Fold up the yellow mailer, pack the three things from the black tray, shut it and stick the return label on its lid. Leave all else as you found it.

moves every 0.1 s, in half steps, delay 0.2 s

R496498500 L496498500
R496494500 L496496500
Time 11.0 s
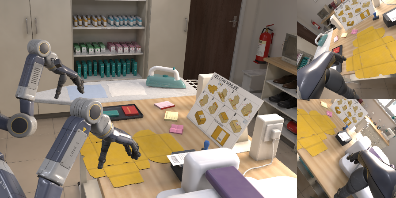C523 R479645475500600500577500564096t515488623i521606624m504606625r487607622l472604602e436642402 L421633578500600500423500436096t515512623i521394624m504394625r488393622l472396602e386647529

R497486499e501488502 L498486501e500488500
R498474501e501476502 L498474501e500476500
R496464500e501466502 L496464500e500466500
R496454500e503458501 L496454500e501458502
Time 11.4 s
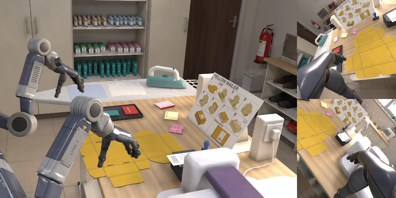C523 R479642475500600500577500564096t515488623i521606624m504606625r487607622l472604602e436640402 L421630578500600500423500436096t515512623i521394624m504394625r488393622l472396602e386644529

R496450500e504454503 L496450500e501454502
R497452499e504456503 L496454500e501456502
R498460501e501462502 L496462500e500462500
R498462501e501464502 L497462499e500462500
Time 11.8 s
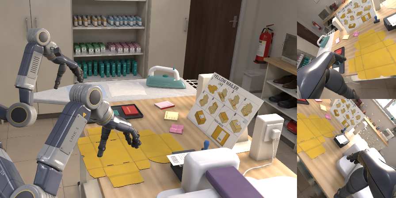C523 R479632475500600500577500564096t515488623i521606624m504606625r487607622l472604602e436630402 L420620578500600500423500436096t515512623i521394624m504394625r488393622l472396602e386634529

R496462500e501464502 L497462499e499464498
R496460500e500462500 L496462500e500462500
R496458500e501460502 L496460500e500460500
R497456499e501460502 L496458500e500460500
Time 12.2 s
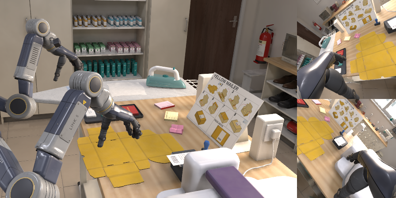C523 R479623475500600500577500564096t515488623i521606624m504606625r487607622l472604602e436621402 L421611578500600500423500436096t515512623i521394624m504394625r488393622l472396602e386626529

R497458499e501460502 L496458500e500460500
R496460500e501462502 L497460502e500462500
R496460500e501462502 L498462501e500462500
R497460502e501462502 L497462499e500462500
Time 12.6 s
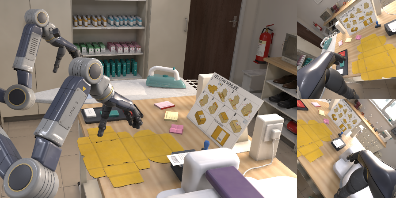C523 R479614475500600500577500564096t515488623i521606624m504606625r487607622l472604602e436613402 L420602578500600500423500436096t515512623i521394624m504394625r488393622l472396602e386617529

R498460501e501460502 L496460500e500462500
R497460499e500462500 L496460500e500462500
R496462500e500464500 L496464500e500464500
R496470500e498470501 L496472500e497472499
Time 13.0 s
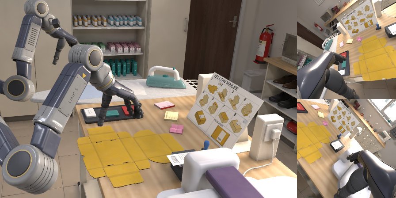C523 R479606475500600500577500564096t515488623i521606624m504606625r487607622l472604602e436604402 L421594578500600500423500436096t515512623i521394624m504394625r488393622l472396602e386608529

R496484500e497482499 L496484500e496484497
R496494500
hold
hold
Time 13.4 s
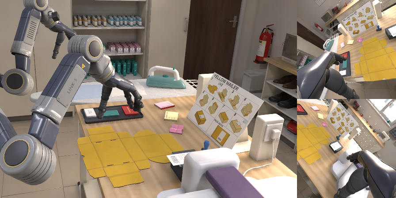C523 R479602475500600500577500564096t515488623i521606624m504606625r487607622l472604602e436600402 L420590578500600500423500436096t515512623i521394624m504394625r488393622l472396602e385605528

hold
hold
Lt500501500i500499500
Lt500506498i500493497m500496498r500499499
Lt500514493i500484491m500489494r500492496l500496497
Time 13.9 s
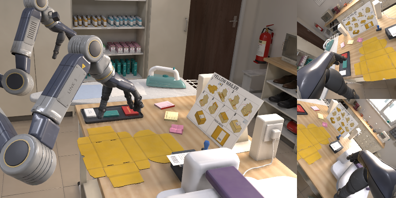C523 R479602475500600500577500564096t515488623i521606624m504606625r487607622l472604602e436600402 L421590578500600500423500436096t515512623i521394624m504394625r488393622l472396602e386604529

Lt502520487i500479485m500481487r500484490l499489492
Lt500518486m500482486r500482488l498486488
Lt497510490i500490490r500489491l498485487
Lt499504496i500495495m500494495r500493494
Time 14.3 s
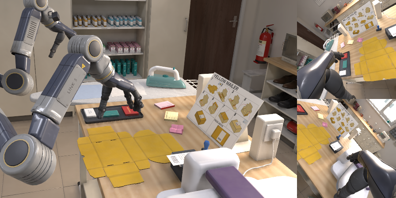C523 R479602475500600500577500564096t515488623i521606624m504606625r487607622l472604602e436599402 L421590578500600500423500436096t516532611i521375612m504376613r487378612l471387596e386604529

Lt500501498r500495495
Ll499496496
Rt500499500i500501500 Ll499496495
Rt500494498i500507497m500504498r500502499
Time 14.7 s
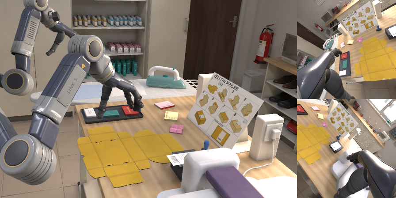C523 R479602475500600500577500564096t515488623i521606624m504606625r487607622l472604602e436599402 L421590578500600500423500436096t515536606i521370607m504370608r487370605l470378587e386604529

Rt500486492i500515491m500511493r500508496l500504497
Rt502480488i500519488m500517489r500516490l499511492
Rt500482486i500516487m500516488r500517488l498515488
Rt499490490i500510491l498515486
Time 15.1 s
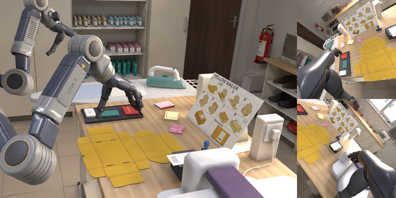C523 R479602475500600500577500564096t516474616i521619617m504617619r487615617l472608600e436599402 L421590578500600500423500436096t515536606i521370607m504370608r487370604l469375584e386604529

Ri500506494m500508493r500507494
Rt500499498m500505496r500506495
Ri500501499l499504496
Rr500502498 L497498502
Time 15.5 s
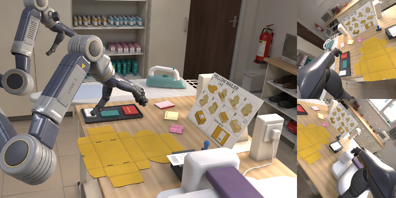C523 R479602475500600500577500564096t515464606i521630607m504630608r487629606l471621589e436599402 L421590578500600500423500436096t515536606i521370607m504370608r487370604l469375583e386604529

Rl499504496 L496494505501500497500
L497488511504500495500e501502513
L496482518508500493500e499506523
L494476526512502489500e498506533
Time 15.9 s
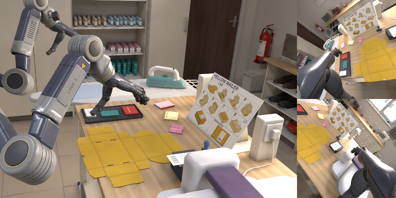C523 R479602475500600500577500564096t515464606i521630607m504631608r487631605l469624584e436600402 L421589579501600501423502436096t515536606i521370607m504370608r487370604l469375583e386604530

L493470532515502487500e496508541
L492464534517502486500e493510550
L491458537522504486500e490510560
L489454538526506485500e485512568
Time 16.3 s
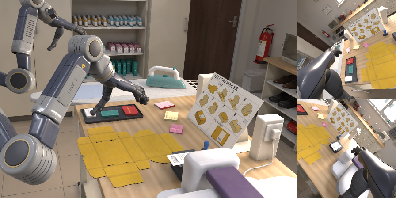C523 R479602475500600500577500564096t515464606i521630607m504631608r487631605l470624585e436599402 L421582586510599512423516438096t515536606i521370607m504370608r487370604l469375583e385606539

L488452536529508486500e479514574
L486454533532510487500e474512576
L486458528533512489500e465516581
L487462521535514492500e457516586
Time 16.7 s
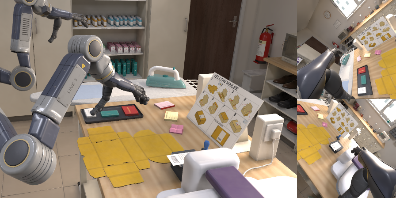C523 R479602475500600500577500564096t515464606i521630607m504631608r487631605l470624585e436600402 L419572595521592533422537449096t515536606i521370607m504370608r487370604l469375583e380608555

L486468517533514493500e448512587
L486472512531514494500e441510586
L486478508529512495500e432506584
L486492503529512498500e425506579
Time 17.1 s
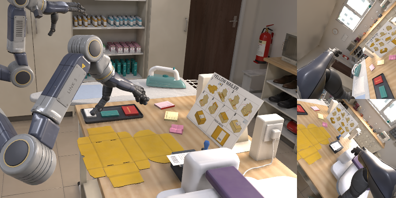C523 R479602475500600500577500564096t515464606i521630607m504631608r487631605l470624585e436600402 L418564599530579553420551469096t515536606i521370607m504370608r487370604l469375583e369611574

L487508501524514502500e413504579
L488526495517516506500e407502571
L487546493513518511500e403500559
L483566491506518515500e398502551
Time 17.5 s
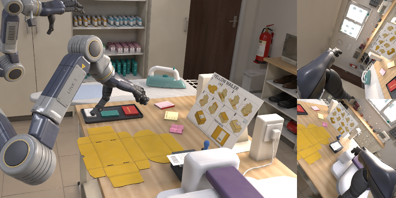C523 R479602475500600500577500564096t515464606i521630607m504631608r487631605l470624585e436600402 L416566600535569564417554487096t515536606i521370607m504370608r487370604l469375583e351611591

L478584489497518520500e395500543
L471596489492516523500e395498534
L463606487486514524500e395498522
L454610484480512525500e398498514
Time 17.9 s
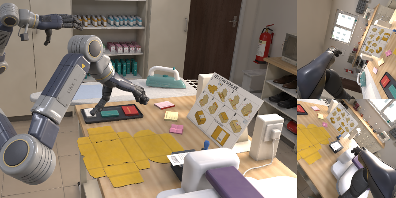C523 R479602475500600500577500564096t515464606i521630607m504631608r487631605l470624585e436600402 L412584597532573560409541499096t515536606i521370607m504370608r487370604l469375583e328611601

L448610481474510524500e402498505
L443608477470506524500e408498499
L440600472469504522500e415496492
L440590467468502520500e421498489
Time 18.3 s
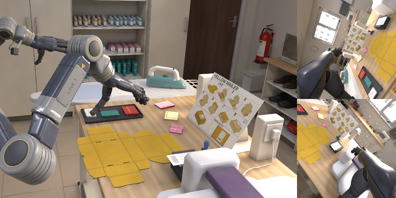C523 R479602475500600500577500564096t515464606i521630607m504631608r487631604l470624585e436600402 L401609592521588544403523500096t515536606i521370607m504370608r487370604l469375583e306611602

L439580465467500519500e429498485
L443568463468498516500e438494484
L450556464470496512500e447496484
L455544468474496510500e456498483
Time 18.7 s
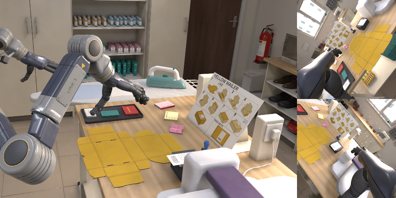C523 R479602475500600500577500564096t515464606i521630607m504631608r487631604l470624585e436600402 L388628584508597521400509497096t515536606i521370607m504370608r487370604l469375583e290610599

L463534470477498508500e464498486
L470526475482498508500e474498490
L479518482487498505500e483498491
L487510489492498502500e490500494
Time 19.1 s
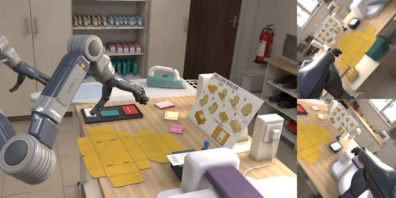C523 R479602475500600500577500564096t515464606i521630607m504631608r487631604l470624585e436600402 L379636577501600504400501493096t515536606i521370607m504370608r487370604l469375583e281610596

hold
hold
hold
hold
hold
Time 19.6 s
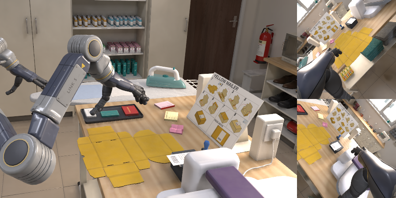C523 R479602475500600500577500564096t515464606i521630607m504631608r487631604l470624585e436600402 L378638575500600500400500492096t515536606i521370607m504370608r487370604l469375583e280610595

L497498499
L495498498
hold
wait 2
R470522519500488500500t500505506i500493506m500493506r500493506l502494507 Lt500495506i500507506m500507506r500506506l502505506
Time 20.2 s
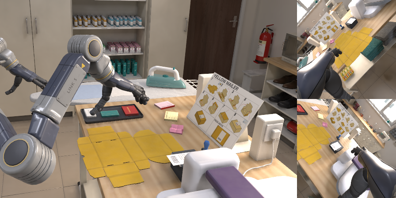C523 R479602475500600500577500564096t515464606i521630607m504631608r487631604l470624585e436600402 L377638575500600500400500492096t515536606i521370607m504370608r487370604l469375583e279610595

R442546540500478500500t500512510i500488510m500488510r500488510l502489511 Lt500488510i500513510m500512510r500512510l502509510
R430552546500474500500i500488510m500488510r500488510l502489511 Li500513510m500512510r500512510l502509509
R430550546500474500500t500509506i500487509m500488509r500488509l501489509e494538510 Lt500491506i500513509m500512509r500513509l501510509
R431552545500474500500t500505503i500486508m500487507r500487508l500489508e493536508 Lt500494503i500512507m500513507r500512508l501510508
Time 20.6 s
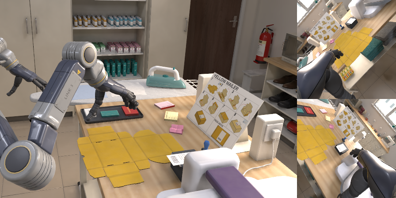C523 R469610482500600500568500573096t515473615i521619616m504620617r487620614l472614595e435607404 L377638575500600500400500492096t515527615i521382616m504380618r487380614l471383593e279610595

R431552545502474499500t500504502i500486507m500487506r500486505l500491506e493538513 Lt500496502i500513506m500513505r500513505l500510508
R431552545502474499500t500504502i500487504m500488503r500486503l500490506e495540516 L499498498t500496502i500513504m500513503r500513503l500510506
R431552545500472500500t500505503i500489502m500489501r500489501l501492504e497538520 Lt500495503i500510502m500511501r500511501l500510506
R431552545500472500500t500508504i500489500m500487500r500488500l501492504e497536523 Lt500492504i500510500m500513500r500513500l500510505
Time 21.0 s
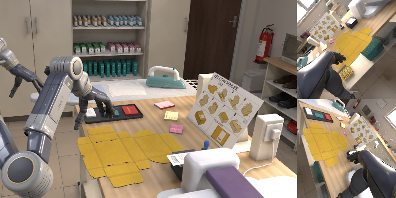C523 R454622492501600500552500585096t515480619i521602625m504604625r487603621l472601604e434615406 L377638575500600500400500492096t515520619i521398625m504397625r488396621l472396603e279610595

R433552544500474500500t500508504i500489500m500488500r500489500l500492503e497534523 Lt500493504i500512500m500512500r500512500l500511504
R433552544501474502500t500511503i500489499m500488500r500489500l500492503e499534526 Lt500489503i500512500m500512500r500512500l500511503
R436548541501476502500t500511502i500489500m500488500r500488500l500491501e499532526 Lt500490502i500513500m500512500r500512500l500508501
R459528525500486500500t500509501i500495500m500495500r500495500 Lt500490501i500505500m500505500r500505500l500505500
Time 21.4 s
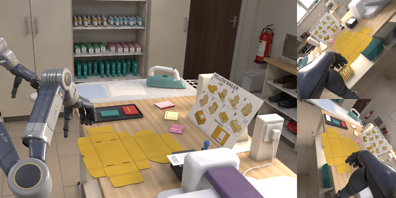C523 R439634503500600500533500594083t515490624i521587625m504588625r487588622l472590609e433623411 L377638576500600500400500492082t515510623i521413625m504412625r488412622l472412609e279610595

Rt500512500i500495500m500495500r500495500l500496500 Lt500487500i500504500m500505500r500505500l500504500
Rt500511500m500497500l500497500 Lt500488500i500502500
Rt500511500m500497500 Lt500488500r500502500
Rt500502500m500499500 Lt500497500i500503500m500502500
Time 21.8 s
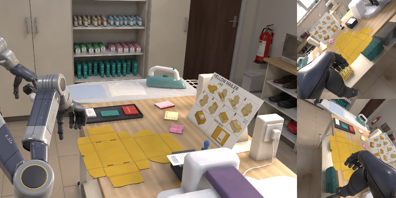C523 R434637506500600500527500596060t515505625i521579625m504580625r487580622l473583609e433625414 L377638576500600500400500492059t515494624i521420625m504420625r488420622l472418609e279610595

Rt500507500i500495500m500497500 Lt501488499i500507499m500504499
Rt500503500i500500501m500499500 Lt500499500i500501500m499500500
R496498497t500505500i500501500 Lt500489499i500503500m500502500
Rm500501500 Lt499501500i500496500m500498500
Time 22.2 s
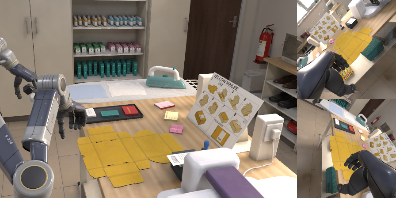C523 R434637506500600500527500596050t515512625i521576626m504578625r487579622l473581609e433625414 L377638575500600500400500492045t516485624i521425625m504423625r488421622l472418609e279610595

Li500497500m500498500
R499500498
hold
B502503497
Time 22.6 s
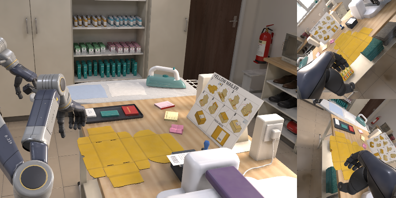C523 R434637506500600500527500596049t515515625i521578625m504579625r487579622l473581609e433625413 L377638575500600500400500492048t515485624i521422625m504421625r488421622l472418609e279610595

B509510489
B518520477
B526529466
B533537458
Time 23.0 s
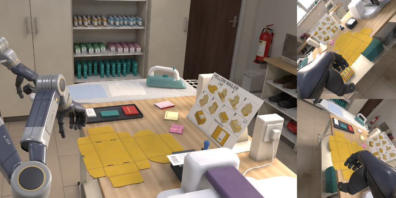C523 R435637506500600500531500595049t515515625i521578625m504579625r487579622l473581609e431625416 L381637578500600501400500496049t515485624i521422625m504421625r488421622l472418609e284610602

B538542452
B541543449
B540542449
B537540453
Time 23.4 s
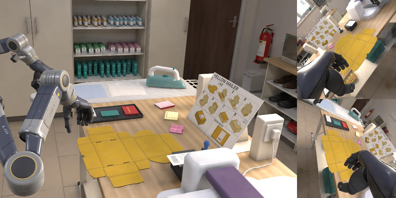C523 R440637517500600499544500590049t515515625i521578625m504579625r487579622l473581609e423625426 L397638596500600500401500510049t515485624i521422625m504421625r488421622l472418609e304610632

B532535459
B525527468
B516518479
B507508491
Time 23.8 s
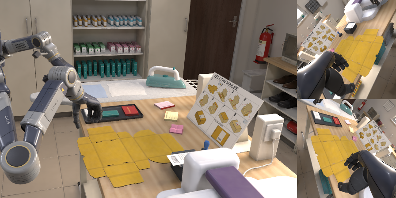C523 R447637524500600499555501584049t515515625i521578625m504579625r487579622l473581609e417625435 L413638608500600500403500523049t515485624i521422625m504421625r488421622l472418609e325610655

hold
hold
hold
hold
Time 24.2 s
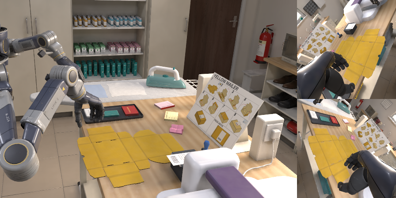C523 R447637524500600500556500583049t515515625i521578625m504579625r487579622l473581609e416625437 L415637608500600500403500524049t515485624i521422625m504421625r488421622l472418609e328609657

hold
R528520533500492500500t500499500i500502500m500502500r500501500l500502500 L514532481499496489500t500497500i500501500r500502500l500502500
R551540558500484500500 L525560454498490480500t501493500i500503500m500501500
R562548566500482500500l500501500 L529568442496490477500t500497500i500501500
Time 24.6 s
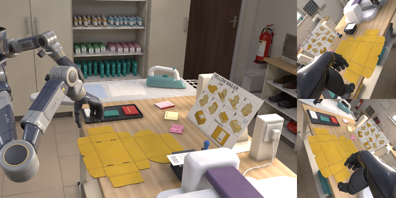C523 R449639527500600500554500584049t515514625i521579625m504579625r487580622l473582609e419625439 L416640607503600500403503523048t515485624i521422625m504421625r488421622l472419609e328612656

R564548565502482499500 L531568441496490477500t500494500i500503500m500502500
R563548568501482497500e545498551 L529570442496488477500t500503500i500499500m500501500
R562548569501482497500e545494555 L528570443496488477500
R562546569501482497500e541496562 L526570444495490475500
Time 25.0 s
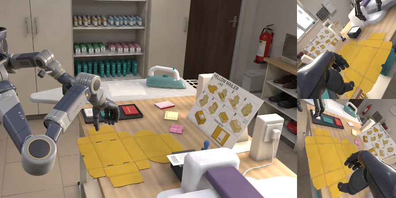C523 R464650542499600499542501591051t515514625i521580625m504580625r487580622l473583609e429626450 L424656594519598498403520514041t515479624i521425625m504423625r488423622l472420609e329632646

R562546569502484499500e539496565 L525572447496490477500
R563546568502484499500e537492571 L517576456499492482500
R563548568501482497500e534492577 L507582468500496488500
R563548568501482497500e531490584 L496588481499498494500e487504489
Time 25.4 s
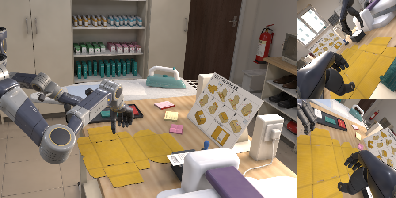C523 R478661557499600499530501596051t515514625i521580625m504580625r487580622l473583609e438624464 L430672583535594498407535507045t515483624i521423625m504423625r488423622l472420609e323646630

R561548567502482499500e525490589 L488588491e501492513
R551558558502486499500e516496585 L489554497e503492514
R537572546501490497500e504506576 L496516500e503498505
R521586529e491518562 L497500499e501498502
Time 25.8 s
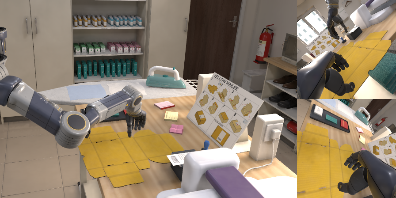C523 R491673571499600499517501599051t515514625i521580625m504580625r487580622l473583609e444622483 L430689581537593498407538506045t515483624i521423625m504423625r488423622l472420609e322647629

R507590517e485524550
R501558506e489516529
R500518500
hold
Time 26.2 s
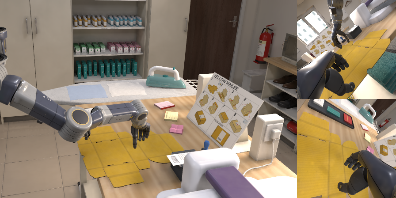C523 R494690576499600499515501599051t515514625i521580625m504580625r487580622l473583609e442626494 L430689581537593497407537506045t515483624i521423625m504423625r488423622l472420609e322646629

R497498499502500499500
hold
hold
hold
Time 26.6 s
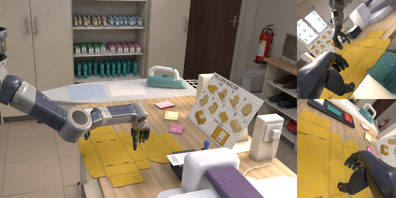C523 R494690576500600500515500599051t515514625i521580625m504580625r487580622l473583609e441626494 L430689581537593497407537506045t515483624i521423625m504423625r488423622l472420609e322646629

hold
hold
R498496497
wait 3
R497516499 L498520497
R497534499 L498540497e503506494
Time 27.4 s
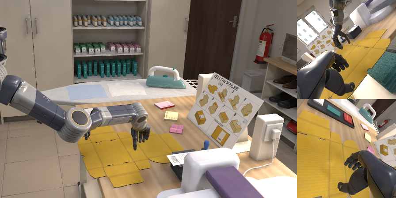C523 R494690576500600500515500599051t515514625i521580625m504580625r487580622l473583609e441626494 L430689581537593497407537506045t515483624i521423625m504423625r488423622l472420609e322646629

R497540499 L499546498e508504498
R499538498 L499542498
R496538497 L499526498
R496536497
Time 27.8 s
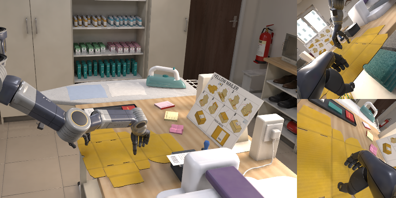C523 R494698576500600500515500599051t515514625i521580625m504580625r487580622l473583609e440628497 L430698580537593497407537506045t515483624i521423625m504423625r488423622l472420609e322648628

R498520497
hold
R497518495t499501500
hold
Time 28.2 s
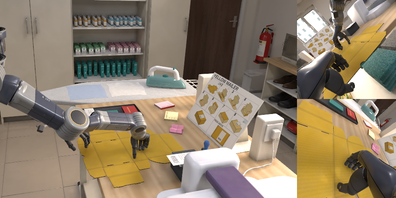C523 R494700576501600500515500599053t516513624i521581625m504581625r487580622l473583609e439628500 L429699580538593498408538506045t515483624i521423625m504423625r488423622l472420609e322648627

Rt498502500
hold
Rt498503500m500500501
Ri500500501
Rt497504500 L503500501
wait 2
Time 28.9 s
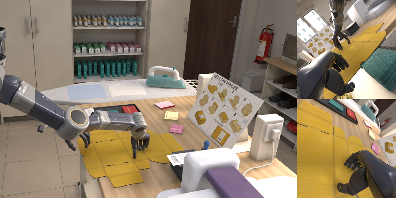C523 R494700577500600501515499599053t516512624i521579626m504580625r487580622l473583609e439628500 L430699580537593498407538505045t515483624i521423625m504423625r488423622l472420609e322648627

Rt497505500m500501500
Ri501501500
L503508501
Rt496505500 L511522503499500498500
Rt496506500 L521524509500500496500
L527510512500500491500e507506492
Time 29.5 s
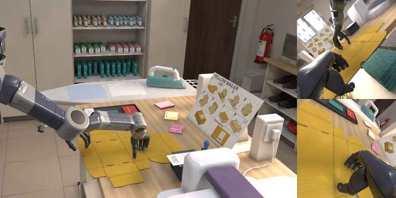C523 R494700577500600500515500599053t516512625i521580626m504580625r487580622l473583609e439628500 L430701580538593497408538506045t515483624i521423625m504423625r488423622l472420609e323649626

Rt496506499 L527496512499500489500e509502500
L525488511500500491500
Ri500501500 L519476510501500493500
L513462507t499497500
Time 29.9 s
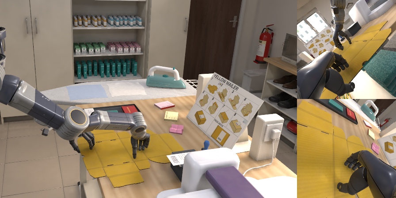C523 R494700576500600500515500599052t515513624i521580625m504580625r487580622l473583609e439628500 L436702583543590497410543505047t516485624i521423625m504423625r488423622l472420609e324650624

L512448505501500502500t499494500
Ri501500500m500500501 L516438505500500504500t499493500
L521434504501500506500t499491500
Ri501499500 L525436509501500506500t499490500
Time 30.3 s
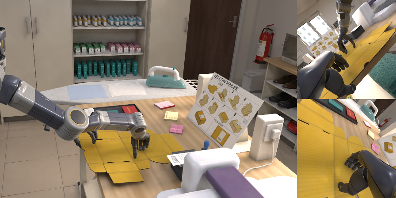C523 R495701576501600500516499599052t515514624i520581625m504581625r487580622l473583609e439628500 L439693584544590497410544506051t515489624i521423625m504423625r488423622l472420609e329646631

L530436508499500507500t499490500
Rt497503500 L533438509500500509500t500490500
L535444510501500506500t500491500
L535452510500500504500t501492500
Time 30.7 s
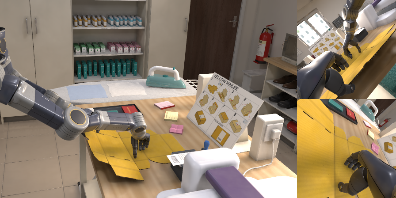C523 R495700577501600500516499599051t515514624i521581625m503581625r487580622l473583609e439628500 L443679586539592497408539505047t514485624i521423625m504423625r488423622l472420609e341639641

Ri500499500 L534456511500500504500e554460527
L534458511500502504500e553456525
L527468508502502503500t500498499e538468515
Rt497503501m501500501 L513486502501500502500t500499499e519486505
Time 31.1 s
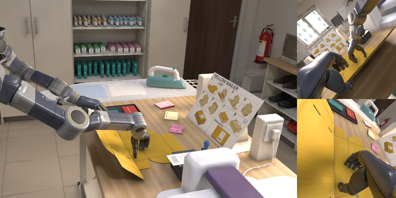C523 R495700577501600500516500599051t515514624i521580625m503580625r487580622l473583609e439629500 L451669589535593497407536505041t515479625i521423625m504423625r488423622l472420609e352631646

L491510496t500500499
L471534489500500496500t500501500
Rm501500500 L459552484501500493500t500502500
L459560484501500493500
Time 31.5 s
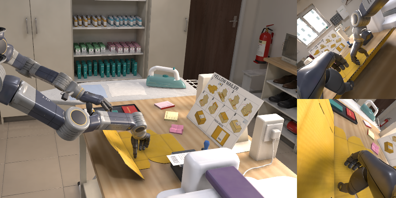C523 R495700577500600500515500599051t515514625i521580625m504580626r487580622l473583609e439628500 L452668589535594497406535506042t515480624i521423625m504423625r488423622l472420609e350633646

Rt498502499 L464564486501500493500t500501500
L467566486500500491500t500501500
R496502493t498501499 L473562488498500492500
R493474492 L482554492500500496500t500501500
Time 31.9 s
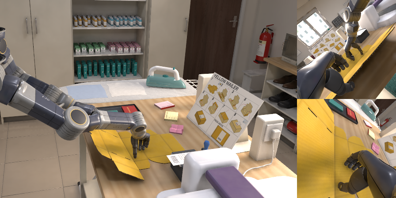C523 R494700577500600500515500599051t514514625i521580625m504580625r487580622l473583609e439628500 L443681586541591498409541506044t515482624i521423625m504423625r488423622l472420609e334644636

R479454491t500499500m501500500 L485550494500500496500t500501501
R454452484t502498500m499500500e499506434 L484548493
R431474479m499500500e490514432 L487548493499500498500
R425498480 L491550496
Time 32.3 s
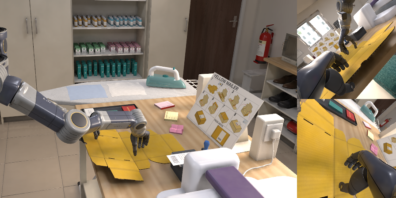C523 R492695575500600500515500599050t513515624i521580625m505580625r487580622l473583609e439630490 L440694585545589497411545505046t515484625i521423625m504423625r488423622l472420609e326649627

R438520487 L495540498t500500499
R462534494 L497520499
R482542496
R495542498 Lt500499500
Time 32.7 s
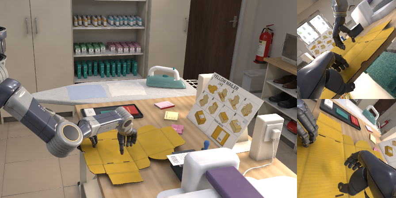C523 R478695572501600500515500599051t514514624i521580625m504580625r487580622l473583609e434635481 L438702584545589497411545505047t515484624i521423625m504422625r488423622l472420609e323652621

R497530499 Lr500502500l500503500
R495520496i500502500 Lr500499500l501500500
Rt501501501 Lr500499500l500499500
Lr500499500
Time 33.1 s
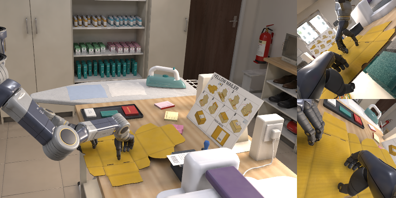C523 R477701572501600501515499599051t514513624i521579625m504579625r487580622l473583609e433637482 L438703584545589497411545505047t515484624i521423625m504423625r488423622l472422609e323652621

Ri500502501m500502501 Lt499498500
L503490505500504500500
Ri500503501 L509472516501508502500
L516458521502506508500
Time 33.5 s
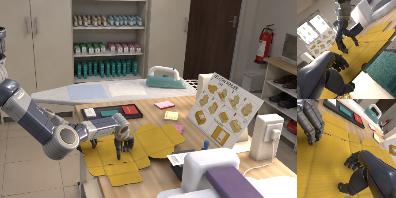C523 R477700572500600500515500599051t515513624i521579625m504579625r487580622l473583609e433637483 L438703584545589497411545505047t515484624i521423625m504423625r488422622l472420609e324651622

Ri500502500 L522454515502504515500t499497500
Rm501501500 L528454509502502520500e593440583
L535458510502500520500t498495500e599438566
Rt499498500 L541466511503500517500e593440547
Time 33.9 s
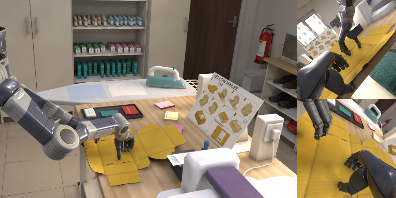C523 R477700572501600500516499599051t516515624i520581626m504580625r487580622l473583609e433637483 L441695587538592496408538510048t516486625i521423625m504423625r488422622l472420609e338641639

Ri501501500 L546474513502500512500t498494499
Rt499497500i501500500 L550484515500500509500
L551496517t498492499
L550508520t498491499
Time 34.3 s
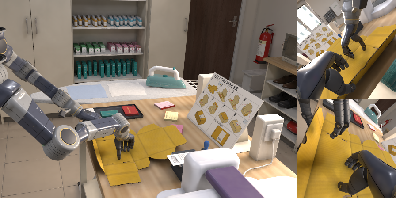C523 R477700572501600500515500599051t516515624i520581625m504581625r487580622l473583609e433637483 L450688590527596497404527510049t515487625i521423625m504423625r488422622l472420609e356630646

Rt499496501 L546518520t498491499
Ri501499500m500500501 L537522516t498491499
L525522511t498491499
Ri501499500 L515516510t498490499
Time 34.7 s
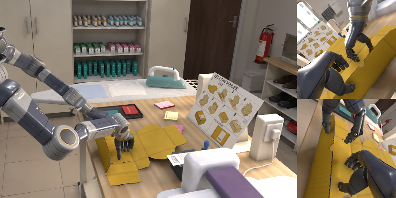C523 R477700572501600500515500599051t515515624i521581625m504581625r487580622l473583609e433637483 L460690593525597496404526510048t515486624i521423625m504423625r488422622l472420609e363628645

Rt500495500
L504512507t498489499
hold
Ri499500500 Lt498489499
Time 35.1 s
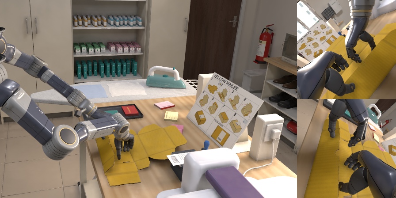C523 R477700572501600500515500599051t514515624i522580625m504581625r487580622l473583609e433637483 L463691593525597496404526510048t515486624i521423625m504423625r488422622l472420609e365627645

Rt501495501 Lt498488499
Rt501494501m501500500 L506510510
L510510513t498488499
L511510515t498490499
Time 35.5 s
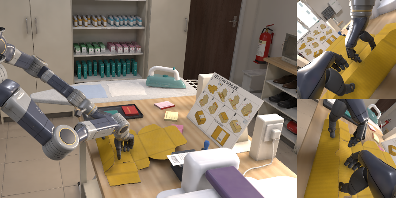C523 R477700572501600500515500599051t514515624i521580625m504580625r487580622l473583609e433637483 L463691594525597496404525510045t515483624i521423625m504423625r488422622l472420609e365627645

L511508515
Rt502494500
Rt503493500
Rm499500500 L504510511t495487498
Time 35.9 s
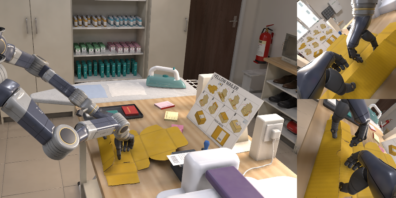C523 R477700572501600500515500599051t513515624i521580625m505580625r487580622l473583609e434637483 L464691595525597496404525510047t518485625i521423625m504423625r488422622l472420609e366626645

hold
Rt504493501 Lt494486497
Ri501500501
Lt493486497
Rt505492500
Ri501500500 Lt492485497
hold
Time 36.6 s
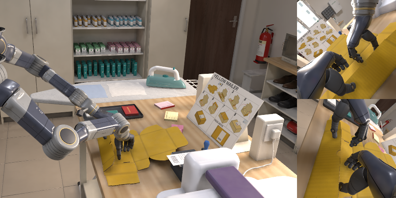C523 R477700572501600501515499599051t514514624i521580626m504580625r487580622l473583609e433637483 L464691595525597496404525510047t517485624i521423625m504423625r488422622l472420609e366626645

Rt503494501
Rt503495501
Lt493485498
hold
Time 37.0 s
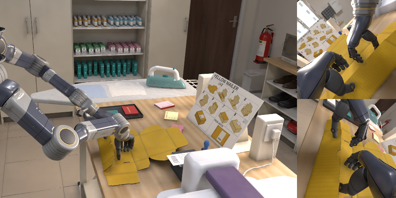C523 R477700572501600500515499599053t515512625i521580626m504580625r487580622l473583609e433637483 L464691595525597496404525510046t516484624i521423625m504423625r488422622l472420609e366626645

Rt501501500i500498500m500499500
Rt500507500i500496500m500498500
Rt500509499i500495499 Lt493486497
hold
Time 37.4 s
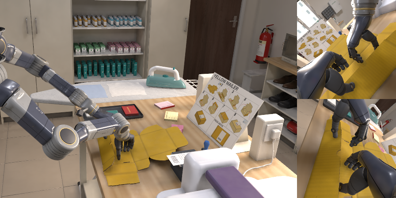C523 R477700572501600500515500599052t515513624i521581626m504579625r487580622l473583609e433637483 L464691595525597496404525510046t515483624i521423625m504423625r488422622l472420609e366626645

Rt501506500i500496500
Rt501503500i500500501 Lt496488498
Rt501501500m501500500
Rt501500500i500502500
Rm500501500
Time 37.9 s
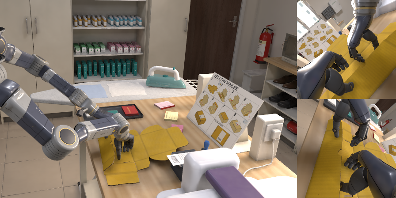C523 R477700572501600500515500599047t514516624i521577625m504579625r487580622l473583609e433637483 L464691595525597496404525510044t513482624i521423625m504423625r488422622l472420609e366626645

Rt501499500 Lt497489498
Lt498489499
Lt498490499
R498520497t501499501
Lt498490499
Ri500503501 Lt499491499
hold
L502512508502500499500
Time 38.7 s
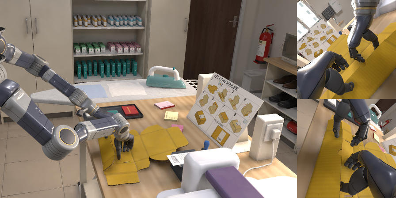C523 R477701572500600500515500599047t514516624i521577625m504579625r487580622l473583609e433637483 L465691595525597496404526510044t514482625i521423625m504423625r488422622l472420609e366626645

hold
Lt499492498
Rt501498500i500503500
Lt499493499
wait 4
Lt499493499
hold
Lt500494499
Lt500494500
hold
hold
hold
Lt499495499
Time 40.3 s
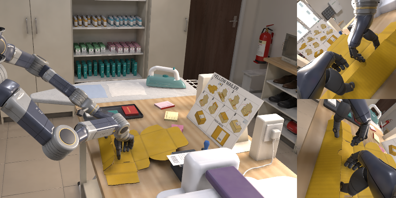C523 R477701572500600500515500599048t514515624i521577625m504579625r487580622l473583609e433637483 L465691595525597497404526510045t515483624i521423625m504423625r488422622l472420609e366626645

hold
hold
Lt499495500
hold
hold
hold
hold
hold
hold
Lt499496499
hold
hold
Lt499496500
hold
hold
hold
hold
hold
hold
hold
hold
hold
hold
hold
hold
hold
hold
hold
Lt499497500
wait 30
Lt500497500
hold
hold
hold
Lt499497500
hold
hold
hold
hold
hold
hold
hold
hold
hold
hold
hold
hold
hold
hold
hold
hold
Lt498497499
hold
hold
hold
Lt499497500
hold
hold
hold
hold
hold
Lt498497501
hold
hold
hold
Lt499497500
hold
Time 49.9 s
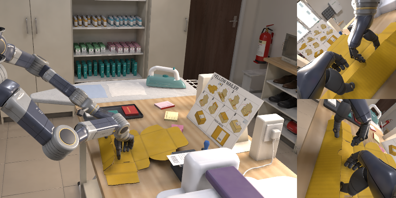C523 R477701572500600500515500599048t514515624i521577625m504579625r487580622l473583609e433637483 L465691595525597497404526510046t515484624i521423625m504423625r488422622l472420609e367626645

hold
Lt499497499
hold
hold
hold
hold
hold
hold
hold
hold
hold
hold
hold
hold
hold
hold
hold
hold
hold
hold
hold
hold
hold
Lt499497500
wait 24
Lt499497500
hold
hold
hold
hold
hold
hold
hold
hold
hold
hold
hold
hold
L487492505e487492510
L473470506e478482522
L468458504e474480524
L470456501e480476521
L481450499t500499500
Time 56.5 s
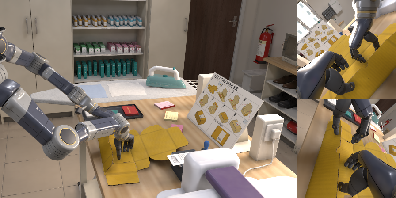C523 R477701572500600500515500599048t515515624i521576625m504579625r487580622l473583609e433637483 L462686596526597497404526510044t515482624i521423625m504423625r488422622l472420609e363623648

L490444506500500504500t501501500
L497440523502496515500t501502500
R497514495 L500436537502492529500
R503480494 L501434543502492533500
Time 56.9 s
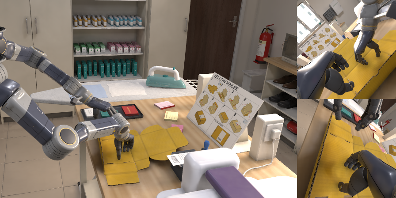C523 R477701572500600500515500599048t514515624i521576625m504579625r487580622l473583609e433637483 L458674597523597497403524510044t515482624i521423625m504423625r488422622l472420609e365611653

R509440491e519476480 L502438540502492531500e533382502
R512412489 L498460522500496521500
R507414484500502500500t500496500i500504500m500504500r500504500l500504500 L493484504
R504428479500512500500t500495500i500505500m500505500r500505500l500502500
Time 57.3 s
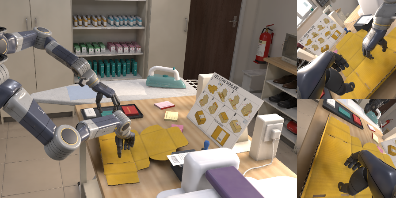C523 R478693571500600500515500599051t515514624i521580625m504580625r487580622l473583609e436633479 L458661606502600500400502504045t515483624i521423625m504423625r488422622l472420609e371588655

R504444475500524500500l500503500
R506458469500532500500
R506466467500534500500e496494468
R504470466500534500500
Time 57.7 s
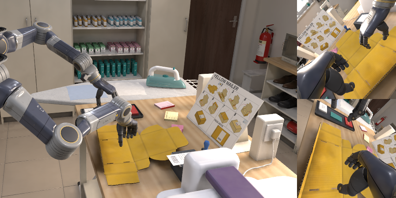C523 R480678566500600500527500596060t515510624i521584625m504584625r487585622l472586609e436631472 L457660606500600500400500504045t515483624i521423625m504423625r488422622l472420609e371587655

R504470466500532500500
R504470466500532500500
R504468466500534500500
R504470466498534501500
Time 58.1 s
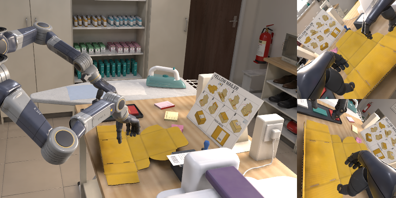C523 R482671559501600500551500586060t515509624i521584625m504585625r487585622l472587609e434631466 L458660606500600500400500504045t515483624i521423625m504423625r488422622l472420609e371587655

R504470466498532501500
R504468466500532500500e499494487
R503470469500532500500e500492488
R501482481500520500500
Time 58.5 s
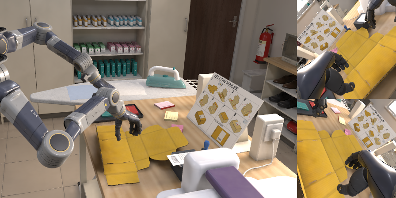C523 R483664551500600500571500570060t515509624i521584625m504585625r487585622l472587609e433631462 L457660606500600499400500504045t515483624i521423625m504423625r488422622l472420609e371588655

hold
R499500498
hold
R497500499
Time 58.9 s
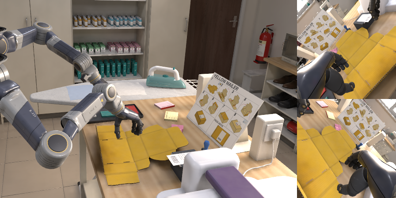C523 R483661548500600500579500561060t515509624i521584625m504585625r487585622l472587609e433630462 L457660606500600500400500504045t515483624i521423625m504423625r488422622l472420609e371587655

hold
L496498497
R496502500
L496498497
R497500499
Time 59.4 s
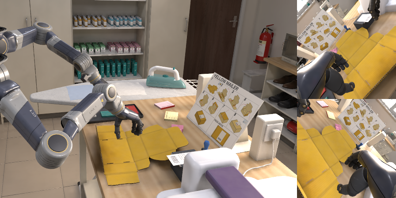C523 R483661548500600500579500561060t515509624i521584625m504585625r487585622l472587609e432630462 L457660606500600499400500504045t515483624i521423625m504423625r488422622l472420609e371587655

hold
hold
B502501499
B509503496
L498500501 B519507491
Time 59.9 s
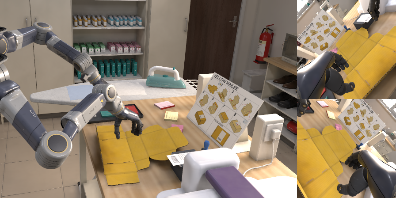C523 R483662548500600500579500561060t515509624i521584625m504585625r487585622l472587609e432630462 L457660606500600500400500504045t515483624i521423625m504423625r488422622l472420609e371587655

B529511487
B538514484
B544516481
B547517479
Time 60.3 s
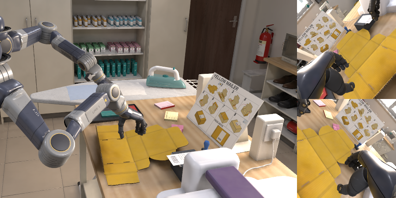C523 R491661550500600500581500559060t515509624i521584625m504585625r487585622l472587609e440630467 L467660608500600500400500507045t515483624i521423625m504423625r488422622l472420609e386588662

B548517478
B547517479
B544516480
B538514483
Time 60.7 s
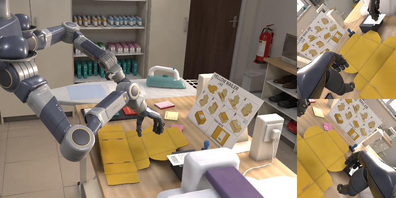C523 R510662555500600500585500553060t515509624i521584625m504585625r487585622l472587609e452630475 L489660615500600499401500514045t515483624i521423625m504423625r488422622l472420609e411587673

B531511486
B522508490
B513505494
hold
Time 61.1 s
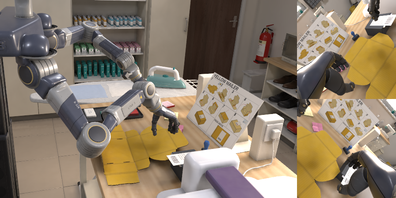C523 R524662558500600500587500549060t515509624i521584625m504585625r487585622l472587609e461631479 L506660619500600499402500519045t515483624i521423625m504423625r488422622l472420609e428587680

hold
hold
hold
hold
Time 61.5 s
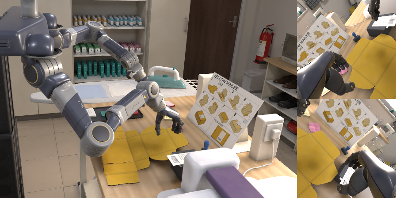C523 R524661557500600500587500549060t515509624i521584625m504585625r487585622l472587609e461631480 L507660619500600500402500519045t515483624i521423625m504423625r488422622l472420609e430587680

hold
hold
hold
R495496498500500500500
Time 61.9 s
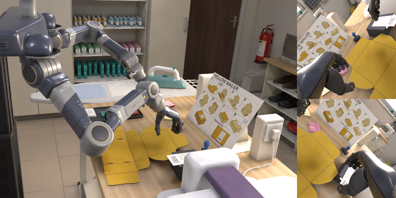C523 R525662558500600500587500549060t515509624i521584625m504585625r487585622l472587609e462630480 L508660619500600499402500519045t515483624i521423625m504423625r488422622l472420609e430587680

hold
R484506488500498500500t500496500i500504500m500504500r500504500l500502500 L511502487501496502500t500508500i500493500m500492500r500492500l500493500
R455522461500496500500 L538508458500488504500t500512500i500489500m500489500r500489500l500489500
R430532441500492500500 L559510433501482506500e581516432
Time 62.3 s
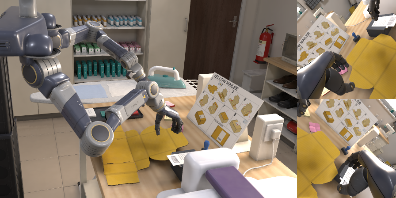C523 R524662558500600500587500549061t515509624i521585625m504585625r487585622l472587609e460631479 L508660618500600500402500519046t515483624i521423625m504422625r488422622l472420609e432588679

R422532434500490500500l500502499e406534452 L564510425501480506500e585512418
R420532435500492500500e401528455 L563512428501480506500e575512412
R419534438500492500500e395522460 L562516435501480506500e567518407
R420534439500490500500l501499501e390512463 L565524448500484504500e555524410
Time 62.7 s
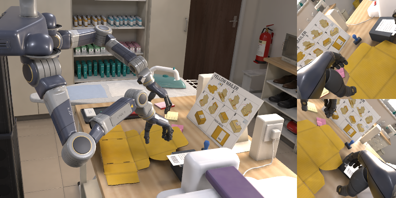C523 R510668545500600500584500554068t515506624i521588625m504588625r487589622l472590609e440639469 L521663605494600500400494505067t515495624i521412625m504412625r488412622l472409609e449591662

R421532441499490503500e391498465 L567538469501492502500e540532420
R428540449499492503500l500499501e401486471 L567552485e528542427
R441554464498494501500l500501500e429472467 L569558496e520546425
R460564481498496501500e469464465 L556550501
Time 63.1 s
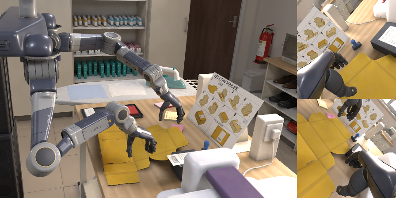C523 R493676532501600501581499559068t515505624i521588625m504588625r487589622l473590609e415639461 L536670595490600500401490496068t515495624i521412625m504412625r488411622l472409609e458597644

R479568496e505468472 L527524503
R493564504e522478483 L507504505
R496554505e521490493
R495548503
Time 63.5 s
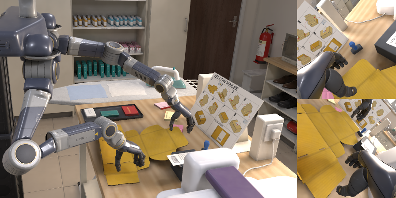C523 R486690528500600500579500561068t515505624i521588625m504588625r487589622l473591609e412633456 L545678594490600500401490496068t515495624i521412625m504412625r488411622l472409609e460603635

R497546502 L495498503499498498500
R498536501
R498518501
Rm500501501
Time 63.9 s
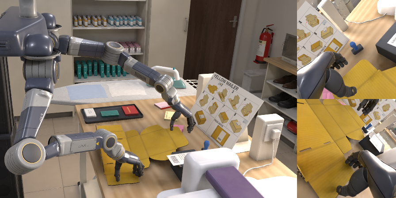C523 R486701529500600500579499561068t515505624i521588625m504588625r487589622l473591609e413634457 L545678594491600500400491495068t515495624i521412625m504412625r488411622l472409609e460602636

hold
Rt501500501 L500500500
Ri500502500
Rt501501501m501502501
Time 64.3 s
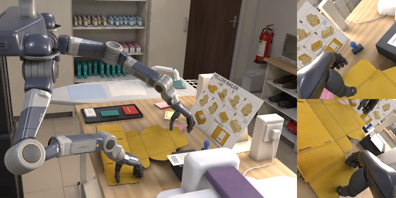C523 R486701529501600500579499561068t515505624i521587625m504588625r487589622l473591609e413634457 L545678594491600500400491495068t515495624i521412625m504412625r488411622l472409609e460603636

L499498503
Rm501503501
Ri500499500 L501498502
hold
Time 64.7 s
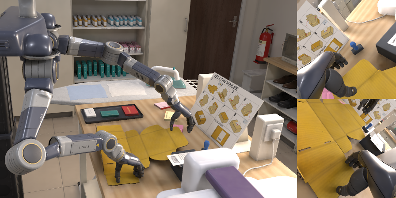C523 R486701529500600500579500561069t515505625i521589625m504587625r487589622l473591609e414635457 L545678595491600499400491495068t515495624i521412625m504412625r488411622l472409609e460603636

Rt501501500m501503501
Rm501504501 L498502501
L499528503
L499556503
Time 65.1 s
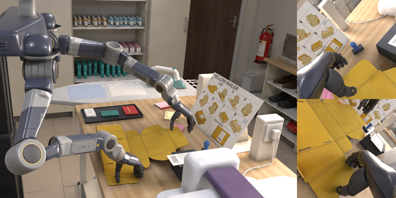C523 R486701529500600500579500561068t515505624i521589625m504587625r487589622l473591609e413635457 L545678595491600499400491495068t515495624i521412625m504412625r488411622l472409609e460603635

Rt501501500 L494562501
Rm500504502 L486550499
L472526495
Rm500505502 L458498491e496486534
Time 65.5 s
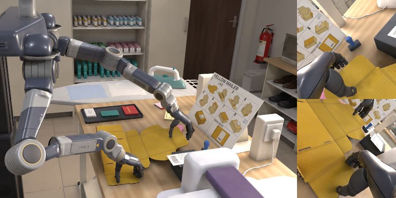C523 R486701529501600500579499561068t515505624i521588625m504588625r487589622l473591609e413635457 L544690595491600500400491495068t515495624i521412625m504412625r488411622l472409609e459610632

Rt500502501 L458456494e496462550
L456426490e500450548
Rm500507501 L453412485500502504500i501506501e497446543
Rt502504500 L446412482499502507500i502507501e496448537
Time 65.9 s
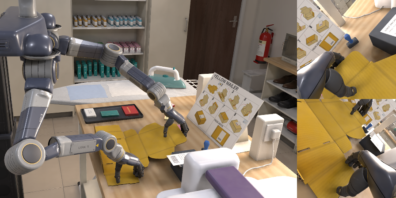C523 R486701529501600500579499561069t514504625i521588625m504586625r487589622l473591609e413634457 L536682594492600500400492494071t515495624i520406624m504412625r488411622l472409609e458603642

Rt503504500m499508501 L439416481499500510500i502508501e492450534
L435420482500500512500i502508501e492452527
Rt504504500e501504502 L435422482501500513500i501507501e493452520
Re502506503 L436424483501500513500e494454517
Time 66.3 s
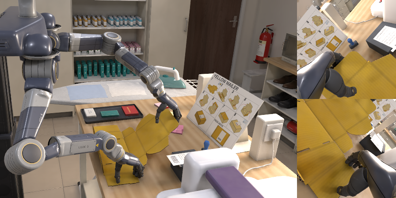C523 R486701529501600500579499561068t513504624i521588625m505588625r487589622l473591609e413634457 L524664590488599499401488494068t515495624i522412625m504412625r488411622l472409609e456591650

Rm499507501 L433426483498500513500i500503501e491458517
Rt505504501 L428432483498500513500e490458515
L421446482500500516500i499500500
Rm498508502 L416458481499498519500i499499500
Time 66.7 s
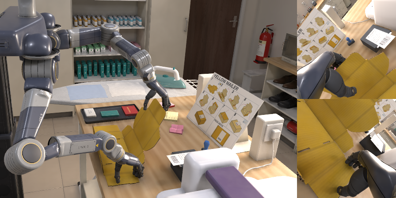C523 R486701529501600500579499561069t513505624i521588625m505588625r487589622l473591609e413634457 L509648587479598498402479494067t515495624i522415626m504412625r488411622l472409609e454582654

Rt506504500 L412462478499498519500e494478506
L409466478499498519500i499500500e495474503
L409476480499498519500
L410486479499498519500i500501499
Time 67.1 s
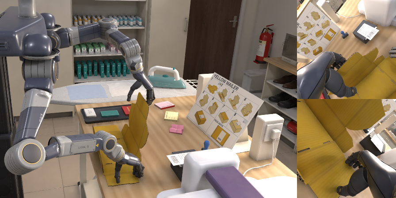C523 R486700529501600500579499561068t515505624i521588625m504588625r487589622l473591609e413634456 L489639582466594497406466492068t515495624i521412626m504412625r488411622l472409609e453576655

R499514498t504503501 L410500479499498519500e503500496
L409512478496498518500e504508495
Rm498508501 L408518478496498518500i500501500e506516494
L410522479499500519500e509518488
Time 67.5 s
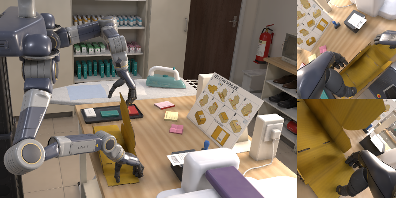C523 R486700529501600500579499561068t516506625i521588625m504588626r487589622l473591609e413634456 L468638577454589495412454491068t515495624i521412625m504412625r488411622l472409609e453576655

L413530480499500519500e510518485
L419540482499498519500
Rt503502500 L426550482498498517500
L428558483496498518500
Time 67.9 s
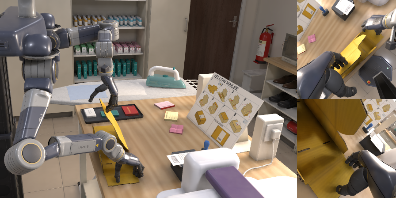C523 R486700529501600500579499561068t516506625i521588625m503589626r487589622l473591609e414634456 L449645572443582494419442491068t515495624i521412625m504412625r488411622l472409609e455581652

Rm499506501 L432564485496498518500
L435568486497498515500e506546483
L442576487500498512500
L449578487499498507500i500500501
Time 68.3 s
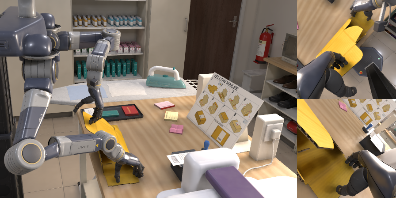C523 R486700529501600500579499561068t516505624i521588625m504589625r487589622l473591609e413634456 L433658569433574491427432491068t515495624i521412625m504412625r488411622l472409609e457592648

L468550493
Rt502502500m500506500 L488516500498500501500
L498502501
hold
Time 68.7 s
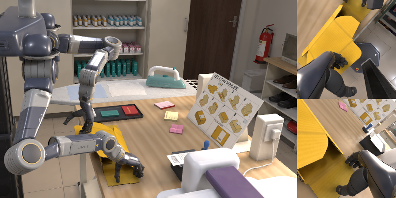C523 R486700529501600500579499561068t516506624i521588625m504589625r487589622l473591609e413634457 L426669567430571490430430491068t515495624i521412626m504412625r488411622l472409609e457599645

Rm500505501 Li500499499
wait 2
Rt501501501
Rm499504502
hold
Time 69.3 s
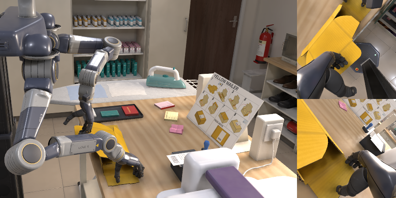C523 R486700529501600500579499561068t516505625i521588625m504589625r487589622l473591609e414634457 L426669567430571490430430491068t515495624i521412625m504412625r488411622l472409609e457599646

hold
hold
Rt501501500
Li500498500
Rt500501500
hold
hold
Rm500504501
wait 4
Rm500504500
Rt500502499
hold
hold
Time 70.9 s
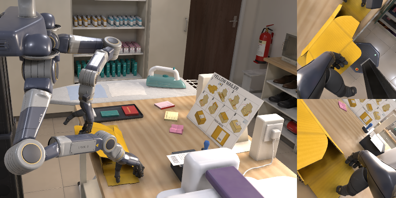C523 R486701529501600500579499561069t515505624i521588625m504589625r487589622l473591609e414634457 L426669567430571490430430491068t515495624i521412625m504412625r488411622l472409609e457599646

Li500498501
Rt499502501
Rm501503502
hold
Li500499499
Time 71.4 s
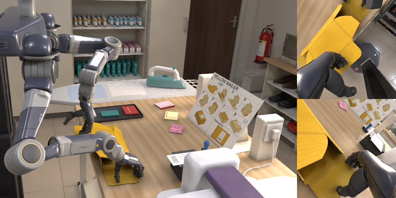C523 R486701529501600500579499561069t515505624i521588625m504589625r487589622l473591609e414634457 L426669567430571490430430491068t515495624i521411626m504412625r488411622l472409609e457599646

hold
Rm500503501
hold
hold
hold
hold
hold
Rt498502500
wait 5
Li501500500
hold
L507484501502498499500
L525450500502496495500e504466503
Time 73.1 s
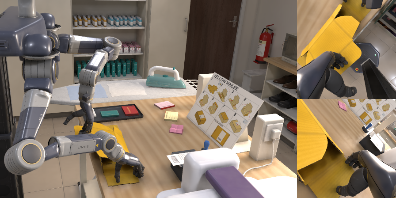C523 R486701529501600500580499561069t515505624i521588625m504589625r487589622l473591609e413635457 L426669567430571490430430491068t515495624i521411625m504412625r488411622l472409609e457599646

Rt498503500 L540426503501496490500i500499500e503444510
L547420506501498490500
Rm500502501 L552426510502500487500i499499500
Rt498503501 L559432515503500485500i499500500
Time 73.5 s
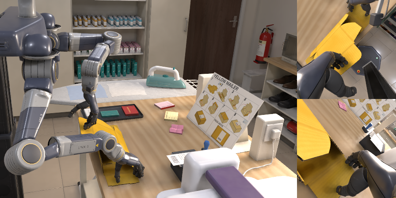C523 R486701529501600500580499561069t515505624i521588625m504589625r487589622l473591609e413635457 L434655567435575489426434488068t515495624i522411625m504412625r488411622l472409609e458590647

L565438518503502485500
L569444521503502485500e487456519
L572452522503502485500e487460521
Rt499500500m501501501 L576460521503502485500e488470516
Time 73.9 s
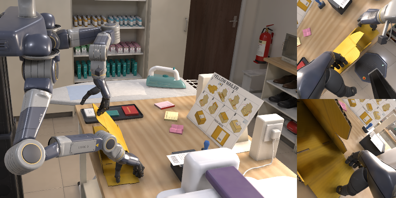C523 R486700529501600500580499561068t515505625i521588625m504589625r487589622l473591609e414635457 L449642571445583492418444488069t515495624i521411625m504412625r488411622l472409609e455580651

Rt500503500i500497500m500499500 L579462522501502486500e488474511
Rt500508500i500495501m500497500 L575458522502502487500
Rt500510500i500495501 L566448520501502490500
Rt500509500i500497500 L557434516
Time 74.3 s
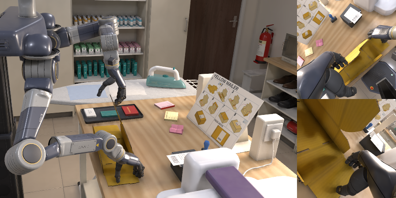C523 R486701530500600500579500561067t515505625i521586625m504588625r487589622l473591609e414635457 L466633576454588494412453488069t515495624i521411625m504412625r488411622l472409609e453574654

R495494496t500507500i500498500 L531444526499504494500t500492500i500508500m500508500r500507500l500507501
R496454497t500505500i500499500m500499500 L485478552498512485500t500497500i500502500m500501500r500505500l500506501
R494414501t501511499i500492499m500494499r500490500l500490501 L450506574499516478500t500487500i500506500m500503500r500505500l500505500e435498585
R481402506t501522497i500486499m500491499r500489500l500489501 L437516584500520475500t500496500i500505500m500505500r500505500l500504500e419504593
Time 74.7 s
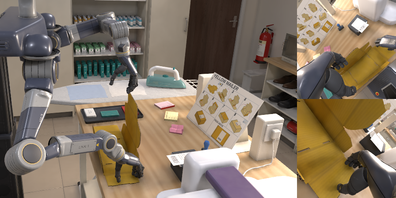C523 R486697529500600500579500561059t515511625i521584626m504586625r487589622l473591609e414633455 L473623583460591495409459493060t515491624i521416625m504416625r488416622l472415610e448570660

R464410509500502500500t500502500i500496500m500495500r500496500l500496500e501464477 L438516585500520475500t500496500m500505500r500505500l500504500e407518591
R449420511500504500500t499497501i500500501m500500501r500497500l499498499e505448468 L442516581498520476500t500499500i500505500m500505500r500504500e391532589
R437428510500504500500t499492501i500503500m500498501e512434464 L446518579498520476500t500492499i500504500m500501500e369544585
R427434513500504500500l500498500e506438469 L447520580499520478500t501480496i500510498m500504499e343556577
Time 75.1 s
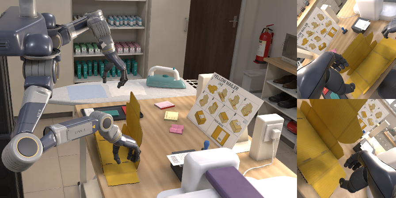C523 R479677530500600500580500559043t515520624i521576626m504580625r487580622l473581610e413624450 L461627602478597499403478507049t515485625i521421625m504420625r488421622l472419609e427574681

R438448512501504502500e505456484 L447518580499520478500t500498500i500502500m500501500
R467474507t500499500e507476492 L447516578499520478500t500507501i500497500m500501500e300610523
L457514566498516480500m500500501e321632488
L478508535e402582481
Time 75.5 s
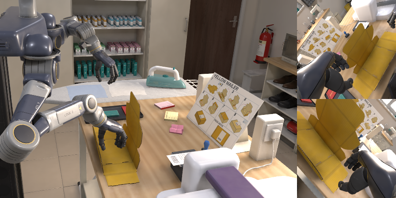C523 R468666533500600501582500557045t515517625i521577625m504577625r487578622l473580609e414614445 L450631619496600500403496523039t515478624i521425625m504423625r488422622l472420609e388591693

L494502510502502499500e477522492
L502502499503500501500
hold
hold
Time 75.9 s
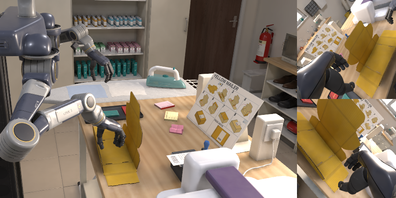C523 R468666533500600501582500557045t515517625i521577625m504577625r487578622l473579609e414614445 L448632624500600500403500526045t515483624i521423625m504423626r488422622l472420609e375602690

hold
R496498500
R498498501 L496498500
L496500500
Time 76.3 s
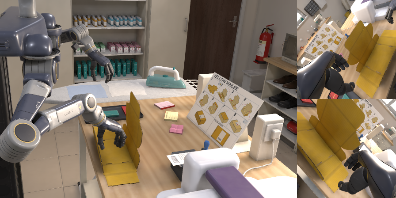C523 R468666533500600501582500558045t515517625i521577625m504577625r487578622l473579609e414614445 L448632624500600500403500526045t515483624i521423625m504423626r488422622l472420609e375602690

L497500499
hold
hold
hold
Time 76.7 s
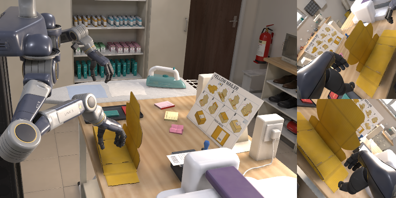C523 R468666533500600501582500557045t515517625i521577625m504577625r487578622l473579609e415614445 L448632624500600500403500526045t515483624i521423625m504423626r488422622l472420609e375602690

R497492499e501496502 L497492499e497492499
R497478499e501482502 L497478499e497478499
R497462499e503466501 L497464499e500464500
R497454499e504460500 L497454499e503458501
R497454499e503460501 L497454499e503458501
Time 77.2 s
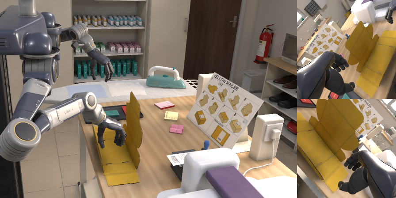C523 R468663533500600501582500557045t515517625i521577625m504577625r487578622l473579609e415610445 L448628624500600500403500526045t515483624i521423625m504423626r488422622l472420609e375598690

R497462499e501462502 L497462499e500464500
R497478499e497472502 L497478499e494474497
Re495488503
hold
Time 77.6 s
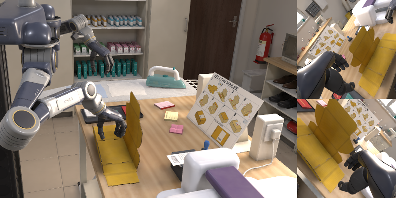C523 R468654533500600500582500558045t515517625i521577625m504577625r487578622l473579609e415602445 L448620624500600500403500526045t515483624i521423625m504423626r488422622l472420609e375590690

hold
hold
hold
B496501500
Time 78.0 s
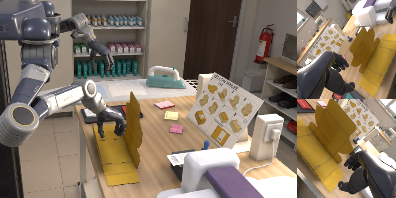C523 R468653533500600501582500557045t515517625i521577625m504577625r487578622l473579609e414602445 L448619624500600500403500526045t515483624i521423625m504423626r488422622l472420609e375589690

B485505499
B473508498
R487496501499500498500 B469509498
B477507499
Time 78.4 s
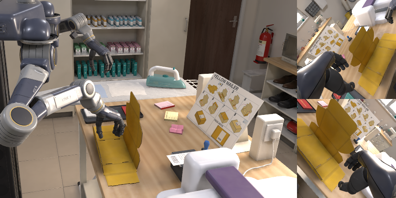C523 R463654533499600501582501557045t515517625i521577625m504577625r487578622l473579609e407602445 L443620624499600500403499526045t515483624i521423625m504423626r488422622l472420609e368589690

hold
hold
R525508500
hold
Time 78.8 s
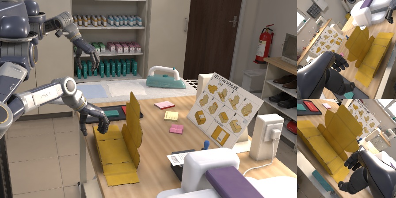C523 R453653534501600500582499557045t515517625i521577625m504577625r487578622l473579609e401602446 L432619625501600500404501526045t515483624i521423625m504423626r488422622l472420609e363589691

hold
hold
hold
hold
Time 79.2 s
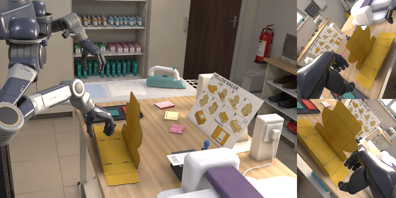C523 R456654533500600500582500557045t515517625i521577625m504577625r487578622l473579609e402602446 L436619624500600500404500526045t515483624i521423625m504423626r488422622l472420609e363589691

hold
hold
R497516536500502500500
R488530573500506500500
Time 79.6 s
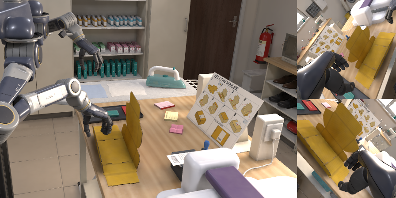C523 R455653533500600500582500557045t515517625i521577625m504577625r487578622l473579609e402602446 L436619624500600500404500526045t515483624i521423625m504423626r488422622l472420609e363589691

R485532588500506500500
R485532588500506500500
R487534587500508500500
R489536586499506498500
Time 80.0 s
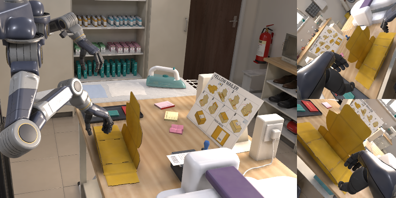C523 R453661551499600500585500553045t515517625i521577625m504577625r487578622l473579609e413624461 L435619624500600500404500526045t515483624i521423625m504423626r488422622l472420609e363589691

R490536584499506498500
R489540578500506500500
R488556557502504499500
R489566534502502499500e492512518
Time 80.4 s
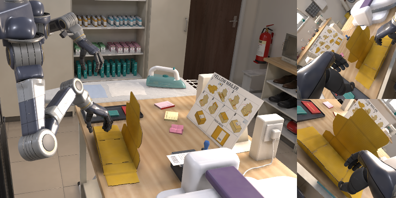C523 R451669570499600499587501549045t515517625i521577625m504577625r487578622l473579609e416639482 L436619625500600500404500526045t515483624i521423625m504423626r488422622l472420609e363589691

R493544513
hold
hold
hold
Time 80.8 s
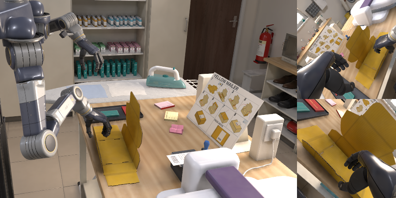C523 R450679574499600500588501548045t515517625i521577625m504577625r487578622l473579609e415641485 L435619625500600500404500526045t515483624i521423625m504423626r488422622l472420609e363589691

hold
hold
R499500498
R500500496
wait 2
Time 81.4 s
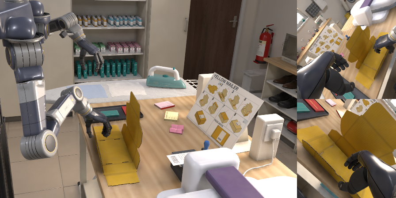C523 R450679574500600500588500548045t515517625i521577625m504577625r487578622l473579609e415641484 L435619625500600500404500526045t515483624i521423625m504423626r488422622l472420609e363589691

hold
R499524498
R499552498
R501562497
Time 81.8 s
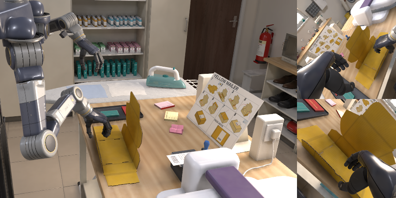C523 R450679574500600500588500548045t515517625i521577625m504577625r487578622l473579609e415641484 L435619625500600500404500526045t515483624i521423625m504423626r488422622l472420609e363589691

R501556497t500504500i500496500m500495500r500495500l500497500
R502534499t500512500i500489500m500488500r500488500l500489500
R504510500t500512500i500489500m500488500r500487500
R505498502t500505500i500494500m500494500r500494500l500491500
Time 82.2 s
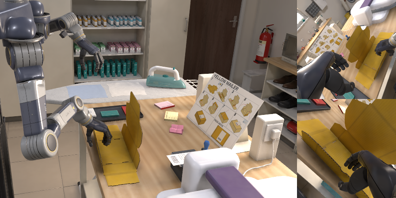C523 R451692574499600500588501548040t515519625i521575625m504574626r487575622l473577610e416640483 L436619625500600500404500526045t515483624i521423625m504423626r488422622l472420609e363589691

R505498502t500504500i500496500m500497500r500497500
Rt500506498m500498499
Rt500503500m500499500
Rt500505498i500497499m500497499r500494500l500495500
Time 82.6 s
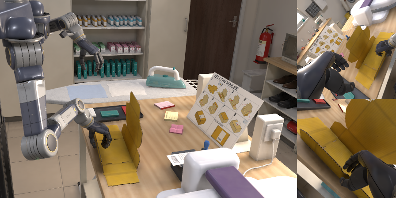C523 R452692575499600500588500548021t515529625i521565625m504564626r487565622l472566610e416640483 L435619625500600500404500526045t515483624i521423625m504423626r488422622l472420609e363589691

Rt501514496i500493498m500495499
Rt503525490i500487496m501492497r500495500l500495500
Rt503525489i500487495m501493497
Ri499488496m500494498r500498500l500498500
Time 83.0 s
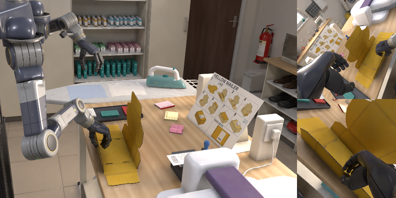C523 R452692575500600500588500548005t516540621i521559624m504560624r487560622l472562610e416640483 L435619625500600500404500526045t515483624i521423625m504423626r488422622l472420609e363589691

Rt502516492i499486495r500498500l500498500
Rt502517493i499485495m500495499r500498500
Rt502518492i500485494m500494498r500497499l500498500
Rt502519491i500484494l500497500
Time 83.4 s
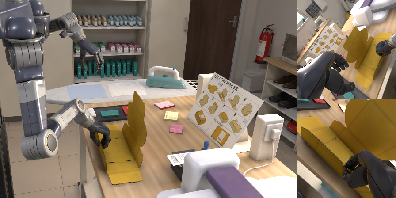C523 R452692575500600500588500548000t516544621i520558624m504556624r487556622l472558610e416640483 L436619625500600500404500526045t515483624i521423625m504423626r488422622l472420609e363589691

Rt502520491i499483494m501493498r500497500
hold
Rt502521490i498483493r500498500l500498500
Rt502522489i499482492m500492496r500498500l500498500
R507496505500502500500
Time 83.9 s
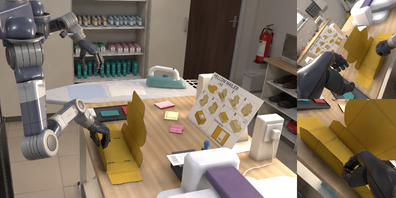C523 R452692575500600500588500548000t516544622i520557625m505555624r487553622l472556610e416640483 L435619625500600500404500526045t515483624i521423625m504423626r488422622l472420609e363589691

R520494512500506500500
R529496516500508500500r501495498e477522536
R533498518500508500500e472522543
R530500517500508500500e473520545
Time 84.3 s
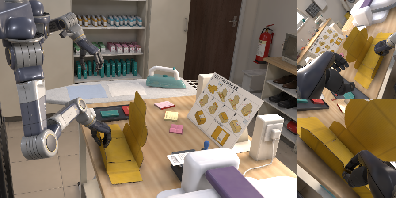C523 R455691577500600500589500546000t515544622i517557624m504555624r487552622l472554610e413643488 L435619624500600500404500526045t515483624i521423625m504423626r488422622l472420609e363589691

R527504515500508500500i503482493r500499499
R517504509
hold
hold
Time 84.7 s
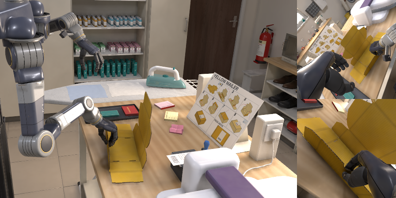C523 R462692580499600500591501541000t517544622i520557625m504554624r488550621l472554610e408647497 L435619625500600500404500526045t515483624i521423625m504423626r488422622l472420609e363589691

Rt499520490i498485493m500494497
Rt499509497i499494498m500498499
Rt500499500i500501500m500501500r500501500
Rt500498500i500502500m500502500r500502500l500502500
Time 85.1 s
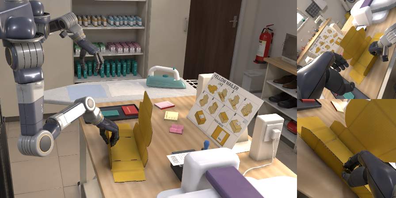C523 R462692581499600500591501541000t517543622i522557625m504554624r487550621l472554610e408647497 L435619625500600500404500526045t515483624i521423625m504423626r488422622l472420609e363589691

Rt500497500i500503500m500503500r500503500l500504500
Rt500497500i500504500m500504500r500505500l500505500
Rt499488501i500510500m500511501r500516500l499514500
Rt498485502i500510500m500513501r500514500l499515500
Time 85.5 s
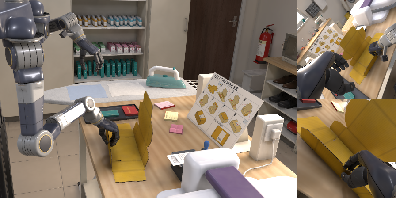C523 R462692581499600500591501541005t518540622i522561625m504557624r487554621l472557610e408647497 L435619625500600500404500526045t515483624i521423625m504423626r488422622l472420609e363589691

Rt498487502i499507500l501512500
Rm500505500r500506501l501506499
Rt499497500m500502500
Rt499498500
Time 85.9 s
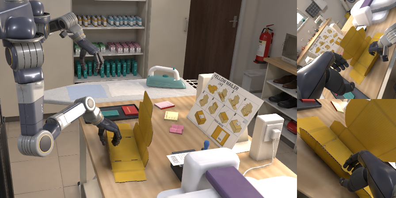C523 R462692581499600500591501541031t516525625i521571625m504570625r487568621l472573609e408647497 L435619625500600500404500526045t515483624i521423625m504423626r488422622l472420609e363589691

R499496498r500501500
R499470498t500499500
R499436498
R499418498
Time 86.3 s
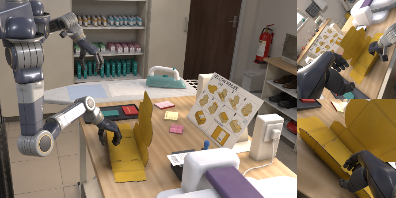C523 R462689581499600500591501541033t515523625i521571625m504571625r487571622l472574609e408647497 L436619625500600500404500526045t515483624i521423625m504423626r488422622l472420609e363589691

R497418499e461514549
R496446497e464510543
R498480497e483504519
Re496500505
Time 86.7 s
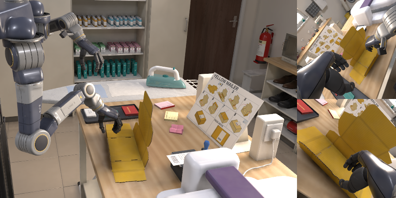C523 R462674581499600500591501541033t515523624i521571625m504571625r487571622l472574609e402649505 L435619625500600500404500526045t515483624i521423625m504423626r488422622l472420609e363589691

hold
hold
hold
hold
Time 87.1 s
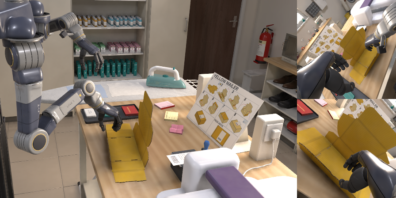C523 R463673581499600500591501541033t515523624i521571625m504571625r487571622l472574609e401649506 L436619625500600500404500526045t515483624i521423625m504423626r488422622l472420609e363589691

R496500497
hold
hold
hold
R510504457502502503500t500494500i500506500m500506500r500506500l500506500e537488443 L522530483500514500500t500495500i500504501m500505500r500505500l500504500
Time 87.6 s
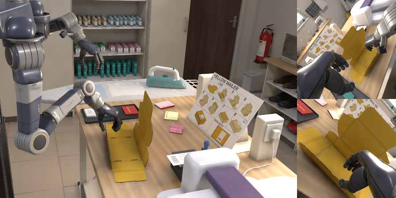C523 R462674581499600500591501541033t515523624i521571625m504571625r487571622l472574609e402649505 L435619625500600500404500526045t515483624i521423625m504423626r488422622l472420609e363589691

R519510416501504511500 L546562467500528500500
R525516394502506515500i500505500r500505500 L559576458500532500500i500505500m500505500r500505500l500504500
R525516394504506516500 L561578457502534499500t500497499i500502499m500501499l500504500
R522514396503506514500 L558580460502534499500t500491498i500505499m500503499
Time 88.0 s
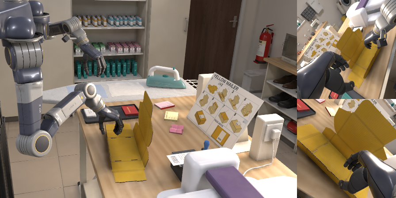C523 R465675569494600501592505539043t515518624i521576625m504576625r487577622l472579609e409644488 L442628621500600500408500539037t515479624i521426626m504427626r488427622l472423609e373596690

R517512403501504513500 L555578462499534498500t500499500i500501500m500501500e564524487
R510506440500502509500 L555578462499534498500t500496500i500503500m500502500e566522483
R503502477 L557578463499534498500t500504501i500499500m500499500e571526476
L560580464499534498500m500499500e572524473
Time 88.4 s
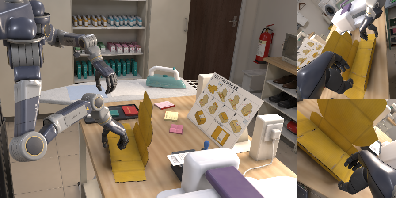C523 R470678548484599503593514535045t515517624i521577625m504577625r487578622l472580609e408636473 L455646612499600500421499561029t515474623i521430625m504430625r488428622l472427609e387602687

L560580464499534498500
L556580464499532498500
L548582464499530498500
L533588472499520498500
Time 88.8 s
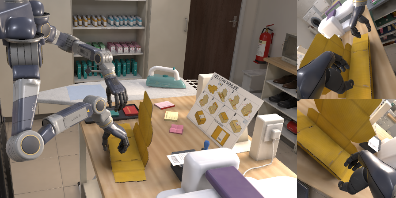C523 R470679547484599503593514535045t515517624i521577625m504577625r487578622l472580609e408636473 L469664604499600500439499580033t515477624i521429625m504429625r488428622l472427609e403608681

L515594482e519540464
L503590489
L501578493
L498562497
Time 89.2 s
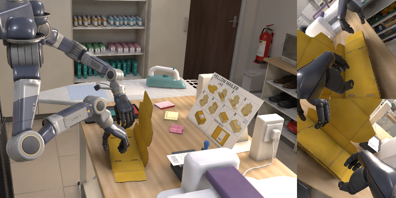C523 R470679547484599503593514535045t515517624i521577625m504577625r487578622l472580609e408636473 L475684599499600500449500586033t515477624i521429625m504429625r488428622l472427609e409616672

L497552499
L498548501502500499500
L500544500e503514485
L497526499e504508491
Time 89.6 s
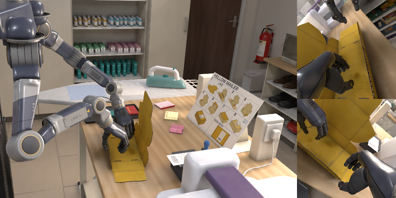C523 R470679547484599503593514535045t515517624i521577625m504577625r487578622l472580609e408636473 L475698598499600500449500586033t515477624i521429625m504429625r488428622l472427609e408622668

Li500499500e500504496
L497516502t500495499i500501500m500501500
Lt500491499i500503500m500502500
Lt501486497i500506499m500503499
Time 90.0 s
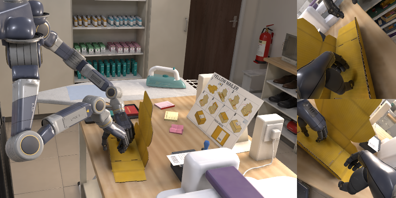C523 R470678547484599503593514535045t515517624i521577625m504577625r487578622l472580609e408635473 L475701598500600500449500586034t515478624i521429625m504429625r488428622l472427609e409622667

Lt501485497
R501498502 Lt500488498
R499498503 Lt499509502i500498501m500497501
Li501496502m500496502
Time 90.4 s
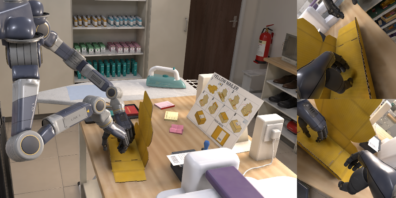C523 R470679547484599503593514535045t515517624i521577625m504577625r487578622l472580609e408636473 L476701597500600499449501586019t516466622i521432624m504432624r488428622l472427609e408623666

Lt499513503i501495502m500495502
Lt499513503i501495502
Lt499512502i500495502m500496502
R501518502 L493516504t498513502i500495502m500496502
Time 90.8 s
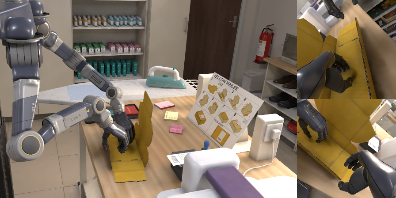C523 R470678547484599503593514535045t515517624i521577625m504577625r487578622l472580609e408636473 L476701597500600499449501586025t516471623i521431625m504430625r488428622l472427609e408623667

R502554503 Lt498514502i500494502
R501580506
R503586505 Lt499512501i500493501
R513568507 Lt499511501
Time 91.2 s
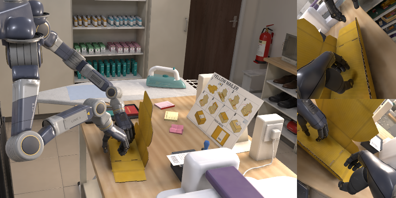C523 R470686548484599503592514535045t515517624i521577625m504577625r487578622l472580609e407637474 L476700598500600499449501586031t515476624i521431626m504429626r488428622l472427609e408623667

R528532509
R523506508 Li500492501
Lm500497501
hold
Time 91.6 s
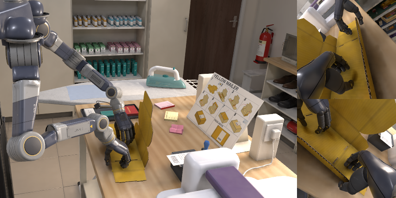C523 R474698549484599503592514535045t515517624i521577625m504577625r487578622l472580609e408639478 L476700598500600499449501586033t515478624i521431626m504429626r488428622l472427609e408623667

L500500500500500500500i501491501
R500500500
Lt499502501m500498500
Lt500495500i500501500m500499500
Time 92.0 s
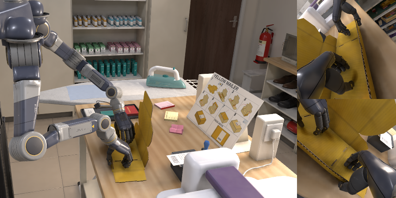C523 R474698549484599503592514535046t515516624i521577625m504577625r487578622l472580609e408639478 L476700598500600499449501586044t514485625i521424626m504427626r488428622l472427609e408623667

Lt500493499i499503499
L496502500t500492499i499505499m500502499
L489508501t500492499i500505499m500503499
L483516503502500499500
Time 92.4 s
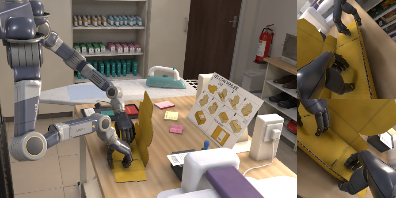C523 R474698549484599503593514535046t515516624i521577625m504577625r487578622l472580609e408639478 L476700598500600499449500586041t514482625i521425626m504426626r488428622l472427609e408623667

L485518502t502494500
hold
Lt504496500
Li500502500
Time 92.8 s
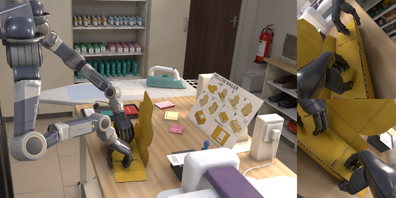C523 R474698549484599503593514535046t515516624i521577625m504577625r487578622l472580609e408639478 L475700598501600500448500586034t512477624i521428625m504429625r488428622l472427609e407623667

Lt505497500
Lt506497500
Li500503500
R502498503 Lt507496500
R507498508
R521498513 Lt508496500
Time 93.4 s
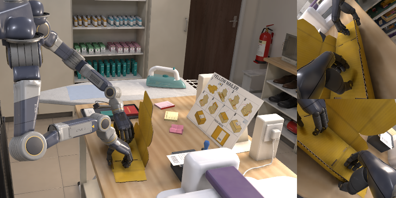C523 R475698550484599503593514535046t515516624i521577625m504577625r487578622l472580609e408639478 L475700598501600500449500586034t512478624i521428625m504429625r488428622l472427609e407623667

R535500522500496500500
R530500536500486500500 Lt509496500
R517500546500474500500t501502500 Li499503500
R508500551500468500500 Lt509496500i499504500
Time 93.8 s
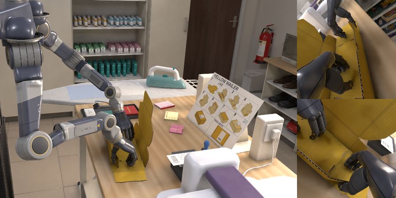C523 R480698554483599502591515540047t514515624i521577625m504577625r487578622l472580609e414640483 L475700598501600500449500586034t513478624i521428625m504429625r488428622l472427609e407623667

R503498546502470499500t503499500i500503500m500503500r500503500l500503500 Lt510496500
R505494502505488497500t503489500i500511500m500512500r500511500l500511500
R512490447509510495500t503487500r500511500
R515486420511520496500t502489499i500507500
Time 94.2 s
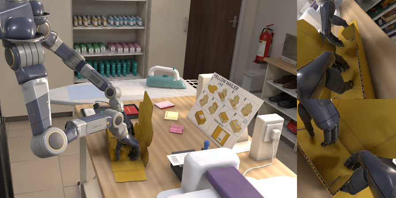C523 R482698561483599500582514556054t515512624i521581626m504581625r487582622l472585609e422638484 L475700598501600500449501586033t515477624i521429626m504429625r488428622l472427609e407623667

R515486416510520497500t500497500e453488457 L491518500501500502500
R518490419510520497500t499501500e464484461 L491518500
R524492429511520499500
R544496457506514499500t499502500
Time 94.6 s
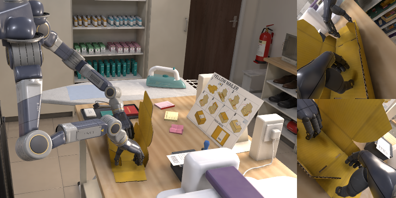C523 R486695544488599511590507544070t516503624i521588626m504589625r487589622l472591609e411636475 L475700598501600500449501586032t516477624i521429626m504429625r488428622l472427609e407623667

R567502485 Lt506497500
R572506510 Lt505498500
R562508525 Li501503499
R525508541500500500500
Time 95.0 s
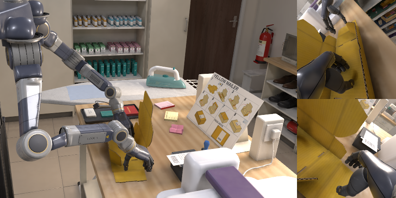C523 R499695539488598514592505539069t515505624i521588626m504589625r487589622l472591609e419634475 L475700598501600500449501586032t517477624i521429626m504429625r488428622l472427609e407623667

R487508551 Lt504498500
R458506535e477516513 Lt503499501i500501500
R442502512e453514499 Lt502499501
R437500499e442514496 Lt502500501
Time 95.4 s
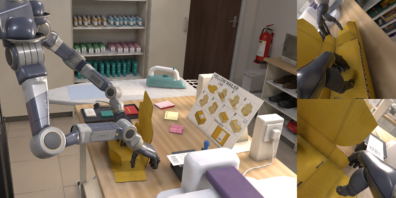C523 R499697548488598514592506539069t515505624i521588626m504589625r487589622l472591609e421636479 L475700598501600500449500586031t518476624i521431625m504429625r488428622l472427609e407623667

R438502500 Lt501501500i499500500
R454502524498512501500
R472502552498528501500i500497500 Lt501502500i500499500
R481500568500528500500 Lt502502501i500498501
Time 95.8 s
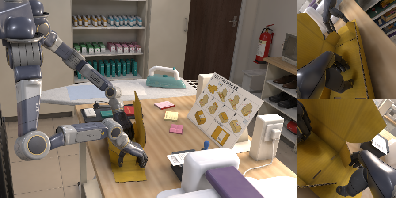C523 R487697549489598514594505535069t515505624i521590625m504589625r487589622l472591609e409640481 L475701598500600501449500586030t516476624i521432625m504429625r488428622l472427609e407622667

R485500571500522500500t500497500i500503500m500503500r500503500l500503499 Li500497501
R485500571t501490500i501510500m500508500r500508500l500507497 Lt501502501m500499501
R485502571t502495500i501506500m500502500r500502500l500502499 Li501496501
R485502559t503488499i501512499m500508500r500508500l500507497 Lt501503501
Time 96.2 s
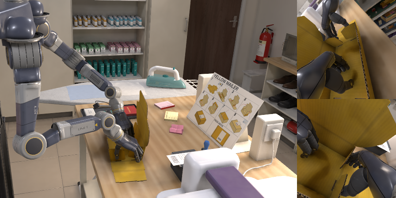C523 R484697563492598516598505519075t513502624i520592626m504592625r487593622l472593608e403647498 L475700598501600500449500586030t516476624i521432625m504429625r488428622l472427609e407622667

R488502544t504489499i501511499 Li501495501
R495502524500502500500t503489499 Lt500504501
R500500504t501502500i500499500m500496500r500497500l500496502 Li500495501
R503498480t500513501i500488501m500488500r500489500l500490504e472506516 Lt500505501i500495501
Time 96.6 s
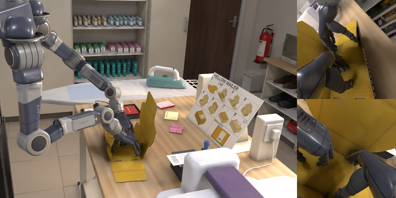C523 R481697573492598516598505519096t515490624i521604625m504600625r487600622l472600605e405648503 L475700598501600500449500586030t516475624i521431625m504429625r488428622l472427609e407623667

R505492460i500487500m500488500r500489500l500490504e435510555 Li500494501m500499500
R509486451i500490499m500495500r500496500l500497501e414504608 Lt499505501
R511476446t500505499i500497500m500497500r500496500l500498501e438496597
R508466441t500501499i500497500e474496544 Lt499506501i500493501
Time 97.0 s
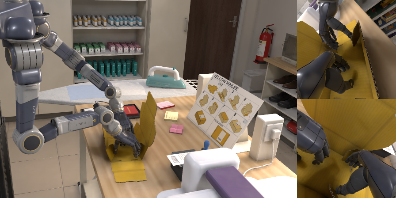C523 R483695566492598516598505518070t515504625i521589625m504588625r487590622l472590609e393650516 L475700598501600500449500586031t516476624i521431625m504429625r488428622l472427609e407623667

R510452444t500502499e499500503
R509442454t500503500i500497500m500498500e514502481 Lt499507501
R506434462t501516500i500491500m500495500 Lt499508501
R503432473t500501500i500501500m500501500l500501500 Li501493501m500501500
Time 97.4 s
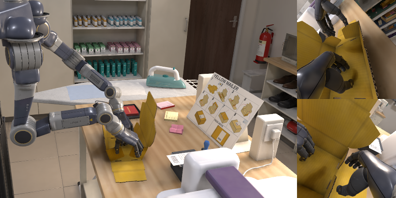C523 R485685555492598516598505518064t515507624i521586625m504586625r487587622l472589609e391649520 L474700598501600500449500586031t516476624i521430625m504428625r488428622l472427609e407623667

R502456487i500503500m500502500
R501486497 Lt499508501
Rl501500500
hold
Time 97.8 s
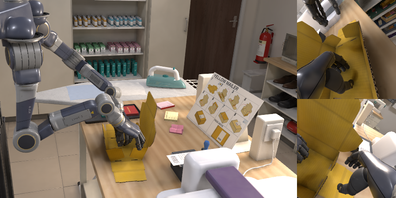C523 R486675551492598516598505518062t515509624i521586626m504586625r487587622l472589609e396649511 L475700598501600500449500586032t515477624i521430625m504429625r488428622l472427609e407623667

Rt500499500l500501499 L492512502t499512501i500489500m500496500r500496500l500496500
R499500498 L492480502t499516501i500485500m500494500r500494500l500494500
Rl499502499 L495438503t499517501i500486500e501470527
Rl499504499 L498404501t500503500i500499500m500497500e505456534
R496498500500498500500t500504500i500497500m500497500r500497500l499501499 L494400501t501494499i500506500e506456531
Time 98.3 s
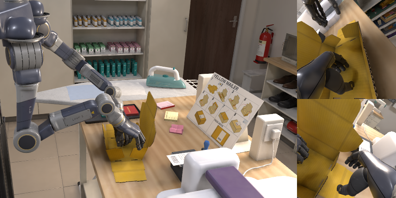C523 R486676551492598516598505518064t515508624i521586626m504586625r487587622l473586610e396650512 L474697598500600500449500586052t515488625i521417625m504425625r488424622l472422610e407620670

R494498506499486498500t500512500i500489500m500488500r500489500l500492499 L492418507501492502500t501492499i500507500
R492498514500470496500t500512500i500488500m500488500r500488500l500489500 L490440515505482504500
R494496517500464496500t500510500i500489500m500489500r500489500l500489500 L490464526507474508500i500502500
R495496519498462497500t500506499i500497499m500499499e533492449 L487480535508468509500
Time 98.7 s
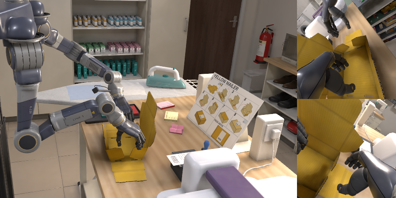C523 R486675552491599515596505526049t515515624i521579626m504579625r487580622l473582609e397650510 L473678600500600501445499584047t515485624i521421625m504423625r488423622l472421610e407612676

R493496520498462497500t500499500i500497500m500498500l500499500e535490448 L484488537508466509500
R492496518500464496500t500501500i500497500l500499500e535490455 L482490538509464509500
R492496518500464496500t501512498i500491499m500495500 L480492539509464509500
R492496518500462496500t500502500i500499500m500499500 L478494535508464507500
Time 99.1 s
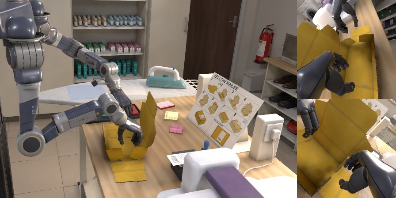C523 R484675557490599511585503552037t515521624i521572625m504573625r487572622l473575609e404648500 L470673607492600506427490568046t515484624i521423625m504423625r488423622l472421610e402611679

R493496520500462496500i500503500 L478498531504464507500
R493496520500464496500m500501500 L476504527500464504500
R492496518500464496500i500502500 L475510521497464502500
R492496518500464496500 L473512517495464498500e451524495
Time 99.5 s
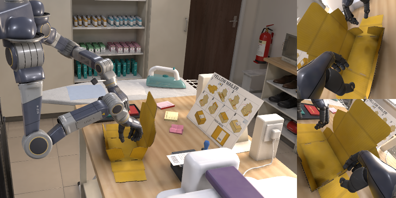C523 R483674561491599507567500575032t515524624i521570625m504571625r487572622l473574609e413645493 L466672615485599507412484544046t515484624i521423625m504423625r488423622l472421610e395613680

R492494518499464494500 L470514517495464498500
R494494517499462494500 L469516515493464499500
R492496518500462496500 L468518513493464499500
R492496518500464496500 L471516514496464500500
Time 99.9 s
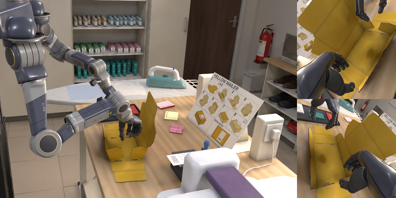C523 R482673565494600504543499590033t515523624i521571625m504571625r487572622l473574609e422641489 L460675619485599498403486518046t515484624i521423625m504423625r488423622l472421610e382619678

R492496518500464496500 L480510509497478499500
R492496518500464496500
R494496517500464496500
R494498517498464497500e547476501 L500500500501500502500
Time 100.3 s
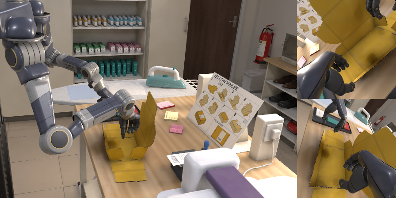C523 R481672569496600502516499599033t515523624i521571625m504571625r487572622l473574609e431637488 L455678621487599491401487499046t515484624i521423625m504423625r488423622l472421610e374623675

R492502518498464497500
R491512517500466496500
R492542514501478497500
R493574513 L496498497
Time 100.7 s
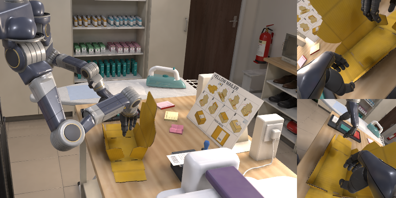C523 R480672574499600500488500599033t515523624i521571625m504571625r487572622l473574609e439632490 L455679622486599491401486499046t515484624i521423625m504423625r488423622l472421610e375624675

R496582509
R496576505
R498564501e492508511
R498554501
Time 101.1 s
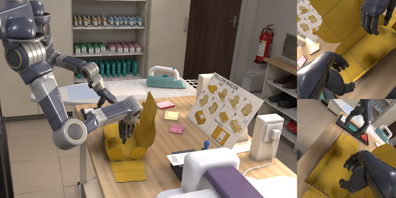C523 R479688576499600500481500598033t515523624i521571625m504571625r487572622l473574609e436636494 L455678621486599492401486499046t515484624i521423625m504423625r488423622l472421610e375624675

R497548499
R496546497
R499528498
R498516497499498498500
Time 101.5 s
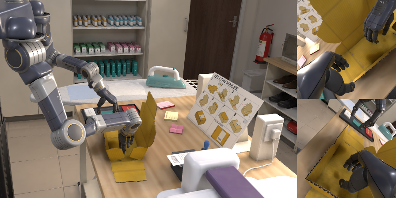C523 R479700576499600500482500598033t515523624i521571625m504571625r487572622l473574609e435637496 L455678621486599492401486499046t515484624i521423625m504423625r488423622l472421610e375624675

Rt500502500
Rt500507499i500498500m500499500
Rt500510499i500496500m500498500
hold
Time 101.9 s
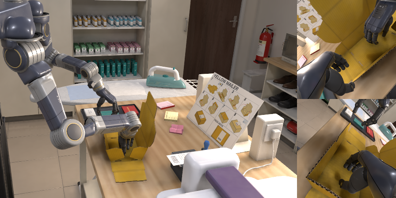C523 R479701577500600500481500598034t516522624i521571625m504571625r487572622l473574609e436637496 L455678621486599492401486499046t515484624i521423625m504423625r488423622l472421610e375624675

L502500499
Rt500507499 L503500498
Rt500504500i500497500m500501500
Rt500502500i500498500
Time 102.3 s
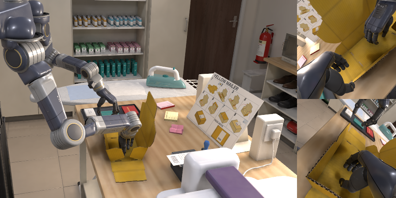C523 R479700577500600500481500598030t516525624i521571625m504569625r487572622l473574609e436637496 L455678621486599492401486499046t515484624i521423625m504423625r488423622l472421610e375624675

Rt499501500
Rt499500500i500499500m500501500
L499510498
Rt499499500 L499546498
L499578498
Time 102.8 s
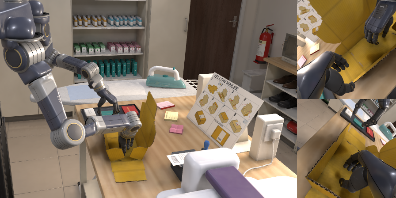C523 R479700577500600500481500598031t516525624i521570625m504570625r487572622l473574609e436637497 L455679621486599492401486499046t515484624i521423625m504423625r488423622l472421610e375624675

L502586499
Rt499500500 L511574499
Rt499501500 L532540500
Rt499502500 L549512502e543506494
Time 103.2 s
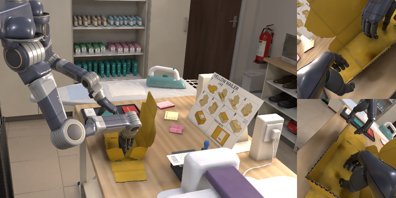C523 R479701577500600500481500598031t516524624i521570625m504570625r487572622l473574609e436637497 L456695621486599491401486499046t515484624i521423625m504423625r488423622l472421610e375629671

Ri500499500 L555500499
L550500490499506498500
L540500473499518498500
L530498460502528499500
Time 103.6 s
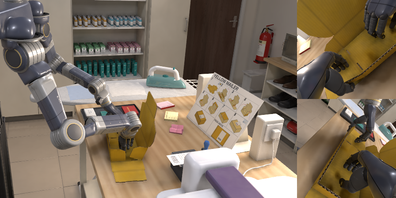C523 R479701577500600500481500598031t516524624i521570625m504571625r487572622l473574609e436637496 L466698621486599491401486499047t515485624i521423625m504423625r488423622l472421610e385629669

Rt499503500m500499500 L524498452502532499500t501497500
L516498468499526498500t502504501i500494500m500493500r500493500l501493500
L503494517495506496500t502512501i500489500m500489500r500488500l500488499
Rt499501500 L489488561492486493500t503513500r500490500e449486528
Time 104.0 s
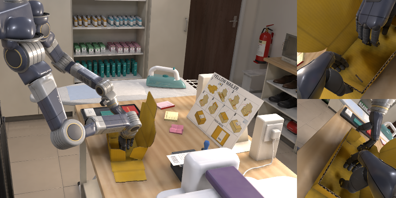C523 R479701577500600500481500598031t516524624i521570625m504570625r487572622l473574609e436637496 L472698613485599495403486520046t513484624i521423625m504423625r488422622l472420610e396626669

Rm500501500 L482486581490480494500t502510499m500495500l500496499
Rt499500500i499499500 L485488584492480493500t500502499
Rt499499500 L489490579492478493500t499498500
Rt499501500 L502492570493482495500
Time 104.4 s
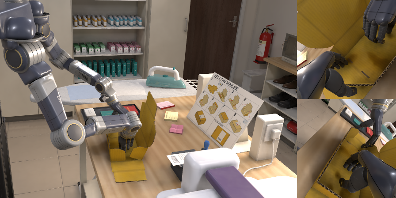C523 R479701577500600500481500598031t516525624i521571625m504570625r487572622l473574609e436637496 L471696626490599488401491513071t516498624i521412625m504412625r488411622l472409609e383623675

Rt500503500i500499500 L537498550496490497500
Rt500505500i500497500m500499500 L566504532
L573508512e575486499
Ri500497500 L560508492
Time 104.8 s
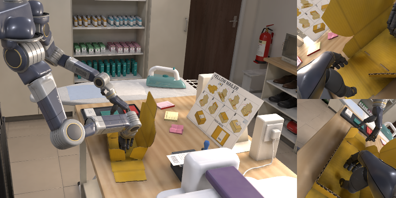C523 R479701577500600500481500598031t515525624i521570625m504571625r487572622l473574609e436637496 L475695639495598483400495502068t515495625i521412625m504412625r488411622l472409608e385620677

Rt500502500i500498500 L530508463
Rt499501500i500499500m500501500 L496508447
L467504457
Rt499500500 L448502472
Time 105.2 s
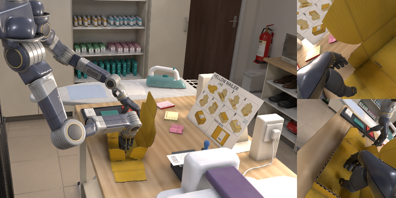C523 R479700577500600500481500598030t516525624i521571625m504569625r487572622l473574609e436637496 L485697635494598483400494502068t515495625i521412625m504412625r488411622l472409608e393622674

L442500478e448514497
Rt499499500 L449500471500496500500
Rt499500500 L475502455500482500500
Rt499501500 L499502436499472503500
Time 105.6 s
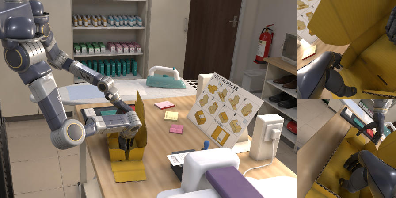C523 R479701577500600500481500598031t516524624i521570625m504570625r487572622l473574609e436637496 L475697629495598483400495501069t515495625i521410625m504412625r488411622l472409608e382627672

Rt500503500i500499500m500499500 L509500431501474502500i500502500
Rt500505500i500498500 L512500427500482500500t500507500i501494500m500493500r500494500l500494498
L513500426t501510500i501490500m500491500r500492500l500493497
Rt500503500i500498500 L512502431500498500500t502508500m500495500r500495500l500496499e529520461
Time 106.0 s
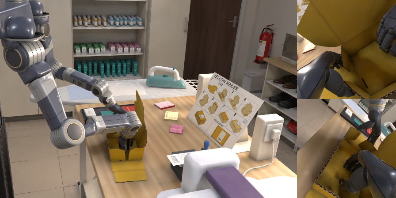C523 R479701577500600500481500598031t516524624i521570625m504570625r487572622l473574609e436637497 L474697617498598483402495483068t514495624i520413625m504411625r488411622l472409608e380639657

Rt499501500m500501500 L510502444t504510499i501490499m500494500r500494500l500496498
Ri500499500 L506502462t504509499i501491499m500496500
Rt499500500 L503502480t503508499i501492499
L499498503t501495500i500506500m500506500r500506500l500504502
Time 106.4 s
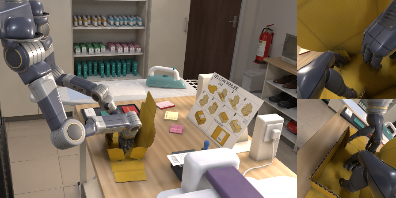C523 R479700577500600500481500598030t516525624i521571625m504570625r487572622l473574609e436637496 L476697604498598482402495481090t514506624i521400625m504402626r488402622l472402606e385642650

Rt499499500 L494490538t500487501i500513501m500512500r500511500l500507503
Rt499500500 L488482564t499487500i500512500m500511500r500511500l500508503
Rt499501500 L485470568t499490500i500509500m500505500r500504500l500507502e476474548
Rt499503500i499498500m500499500 L487460562t499497500i500503500m500503500r500503500
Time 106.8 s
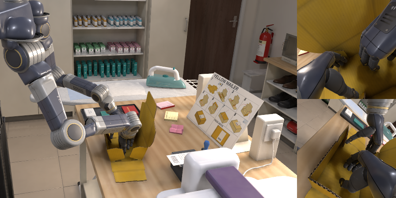C523 R479701577500600500481500598031t516525624i521571625m504570625r487572622l473574609e436637496 L476696608498598482402495481076t516500625i521407626m504409626r488409622l472406607e382641654

Rt500504500i499497500 L490450552t500498500m500501500
L491440542t501486500i500506500m500505500
Rt500503500i500498500 L494432531t500501500i500499500m500501500
Rt500501500 L497438520t500502500i500500499
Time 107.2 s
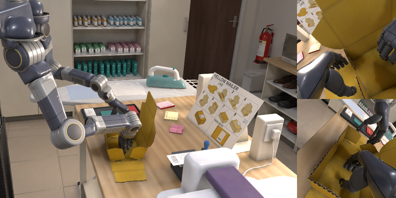C523 R479701577500600500481500598030t515525624i521571625m504570625r487572622l473574609e436637496 L473686621499598482402495481065t515493625i521412626m504413626r488413622l472411609e378635663

Ri500499500m500501500 L498464508i500499500m500498500
Rt499500500
hold
Rt499500500
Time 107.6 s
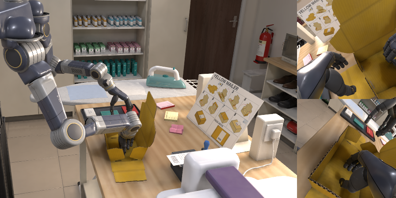C523 R479701577500600500481500598031t516525624i521570625m504570625r487572622l473574609e436637497 L472676625498598482402495481063t515492625i521414625m504414626r488413622l472411609e378632666

R498504497t500501500 L499498503500504500500t500496500i500505500m500505500r500504500l501507500
R498468497t500502500i500499500 L496496509500518496500t500491500i500509500
R498428497 L492492514501530493500t500497500i500504500m500505500r500505500l500506500
R496406497t499497500i500501500e517482477 L486490515500534491500t500497500i500504500m500505500r500505500l500503500e484454546
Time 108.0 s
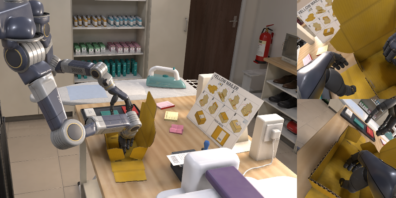C523 R479698577500600500481500598030t516526624i521570625m504570625r487572622l473574609e436637496 L472676626498598482401496487055t515489625i521419626m504417626r488416622l473417609e377631668

R495410498500502500500t499491501i500507501m500506501r500506500l500505500 L486490515498534492500t500501500i500501500m500501500r500505500
R492428498500510500500t500491501m500507501l500506500 L488490516498534492500t500491499i500506499m500502499
R490450499500518500500i500505500m500505500 L491490517500534491500t500497500i500501500m500502500
R487474498498526501500 L491492517500534491500t500492499i500504499m500504499
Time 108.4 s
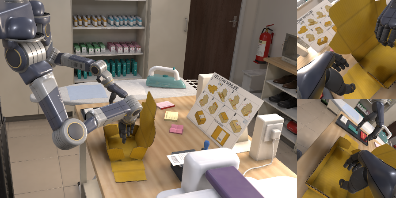C523 R478679576501600500484500599041t515519625i521575626m504575626r487576622l473578610e438634491 L470674629500598482401502514048t515485625i521423626m504421625r488422622l473420609e374620678

R484488495498532501500 L491492517498534492500t500502500i500498500m500501500
R482494496500536500500 L491492517498532492500
R480494497502536499500 L493490516500534491500
R480492497500536500500e455520502 L493490516500534491500t500501500
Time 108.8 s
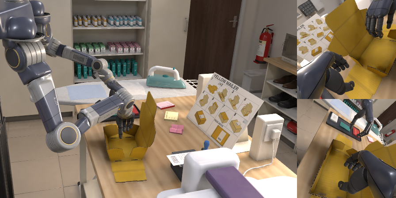C523 R476676576500600499508501600045t515517625i521577625m504577625r487578622l473580609e430638490 L468672633501598481408509538044t515482624i521424625m504423625r488422622l473420609e374610685

R482492496500534500500 L494490515500534491500
R484494495500534500500 L496492514500534491500
R482494496500536500500 L496492514498534492500e512506498
R483492498500536500500 L496490514499534494500e518504499
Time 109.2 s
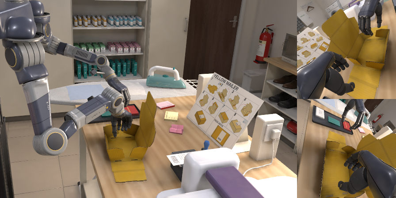C523 R472674575500600500534500594045t515517625i521577625m504577625r487578622l473580609e419643492 L468670637503598480422514560045t515483624i521423625m504423625r488422622l473420609e374610685

R482492496500534500500 L496490514501536493500e520504498
R481494495498534501500 L496490514500536491500
R482494496498534501500e451512532 L498490513500534491500
R482492496499534498500e468506516 L498490513500534491500
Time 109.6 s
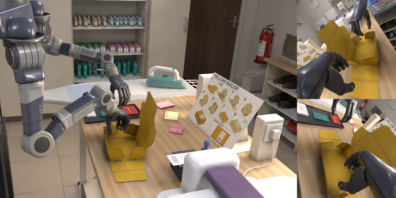C523 R468672575499600500558500581045t515517625i521577625m504577625r487578622l473580609e406648499 L467668641503598479441519579045t515483624i521423625m504423625r488422622l473420609e378611684

R482492496499536498500 L498490513501534493500
R483494494500536500500 L499490510501534493500
R483494494500534500500 L500490509500534491500
R482494496500534500500 L500490509500534491500
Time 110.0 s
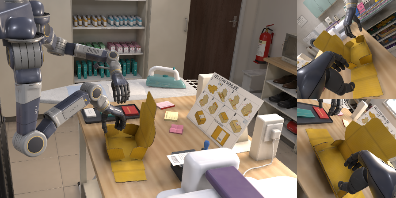C523 R465671575500600500578500562045t515517625i521577625m504577625r487578622l473580609e402648500 L467666644504597477465523591045t515483624i521423625m504423625r488422622l473420609e384610684

R481504499500532500500 L499490507499528494500e535486501
R483536503500522500500 L498494505501516497500
R489556504500510500500 L498498501
R494536501 L498500497500500500500
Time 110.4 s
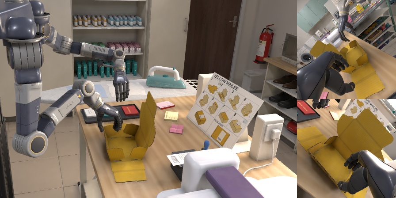C523 R462674575500600500590500543045t515517625i521577625m504577625r487578622l473580609e403647497 L467664646504597476485524596045t515483624i521423625m504423625r488422622l473420609e390608684

R496510497501500502500
hold
hold
hold
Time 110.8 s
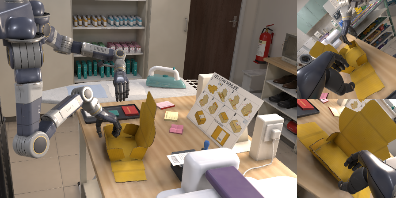C523 R461678575500600500591500542045t515517625i521577625m504577625r487578622l473580609e404647495 L467664646504597476485525596045t515483624i521423625m504423625r488422622l473420609e390608684

hold
L498498497
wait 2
R498524497
R499550498e502496487
R498562497
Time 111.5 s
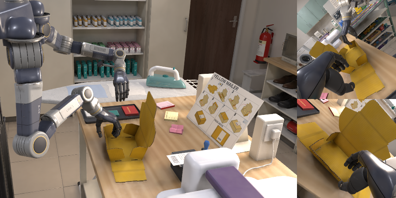C523 R461680576500600500591500542045t515517625i521577625m504577625r487578622l473580609e405646494 L467664646504597476485525596045t515483624i521423625m504423625r488422622l473420609e390608684

R499556498t500506500i500496500m500496500r500495500l500497500
R503534498t500513500i500488500m500488500r500487500l500489500
R506510499i500488500m500488500
R507500501t500505500i500494500m500495500r500493499l500491500
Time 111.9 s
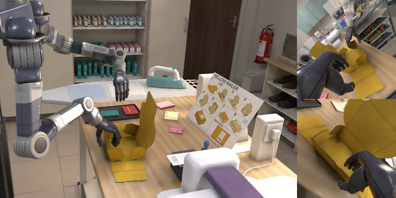C523 R462692576499600500591501542034t515523625i521572626m504572625r487572622l472575610e406646492 L467664645504597476485524596045t515483624i521423625m504423625r488422622l473420609e390608684

R507498501t500501499r500497499
Rt500507498i500497499m500499500
R501500497t500502500i500498500m500497500
Rt500506498i500496499m500498499r500496500l500496500
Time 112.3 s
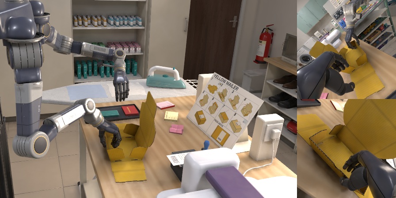C523 R463692576499600500591501542021t515530624i521565625m504566625r487564621l472566610e405646493 L467664646504597476485525596045t515483624i521423625m504423625r488422622l473420609e390608684

Rt501513496i500492498m500496499r500495500l500495500
Rt502523491i499487496m500494498
Rt503525489i499487495m500493497
Rt502518492i499488496l500499500
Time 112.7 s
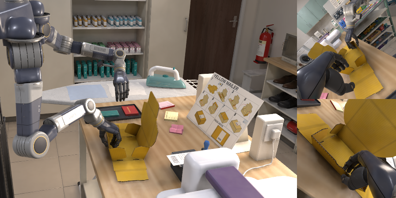C523 R463692576500600500591500542003t516541621i521558624m504561624r487559621l472562610e405646493 L467664645504597476485524596045t515483624i521423625m504423625r488422622l473420609e390608684

Rt502517492i500485494m501496499r500498500l500498500
Ri500484494m501496500r500497500l500497500
Rt502517492i499483493
Rm500496499r500498500l500498500
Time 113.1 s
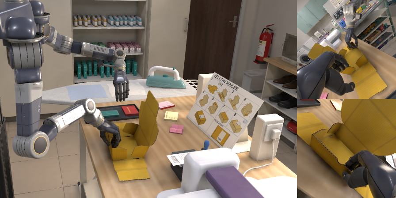C523 R463692576500600500591500542000t516544620i521558624m505556623r487557621l472559610e405646493 L467664645504597476485525596045t515483624i521423625m504423625r488422622l473420609e390608684

Rt502519491i499483493m500496498r500498500l500498500
R499496494505500502500m500495498 L496502497
R500492488514500504500 L494510497
R501488486519500505500 L494514497
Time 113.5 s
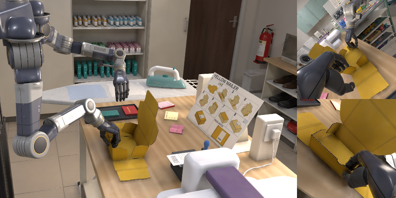C523 R463692576499600501591500542000t516544621i520558624m505556623r487555621l472557610e405646492 L467664646504597476485525596045t515483624i521423625m504423625r488422622l473420609e390608684

R500488484522500506500 L494514497
R502488483524500505500 L493514499
R502488483524500505500i499483493m500494498r501496499l500499500 L493514499
R504488482522500506500e496478461 L493514499
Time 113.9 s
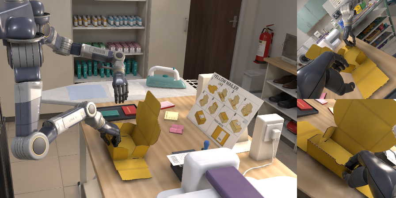C523 R464689573496598517591497542000t516544621i521557624m504556623r487555621l472557610e407641482 L466668645504597476485525596045t515483624i521423625m504423625r488422622l473420609e389610683

R504490482523500508500 L493514499
R502492487519500505500 L495510498
Rt503520491i501482493l500499500 L496504497
hold
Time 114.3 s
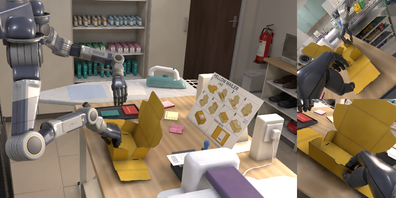C523 R465687571491594532591494542000t516544621i519557625m504555623r488553621l472556610e407636474 L465671645504597476485525596045t515483624i521423625m504423625r488422622l473420609e389612683

R497500499
Rt501522490i498481492m500494498l500499500
hold
hold
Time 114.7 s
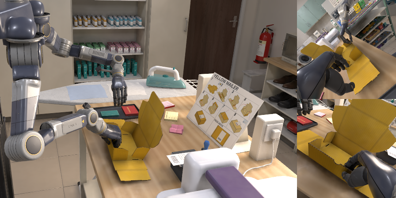C523 R465687571491594533591494541000t516544622i520557625m504555623r488553621l472555610e407636474 L465671645504597476485524596045t515483624i521423625m504423625r488422622l473420609e389612683

Rt503522489i504480491m501494497r500499500 L499496498
hold
hold
hold
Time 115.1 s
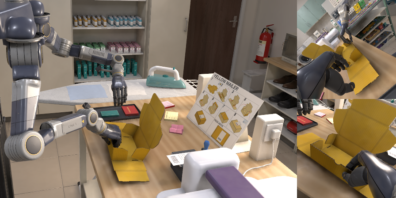C523 R465687571491594533591494541000t515544622i516556625m504555623r488552621l472554610e407636474 L465671645504597476485524596045t515483624i521423625m504423625r488422622l473420609e389612683

L496526505
L496552509e510514490
L497554499
R499498498 L503544485
Rt502522489i503479490 L507534464
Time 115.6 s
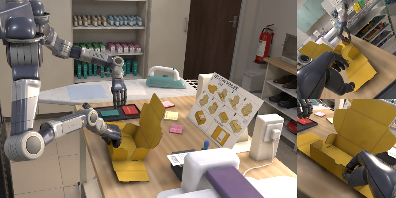C523 R465687571491594533591494541000t515544622i516556625m504555623r488552621l472554610e407636474 L465678647504597476485525596045t515483624i521423625m504423625r488422622l473420609e390614681

R497500499500500500500 L510518448t500496500i500504500m500504500r500505500l500505500
R496504505492500498500 L507502455504498500500t500495500i500505500m500505500l500506500
R494506510484500495500i498482492m500494497 L503490473507494501500t500495500i500505500m500505500r500505499e498492505
R493508516478500494500 L501486481507492501500t500496500i500502500m500501500e496488509
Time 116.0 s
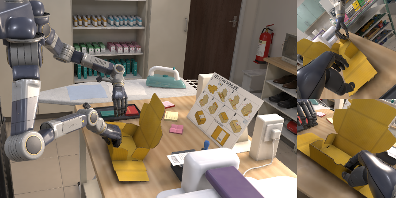C523 R465687571492595531591494541000t517544622i522556625m505554623r488553621l472554610e407637475 L467684639504597476485524596041t515481624i521425625m504425625r488425622l473423609e392618678

R494510517478500494500 L499484482505492502500t501488498i500506499m500503500
R494510515478500494500 L499484482505494502500t500497500i500502500m500501500
R493512513478500494500 L501484481507494501500t499503500i500499500
R493512513478500494500 L502486478507494501500t499506501
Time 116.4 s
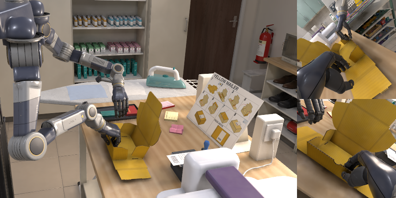C523 R464689574496599516591497542000t517544622i522556625m504555624r488553622l472554610e406642484 L467682635504598481479519596027t516472624i521431625m504429625r488428621l473426609e391616680

R495510512479500496500 L500486479505494502500i500499500
R497506506486500496500 L499490487503496501500
L498496497502498499500
hold
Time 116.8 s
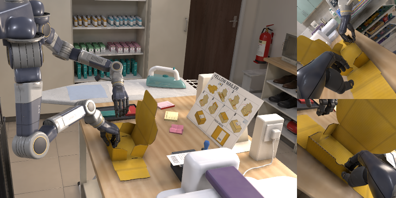C523 R463692576499600501591500542000t517543622i522556625m504555624r488553622l472554610e405646493 L468679631503599486475514596033t515477624i521429625m504429625r488428621l473426609e391614681

Rt499522489r500499500
L499496494
L495482475500494500500
L494468453500488500500e493490508
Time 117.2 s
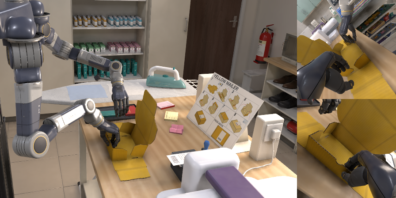C523 R463692576500600500591500542000t517543622i522556625m504555624r488553622l472554610e405646493 L468679631504599487475514596033t515478625i521429625m504429625r488428621l473426609e390614681

L500468443497490499500e506490506
L508472441495494498500e517498497
L514478439491498496500e519508489
L517484440485500494500e515520482
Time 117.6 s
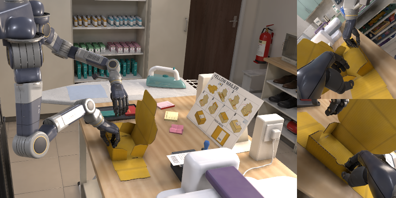C523 R463692576500600500591500542000t517543622i522556625m504555624r488553622l472554610e405646493 L468673621505599486469515594033t515478625i521429625m504429625r488428621l473426609e391613682

L514492444477500492500e504538475
L510502453471500489500
L506514467468500488500
L504522479468500488500
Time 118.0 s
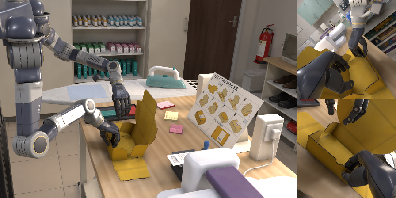C523 R463692576500600500591500542000t517543622i522556625m504555624r488553622l472554610e405646493 L472670608510596472469529591033t515478625i521429625m504429625r488428621l473426609e392620676

L501528490469500490500
Rt498522489m500493496 L498530497472502491500
L492520511488510500500
L487510526506518510500e534474520
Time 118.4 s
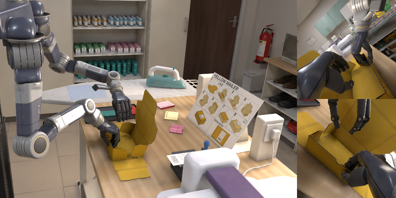C523 R463692576500600500591500542000t517543622i522556625m504555624r488553622l472554610e405646493 L473675603517585450473552581033t515478625i521429625m504429625r488428621l473426609e387632666

L487506535512518514500e539464529
L486508536509516511500e530472520
L484512537
L485518534499502498500
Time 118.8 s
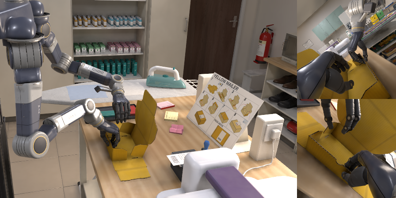C523 R463692576500600500591500542000t517543622i522556625m503554623r488553622l472554610e405646493 L470678609506587450479550584033t515478625i521429625m504429625r488428621l473426609e394627670

L491526521
L496530505
L498522497
L500508496500500500500
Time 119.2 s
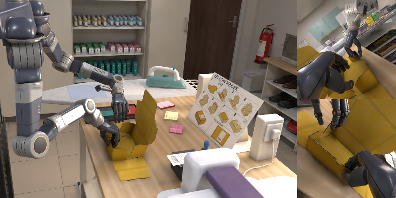C523 R463692576500600500591500542000t517543622i522556625m503554623r488553622l472554610e405646493 L468683615505586450481550585033t515478625i521429625m504429625r488428621l473426609e393628669

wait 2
Rt498517492i498486494m501495497
Rt499506498i499495498m500498499 L498498501
Rt500499500i500501500m500501500r500501500l500501500
Rt500498500i501502500m500502500r500503500l500503500
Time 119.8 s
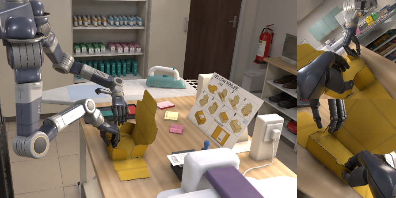C523 R463692576500600500591500542000t517543622i522556625m504555623r488553622l472554610e405646493 L468685615505586450481550584033t515478625i521429625m504429625r488428621l473426609e393628668

Rt500497500i501503500m500503500r500504500l500504500
Rt500496500i500504500m500504500r500505500l500505500
Rt499485501i500512500m500513501r500513500l500513500
Rt498483501i499513500m500514501r500511499l499515500
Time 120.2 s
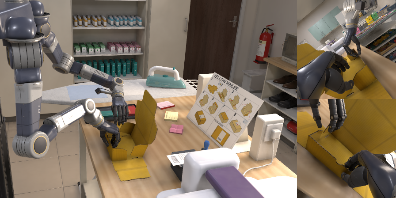C523 R463692576500600500591500542004t517540623i523559625m504557624r488556622l472557610e405646493 L468685615505586450481550584033t515478625i521429625m504429625r488428621l473426609e393628668

Rm500510501r500509499l500512500
Rr500507500l501507499
Rm500502501
Rt500498500
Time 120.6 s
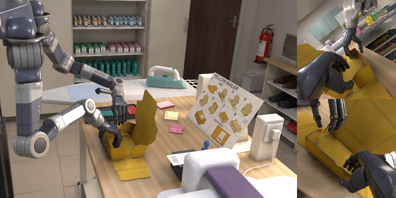C523 R463692576500600500591500542034t515523624i522572625m504571625r488569621l472573610e405646494 L468685615505586450481550584033t515478625i521429625m504429625r488428621l473426609e393628668

R497492499
R497458499
R499424498500498500500
R503426496500492500500e486508524
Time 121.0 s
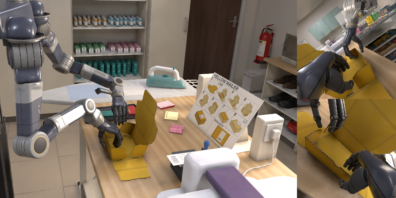C523 R463690576500600500591500542037t515521624i521573625m504573626r488573622l473575609e405646494 L468685615505586450481550584033t515478625i521429625m504429625r488428621l473426609e393628668

R509446495500484500500
R516472491499474498500
R520490491498466497500
R524498489498462497500
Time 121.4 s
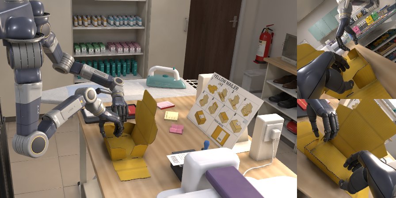C523 R465676575500600500587500550037t515521624i521573625m504573626r488573622l473575609e403647497 L468685615505586450481550584033t515478625i521429625m504429625r488428621l473426609e393628668

R522500490499462498500e510498497
R522500490499464498500
R522498490500464496500
R522498490500462496500
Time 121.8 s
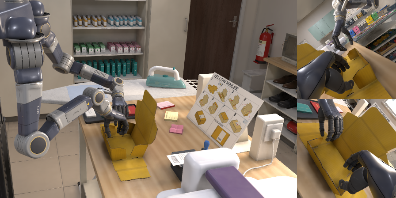C523 R470676573502600499569499572037t515521624i521573625m504573626r488573622l473575609e406647496 L468685615505586450481550585033t515478625i521429625m504429625r488428621l473426609e393628668

R524498489500462496500
R524498489498464497500
R522498490499464498500
R522498490501462497500
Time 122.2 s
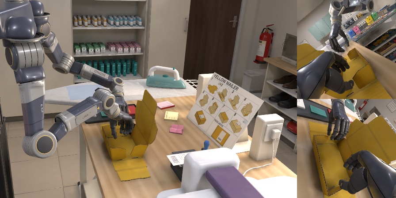C523 R476676571506600499546499589037t515521624i521573625m504573626r488573622l473575609e417642489 L468685615505586450481550584033t515478625i521429625m504429625r488428621l473426609e393628668

R522498490500462496500
R522498490498464497500
R522498490499464498500
R522498490499464498500
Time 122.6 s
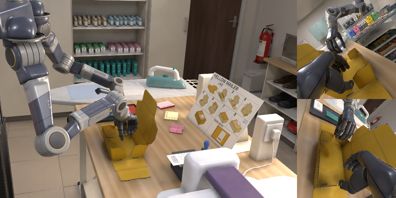C523 R481675570508600500518499598037t515521624i521573625m504573626r488573622l473575609e429635484 L468685615505586450481550585033t515478625i521429625m504429625r488428621l473426609e393628668

R522498490501464497500
R522498490500464496500
R522498490498464497500
R521506493499466498500
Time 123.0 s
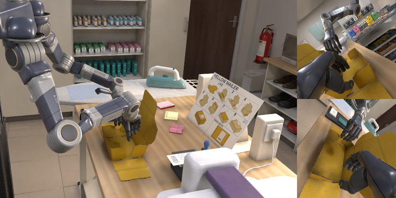C523 R487675568510600502491499600037t515521624i521573625m504573626r488573622l473575609e438629483 L468685615505586450481550585033t515478625i521429625m504429625r488428621l473426609e393628668

R519516494499474498500
R517532497499486498500
R513546502
R511552503e506504519
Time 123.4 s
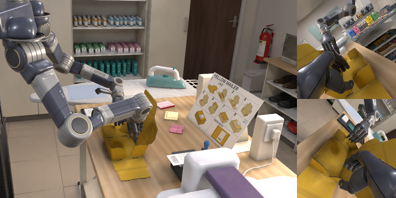C523 R492678566511599503469501595037t515521624i521573625m504573626r488573622l473575609e445626487 L468685615505586450481550585033t515478625i521429625m504429625r488428621l473426609e393628668

R511548503e508502518
R507530501
hold
hold
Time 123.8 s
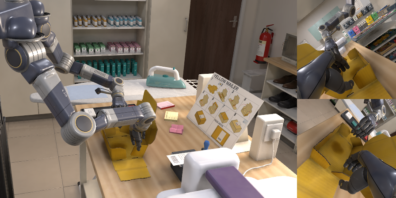C523 R495689567511599503468501595037t515521624i521573625m504573626r488573622l473575609e446627490 L468685615505586450481550585033t515478625i521429625m504429625r488428621l473426609e393628668

Rt500503501i500496500m500495500r500496500l500495500
Rt500504501i500495500r500495500
Rt500505500i500495500m500494500r500495500l500494500
Rt500506500i500495500m500494500r500495500l500495500
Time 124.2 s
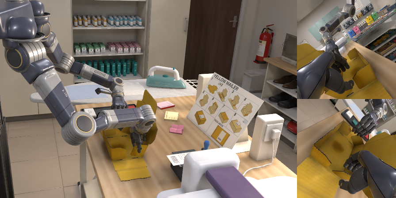C523 R495689567511599503468501595033t515522624i521571625m504570626r488571622l473572609e446627490 L468685615505586450481550585033t515478625i521429625m504429625r488428621l473426609e393628668

Rt500505500i500495500m500494500r500495500l500495500
Rt500505500i500495500m500494500r500495500l500496500
Rt500505500i500495500m500494500r500495500l500496500
Rt500505500i500495500m500494500r500495500l500496500
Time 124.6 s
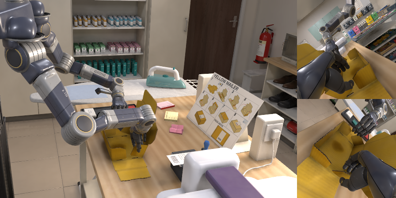C523 R495689567511599503468501595020t515529625i521564625m504563626r488564622l472566609e446627490 L468685615505586450481550584033t515478625i521429625m504429625r488428621l473426609e393628668

Rt500505500i500495500m500494500r500495500l500496500
Rt499505500i500494500m500494500r500495500l500496500
Rt499505500i500494500m500494500r500495500l500496500
Rt500505500i500494500r500495500l500496500
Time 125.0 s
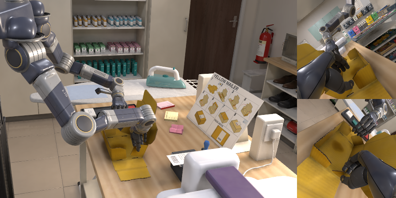C523 R495689567511599503468501595007t516535625i521558626m504555626r488558622l472561609e446627490 L468685615505586450481550585033t515478625i521429625m504429625r488428621l473426609e393628668

Rt501507498i499497499m501497498r500493500l500491500
Rt502519492i499492496m501494496r500496499
Rt503529486i499487493m501491495r501495498
Rt503529485i499484492m501491495r501496498
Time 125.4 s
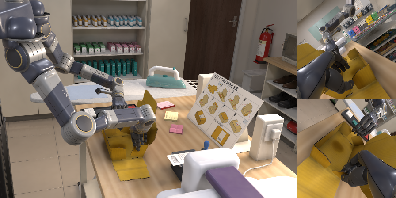C523 R495689567511599503468501595000t515538625i521553626m504552626r487552622l472553609e446627490 L468685615505586450481550584033t515478625i521429625m504429625r488428621l473426609e393628668

Rt503529486i498482492m501489495l500498500
Ri495483492r500497499
Rt501529485m500490495
Rt502528486i501481491
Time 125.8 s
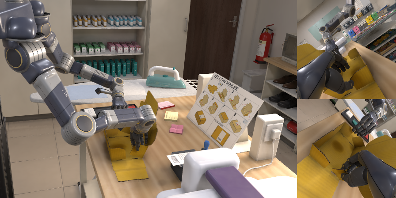C523 R495689567511599503468501595000t517540624i521553625m504551626r488550621l472549609e446627490 L468685615505586450481550585033t515478625i521429625m504429625r488428621l473426609e393628668

Rm501491495r500498499
R497500499501500497500 L501498497
R495500491502504492500 L512498498
R490502483504508486500 L521498500
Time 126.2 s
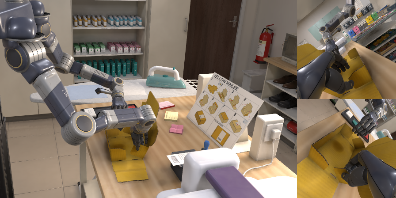C523 R495689567511599503468501595000t516541624i519554625m503550625r488548621l472548609e445627490 L468685615505586450481550585033t515478625i521429625m504429625r488428621l473426609e393628668

R487504480505508481500 L515498498
R486504483506508478500t501527486r501498499
R485506490504504479500
R485506494504502479500
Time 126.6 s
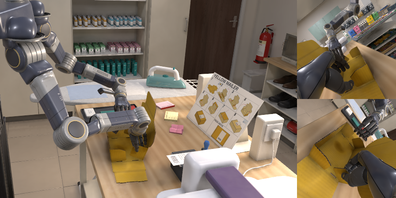C523 R494690564523597505473501596000t516541624i519554625m503550625r487548621l472548609e435633485 L472685615504586450481550584033t515478625i521429625m504429625r488428621l473426609e397628667

R485508497504500479500
R486508496506500478500
R486508496505500476500e451518495
R486508496504500479500t500527487e457514497
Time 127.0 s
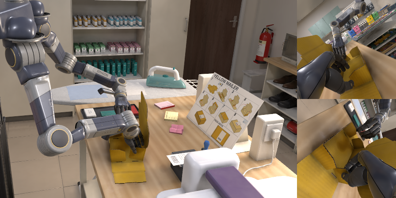C523 R492691563538592508475502597000t516541623i519554625m503550625r488548621l472548609e423638484 L472685615505586450481550584033t515478625i521429625m504429625r488428621l473426609e397628667

R492504498502500487500e474508503
hold
hold
hold
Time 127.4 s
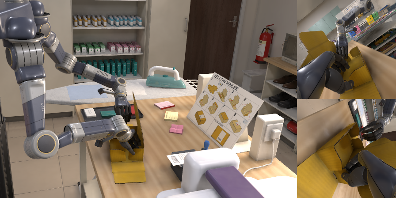C523 R490692563549586511475502597000t516541624i519554625m503550625r488548621l472548609e416640483 L472685615505586450481550585033t515478625i521429625m504429625r488428621l473426609e397628667

hold
Rt499527487
L498500497500502500500
L510504490503512498500
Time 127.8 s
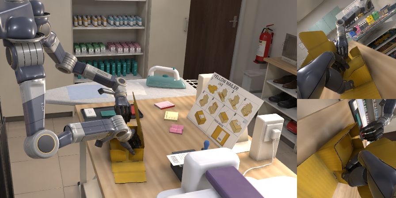C523 R490692563549587511475502597000t516541624i519554625m503550625r488548621l472548609e417640483 L472685615505586450481550584033t515478625i521429625m504429625r488428621l473426609e397628667

L520508482508522498500
L517508481518516499500e552476498
L509506483527506499500e522478511
L502506487531500498500e505480518
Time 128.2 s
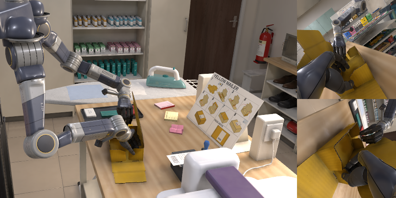C523 R491692563549587510475502597000t516541624i519554625m503550625r488548621l472548609e417640483 L475687612500590456491544589033t515478625i521429625m504429625r488428621l473426609e406624666

L497506490531498498500e505480518
R496498500t498526487 L497508490532498500500e512476514
L499512489533498502500e523472508
L500520488531498501500
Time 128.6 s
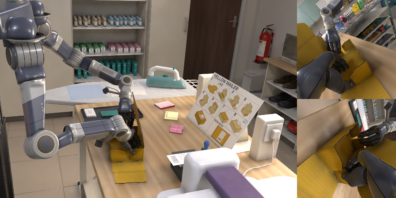C523 R490692563549587510475502597000t516541624i519554625m503550625r488548621l472548609e416640483 L475689611500598479490521597033t515478625i521429625m504429625r488428621l473426609e408620670

L502530492526496501500
L500536491518494499500
L499534494510492497500t500496500i500503500m500504500r500503500l500504500
L497520499498494497500t500495499i500501500m500501500r500504500
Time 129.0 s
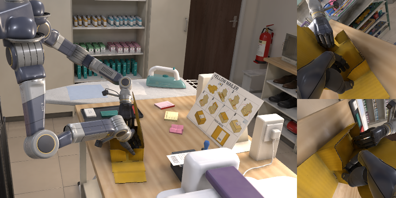C523 R490693563549587511475502597000t515541624i519554625m503550625r488548621l472548609e416640483 L476696610499600498487502599033t515478625i521429625m504429625r488428621l473426609e412617669

L497504506489498497500t501486497i500506499m500503499r500506500l500506500
L496496509486500496500t500496500i500504500m500505500l500505500
L495494507486500496500t500499501i500507501m500504501r500504500l500505500
L496496509487500498500t499501502i500502501m500504501r500504500l500504500
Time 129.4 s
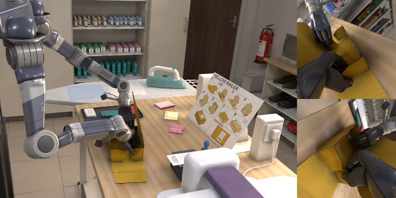C523 R490692563549587511475502597000t515541624i519554625m503550625r488548621l472548609e416640483 L476698610502600493485507599019t516468623i521434625m504433625r488434621l473433609e409620668

L498496508487500498500t500498500i500505500m500505500r500504500l500504500
L497498504m500502499r500504500e497504499
Rt497526487i500480490 L498498501497500499500t501490497i500507498m500503499e505498502
L497498499t500498500i500501500m500502500
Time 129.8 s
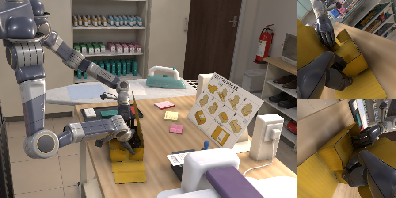C523 R490692563549587511475502597000t515541624i519554625m503550625r488548621l472548609e416640483 L476697612503599485485516598014t515468624i521439625m504439625r488439621l473438609e406622668

Ri499482491 Lt500497499i500502499m500501500r500505500l500505500
Ri498486494 Lt501489496i499506498m500503499
Ri497489495m501492495 Lt502477490i499513495m500507497r500504500l500505500
Ri496491496r500496498 Lt503475489i499513495m500508497l500502500
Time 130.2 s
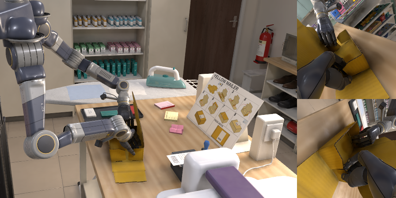C523 R490692563549587511475502597000t516539624i525552625m503550625r488549621l472548609e416640483 L476697612504599484485516598004t516461622i521444624m504441625r488444621l472442609e406622668

Ri496488495 Lt503480491i499514494m500505498
Ri497486494 Li499516493m500503499r500502500l500501500
Ri498484493m502491495r501495498 L499500498503500501500i499518492m500503499r500503500l500502500
L498508497516500505500t504481491l500502500
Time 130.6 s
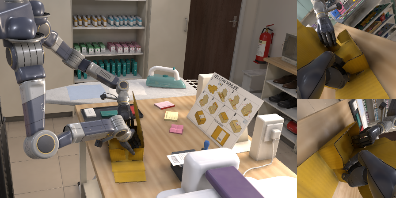C523 R490692563549587511475502597000t515540624i521554625m503551625r487549621l472548609e416640483 L476697612503599484485516598000t515455621i520444624m504447622r488446621l472444609e406622668

L498512497528500505500i502519493l500502500
L499508498520500503500r500501500
hold
Ri497486493r502494497 Lt502479490i496519492m501503500r500502500l500502500
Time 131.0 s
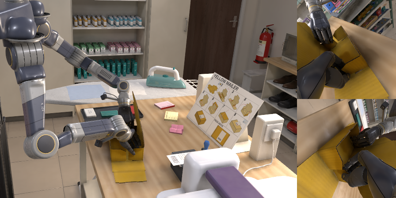C523 R490692563549587511475502597000t515540624i523553625m504551625r487549622l472548609e416640483 L476699611501600498485502599000t516456621i524445625m504449622r488448621l472446609e411619669

L496502500
Rt498520491i499489495m501493496r501495498 L496502500t502481492i495517493m500502500
Rt499507498i501496499m500497499r500498499 Lt502486494i497515494m500501500
Rt500499500i501500500m500501500r499501500l500501500 Lt502489495i498513494m500499500
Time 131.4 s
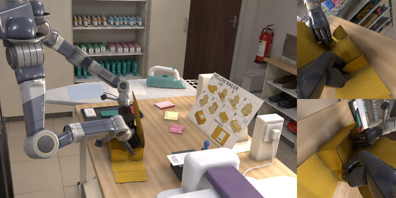C523 R490692563549587511475502597000t515540624i521553625m504551626r488549622l472548609e417640483 L476699611501600498484502599000t515455622i522445626m505450623r488450621l472448609e411619669

Rt500498500i501502500m500502500r500502500l500503500 Lt502491496i499512495
Rt500497500i501503500m500503500r500504500l500504500 Lt502493497m500499500
Rt499497500i501504500m500504500r500504500l499505500 Lt502493498i499510497m500499501
Rt499489500i500511500m500514500r500516501l500518500 Lt502494498
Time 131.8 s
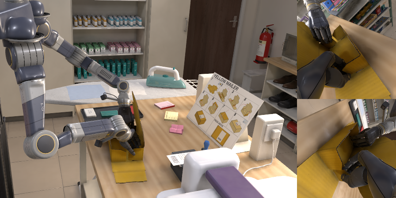C523 R490692563549587510475502597002t515537624i523555625m504553626r487552622l472551609e416640483 L476699611501600498484502599000t515457622i521445625m505449623r488450621l472448609e411619669

Rt500485500i499514500r500519500l500520500 Lm500499501
Rt500489500m500512499r501514499 Li499509496
Ri499506500l501507500 Lt502493498m500499500
Rt500499500i499502500
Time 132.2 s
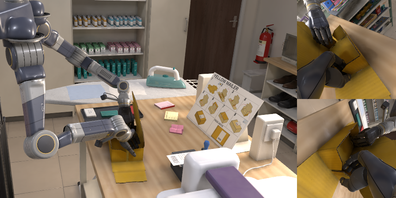C523 R490692563549587511475502597030t515523624i522569625m504567625r487570622l472571609e416640483 L476699611501600498484502599000t515458623i521446626m505448624r488450621l472448609e411619669

Li499508497
R495492498 Lt503493498
R479458496
R468428495e487490477 Lt503494498
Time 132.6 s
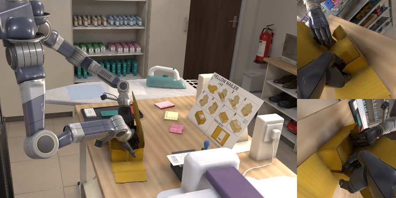C523 R490692563549587511475502597033t515522624i521571625m504571625r488571621l473573609e416640483 L476699612501600498484502599000t515458623i521446625m505448624r488450621l472448609e411619669

R476446495e513474463
R489480497e542458451
Re555448451
R500500500e559444458 Lt502496499i499507498m500500501r500501500l500501500
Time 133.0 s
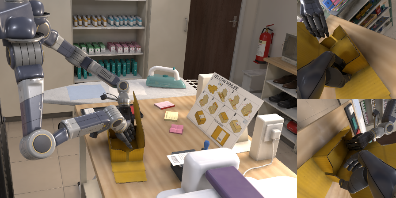C523 R485681562549586510475502597033t515522624i521571625m504571625r488571621l473573609e418635475 L475699612501600498485502599000t515459623i521446625m505448624r488450621l472448609e411619669

Re560440464 Lt501499500i500505499m500499501
Re560438471
Re559436478 Li500504498
Re560434485 Lt502497499
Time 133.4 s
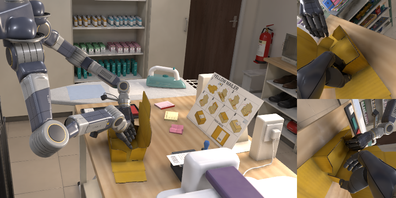C523 R486682562549587510475502597033t515522624i521571625m504571625r488571621l473573609e431622467 L476699611500600498485502599000t515460624i521447626m505447625r488451621l472449609e411619669

Re561434493
Re557434500
Re555434508
Re551438513
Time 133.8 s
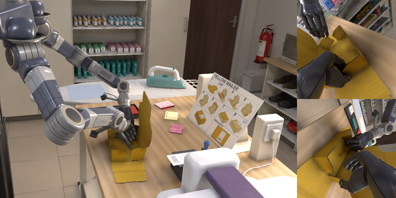C523 R486682562549587510475502597033t515522624i521571625m504571625r488571621l473573609e443607465 L476699612501600498485502599000t516460624i521446625m505447625r488451621l472449609e411619669

R497500499e544446517
R488482500t500498500i500502500m500503500r500503500l500502500e520464503
R473450501503502501500e484490479
R463446507508510502500i500502500l500502500e450532468
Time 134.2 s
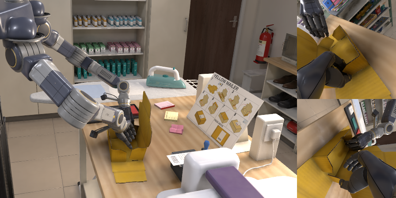C523 R485680562549587511475502597034t515522624i521571625m504571625r488572621l473574609e451597466 L476699612501600498485502599000t516460624i521446625m505447625r488451621l472449609e411619669

R464472518516522505500
R471494526519528505500
R473500529521530504500
R474500531522530506500
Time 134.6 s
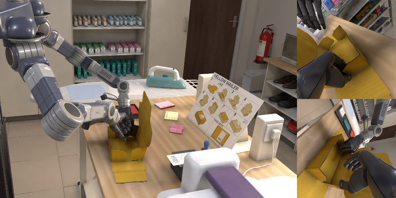C523 R478673565548587513489491599038t515521624i521573625m504574625r488574621l473576609e435612462 L476699611501600498485502599000t516460624i521446625m505447625r488451621l472449609e411619669

R473500534522530506500
R470502533521528504500e404576545
R470500533521528504500e410560548
R472500532522530506500e418546551
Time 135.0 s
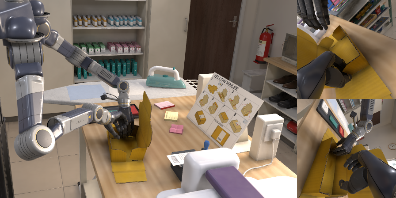C523 R472674573547586516512475596038t515521624i521573625m504574625r488574621l473576609e412632469 L476699611501600498485502599000t516460624i521446625m505447625r488451621l472449609e411619669

R473500534522530506500e429536549
R475502533519526505500e456522536
R479500528516522505500e498508513
R479500523514520504500e534498495 Lt502496499r500501500l500501500
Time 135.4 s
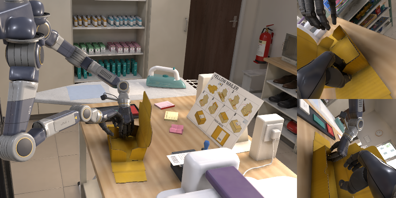C523 R467674580548586520534461586038t515521624i521573625m504574625r488574621l473576609e397640479 L476699612501600498485502599000t516460624i521446625m505447625r488451621l472449609e411619669

R477502524515522503500e554496495
R475500530519526505500e558500509
R474498535524530505500e549506525
R473496538524530505500e534514540
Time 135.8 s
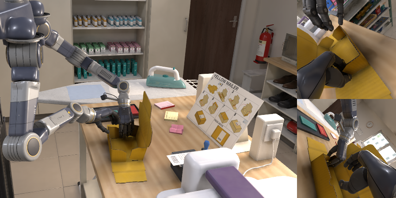C523 R462674586548585522549453573038t515521624i521573625m504574625r488574621l473576609e406640479 L476699611500600498485502599000t516460624i521446625m505447625r488452621l472450609e411619669

R473496538524530505500e517520550
R473498538522530506500e505524557
R473498538521530504500e494524563
R474500540521530504500e483524567
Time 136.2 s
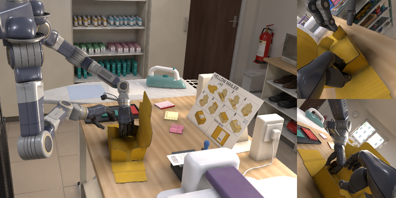C523 R457674595550583525566444551038t515521624i521573625m504574625r488574621l473576609e411644489 L476699612501600498485502599000t516460624i521446625m505447625r488452621l472450609e411619669

R488516539518524504500e475520562
R511544535511514503500e472516552
R521558525e477510536
R513554511e487504521
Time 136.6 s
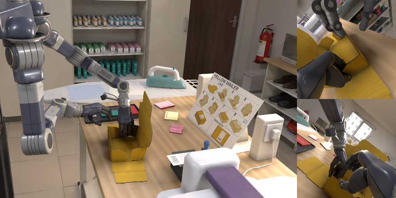C523 R455678604553581527575441531038t515521624i521573625m504574625r488574621l473576609e406648503 L476699612501600498485502599000t516460624i521446625m505447625r488452621l472450609e411619669

R505540502e494502510
R502526499
R501518497
R498516497
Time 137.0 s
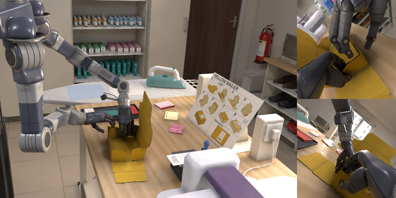C523 R458688606552581527575441531038t515521624i521573625m504574625r488574621l473576609e404649506 L476699612501600498485502599000t516460624i521446625m505447625r488452621l472450609e411619669

R498516497
R499518498
R499522498i500497500
R499526498i500494500
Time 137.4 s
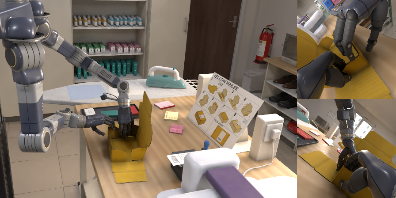C523 R457690606553580527574441530040t515521624i521578625m504574625r488574621l473576609e404649506 L476700612501600498485502599000t516460624i521446625m505447625r488452621l472450609e411619669

R501526497i500491500 Lt502495498i499505499m500501500
Ri500487500 Lt502493498
Ri500484499 Lt503492497i499505498
Ri500482499 Lt503490497i500505498
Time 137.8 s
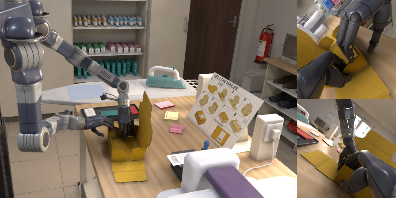C523 R457692606554579528573439530043t515520624i521584626m504574625r488574621l473576609e403649507 L475700612501600498485502599000t515461624i521447626m505447625r488452621l472450609e411619668

Ri500480498 Lt503489496i500506497m500501499
Ri500479498 Lt503489496
Ri500477498
Ri499476497 Li499507498
Ri499474497
R502510499i499473496 Lt504482493i499511496m500502499
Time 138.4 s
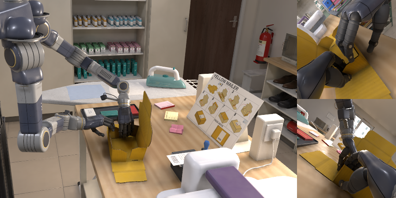C523 R457691606555579529573438529042t515520624i521581626m504574625r488574621l473576609e403649507 L476700612501600498485502599000t516459624i521447625m505448624r488452621l472450609e411619668

R501488497i499472495 Lt505472486i499517492m500505497
R499470498i499474495 Lt506471485i499518491m500505497
R496456497 Lt505480490i500515493m500503499
R507446480497492502500t500508500i501503501m500492500r500492500l500492500e536488466 Lt502487494i503511496m500502500r500497500l501497500
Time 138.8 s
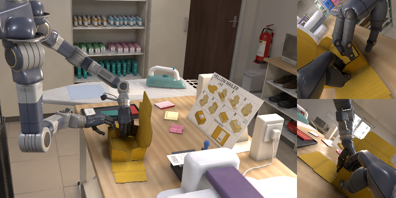C523 R458687606553580527574440530032t515520624i520561624m504574625r488574621l473576609e405649506 L476699612500600498485502599000t516453622i517448625m504450623r488452621l472450609e411619669

R523442451497478499500t500511500i501514503m500489500r500489500l500488500e583466419 Lt502486494i503513495
R535442428497468499500t500511500i501514503m500489500r500489500l500488500e607440387 Lt502482491i501516493m500503498
R537442419496464500500t500501500i500501501m500501500r500493500l500494500 Lt503479489i500519492m500504498l500499500
R539446423496466500500t501509497i500490499m501500499r500495500l500497500 Lt503477488m500505498
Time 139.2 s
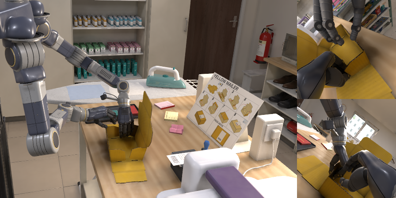C523 R462675597549581533569441542020t515530624i521567625m504563625r488564621l472564609e420642490 L475699612501600498485502599000t516453622i519445626m504450623r488449621l473447609e411619669

R543452434496472500500t500504500i500496500m500495500l500498500e545414408 Li502520491
R550460451497480499500t500502501i500497501m500496501e526432435 Lt504480489i503519492m501504498
R560474471t500500502i500498501m500496501 Lt502489494i501515494m501501499
R544488489500498500500t501506498i500496499m500498499 Lt500500499i496506498m500499501
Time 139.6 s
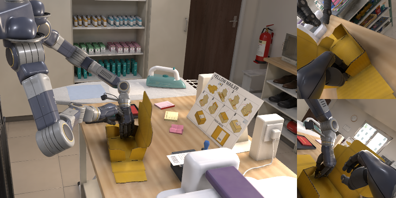C523 R472665583541582540558443557011t515535624i521562625m504560625r488559621l472561609e432623470 L476699611501600498485502599000t516449620i525448625m504452623r488449621l473447609e411619669

Rt502519493i499490496m500494497 Lt499509503i497499501m500497502
R502500499t500499500i500499500m500499500 Lt499509503
Lt499508502
R497498499t499492503
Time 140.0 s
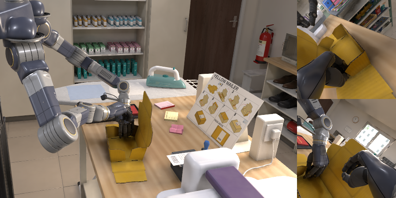C523 R478664582540582540558443558000t516544622i521556624m504556624r488559621l472561609e434621468 L476700612500600498485502599000t515451620i523447626m504451624r488449621l473447609e411619669

R502498499 Li500501500
R509498500i500501500 L497498502t499507502
R532496496 Lm499496502
R558492493
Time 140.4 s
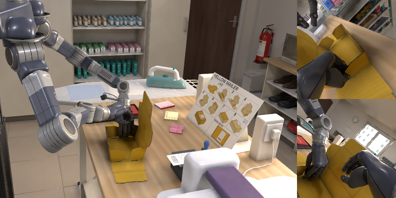C523 R479663581540582540558443558007t515536625i521558625m504558625r488559621l472561609e435620469 L475699612501600498485502599000t515453620i523447627m504451624r488449621l473447609e410619669

R568490499 Lt499505501
R569490505e541478516 Lt500498499i499503499m500501499
R568496510e540484521 Lt502485494i498510496m501504498
R569506512e529496527 Lt504474488i498515492m501507496
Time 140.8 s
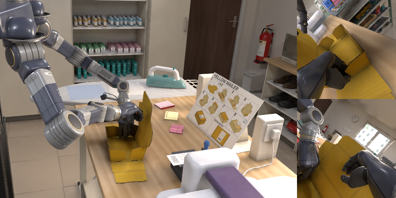C523 R494662581540582540558443558008t515536625i521558625m504558625r488559621l472561609e442616470 L475699612501600498485502599000t514458621i523448626m503447625r488449621l473447609e410619669

R566516511e519510530 Lt504478489i498513493
R556524510e509520532 Lt502489495i496504497m500504498
R524520502e495520516 Lt500503502i497496502m500501500
R489508492e485514497 Lt499509504i499495503m501500500
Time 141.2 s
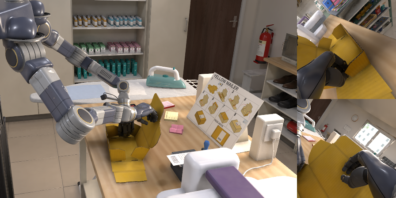C523 R508665584540582540558443558008t515536625i521558625m504558625r488559621l472561609e447617477 L475699612501600498485502599000t515446617i524455623m503449624r488449621l473447609e410619669

R446492482e475502473 Lt500513504i501494503m500497500r500496501l499497501
R415478475t500497500i500503500m500503500r500503500l500503500e467492457 Lt499522504i502487503m500489501r500489501l499490501
R408474467500498500500t500488500i500511500m500512500r500509500l500509500e465484451 Lt498528504i502482503r500485501l500489500
R414476461497496502500t500481500i500518500m500515500r500515500l500517500 Lt498528504i501479503m499486501r500489499l500489499
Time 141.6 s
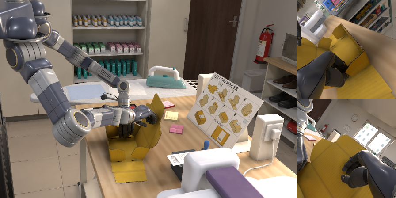C523 R499664581541582541558443558009t515535625i521559625m504559625r488560621l472561609e441618472 L475699612501600498485502599000t514449617i523451625m503447624r488444622l472443610e410619669

R435478445489490509500t500485500m500513500l499515500 Lt500513502i500488501m501492500r500493499l501493500
R454482427481482515500m500509500r500510500l500509500 Li499496499l500494500
R466484416476478518500 Lt501501501i498499499
R469484412474478519500m500502500 Lt501499501i498501499
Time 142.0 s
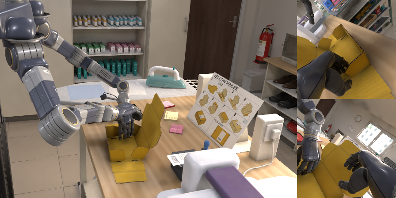C523 R484660569533587537556450566043t515517625i521576625m504575625r488575621l472579609e439603459 L475699612501600498485502599030t512476622i524430628m504432625r488432621l473431609e410619669

R471484411476478518500 Lt501499501i499501499
R472484417478478517500 Lt501499501
R480488445485486513500
Lt502499501i499500499
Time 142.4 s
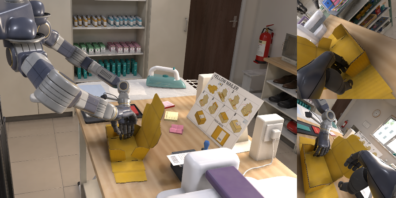C523 R478657549516596525549471582046t515516625i521577625m504577625r488578621l472579610e439573452 L475699612501600498485502599028t513475624i522432626m504432625r488432621l472430609e410619669

hold
hold
hold
hold
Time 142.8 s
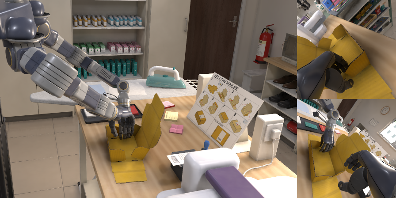C523 R477656547513597523548474584046t515516625i521577625m504577625r488578621l472579610e439569453 L476699612501600498485502599027t515475625i521432625m504432625r488432621l472430609e410619669

R496500500
L497498502
hold
hold
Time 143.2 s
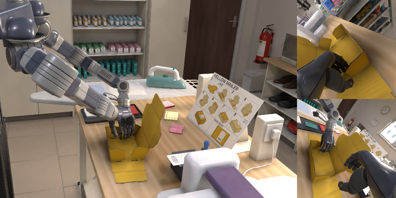C523 R477656547513597523548474584046t515516625i521577625m504577625r488578621l472579610e439569453 L475699612501600498485502599027t515474625i521432625m504432625r488432621l472430609e410619669

hold
R488508523496514505500 L497462499
R476518543493526508500e577486560 L497424499
R471520551491530509500e586492576 L497412504
R474520551489530509500e580510581 L497416504t500504500i500496500m500496500r500496500l500496500
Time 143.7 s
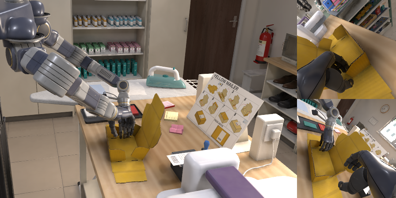C523 R475658550512597520554477581046t515516625i521577625m504577625r488578621l472579610e447567459 L475693612501600498485502599027t515474625i521432625m504432625r488432621l472430609e410615672

R473522550489530509500e573524585 L493422513498500501500t500509500i500491500m500491500r500490500l500491500
R473522545491532509500 L491430528496500500500
R473522545491532509500 L484448553488500500500r500495500e460488527
R474520547489530509500 L479464576483500498500e446498526
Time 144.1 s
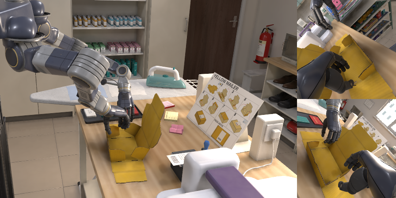C523 R470663561508599511573487567046t515516625i521577625m504577625r488578621l472579610e463573476 L475676614501600497485503599039t515480625i521425625m504426625r488425621l472423609e407607679

R475522546489530509500 L476472592482500496500e443504521
R477528545491528508500 L475476594483500498500e448506513
R480548534494520506500 L475476590483500498500e459504509
R486564519497510504500 L477476582483500498500e470498508
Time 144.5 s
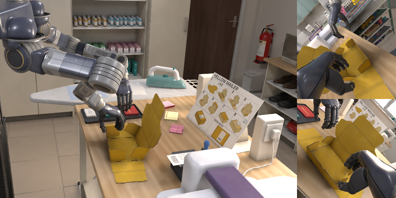C523 R464668570502600502588497548046t515516625i521577625m504577625r488578621l472579610e470584495 L471668631503599485485515598045t515483625i521423625m504423625r488422621l472421609e394608683

R492544507 L485484547
hold
hold
hold
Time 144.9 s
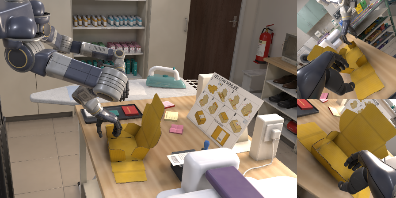C523 R462678575500600500591500542046t515516625i521577625m504577625r488578621l472579610e470592501 L467664645504597476485525596045t515483625i521423625m504423625r488422621l472421609e389607685

L499500498500500500500
hold
R497514499
R497538499e497520511
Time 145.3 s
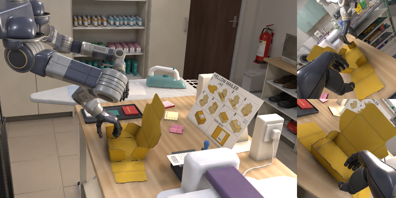C523 R462678574500600500591500542046t515516625i521577625m504577625r488578621l472579610e470592501 L467664645504597476485524596045t515483625i521423625m504423625r488422621l472421609e390608685

R499554498
R499560498
R500546500t500510500i500492500m500492500r500492500l500493500
R502520499t500513500i500488500m500488500r500488500l500489500
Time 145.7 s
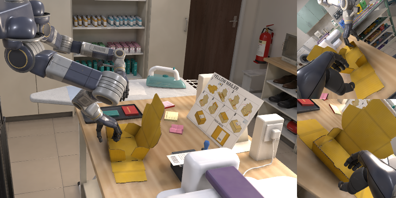C523 R462687575500600500591500542046t515516625i521577625m504577625r488578621l472579610e468599502 L467664645504597476485524596045t515483625i521423625m504423625r488422621l472421609e390608685

R506502499t500511500i500488500m500488500r500488500l500490500
R507498501t501508498i500497499m500498499r500494500l501494500
Rt500502500i500498500m500497500l501497500
Rt501507498i500496499m500497499r500499500
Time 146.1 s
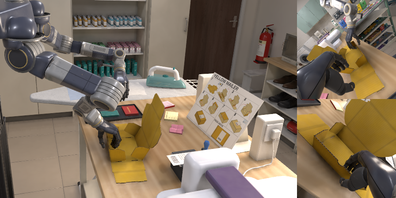C523 R463692575500600500591500542021t515529625i521565625m504565625r488565621l472569610e468600502 L467664645504597476485524596045t515483625i521423625m504423625r488422621l472421609e390608685

Rt501514496i500491498m500494499r500495500l500495500
R499500498t500502500i500497500m500496500l500494500
Rt499493502i500499501m500497501r500495500l500494500
Rm500497501r500495500l500494500
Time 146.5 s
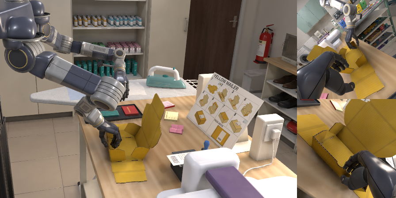C523 R463692575500600500591500542006t516539622i521559624m504561624r488562622l473564610e468600502 L467664645504597476485524596045t515483625i521423625m504423625r488422621l472421609e390608685

Ri500497501m500495500r500495500l500494500
Ri500496500m500495500r500495500l500494500
Ri500495500m500495500r500495500
Ri500495500m500495500r500496500
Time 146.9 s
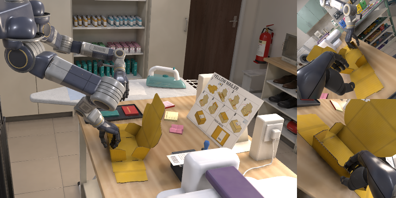C523 R463692575500600500591500542012t515530624i521558626m504557625r488556622l472556610e468601503 L467664645504597476485524596045t515483625i521423625m504423625r488422621l472421609e390608685

Ri500495500m500496500
Rt501507499i500497499m500499499
Rt502519494i499492496m500497497r500497500l500497500
Rt503530488i499486493m501493496r499500500l500500499
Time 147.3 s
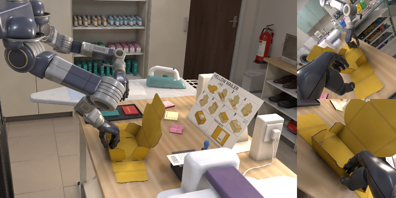C523 R463692575500600500591500542007t515530624i521553626m504551625r488551622l472553610e468601503 L467664645504597476485524596045t515483625i521423625m504423625r488422621l472421609e390608685

Rt503529487i499484493m501492497r500497500l500496499
Rt502526488i498482492
Rt502526488m500492496
Ri500481491
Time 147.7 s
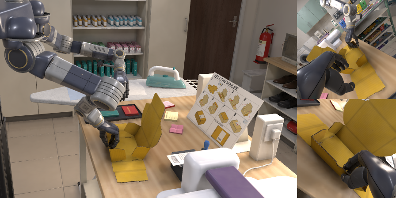C523 R463692575500600500591500542000t516539623i521552625m505549624r487549622l472550609e468601503 L467664645504597476485524596045t515483625i521423625m504423625r488422621l472421609e390608685

Rr500499500
hold
hold
R500498496e503492505
hold
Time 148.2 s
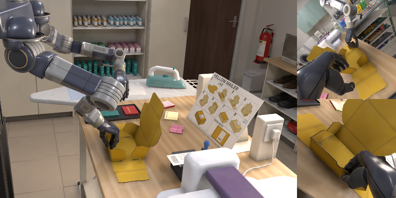C523 R463692575500600500591500542000t515538623i519552625m503549624r487547622l472549609e468601503 L467664645504597476485524596045t515483625i521423625m504423625r488422621l472421609e390608685

hold
hold
R501490490510500501500 L495498496
R502480483521500504500 L493498492
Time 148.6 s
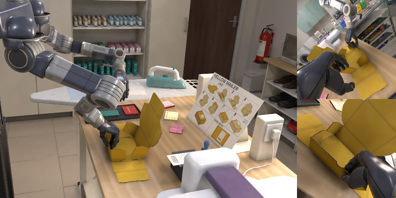C523 R463692575500600500591500542000t515538623i519552625m503549624r487547622l472549609e468600503 L467664645504597476485524596045t515483625i521423625m504423625r488422621l472421609e390607685

R502476478525500507500t503526488m502491495r501496498 L494498490
R503478480525500507500 L493496488
R503478480525500507500 L494496490
R502478478525500507500e471490432 L495498491
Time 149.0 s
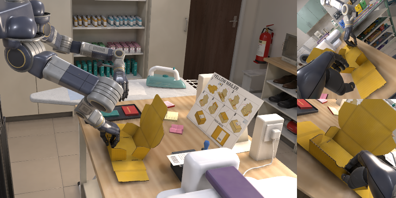C523 R464688573496599514591497542000t515538623i519551625m503548624r488546621l472549609e465597489 L466664643504597476485524596045t515483625i521423625m504423625r488422621l472421609e389608685

R503480477526500506500e465494433 L495498491
R503482480524500505500t502526488r500499499e459500436 L495498491
R502488487514500504500
hold
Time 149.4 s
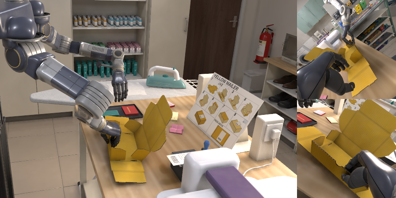C523 R465683569492594532591494541000t515538623i519552625m503548623r488545621l472549609e457596474 L466664642504597476485524596045t515483625i521423625m504423625r488422621l472421609e388608685

R499500498503502501500 L497500499
Ri500481491r500500501
hold
R497498499 L497500499
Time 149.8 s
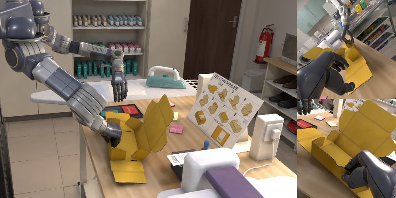C523 R465682568491593536591493541000t515538623i519552625m503548623r488545620l472549609e456597472 L465664641504597476485524596045t515483625i521423625m504423625r488422621l472421609e388608685

Rt501526488i498482491m501493496r501498498 L499520503497498499500
L501544506495496498500
L504554507493496499500
L505556509493496499500e514524483
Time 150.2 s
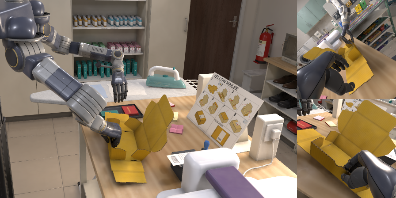C523 R465682568491593536591493540000t516538623i521552625m503548623r488545621l472549609e456597472 L466667642504597475484526595045t515483625i521423625m504423625r488422621l472421609e388611683

L502556508495496498500e512522484
L499554503496496497500e508524482
Rt500526488r500499500 L499544489e509520483
L500532475
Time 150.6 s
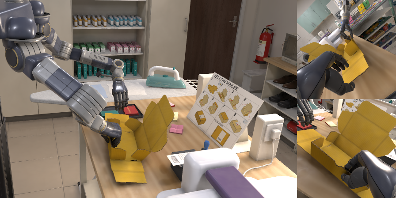C523 R465682568491593536591493541000t516538623i521552625m502548623r488545620l472549609e456597472 L467680644506595470481531593045t515483625i521423625m504423625r488422621l472421609e390617679

L503520460
R497500499500500500500 L505512451t500495500i500503500m500504500r500503500l500503500
R497508506492500498500 L504498461504498500500t500494500i500505500m500505500r500505500l500505500
R495514516482500496500 L500486475508498502500i500505500m500505500
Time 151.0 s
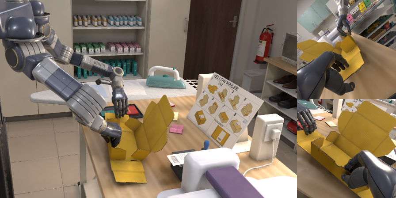C523 R465682568491593536591493541000t515538623i520552625m502548623r488545621l472549609e456597472 L467686637506595469481531593045t515483625i521423625m504423625r488422621l472421609e391621676

R494518522478500494500 L497480483511498503500t500494499i500502500m500500499r500505500l500505500
R492520523475500493500i499481491m503492496e539502577 L497480483511498503500t502483496i500506499m500502499e502478515
R491520521475500493500e535502579 L497480483511498503500t503474492i500510497m500504498
R495520519475500493500 L496480481513498502500t502481495i500508498m500504499
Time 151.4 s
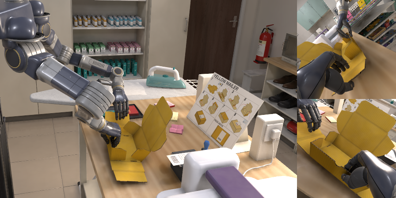C523 R465686571494597523591496541000t515538623i520551625m502548623r488546621l472549609e464597486 L468684632505597476479525595036t514479624i521428625m504428625r488429621l472427609e391618678

R494522517476500495500 L496478481512498500500t499511503i500496501m500499501r500499500l500498500
R493520516478500494500 L497480483510498501500t499521506
R493514508485500497500 L499486489t499520504
Ri499483491r500498499 L499494494503500501500t500512501
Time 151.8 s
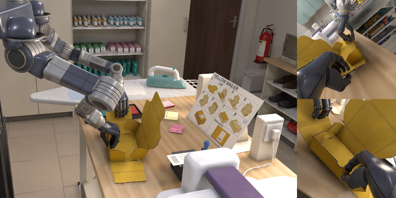C523 R464691574499600505591499542000t516537623i520551625m508548624r488545621l472549609e468599501 L468680629504599484477516596023t515470623i521433624m504430625r488429621l472427609e391614681

L499498498
Lt500501500
Lt500497500
Ri498484492m497491494 Lt500495500
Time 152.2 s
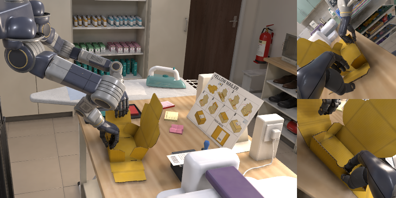C523 R463692575499600500591500542000t516537623i522551625m508548624r488544620l472549609e468600503 L468679628503599487477514596042t515486625i521430625m504429625r488429621l472426609e391613681

L502492487t500494499
L509478463t500494499
Rt501526488i500482491 L514468444499500498500t500494499e529490498
L515468437497500499500t499495499e530490497
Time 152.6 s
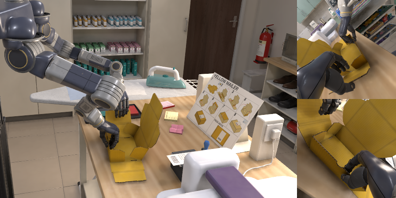C523 R463692575499600500591501542000t515537623i519551625m507548624r488544621l472549609e468600503 L468678627503599487477514596038t515482625i521430625m504429625r488429621l472426609e393613681

L512474436493500499500t499495500e527500492
L512480436489500497500t499495500e522510486
L511486439484500495500e512524480
L507496443475500493500e499542473
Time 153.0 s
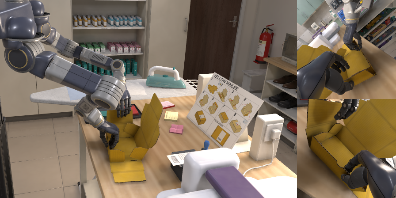C523 R463692575499600500591501542000t516537623i520551625m507548624r488544620l472549609e468600503 L472672613504598483477517596034t515478624i521430625m504429625r488429621l472426609e399612679

Ri499483491m498490494 L507506455467500491500e486554467
L504516470466498492500
L501524481466500492500
Ri497485492 L499532489467500491500t501497499
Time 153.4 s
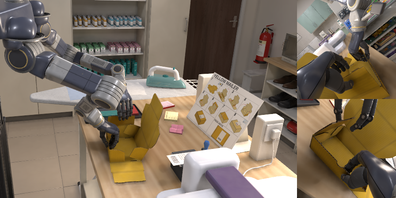C523 R463692575499600500591500542000t516537623i522551625m506548623r488544620l472549609e468600503 L474671602509593464478537590033t514478625i521430625m504429625r488429621l472426609e396623673

R498502501500498500500 L497530502477504497500
Rt499526488i496486493 L492520518497514506500t501500500
L487514530509520511500t501503501
L488512536511520512500t501506501
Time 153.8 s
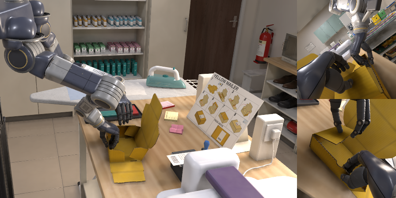C523 R464692574500600500591500542000t517537623i524551625m506547623r488544620l472549609e468599503 L474676600511583446481555581027t514471623i521430625m504429625r488429621l472426609e396629666

Ri500482491r501498499 L489512541508514507500t501506501e527476512
L489514541503506501500t500503500e507488508
L489522534497500499500e500500500
R497500499i499483492r500499499 L493532516
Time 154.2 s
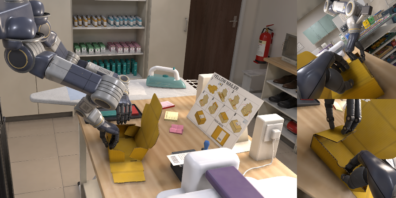C523 R464692575499600500591501542000t516537623i520551624m506547623r488544620l472549609e468599503 L471679609500587451488549586033t516477624i521430625m504429625r488429621l472426609e400625669

L497532502
hold
Lm500503501
hold
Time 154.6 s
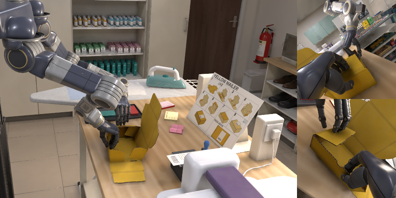C523 R463692575500600500591500542000t516537623i520551625m506547623r488544620l472549609e468599503 L471684612501586448488552585034t515477624i521430625m504426625r488429621l472426609e401626667

Lm500504501
L497500499505500502500
L498478501509496500500m500505501
L495470512506492499500t500506500i500493500m499498500r500493500l500494500
L490482531497494499500m499494500
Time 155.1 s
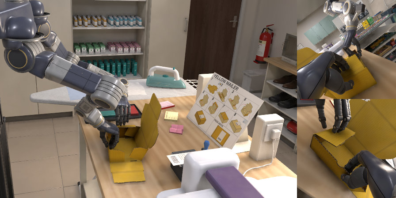C523 R463692575499600500591500542000t516537623i520551625m506547623r488544620l472549609e468599503 L471683612501586449488550586034t515477624i521430625m504428626r488429621l472426609e399626669

L489504541490498499500m499492500r500495500
L492524534490500499500m500496500
L495534516495500498500e515504489
L501534493m501499500e518504487
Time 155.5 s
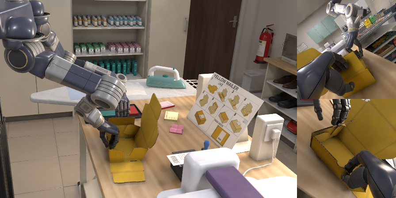C523 R463692575499600500591500542000t516537623i520551625m506547623r488544620l472549609e468599503 L469681619504585447486553584044t515483624i521423625m503423626r488422621l472421609e396627669

L502524478t500498500m501501499r500502500l500502500e517504490
L502510476503502501500t500493500i500503500m500502500e514502492
L501502474505504502500t501485498i500506500m500504500r500504500l500503500
Rm499490494 L502500471506504503500t501476495i499511499m500505500
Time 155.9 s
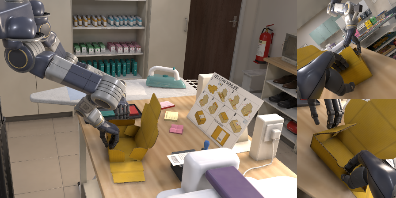C523 R463692575499600500591500542000t516537623i520551625m506547623r488544620l472549609e468599503 L470686618504584445486555582043t515482624i521424625m504424624r488423621l472422609e399627667

L502502471506506503500t501479495i500510499m500505500r500504500l501504500
L502504471508506502500t499510502i500497501m500497502
L502504476i500493502m500492503l500502500
Rt499526488m500492495 L499506482i500490503m500489504
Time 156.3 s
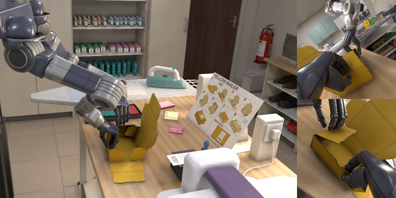C523 R463692575500600500591500542000t516537623i520551625m505547623r488544620l472549609e468599503 L470685614501585447488552584007t516459620i521436623m504437622r488428621l472425609e401626667

Li501490503m500488505
Li501491503m500489505
Li501494501m500489504
Rt499515495i500490496m500496498 Li500497500m500488505
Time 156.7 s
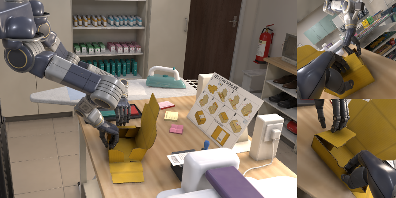C523 R463692575499600500591501542000t516537623i520551625m505547623r488543620l472549609e468599503 L471685613501586449488551585032t515477624i521428626m504433623r488428621l472427609e401626667

Rt500501500i500499500m500499500r500499500 Li500500499m499487505
Rt500499500i500501500m500501500r500501500l500502500 Li499504499m499486505
Rt500498500i500503500m500503500r500503500l500503500
Rt500498499i500504500m500504500r500505500l500504500 Li500503500m500490504
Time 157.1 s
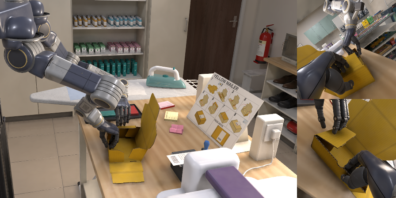C523 R463692575499600500591500542000t516535624i520551625m504547624r488543620l472549609e468599503 L471685613501586449488551585035t515478624i521425626m504431624r488428621l472427609e401627667

R499500498499500498500t500494500i500510500m500511501r500507500l499511501 Lm500497502
Rt500486500i500514500m500515501r499523502l499519501 Li500501500m500502501
Ri500516500m500518501l500518500 Lm500504500
Rt500494500m500514501r500514501 Lm501506500
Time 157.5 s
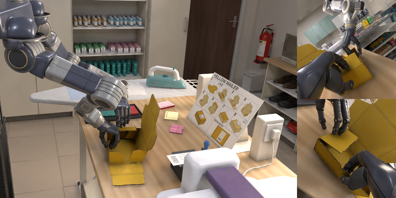C523 R463692575500600500591500542012t515530624i520559625m504556624r488550619l472558609e468600503 L471686612501586449488551585039t515478624i521429626m504418628r488428621l472427609e401627667

Ri501505500r500508500l501507500 Lm501508499
Rr500505500 Lm501509499
Lm501511498
R499480498 Lm501512497
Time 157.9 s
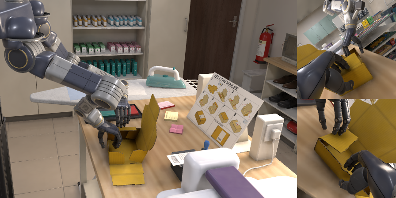C523 R463692575500600500591500542036t515521624i521572625m504572625r487571621l472574609e468600503 L471685612501586448488551585039t515478624i521429626m504420628r488428621l472427609e401627667

R500440500e512460493 Lm500513496
R502422499500496500500i500501500e516438488 Lm500513496
R506434494500488500500e511438482 Lm500512497
R513458490499478498500e505444476 Lm500511498
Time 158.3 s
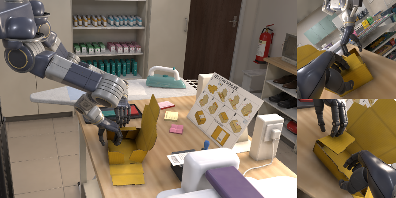C523 R464684575500600500590500543036t515521624i521572625m504572625r487573621l472575610e470592502 L471685611501586448489552585036t515478624i521429626m504425626r488428621l472427609e401627667

R520482487498470497500e502448476
R523494485498464497500e496462464
R525498484499462498500e488476454
R525498484499464498500e490470462
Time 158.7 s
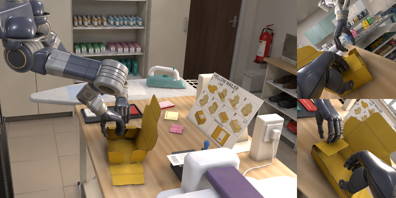C523 R467676573502600499581499559036t515521624i521573625m504572625r487573621l472575610e471582496 L471685612501585448489552585034t515478624i521429626m504429624r488428621l472427609e401627667

R525498484498464497500e494462478
R524498486498462497500e497458486 L497510499504500503500
R524498486498462497500e498456492 Lm500507500
R523498485498464497500e498460497 L497510502
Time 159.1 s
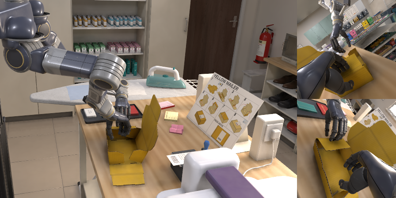C523 R473676569505600498561499579036t515521624i521573625m504572625r487573621l472575610e469574490 L471685611501585448489552585033t515478624i521429626m504430624r488428621l472427609e401627667

R523498485499464498500e497468499
R525498484499464498500e496476497 Lm501506500
R526496485500464496500e497478499
R524496486500462496500
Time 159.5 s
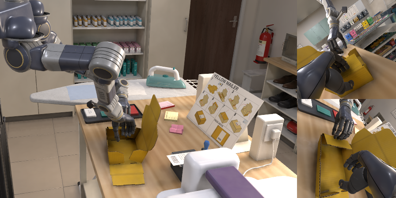C523 R479675566507600499536499593036t515521624i521573625m504572625r487573621l472575610e468567489 L471685612501585448489552585034t515478624i521429626m504429625r488428621l472427609e401627667

R522498486499462498500
R523498485498464497500 Lm500507499
R525498484498464497500
R524502486499466498500
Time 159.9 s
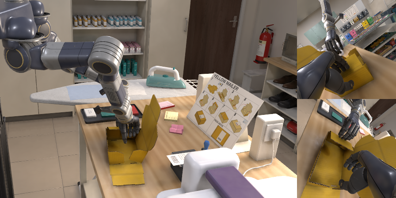C523 R485675562510599500508499600036t515521624i521573625m504572625r487573621l472575610e468564489 L471685612501585448489552585034t515478624i521429626m505429626r488428621l472427609e401627667

R522510490499470498500
R519522494499476498500
R517538497
R514548501
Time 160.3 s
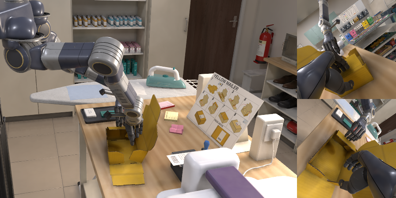C523 R490677560512599502483500599036t515521624i521573625m504572625r487573621l472575610e469567490 L471685612501585448489552585034t515478624i521429626m504429626r488428621l472427609e401627667

R513552502e504558507 Le505500497
R511544503e500552504
R505522502e500526504 Lm500507498
R500504500499500498500e499510498
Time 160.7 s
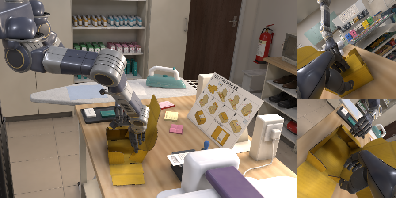C523 R493687560511599502480500598036t515521624i521573625m504572625r487573621l472575610e470579491 L471685612501585448489552585034t515478624i521429626m504429626r488428621l472427609e401627667

Re499500498
Rt500504500i500496500m500496500r500495500l500497500
hold
Rt500504500i500496500m500496500r500496500l500496500 Lm500506500
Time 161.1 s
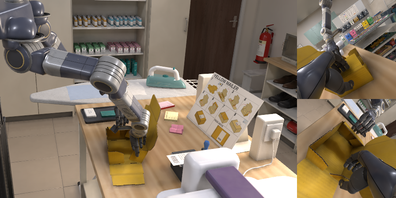C523 R494689560512599502480501598036t515521624i521573625m504572625r487572621l472575610e469579491 L471685612501586448489552585034t515478624i521429626m504429625r488428621l472427609e401627667

Rt500503500i500496500m500496500r500496500l500496500
Rt500503500m500496500r500496500l500495500
Rt500503500i500496500m500496500r500496500l500495500
Rt499503500i500496500m500496500r500496500l500494499
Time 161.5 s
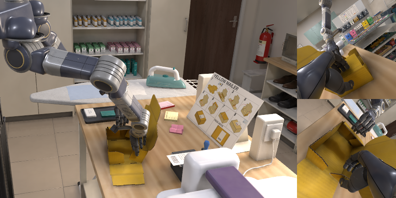C523 R494689560512599502480501598026t515526624i521567625m504566625r487566621l472570610e469579491 L471685612501585448489552585034t515478624i521429626m504429625r488428621l472427609e401627667

Rt499503500i500496500m500496500r500496500l500494499
Rt500504500i500496500m500496500r500496500l500494500
Rt500504500i500496500m500495500r500495500l500495500
Rt500504500i500496500m500495500r500495500l500495500
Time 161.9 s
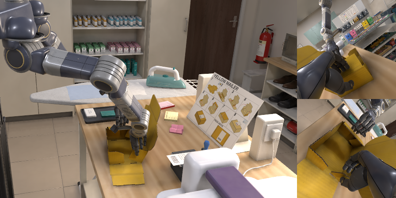C523 R494689560512599502480501598018t515529624i521562625m504561625r487561621l472562609e469579491 L471685612501585448489552585034t515478624i521429626m504429625r488428621l472427609e401627667

Rt500504500i500496500m500495500r500495500l500495500
Rt500504500i500496500m500495500r500495500l500495500
Rt500505500i500496500m499495500r500495500
Rt500505500i500496500r500497500
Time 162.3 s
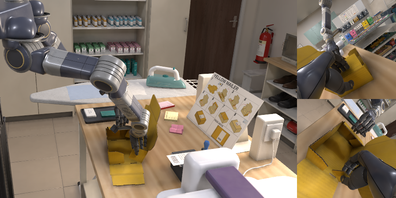C523 R494689560512599502480501598008t515534624i521557625m504555625r487555621l472556609e469579491 L471685612501585448489552585034t515478624i521429626m504429625r488428621l472427609e401627667

Rt500505500i500495500m500498500
Rt500504498i500498499r500497500l500496500
Rt502516493i499492496m501496497
Rt503527487i499487493m501493496
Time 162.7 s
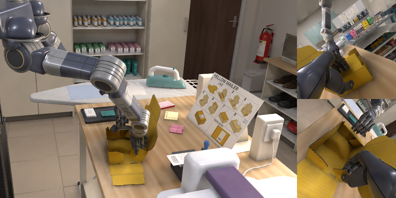C523 R494689560512599502480501598000t515537625i521554626m504551625r487551622l472553609e469579491 L471685612501585448489552585034t515478624i521429626m504429625r488428621l472427609e401627667

Rt504530486i499484493m500492496
Ri498484493m500492496r501495498
Rt502528486
R496498500i496484492 L497508499
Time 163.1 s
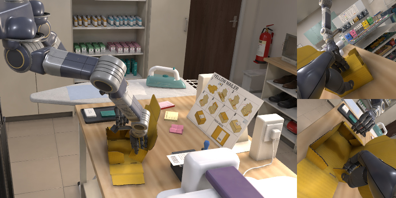C523 R494689560512599502481501598000t517540624i525553625m504550625r487549622l472550609e469579491 L471685612501585448489552585034t515478624i521429626m504428625r488428621l472427609e401627667

R495500491500500496500t502526487i501483492 L505506493m500508499
R490504483501502490500 L514502485
R485506481503500485500t499528486i493485493 L514502488
R486508483504500482500 Lm499502500
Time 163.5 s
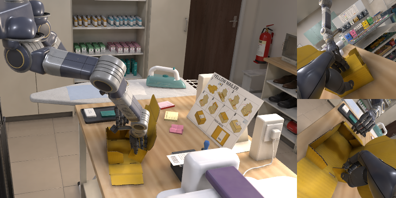C523 R494689559515599502481501598000t519539624i527552625m504550624r487548622l472550609e468579488 L472685610501586448489551585033t515478624i521429626m504431625r488428621l472427609e403627666

R486510487503502480500 Lm499500501
R486510492502502478500r502493497 Lm500499501
R487512493503500477500 Lm500499501
R487512493503500477500 Lm500499501
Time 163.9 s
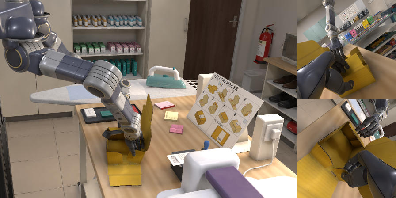C523 R491690557528596504481501598000t517540623i520553625m504551625r487549622l472550609e465583481 L473685609500586449489551585032t515478624i521429626m503433625r488428621l472427609e403627666

R489512492503502477500t500526487i500484492 Lm500498500
R490512494503502477500
R494508494503500485500 Lm501499500
R496504497502500495500i501483492r500497498 Lm501499500
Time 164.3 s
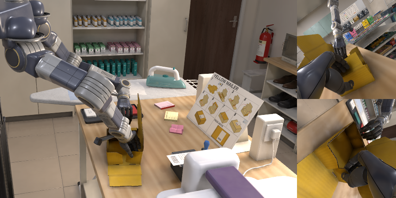C523 R489692556544589507481502598000t516541623i519553625m504551625r488547622l472550609e458591473 L473685610500586449489551585033t515478624i521429626m503431625r488428621l472427609e403627665

hold
hold
Lm500499501
Rt499525488i500482492r501498499 L501502493503504501500m500499501
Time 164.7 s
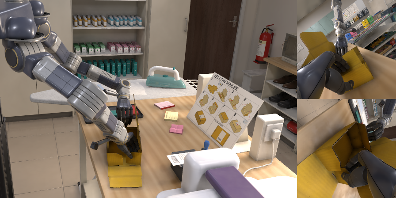C523 R488692556548587507481502598000t517541623i519554625m504550625r488546621l472550609e457593472 L473685609500586449488551585034t515478624i521429626m504430625r488428621l472427609e403626665

L506506478506512499500
L510510469514516497500m500497501
Rt496527487i494484493m501494497 L508514473523508496500e527482503
L503516477531500498500m499491504
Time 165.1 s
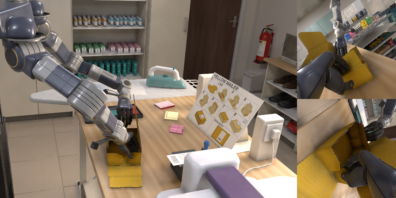C523 R489692555549587507482502598000t519539624i526553625m504549624r488546621l472550609e457593472 L474685607498587451494548587030t515478624i521430626m505435623r488428621l472427609e408625664

L499520482534498499500m499490505
Rt498525488i501481491 L498520488536498498500m499493504
L497516490537498500500
L498518492533498502500m500501500
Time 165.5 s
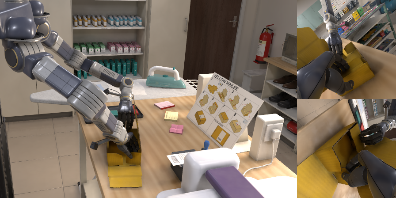C523 R488693556548587508481502598000t516541623i517554625m504550625r488546621l472550609e457593472 L475688604499596472496528596036t515478624i521429626m504426626r488428621l472427609e410621667

L500528491531498501500m500504499e535474497
L501536493525496500500
L502540495517492497500m500503499
L499532498505492497500t500496500r500504500l500504500
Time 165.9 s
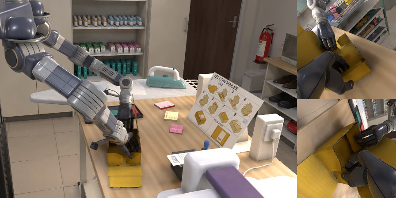C523 R488693555548587508482502598000t517541623i521554625m505550625r488546621l472550609e457593472 L475693603499600495494505600035t515478624i521428626m504427626r488428621l472427609e416616667

L497514504494496497500
Rt496525488i498482491 L498500508486498496500r500505500l500505500
L497496511487500498500t500497501r500499500l500504500
L497496511487500498500t500497499i500503499m500502499r500501500l500502500
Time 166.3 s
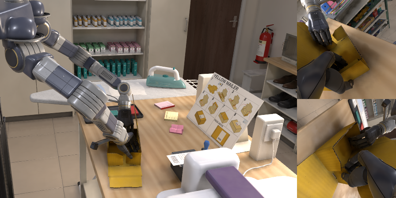C523 R488693556548587508482502598000t517541623i522554625m505550625r488547621l472550609e457593472 L476698602501600496490504599031t515475624i521429626m504428626r488431622l472430609e413619666

Rt496527486i495486493r501496498 L496498509486500499500t501485496i500510498m501505499r500503499
L497498506488500500500t503474491i500516496m501509497r500505499
L499498503495500498500t503472489i499516495m500509497r500506498
Lt502476490i499516495m500508498r500503499l500501500
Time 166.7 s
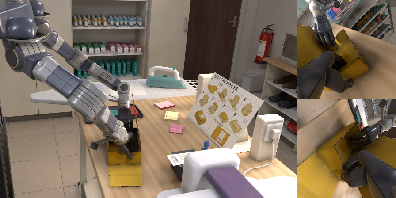C523 R488692556548587507482502598000t516539624i525552625m505550625r488548621l472550609e457593472 L475698604502599486490514598022t515470623i521433625m504432625r487432621l472433609e410622666

L498496497t502477491r500503499l500503500
hold
Lt502478491i500513496m500505499l501504500
Li500512496m500505499l501504500
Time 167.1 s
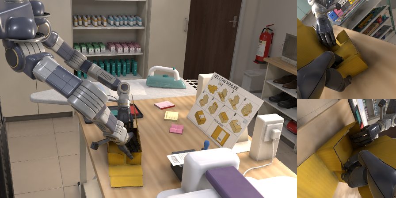C523 R489693555549587507482502598000t517539624i525552625m505549624r488547621l472550609e457593472 L475698605502599484490516598008t516462621i520440623m504438623r487437620l472435609e409622666

Rt497528487i495485492m500495497r500498499 Lt501481492i500513496l500503500
L500502496507500501500t501480491m500505498l500502500
L499508494523500503500t501479491i499514495m500506498l500502499e532474500
Rt498526487i499481491m500493496 L499510494525500504500m500507498l501503499e537470500
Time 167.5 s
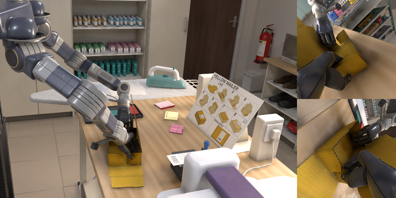C523 R489693555548587507482502598000t516540623i522553625m504550625r488546621l472550609e457593472 L475698605502599485490515598004t516460621i521441624m504440624r487437620l472438609e410622666

L498504497514500501500t502478491l500502500e522484499
Rt497525488 Lt502477490
L498504501
hold
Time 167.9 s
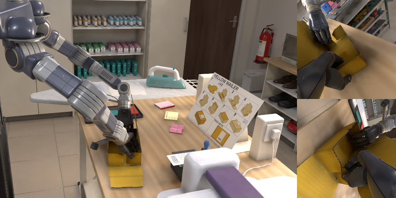C523 R488693555548587507482502598000t516541623i521554625m503550625r488546621l472550609e457593472 L475699604500600498490502599004t516461622i521442624m504442624r487437620l473441609e415618667

Rt498514494i499489496m501496498r500499499 Lt501482493i500510497m501505498r500500501l500502500
Rt500502500i500499500m500499500r500499500 Lt500486495i500507498m501504498
Rt500499500i500501500m500501500r500501500l500502500 Lt499489496i500506499m500503499
Rt500498500i500503500m500503500r500503500l500503500 Lt499491497i499505499
Rt499497499i500504499m500504499l500504500 Lt499492497i499504499m500502499l501500500
Rt499493500i500507500m500510500r500510501l500511500 Lt499493498
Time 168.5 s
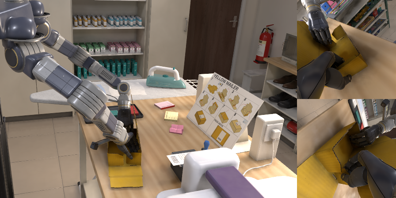C523 R488693556548587507482502598001t516538624i521557626m503552625r488547621l472551609e457593472 L475699604500600498490502599005t516461623i521442625m504441624r487437621l472442610e415618667

Rt499484500i500514500m500514500r500521502l500520500 Lt499494498
Ri500511501m500513501r500518501l500516500 Li500503499l500501499
Rt500492501i500507500m500510501r500509499l501511500 Li500504499
Ri500502500r500505499 Lt498494498
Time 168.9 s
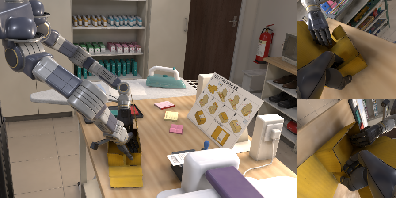C523 R488693556548587507481502598028t515525624i521569625m503566625r488566622l472569609e457593472 L475699604500600498490502599005t515462623i521442625m504441624r487437621l473442609e415618667

Rm501503500
Li500503499l500499500
R490480499 Lm500503499
R473442497 Lt499495498
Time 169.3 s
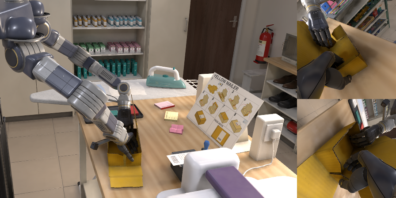C523 R488693556548587507482502598034t515522625i521571625m504571625r488571621l473573609e457593472 L475699604500600498490502599005t515462623i521442625m504441623r487437621l473441609e415618667

R460416497t500498500i500502500m500502500r500503500l500502500 Lt499495499
R456416499503502501500
R460436506507510501500l500502500
R469468518514520504500
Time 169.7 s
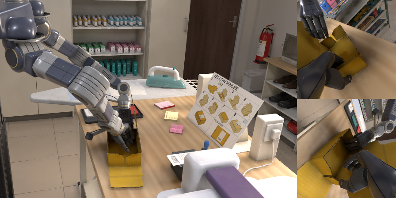C523 R481677555548587508482501598037t515521625i521573625m504573625r488573621l473575609e458578469 L475699604500600498490502599005t515462623i521442625m504442623r487437621l473441609e415618667

R474490526519526505500
R475500530523530503500
R475502530523530503500e459586480
R474502531523530503500
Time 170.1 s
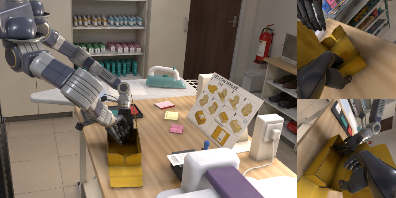C523 R475673560547587511501488599038t515520625i521573625m504573625r488574621l473576609e451588464 L475699604500600498490502599005t515462624i521442625m504442623r487437621l473441609e415618667

R473500534523528503500
R475500533521528504500
R475502533521530504500
R474502535523530503500
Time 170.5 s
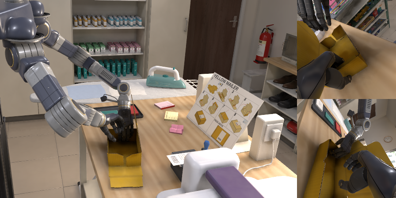C523 R470674567547587515523472593038t515520625i521573625m504573625r488574621l473576609e440607462 L475699604500600498490502599005t515462624i521442625m504442623r487437621l473441609e415618667

R474502535522530502500
R474500535520528503500
R474500535521528504500e444562539
R475502537521530504500e458552544
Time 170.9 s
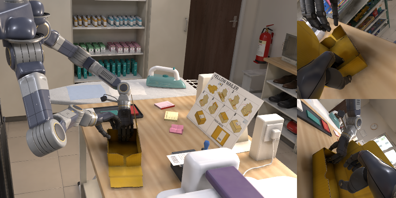C523 R464674575549585518544458579038t515520625i521573625m504573625r488574621l473576609e424626467 L475699604500600498490502599005t515462624i521442625m504442623r487437621l473441609e415618667

R475500537523530503500e489540550
R475500537523528503500e509532552
R475500537521528504500e502534556
R476498539521530504500e491536562
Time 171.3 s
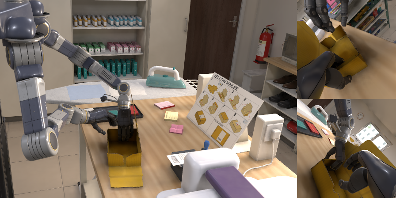C523 R459674583550584521561448559038t515520625i521573625m504573625r488574621l473576609e420636478 L475699604500600498490502599005t515462624i521442625m504442623r487437621l473441609e415618667

R476498539523530503500e489534566
R476500539523530503500e484532569
R488514536517524502500e480528562
R511542535510514501500e482518549
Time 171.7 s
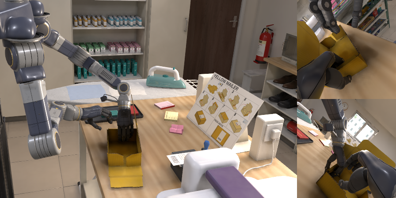C523 R454674592553581524574442534038t515520625i521573625m504573625r488574621l473576609e417643492 L475699604500600498490502599005t515462624i521442625m504442623r487437621l473441609e415618667

R522558527e487512535
R517554514
R508542502500500500500 L498504501
R502528499
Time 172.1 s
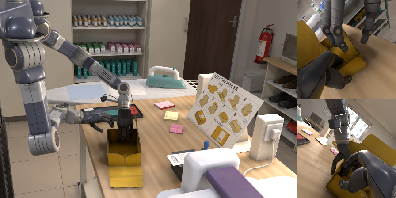C523 R458684598554581524576441526038t515520625i521573625m504573625r488574621l473576609e414647501 L475699604500600498490502599005t515462623i521442625m504442623r487437621l473441609e415618667

R499520498
R499518498
R502522499
R503528498
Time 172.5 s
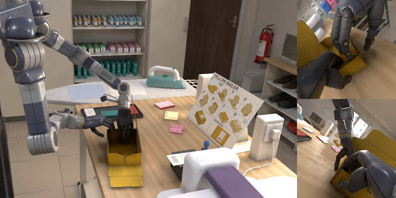C523 R457688598555580524576440526039t515520625i521576626m504573625r488574621l473576609e413647502 L475699604500600498490502599005t515462624i521442625m504442624r487437621l473441609e415618666

R505532497i500494500 Lt501494498
R508536498i499490500
R510536497i499487499
Ri499483499
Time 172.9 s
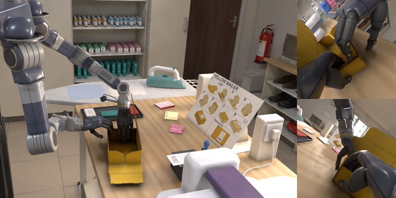C523 R456690599556578526574438525043t515520625i522584626m504573625r488574621l473576609e412647502 L475699605501600499489502599006t515462623i521442625m504442624r487437621l473441609e415618666

Ri499479499
Ri498476498
Ri498474498 Lm500503499
Ri498472497
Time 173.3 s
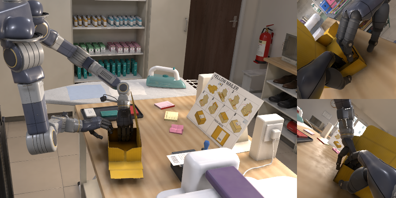C523 R456691599557578527574437525044t515520625i522586626m504573625r488574621l473576609e412647502 L475699605501600498489502599006t514463623i521442625m504442624r487437621l473441609e415618666

Ri498470496
Ri498469495
R512530493492502511500i498467494
Ri498466493
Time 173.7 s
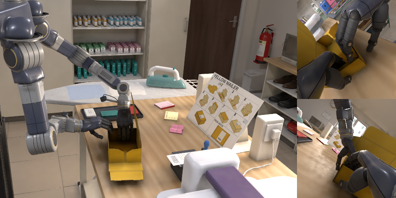C523 R456690599557577527573437525043t515520625i521583626m504573625r488574621l473576609e413647502 L475699605501600498489502599006t514463623i521442625m504442624r487437621l473441609e415618666

Ri499465493
R510524494i499465492 Lt502487495i500507498m501505497r500501500
R510502497i500465492 Lt504477490i499512496m501508496r500502500
R506482499i500467491 Lt504475489i499514495m501509496r500503499l500501500
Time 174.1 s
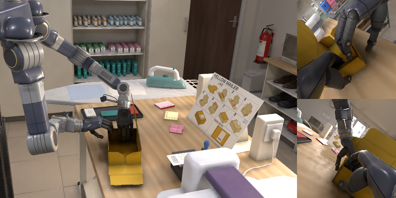C523 R457690598557577527574437524041t515520625i520579626m504573625r488574621l473576609e413647502 L475699604501600498490502599005t515462623i521442625m504442624r487437621l473441609e415618666

R502466499
R502454483496494505500t500508499i500497499m500493500r500493500l500493500 Lr500502500
R516442452496480500500t500513500i501518506m500488500r500489500l500488500e578454426
R531440428496468500500t500512500i501520506m500488500r500488500l500488500 Lm500510495
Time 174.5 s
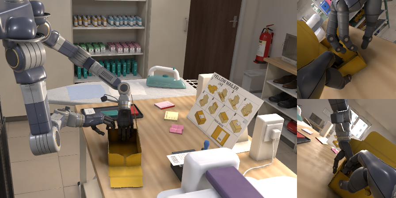C523 R459682597554580525576441527024t515522625i520551619m504572625r488572621l473574609e417645499 L475699605500600498490502599004t515460623i521442625m505441624r487440620l473441609e415618667

R536442418494464501500t500501500i501503502m500500499r500493500l500494500 Lr501502499l500501500
R536446420494466501500t501509497i500489499m500499499r500495500l500496500
R539450430496472500500t500504500i500496500m500496500
R546460447497478499500i500496501m500496501
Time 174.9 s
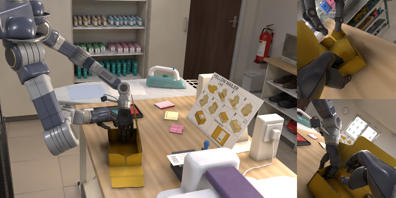C523 R466670581547582534566442547016t515532624i521563625m504564625r488560621l472562609e437624475 L475699604500600498490502599004t515460623i521442625m505442624r488441620l473441609e415618667

R557474466i500498501m500497501
R566486479t501510497i499493498m500498499
R569490484500500500500t499500500i500498500m500499500
R569490489e521470500
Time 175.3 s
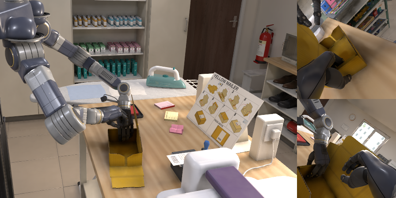C523 R478664572543582538561443554005t516538624i521558625m504559625r488559621l472561609e442609465 L475699604500600498490502599004t515460623i521442625m505442624r488441620l473441609e415618667

R570490498t499495501e527474508
R571494504e527486515
R570500506e522496520
R568510507e519504521 Lt502478490i499515494m500510495l500501500
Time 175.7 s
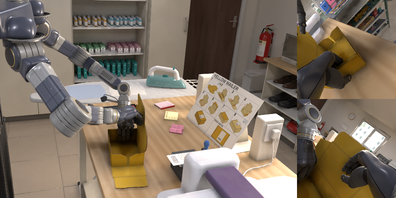C523 R494662571543582538561443555007t515536624i521558626m504559626r488558621l473561609e447604466 L475699604500600498490502599003t516460623i521441625m505442623r488442620l473442609e415618666

R566522507
R549526505
R511516499
R470502492r499502501 Lt500486495i500510497m500505498
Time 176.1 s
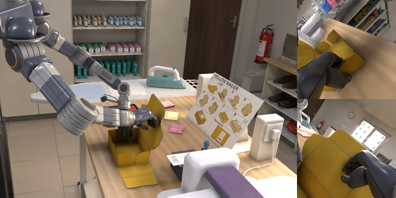C523 R508666573543582538561443555008t515536624i521558626m504559626r488558621l473561609e450606471 L475699604500600498489502599003t517460623i520440625m504444623r488442620l473443609e415618667

R432486485e481490474 Lt499498500i500502500m500501500
R409476480t500493500i500506499m500506499r499508501l500506500e476482465 Lt499501500i500499500m500498500r500499500l500499500
R406474472498498501500t500485501i500514500m500515500r500512500l499514500e470478459 Lt499502500i500498500m500497500r500497500l500497500
R418478461494494506500t500482500i500516500m500514500r501516499l499515500e474460457 Lt499503500i500497500m500496500r500495500l500495500
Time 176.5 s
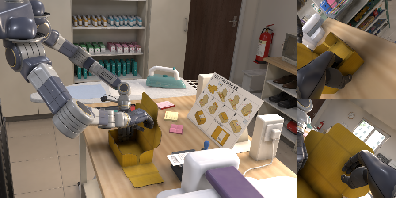C523 R496664570543582538561442554010t515534624i521559626m504560625r487561622l473562609e445605465 L475699604500600498489502599006t517461624i519439626m504442624r488442620l473442609e415618667

R440480442486486512500i500513500m500512500l500512500e485418453 Lt500508500i500495499m500493500r500493501l500492500
R455482424480480518500e488386454 Lt499510500i501493499m500493501r500494501l500492500
R462484416477478520500r500502500 Lt499508501i501496500r499496501l500492500
R464484415477478520500 Lt499505501m500497501r499497501
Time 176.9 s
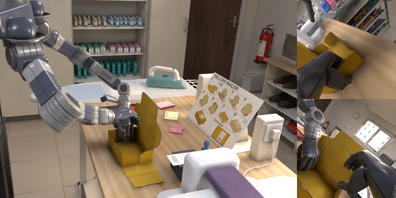C523 R482660557533588534560452564044t515517624i521576625m504576625r488577621l472579610e440590455 L475700604500600498490502599019t516469623i520433625m504435624r488435621l473434609e415618666

R464484415477478520500
R469486428480482518500 Lt500501500m500499501
R483492461490490510500 Lt500501500
hold
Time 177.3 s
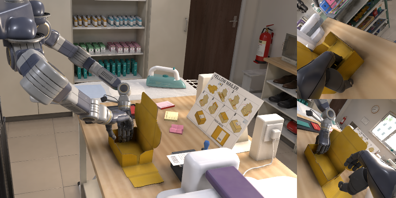C523 R474657539516596523554472579046t515516624i521577625m504577625r488577621l472579610e431568448 L475699604500600498490502599027t515474624i520431626m504432625r487432622l473429609e415618666

hold
hold
hold
hold
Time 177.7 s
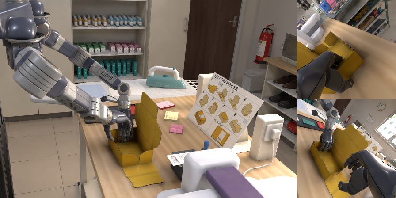C523 R474657538514597522553474581046t515516624i521577625m504577625r488577621l472579610e430567448 L475700604500600498490502599027t515474624i520431626m504432625r487432622l473429609e415618666

R495498503
hold
hold
hold
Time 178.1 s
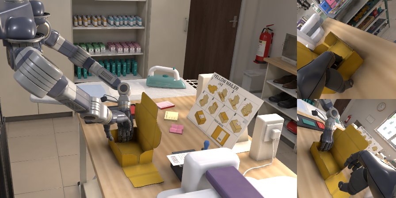C523 R473656538514597522553474580046t515516624i521577625m504577625r488577621l472579610e430567448 L475699604500600498490502599027t515474624i520431626m504432625r487432622l473429609e415618666

L498460501
L498422501e501462530
L497410502e502454533
L496416500500498500500t500504500i501497500m500496500r500496500l499496500e502458529
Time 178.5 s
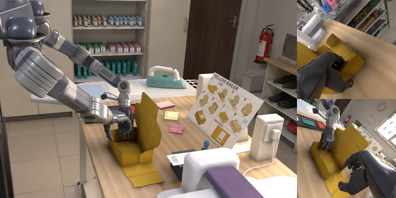C523 R474657538514597522553474580046t515516624i521577625m504577625r488577621l472579610e430567448 L475691604500600498490502599027t515474624i520431626m504432625r487432622l473429609e414614670

L495436503500486500500t500509500i501491500m500491500r500491500l499491500e492466527
L493456504500474500500i500492500
L490468506500468500500r500495500
L489474509501466502500
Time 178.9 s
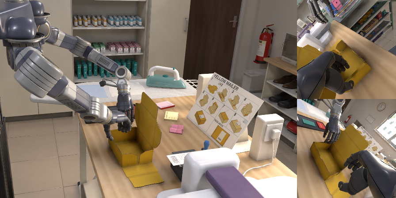C523 R474656538514597522553474580046t515516624i521577625m504577625r488577621l472579610e430567448 L475677605501600499479501598042t515481624i521424626m504424625r487424622l472421609e412606676

L491476508501466502500
L490478506500466500500e484472520
L490478506500466500500
L490476506500464500500
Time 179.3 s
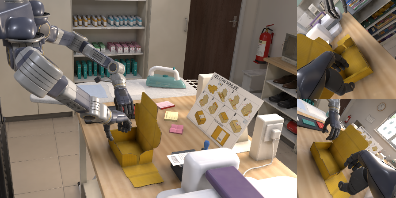C523 R474656538514597522553474580046t515516624i521577625m504577625r488577621l472579610e430567448 L473671606500600499455501589045t515483624i521423626m504423625r487423622l472420609e408601682

L490476506500464500500
L490476506500466500500
L490476506501466502500
L490478506501468502500e487502505
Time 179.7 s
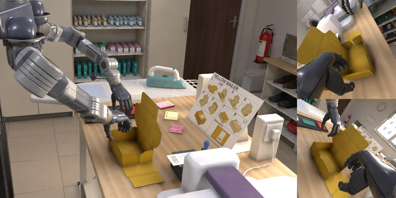C523 R474657538514597522553474580046t515516624i521577625m504577625r488577621l472579610e430567448 L471666608501600500433500574045t515483624i521423626m504423625r487423622l472420609e404597685

L493486504500480500500e492502502
hold
L498500501500498500500
hold
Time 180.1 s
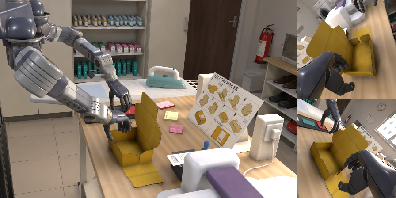C523 R474656538514597522553474580046t515516624i521577625m504577625r488577621l472579610e430567448 L470663609500600500422500563045t515483624i521423626m504423625r487423622l472420609e402597686

hold
R517502493500484500500 L493504483500486500500
R534506483500468500500 L490508466500472500500
R541510475498464501500 L490506458500466500500
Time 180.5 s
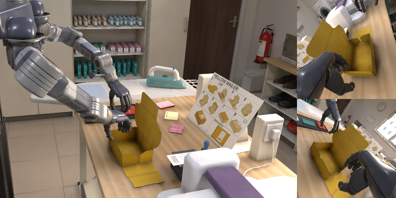C523 R475657538513597522549474583046t515516624i521577625m504577625r488577621l472579610e429570447 L470664608500600500419500559045t515483624i521423626m504423625r487423622l472420609e401600685

R541510475498464501500 L493506458500466500500
R541508479500462500500 L492508461500466500500
R541508484500462500500 L491510464502466499500
R541508484500464500500e542538527 L491508464502466499500e522548453
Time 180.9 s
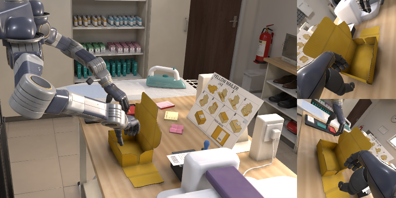C523 R484659533506597524524475594046t515516624i521577625m504577625r488577621l472579610e427584447 L468666599500600500407500536045t515483624i521423626m504423625r487423622l472420609e403614676

R541508484500464500500e550530532 L490508462500468500500
R540508485498464501500e558520538 L490508462500468500500
R541508486497462499500 L490510462500466500500
R542508485499462498500 L490510462500466500500
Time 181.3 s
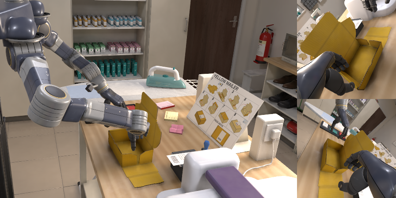C523 R494661529499597525497475597046t515516624i521577625m504577625r488577621l472579610e438591454 L467668590500600500401500511045t515483624i521423626m504423625r487423622l472420609e407625665

R542508488500464500500 L490516466500468500500
R542508488498464501500 L492540473502478499500
R538508490497466499500 L494560481502490499500
R522504494497480499500 L495542491
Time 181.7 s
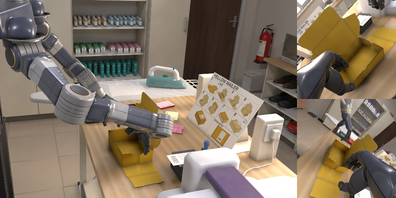C523 R504663526492597524470475592046t515516624i521577625m504577625r488577621l472579610e452593467 L465673582500600500401500489045t515483624i521423626m504423625r487423622l472420609e410632653

R504500500
L496500500
hold
hold
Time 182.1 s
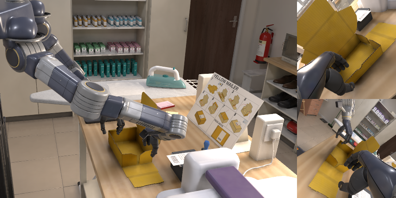C523 R507664525490597522461476589046t515516624i521577625m504577625r488577621l472579610e457593472 L465678581500600501401500488045t515483624i521423626m504423625r487423622l472420609e409634651

hold
hold
L500500504
hold
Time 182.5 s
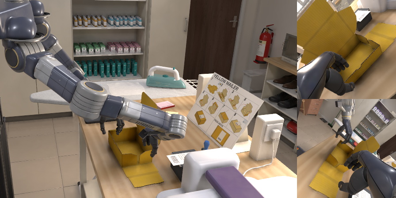C523 R507664525490597522462476589046t515516624i521577625m504577625r488577621l472579610e457593473 L465679581500600501401500488045t515483624i521423626m504423625r487423622l472420609e409634651

L498498501
hold
hold
L498526501e499500503
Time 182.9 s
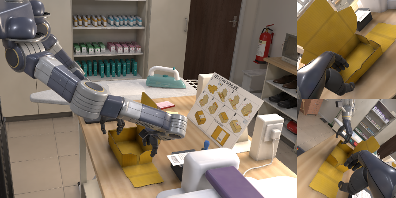C523 R507664525491597522462476589046t515516624i521577625m504577625r488577621l472579610e457593472 L465678581500600501401500488045t515483624i521423626m504423625r487423622l472420609e409634651

L498552501e493504499
L497560499e488510495
L497554499t500494500i500505500m500504500r500504500l500505500e490510494
L500532500t500487500i500513500m500512500r500512500l500513500e496504497
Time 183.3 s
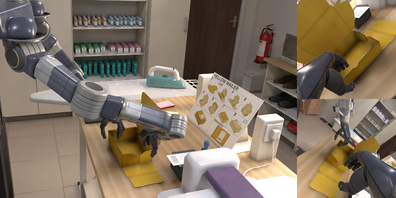C523 R507664525490597522462476589046t515516624i521577625m504577625r488577621l472579610e457593472 L465688581500600501401500488045t515483624i521423626m504423625r487423622l472420609e407635650

L504510503i500513500m500512500r500512500l500512500
L505500504t501492499i500504499m501502499r500507500l500506500
L505498504t500499500i500503500m500503500r500503500l500503500
Lt500495499i500505499m500503500
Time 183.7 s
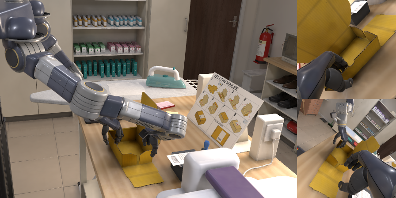C523 R507664525491597522462476589046t515516624i521577625m504577625r488577621l472579610e457593472 L466692581500600501401500488021t515471624i521435626m504434625r487435622l472433609e407636650

Lt501485495i500512497m500507498
Lt500497500i500504500m500505500r500505500l500504500
Lt500501502i500502501m500504501r500505500l500505500
Lt499509502i500495501m500503501r500506500l500505500
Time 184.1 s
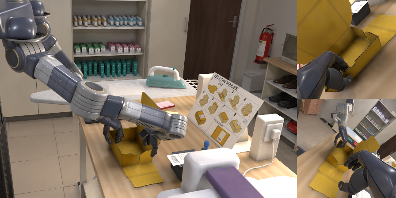C523 R507664525490597522462476589046t515516624i521577625m504577625r488577621l472579610e457593472 L467692581500600501401500488005t516462622i521443624m504439624r487437622l472435609e407635650

Lt500506501m500505500r500506500l500505500
Lm500506500r500506500l500505500
Lm500505500r500506500l500505500
Lt500498500r500502500
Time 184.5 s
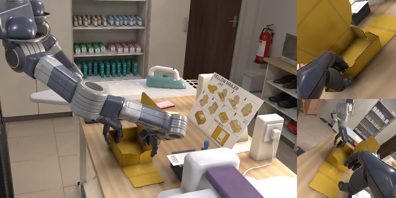C523 R507664525490597522462476589046t515516624i521577625m504577625r488577621l472579610e457593472 L467692581500600501401500488014t515470624i521438625m504444626r487445622l472442609e407635650

Lt501485496i500506498m500503498
Lt502474491i500513496m501505497
Lt503470487i499516495m501508496r500501500
Lt503478489m501508496
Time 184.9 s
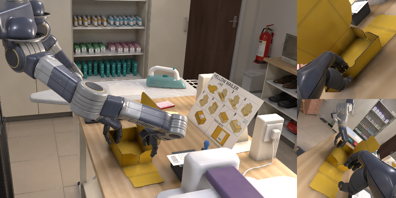C523 R507664525490597522462476589046t515516624i521577625m504577625r488577621l472579610e457593472 L467692581500600501401500488000t516459622i521443623m504448625r487447622l472445609e407635650

Lt502478489i499513495m500510495r500502500l500502500
Li500514494
Lm501511495r500502500l500502500
Lt502477489l500502500
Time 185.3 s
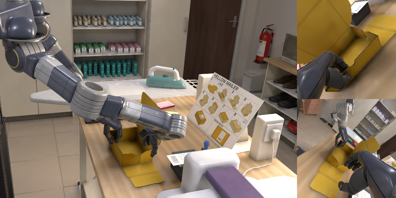C523 R507664525490597522462476589046t515516624i521577625m504577625r488577621l472579610e457593472 L467692581500600501401500488000t516458622i521444624m503448625r487449622l472447609e407635650

hold
hold
hold
hold
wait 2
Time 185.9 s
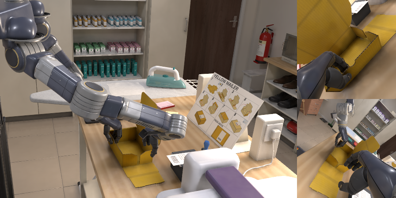C523 R507664525490597522462476589046t515516624i521577625m504577625r488577621l472579610e457593472 L467692581500600501401500488000t517458622i522444624m506448625r487450622l472449609e407635650

L493496520498502501500
L490496540498506501500
L492496551500508500500
L492498551500508500500e485476547
L491502549500506500500m499512494e487474546
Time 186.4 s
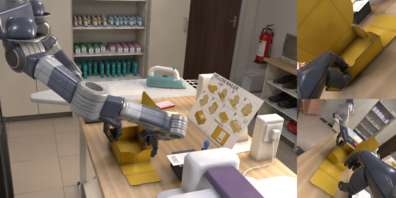C523 R507664525490597522462476589046t515516624i521577625m504577625r488577621l472579610e457593472 L466691588500600500400500491000t517458622i522444624m506448625r487450622l472449609e404633657

L492504543500506500500
L494502526
hold
hold
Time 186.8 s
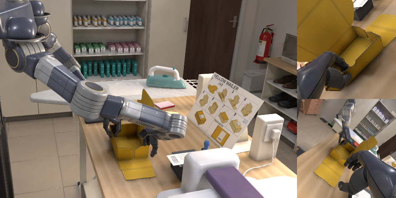C523 R507664525490597522462476589046t515516624i521577625m504577625r488577621l472579610e457593472 L465692597500600500400500496000t517458622i522445624m508448625r487450622l472449609e401629665

hold
R489498513 L495494507489500497500
R479496528 L494488515478500494500
R476496534 L494484517475500493500
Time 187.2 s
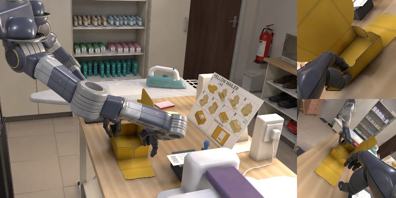C523 R506664526490597522462476589046t515516624i521577625m504577625r488577621l472579610e457593472 L464692597501600497400501496000t517458622i522445624m508448625r487450622l472449609e399628666

R477496533 L492486518475500493500t501477489i498513495m497513493
R477498533 L492488518475500493500
R479498532 L494488517475500496500
R479498532 L494488517475500496500
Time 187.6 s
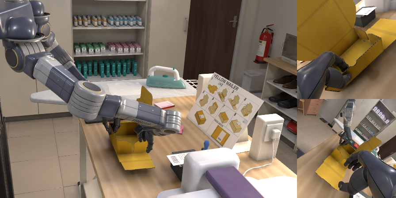C523 R502664533491597522462476589046t515516624i521577625m504577625r488577621l472579610e456593470 L464689600506598479400505495000t518459623i521446624m509449625r487450622l472449609e389624673

R480496530 L494488517476500495500
R485496518 L494492510486500496500
hold
L497500499
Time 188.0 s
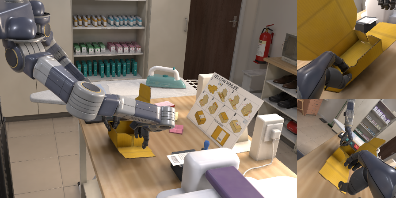C523 R498663539491597522462476589046t515516624i521577625m504577625r488577621l472579610e455593470 L463686603509593465400508495000t518459623i520446624m508449625r487450622l472449609e382621677

hold
hold
hold
R498526497500506500500
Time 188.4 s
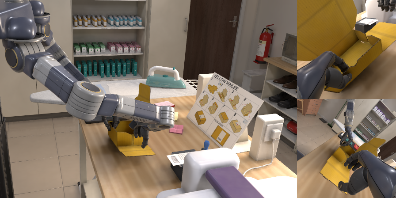C523 R498663539491597522462476589046t515516624i521577625m504577625r488577621l472579610e455593470 L463686603509593465400508495000t518459623i520446624m508449625r487450622l472449609e382621677

R500552491500512500500
R500562488500514500500
R501560490500514500500 Li500511495m497513492
R498554501
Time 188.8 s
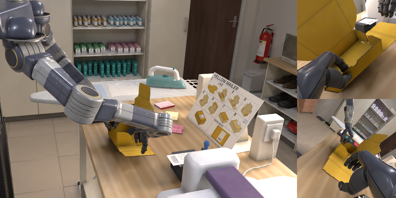C523 R498673537492597523468476592046t515516624i521577625m504577625r488577621l472579610e453598470 L463686603509593465400508495000t518459623i520446624m508449625r487450622l472449609e382621677

R493546516
R486532536 Lm499510494
R482518549499500498500t500505500i500496500m500496500r500496500l500497500 L498500501
R486502540496502497500t500506500i500495500m500495500r500495500 L499504494508498502500m501508496
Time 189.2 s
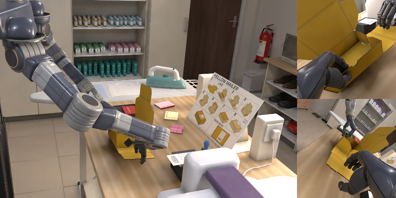C523 R497683540492597523472476593046t515516624i521577625m504577625r488577621l472579610e453604473 L463686603509593465400508495000t517459622i522445624m504450624r487450622l472449609e382621677

R489490525495502498500t500501500i500495500m500495500r500495500l500496500 L501508486519500505500m503505498e540512485
R490484515495502498500t501505500m500500499r500496500l500495500 L504508479524500505500e550514479
R490486515495502498500t502518496i500493498m500498499 L506510478524500505500t500477489m501508496
R490486515495502498500t503529492i499488497m500495499 L503510477524500505500m501510495
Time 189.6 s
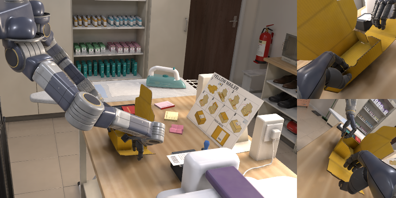C523 R495682547494598519472480594039t514518624i521572625m504572625r488571621l472574610e454602473 L463688601506597476400505495000t517458622i522445624m504449625r487450622l472449609e388623675

R489486518494502497500m500495499 L501512481525500507500
R489486518494502497500t499488503i500506502m500501501r500501500l500501500 L500512484525500507500
R490486515495502498500t498477506 L501514486522500506500
R495490507497502499500t498476505 L499510489514500504500
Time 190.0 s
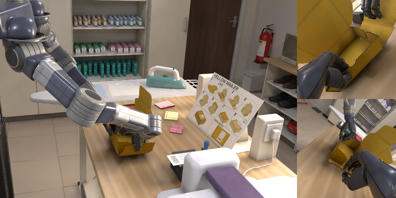C523 R494680550496599515474485595013t516538620i520563624m504569624r488570621l472572610e455599473 L464691598502600494400501496000t517459622i522445624m504449625r487450622l472449609e397627668

Rt499487502 L498504497
Rt500494501
Rt500499500
Rt501503500 Lt499477489m500511494
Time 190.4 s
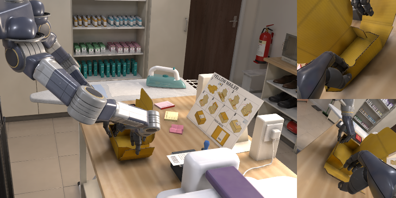C523 R493679551496599514474486596043t514513626i521571626m504571625r488571621l472573610e456597473 L465692597500600500400500495000t517459622i522445624m504449625r487450622l472449609e400629665

R497492511t501505500
R495478535t501507499
R490468556t500507499 Lm503508496
R487470562502502499500t500507499
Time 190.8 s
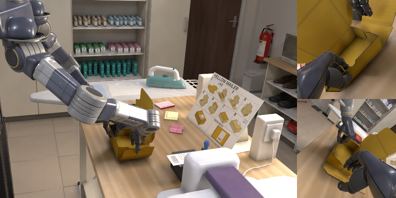C523 R493677554496599514474486596040t515516625i521571626m504571625r488571621l472573610e457596474 L465692597500600500400500496000t517459622i522445624m501450625r487450622l472449609e400629665

R482474563505502502500t500506499
R481478561511500503500t500506499 Lt499477489m502509494
R480484559518500504500
R481494552526500506500
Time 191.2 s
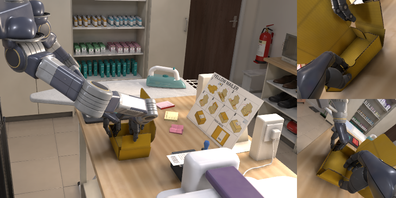C523 R490671568495598518475482595034t516522624i521571626m504571625r488571621l472573610e460595478 L465692597500600500400500495000t517459622i522445624m503449625r487450622l472449609e400629665

R483506544532500507500t499503500
R489516529532500507500
R491524517533500509500 Lt498478489
R496530509534500508500
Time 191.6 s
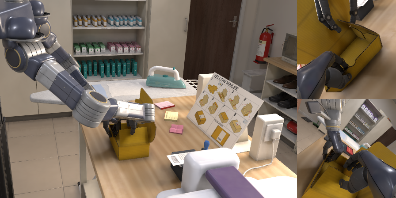C523 R487672578490592538477460589034t515523624i521571626m504571625r488571621l472573610e456608481 L465692597500600500400500495000t517458622i522445624m503449625r487450622l472449609e400629665

R499532498525496507500
R504522482502488508500
R510514469485480506500t499497500
R513510463484482504500t500495501
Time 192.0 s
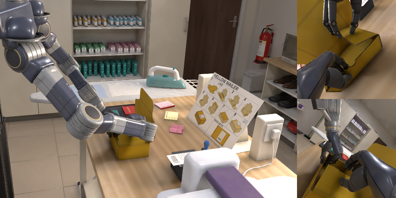C523 R487677578482584551476446581028t515528624i521571626m504571625r488571621l472573610e453617486 L465692597500600500400500495000t517458622i522445624m503449625r487450622l472449609e400629665

R512512461490488503500t500494501
R510516460498494501500
R506522467502498499500
R502534483502500499500 Lt497478489i498513494m502510494
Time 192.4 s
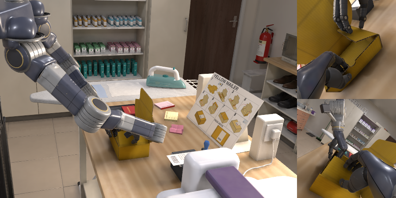C523 R489680570476587544470451581033t515523624i521571626m504571625r488571621l472573610e457614490 L465692597500600500400500495000t517459622i522445624m503449625r487450622l472449609e400629665

R497534499
R497522502m500499501
Rm500497501
hold
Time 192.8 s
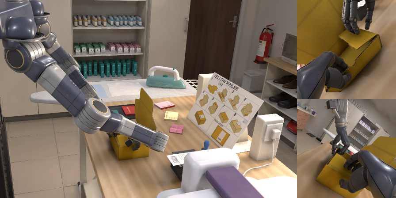C523 R490685567476586545470449581035t515522624i521571626m504574626r488571621l472573610e457616493 L465692597500600500400500496000t516458622i520445624m504449625r487450622l472449609e400629665

Rm500496499
hold
Rm500496499
hold
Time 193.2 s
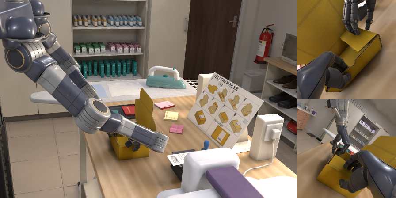C523 R490686567476586545470449581034t515522625i521571626m504572626r488571621l472573610e457616493 L465692597500600500400500496000t516458622i520445624m504449625r487450622l472449609e400629665

R497502502497500499500 Lt497479490i500514494m501511494
R498504505489500492500m499497499
R502508508478500485500
R500508509471502484500
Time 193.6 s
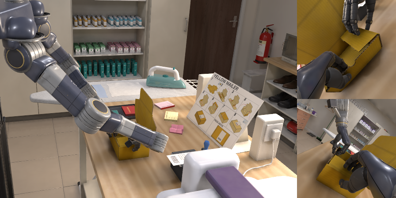C523 R490686568478588542468453582034t515522625i521571626m504571625r488571621l472573610e457616492 L465692597500600500400500496000t516459622i520445624m505449625r487450622l472449609e400629665

R497508511468504484500m500498500
R494510510468502484500
R493514508469502485500
R496522509470502487500m501500501
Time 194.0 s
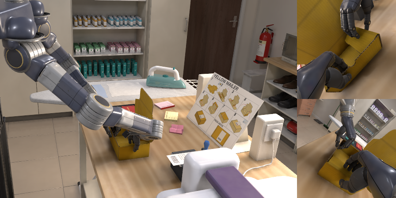C523 R491688569490597521465477591033t515522625i521571626m503569624r488571621l472573610e460609489 L465692597500600500400500496000t516459622i520445624m505449625r487450622l472449609e400629665

R495532507471502489500
R495538507479506491500m500500501
R495540507492508493500t500503500i500499500r500498500l500498500
R498526501501506497500t501506499i500496499m500498499r500494500l500494500
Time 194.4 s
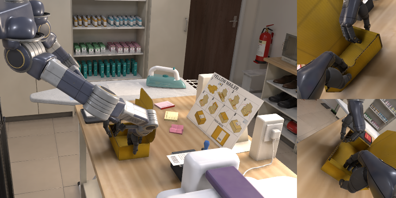C523 R490695570498600501467498594034t515522625i521571626m504570625r488571621l472573610e464604494 L465692597500600500400500496000t516459622i520445624m505449625r487450622l472449609e400629665

R499508494510504501500t501508498i500495499
R501498490513502502500t501508498i500495499m500497499r500495500l500495500 Lt496479490m500512493
R501496490514500504500t500507499m500497500r500498499
R502494492514500504500t500506499i500495499r500497499
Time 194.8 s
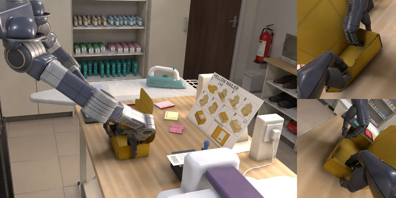C523 R490698570498600506470494595026t515528623i521568625m504569625r488567622l472567610e462608492 L465692597500600500400500496000t516459623i520445624m507449625r487450622l472449609e400629665

R502494492514500504500t500506499i500494499m500497499r500497499 Lt496477489i500512495m497513492
R501496493508500502500t499507499i500493499m500496499l500499500
Rt499508498i500492498m500495498
Rt499509498i499491498m500495499l500498500 Li499512495m499512493
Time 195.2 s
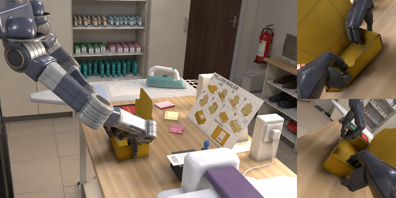C523 R491697569495599515470484594022t516531623i521567625m504568625r487566622l472566610e459611490 L465692597500600500400500496000t516459623i521445624m506449625r487450622l472449609e400629665

Rt499511497i499490498m500494499r500496499
Rt499512497
Rt500514496i500489497m500493498l500498500 Lm497515491
Rt500516495i500488496r501496499
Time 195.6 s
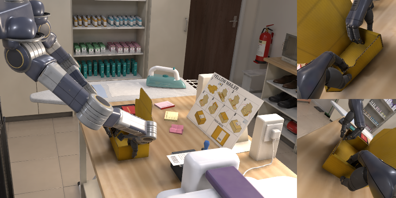C523 R490697569495599515470484594020t516531624i521566626m504566626r487566621l472564610e459611490 L465692597500600500400500496000t517459623i521446624m508449625r487450622l472449609e400629665

Rt500517494i500487496m501492497 Lm499513492
R500504500488500495500t500518494l501497499 Lm501510494
R501512502475500491500t500519494i499487496r500496499 Li500513494m503508495
R501510502477500492500t499520493i499486496m500492497
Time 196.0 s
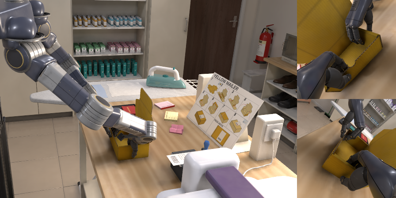C523 R490698569496599512470487594019t516531624i521566625m504566625r488565621l472562609e460610491 L465692596500600500400500496000t515459623i520445624m502450625r487450622l472449609e400629664

R502510499488502495500t499522492l499500500 Lt497478490m502510495
Rt499524491l500499500 Lt497479490m500513493
hold
Rt500526490i499486496
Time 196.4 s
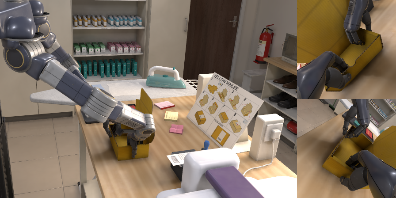C523 R490698569499600503470497595019t516530624i521565625m504565624r488564621l472561609e463606493 L464692597500600500400500496000t516458623i521445624m505448625r487450622l472449609e400629664

R503506496503502501500t500527490i499485496m500492498l500501500
R498502497511502503500t500524491i499487496m500493498 Li499512495m499514492
R496498497514504504500t500510497i500495498m500497499r500499500l500499500
R496494500514504504500t500501500i500499500m500499500 Lm500512493
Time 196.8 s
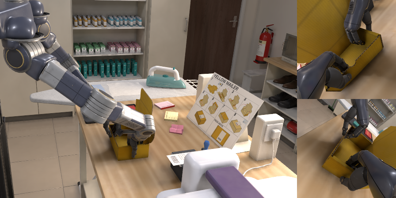C523 R490698569498600507470492595019t515530624i521564625m504565625r488564621l473561609e461608491 L465692597500600500400500496000t516459623i521445624m505449625r487450622l472449609e400629664

R497494499511502503500 Li500513494m502509495
R498496497t500504499i500501500m501500500r500501500l500502500 Lm503508496
R498498492t501518495i500494498m500497499r500499500
R500500491t502529490i500487496m500494498r500497499l500501500 Li499511495m502509495
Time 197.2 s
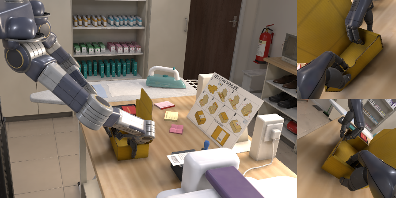C523 R490697569496599515472484595022t516528625i521565625m504565625r487564621l472561609e459611489 L465692597500600500400500496000t515459623i522445624m502449625r487450622l472449609e400629665

R501500493t503532486i499483494m500490496r500495499l500498500 Lm502510494
Rt502530487i499482494l500497499
Rm501489496l500497499
Rr501494498 Lm499513493
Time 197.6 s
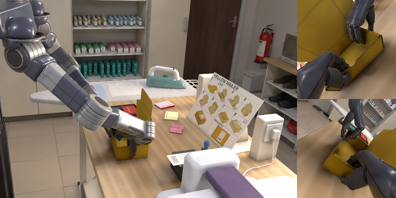C523 R490697568495599515472484595017t516533624i521565625m504565625r487565622l472562609e458611488 L465692597500600500400500495000t516459623i523445624m506448625r487450622l472449609e400629665

Rm500492497
hold
hold
hold
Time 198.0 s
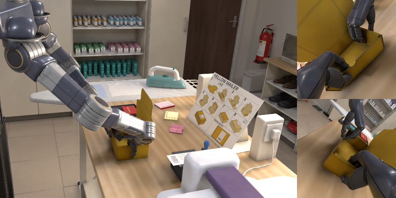C523 R490698568496599515472485595012t516535623i521562624m504562624r488562621l472561609e458611488 L465692597500600500400500495000t516459623i523445624m506449625r487450622l472449609e400629665

Rt502528488i500485495m501492498l501498500
hold
hold
hold
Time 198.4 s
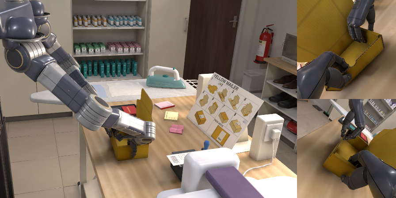C523 R490698568496599515472485595010t516536623i522561624m505561624r488561620l473560609e458611488 L465692597500600500400500495000t516459623i523445624m506449625r487450622l472449609e400629665

R497500502497500499500
R497506504486500496500
R496510505475500493500
R497512504478500494500 Lt497478490i498511496
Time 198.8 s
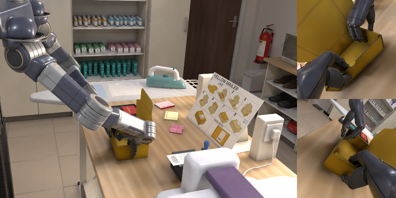C523 R490698568497599511472489595008t516536623i522560624m505560624r488560620l473560609e460609489 L465692597500600500400500495000t516459623i523445624m506449625r487450622l472449609e400629665

R498510501
hold
hold
Rt502522490i499492497m500497499r500500501l499500500 Lt498489495i499506497m499507496
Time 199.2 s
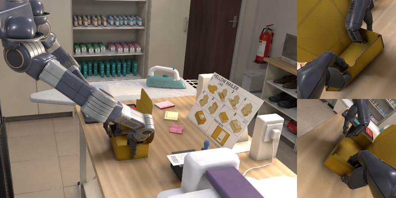C523 R490698568499600502472498596008t516536623i522559624m505560624r488560620l473559609e463606491 L465692597500600500400500495000t516459623i522445624m506449625r487450622l472449609e400629665

Rt501519493i499494498m499498499 Lt500499500i501500500m500501500
Rt501516494i499495499m499499500 Lt500501500i500498500m501499500r500498500l500498500
Rt500513495i499496499m500499500r500499500 Lt500502500i500497500m501497500r500497500l500497500
Rt500512496l500501500 Lt499503500i500496500m501496500r500495500l500495500
Rt500510497i500496499 Lt499509500i500492500m500492500r501493499l499490500
Rt500509497m500499500 Lt499515501i500487501m499488499r500484500l500483500
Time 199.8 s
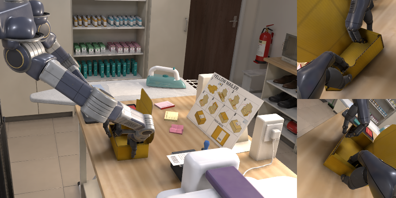C523 R490698568499600502472498596010t516536623i521560624m504561624r488561621l472560609e463606491 L464692597500600500400500496003t517462623i522441624m507445625r487447622l472446609e400629665

Ri500497499 Li499491501m498488500r500487500l501488500
Lt499508501i499495501m498490501r500491500l500491500
Rt500508498 Lm499495500r500494500l500495500
Lm499498500r500496500
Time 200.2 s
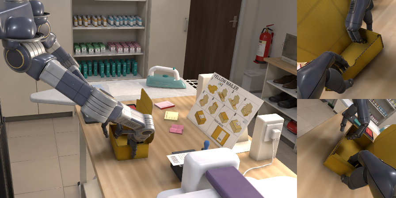C523 R490698568499600502472498596010t516536623i521561624m504561624r488560621l473560609e463606492 L464692597500600500400500496030t516476624i521430625m505431625r487432621l473430609e400629665

hold
Ri500497500
hold
L498478501
L498436501e514484513
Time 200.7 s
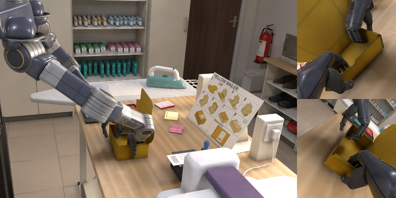C523 R490698568500600502472498596010t516536624i521561625m504561624r488560621l473560609e463606492 L464692597500600500400500496033t515477625i521429626m504429625r487428622l472426609e400629665

L499416494501500497500t500502500i500497500m500498500r500498500l500498500e519484510
L497426483501498490500e516494496
L497452470501496481500t500502500m500498500
L498480455502494471500
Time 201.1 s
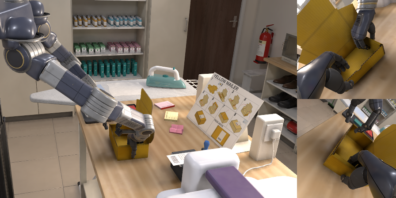C523 R490698568500600501472498596010t516536624i521561625m504561624r488560621l473560609e463606492 L464677595503600500400503495036t515479625i521427626m504428625r487427622l472425609e403627666

L496496445504492466500
L496500440503490464500
L498500439502490462500e504538438
L498502439502490462500e503534436
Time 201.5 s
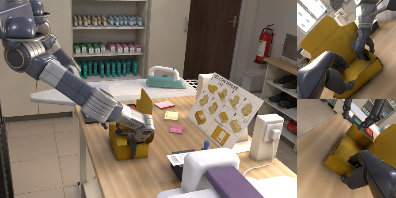C523 R490698568500600502472498596010t516536624i521561625m504561624r488560621l473560609e463606492 L465674584527596503404527489038t515479625i521426626m504427625r487426622l472425609e403634656

L499502441502492462500
L502500442502492462500
L510514448503492469500
L523542464502496478500
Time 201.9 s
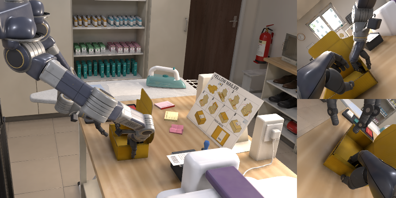C523 R490698568500600502472498596010t516536624i521561625m504561624r488561621l473560609e463606492 L466674571553585507417553484038t515479625i521426626m504427625r487426622l472425609e402642640

L530556481500498488500
L524554493
Rt499507498m500499500r500498499 L513544499
L504530503
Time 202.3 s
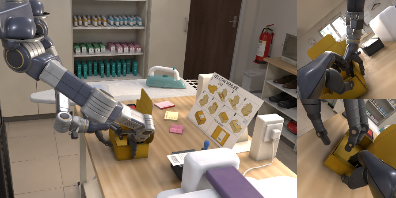C523 R490698568499600502472498596010t516536623i521561625m504561624r488561621l473560609e463606492 L472684565561579510423562482038t515479625i521426626m504427625r487426622l472425609e402644630

L498520501
L498518501
L499522503i500503500
L502528503
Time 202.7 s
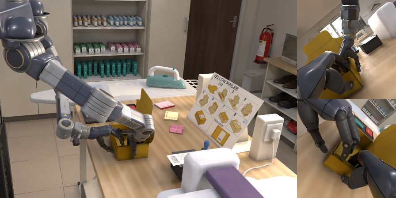C523 R490698568500600502472498596011t515536624i521561625m504562625r488560621l473560609e463606492 L472689565562578509424563482040t515479625i521422626m504427625r487426622l472425609e402644629

L505532504500500504500i500508499
L505536504i500512499
L506536506i500515499
L508534507i500519499
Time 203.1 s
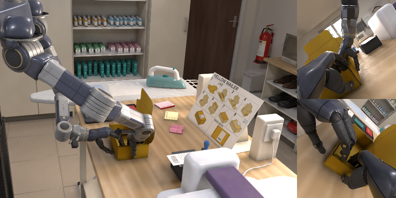C523 R490698568500600501472499596011t515536624i521561625m504562625r488560621l473560609e463606492 L471690565565576509426565482044t515480625i521415625m504427625r487426622l472425609e402644628

Li500523499
Li500526499
Li500528498
Li500530497
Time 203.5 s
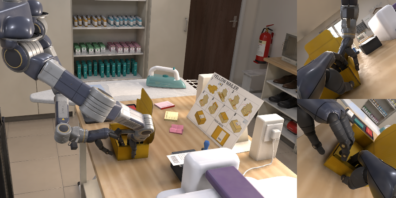C523 R490698568500600501472499596011t515536624i521561625m504562625r488560621l473560609e463606492 L471691565566575509427566482044t515480625i521414625m504427625r487426622l472425609e402644628

Rt502507498r500499500 Li499532496
Li499533495
Li499534494
L506536506i499535493
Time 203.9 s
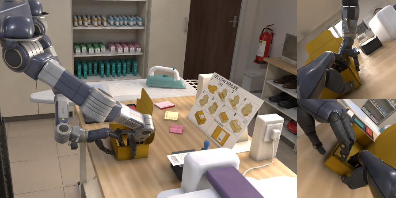C523 R490698568500600501472499596011t515535624i521561625m504562625r488561621l473560609e463606492 L472690565566574509428567482043t515480625i521417626m504427625r487426622l472425609e402644628

L506540506i499536492
L506544506
L506548506i498537491
L506548506
Rt502508498i499495499m500498500 Li498538490
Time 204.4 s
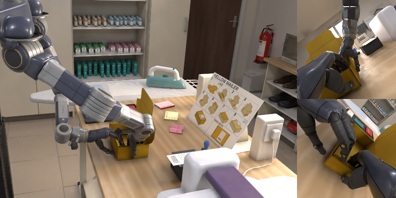C523 R490698568500600501472499596011t515535624i521561625m504561625r488560621l473560609e463606492 L472690565567573509429568482043t515480625i523417626m504427625r487426622l472425609e402644627

Rm500498499
Li500539490
Li500539490
Rt502509498 Li499539489
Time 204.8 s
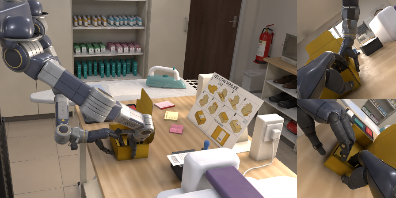C523 R490698568500600501472499596011t515535624i520560625m504561625r488560621l473560609e463606492 L472690565568573509429568482043t515480625i521417626m504427625r487426622l472425609e402644627

hold
hold
Rt503517494i500492497m500496499r500497499 L504520507e506498510
Rt505527488i500486494m500493497r500496499 L504492507
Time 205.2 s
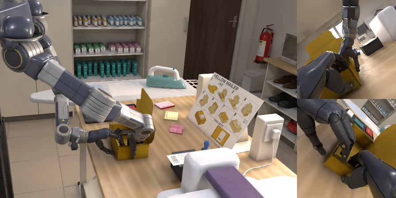C523 R490698568500600501472499596010t515535624i520560625m504561624r488560621l473560609e463606492 L472690565568573509429568482043t515480625i520417625m504427625r487426622l472425609e402644627

Rt505528487i500485494 L502470503
Rt504528487m500492497r501496499 L493458504501502513500
Rt503524489i499486494 L485458522501508513500i500514494e509484548
Rm501494498 L482460545500512516500i501488506e530466577
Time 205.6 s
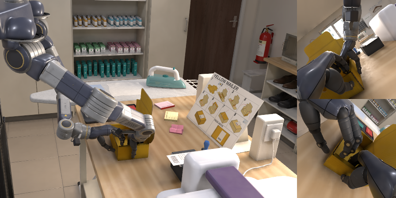C523 R491699567499600501472498596004t517540622i521558624m504559624r487559621l473560609e463606492 L473685565562578509424563482027t515480625i520448618m504427625r487426622l472425609e402644631

Rt502520491i499487495r500497499 L480468559502514520500i501478509e532454590
Rt501509497i500495498m500498499r500499500 L477466570502518524500i501477508e524442604
Rt500499500i501501500m499501500r500501500 L473460579503524526500i500485504e516422619
Rt500498500i500502500m499502500r500502500l500502500 L471458587502526529500i500493501e506404625
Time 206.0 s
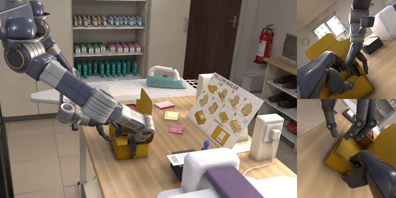C523 R490699568499600501472498596004t516540623i521559624m504559624r488559621l473560609e463606492 L469677575553585504416553490032t515480625i521437623m504427625r487426622l472425609e408635651

Rt500497500i500503500m500503500r500504500l500504500 L473460591503524530500e494390620
Rt500497500i500504500m500504500r500505500l500505500 L478464592505524529500e487376608
Rt500491501i500507501m500506501r500507500l500508500 L484470594506524531500e484358594
Rt499491501i500505501 L488474594506522531500e481344577
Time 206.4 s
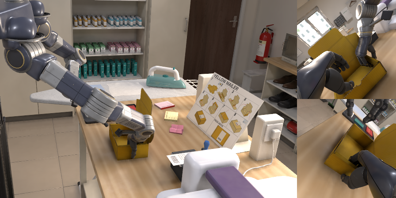C523 R490699568499600501472499596010t516536623i521562624m503562624r488562621l473563609e463606492 L463669594534594497406535508038t515480625i521427625m504427625r487426622l472425609e407611676

Rt499493501m501503501 L493474593508522530500e487332551
Rt499496500e499502503 L495476592508522530500e498318524
L497478589505522529500e509314495
Rt500499500m500501500 L499482560504514519500
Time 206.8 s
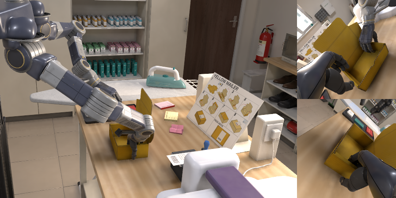C523 R490699568499600501472499596025t515527624i521567625m504567625r488568621l473570609e462606492 L461663615512599499404512526038t515480625i521427625m504427625r487426622l472425609e404575688

Ri500501500 L501490522
hold
hold
hold
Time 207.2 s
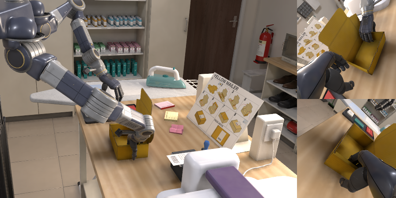C523 R490699568499600501472499596027t515526624i521568625m504568625r488568621l473570609e462606492 L460661625501600500406500534038t515480625i521427625m504427625r487426622l472425609e405559686

R497500499
L496500497
L498500497
R498500497 L498500497
hold
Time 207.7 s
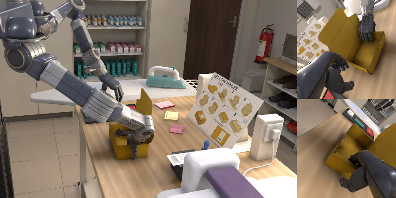C523 R490699568499600501472499596027t515526624i521568625m504568625r488568621l473570609e462606492 L460661625501600500406500534038t515480625i521427625m504427625r487426622l472425609e405559686

R497500499
hold
R497484499
R497448499
R499418498
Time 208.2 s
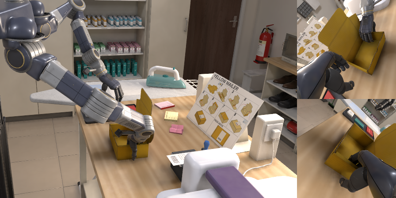C523 R490699568499600501472499596027t515526624i521568625m504568625r488568621l473570609e463605491 L460661625501600500406500534038t515480625i521427625m504427625r487426622l472425609e405559686

R498410497
R497418495500506500500t500492500i500507500m500507500r500508500l500508501
R495436491500520500500t500491500i500509500m500509500r500509500l500508500
R492454486500530500500l500507500
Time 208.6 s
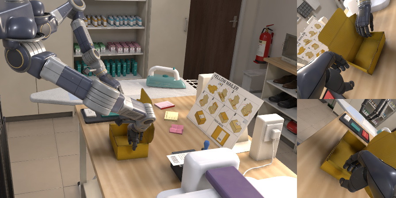C523 R490682567500600501472499596028t515526624i521568625m504568625r488569621l473571609e465592485 L460661625501600500406500534038t515480625i521427625m504427625r487426622l472425609e405559686

R491462484500534500500r500503500
R491464484498534501500
R491464484498536501500
R491466484500536500500
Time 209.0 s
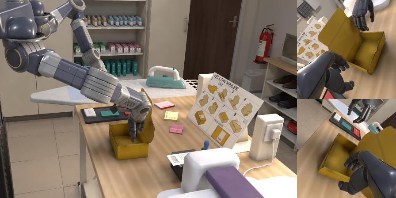C523 R489672565500600501495499600045t515517624i521577625m504577625r488577621l473579609e464580478 L460661625501600500406500534038t515480625i521427625m504427625r487426622l472425609e405559686

R489466485500536500500
R490470487498530501500
R493484492
R496496497500504500500
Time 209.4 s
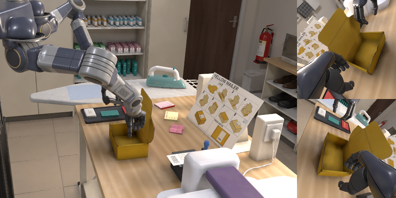C523 R487664561500600500522500598045t515517624i521577625m504577625r488577621l473579609e463562480 L460661625501600500406500534038t515480625i521427625m504427625r487426622l472425609e405559686

hold
hold
R500514509500484500500t500505500i500495500m500495500r500495500l500495500
R504526519502470499500
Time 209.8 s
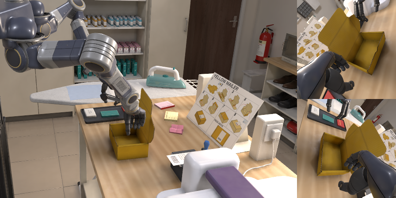C523 R487663561500600500526500597045t515517624i521577625m504577625r488577621l473579609e463561480 L460661625501600500406500534038t515480625i521427625m504427625r487426622l472425609e405559686

R505530520502466499500t500505500i500495500m500495500r500496500l500495500
R505530520500466500500t500499500i500501500m500501500r500496500l500497500
R503530521501466502500t500507499i500496500m500498500
R503532521502466499500t500502500i500497500
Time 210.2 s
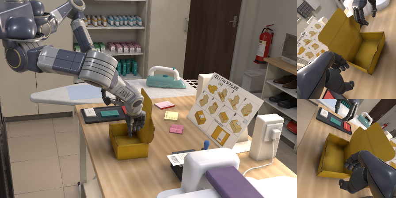C523 R488669565500600500505500600035t515522624i521572625m504572625r488572621l473574609e464578479 L460661625501600500406500534038t515480625i521427625m504427625r487426622l472425609e405559686

R502534520502466499500t500507499i500496499
R502538515502470499500t501516496i500491498m500494499
R500558509502482499500t500502500i500498500m500499500
R500578500500494500500t500493501i500503501
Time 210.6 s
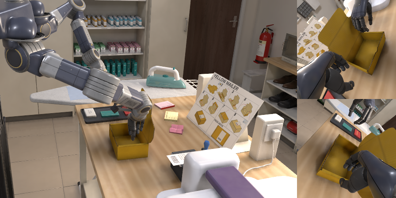C523 R489677569499600501479499598027t515527623i521568625m504570625r488570621l473573609e465590485 L460661625501600500406500534038t515480625i521427625m504427625r487426622l472425609e405559686

R498574497t499490502
R497558499t500494501
R498550501t500498501
R497544499t500503500i500497500m500497500r500497500l500496500
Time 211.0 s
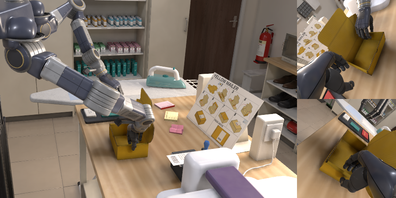C523 R490692570499600501474498596029t515525624i521569625m504569625r488570621l473573609e464602490 L460661625501600500406500534038t515480625i521427625m504427625r487426622l472425609e405559686

R498526497t500507499m500499500
R500508496t500503500m500497500
R500500496t500503500i500496500m500496500r500496500l500496500
R499498494t500502501i500496500m500495500r500496500l500495500
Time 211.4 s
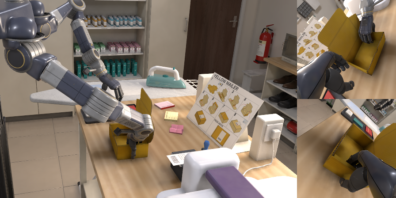C523 R490700570499600501474498597023t515528624i521566625m504567625r488567621l473569609e463606492 L460661625501600500406500534038t515480625i521427625m504427625r487426622l472425609e405559686

R499498494t500503500i500496500m500495500r500496500l500495500
R499500494t500503500i500496500m500496500r500496500l500496500
R500500496t500503499i500499500m500499500
Rt501512497i500494498m500498499
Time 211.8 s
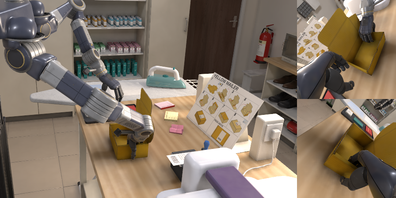C523 R490700569499600501474498597016t515531624i521562625m504562625r488563621l473564609e462606492 L460661625501600500406500534038t515480625i521427625m504427625r487426622l472425609e405559686

Rt500501500i500499500m500499500
Rt500506498i500495499m500497499r500495500l500495500
Rt501516494i499490497m500495498
R497498499t503526488i499485494m500493497
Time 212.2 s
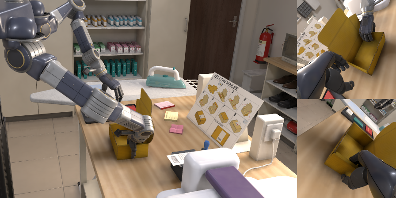C523 R490700568499600501474498597008t516536623i521559625m504560625r488560621l473562609e462606492 L460661625501600500406500534038t515480625i521427625m504427625r487426622l472425609e405559686

Rr500496498
Rt503525488i499485494m500493497r501495498l500498500
hold
Rm501493497r501496499
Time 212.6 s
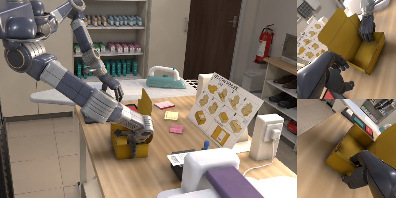C523 R490700568499600501474498597004t516539622i521557625m504558624r487557621l473557609e462606492 L460661625501600500406500534038t515480625i521427625m504427625r487426622l472425609e405559686

Ri499484493r500497499
hold
hold
Rt501519492i501487495m500495498 Lt500497500m500501500r500502500l500502500
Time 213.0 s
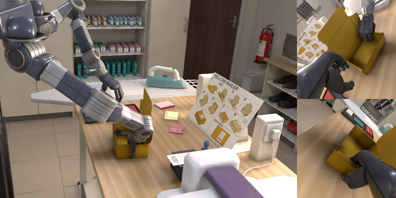C523 R490700568499600501474498597003t516539622i519558625m504557624r488556621l473556609e462606492 L460661625501600500406500534038t515480625i521427625m504427625r487426622l472425609e405559686

Rt501515494i501489496m500496499r500498499 Lt501492499i500503500m500502500
Rt500512495i501491497m500497499 L498506480499496494500t500493499i500502500
Rt500511496i500492497r500499500 L497514446497488483500t500499500i500501500m500500499r500499500l500499500
Rt499509497m500498499 L500518422494482473500t500505500i500498500m500499500l500498500e492658507
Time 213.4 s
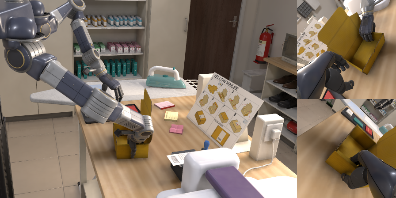C523 R490700568499600501474498597004t516539623i520558625m504557624r487556621l473556609e462606492 L460661625501600501406501533031t515475624i521429625m504428625r487428622l472426609e405563687

Ri500493498 L503518416494480469500t500506500m500498500r500498500e497670483
Rt499508497i500494498 L502518414495480471500e501666461
Rm500499500 L502520414495480471500e505652440
Rt499507498 L504522413495482471500e508636424
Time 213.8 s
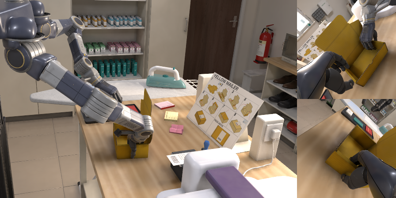C523 R490700568499600501474499597005t516538623i521558625m504557624r487556622l473556609e462606492 L462665608520598498404520520036t515478624i521427625m504427625r487426622l473425609e403599684

L504522413495482471500e507620414
Rl500499500 L504520413494480469500e502608402
Rm500498499 L504520413494480469500e496596395
L506522416495482471500
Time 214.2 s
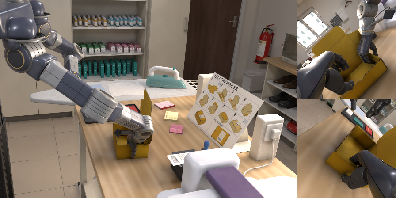C523 R490700568499600501474498597005t516537623i521558625m504557625r487556622l473556609e462606492 L464670589541591498409541505037t515479624i521427625m504426625r487426622l473424609e404626666

L511526421496482472500
L518540437497488479500
L528560464499496489500
L529562486
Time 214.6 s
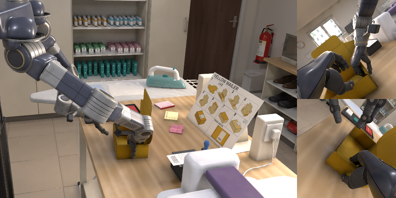C523 R490700568499600501474498597005t516537623i521558625m504557625r487556622l473555609e462606492 L467675572559580503420559491037t515479624i521427625m504426625r487426622l473424609e399642643

L518548499
L506532503
L501520502
L498516501
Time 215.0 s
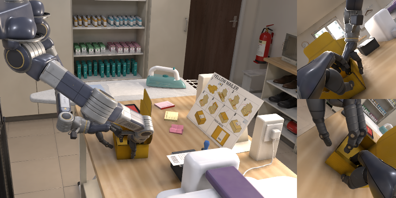C523 R490700568499600501474498597005t516537623i521558625m504557625r487556622l473555609e462606492 L472687568562579503422562490037t515479624i521427625m504426625r487426622l473424609e398644638

L498518501
L501524502
L505528504i500505500
L506532506i500508500
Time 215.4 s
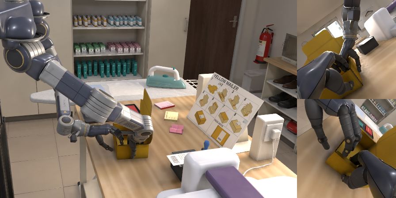C523 R490700568500600501474499597005t515537623i521558625m504557625r487556622l473555609e462606492 L471689568563577502423563490040t515479624i521422625m504426625r487426622l473424609e398644637

L506534506i500512500
L507534505i500515500
Li500519499
Li499523498
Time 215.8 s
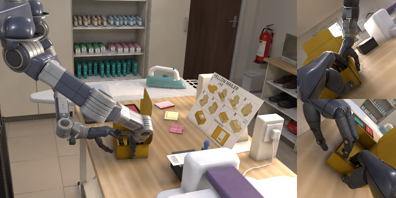C523 R490700568500600501474499597006t515537623i521558625m504557625r487556622l473555609e462607492 L471691568565576502425565490044t515479624i521414626m504426625r487426622l473424609e397644636

Li499526498
Li499528497
Li499530496
Li499532495
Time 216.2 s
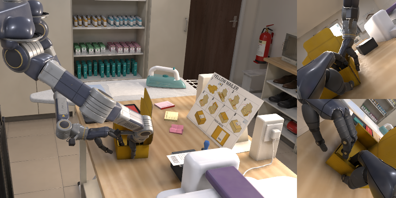C523 R490700568500600501474499597006t514537623i521557625m504557625r487556622l473555609e462607492 L471691568566575501426566490044t515479624i522415626m504426625r487426622l473424609e398644636

Li498533494
Li498535493
Li498536492
Rt502509497i500495499m500499500 Li500537492
hold
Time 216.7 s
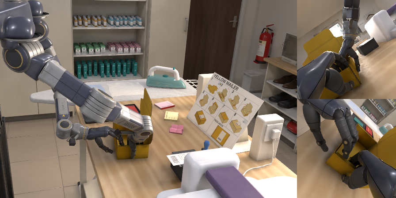C523 R490700568500600501474499597006t514537623i521558625m504557625r487556622l473555609e462607492 L471691568567575501426566490042t515479624i520417626m504426625r487426622l473424609e398644636

Li500536491
Rt502511497i500494498r500499499 L503532505i498536491
Rt503520493i499489496m500496499r500497499 L503514505
Rt504528487i499485493m501494497 L502492503i498536490
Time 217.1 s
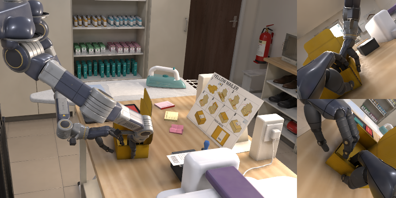C523 R490700568500600501474499597006t515537623i521557625m504557625r487556621l473555609e462607492 L472690568567574502426566489042t515479624i523419626m504426625r487426622l473424609e398644636

Ri499484493m501493497r501497499 L500474500
Rt504529486i499483493m501492497r501496499l500498500 L494460501i499527490
L490452526503508514500i499510496e530470557
Rt503528487l500498499 L487450562503516521500i500485506e542440603
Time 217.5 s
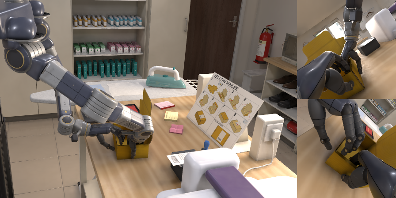C523 R490700568499600502474498597003t516538623i522557625m504557625r488555621l473555609e462606492 L472686568563578502423563490027t515479624i521449619m504426625r487426622l473424609e398644639

Rl500498499 L483470560504516519500i501477508e510454586
L489490529503508510500i501479506e468494534
Le451520498
L496498497i500495501e447524488
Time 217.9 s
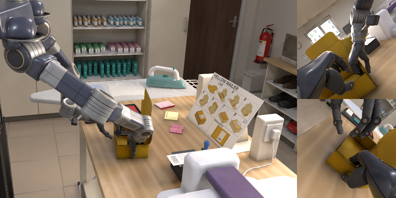C523 R490700568499600502474498597003t516538623i522557625m505556625r488554622l473553609e462606492 L470678578554584499416554499033t515479624i521435624m504426625r487426622l473424609e400637654

Le448520485
Le452518484
Rt502524489i498484494m500494497l501500500 L497498504e457514485
Rt501511497i499493498m500497499r500499500 L493484532500508509500e479486532
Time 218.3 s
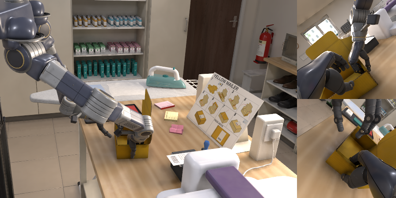C523 R490700568499600502474498597003t516538623i522557625m505556625r488554621l473553609e462606492 L469678578553585499415553499037t515479624i521427625m504426625r487426622l473424609e388641651

Rt500499500i500501500m500501500r500501500l500501500 L487466567503518521500
Rt500498500i501502500m500502500r500502500l499502500 L484458587504524528500
Rt500498500i501503500m500503500r500503500l499503500 L484458589505526529500e503408608
Rt500497500i500504500m500504500r500504500l500504500 L488462589507524528500e508390601
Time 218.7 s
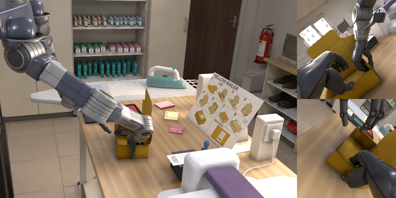C523 R490700568499600502474498597007t516536624i522559626m505557625r488555622l473553609e462606492 L467673587544590496411544507037t515479624i521427625m504426625r487426622l473424609e387632666

Rt500490500i500509500m500510500r500511500l500513500 L493468589508522527500e528364594
Rt499491500i499507500r500511500l500510500 L500474590509522529500e536344581
Rl500509500 L503476590508522530500e526344559
Rl500505500 L505478587507520528500e521352537
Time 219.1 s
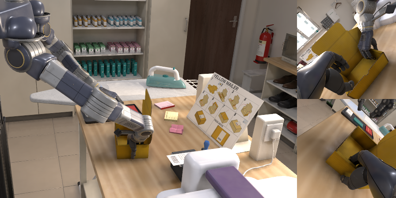C523 R490700568499600501474499597021t516530624i522566626m505565625r488564622l473563609e462606492 L465666608523597496406523526037t515479624i521427625m504426625r487426622l473424609e391603686

Rl500504500 L503480579508518526500e528356517
L502482561506514519500e537370497
L502490531503506510500e529426491
L499496507e511476496
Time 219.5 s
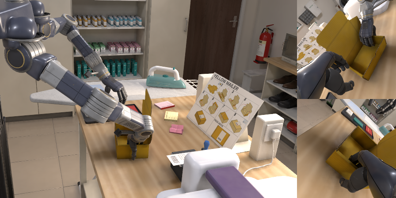C523 R490700568499600501474499597027t515526624i521568626m505568625r488569622l473570609e462606492 L465662626503600500409503541037t515479624i521427625m504426625r487426622l473424609e396572691

L497500499e504496500
Le503498501
hold
hold
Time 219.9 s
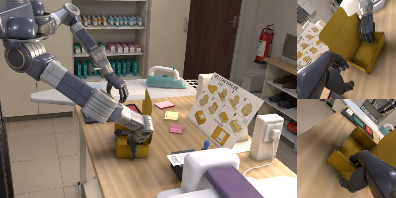C523 R490700568499600501474498597028t515526624i521568626m505568625r488569622l473571609e462606492 L466661629500600500410500543037t515479624i521427625m504426625r487426622l473424609e397569690

R499460498
R499422498
R498410497
R496416497500502500500t500496501i500504500m499504500r500504500l500504500e507448475
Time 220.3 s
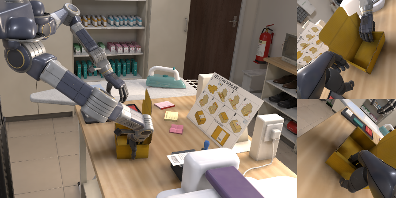C523 R490694568500600501474498597028t515526624i521568626m505568625r488569622l473571609e464600488 L466661629500600500410500543037t515479624i521427625m504426625r487426622l473424609e397569690

R495432496500512500500t500491501i500509500m499509500r500509500l500509500
R493450492500524500500t500492500
R491464489500532500500
R492470486498534501500
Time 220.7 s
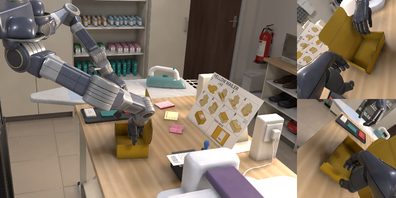C523 R490678568500600501480499598040t515520625i521574626m504574625r488575622l473577609e464589482 L466661629500600500409500543037t515479624i521427625m504426625r487426622l473424609e397569690

R491472484498534501500
R490472487500534500500
R490472487500534500500
R490472487500534500500
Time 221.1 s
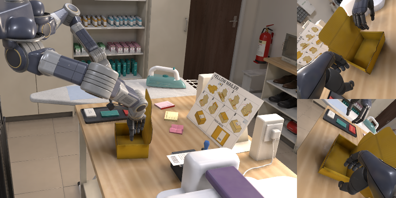C523 R488671565500600500506500600045t515517624i521577626m504577625r488578622l473579609e464575479 L466661628500600500409500543037t515479624i521427625m504426625r487426622l473424609e397569690

R489472488500534500500
R490474490498532501500
R494482494498520501500
R497492499500508500500
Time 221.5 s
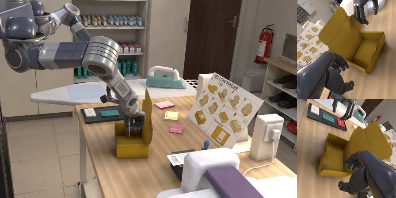C523 R486665562500600500532500595045t515517624i521577626m504577625r488578622l473579609e466554488 L466661628500600500409500543037t515479624i521427625m504426625r487426622l473424609e397569690

hold
R498500497
hold
R497498499
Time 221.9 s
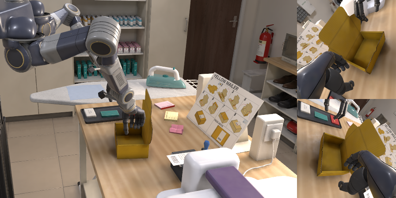C523 R486663562500600500538500592045t515517624i521577626m504577625r488578622l473579609e466551491 L466661629500600500409500543037t515479624i521427625m504426625r487426622l473424609e397569690

R497496506504500500500
R493494513510500497500
R493490516514502497500
R495486519517504497500e496524472
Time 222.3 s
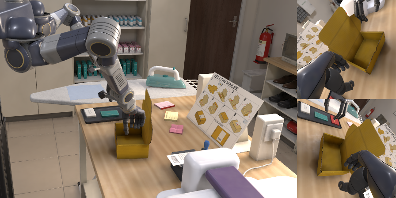C523 R486663563500600502538498592045t515517624i521577626m504577625r488578622l473579609e465552489 L466661629500600500409500543037t515479624i521427625m504426625r487426622l473424609e397569690

R498480522519508494500e494530469
R501474522522510490500e490534462
R508470518524514489500e487540457
R515466514523518487500e484544456
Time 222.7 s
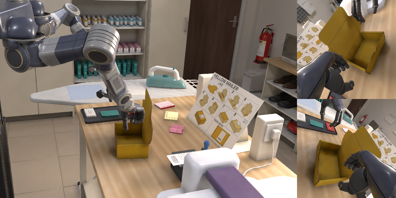C523 R486659568505599516542484589045t515517624i521577626m504577625r488578622l473579609e464558482 L466661629500600500409500543037t515479624i521427625m504426625r487426622l473424609e397569690

R521464504519522485500e478546448
R526464492514526485500e473548448
R529466479509530488500e468550447
R529470465503532489500e464556449
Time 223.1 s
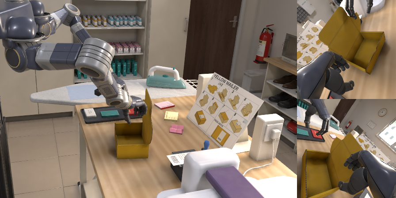C523 R491652571518594529552466579045t515517624i521577626m504577625r488578622l473579609e459567472 L466661629500600500409500542037t515479624i521427625m504426625r487426622l473424609e397569690

R523476455498532492500e459554452
R515484446494530497500e455554457
R503490441488528502500e450556457
R491494439484524509500e447558463
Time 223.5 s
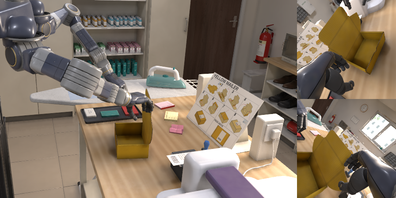C523 R497646562531592524567461563045t515517624i521577626m504577625r488578622l473579609e450579461 L466661629500600500409500542037t515479624i521427625m504426625r487426622l473424609e397569690

R478500441483516514500e448550469
R468502447484508516500e447548475
R458500455485502518500e447548479
R452498460486496519500e450544485
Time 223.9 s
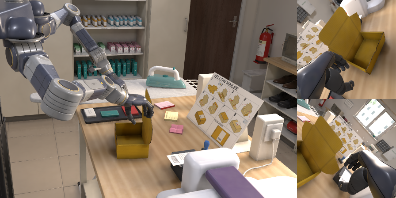C523 R495645549526596509579474556045t515517624i521577626m504577625r488578622l473579609e437591453 L466661628500600500409500543037t515479624i521427625m504426625r487426622l473424609e398569690

R448496469488490520500e455538489
R448494477492488518500e458536494
R449492483495484516500e460534497
R454490487496484514500e467530498
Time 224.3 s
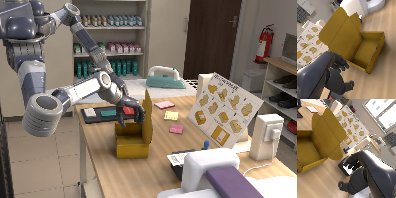C523 R484645540511599501579490561045t515517624i521577626m504577625r488578622l473579609e426600451 L466661628500600500409500543037t515479624i521427625m504426625r487426622l473424609e398569690

R458488491499484510500e473524501
R467490494499486507500e478518501
R473492497500488504500e483514503
R482494496500492504500e489510501
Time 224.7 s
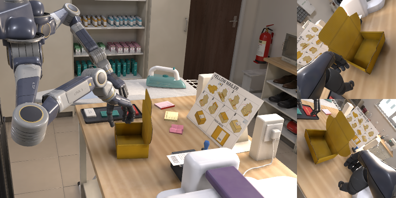C523 R474643538502600500572498570045t515517624i521577626m504577625r488578622l473579609e418606450 L466661628500600500409500542037t515479624i521427625m504426625r487426622l473424609e398569690

R490496499499496503500e498504501
Re505500502
hold
hold
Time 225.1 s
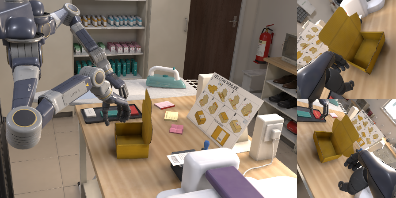C523 R471642537500600500568500573045t515517624i521577626m504577625r488578622l473579609e417607451 L466661628500600500409500543037t515479624i521427625m504426625r487426622l473424609e398569690

hold
B500502501
B500511505
B499525512
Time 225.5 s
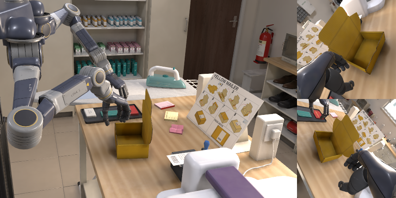C523 R471642537500600500568500573045t515517624i521577626m504577625r488578622l473579609e417607451 L466661628500600500409500542037t515479624i521427625m504426625r487426622l473424609e397569691

B498539519
B498547523
B498549524
B498544521
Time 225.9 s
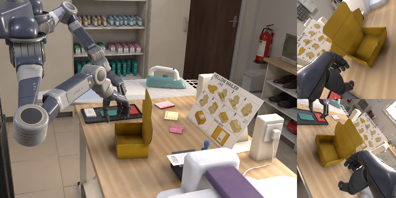C523 R469642553500600500565500576045t515517624i521577626m504577625r488578622l473579609e420607468 L460661643500600501408499539037t515479624i521427625m504426625r487426622l473424609e386569707

B499533516
R501502481503500501500 B500517509
hold
hold
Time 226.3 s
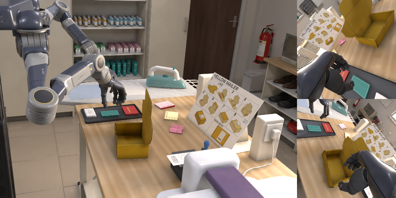C523 R464641579500600499560501580045t515517624i521577626m504577625r488578622l473579609e419607485 L449661669500600499406501533037t515479624i521427625m504426625r487426622l473424609e376570722

hold
hold
hold
hold
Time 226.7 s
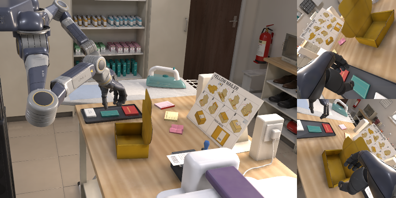C523 R465642575500600501560500580045t515517624i521577626m504577625r488578622l473579609e420607485 L451661665500600501406500533037t515479624i521427625m504426625r487426622l473424609e376569721

hold
hold
R501500493
hold
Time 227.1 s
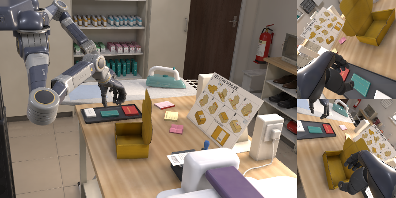C523 R464642578500600500560500580045t515517624i521577626m504577625r488578622l473579609e420607485 L450661668500600500406500533037t515479624i521427625m504426625r487426622l473424609e376569722

R497504499 L497504499
R497516502e503518501 L497516502e502516499
R497532502e503536501 L497532502e502532499
R498544501e501544502 L498544501e502546499
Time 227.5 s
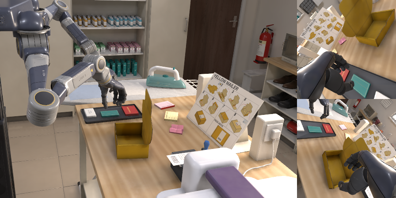C523 R465643576500600500560500580045t515517624i521577626m504577625r488578622l473579609e420609485 L450662667500600500406500533037t515479624i521427625m504426625r487426622l473424609e376571721

R497548499e498544501 L499548498e503550501
R497548499e498544501 L499548498e503550501
R497540499e501542502 L497540499e502542499
R499534498e503538501 L497534499e502534499
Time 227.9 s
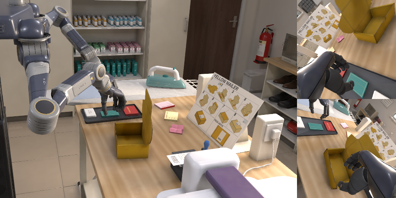C523 R464653577500600500560500580045t515517624i521577626m504577625r488578622l473579609e419618485 L450672667500600500406500533037t515479624i521427625m504426625r487426622l473424609e376582722

R497522499e509530500 L497522499e503520498
hold
hold
hold
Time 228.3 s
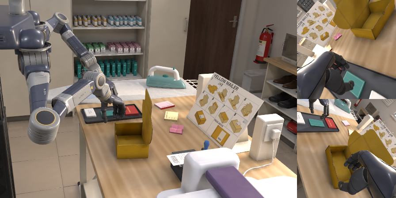C523 R464659577500600500560500580045t515517624i521577626m504577625r488578622l473579609e420625485 L450679667500600500406500533037t515479624i521427625m504426625r487426622l473424609e376587721

hold
hold
L525490475500516500500t500507500i500493500m500493500r500493500l500493500
L549480449500530500500t500516500i500484500m500485500r500486500l500487500
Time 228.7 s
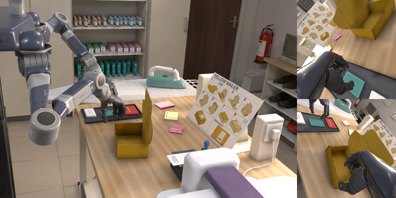C523 R464659577500600500560500580045t515517624i521577626m504577625r488578622l473579609e420624485 L450678667500600500406500533037t515479624i521427625m504426625r487426622l473424609e376587721

L556476445500532500500t500523501i500478500m500481501r500479500l500483498e602428452
L552476450500530500500t500522500i500475499m500478500r500477500l500484495e571462460
L547478465502530499500t500525494i500476494m500476496r500480497l500478488e533520489
L542482481500532500500i500485494m500481495r500484496e504568511
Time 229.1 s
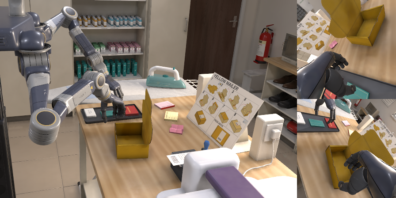C523 R465659577500600500560500580045t515517624i521577626m504577625r488578622l473579609e420624485 L460675657500600500414499551076t515499625i521407626m504409626r487407622l472408608e396574713

L537488509498534501500i500493496r500489496e485596522
L533496539499536498500
L530502561499536498500i500496497
L527504577500536500500i500496497
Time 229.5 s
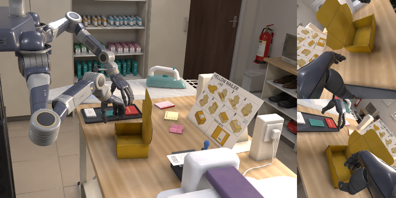C523 R464659577500600500560500580045t515517624i521577626m504577625r488578622l473579609e419624485 L470671656499600501429499571096t515519619i521391623m504387621r487387618l472389597e394591716

R499500498 L526504584500538500500i500496497
L525506585500538500500i500496497e525532484
L523512581502536499500e540520477
L523516577502534499500i501496497e551518469
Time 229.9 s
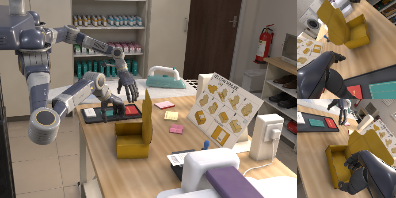C523 R464659577500600500560500580045t515517624i521577626m504577625r488578622l473579609e419624485 L477672673499600500452500588096t515520619i521391623m504386621r487386617l472388597e395603714

L517536559500526500500i501496497
L507566533502512499500
L500570512i500496497
L497538504i500496497
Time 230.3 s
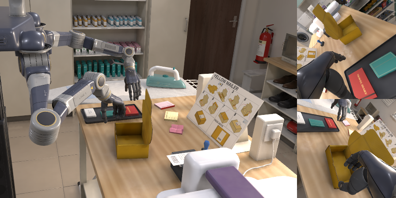C523 R464659577500600500560500580045t515517624i521577626m504577625r488578622l473579609e420624485 L481679687500600499472501596096t515520619i521391623m504386621r487386617l472388597e404610708

Li500496497
L497498499500500500500i500496497
L497498499i500496497
Li500496497
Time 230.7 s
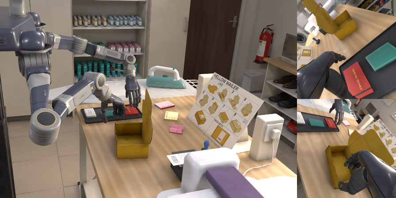C523 R464659577500600500560500580045t515517624i521577626m504577625r488578622l473579609e420624485 L481686688500600500472500596096t515520619i521390623m504386621r487386617l472388597e405613706

L498516501i500496497
L497552499
L497570499i501496497e524530468
L497564499i501496497e521526468
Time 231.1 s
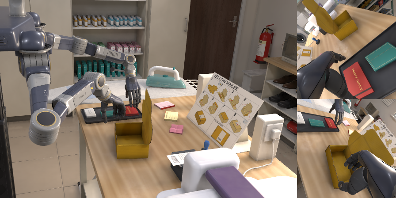C523 R464659577500600500560500580045t515517624i521577626m504577625r488578622l473579609e420624485 L481689688500600500472500596096t515520619i520390623m504386621r487386617l472388597e406616704

L497542499i500496497
L496518497i500496497
Li500498498
Li500497497
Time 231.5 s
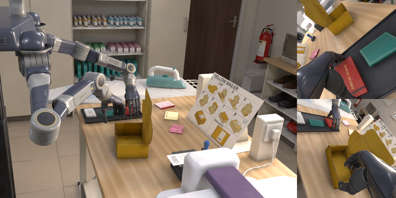C523 R465659577500600500560500580045t515517624i521577626m504577625r488578622l473579609e420624485 L481701688500600499472500596096t515520619i521390622m504386621r487386617l472388597e409620699

Lt500493504i500507503m500507504r500507504l500507505
Lt500489505m500512504r500512504l500510507
Lt500495503i500506503
Lt500496501i500503501m500501500r500503501l500503502
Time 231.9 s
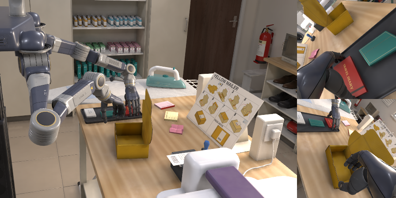C523 R464659577500600500560500580045t515517624i521577626m504577625r488578622l473579609e420624485 L481701688500600499472501596096t515518620i521392623m504387622r487390620l472392600e409620699

Lt500488503i500505502
Lt500481504i500508502m500500499r500501501
Lt500482504i500510503m500502500r500504501
Lt500485503i500512504m500504501
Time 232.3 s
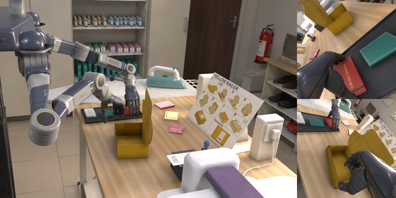C523 R464659577500600500560500580045t515517624i521577626m504577625r488578622l473579609e420625485 L481701688500600499472501596096t515515621i521392623m504390623r487394621l472398603e409620699

Li500513504
Lr501506502
hold
hold
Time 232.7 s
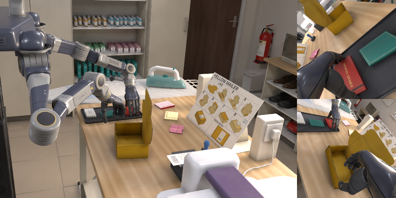C523 R464659577500600500560500580045t515517624i521577626m504577625r488578622l473579609e420625485 L481701688500600499472501596096t516513622i521391623m504391623r487393621l472398603e409620699

L496490500
L497466499
L500434500t498487502i499514504m500501500r500504501
L497412499
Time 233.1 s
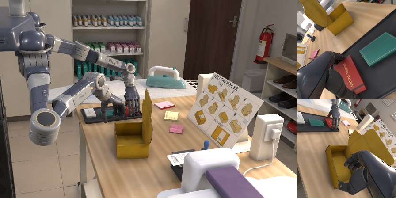C523 R465659577500600500560500580045t515517624i521577626m504577625r488578622l473579609e420625485 L481698688500600500472500596096t516513622i521391623m504391623r488393621l472398603e408619701

L496420500e487456526
L496458500t497489502m500503501
hold
Li500516505
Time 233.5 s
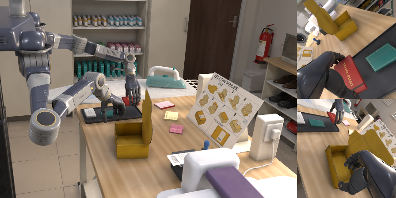C523 R464659577500600500560500580045t515517624i521577626m504577625r488578622l473579609e420624485 L481684688500600500472500596096t516512623i521390622m504390623r487392621l472398603e405611707

hold
hold
Lt498488502m501501500
L496496500
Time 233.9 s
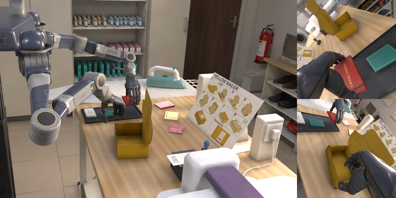C523 R465659577500600500560500580045t515517624i521577626m504577625r488578622l473579609e420624485 L481684688500600500472500596096t515513622i521391623m504391623r487392621l472398603e405611707

hold
L498496501
hold
hold
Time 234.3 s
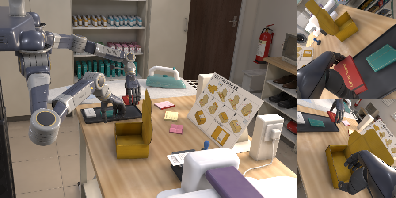C523 R464659577500600500560500580045t515517624i521577626m504577625r488578622l473579609e420624485 L481684688500600500472500596096t515513622i521391623m504391623r487392621l472398603e405611707

L497464490
L497434479
L498448448500502500500e498470508
L500478418500504500500t498490501i500516504m499502500e510488497
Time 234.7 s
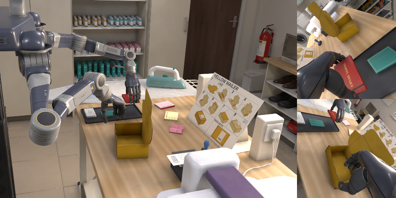C523 R465659577500600500560500580045t515517624i521577626m504577625r488578622l473579609e420624485 L481676686500600500472500596096t515513622i521391623m504391623r487392621l472398603e403607709

L501494401500506500500e521496488
L504500397500506500500e521498484
L502500398500504500500e528500480
L500500399500504500500e530500476
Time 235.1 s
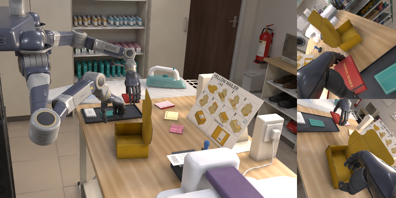C523 R464659577500600500560500580045t515517624i521577626m504577625r488578622l473579609e420624485 L482674666500600500476500597096t515513622i521391623m504391623r488392621l472398603e406605707

L500500399499504498500e531502473
L500500399499506498500e537500468
L500500399e541496463
L501498401500504500500e541498459
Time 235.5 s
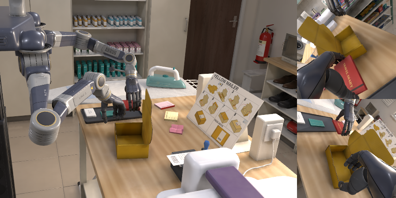C523 R464659577500600500560500580045t515517624i521577626m504577625r488578622l473579609e420624485 L483675644500600501479499598096t515513622i521392623m504391623r488392621l472398603e413605702

L501500401500506500500e542504451
L501500401497506499500e543504446
L501500401499504498500e539498446
L500500402499504498500e541502438
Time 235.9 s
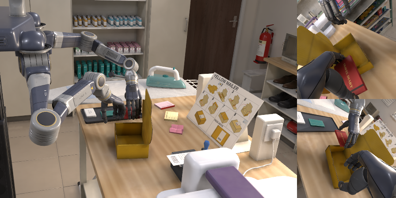C523 R465659577500600500560500580045t515517624i521577626m504577625r488578622l473579609e420624485 L484675621499600500483500599096t514513622i521392623m504392623r488393621l472398603e422604691

L500500402499504498500e535504437
L501506408499504498500t500490502i499515504m500501500r500505501e533506433
L503528432
L506552462500502500500i499514504r500507502
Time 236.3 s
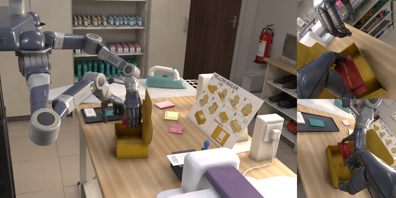C523 R465659577500600500560500580045t515517624i521577626m504577625r488578622l473579609e420625485 L484676600500600500486500599096t514514621i521392623m504392623r488393621l472398603e430604677

L507572487
L504578500e496550468
L502564503e494538473
L498546501m500502501r501505501e495530480
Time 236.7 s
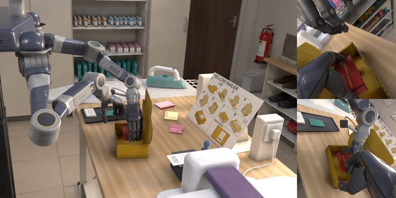C523 R465659577500600500560500580045t515517624i521577626m504577625r488578622l473579609e420625485 L486691594499600501487499599096t515514621i521393623m504392623r487394622l472398603e431614668

L498538501e495526482
L497534502e496522484
L497518502
L498504501
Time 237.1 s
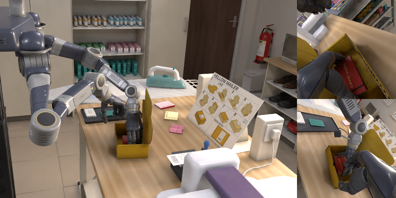C523 R464659576500600500560500580045t515517624i521577626m504577625r488578622l473579609e420624485 L486700594499600500487500599096t515514621i521393623m504393623r488394622l472398603e430620664

hold
L497500502
hold
Lt498492502i500510503m500501500r500504501
Lt499497501i500503501m500501500r500501500
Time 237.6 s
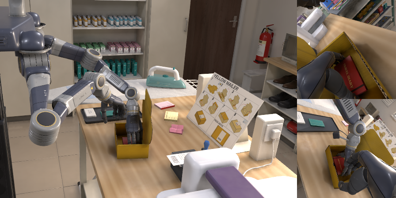C523 R464659577500600500560500580045t515517624i521577626m504577625r488578622l473579609e420625485 L487701594500600500487500599096t515514621i521393623m504393623r488394621l472398603e430620664

Lt500501500i500499500m500499500r500499500
Lt500502499i500498499m500498499r500498499l500498499
Lt500503498i500497498m500496498r500497499l500497498
Lt500502498i500498498r500497499
L498500501i500497497
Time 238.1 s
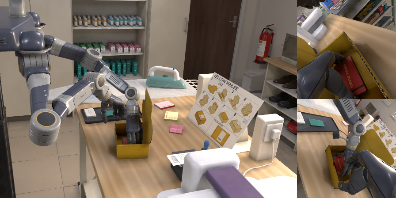C523 R464659577500600500560500580045t515517624i521577626m504577625r488578622l473579609e420625485 L486701594500600500487500599096t515517620i521391623m504391623r488392621l472397603e430620664

Li500496497
Li500495496r500497498l499494496
Lt500501500i500497498m500499500r500495497l500494496
Lm500498500
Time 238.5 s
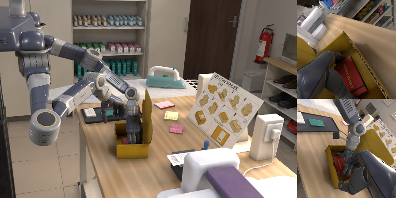C523 R465659577500600500560500580045t515517624i521577626m504577625r488578622l473579609e420625485 L487701594500600500487500599096t515518619i521388620m504388621r487390620l473397603e430620664

Lt500501500m500498500l500496497
L497492502m500498500
L498460501l499497498
L498428501l499497498
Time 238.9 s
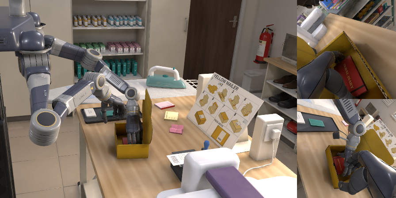C523 R464659577500600500560500580045t515517624i521577626m504577625r488578622l473579609e420625485 L486701594500600500487500599096t515520619i521386619m504387621r487385617l473392600e430620664

L497412502t500501499l499497497e509448529
L494416506t500496502i500503502m500505502r500505503l499508505e507446528
L485436531500498500500t500489505i500511506m500513504r500513504l500514508e495462544
L472460560i500511506r500513504l500511506e478474567
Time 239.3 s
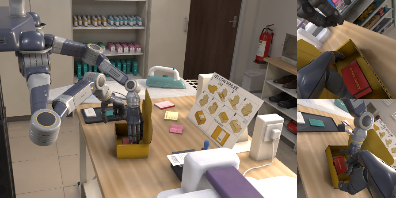C523 R464659577500600500560500580045t515517624i521577626m504577625r488578622l473579609e420625485 L487686595500600500487500599096t515520619i521386619m504386621r487385617l473391599e432610671

L464480582498496501500t500491504i500512504m500510502r500510502l500505502e464480582
L459490594498494501500t500494502i500510502m500506501r500506501
L458492597500494500500t500493501i500505500m500505500r500505500
L457492595500496500500t500496500i500503500m500505500r500504500e444490575
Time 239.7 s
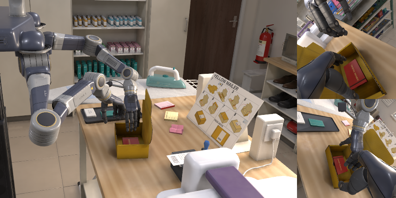C523 R465659577500600500560500580045t515517624i521577626m504577625r488578622l473579609e420625485 L481678608500600500484500599093t515508624i521400626m504400625r487400622l473408608e424605688

L459490594501496502500t500497500i500503500m500505500r500504500
L459492594501494502500t500497500i500503500r500503500
L457492595500494500500t500499500i500499500m500501500e433498556
L457492595500496500500t500493501i500502500m500502500e430494551
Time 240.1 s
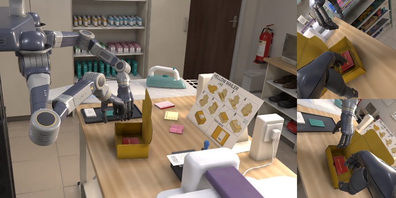C523 R464659577500600500560500580045t515517624i521577626m504577625r488578622l473579609e420625485 L472677630500600500480500598081t515502625i521406626m504406625r488405622l474409608e410604704

L458492597501496502500t499500500i501500500m500501500e433490544
L458492597501494502500t500494500i500504500m500502500e430494539
L459492594500494500500t500501499i500501500m500499500e427498534
L460494591500496500500t500499500i500501500m500501500e432498527
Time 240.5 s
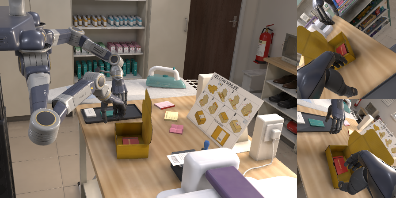C523 R464659577500600500560500580045t515517624i521577626m504577625r488578622l473579609e420625485 L463675651500600500477500597076t515499625i521407626m504408625r488406622l474409608e394602715

L461502586501496502500t500503500i500499500m500499500e442502519
L467514576501496502500t500502500e450510512
L478546547e478528501
L490572519e501538493
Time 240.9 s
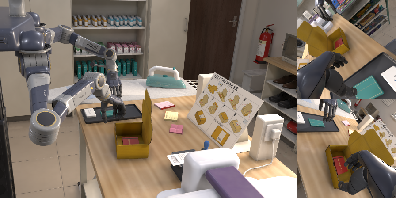C523 R464659577500600500560500580045t515517624i521577626m504577625r488578622l473579609e420625485 L455675671500600500473500596076t515499625i521408626m504408625r488406622l474409608e379603720

L496552505
L498518501
hold
hold
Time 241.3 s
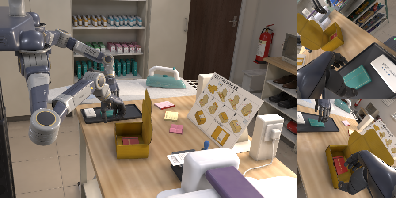C523 R465659577500600500560500580045t515517624i521577626m504577625r488578622l473579609e420625485 L453686676500600500473500596077t515499625i521407626m504408625r488406622l474409608e379608719

L497532499
L499566498
L499568498e510540485
L499550498e508526489
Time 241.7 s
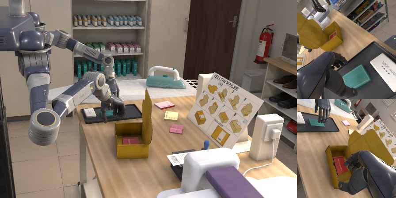C523 R464659577500600500560500580045t515517624i521577626m504577625r488578622l473579609e420625485 L452691675500600500472500596077t515499625i521407626m504408625r488406622l474409608e380613718

L497526499e503514494
Le503504498
hold
Lt500498499i500502499m500504500r500504500l499505501
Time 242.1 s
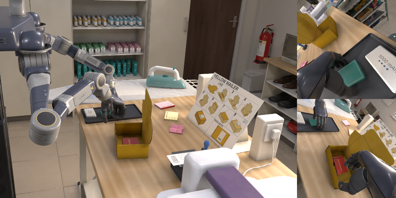C523 R464659577500600500560500580045t515517624i521577626m504577625r488578622l473579609e420624485 L453700675500600500473500596077t515499625i521407626m504407625r488406622l473409608e381617716

Lt500490499i500510499m500512500r500512500l499511501
Lt500489500i500511500m500512500r500512500
Lt500493500i500506500m500507500r500506500l499502499
Lt500494500m500499500
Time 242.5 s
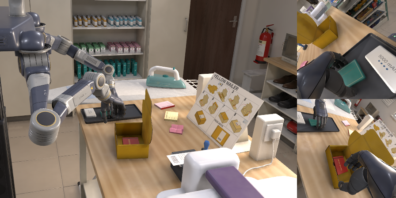C523 R464659577500600500560500580045t515517624i521577626m504577625r488578622l473579609e420625485 L453700675500600500473500596064t515493624i521414625m504414625r488414622l473418611e381617716

Lt500487500i500504500m500500499
Lt500481499i500508500m500502500r500502500
Lt500483499m500504500
Lt500482498i500511499m500506499l500502500
Lm500506499
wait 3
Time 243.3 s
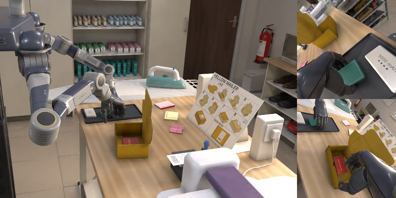C523 R464659577500600500560500580045t515517624i521577626m504577625r488578622l473579609e420625485 L453700675500600500473500596059t515490625i521416625m504416625r487416622l472419609e381617716

hold
L497496499
L498474501
L500444500
L499420498e493454516
L497414499e493448516
L497444499e498466508
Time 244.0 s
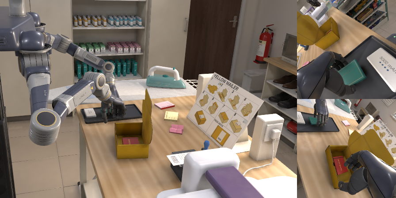C523 R464659577500600500560500580045t515517624i521577626m504577625r488578622l473579609e420625485 L453692675500600500472500596059t515490624i521416625m504416625r487416622l472419609e379611719

hold
hold
hold
hold
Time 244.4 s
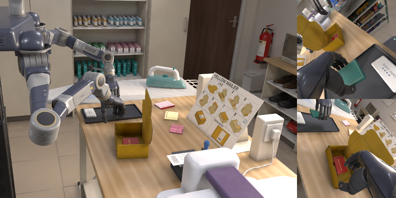C523 R464659577500600500560500580045t515517624i521577626m504577625r488578622l473579609e420625485 L453682675500600500472500596059t515490624i521416625m504416625r487416622l472419609e379606720

L497498499
L498478497
L501442490
L510436469e517464502
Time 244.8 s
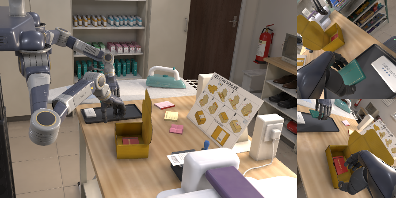C523 R464659577500600500560500580045t515517624i521577626m504577625r488578622l473579609e420625485 L453681675500600500473500596059t515490624i521416625m504416625r487416622l472419609e378606720

L523464439500502500500e542478493
L533488415500504500500e564492483
L537498406500506500500e573498475
L536502404500506500500e570506470
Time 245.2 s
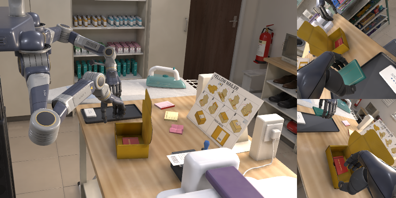C523 R464659577500600500560500580045t515517624i521577626m504577625r488578622l473579609e420625485 L457672663500600500474500597059t515490624i521416625m504416625r487416622l472419609e386600719

L534502405499504498500e572506464
L533502403499504498500e573502459
L534500405499506498500e576504451
L537500406499506498500e571504446
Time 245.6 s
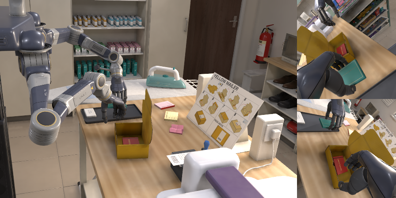C523 R464659577500600500560500580045t515517624i521577626m504577625r488578622l473579609e420625485 L466673642499600500478500598059t515490624i521416625m504416625r487416622l472419609e403601711

L534502405500504500500e566506442
L534500405500504500500e563504437
L535500407499506498500e563506428
L535500407499506498500e555508426
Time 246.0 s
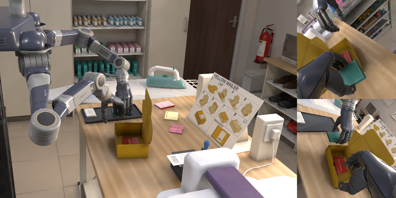C523 R465659577500600500560500580045t515517624i521577626m504577625r488578622l473579609e420625485 L474674621499600500482499598059t515490624i521416625m504416625r487416622l472419609e418601697

L532502406499504498500e552512418
L530510414499504498500e541516422
L528524431499504498500e531522428
L523544455
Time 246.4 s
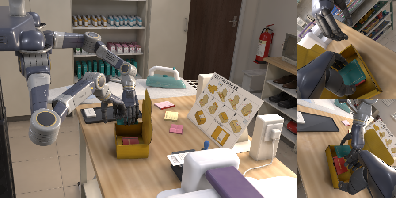C523 R465659577500600500560500580045t515517624i521577626m504577625r488578622l473579609e420624485 L482675600499600500486500599059t515490624i521416625m504416625r487416622l472419609e429604680

L515566482
L509572500
L502556503
L497542504
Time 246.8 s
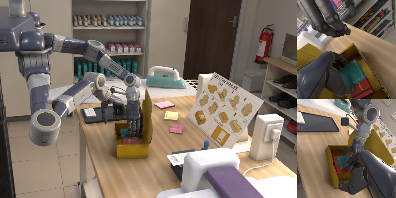C523 R465659576500600500560500580045t515517624i521577626m504577625r488578622l473579609e420625485 L486688594499600500487500599059t515490624i521416625m504416625r487416622l472419609e431613669

L497538502e501520481
L497528499
hold
hold
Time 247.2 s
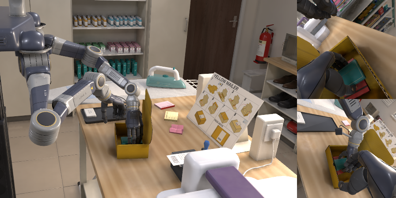C523 R464659577500600500560500580045t515517624i521577626m504577625r488578622l473579609e420624485 L486697594500600500487500599059t515490624i521416625m504416625r487416622l472419609e431618666

hold
hold
L497498502
hold
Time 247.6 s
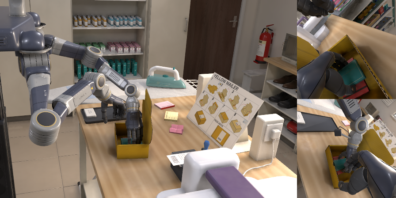C523 R464659577500600500560500580045t515517624i521577626m504577625r488578622l473579609e420625485 L486697594500600500487500599059t515490624i521416625m504416625r487416622l472419609e430618666

L497498504
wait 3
Lt500491499i500505500m500502500r500501500
Lt499500500i500501500m500501500r500501500
Lt500501500i500498500m500498500r500498500l500498500
Lt500502500i500497500m500497500r500497500l500497500
Lt500503500i500496500m500496500r500495500l500497500
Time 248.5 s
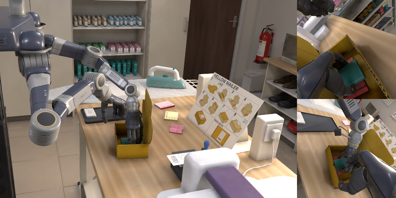C523 R465659577500600500560500580045t515517624i521577626m504577625r488578622l473579609e420625485 L487697595500600500487500599061t515492624i521416625m504416625r487416622l472419609e430618667

Lt500505500i500495500m500495500r500495500l500494500
Lt500504500m500497500l501494499
Lt500502500l501496499
Ll500496499
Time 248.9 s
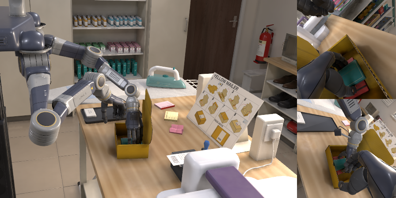C523 R464659577500600500560500580045t515517624i521577626m504577625r488578622l473579609e420625485 L487697595500600500487500599070t515496624i521411625m504410625r487410622l472412610e430618667

Ll500499500
L497478502l500498500
L497442502
L496420505t500499500i500501500r500504500l500503501
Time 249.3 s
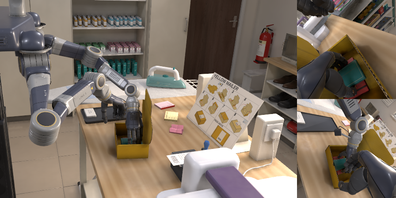C523 R465659577500600500560500580045t515517624i521577626m504577625r488578622l473579609e420625485 L486696595500600500487500599072t515497624i521409625m504410625r487410622l473409608e431617667

L490422510500496500500t500493500i500504500m500502500e504448532
L480444525500486500500t500497500m500503500r500502500
L465472545500472500500t500496500i500503500m500502500r500501500
L455488559500464500500t501490500i500506500m500504500
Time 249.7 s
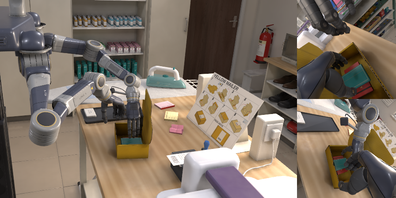C523 R465659577500600500560500580045t515517624i521577626m504577625r488578622l473579609e420624485 L485681596500600500484500599067t515494624i521412625m504411625r487413622l473412610e430606676

L451492564500462500500t500498500i500502500m500501500e469444568
L452494561501462502500t500502500i500499500m500501500l499497499
L451496560501462502500
L454496553500466500500
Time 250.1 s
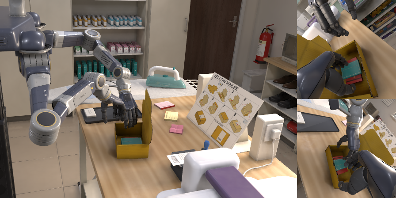C523 R464659577500600500560500580045t515517624i521577626m504577625r488578622l473579609e420625485 L476678609501600500458500591058t515488625i521416625m504414625r487413622l473413610e424594691

L460496548498470501500l499497499e488420502
L465496545498472501500e489428497
L464496543501474502500e480466513
L462498542499474503500
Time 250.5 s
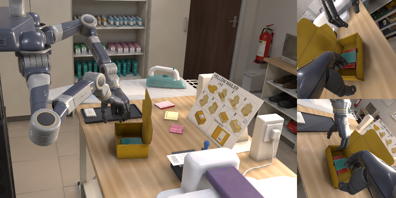C523 R464659577500600500560500580045t515517624i521577626m504577625r488578622l473579609e420625485 L468677621501600500437500578063t515492624i521414625m504414625r487413622l473411609e420577694

L463496544498472501500
L460496552500468500500
L457496558502464499500e423552564
L454494560502462499500e420542554
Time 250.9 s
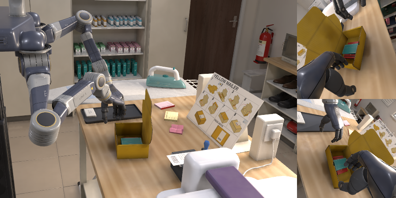C523 R465659577500600500560500580045t515517624i521577626m504577625r488578622l473579609e420625485 L460677630500600500422500563063t515492624i521414625m504414625r487413622l472411609e407584708

L454494560500462500500e421536542
L455494559500464500500
L454496560501464502500
L455496562501462502500
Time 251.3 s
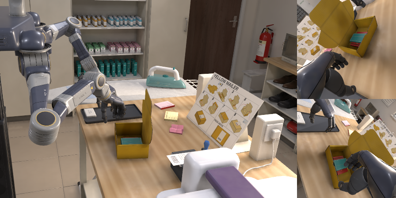C523 R464659577500600500560500580045t515517624i521577626m504577625r488578622l473579609e420625485 L450676644500600500407500538063t515492624i521414625m504414625r487413622l472411609e388593718

L454496560500462500500e418514518
L454496560500464500500
L454496560501464502500
L454496560501462502500
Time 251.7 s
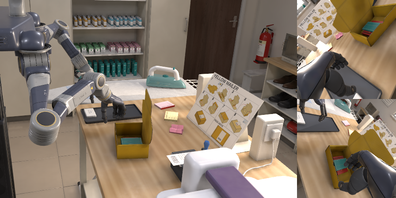C523 R464659577500600500560500580045t515517624i521577626m504577625r488578622l473579609e420625485 L440675658500600499400500510063t515492624i521414625m504414625r487413622l472411609e369597722

L454496560503462501500
L456502557503464501500e433504494
L462514551500468500500
L475546533500480500500
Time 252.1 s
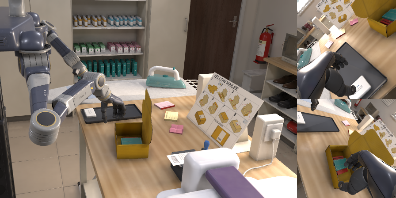C523 R464659577500600500560500580045t515517624i521577626m504577625r488578622l473579609e420625485 L431674671500600500402500481063t515492624i521414625m504414625r487413622l472411609e351599722

L488574516
L495556503
hold
L499500498
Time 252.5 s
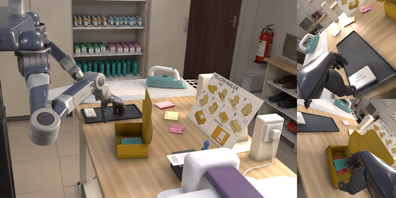C523 R464659577500600500560500580045t515517624i521577626m504577625r488578622l473579609e420625485 L426685678500600500405500469063t515492624i521414625m504414625r487413622l472411609e345608719

hold
hold
hold
hold
L499500498
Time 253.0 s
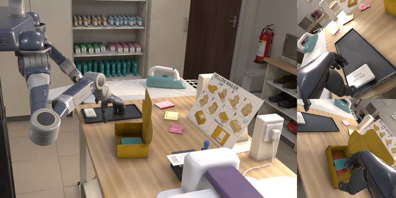C523 R464659577500600500560500580045t515517624i521577626m504577625r488578622l473579609e420625485 L426686678500600500405500469063t515492624i521414625m504414625r487413622l472411609e345608719

hold
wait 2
L501534502e504522495
L501568502e505544488
L497568499
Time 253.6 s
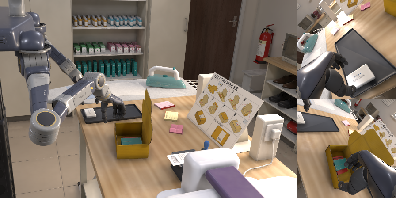C523 R464659577500600500560500580045t515517624i521577626m504577625r488578622l473579609e420625485 L426687677500600500405500469063t515492624i521414625m504414625r487413622l472411609e345610719

L497550499
L497526499
Lt500501500
L497500499
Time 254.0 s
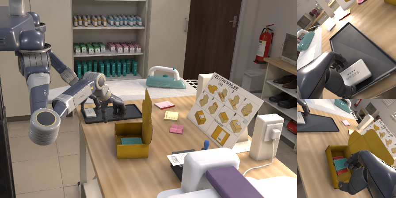C523 R464659577500600500560500580045t515517624i521577626m504577625r488578622l473579609e420624485 L427700678500600500405500469062t515492624i521414625m504414625r487413622l472411609e345618716

Lt500496500i500505500m500504500r500504500l500502500
Lt500489500i500511500m500511500r500511500l500510500
Lt500494500i500503500m500502500r500506500l500506500
Lt501487499i500505500m500502500r500504500l500504499
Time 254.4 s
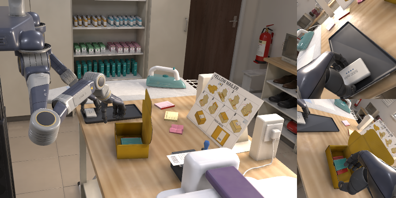C523 R464659577500600500560500580045t515517624i521577626m504577625r488578622l473579609e420625485 L426700678500600500405500469055t515489625i521419625m504418625r487418622l473416611e345618716

Lt501482497i500507499m500501499r500502499
Lm500503499
Lt500483497i499511499m500506499l500503500
hold
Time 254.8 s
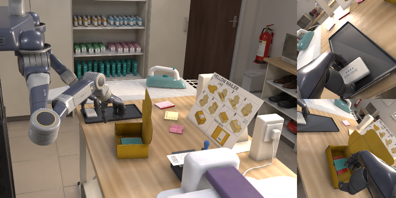C523 R464659577500600500560500580045t515517624i521577626m504577625r488578622l473579609e420625485 L426700678500600500405500469051t516486624i521420625m504419625r487420622l473422610e345618716

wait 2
L497496499
L497474499
L500444500
L500420500e509442520
L497414499e509432520
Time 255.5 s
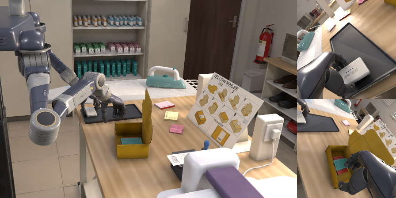C523 R464659577500600500560500580045t515517624i521577626m504577625r488578622l473579609e420625485 L427694678500600500405500469051t516486624i521420625m503420625r487420621l473423610e345614717

L498444497
L498480497
Lt499483498i500510499
hold
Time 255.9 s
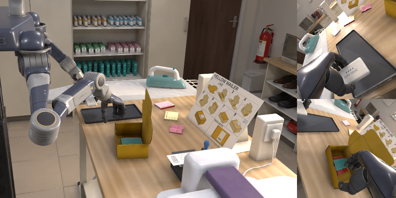C523 R464659577500600500560500580045t515517624i521577626m504577625r488578622l473579609e420625485 L426682677500600500405500469051t516486624i521420625m503420625r487420621l473423610e346605720

hold
hold
L498462505
L501430506500504500500
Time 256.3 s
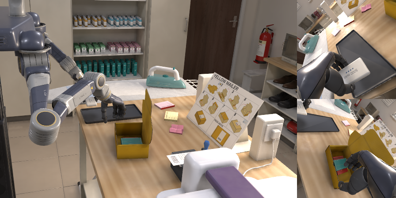C523 R464659577500600500560500580045t515517624i521577626m504577625r488578622l473579609e420625485 L426683678500600500405500469051t515486624i521420625m503420625r487420621l473423610e346605720

L514444485500518500500
L533476456500532500500
L543496442500536500500e580486512
L545500438500536500500e589488507
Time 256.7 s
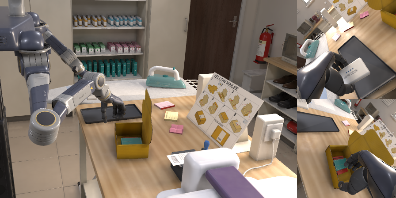C523 R464659577500600500560500580045t515517624i521577626m504577625r488578622l473579609e420625485 L430672674500600500402500482051t515486624i521420625m503420625r487420621l473423610e351594722

L545500438500538500500e588490501
L544500436499538498500e585486496
L543498437499536498500e585484489
L543500437500536500500
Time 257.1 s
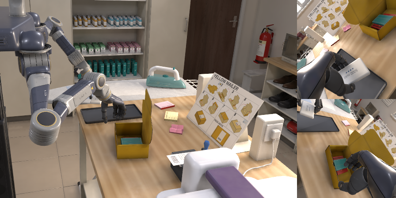C523 R465659577500600500560500580045t515517624i521577626m504577625r488578622l473579609e420625485 L441673660500600500401500511051t515486624i521420625m503420625r487420621l473423610e371592722

L544500436500538500500
L544500436499538498500
L543500437499538498500e584466462
L544500439500536500500e589454450
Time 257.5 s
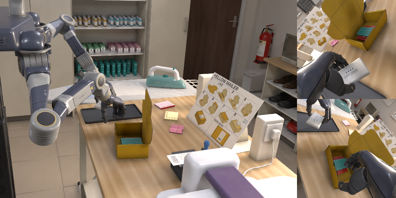C523 R464659577500600500560500580045t515517624i521577626m504577625r488578622l473579609e420625485 L451673646500600500408500538051t515486624i521420625m503420625r487420621l473423610e390587717

L543500437500536500500e588448439
L543500437499536498500e584442425
L539498443499534498500e571452426
L536496450499530498500e551480444
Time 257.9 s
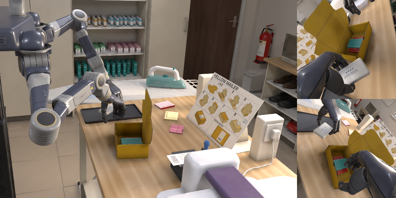C523 R464659577500600500560500580045t515517624i521577626m504577625r488578622l473579609e420625485 L461674632499600501422499563051t515486624i521420625m503420625r487420621l473423610e410576704

L536498450499530498500e533538477
L538500442500534500500
L539500439500536500500
L541500438500538500500
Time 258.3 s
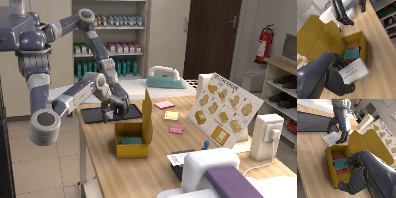C523 R464659576500600500560500580045t515517624i521577626m504577625r488578622l473579609e420625485 L470674620500600501440499580051t515486624i521420625m503420625r487420621l473423610e419582696

L542500435499538498500
L542500435499538498500e539560439
L541502438499538498500e539548427
L539504439499538498500
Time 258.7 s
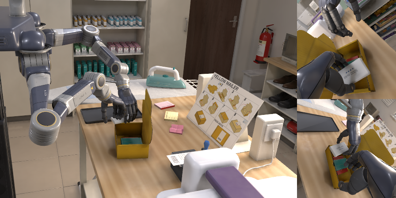C523 R465659577500600500560500580045t515517624i521577626m504577625r488578622l473579609e420625485 L480674606500600501465499594051t515486624i521420625m503420625r487420621l473423610e426598687

L534520451499530498500
L528548473499516498500
L518564492499506498500
L507558501
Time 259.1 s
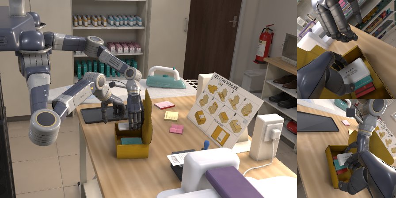C523 R465659576500600500560500580045t515517624i521577626m504577625r488578622l473579609e420625485 L488680595500600500486500599051t515486624i521420625m503420625r487420621l473423610e432609671

L501544502e502522478
L497538502
L496530500502500499500
hold
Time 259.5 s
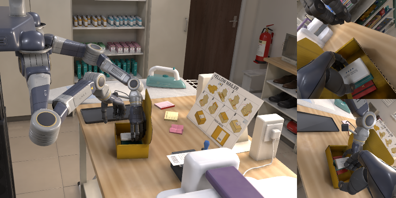C523 R464659577500600500560500580045t515517624i521577626m504577625r488578622l473579609e420625485 L490691595500600500487500599051t515486624i521420625m503420625r487420621l473423610e432615666

L498500501
hold
hold
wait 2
L497496502
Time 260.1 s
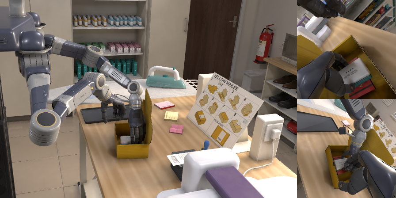C523 R465659577500600500560500580045t515517624i521577626m504577625r488578622l473579609e420625485 L490693595500600500487500599051t515486624i521420625m503420625r487420621l473423610e431616665

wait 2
R522490474501514497500t500497500i500503499m500503500r500503500l500503500 Lt499486498i500508499m501504500r500502500
R549482448503530496500t500492500i500508499m500508500r500508500l500508500 L497498502t500495500i500503500m500501500r500501500
R557478438503534496500i500507500r500507500 Lt500501500i500499500m500499500r500499500l500499500
R557478438503534496500e481492490 L496494500t500502500i500498500m500498500r500498500l500498500
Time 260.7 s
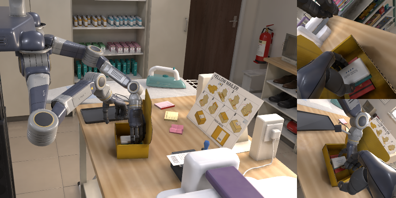C523 R470657571501600501568498573052t515514624i521581625m504581625r488581622l473583609e416624483 L490693595500600500487500599052t515487624i521420625m504420625r487420622l473423610e431616665

R558480440502534495500e486492492 L497470502t500503500i500497500m500497500r500496500l500496500
R559480442502534495500e494492494 L497444504t500504500i500496500m500496500r500496500l500496500
R557478443503534496500 L497434504t500505500i500495500m500496500r500495500l500494500
R559480446503534496500 L494434506t500495500i500505500m500505500r500505500l499500500
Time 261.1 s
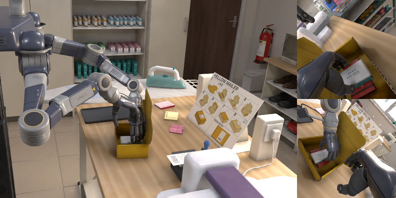C523 R484653557505600502585495553061t515509624i521585626m504585625r488585622l473587609e413623482 L490687595500600500487500599059t515490625i521417626m504416625r487416622l473419610e432612668

R562492467502528495500 L479440523t500488500i500512500m500512500r500512500l500510499
R564506492500518496500 L463454541m500512500r500512500l500510499e485468559
R559522520501508497500 L473500529t501498500i500501500m500501500r501506500l500503499e488494532
R548538537 L490544506t501488498i500506499m501503500r501504500l500501500e500528491
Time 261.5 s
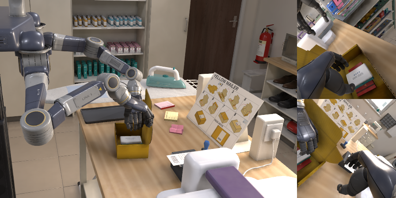C523 R498652549508600503594492534061t515509624i521585626m504585625r488585622l473587609e418623483 L486675599501600500487500599042t515482625i521425626m504425625r487425622l473425609e430605677

R528554533 L494560494t500497500i500504500r500502500e502536478
R506558519 L497552495t500499500i500502500m500501500e499532482
R494536510 L497548499t501490498i500507499m500504499e499534482
R493510504 L494544501t500500501i500501500m500501500e498530485
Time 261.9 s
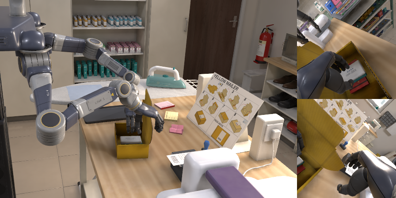C523 R506663555508600503594492533061t515509624i521585626m504585625r488585622l473587609e423628488 L485686600500600500487500599034t515477624i521429625m504427625r487428622l473426609e430611675

L495526503t500502500i500499500
hold
Li500495501
Lt500501500
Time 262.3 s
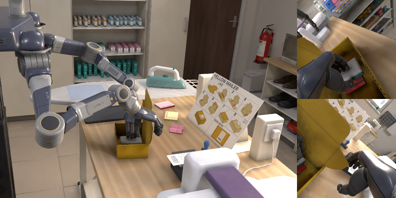C523 R505664556508600503594491533061t515509624i521585626m504585625r488585622l473587609e423629489 L484691600500600500487500599031t515477624i521432625m504429625r487428622l473426609e429614674

Li500495501
Li500494501m499500501
R499496503
Li500493501
hold
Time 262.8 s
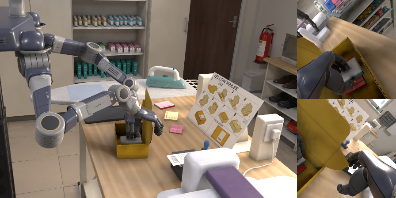C523 R505664556508600503594491534061t515509624i521585626m504585625r488585622l473587609e423629489 L484691600500600499487501599032t515478624i521431625m504429625r487428622l473426609e429614674

Li500494501
hold
Li501495502m500499501
R488504502
R471516505
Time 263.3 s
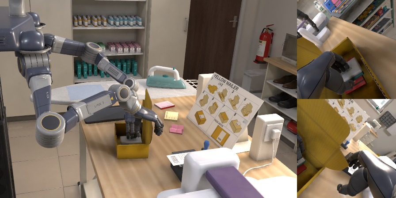C523 R505664556508600503594491534061t515509624i521585626m504585625r488585622l473587609e423629489 L485691600500600499487501599034t515478624i521429625m504429625r487428622l473426609e429614674

R456520504 Li500496501
R444514502e459512493
R438508507 Lm501500500
R441506522i500498500
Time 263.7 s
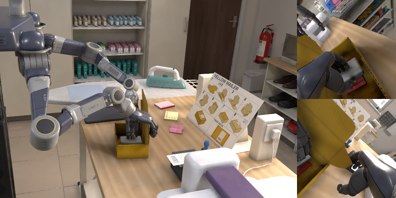C523 R497667556509600503594491533061t515509624i521586625m504585625r488585622l473587609e416632488 L485691600500600499487501599034t515478624i521428626m504429626r487428622l473426609e429614674

R455500542
R474494556i501496500 Li500496500
R494488563i501497500
R512486567
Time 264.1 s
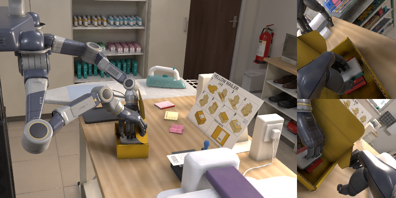C523 R488668563509600503594491533061t515509624i520584625m504585625r488585622l473587609e414636490 L485691600500600499487501599034t515478624i521429626m505429626r487428622l473426609e429614674

R515486531i502500500 Lm499500500
R506488467e486480478
R499472429e460466458
R497440437500500500500i500501500e479458463
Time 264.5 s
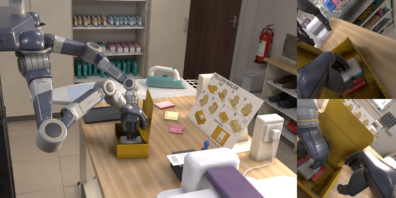C523 R490665567508600503594491533060t515509624i522583625m504585625r488585622l473587609e419636492 L485691600500600499487501599034t515478624i521428625m504429625r487428622l473426609e429614674

R500418454i500501500e504452470 Li499498501
R500410463i499501500e512448473
R500428475e511458482 Lm500499500
R500466491
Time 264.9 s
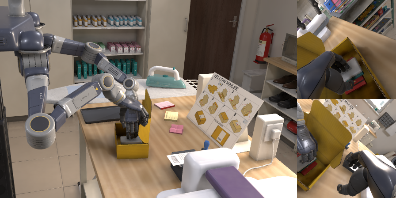C523 R490649555508600503594491533060t515509624i521584625m504585625r488585622l473587609e417626484 L484691599500600499487501599034t515478624i520429626m504429625r487428622l473426609e429615674

Ri500501500 Li500498500
R498500501
Li501498500
L497484504
L497444504
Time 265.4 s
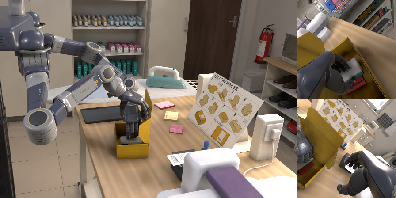C523 R490645554508600503594491533061t515509624i521585625m504585625r488585622l473587609e418623483 L485691600500600499487501599034t515478624i521429625m504429625r487428622l473426609e429614674

L499410503i500501500e508446518
L497402502i500502500e509440516
R496498500 L495418512500494500500t500509500i500492500m500491500r500491500l500493500e499450523
L492442527498480501500t500513500i500487500m500487500r500488500l500489500e486460540
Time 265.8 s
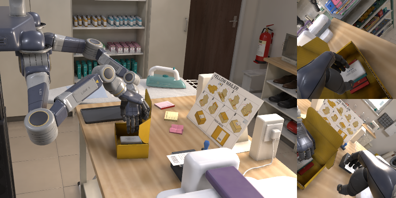C523 R490645554508600503594492533061t515509624i521585625m504585625r488585622l473587609e418623483 L485678600500600500487500599035t515478624i521427626m504429625r487428622l473426609e430604678

R498504508500492500500t500509500i500492500m500492500r500492500l500491500 L492464539497468499500r500489500e477464549
R497514523498478501500t500513500i500488500m500488500r500488500l500487500 L491476546499464498500t500506500e475464549
R494522531498468501500t500512500i500488500m500488500r500488500l500489500 L491480546499464498500l500498500e473462545
R494524531497464499500i500497499m500498499r500495500l500496500 L491482546497464499500l500498500e475458537
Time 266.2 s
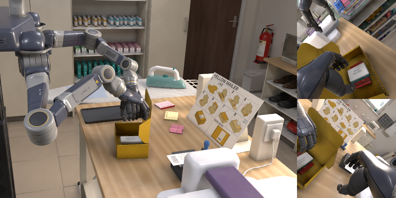C523 R490646555508600503592492538052t515514624i521580626m504581626r488581622l473581609e418623484 L484666606501600499470501595058t515490624i521416626m504416625r487416622l473416609e426595688

R494524531497464499500t500499500i500497500m500497500r500497500l500498500 L492480543496464497500l500498500e473448534
R494524531498464501500t500502500i500497500r500499500 L492480543498462497500
R494522531499464503500t501514497i500491499m501494499 L492480543499462498500
R494522531498464501500t500504500i500498500m500499500 L492482543499462498500
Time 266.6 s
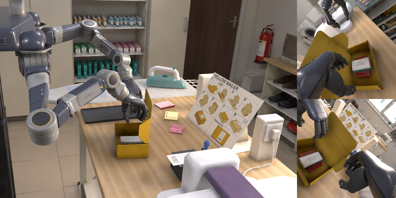C523 R489651562506600503579493561036t515521624i521572625m504573625r488572622l473574609e420624485 L483662616503600498445503583060t515491624i521415626m504416625r487415622l473413609e420583695

R494522531498464501500t500497500i500502500 L493482541497462499500
R495524532498464501500 L495480540497464499500e483436491
R495524532498464501500m500501500 L494480538499464498500e481456499
R494522531498464501500 L494482538499462498500e480488513
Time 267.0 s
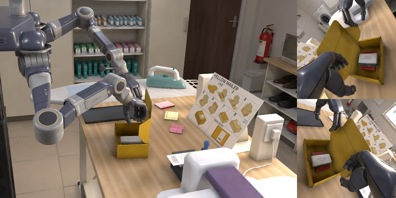C523 R489657568504600503559495581030t515525624i521569625m504571625r488572622l473574609e425624487 L482658625505600498423505564060t515491624i521415626m504416625r487415622l473413609e415568695

R494522531498464501500t500500501 L496482539497462499500e476514532
R495522532498464501500 L498482538497462499500e480518530
R494524533498464501500 L498482538499462498500e485506518
R493524532498464501500 L498480538499462498500e487498510
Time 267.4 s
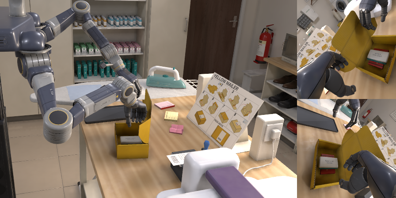C523 R488662575502600502534497594033t515523624i521570625m504571625r488572622l473574609e432625491 L482654634506600498409506540060t515491624i521415626m504416625r487415622l473413609e410568700

R494522531498464501500 L506484531499464498500e496500505
R496522530498464501500 L518492520499470498500e510506494
R496526530498466501500 L539510504499480498500e530520481
R494534531498468501500 L558530486e547536469
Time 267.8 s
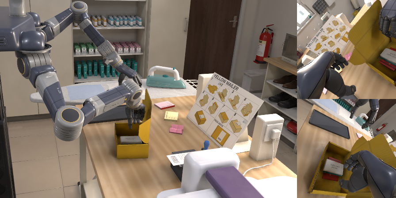C523 R487668582501600501507499600033t515523625i521570625m504571625r488572622l473574609e440625498 L483650641508600499401508513060t515491624i521415626m504416625r487415622l473413609e409568701

R495544528498478501500 L554548477e550548467
R496556518500490500500 L527562478e539552476
R496558509 L506552485
R493550504 L496524493
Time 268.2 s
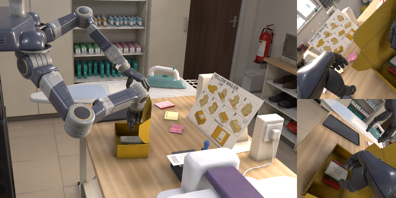C523 R487677588499600500486500599033t515523625i521570625m504571625r488572622l473574609e444628504 L494659638508600499401508507060t515491624i521415626m504416625r487415622l473413609e419577695

R494544501e496516509
R497546499e498514508
R500536500
R498516501
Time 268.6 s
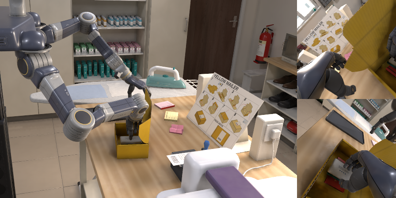C523 R486688589500600500486500599033t515523625i521570625m504571625r488572622l473574609e442633506 L494664637509600500401509507060t515491624i521415626m504416625r487415622l473413609e420580695

Ri500501501
Ri500502501
R499506498497500499500m500501501
Ri500503501
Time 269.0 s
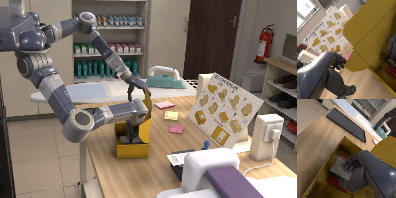C523 R486691589500600501486499599032t515523625i521569625m504571625r488572622l473574609e442634506 L494664637509600500401509507060t515491624i521415626m504416625r487415622l473413609e420580695

hold
Ri500504501m500501501
L500500500
hold
Ri500505501m500501501
hold
Rm500502501 L495502498
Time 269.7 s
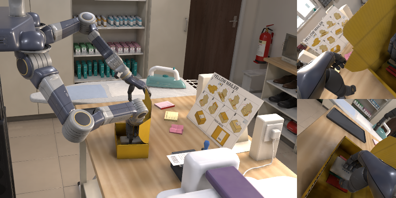C523 R486691589500600501486499599032t515523625i521570625m504571625r488572622l473574609e442633506 L495664637509600499401509507060t515491624i521415626m504416625r487415622l473413609e420580695

Ri500505501 L481510495
Ri500505501 L465520490
Ri500506501 L449518487e494512510
L443512484i500501500e492506511
L445508471e502510499
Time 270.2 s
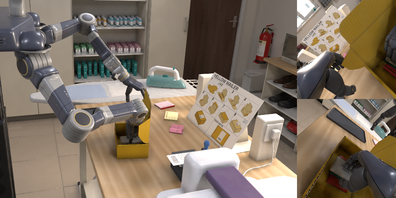C523 R486691589500600501486499599033t515523625i521570625m504571625r488572622l473574609e442633506 L489667635509600499401509507061t515491624i521414625m504416625r487415622l473413609e419582696

L455504457i500503500e513512486
L478498444i500504500e526508469
L501492440i501504500
L521488440
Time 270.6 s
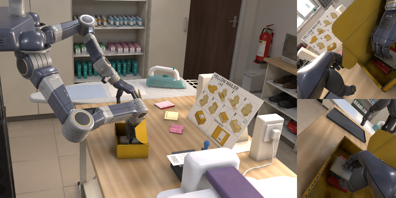C523 R486691589500600501486499599033t515523625i521570625m504571625r488572622l473574609e442633506 L479668628509600500401509507061t515491624i520414625m504416625r487415622l473413609e421584694

L529486454
Ri500506501 L510488506e497486502
Rm500501500 L487484558i501499500e466474542
L480456571500500500500i501498500e454456549
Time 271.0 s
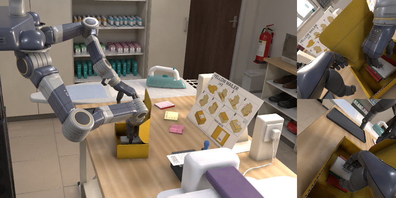C523 R486691589500600501486499599033t515523625i521571625m504572625r488572622l473574609e442633507 L483666618509600499401509507059t515491624i521418625m504416625r487415622l473413609e425584689

L485428554e454438537
Ri500504500m500499500 L489412541i500499500e452432529
L491414533e453436522
L493446520e469458510
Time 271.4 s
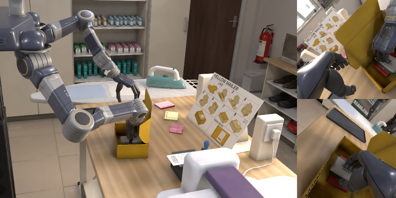C523 R486691589500600501486499599034t515523625i521571625m504572625r488572622l473574609e442633506 L480655632509600499401509507060t515491624i522416625m504416625r487415622l473413609e414572699

hold
Ri500504501
hold
hold
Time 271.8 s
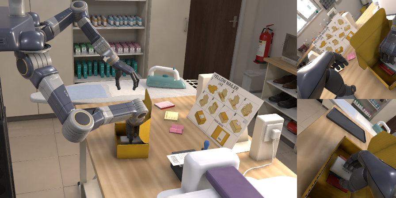C523 R486691589500600501486499599034t515523625i521572625m504572625r488572622l473574609e442633507 L479645635509600499401509507060t515491624i521416625m504416625r487415622l473413609e410566700

Rm500499501
L510486485501498497500t500491500i500505500m500508500r500508500l500505500
Ri500504501 L532464455501494493500t500489500m500510500r500510500e534508471
Ri500503501 L548448434500490491500t500495500i500505500m500505500r500505500l500505500e549516456
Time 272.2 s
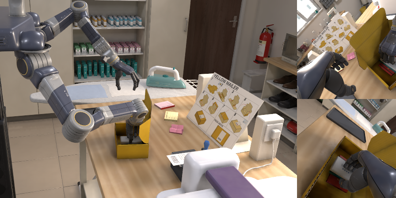C523 R486691589500600501486499599034t515523625i521572625m504571625r488572622l473574609e442633506 L480644634509600500401509507057t515489624i521417625m504418625r487417622l473415609e411566699

L551446428500490491500t500497500i500505500m500504500r500503500l499505500e551508444
L551446428501492490500t500498500i500505500r500502500l500505500e548496434
L550446430500492488500t500493499e542488428
Ri500502501 L548466430500492491500t500499500
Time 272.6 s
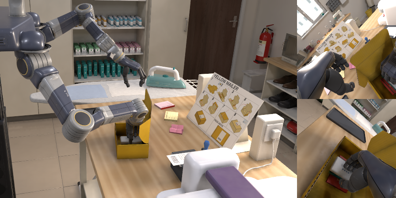C523 R486691589500600501486499599034t515523625i521572626m504571626r488572622l473574609e442633507 L491632619516599501401516500042t515482624i521424625m504426625r487424622l473422609e421567687

L546498426499494494500
L534514442
Rm500500499 L515510473
Ri500501500
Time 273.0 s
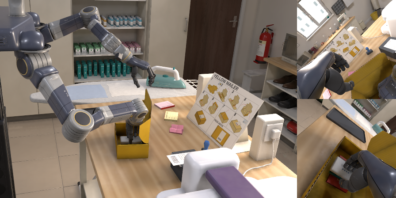C523 R486691589500600501486499599034t515523625i521572626m504571626r488572622l473574609e442633507 L501630604520598501402520495039t515480624i521426625m504426625r487425622l473423609e430570672

hold
hold
Ri501500500
L498502501
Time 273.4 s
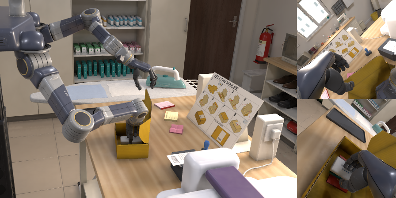C523 R486691589500600501486499599034t515523625i521572626m504571625r488572622l473574609e442633507 L502630603520598501402520496039t515480624i521426625m504426625r487425622l473423609e430571671

L503520501e503506496
L505538502e506514494
Ri500499500 L506546503
L506544503
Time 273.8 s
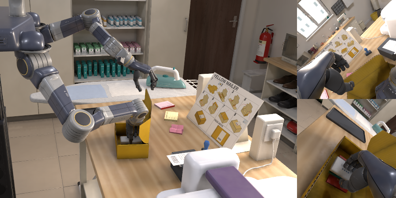C523 R486691589500600501486499599034t515523625i522572626m504571625r488572622l473574609e442633506 L503635603520598501402520496039t515480624i521426625m504426625r487425622l473423609e431572671

Ri499499500 L504526503
L498508501
hold
Ri500499500 Lt500496500i500504500m500504500r500505500l500504500
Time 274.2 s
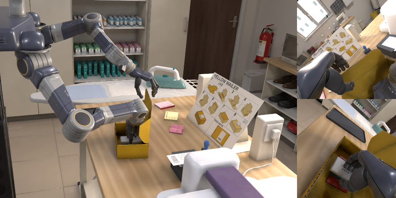C523 R486691589500600501486499599033t515523625i521572625m504571625r488572622l473574609e442633507 L504641603520598501402520496039t515480624i521426625m504426625r487425622l473423609e432576670

Li500505500m500505500l500505500
Ri500498500 Lt500496500i500505500m500505500r500505500l500505500
Lt500496500i500505500m500505500r500505500l500505500
Lt500496500i500505500m500505500r500505500l500505500
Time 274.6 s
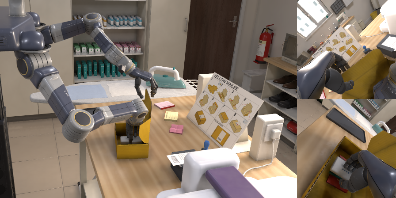C523 R486691589500600501486499599033t515523625i521572625m504571625r488572622l473574609e442633507 L504641603520598501402521496031t515477624i521430625m504431625r487430622l473428609e432576670

Lt500496500i500505500m500505500r500505500l499505500
Lt500496500i500505500m500505500r500505500l500505500
Lt500496500i500505500m500505500r500506500l500505500
Lt500495500i500505500m500505500r500506500l500505500
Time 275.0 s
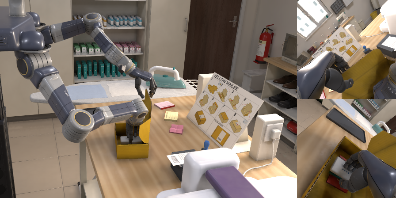C523 R486691589500600501486499599033t515523625i521572625m504571625r488572622l473574609e442633507 L504641603520598501402520496020t515472624i521437626m504437625r487437622l472434609e432576670

Lt500495500i500506500m500505500r500506500l500505500
Ri500498501 Lt500495500i500506500m500505500r500506500l500505500
Lt500495500i500506500m500505500r500506500l500505500
Lt500495500i500506500m500506500r500505500l500505500
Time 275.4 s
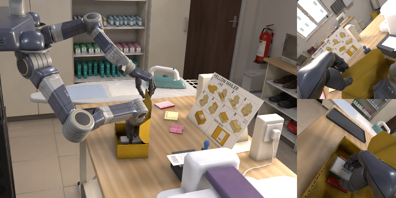C523 R486691590500600501486499599033t515523625i521571625m504571625r488572622l473574609e442633507 L504641603520598501402521496008t515466624i521444626m504444626r487444622l473441609e432576670

Lt500495500l500505500
L498500501501500497500t500498500m500501500l500504500
Ri501498499 L494502501501500486500t501488496i499508497m501503498r500504500l500506500
L487504501502500471500t502476489i498514493m501506496l500504500
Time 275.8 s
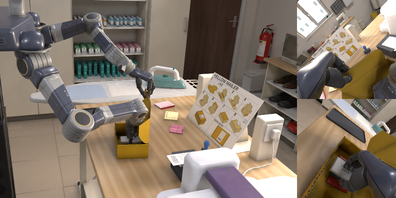C523 R486691590500600501486499599033t515523625i521571626m504571625r488572622l473574609e442633507 L504641603521598501402521496001t515464625i522447626m504448626r487449622l472447609e432576670

L482504501501500465500t504468484i498518491m501508495r501506497e501508502
L482504501501498465500r502507497l501503499e504512495
L484506500501498465500l502504499e507520492
Ri500498500 L485508502500498463500r502506497e509528491
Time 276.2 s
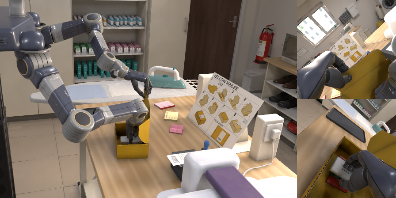C523 R486691589500600501486499599033t515523625i522571625m504571625r488572622l473574609e442633507 L501641603543590502410543496000t516461624i520449625m505449625r487451622l472449610e432577671

L484512500500498463500m500507497e511536482
L485518502500498463500
Ri499500501 L491530500500498463500
L499540503501498465500
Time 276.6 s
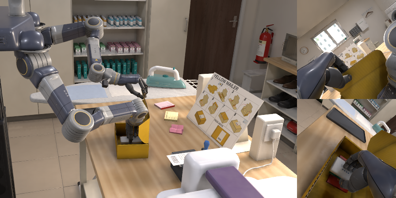C523 R486691589500600501486499599032t515523625i521569625m504571625r488572622l473574609e442633507 L499642603566575503425566497000t515461624i519449625m504449625r488450622l472448611e434583668

L509554504500498468500t504471486l503505498
Ri500501500 L521562504498498471500e501592481
Ri500502500 L528564505499500478500l501501499e492600493
L529558507498500485500e491576491
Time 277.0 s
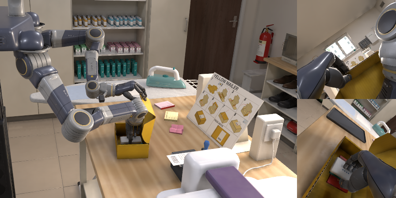C523 R486691589500600501486499599032t515523625i521569625m504571625r488572622l473574609e442633507 L501649603583556505444583498000t515461624i519449625m504449625r488450622l474452609e436598663

Ri500502501 L516540505499500494500t504470485i500516493r500505497l499499500e493544492
Ri500503501
L496520500
hold
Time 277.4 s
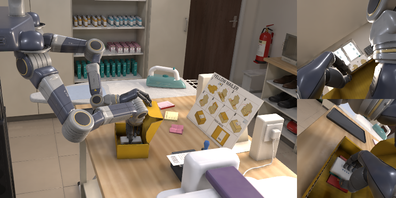C523 R486691589500600501486499599032t515523625i521570625m504571625r488572622l473574609e442633507 L506654604588547505453588498000t516462624i523448626m504447625r487450622l473452609e434608662

Ri500503501
Ri500504501
hold
hold
Ri500504501
Ri500505501
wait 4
Ri500505501
hold
Ri500506501
hold
hold
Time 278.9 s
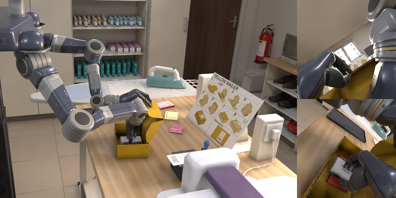C523 R486691589500600501486499599033t515523625i521571625m504571625r488572622l473574609e442633507 L506655604588547505453588498000t517462624i524448626m504447625r487449622l473452609e434608662

Ri500506500
hold
Lt501470485i495517492m501509495r502507497
hold
hold
Ri500505502m500501501
hold
Ri500504502
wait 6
Ri500505500
L494514497i496518491
L482498496497502515500
Rm500499500 L468478495497502523500
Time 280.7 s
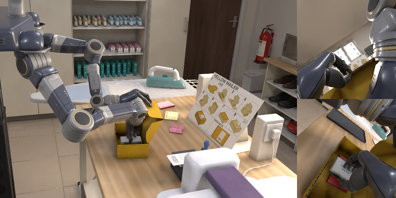C523 R486691589500600501486499599034t515523625i521571625m504572625r488572622l473574609e442633507 L506655604588547505453588498000t517462624i523448626m505447625r487449622l473452609e434608662

Ri500504501 L465468495497502531500e500452532
L470468496497502536500t502476489i499514494m500507497r501506497e500446528
L480480497499502526500t501490497i500505498m500502499r500502499e498462522
L491492500t500501500i501499500m500498500r500498500l500499500e498486513
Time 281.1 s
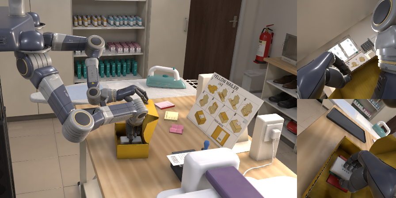C523 R486691589500600501486499599034t515523625i521572625m504571625r488572622l473574609e442633507 L500649603579561504439579497000t515461624i520449625m505449624r487450622l473452609e434599668

Lt500502500i501497500m500497500r500497500l500498500
Lt500503499i500496500m500496500r500496500l500496500
Ri500503501 Lt500503499i500496500m500495500r500495500l499495500
Rm500501500 Lt500510500i500487500m500489501r500487500l499482501
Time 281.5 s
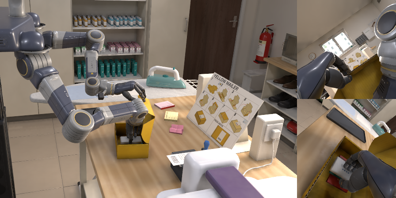C523 R486691589500600501486499599033t515523625i521572625m504571625r488572622l473574609e442634506 L498648603574567503433574498003t515464624i521446625m505446624r487448621l473451609e434597670

L498500501t500511501i500482500m500487501r501489500
Li500488500m499490501r501491500l500488500
Li500496500m499495500r500493500l501493500
Li500502500
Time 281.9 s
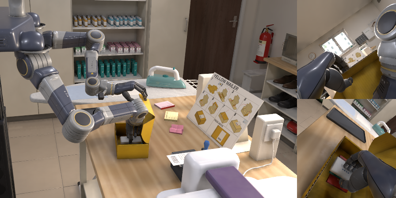C523 R486691589500600501486499599034t515523625i521571626m504571625r488572622l473574609e442634506 L498648603574567503433574497027t515474624i520430625m505434625r488436621l472434610e434597669

Ri500503500 Ll500497500
R497502499 L495496503
R497470499 L471472502
R497430499i500502501m500499500 L444448506t500502500i501497500m500497500r500497500l500497500
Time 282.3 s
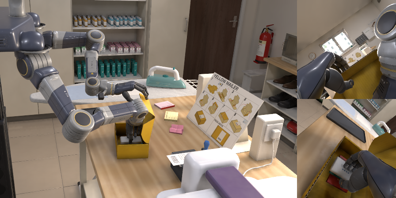C523 R486691589500600501486499599034t515523625i521572625m504572625r488572622l473574609e442634506 L498648603574567503433574497031t515476625i520431625m504431625r487430621l473428609e434597670

R487416489i500498500e505464476 L438458521499508510500t500503500i501496500m500496500r500496500l500496500e486462545
R471428473e490468466 L446486535497516520500i500497500e472456569
R454448455i500497499e465482453 L455506546499520526500e460458580
R443466440e444496449 L460516548500520528500t500501500
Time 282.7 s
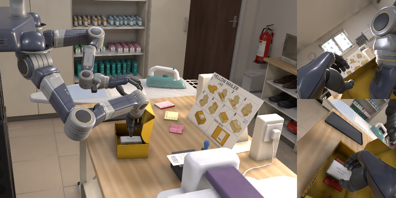C523 R485677587500600500486500599034t515523625i521573626m504571625r488572622l473574609e442627501 L488640605571571500429571500036t515478625i521428625m504427625r487427621l472425609e431590679

R459484456e458500466 L474512531498514517500e458504565
R482496485 L488504511e471554546
Le477578529
Le476582523
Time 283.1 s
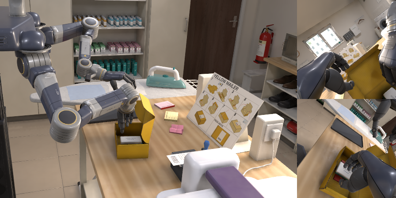C523 R476671577501600500486500599033t515523625i521571625m504571625r488572622l473574609e433627493 L481643613559581491420559508037t515479625i521427625m504427625r487426621l472424609e422591693

L499500503500500500500e472586516
Le470582512
L496498500e468584504
Le467584498
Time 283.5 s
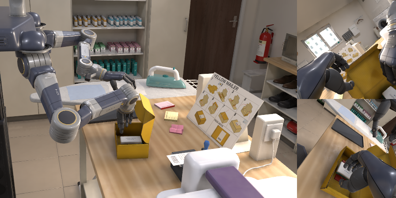C523 R476671577500600500486500599033t515523625i521571625m504571625r488572622l473574609e434627493 L481643613558581491419559508037t515479625i521427625m504427625r487426621l472424609e416609697

Le464582493
Le463580487
Le461576480
Le460574474
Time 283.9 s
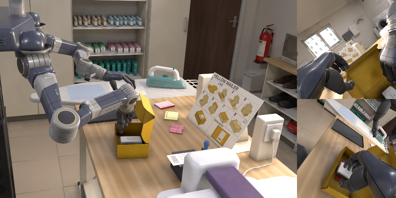C523 R476671577500600500486500599033t515523625i521571625m504571625r488572622l473574609e434627493 L481643613558581491419559508037t515479625i521427625m504427625r487426621l472424609e409627695

Le459572468
Ri500501500m500501500 Le459568463
R493496488501508502500t500497499i500503500m500503500r500502500l500502500 L487506514499506507500e459540489
R488492466504518503500 L473514534499516519500
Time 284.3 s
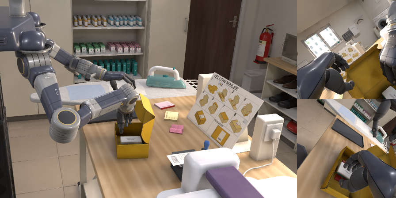C523 R476671577500600500486500599033t515523625i521571625m504571625r488572622l473574609e434627493 L481643613558581491419559508037t515479625i521427625m504427625r487426621l472424609e400643689

R488490454505528504500t500498500 L463518548499520526500
R493490456506534506500 L458520551498522529500
R497492458506534506500 L459520550498524529500
R500492459504534507500e451502482 L461520549498524529500e465430568
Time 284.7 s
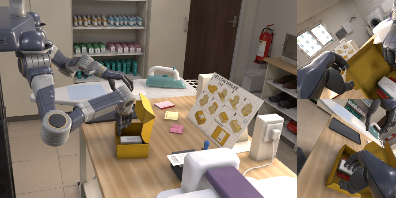C523 R474670570498600503502497600038t515520624i521574625m504574625r488573622l473575609e422629488 L475647620544589485413546518037t515479625i521427625m504427625r487426621l472424609e391639699

R501492456505536509500e452498484 L463522548497522531500
R499492457507536508500e449502487 L463522548497522531500
R499492457506534506500 L471514535498516522500
R499492457506534506500 L484504516
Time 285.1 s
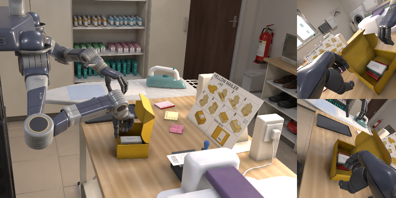C523 R475668560493599509530494595038t515520624i521574625m504574625r488574622l473575609e410629485 L466652631520595478409527533037t515479625i521427625m504427625r487426621l472424609e383624713

R499492457506534506500 L495500503499502503500
R499494457506534506500
R498494469503526505500 L499500498
R498496488
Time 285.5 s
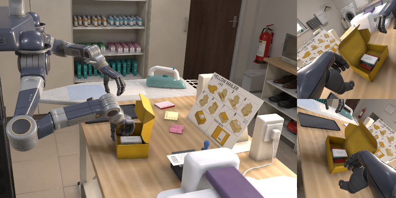C523 R475667551492598515554491584038t515520624i521574625m504574625r488574622l473575609e399631484 L463653634512596476410521538037t515479625i521427625m504427625r487426621l472424609e381621714

R499498498500502500500
hold
R497500499
R504496495505508504500 L507518512492502507500
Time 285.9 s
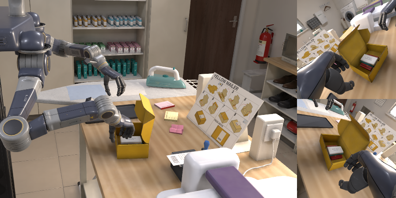C523 R475666548492598517561491579038t515520624i521574625m504574625r488574622l473575609e397631484 L463653634512596476410521538037t515479625i521427625m504427625r487426621l472424609e381621714

R516490491513520507500 L521546534483504519500
R525486488518526508500e497506504 L546550545480502521500
R532488487519528510500e502504503 L569534541485502513500
R548490491516522507500e524502502 L587518532
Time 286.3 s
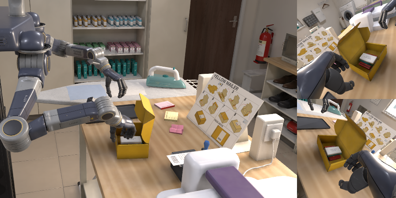C523 R477665547490596525569488572038t515520624i521574625m504574625r488574622l473575609e396632484 L466660638503595469409515538037t515479625i521427625m504427625r487426621l472424609e382622714

R568494499509512504500 L596506524498500501500
R584498503 L599500518
R594498504500502500500 L599498513
R594498509e595476513 L579498485e570486461
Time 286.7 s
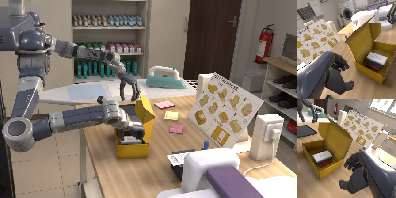C523 R490663546489593535578486561038t515520624i521574625m504574625r488574622l473575609e407632485 L486663644498593463408513538037t515479625i521427625m504427625r487426621l472424609e396622708

R589498516e589476519 L548498443e560484464
R562496536e570484523 L522498442e540490473
R526496566e548494521 L502498471
R503498563e529498516 L496496497
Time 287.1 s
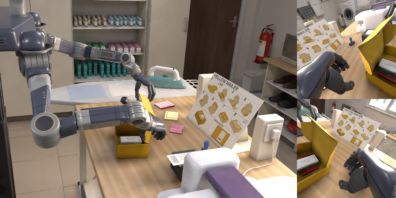C523 R511663549489593535579487560038t515520624i521574625m504574625r488574622l473575609e426627489 L502663638498593463409513538037t515479625i521427625m504427625r487426621l472424609e409619700

R495498535
hold
hold
hold
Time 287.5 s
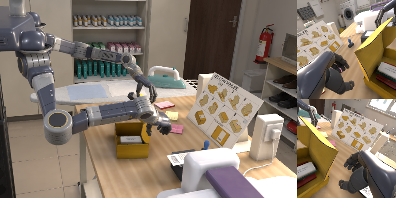C523 R513663559490593535578486560038t515520624i521574625m504574625r488574622l473575609e429627491 L502663636499593464408514538037t515479625i521427625m504427625r487426621l472424609e409619700

hold
R491498521 L495498480
R487498542 L495498459
R486498549 L498498451
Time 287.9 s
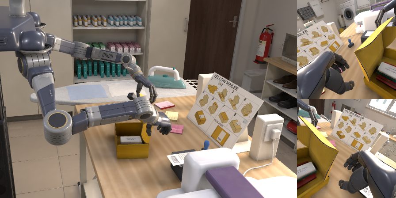C523 R513663559490593535579486560038t515520624i521574625m504574625r488574622l473575609e429627491 L502663636499593464408514537037t515479625i521427625m504427625r487426621l472424609e410619700

R488498548 L499498453
R486498549 L500500452e523492480
R485498547 L500500454e521492481
R477500536 L487500464e511494491
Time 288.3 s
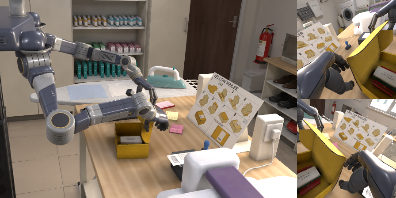C523 R510663570490593535579486560038t515520625i521574625m504574625r488574622l473575609e431628493 L502663625499593464408513538037t515480625i521427625m504427625r487426621l472424609e414618696

R468502520e493502495 L472502474
R456504507e478504489 L460504486
R450506501t502501500e468510488 L450506489
R450510496e465514490 L449510492t503499500
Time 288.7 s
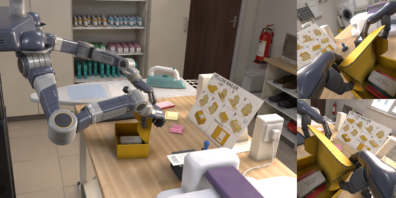C523 R505664576490593535578486560039t513519624i521574625m504574625r488574622l473575609e429629492 L499664618499593464408514538038t513480625i521427625m504427625r487426621l472424609e414617696

R451516495t503502500e465514490 L452516492
R456524495 L456524495
R460528495 L460528497t503498500
R465532495i500499500 L462532498
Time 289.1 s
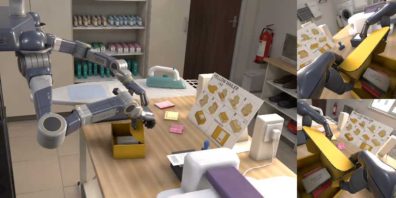C523 R495667575490593535579486560039t514520624i521574625m504574625r488574622l473575609e420632489 L489667616499593464408514538038t514480625i521427625m504427625r487426621l472424609e409619700

R468532495t502501499 L467534498
R479520496 L478524498t501498499
R492508498t502502500i500497501 L491510500i501502500
Rt501504500i500498500m500499500r500496500l500496500 Lt500498499i501503500
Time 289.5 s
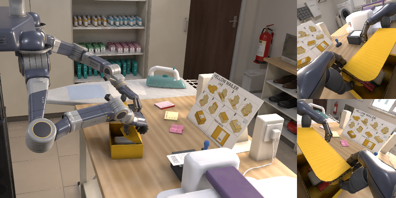C523 R488673573490593535579486560040t515520624i521575625m504574625r488574622l473575609e413636489 L482673615499593463408514537039t516480625i521425625m504427625r487426621l472424609e404624701

Rt500508499i500496499 Lt500498500
Rm500498500 Li500504500
Rr500498500 Li499504500
Rl500499500
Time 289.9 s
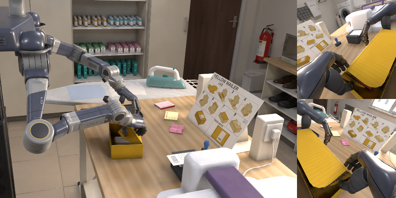C523 R488674573490593535579486560037t515522624i521575625m504573625r488570622l473572609e413636489 L482674616499593463408514537040t515481624i522425626m504427625r487426621l472424609e404624701

Ri499496500m500498500 Lt500497500
R494498501t501502500i499498500m500499500 L493500499
R484494500t501501500 L483496498i500504499
R476492498t502500500 L476494498t501497500i500505499
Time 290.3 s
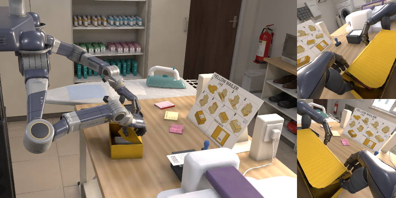C523 R488674573490593535579486560035t514523624i521575625m504572625r488569622l473571609e413636489 L481674615499593463408514537039t515480624i521425626m504427625r487426621l472424609e404624702

R474492499i500499500 L475494496
R475496500t501500500m500501500 L475498496e494498506
R478504498t501500500 L477504497
R485508497 L484508500t501497499
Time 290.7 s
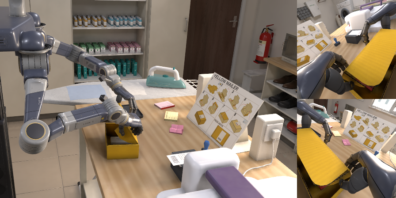C523 R483672573490593535579486560036t515522624i521574625m504572625r488569622l473571609e408636488 L477673615499593464408514538038t515480625i521427625m504427625r487426621l472424609e402625703

R491506500
L496504500t501497499
Rt501500500
hold
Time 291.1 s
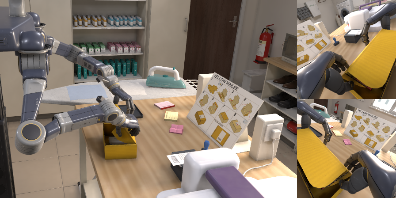C523 R481674572490593535579486560037t514521624i521575625m504573625r488569622l473571609e406637488 L475674614499593463408514537038t515480624i521427625m504427625r487426621l472424609e400625703

R496502500501500497500 L496504500501500497500
R492506498501500490500 L491506500502500492500t502497500
R488508500501500486500 L488508500502500487500i499503500
R488508500501500486500t501502500 L488510500503500485500
R488508500503500485500e470504501 L488510500503500485500
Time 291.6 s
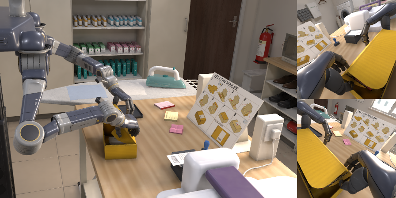C523 R480675572494593536578482560038t514521624i521575625m504573625r488569622l473571609e402638489 L474674615503593464409518538038t515480624i521427625m504427625r487426621l472424609e398628703

R489508501503500485500e473496497 L488510500503500485500t501497500
R491508500503500485500e475494496 L490510499503500485500
R491508500503500485500e476494495 L490510499503500485500
R491506500502500487500e484496495 L491508500502500487500
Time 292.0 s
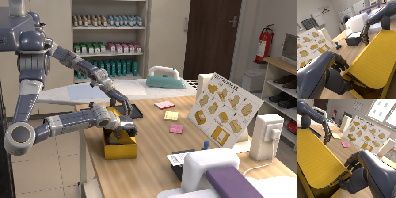C523 R479676572505593538575472560038t514521624i521575625m504573625r488569622l473571609e395638489 L473676614515593466412528538037t515479624i521427625m504427625r487426621l472424609e391635702

Rt502501500 L496506500
L497504499502500499500i501503499
R498500501
hold
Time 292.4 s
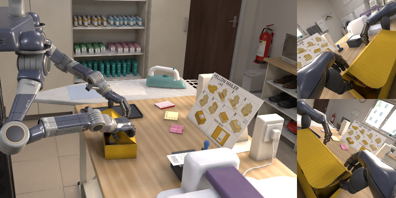C523 R478677572512591539573465559038t514521624i521575625m504573625r488569622l473571609e393638488 L472677614521592466414534538037t515479624i520427625m504427625r487426621l472424609e387639701

Rt501501500 L499492510t501504500i500497500m500494500r500494500l500494500
L499474531t501506500i500496500e502460529
Ri500499500 L495446540t501506500i500495500e502444540
Rt501502500 L485420527e502446536
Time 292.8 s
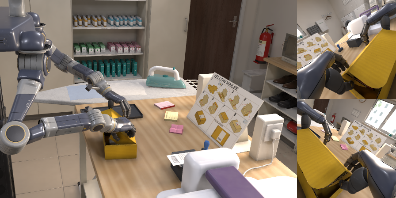C523 R478677572512591539573465559038t514521624i521575625m504573625r488569622l473571609e393637488 L472676616521592467414534539042t515481624i521425625m504423625r487423621l472421610e387635704

Ri500498500m500499500 L476412502502498499500t499501500e506466519
Rt502502500 L474424478504494500500e517494497
L473452451509486500500e535530464
Rt502501500i500498500 L472484422515478498500e561558425
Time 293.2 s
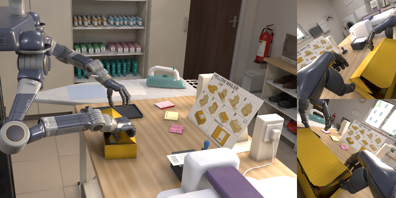C523 R478677572512591539573465559038t514522624i521576625m504573625r488569622l473571609e393637488 L469660619522592468414534538049t515486624i521421625m504421625r487420621l472418609e389629708

L473506403519472496500e583562394
Rt501500500 L473512398519470496500e592546375
L477516405517472497500e585528374
L485524421512478498500e563514391
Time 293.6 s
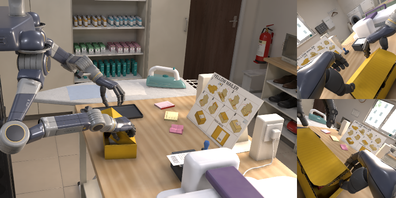C523 R478677572512591539573465559038t515522624i521576625m504573626r488569622l473571609e393637488 L463657602527595483409531526049t515485624i521421625m504421625r487420621l472418609e405640687

Ri500499500 L494534444508486498500
L500542472503494498500
L503538494502498499500
L501522502
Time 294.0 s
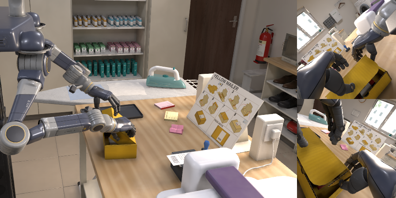C523 R478677572512591539573465559038t515521624i521576626m504573626r488569622l473571609e393637488 L461663587530595495406530515049t515485624i521421625m504421625r487420621l472418609e413643670

Rm500501500
Ri500499500
Rm500500499 Lt501500500
R504494495t501501500m500499500e508490493 Li499500501
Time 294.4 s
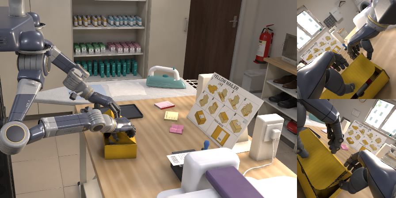C523 R478677572512591539573466559039t514520624i521576625m504573626r488569622l473571609e393638488 L462667587530595495406530515049t515485624i521421625m504421625r487420621l472418609e412644670

R517482481t500501500i500499500e518476483
R526476474496496500500t500499500i500502500m500501501r500501500l500501500e532470480
R526484481485486502500t500497500i500504500m500504500r500504500l500504500 Li500501500
R523492492477480504500t500488500i500512500m500513500r500515500l500516500
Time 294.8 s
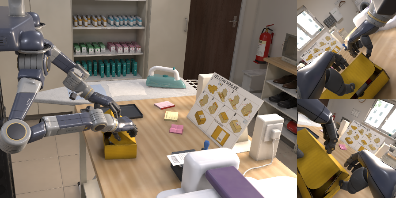C523 R482674568511592538572467561039t515520624i521575626m504573626r488569622l473571609e397633485 L462667587530595495406531515050t515485624i520420626m504421625r487420621l472418609e412644670

R520494498475476505500t500481500i500518500m500517500r500523500l500522498
R517496502475476505500t500481500i500516500m500518500r500520500l500519497 Lt501500500
R516498505472476504500r500513499 Li501501500
R517496506472476504500l500504499
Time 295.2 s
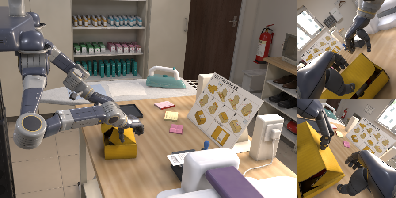C523 R486674566502598522561482577075t514502625i521594626m504591626r488591622l473593607e413625483 L462667587530595495406530515050t515486624i521421626m504421625r487420621l472418609e412644670

R517496506475476505500
R517496506475476505500r500501500 Li500501499
R518498508474476503500
R518498511474476503500e569460530 Lt500499500
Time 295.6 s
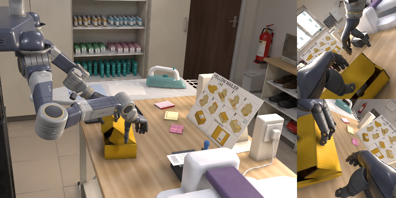C523 R491673566496600501545500589084t514497624i521596626m504596626r488596621l473596607e429616486 L462667587530595495406531515050t516486624i521421626m504421625r487420621l472418609e412644670

R516500512475476505500e569460537
R511516512478480506500 Lt499499500
R501548513488488502500 Li500502500
R489568513
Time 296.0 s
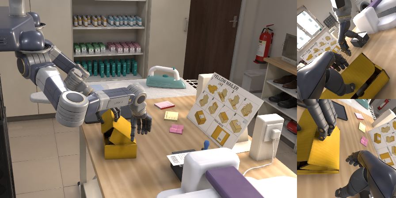C523 R494675568494598482529519594084t514497624i521596626m504596626r488597621l473596607e443609493 L462667587530595495406530515050t515486624i521421625m504421625r487420621l472418609e412644670

R480558509
R477536504499500498500
R485514502e500500500 Li499501501
Ri501499500
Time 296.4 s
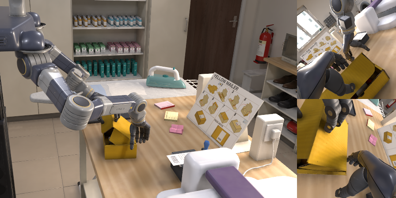C523 R492687570494598480527521594084t514497624i520597625m504596626r488597621l473596607e443615495 L462667587530595495406530515050t515486624i521421625m504421625r487420621l472418609e412644670

R495500503
Ri502498500 Li500501500
L504502503t500497500i500503500m500501500r500506500l500506500
L516504505t500492499i500505499m500502499r500507500l500507500
Ri502499500 L523508508
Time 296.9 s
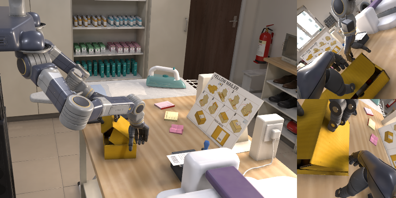C523 R492687570495598480528521594084t514497624i520596625m504596626r488597621l473596607e443615495 L462667587530595495406530515050t515486624i520422626m504421625r487421621l472419609e412644670

Ri503499500 L515512506t500491499i500504499m500502500r500503500
L505514504l500501500
L502514503m500502500l500502500e498498505
Ri503498501 L502516503r500501500e500498504
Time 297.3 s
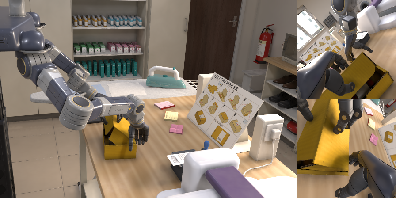C523 R492687570495598480528521594084t514497624i520596625m504596626r488597621l473596607e443615495 L466669588530595495406531515044t515483624i520425625m504423625r487428621l472425609e412644671

L502518503
L501518502
L497516502
L494518501
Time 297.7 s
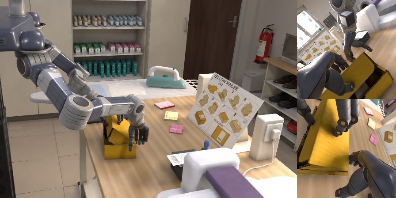C523 R492687570495598480528521594084t514497624i521597625m504596626r488597621l473596607e443615495 L466672588530595495406531515042t516483624i520426625m504425625r487429621l472427609e411644671

L492518502
Ri502498501 L492518502
L491520500i501503500
L491522500
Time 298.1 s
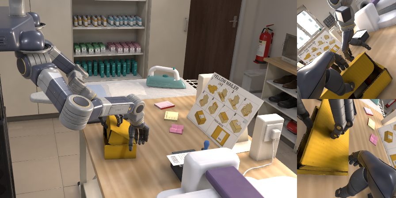C523 R492687570495598480528521594084t514497624i521597625m504596626r488597621l473596607e443615495 L465674588531595495406531515043t516483624i520425625m504425625r487429621l472427609e410645672

L491520500
Ri502497500 L491518500
hold
Li500503500
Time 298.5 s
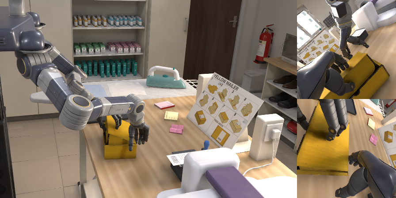C523 R492687570495598480528521594084t514497624i521596626m504596626r488597621l473596607e443615495 L464677588531595495406531514043t516483624i521425625m504425625r487429621l472427609e408647671

hold
hold
Re507486501
Re523452503
Re532426507
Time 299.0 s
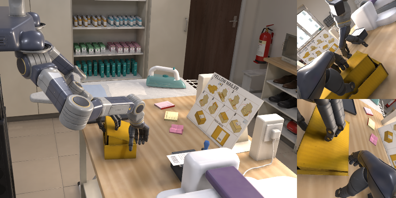C523 R492687570495598480528521594084t514497624i521596625m504596626r488597621l473596607e444614495 L463678588531595495406531514044t516483624i521425625m504425625r487429621l472427609e408647671

Re533420514
Re532420521
Re533422530 Le502500499
Ri502498501e529426534
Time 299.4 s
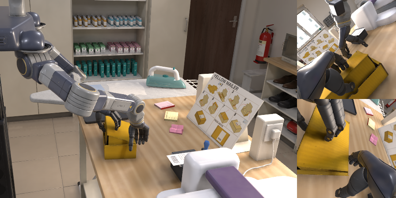C523 R492687570495598480528521594084t514497624i521596625m504596626r488597621l473596607e451597498 L463678588531595495406531514044t516484624i521425625m504425625r487429621l472427609e408647671

Re526436538 Le505496502
Re523444540
Re521452541
Ri502498500e518460540
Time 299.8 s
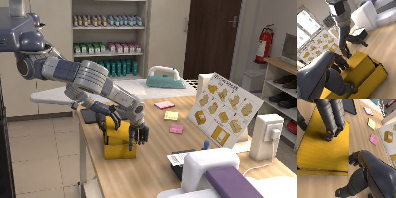C523 R492687570495598480528521594084t514497624i521596626m504596626r488597621l473596607e456582506 L463678588531595495406531514044t516484624i521425625m504425625r487429621l472427609e408647672

Re515464540
Re513468539
Re510476534
hold
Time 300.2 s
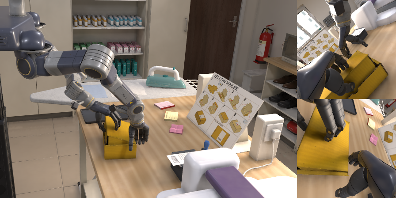C523 R492687570495598480528521594084t514497624i521596625m504596626r488597621l473596607e459573514 L463678588531595495406531514044t516484624i521425625m504425625r487429621l472427609e408647672

hold
L498504501t499494499
L491504500501500506500t500497500i500501500
L487506501502502512500t500501500i500499500
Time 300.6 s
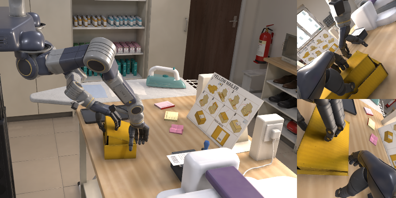C523 R492687570495598480528521594084t514497624i521596625m504596626r488597621l473596607e460572516 L463678588531595495406531514044t516484624i521425625m504425625r487429621l472427609e408647672

L482506501503502514500t500502500i500499500m500499500r500498500l500498500
L479504500502502512500t500501500r500499500l500499500
L479504500502500512500t500502500i500499500m500499500r500497500l500497500
L481504499502500512500t500504500i500498500m500498500r500496500l500496500
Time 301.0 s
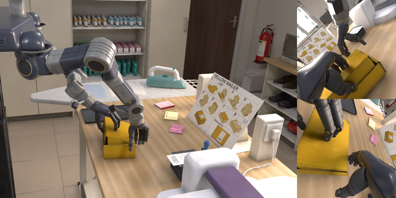C523 R491688570494598480527521594083t514497624i522595626m504596626r488597621l473596607e460572516 L461679588524597496404524515048t516485624i521422625m504422625r487428621l472426609e409647671

Ri499501500e498512488 L487504501t500508500i500492500m500492500r500487500l501489500
Ri498502500e494526473 L491502500500502504500t499507500i500492500m500492500r500488500l501490500
Re490532466 Lt499504500i500493500m500493500
Re489540465 Li500499500m500496500l500498500
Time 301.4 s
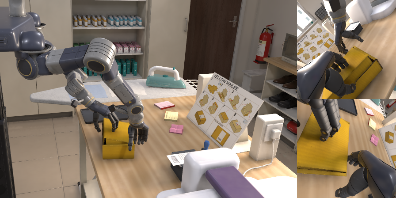C523 R491688570494598480527521594083t514497624i522595626m504596626r488597621l473596607e459574513 L458680588518598497403518516060t516490624i521416625m504416625r487418622l472417610e409647670

Re485542460 Lm500501500l500497500
Re484548463 Li500502500
Re483558466
Re479562466 Le501498502
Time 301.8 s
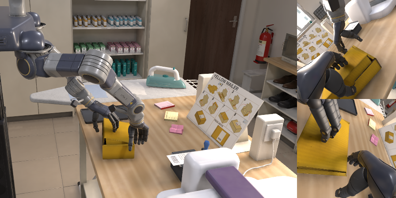C523 R491688570494598480527521594084t514497624i521596626m504596626r488597621l473596607e456583505 L458680588517599497403517516066t515493624i521413625m504412625r487414621l473411609e409647670

Re475566468 Lm500501500e500500500
Re473574472
Re472578479
Re472578486
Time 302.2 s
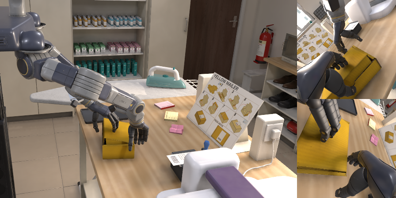C523 R491687570494598480527521594084t514497624i521596626m504596626r488597621l473596607e450598497 L458680588517599497403517516065t515493624i521413625m504413625r487414621l473411609e409646670

R503492496e472570491 L496502500
R517474481e482530492 L488514500
R526452465 L483524498
R519432460 L481528499
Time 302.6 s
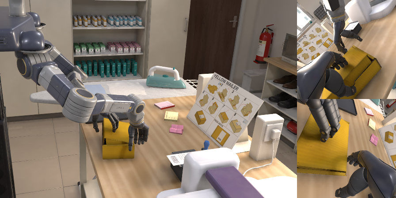C523 R492686569494598480527521594084t515497624i521596626m504596626r488597621l473596607e444610494 L458680588517598497403517516065t515493624i521413625m504413625r487414621l473411609e408647670

R506430467 L481526499
R499458482e487516493 L488514500m501503500
R498486497e485562506 Lm501504501e503498501
Re486576517
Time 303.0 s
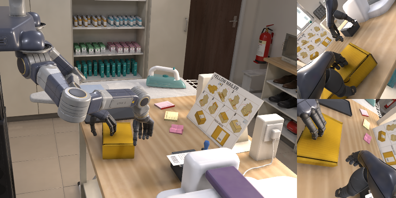C523 R496673561495598480527521594084t514497624i521596626m504596626r488597621l473596607e441608491 L455685587517599497403517516065t515493624i521413625m504412625r487414621l473411609e406649670

Re485576522
Re486574528 Lm500504500
Re487570535
Re489566538
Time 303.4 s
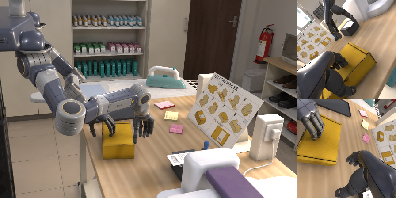C523 R496673561494598480527521594084t514497624i521596626m504596626r488597621l473596607e437625495 L455686587517598497403517516065t515493624i521413625m504413626r487414621l473411609e406649670

Re490562543
Re491556546
Re492552548
Re494548551
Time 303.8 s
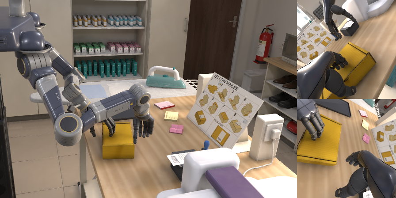C523 R496673561494598480527520594084t514497624i521596626m504596626r488597621l473596607e434639504 L455686587517599497403517516064t515493624i521413625m504415626r487414621l473411609e406649670

Re495542553
R492490491500502500500t501508500i500493500m500493500r500492500l500493503e491526533 L498502501m499501499
R481470470503508498500t501512500i500489500m500489500r500488500l500489503e483510498 L497508502
R467460450504516495500t500512500i500489500m500489500r500488500l500488502 L497510502m499500500
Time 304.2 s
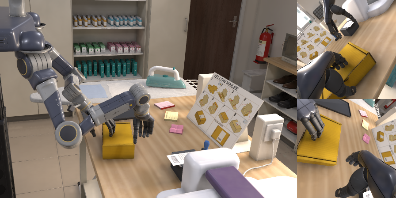C523 R496673560494598480527520594084t515497624i521596626m504596626r488597621l473596607e432648514 L455686587517599497403517516064t515493624i521413625m504415625r487414621l473411609e406649670

R451468441509524495500t500511500i500489500m500488500r500488500l499491500
R441480439510530494500t500502500i500499500m500499500r500495500l499499499
R440484438509532495500t501512499i500495499m500497499r500496500l499499499 Lm500500501
R440484438509530495500t500503500i500496500m500496500r500498500
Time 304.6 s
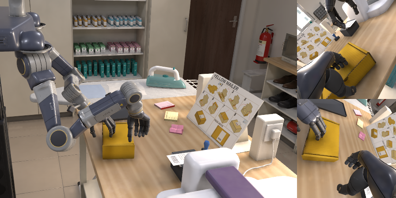C523 R488666549495599487541514590054t515512624i521581626m504581626r488580621l473580610e419653511 L455686587518598497403518517064t515493624i521413625m504414624r487414621l473411609e406649671

R441484439510530494500t499503500m500495500 Lm500500502
R442484441510530494500t500509499i500494500m500496500 Lm500500502
R442484441509530495500t500499500i500499500m500499500
R451488454508524498500t500498500 L499506503
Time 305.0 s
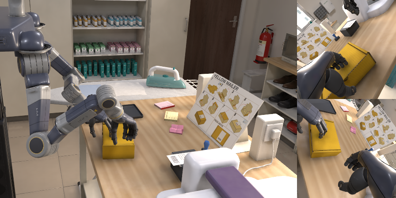C523 R475662536498600495562505578045t515517624i521578626m504577626r488578622l472580609e403660518 L455686587518598497403518517064t515493624i521413625m504414624r487414621l473411609e406649671

R474494478m500501500 L499500503m500499502
R493498495500502500500t500498500 L499496503
R500500500 L499492503
L499478510499502503500
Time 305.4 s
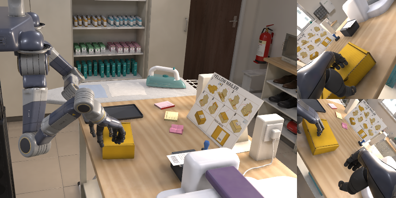C523 R467660528500600500572500569045t515517624i521577626m504577626r488578622l472580609e399663522 L454686587518598497403518517064t515493624i521413625m504414626r487414621l473411609e406649671

L499452526501508506500m500500499e512478525
L501432543504512511500e518464540
L503422551504516516500m500500499e519456547
L504416555504520516500e518452549
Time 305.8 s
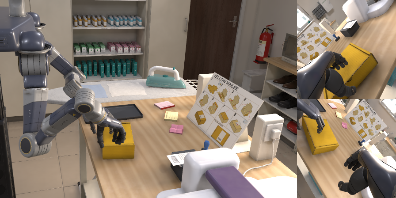C523 R467661528500600500572500569045t515517624i521577626m504577625r488578622l472580609e398662522 L455678591514599498403514520064t515493624i521414625m504414626r487414621l473411609e408645676

L505414557504522516500e518448548
L503430546503516514500e515458535
L499464523501508506500
hold
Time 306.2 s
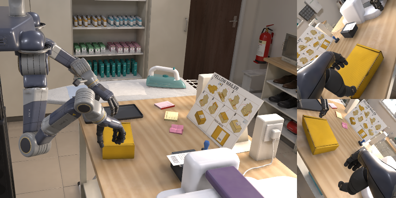C523 R467661528500600500572500569045t515517624i521577626m504577625r488578622l472580609e398662522 L456661603502600500406502534064t515493624i521414625m504414626r487414621l473411609e412635685

L497498499500500500500
hold
hold
B500499501
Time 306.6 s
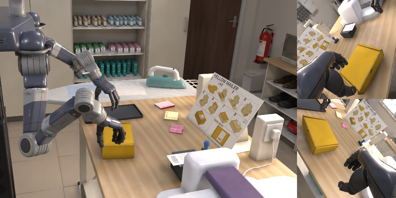C523 R467661528500600500572500569045t515517624i521577626m504577625r488578622l472580609e399662522 L456658604500600500407500537064t515493624i521414625m504414626r487414621l473411609e412634686

B499492505
B497483511
B495473517
B494464521
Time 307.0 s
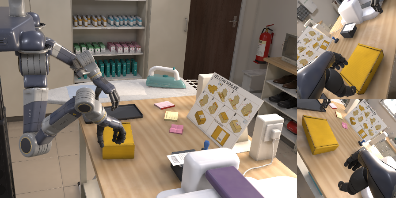C523 R468660528500600499572500570045t515517624i521577626m504577625r488578622l472580609e400663519 L456658604500600500406500535064t515493624i521414625m504414626r487414621l473411609e411634683

B493457526
B493451530
B492446533
B492442535
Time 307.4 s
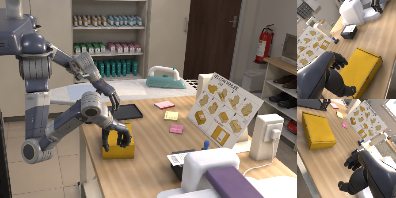C523 R475661518500600500567500575045t515517624i521577626m504577625r488578622l472580609e409663504 L457658593500600500404500529064t515493624i521414625m504414626r487414621l473411609e407634668

B491440537
B491439538
B491440537
B492443535
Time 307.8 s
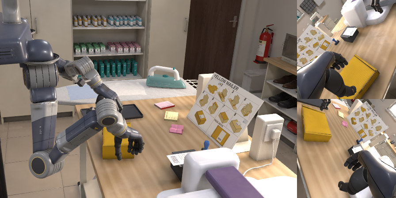C523 R488661506500600500558500582045t515517624i521577626m504577625r488578622l472580609e424662484 L462658578500600500402500518064t515493624i521414625m504414626r487414621l473411609e403634647

B493448532
B493453528
B494460524
B495468520
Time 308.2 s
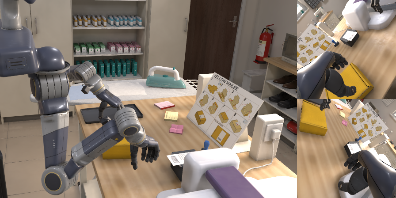C523 R501661495500600500549500587045t515517624i521577626m504577625r488578622l472580609e439662467 L468658564500600500400500508064t515493624i521414625m504414626r487414621l473411609e402634628

B496476515
B497485509
hold
hold
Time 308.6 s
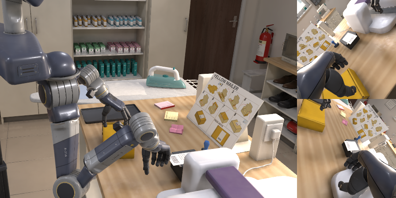C523 R509661490500600500544500590045t515517624i521577626m504577625r488578622l472580609e446663460 L471658557500600500400500502064t515493624i521414625m504414626r487414621l473411609e402634619

L501500502501498497500t500499500i500501500m500501500r500501500l500499500 B500500500
L534500488502492487500t500490500i500510500m500509500r500509500l500508500
L568502471503486477500t500488500i500513500m500512500r500512500l500511500
L584502466504484475500t500488500i500512500m500512500r500512500l500510499
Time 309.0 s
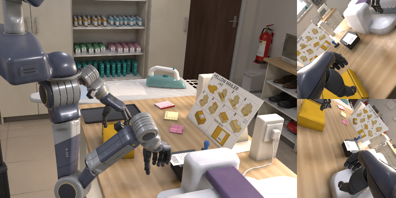C523 R508660491500600500544500590045t515517624i521577626m504577625r488578622l472580609e447663460 L473658558502600500400502500063t515492624i521415625m504415626r487414621l473411609e404634617

L585504468505482472500t500499500i500501500m500501500r500506500l500506499e546500460
L581508473504482470500t500493499i500503500m500502499r500503500l500505500e543500458
L579510474504484470500t500497500m500503500e540504452
L578516472504486475500t500497500m500504500e540502448
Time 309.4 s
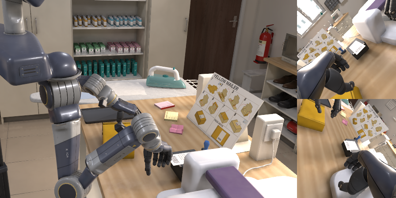C523 R509661489500600500544500590045t515517624i521577626m504577625r488578622l472580609e447662460 L492659550521598505403521488041t515482624i521426625m504425626r487427622l473424609e414635608

L580524471503486477500t500496500i500503500m500502500e540500445
L580528471503488480500t500501500i500499500e539498443
L580530471503488480500t500501500i500499500e536496438
L580530471503488480500t500501500i500499500e537492431
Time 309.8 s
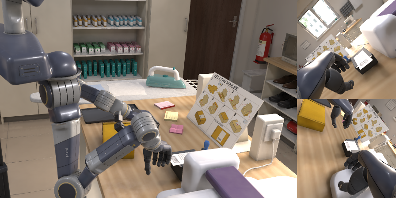C523 R509661490500600500544500590045t515517624i521577626m504577625r488578622l472580609e447663460 L511663545536593511410538479032t515476624i521430625m504429625r487428622l473427609e423634596

L573528475501490481500e534490430
L542516485500494488500
L511504496
hold
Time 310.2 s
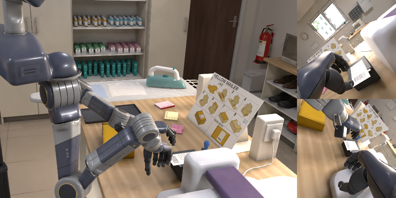C523 R509661489500600500544500590045t515517624i521577626m504577625r488578622l472580609e447663460 L528670539546587516417549473034t515477624i521428625m504429625r487428622l473427609e430633583

hold
hold
hold
L498530501
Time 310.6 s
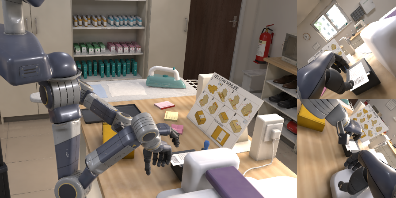C523 R509661490500600500544500590045t515517624i521577626m504577625r488578622l472580609e447663460 L529670539547587516418550473034t515477624i521428625m504429625r487428622l473427609e430633583

L498558501
L502560503
L509546504
L515532506
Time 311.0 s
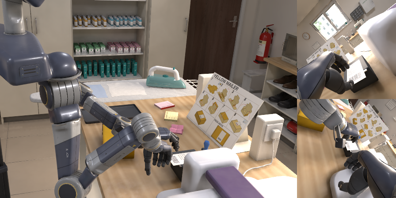C523 R509661490500600500544500590045t515517624i521577626m504577625r488578622l472580609e447663460 L529678539547587516418550473033t515477624i521428625m504429625r487428622l473427609e429635580

L520516507
L518500508
L515490506
L509480504
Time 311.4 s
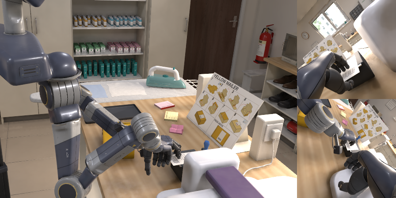C523 R509661490500600500544500590045t515517624i521577626m504577625r488578622l472580609e447663460 L533684540547587516418550473033t515477624i521428625m504429625r487428622l473427609e430635576

L505476504
L499482503e505490504
Le504492503
hold
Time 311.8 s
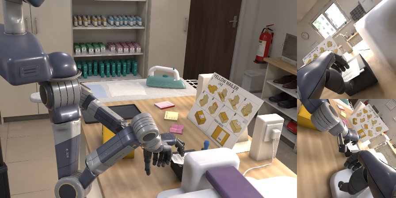C523 R509661490500600500544500590045t515517624i521577626m504577625r488578622l472580609e447663460 L536681541547587516418550473033t515477624i521428625m504429625r487428622l473427609e431633577

Lt500497500i500504500m500503500r500503500l500503500
Lt500496500i500502500m500501500
L498498501t500498500i500502500m500502500
Lt500496500i500502500r500501500
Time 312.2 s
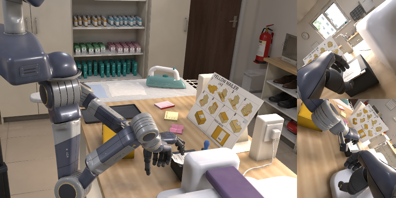C523 R509661490500600500544500590045t515517624i521577626m504577625r488578622l472580609e446663460 L536681541547587516418550472030t515476624i521431625m504430625r487430622l473428609e431633577

Lt501491498i500505499m500503499
Lt500498500i500501500m500501500r500503500l500503500
Lt500495499i500503500m500502500r500503500
Lt499503501i500499501m500499501
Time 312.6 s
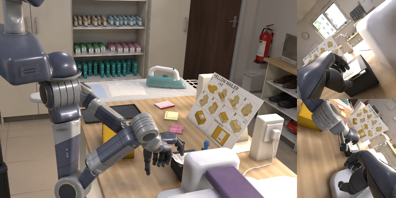C523 R509661490500600500544500590045t515517624i521577626m504577625r488578622l472580609e446663460 L536681541547587516418550473020t516469623i521434625m504433625r487431621l473430609e431633577

Lt500495499i500503499m500502499
Lt500501501i500503500m500503500r500503500l500503500
Lt500500501i500503500m500505500
L498498501r500503500
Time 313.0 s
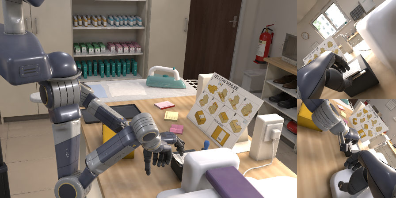C523 R509661490500600500544500590045t515517624i521577626m504577625r488578622l472580609e446663460 L536681541547587516418550473018t515468623i521436625m504434625r487434621l473432609e431633577

Lt500495499i500502500m500501500
Lt500499500i500499500
Lt500497500i500503500m500504500r500503500l500503500
Lt500498500i500502500m500501500
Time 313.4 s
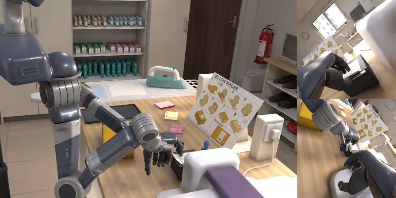C523 R509661490500600500544500590045t515517624i521577626m504577625r488578622l472580609e446663460 L536681541547587516418550473014t515467624i521438625m504437625r487438621l473435609e431633577

Lt500499500m500502500
Lt500496499i500502500m500501500l500501500
Lt501491497i500504498m500503499r500504500l500505500
Lt500497500i500505500m500505500r500505500
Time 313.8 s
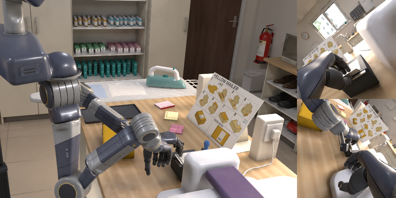C523 R509661490500600500544500590045t515517624i521577626m504577625r488578622l472580609e446663460 L536681541547587516418550473010t515465624i521440625m504439625r487440621l473438609e431633577

Lr500505500l500505500
Lt499501502m500504501r500505500l500505500
Lt499498501i500504500m500505500r500504500
Lt500496500i500505500m500505500
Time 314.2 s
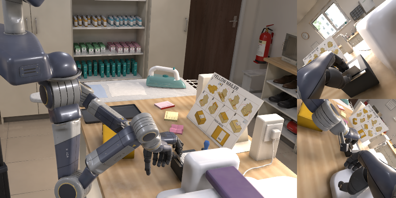C523 R509661490500600500544500590045t515517624i521577626m504577625r488578622l472580609e446663460 L536681541547587516418550473002t515461624i521445625m504444625r487446622l472444609e431633577

Li500502499m500502499l500502500
Lt501489496i500504498m500502498r501502499l500503500
Lt502483493i500507497m500504498r501503499
Lt502483493i499508497m500505498
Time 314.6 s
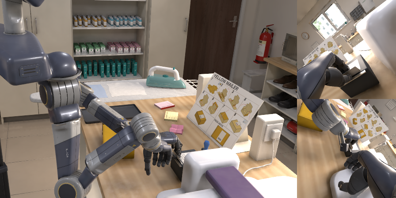C523 R509661490500600500544500590045t515517624i521577626m504577625r488578622l472580609e446663460 L536680541547587516418550473000t515461625i521447625m504447626r487448622l472447609e431633577

Li499509496l500502500
Lm501505497
hold
hold
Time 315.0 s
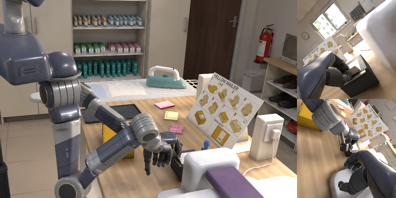C523 R509661490500600500544500590045t515517624i521577626m504577625r488578622l472580609e447663460 L536680541547587516418550473000t515458624i521448625m503448625r488449622l472450609e431633577

Lt501485494m500505498r500502499
hold
L498496501
L505486504
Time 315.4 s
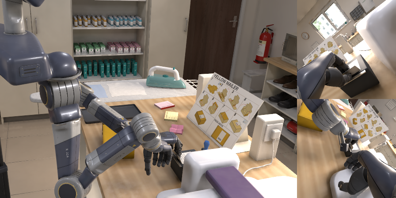C523 R509661490500600500544500590045t515517624i521577626m504577625r488578622l472580609e446663460 L536680541547587516418550473000t515458624i521448625m504448625r488450621l472451609e431633577

L510476506
L511470508
L512474509
L514474508
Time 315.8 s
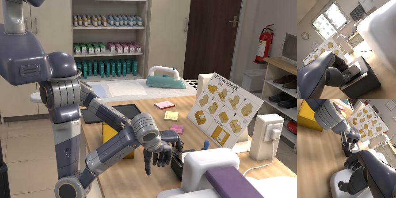C523 R509661490500600500544500590045t515517624i521577626m504577625r488578622l472580609e446663460 L538677542547587516418550473000t515458624i521447625m504448625r488451621l472451609e432631577

L513472507
L515470506
L517468509
L518468508
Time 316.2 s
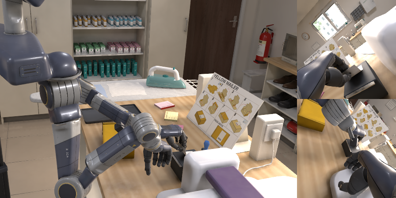C523 R509661490500600500544500590045t515517624i521577626m504577625r488578622l472580609e446663460 L542672544547587516418550473000t515458624i521447625m504448625r488451621l472451609e434628577

L518468508
L517462506
L516456507
L515446506e513470499
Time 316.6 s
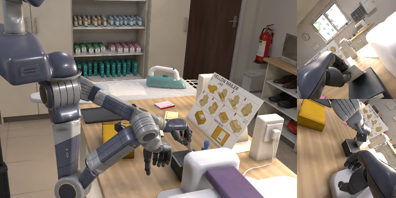C523 R509661490500600500544500590045t515517624i521577626m504577625r488578622l472580609e446663460 L546665545547587516418550472000t515458624i521447625m504448625r488451621l472451609e436624576

L512442505e513468502
L505462504
L499486503
hold
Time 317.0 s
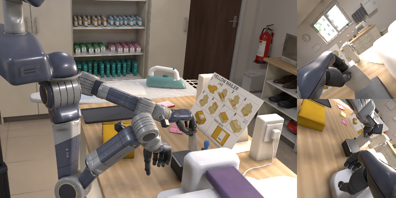C523 R509661490500600500544500590045t515517624i521577626m504577625r488578622l472580609e447663460 L550654546547587516418550473000t515458624i521447625m504448625r488451621l472451609e438619576

hold
L462500522501502497500
L423500543501506497500
L407500555500506500500
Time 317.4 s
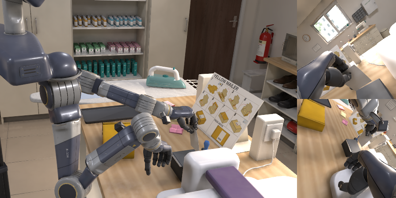C523 R509661490500600500544500590045t515517624i521577626m504577625r488578622l472580609e447663460 L549653547547587516418550473000t515458624i521447625m504448625r488451621l472451609e437621581

L405500556498506501500e439536592
L406502553500508500500e433530586
L408502552501508502500
L409502551501506502500
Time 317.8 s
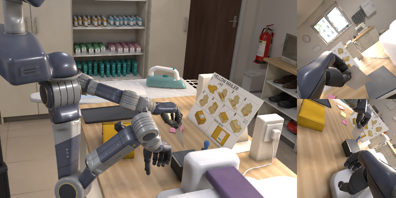C523 R509660490500600500544500590045t515517624i521577626m504577625r488578622l472580609e447663460 L530654559549586513417551477000t515458624i521447625m504448625r488451621l472451609e423630602

L408502552500506500500e413526562
L406500553498506501500
L407500555499508503500
L407502555501508502500e395512545
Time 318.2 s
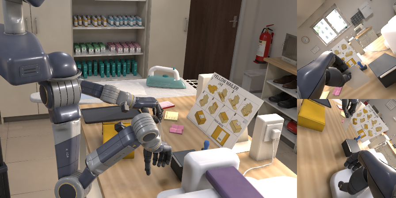C523 R509661489500600500544500590045t515517624i521577626m504577625r488578622l472580609e447663460 L510654570550586511416551481000t515458624i521447625m504448625r488451621l472451609e404636616

L406502553501506502500e391502543
L408502552500506500500e385494537
L409502551500508500500
L423508543t501486495m501506497
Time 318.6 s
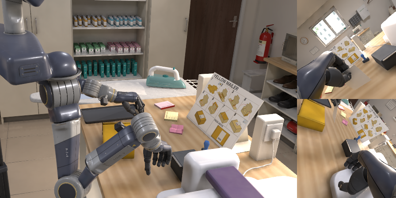C523 R509661490500600500544500590045t515517624i521577626m504577625r488578622l472580609e446662460 L491654581550586508415551486000t515458624i521447625m504448625r488451621l472451609e379638624

L442518532499504503500
L468530516
L487538505
L493538499
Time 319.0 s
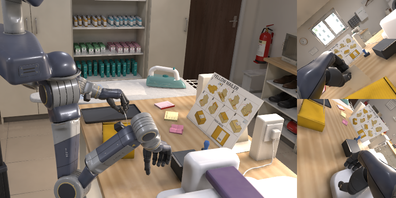C523 R509660490500600500544500590045t515517624i521577626m504577625r488578622l472580609e447662460 L476657590550586507414550489000t515458624i521447625m504448625r488451621l472451609e361636626

L489534497
L482530496
L478528498t500485494
L477526497
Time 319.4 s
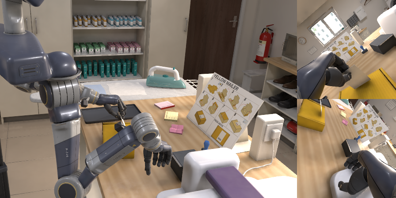C523 R509661490500600500544500590045t515517624i521577626m504577625r488578622l472580609e447662460 L474665590550587506414550489000t516459624i521447625m504448625r488451621l472451609e356641622

L476526498e474504490
L477526497
L478526498
L479528496
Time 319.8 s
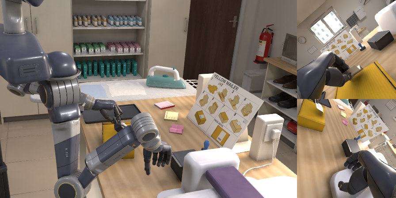C523 R509661490500600500544500590045t515517624i521577626m504577625r488578622l472580609e447663460 L469671589550587506414550489000t515458624i521448625m504448625r488451621l472451609e350642618

L479528496
L480528497
L483528498
L487518498
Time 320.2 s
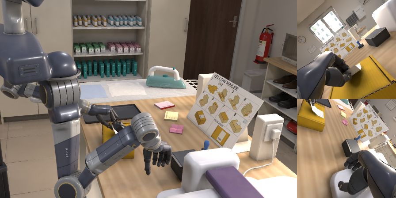C523 R509661490500600500544500590045t515517624i521577626m504577625r488578622l472580609e447662460 L465678589550587506414550489000t515459624i521448625m504448625r488451621l472451609e344645614

hold
hold
hold
L503498501499500510500t500492497i499505498m500503498
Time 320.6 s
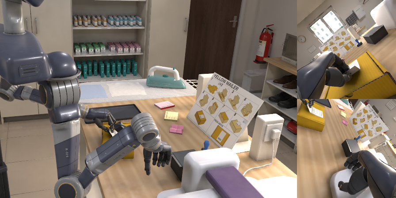C523 R509661490500600500544500590045t515517624i521577626m504577625r488578622l472580609e447662460 L464681588550587506414550489000t515458624i521448625m504448625r488451621l472451609e343645612

L507496501497500520500t500499500i500501500m500501500
L509494500498500524500t500501500i500499500m500499500r500498500l500498500
L509496500498500524500r500499500l500499500
L511498499496500525500t500501500i500498500m500498500r500498500l500498500
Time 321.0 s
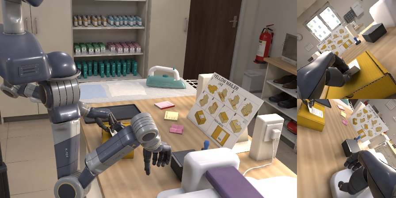C523 R509661490500600500544500590045t515517624i521577626m504577625r488578622l472580609e447662460 L464681588541591505410541488000t515460625i521447625m504448625r488451621l472451609e352640621

L511498499496500525500t500499500i500499500m500499500r500499500l500499500
L510498497498500524500t500508500i500492500m500491500r500489500l500489501
L510500497498500524500t500516499i500487500m500489499r500484501l499483500e567458529
L508500498496500530500t501518499m500488500l500486500e572450526
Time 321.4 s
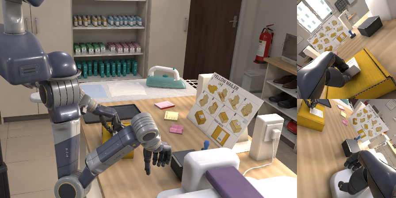C523 R509661490500600500544500590045t515517624i521577626m504577625r488578622l472580609e447663460 L466681589522597503403523487000t515461625i521445625m504446625r488449621l472449609e366632629

L506500499496500534500t501514499r500492501l500490499
L505502497496500537500t501509499l501495500
L505504497495500532500t501504499l501497500
L503508496497500520500t501499500i500499500
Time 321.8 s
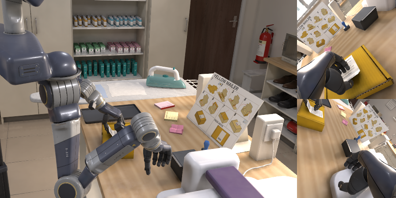C523 R509661490500600500544500590045t515517624i521577626m504577625r488578622l472580609e446662460 L468682588499600500401499487032t515480623i521433625m504433625r488433622l472431609e381622633

L499512498t500497501i500501500
L497510499t501485499i500506499m500503499
L496506500t501480497i500509498m500505499
L491504500499500498500t501488498i500504499m500502499r500498500l500499500
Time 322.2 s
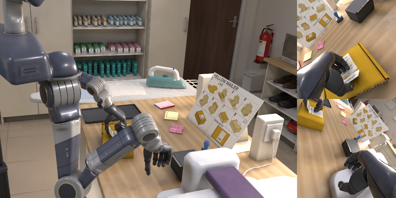C523 R509661490500600500544500590045t515517624i521577626m504577625r488578622l472580609e446662460 L468683588486599498402486487031t516479623i521434625m504433625r488432622l473429609e386620633

L488502500500500496500t499504501i500494501m500495501r500496500l500497500
L487500498t499517503i500485502m500490501r500492500l500493500
L487500498501500497500t499512503i500489502m500493502r500498500l500498500
L490502499501500497500t500514501i500482501m500487501r500492500l500492500
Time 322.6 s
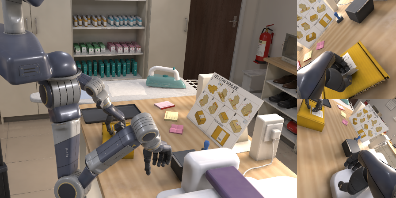C523 R509661490500600500544500590045t515517624i521577626m504577625r488578622l472580609e446662460 L467684588488599498402488487018t516469622i521437624m504434624r488429622l473427610e384621633

L490504499501500497500t500504500i500488501m500492501r500499500l500498500
L488504500501500497500t500510500i500480500m499484500r500491500l500491500
L488504500501500497500t500502500i500487500m499491500r500498499l500498499
L490506499501500497500t500509500i500480499m499484500r500491499l500491499e490500503
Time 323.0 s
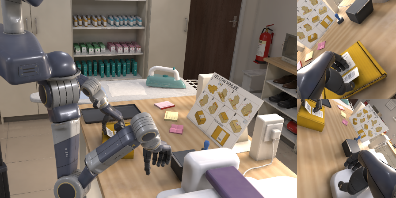C523 R509661490500600500544500590045t515517624i521577626m504577625r488578622l472580609e446662460 L465683587491600499401491488044t515483624i521425625m504423625r488423622l472421610e381622633

L490506499501500497500t500504500i500488499m500491500r500497500l500497500
Lt500511500i501481498m500484499r500489500l500490498
Li501486499m500486500
Li500493500m500487500
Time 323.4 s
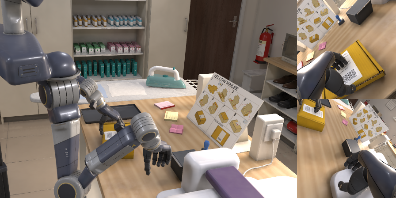C523 R509661490500600500544500590045t515517624i521577626m504577625r488578622l472580609e447663460 L463683587494600499401494488067t515491624i521407624m504411624r488415622l472412609e379622634

L498502501i500507502
L501496502t500501500i500512502m501493501
L506490503500500500500i500509501
L522488506500500496500m500502501
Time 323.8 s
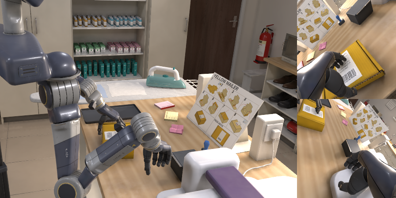C523 R509661490500600500544500590045t515517624i521577626m504577625r488578622l472580609e447663460 L463683587494600499401494488082t515498624i521401625m504401624r488407621l472406607e379622634

L537492509501500493500m500508501
L540498510502500492500m500509500
L530504508502500492500m500506500
L516512505
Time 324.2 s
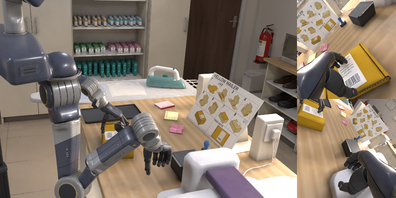C523 R509661490500600500544500590045t515517624i521577626m504577625r488578622l472580609e447663460 L469681589497600500401497488078t515499624i521407625m504403625r488407621l472406607e382622633

L503518501
L497512499499500498500
hold
Li500501500
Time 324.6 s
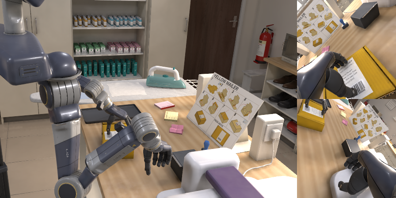C523 R509660490500600500544500590045t515517624i521577626m504577625r488578622l472580609e447663460 L473683590501600500401501488076t515499624i521407625m504408625r488407621l472406607e382624632

Lm500500501
L496502500e505492502
L495496498e506488503
L497490499
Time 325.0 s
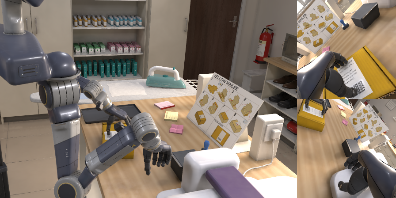C523 R509661490500600500544500590045t515517624i521577626m504577625r488578622l472580609e447662460 L473684590502600500401502488076t515499624i521408625m504408625r488407621l472406607e382624632

L497480499
L497450499
L497420499
L497406499e512450516
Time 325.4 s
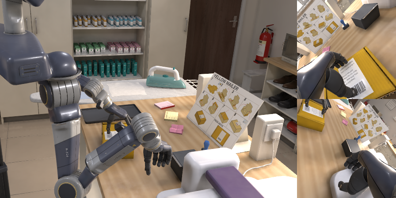C523 R509661490500600500544500590045t515517624i521577626m504577625r488578622l472580609e446662460 L473680590500600500401500488076t515499624i521408625m504407625r488407621l472406607e383621634

L497412499e513446515
L497446499
L497482499
hold
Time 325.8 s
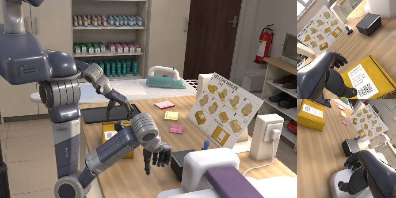C523 R509661490500600500544500590045t515517624i521577626m504577625r488578622l472580609e447663460 L473661590501600500401501488076t515499624i521408625m504407625r488407621l472406607e385611637

hold
hold
hold
hold
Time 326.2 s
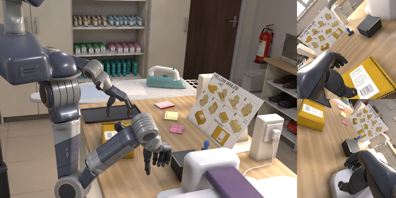C523 R509661490500600500544500590045t515517624i521577626m504577625r488578622l472580609e447663460 L473661590500600500401500488076t515499624i521408625m504407625r488407621l472406607e385611637

hold
hold
L497498499
hold
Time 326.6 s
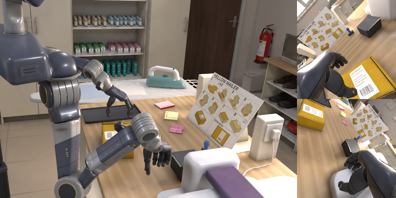C523 R509661490500600500544500590045t515517624i521577626m504577625r488578622l472580609e447663460 L473661590500600500401500488076t515499624i521408625m504407625r488407621l472406607e385611637

hold
hold
hold
hold
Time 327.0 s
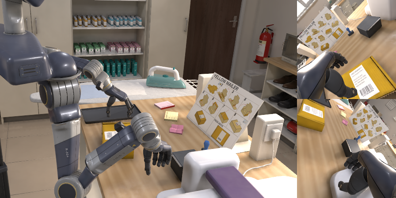C523 R509661490500600500544500590045t515517624i521577626m504577625r488578622l472580609e447663460 L473661590500600500401500488076t515499624i521408625m504407625r488407621l472406607e385611637

done
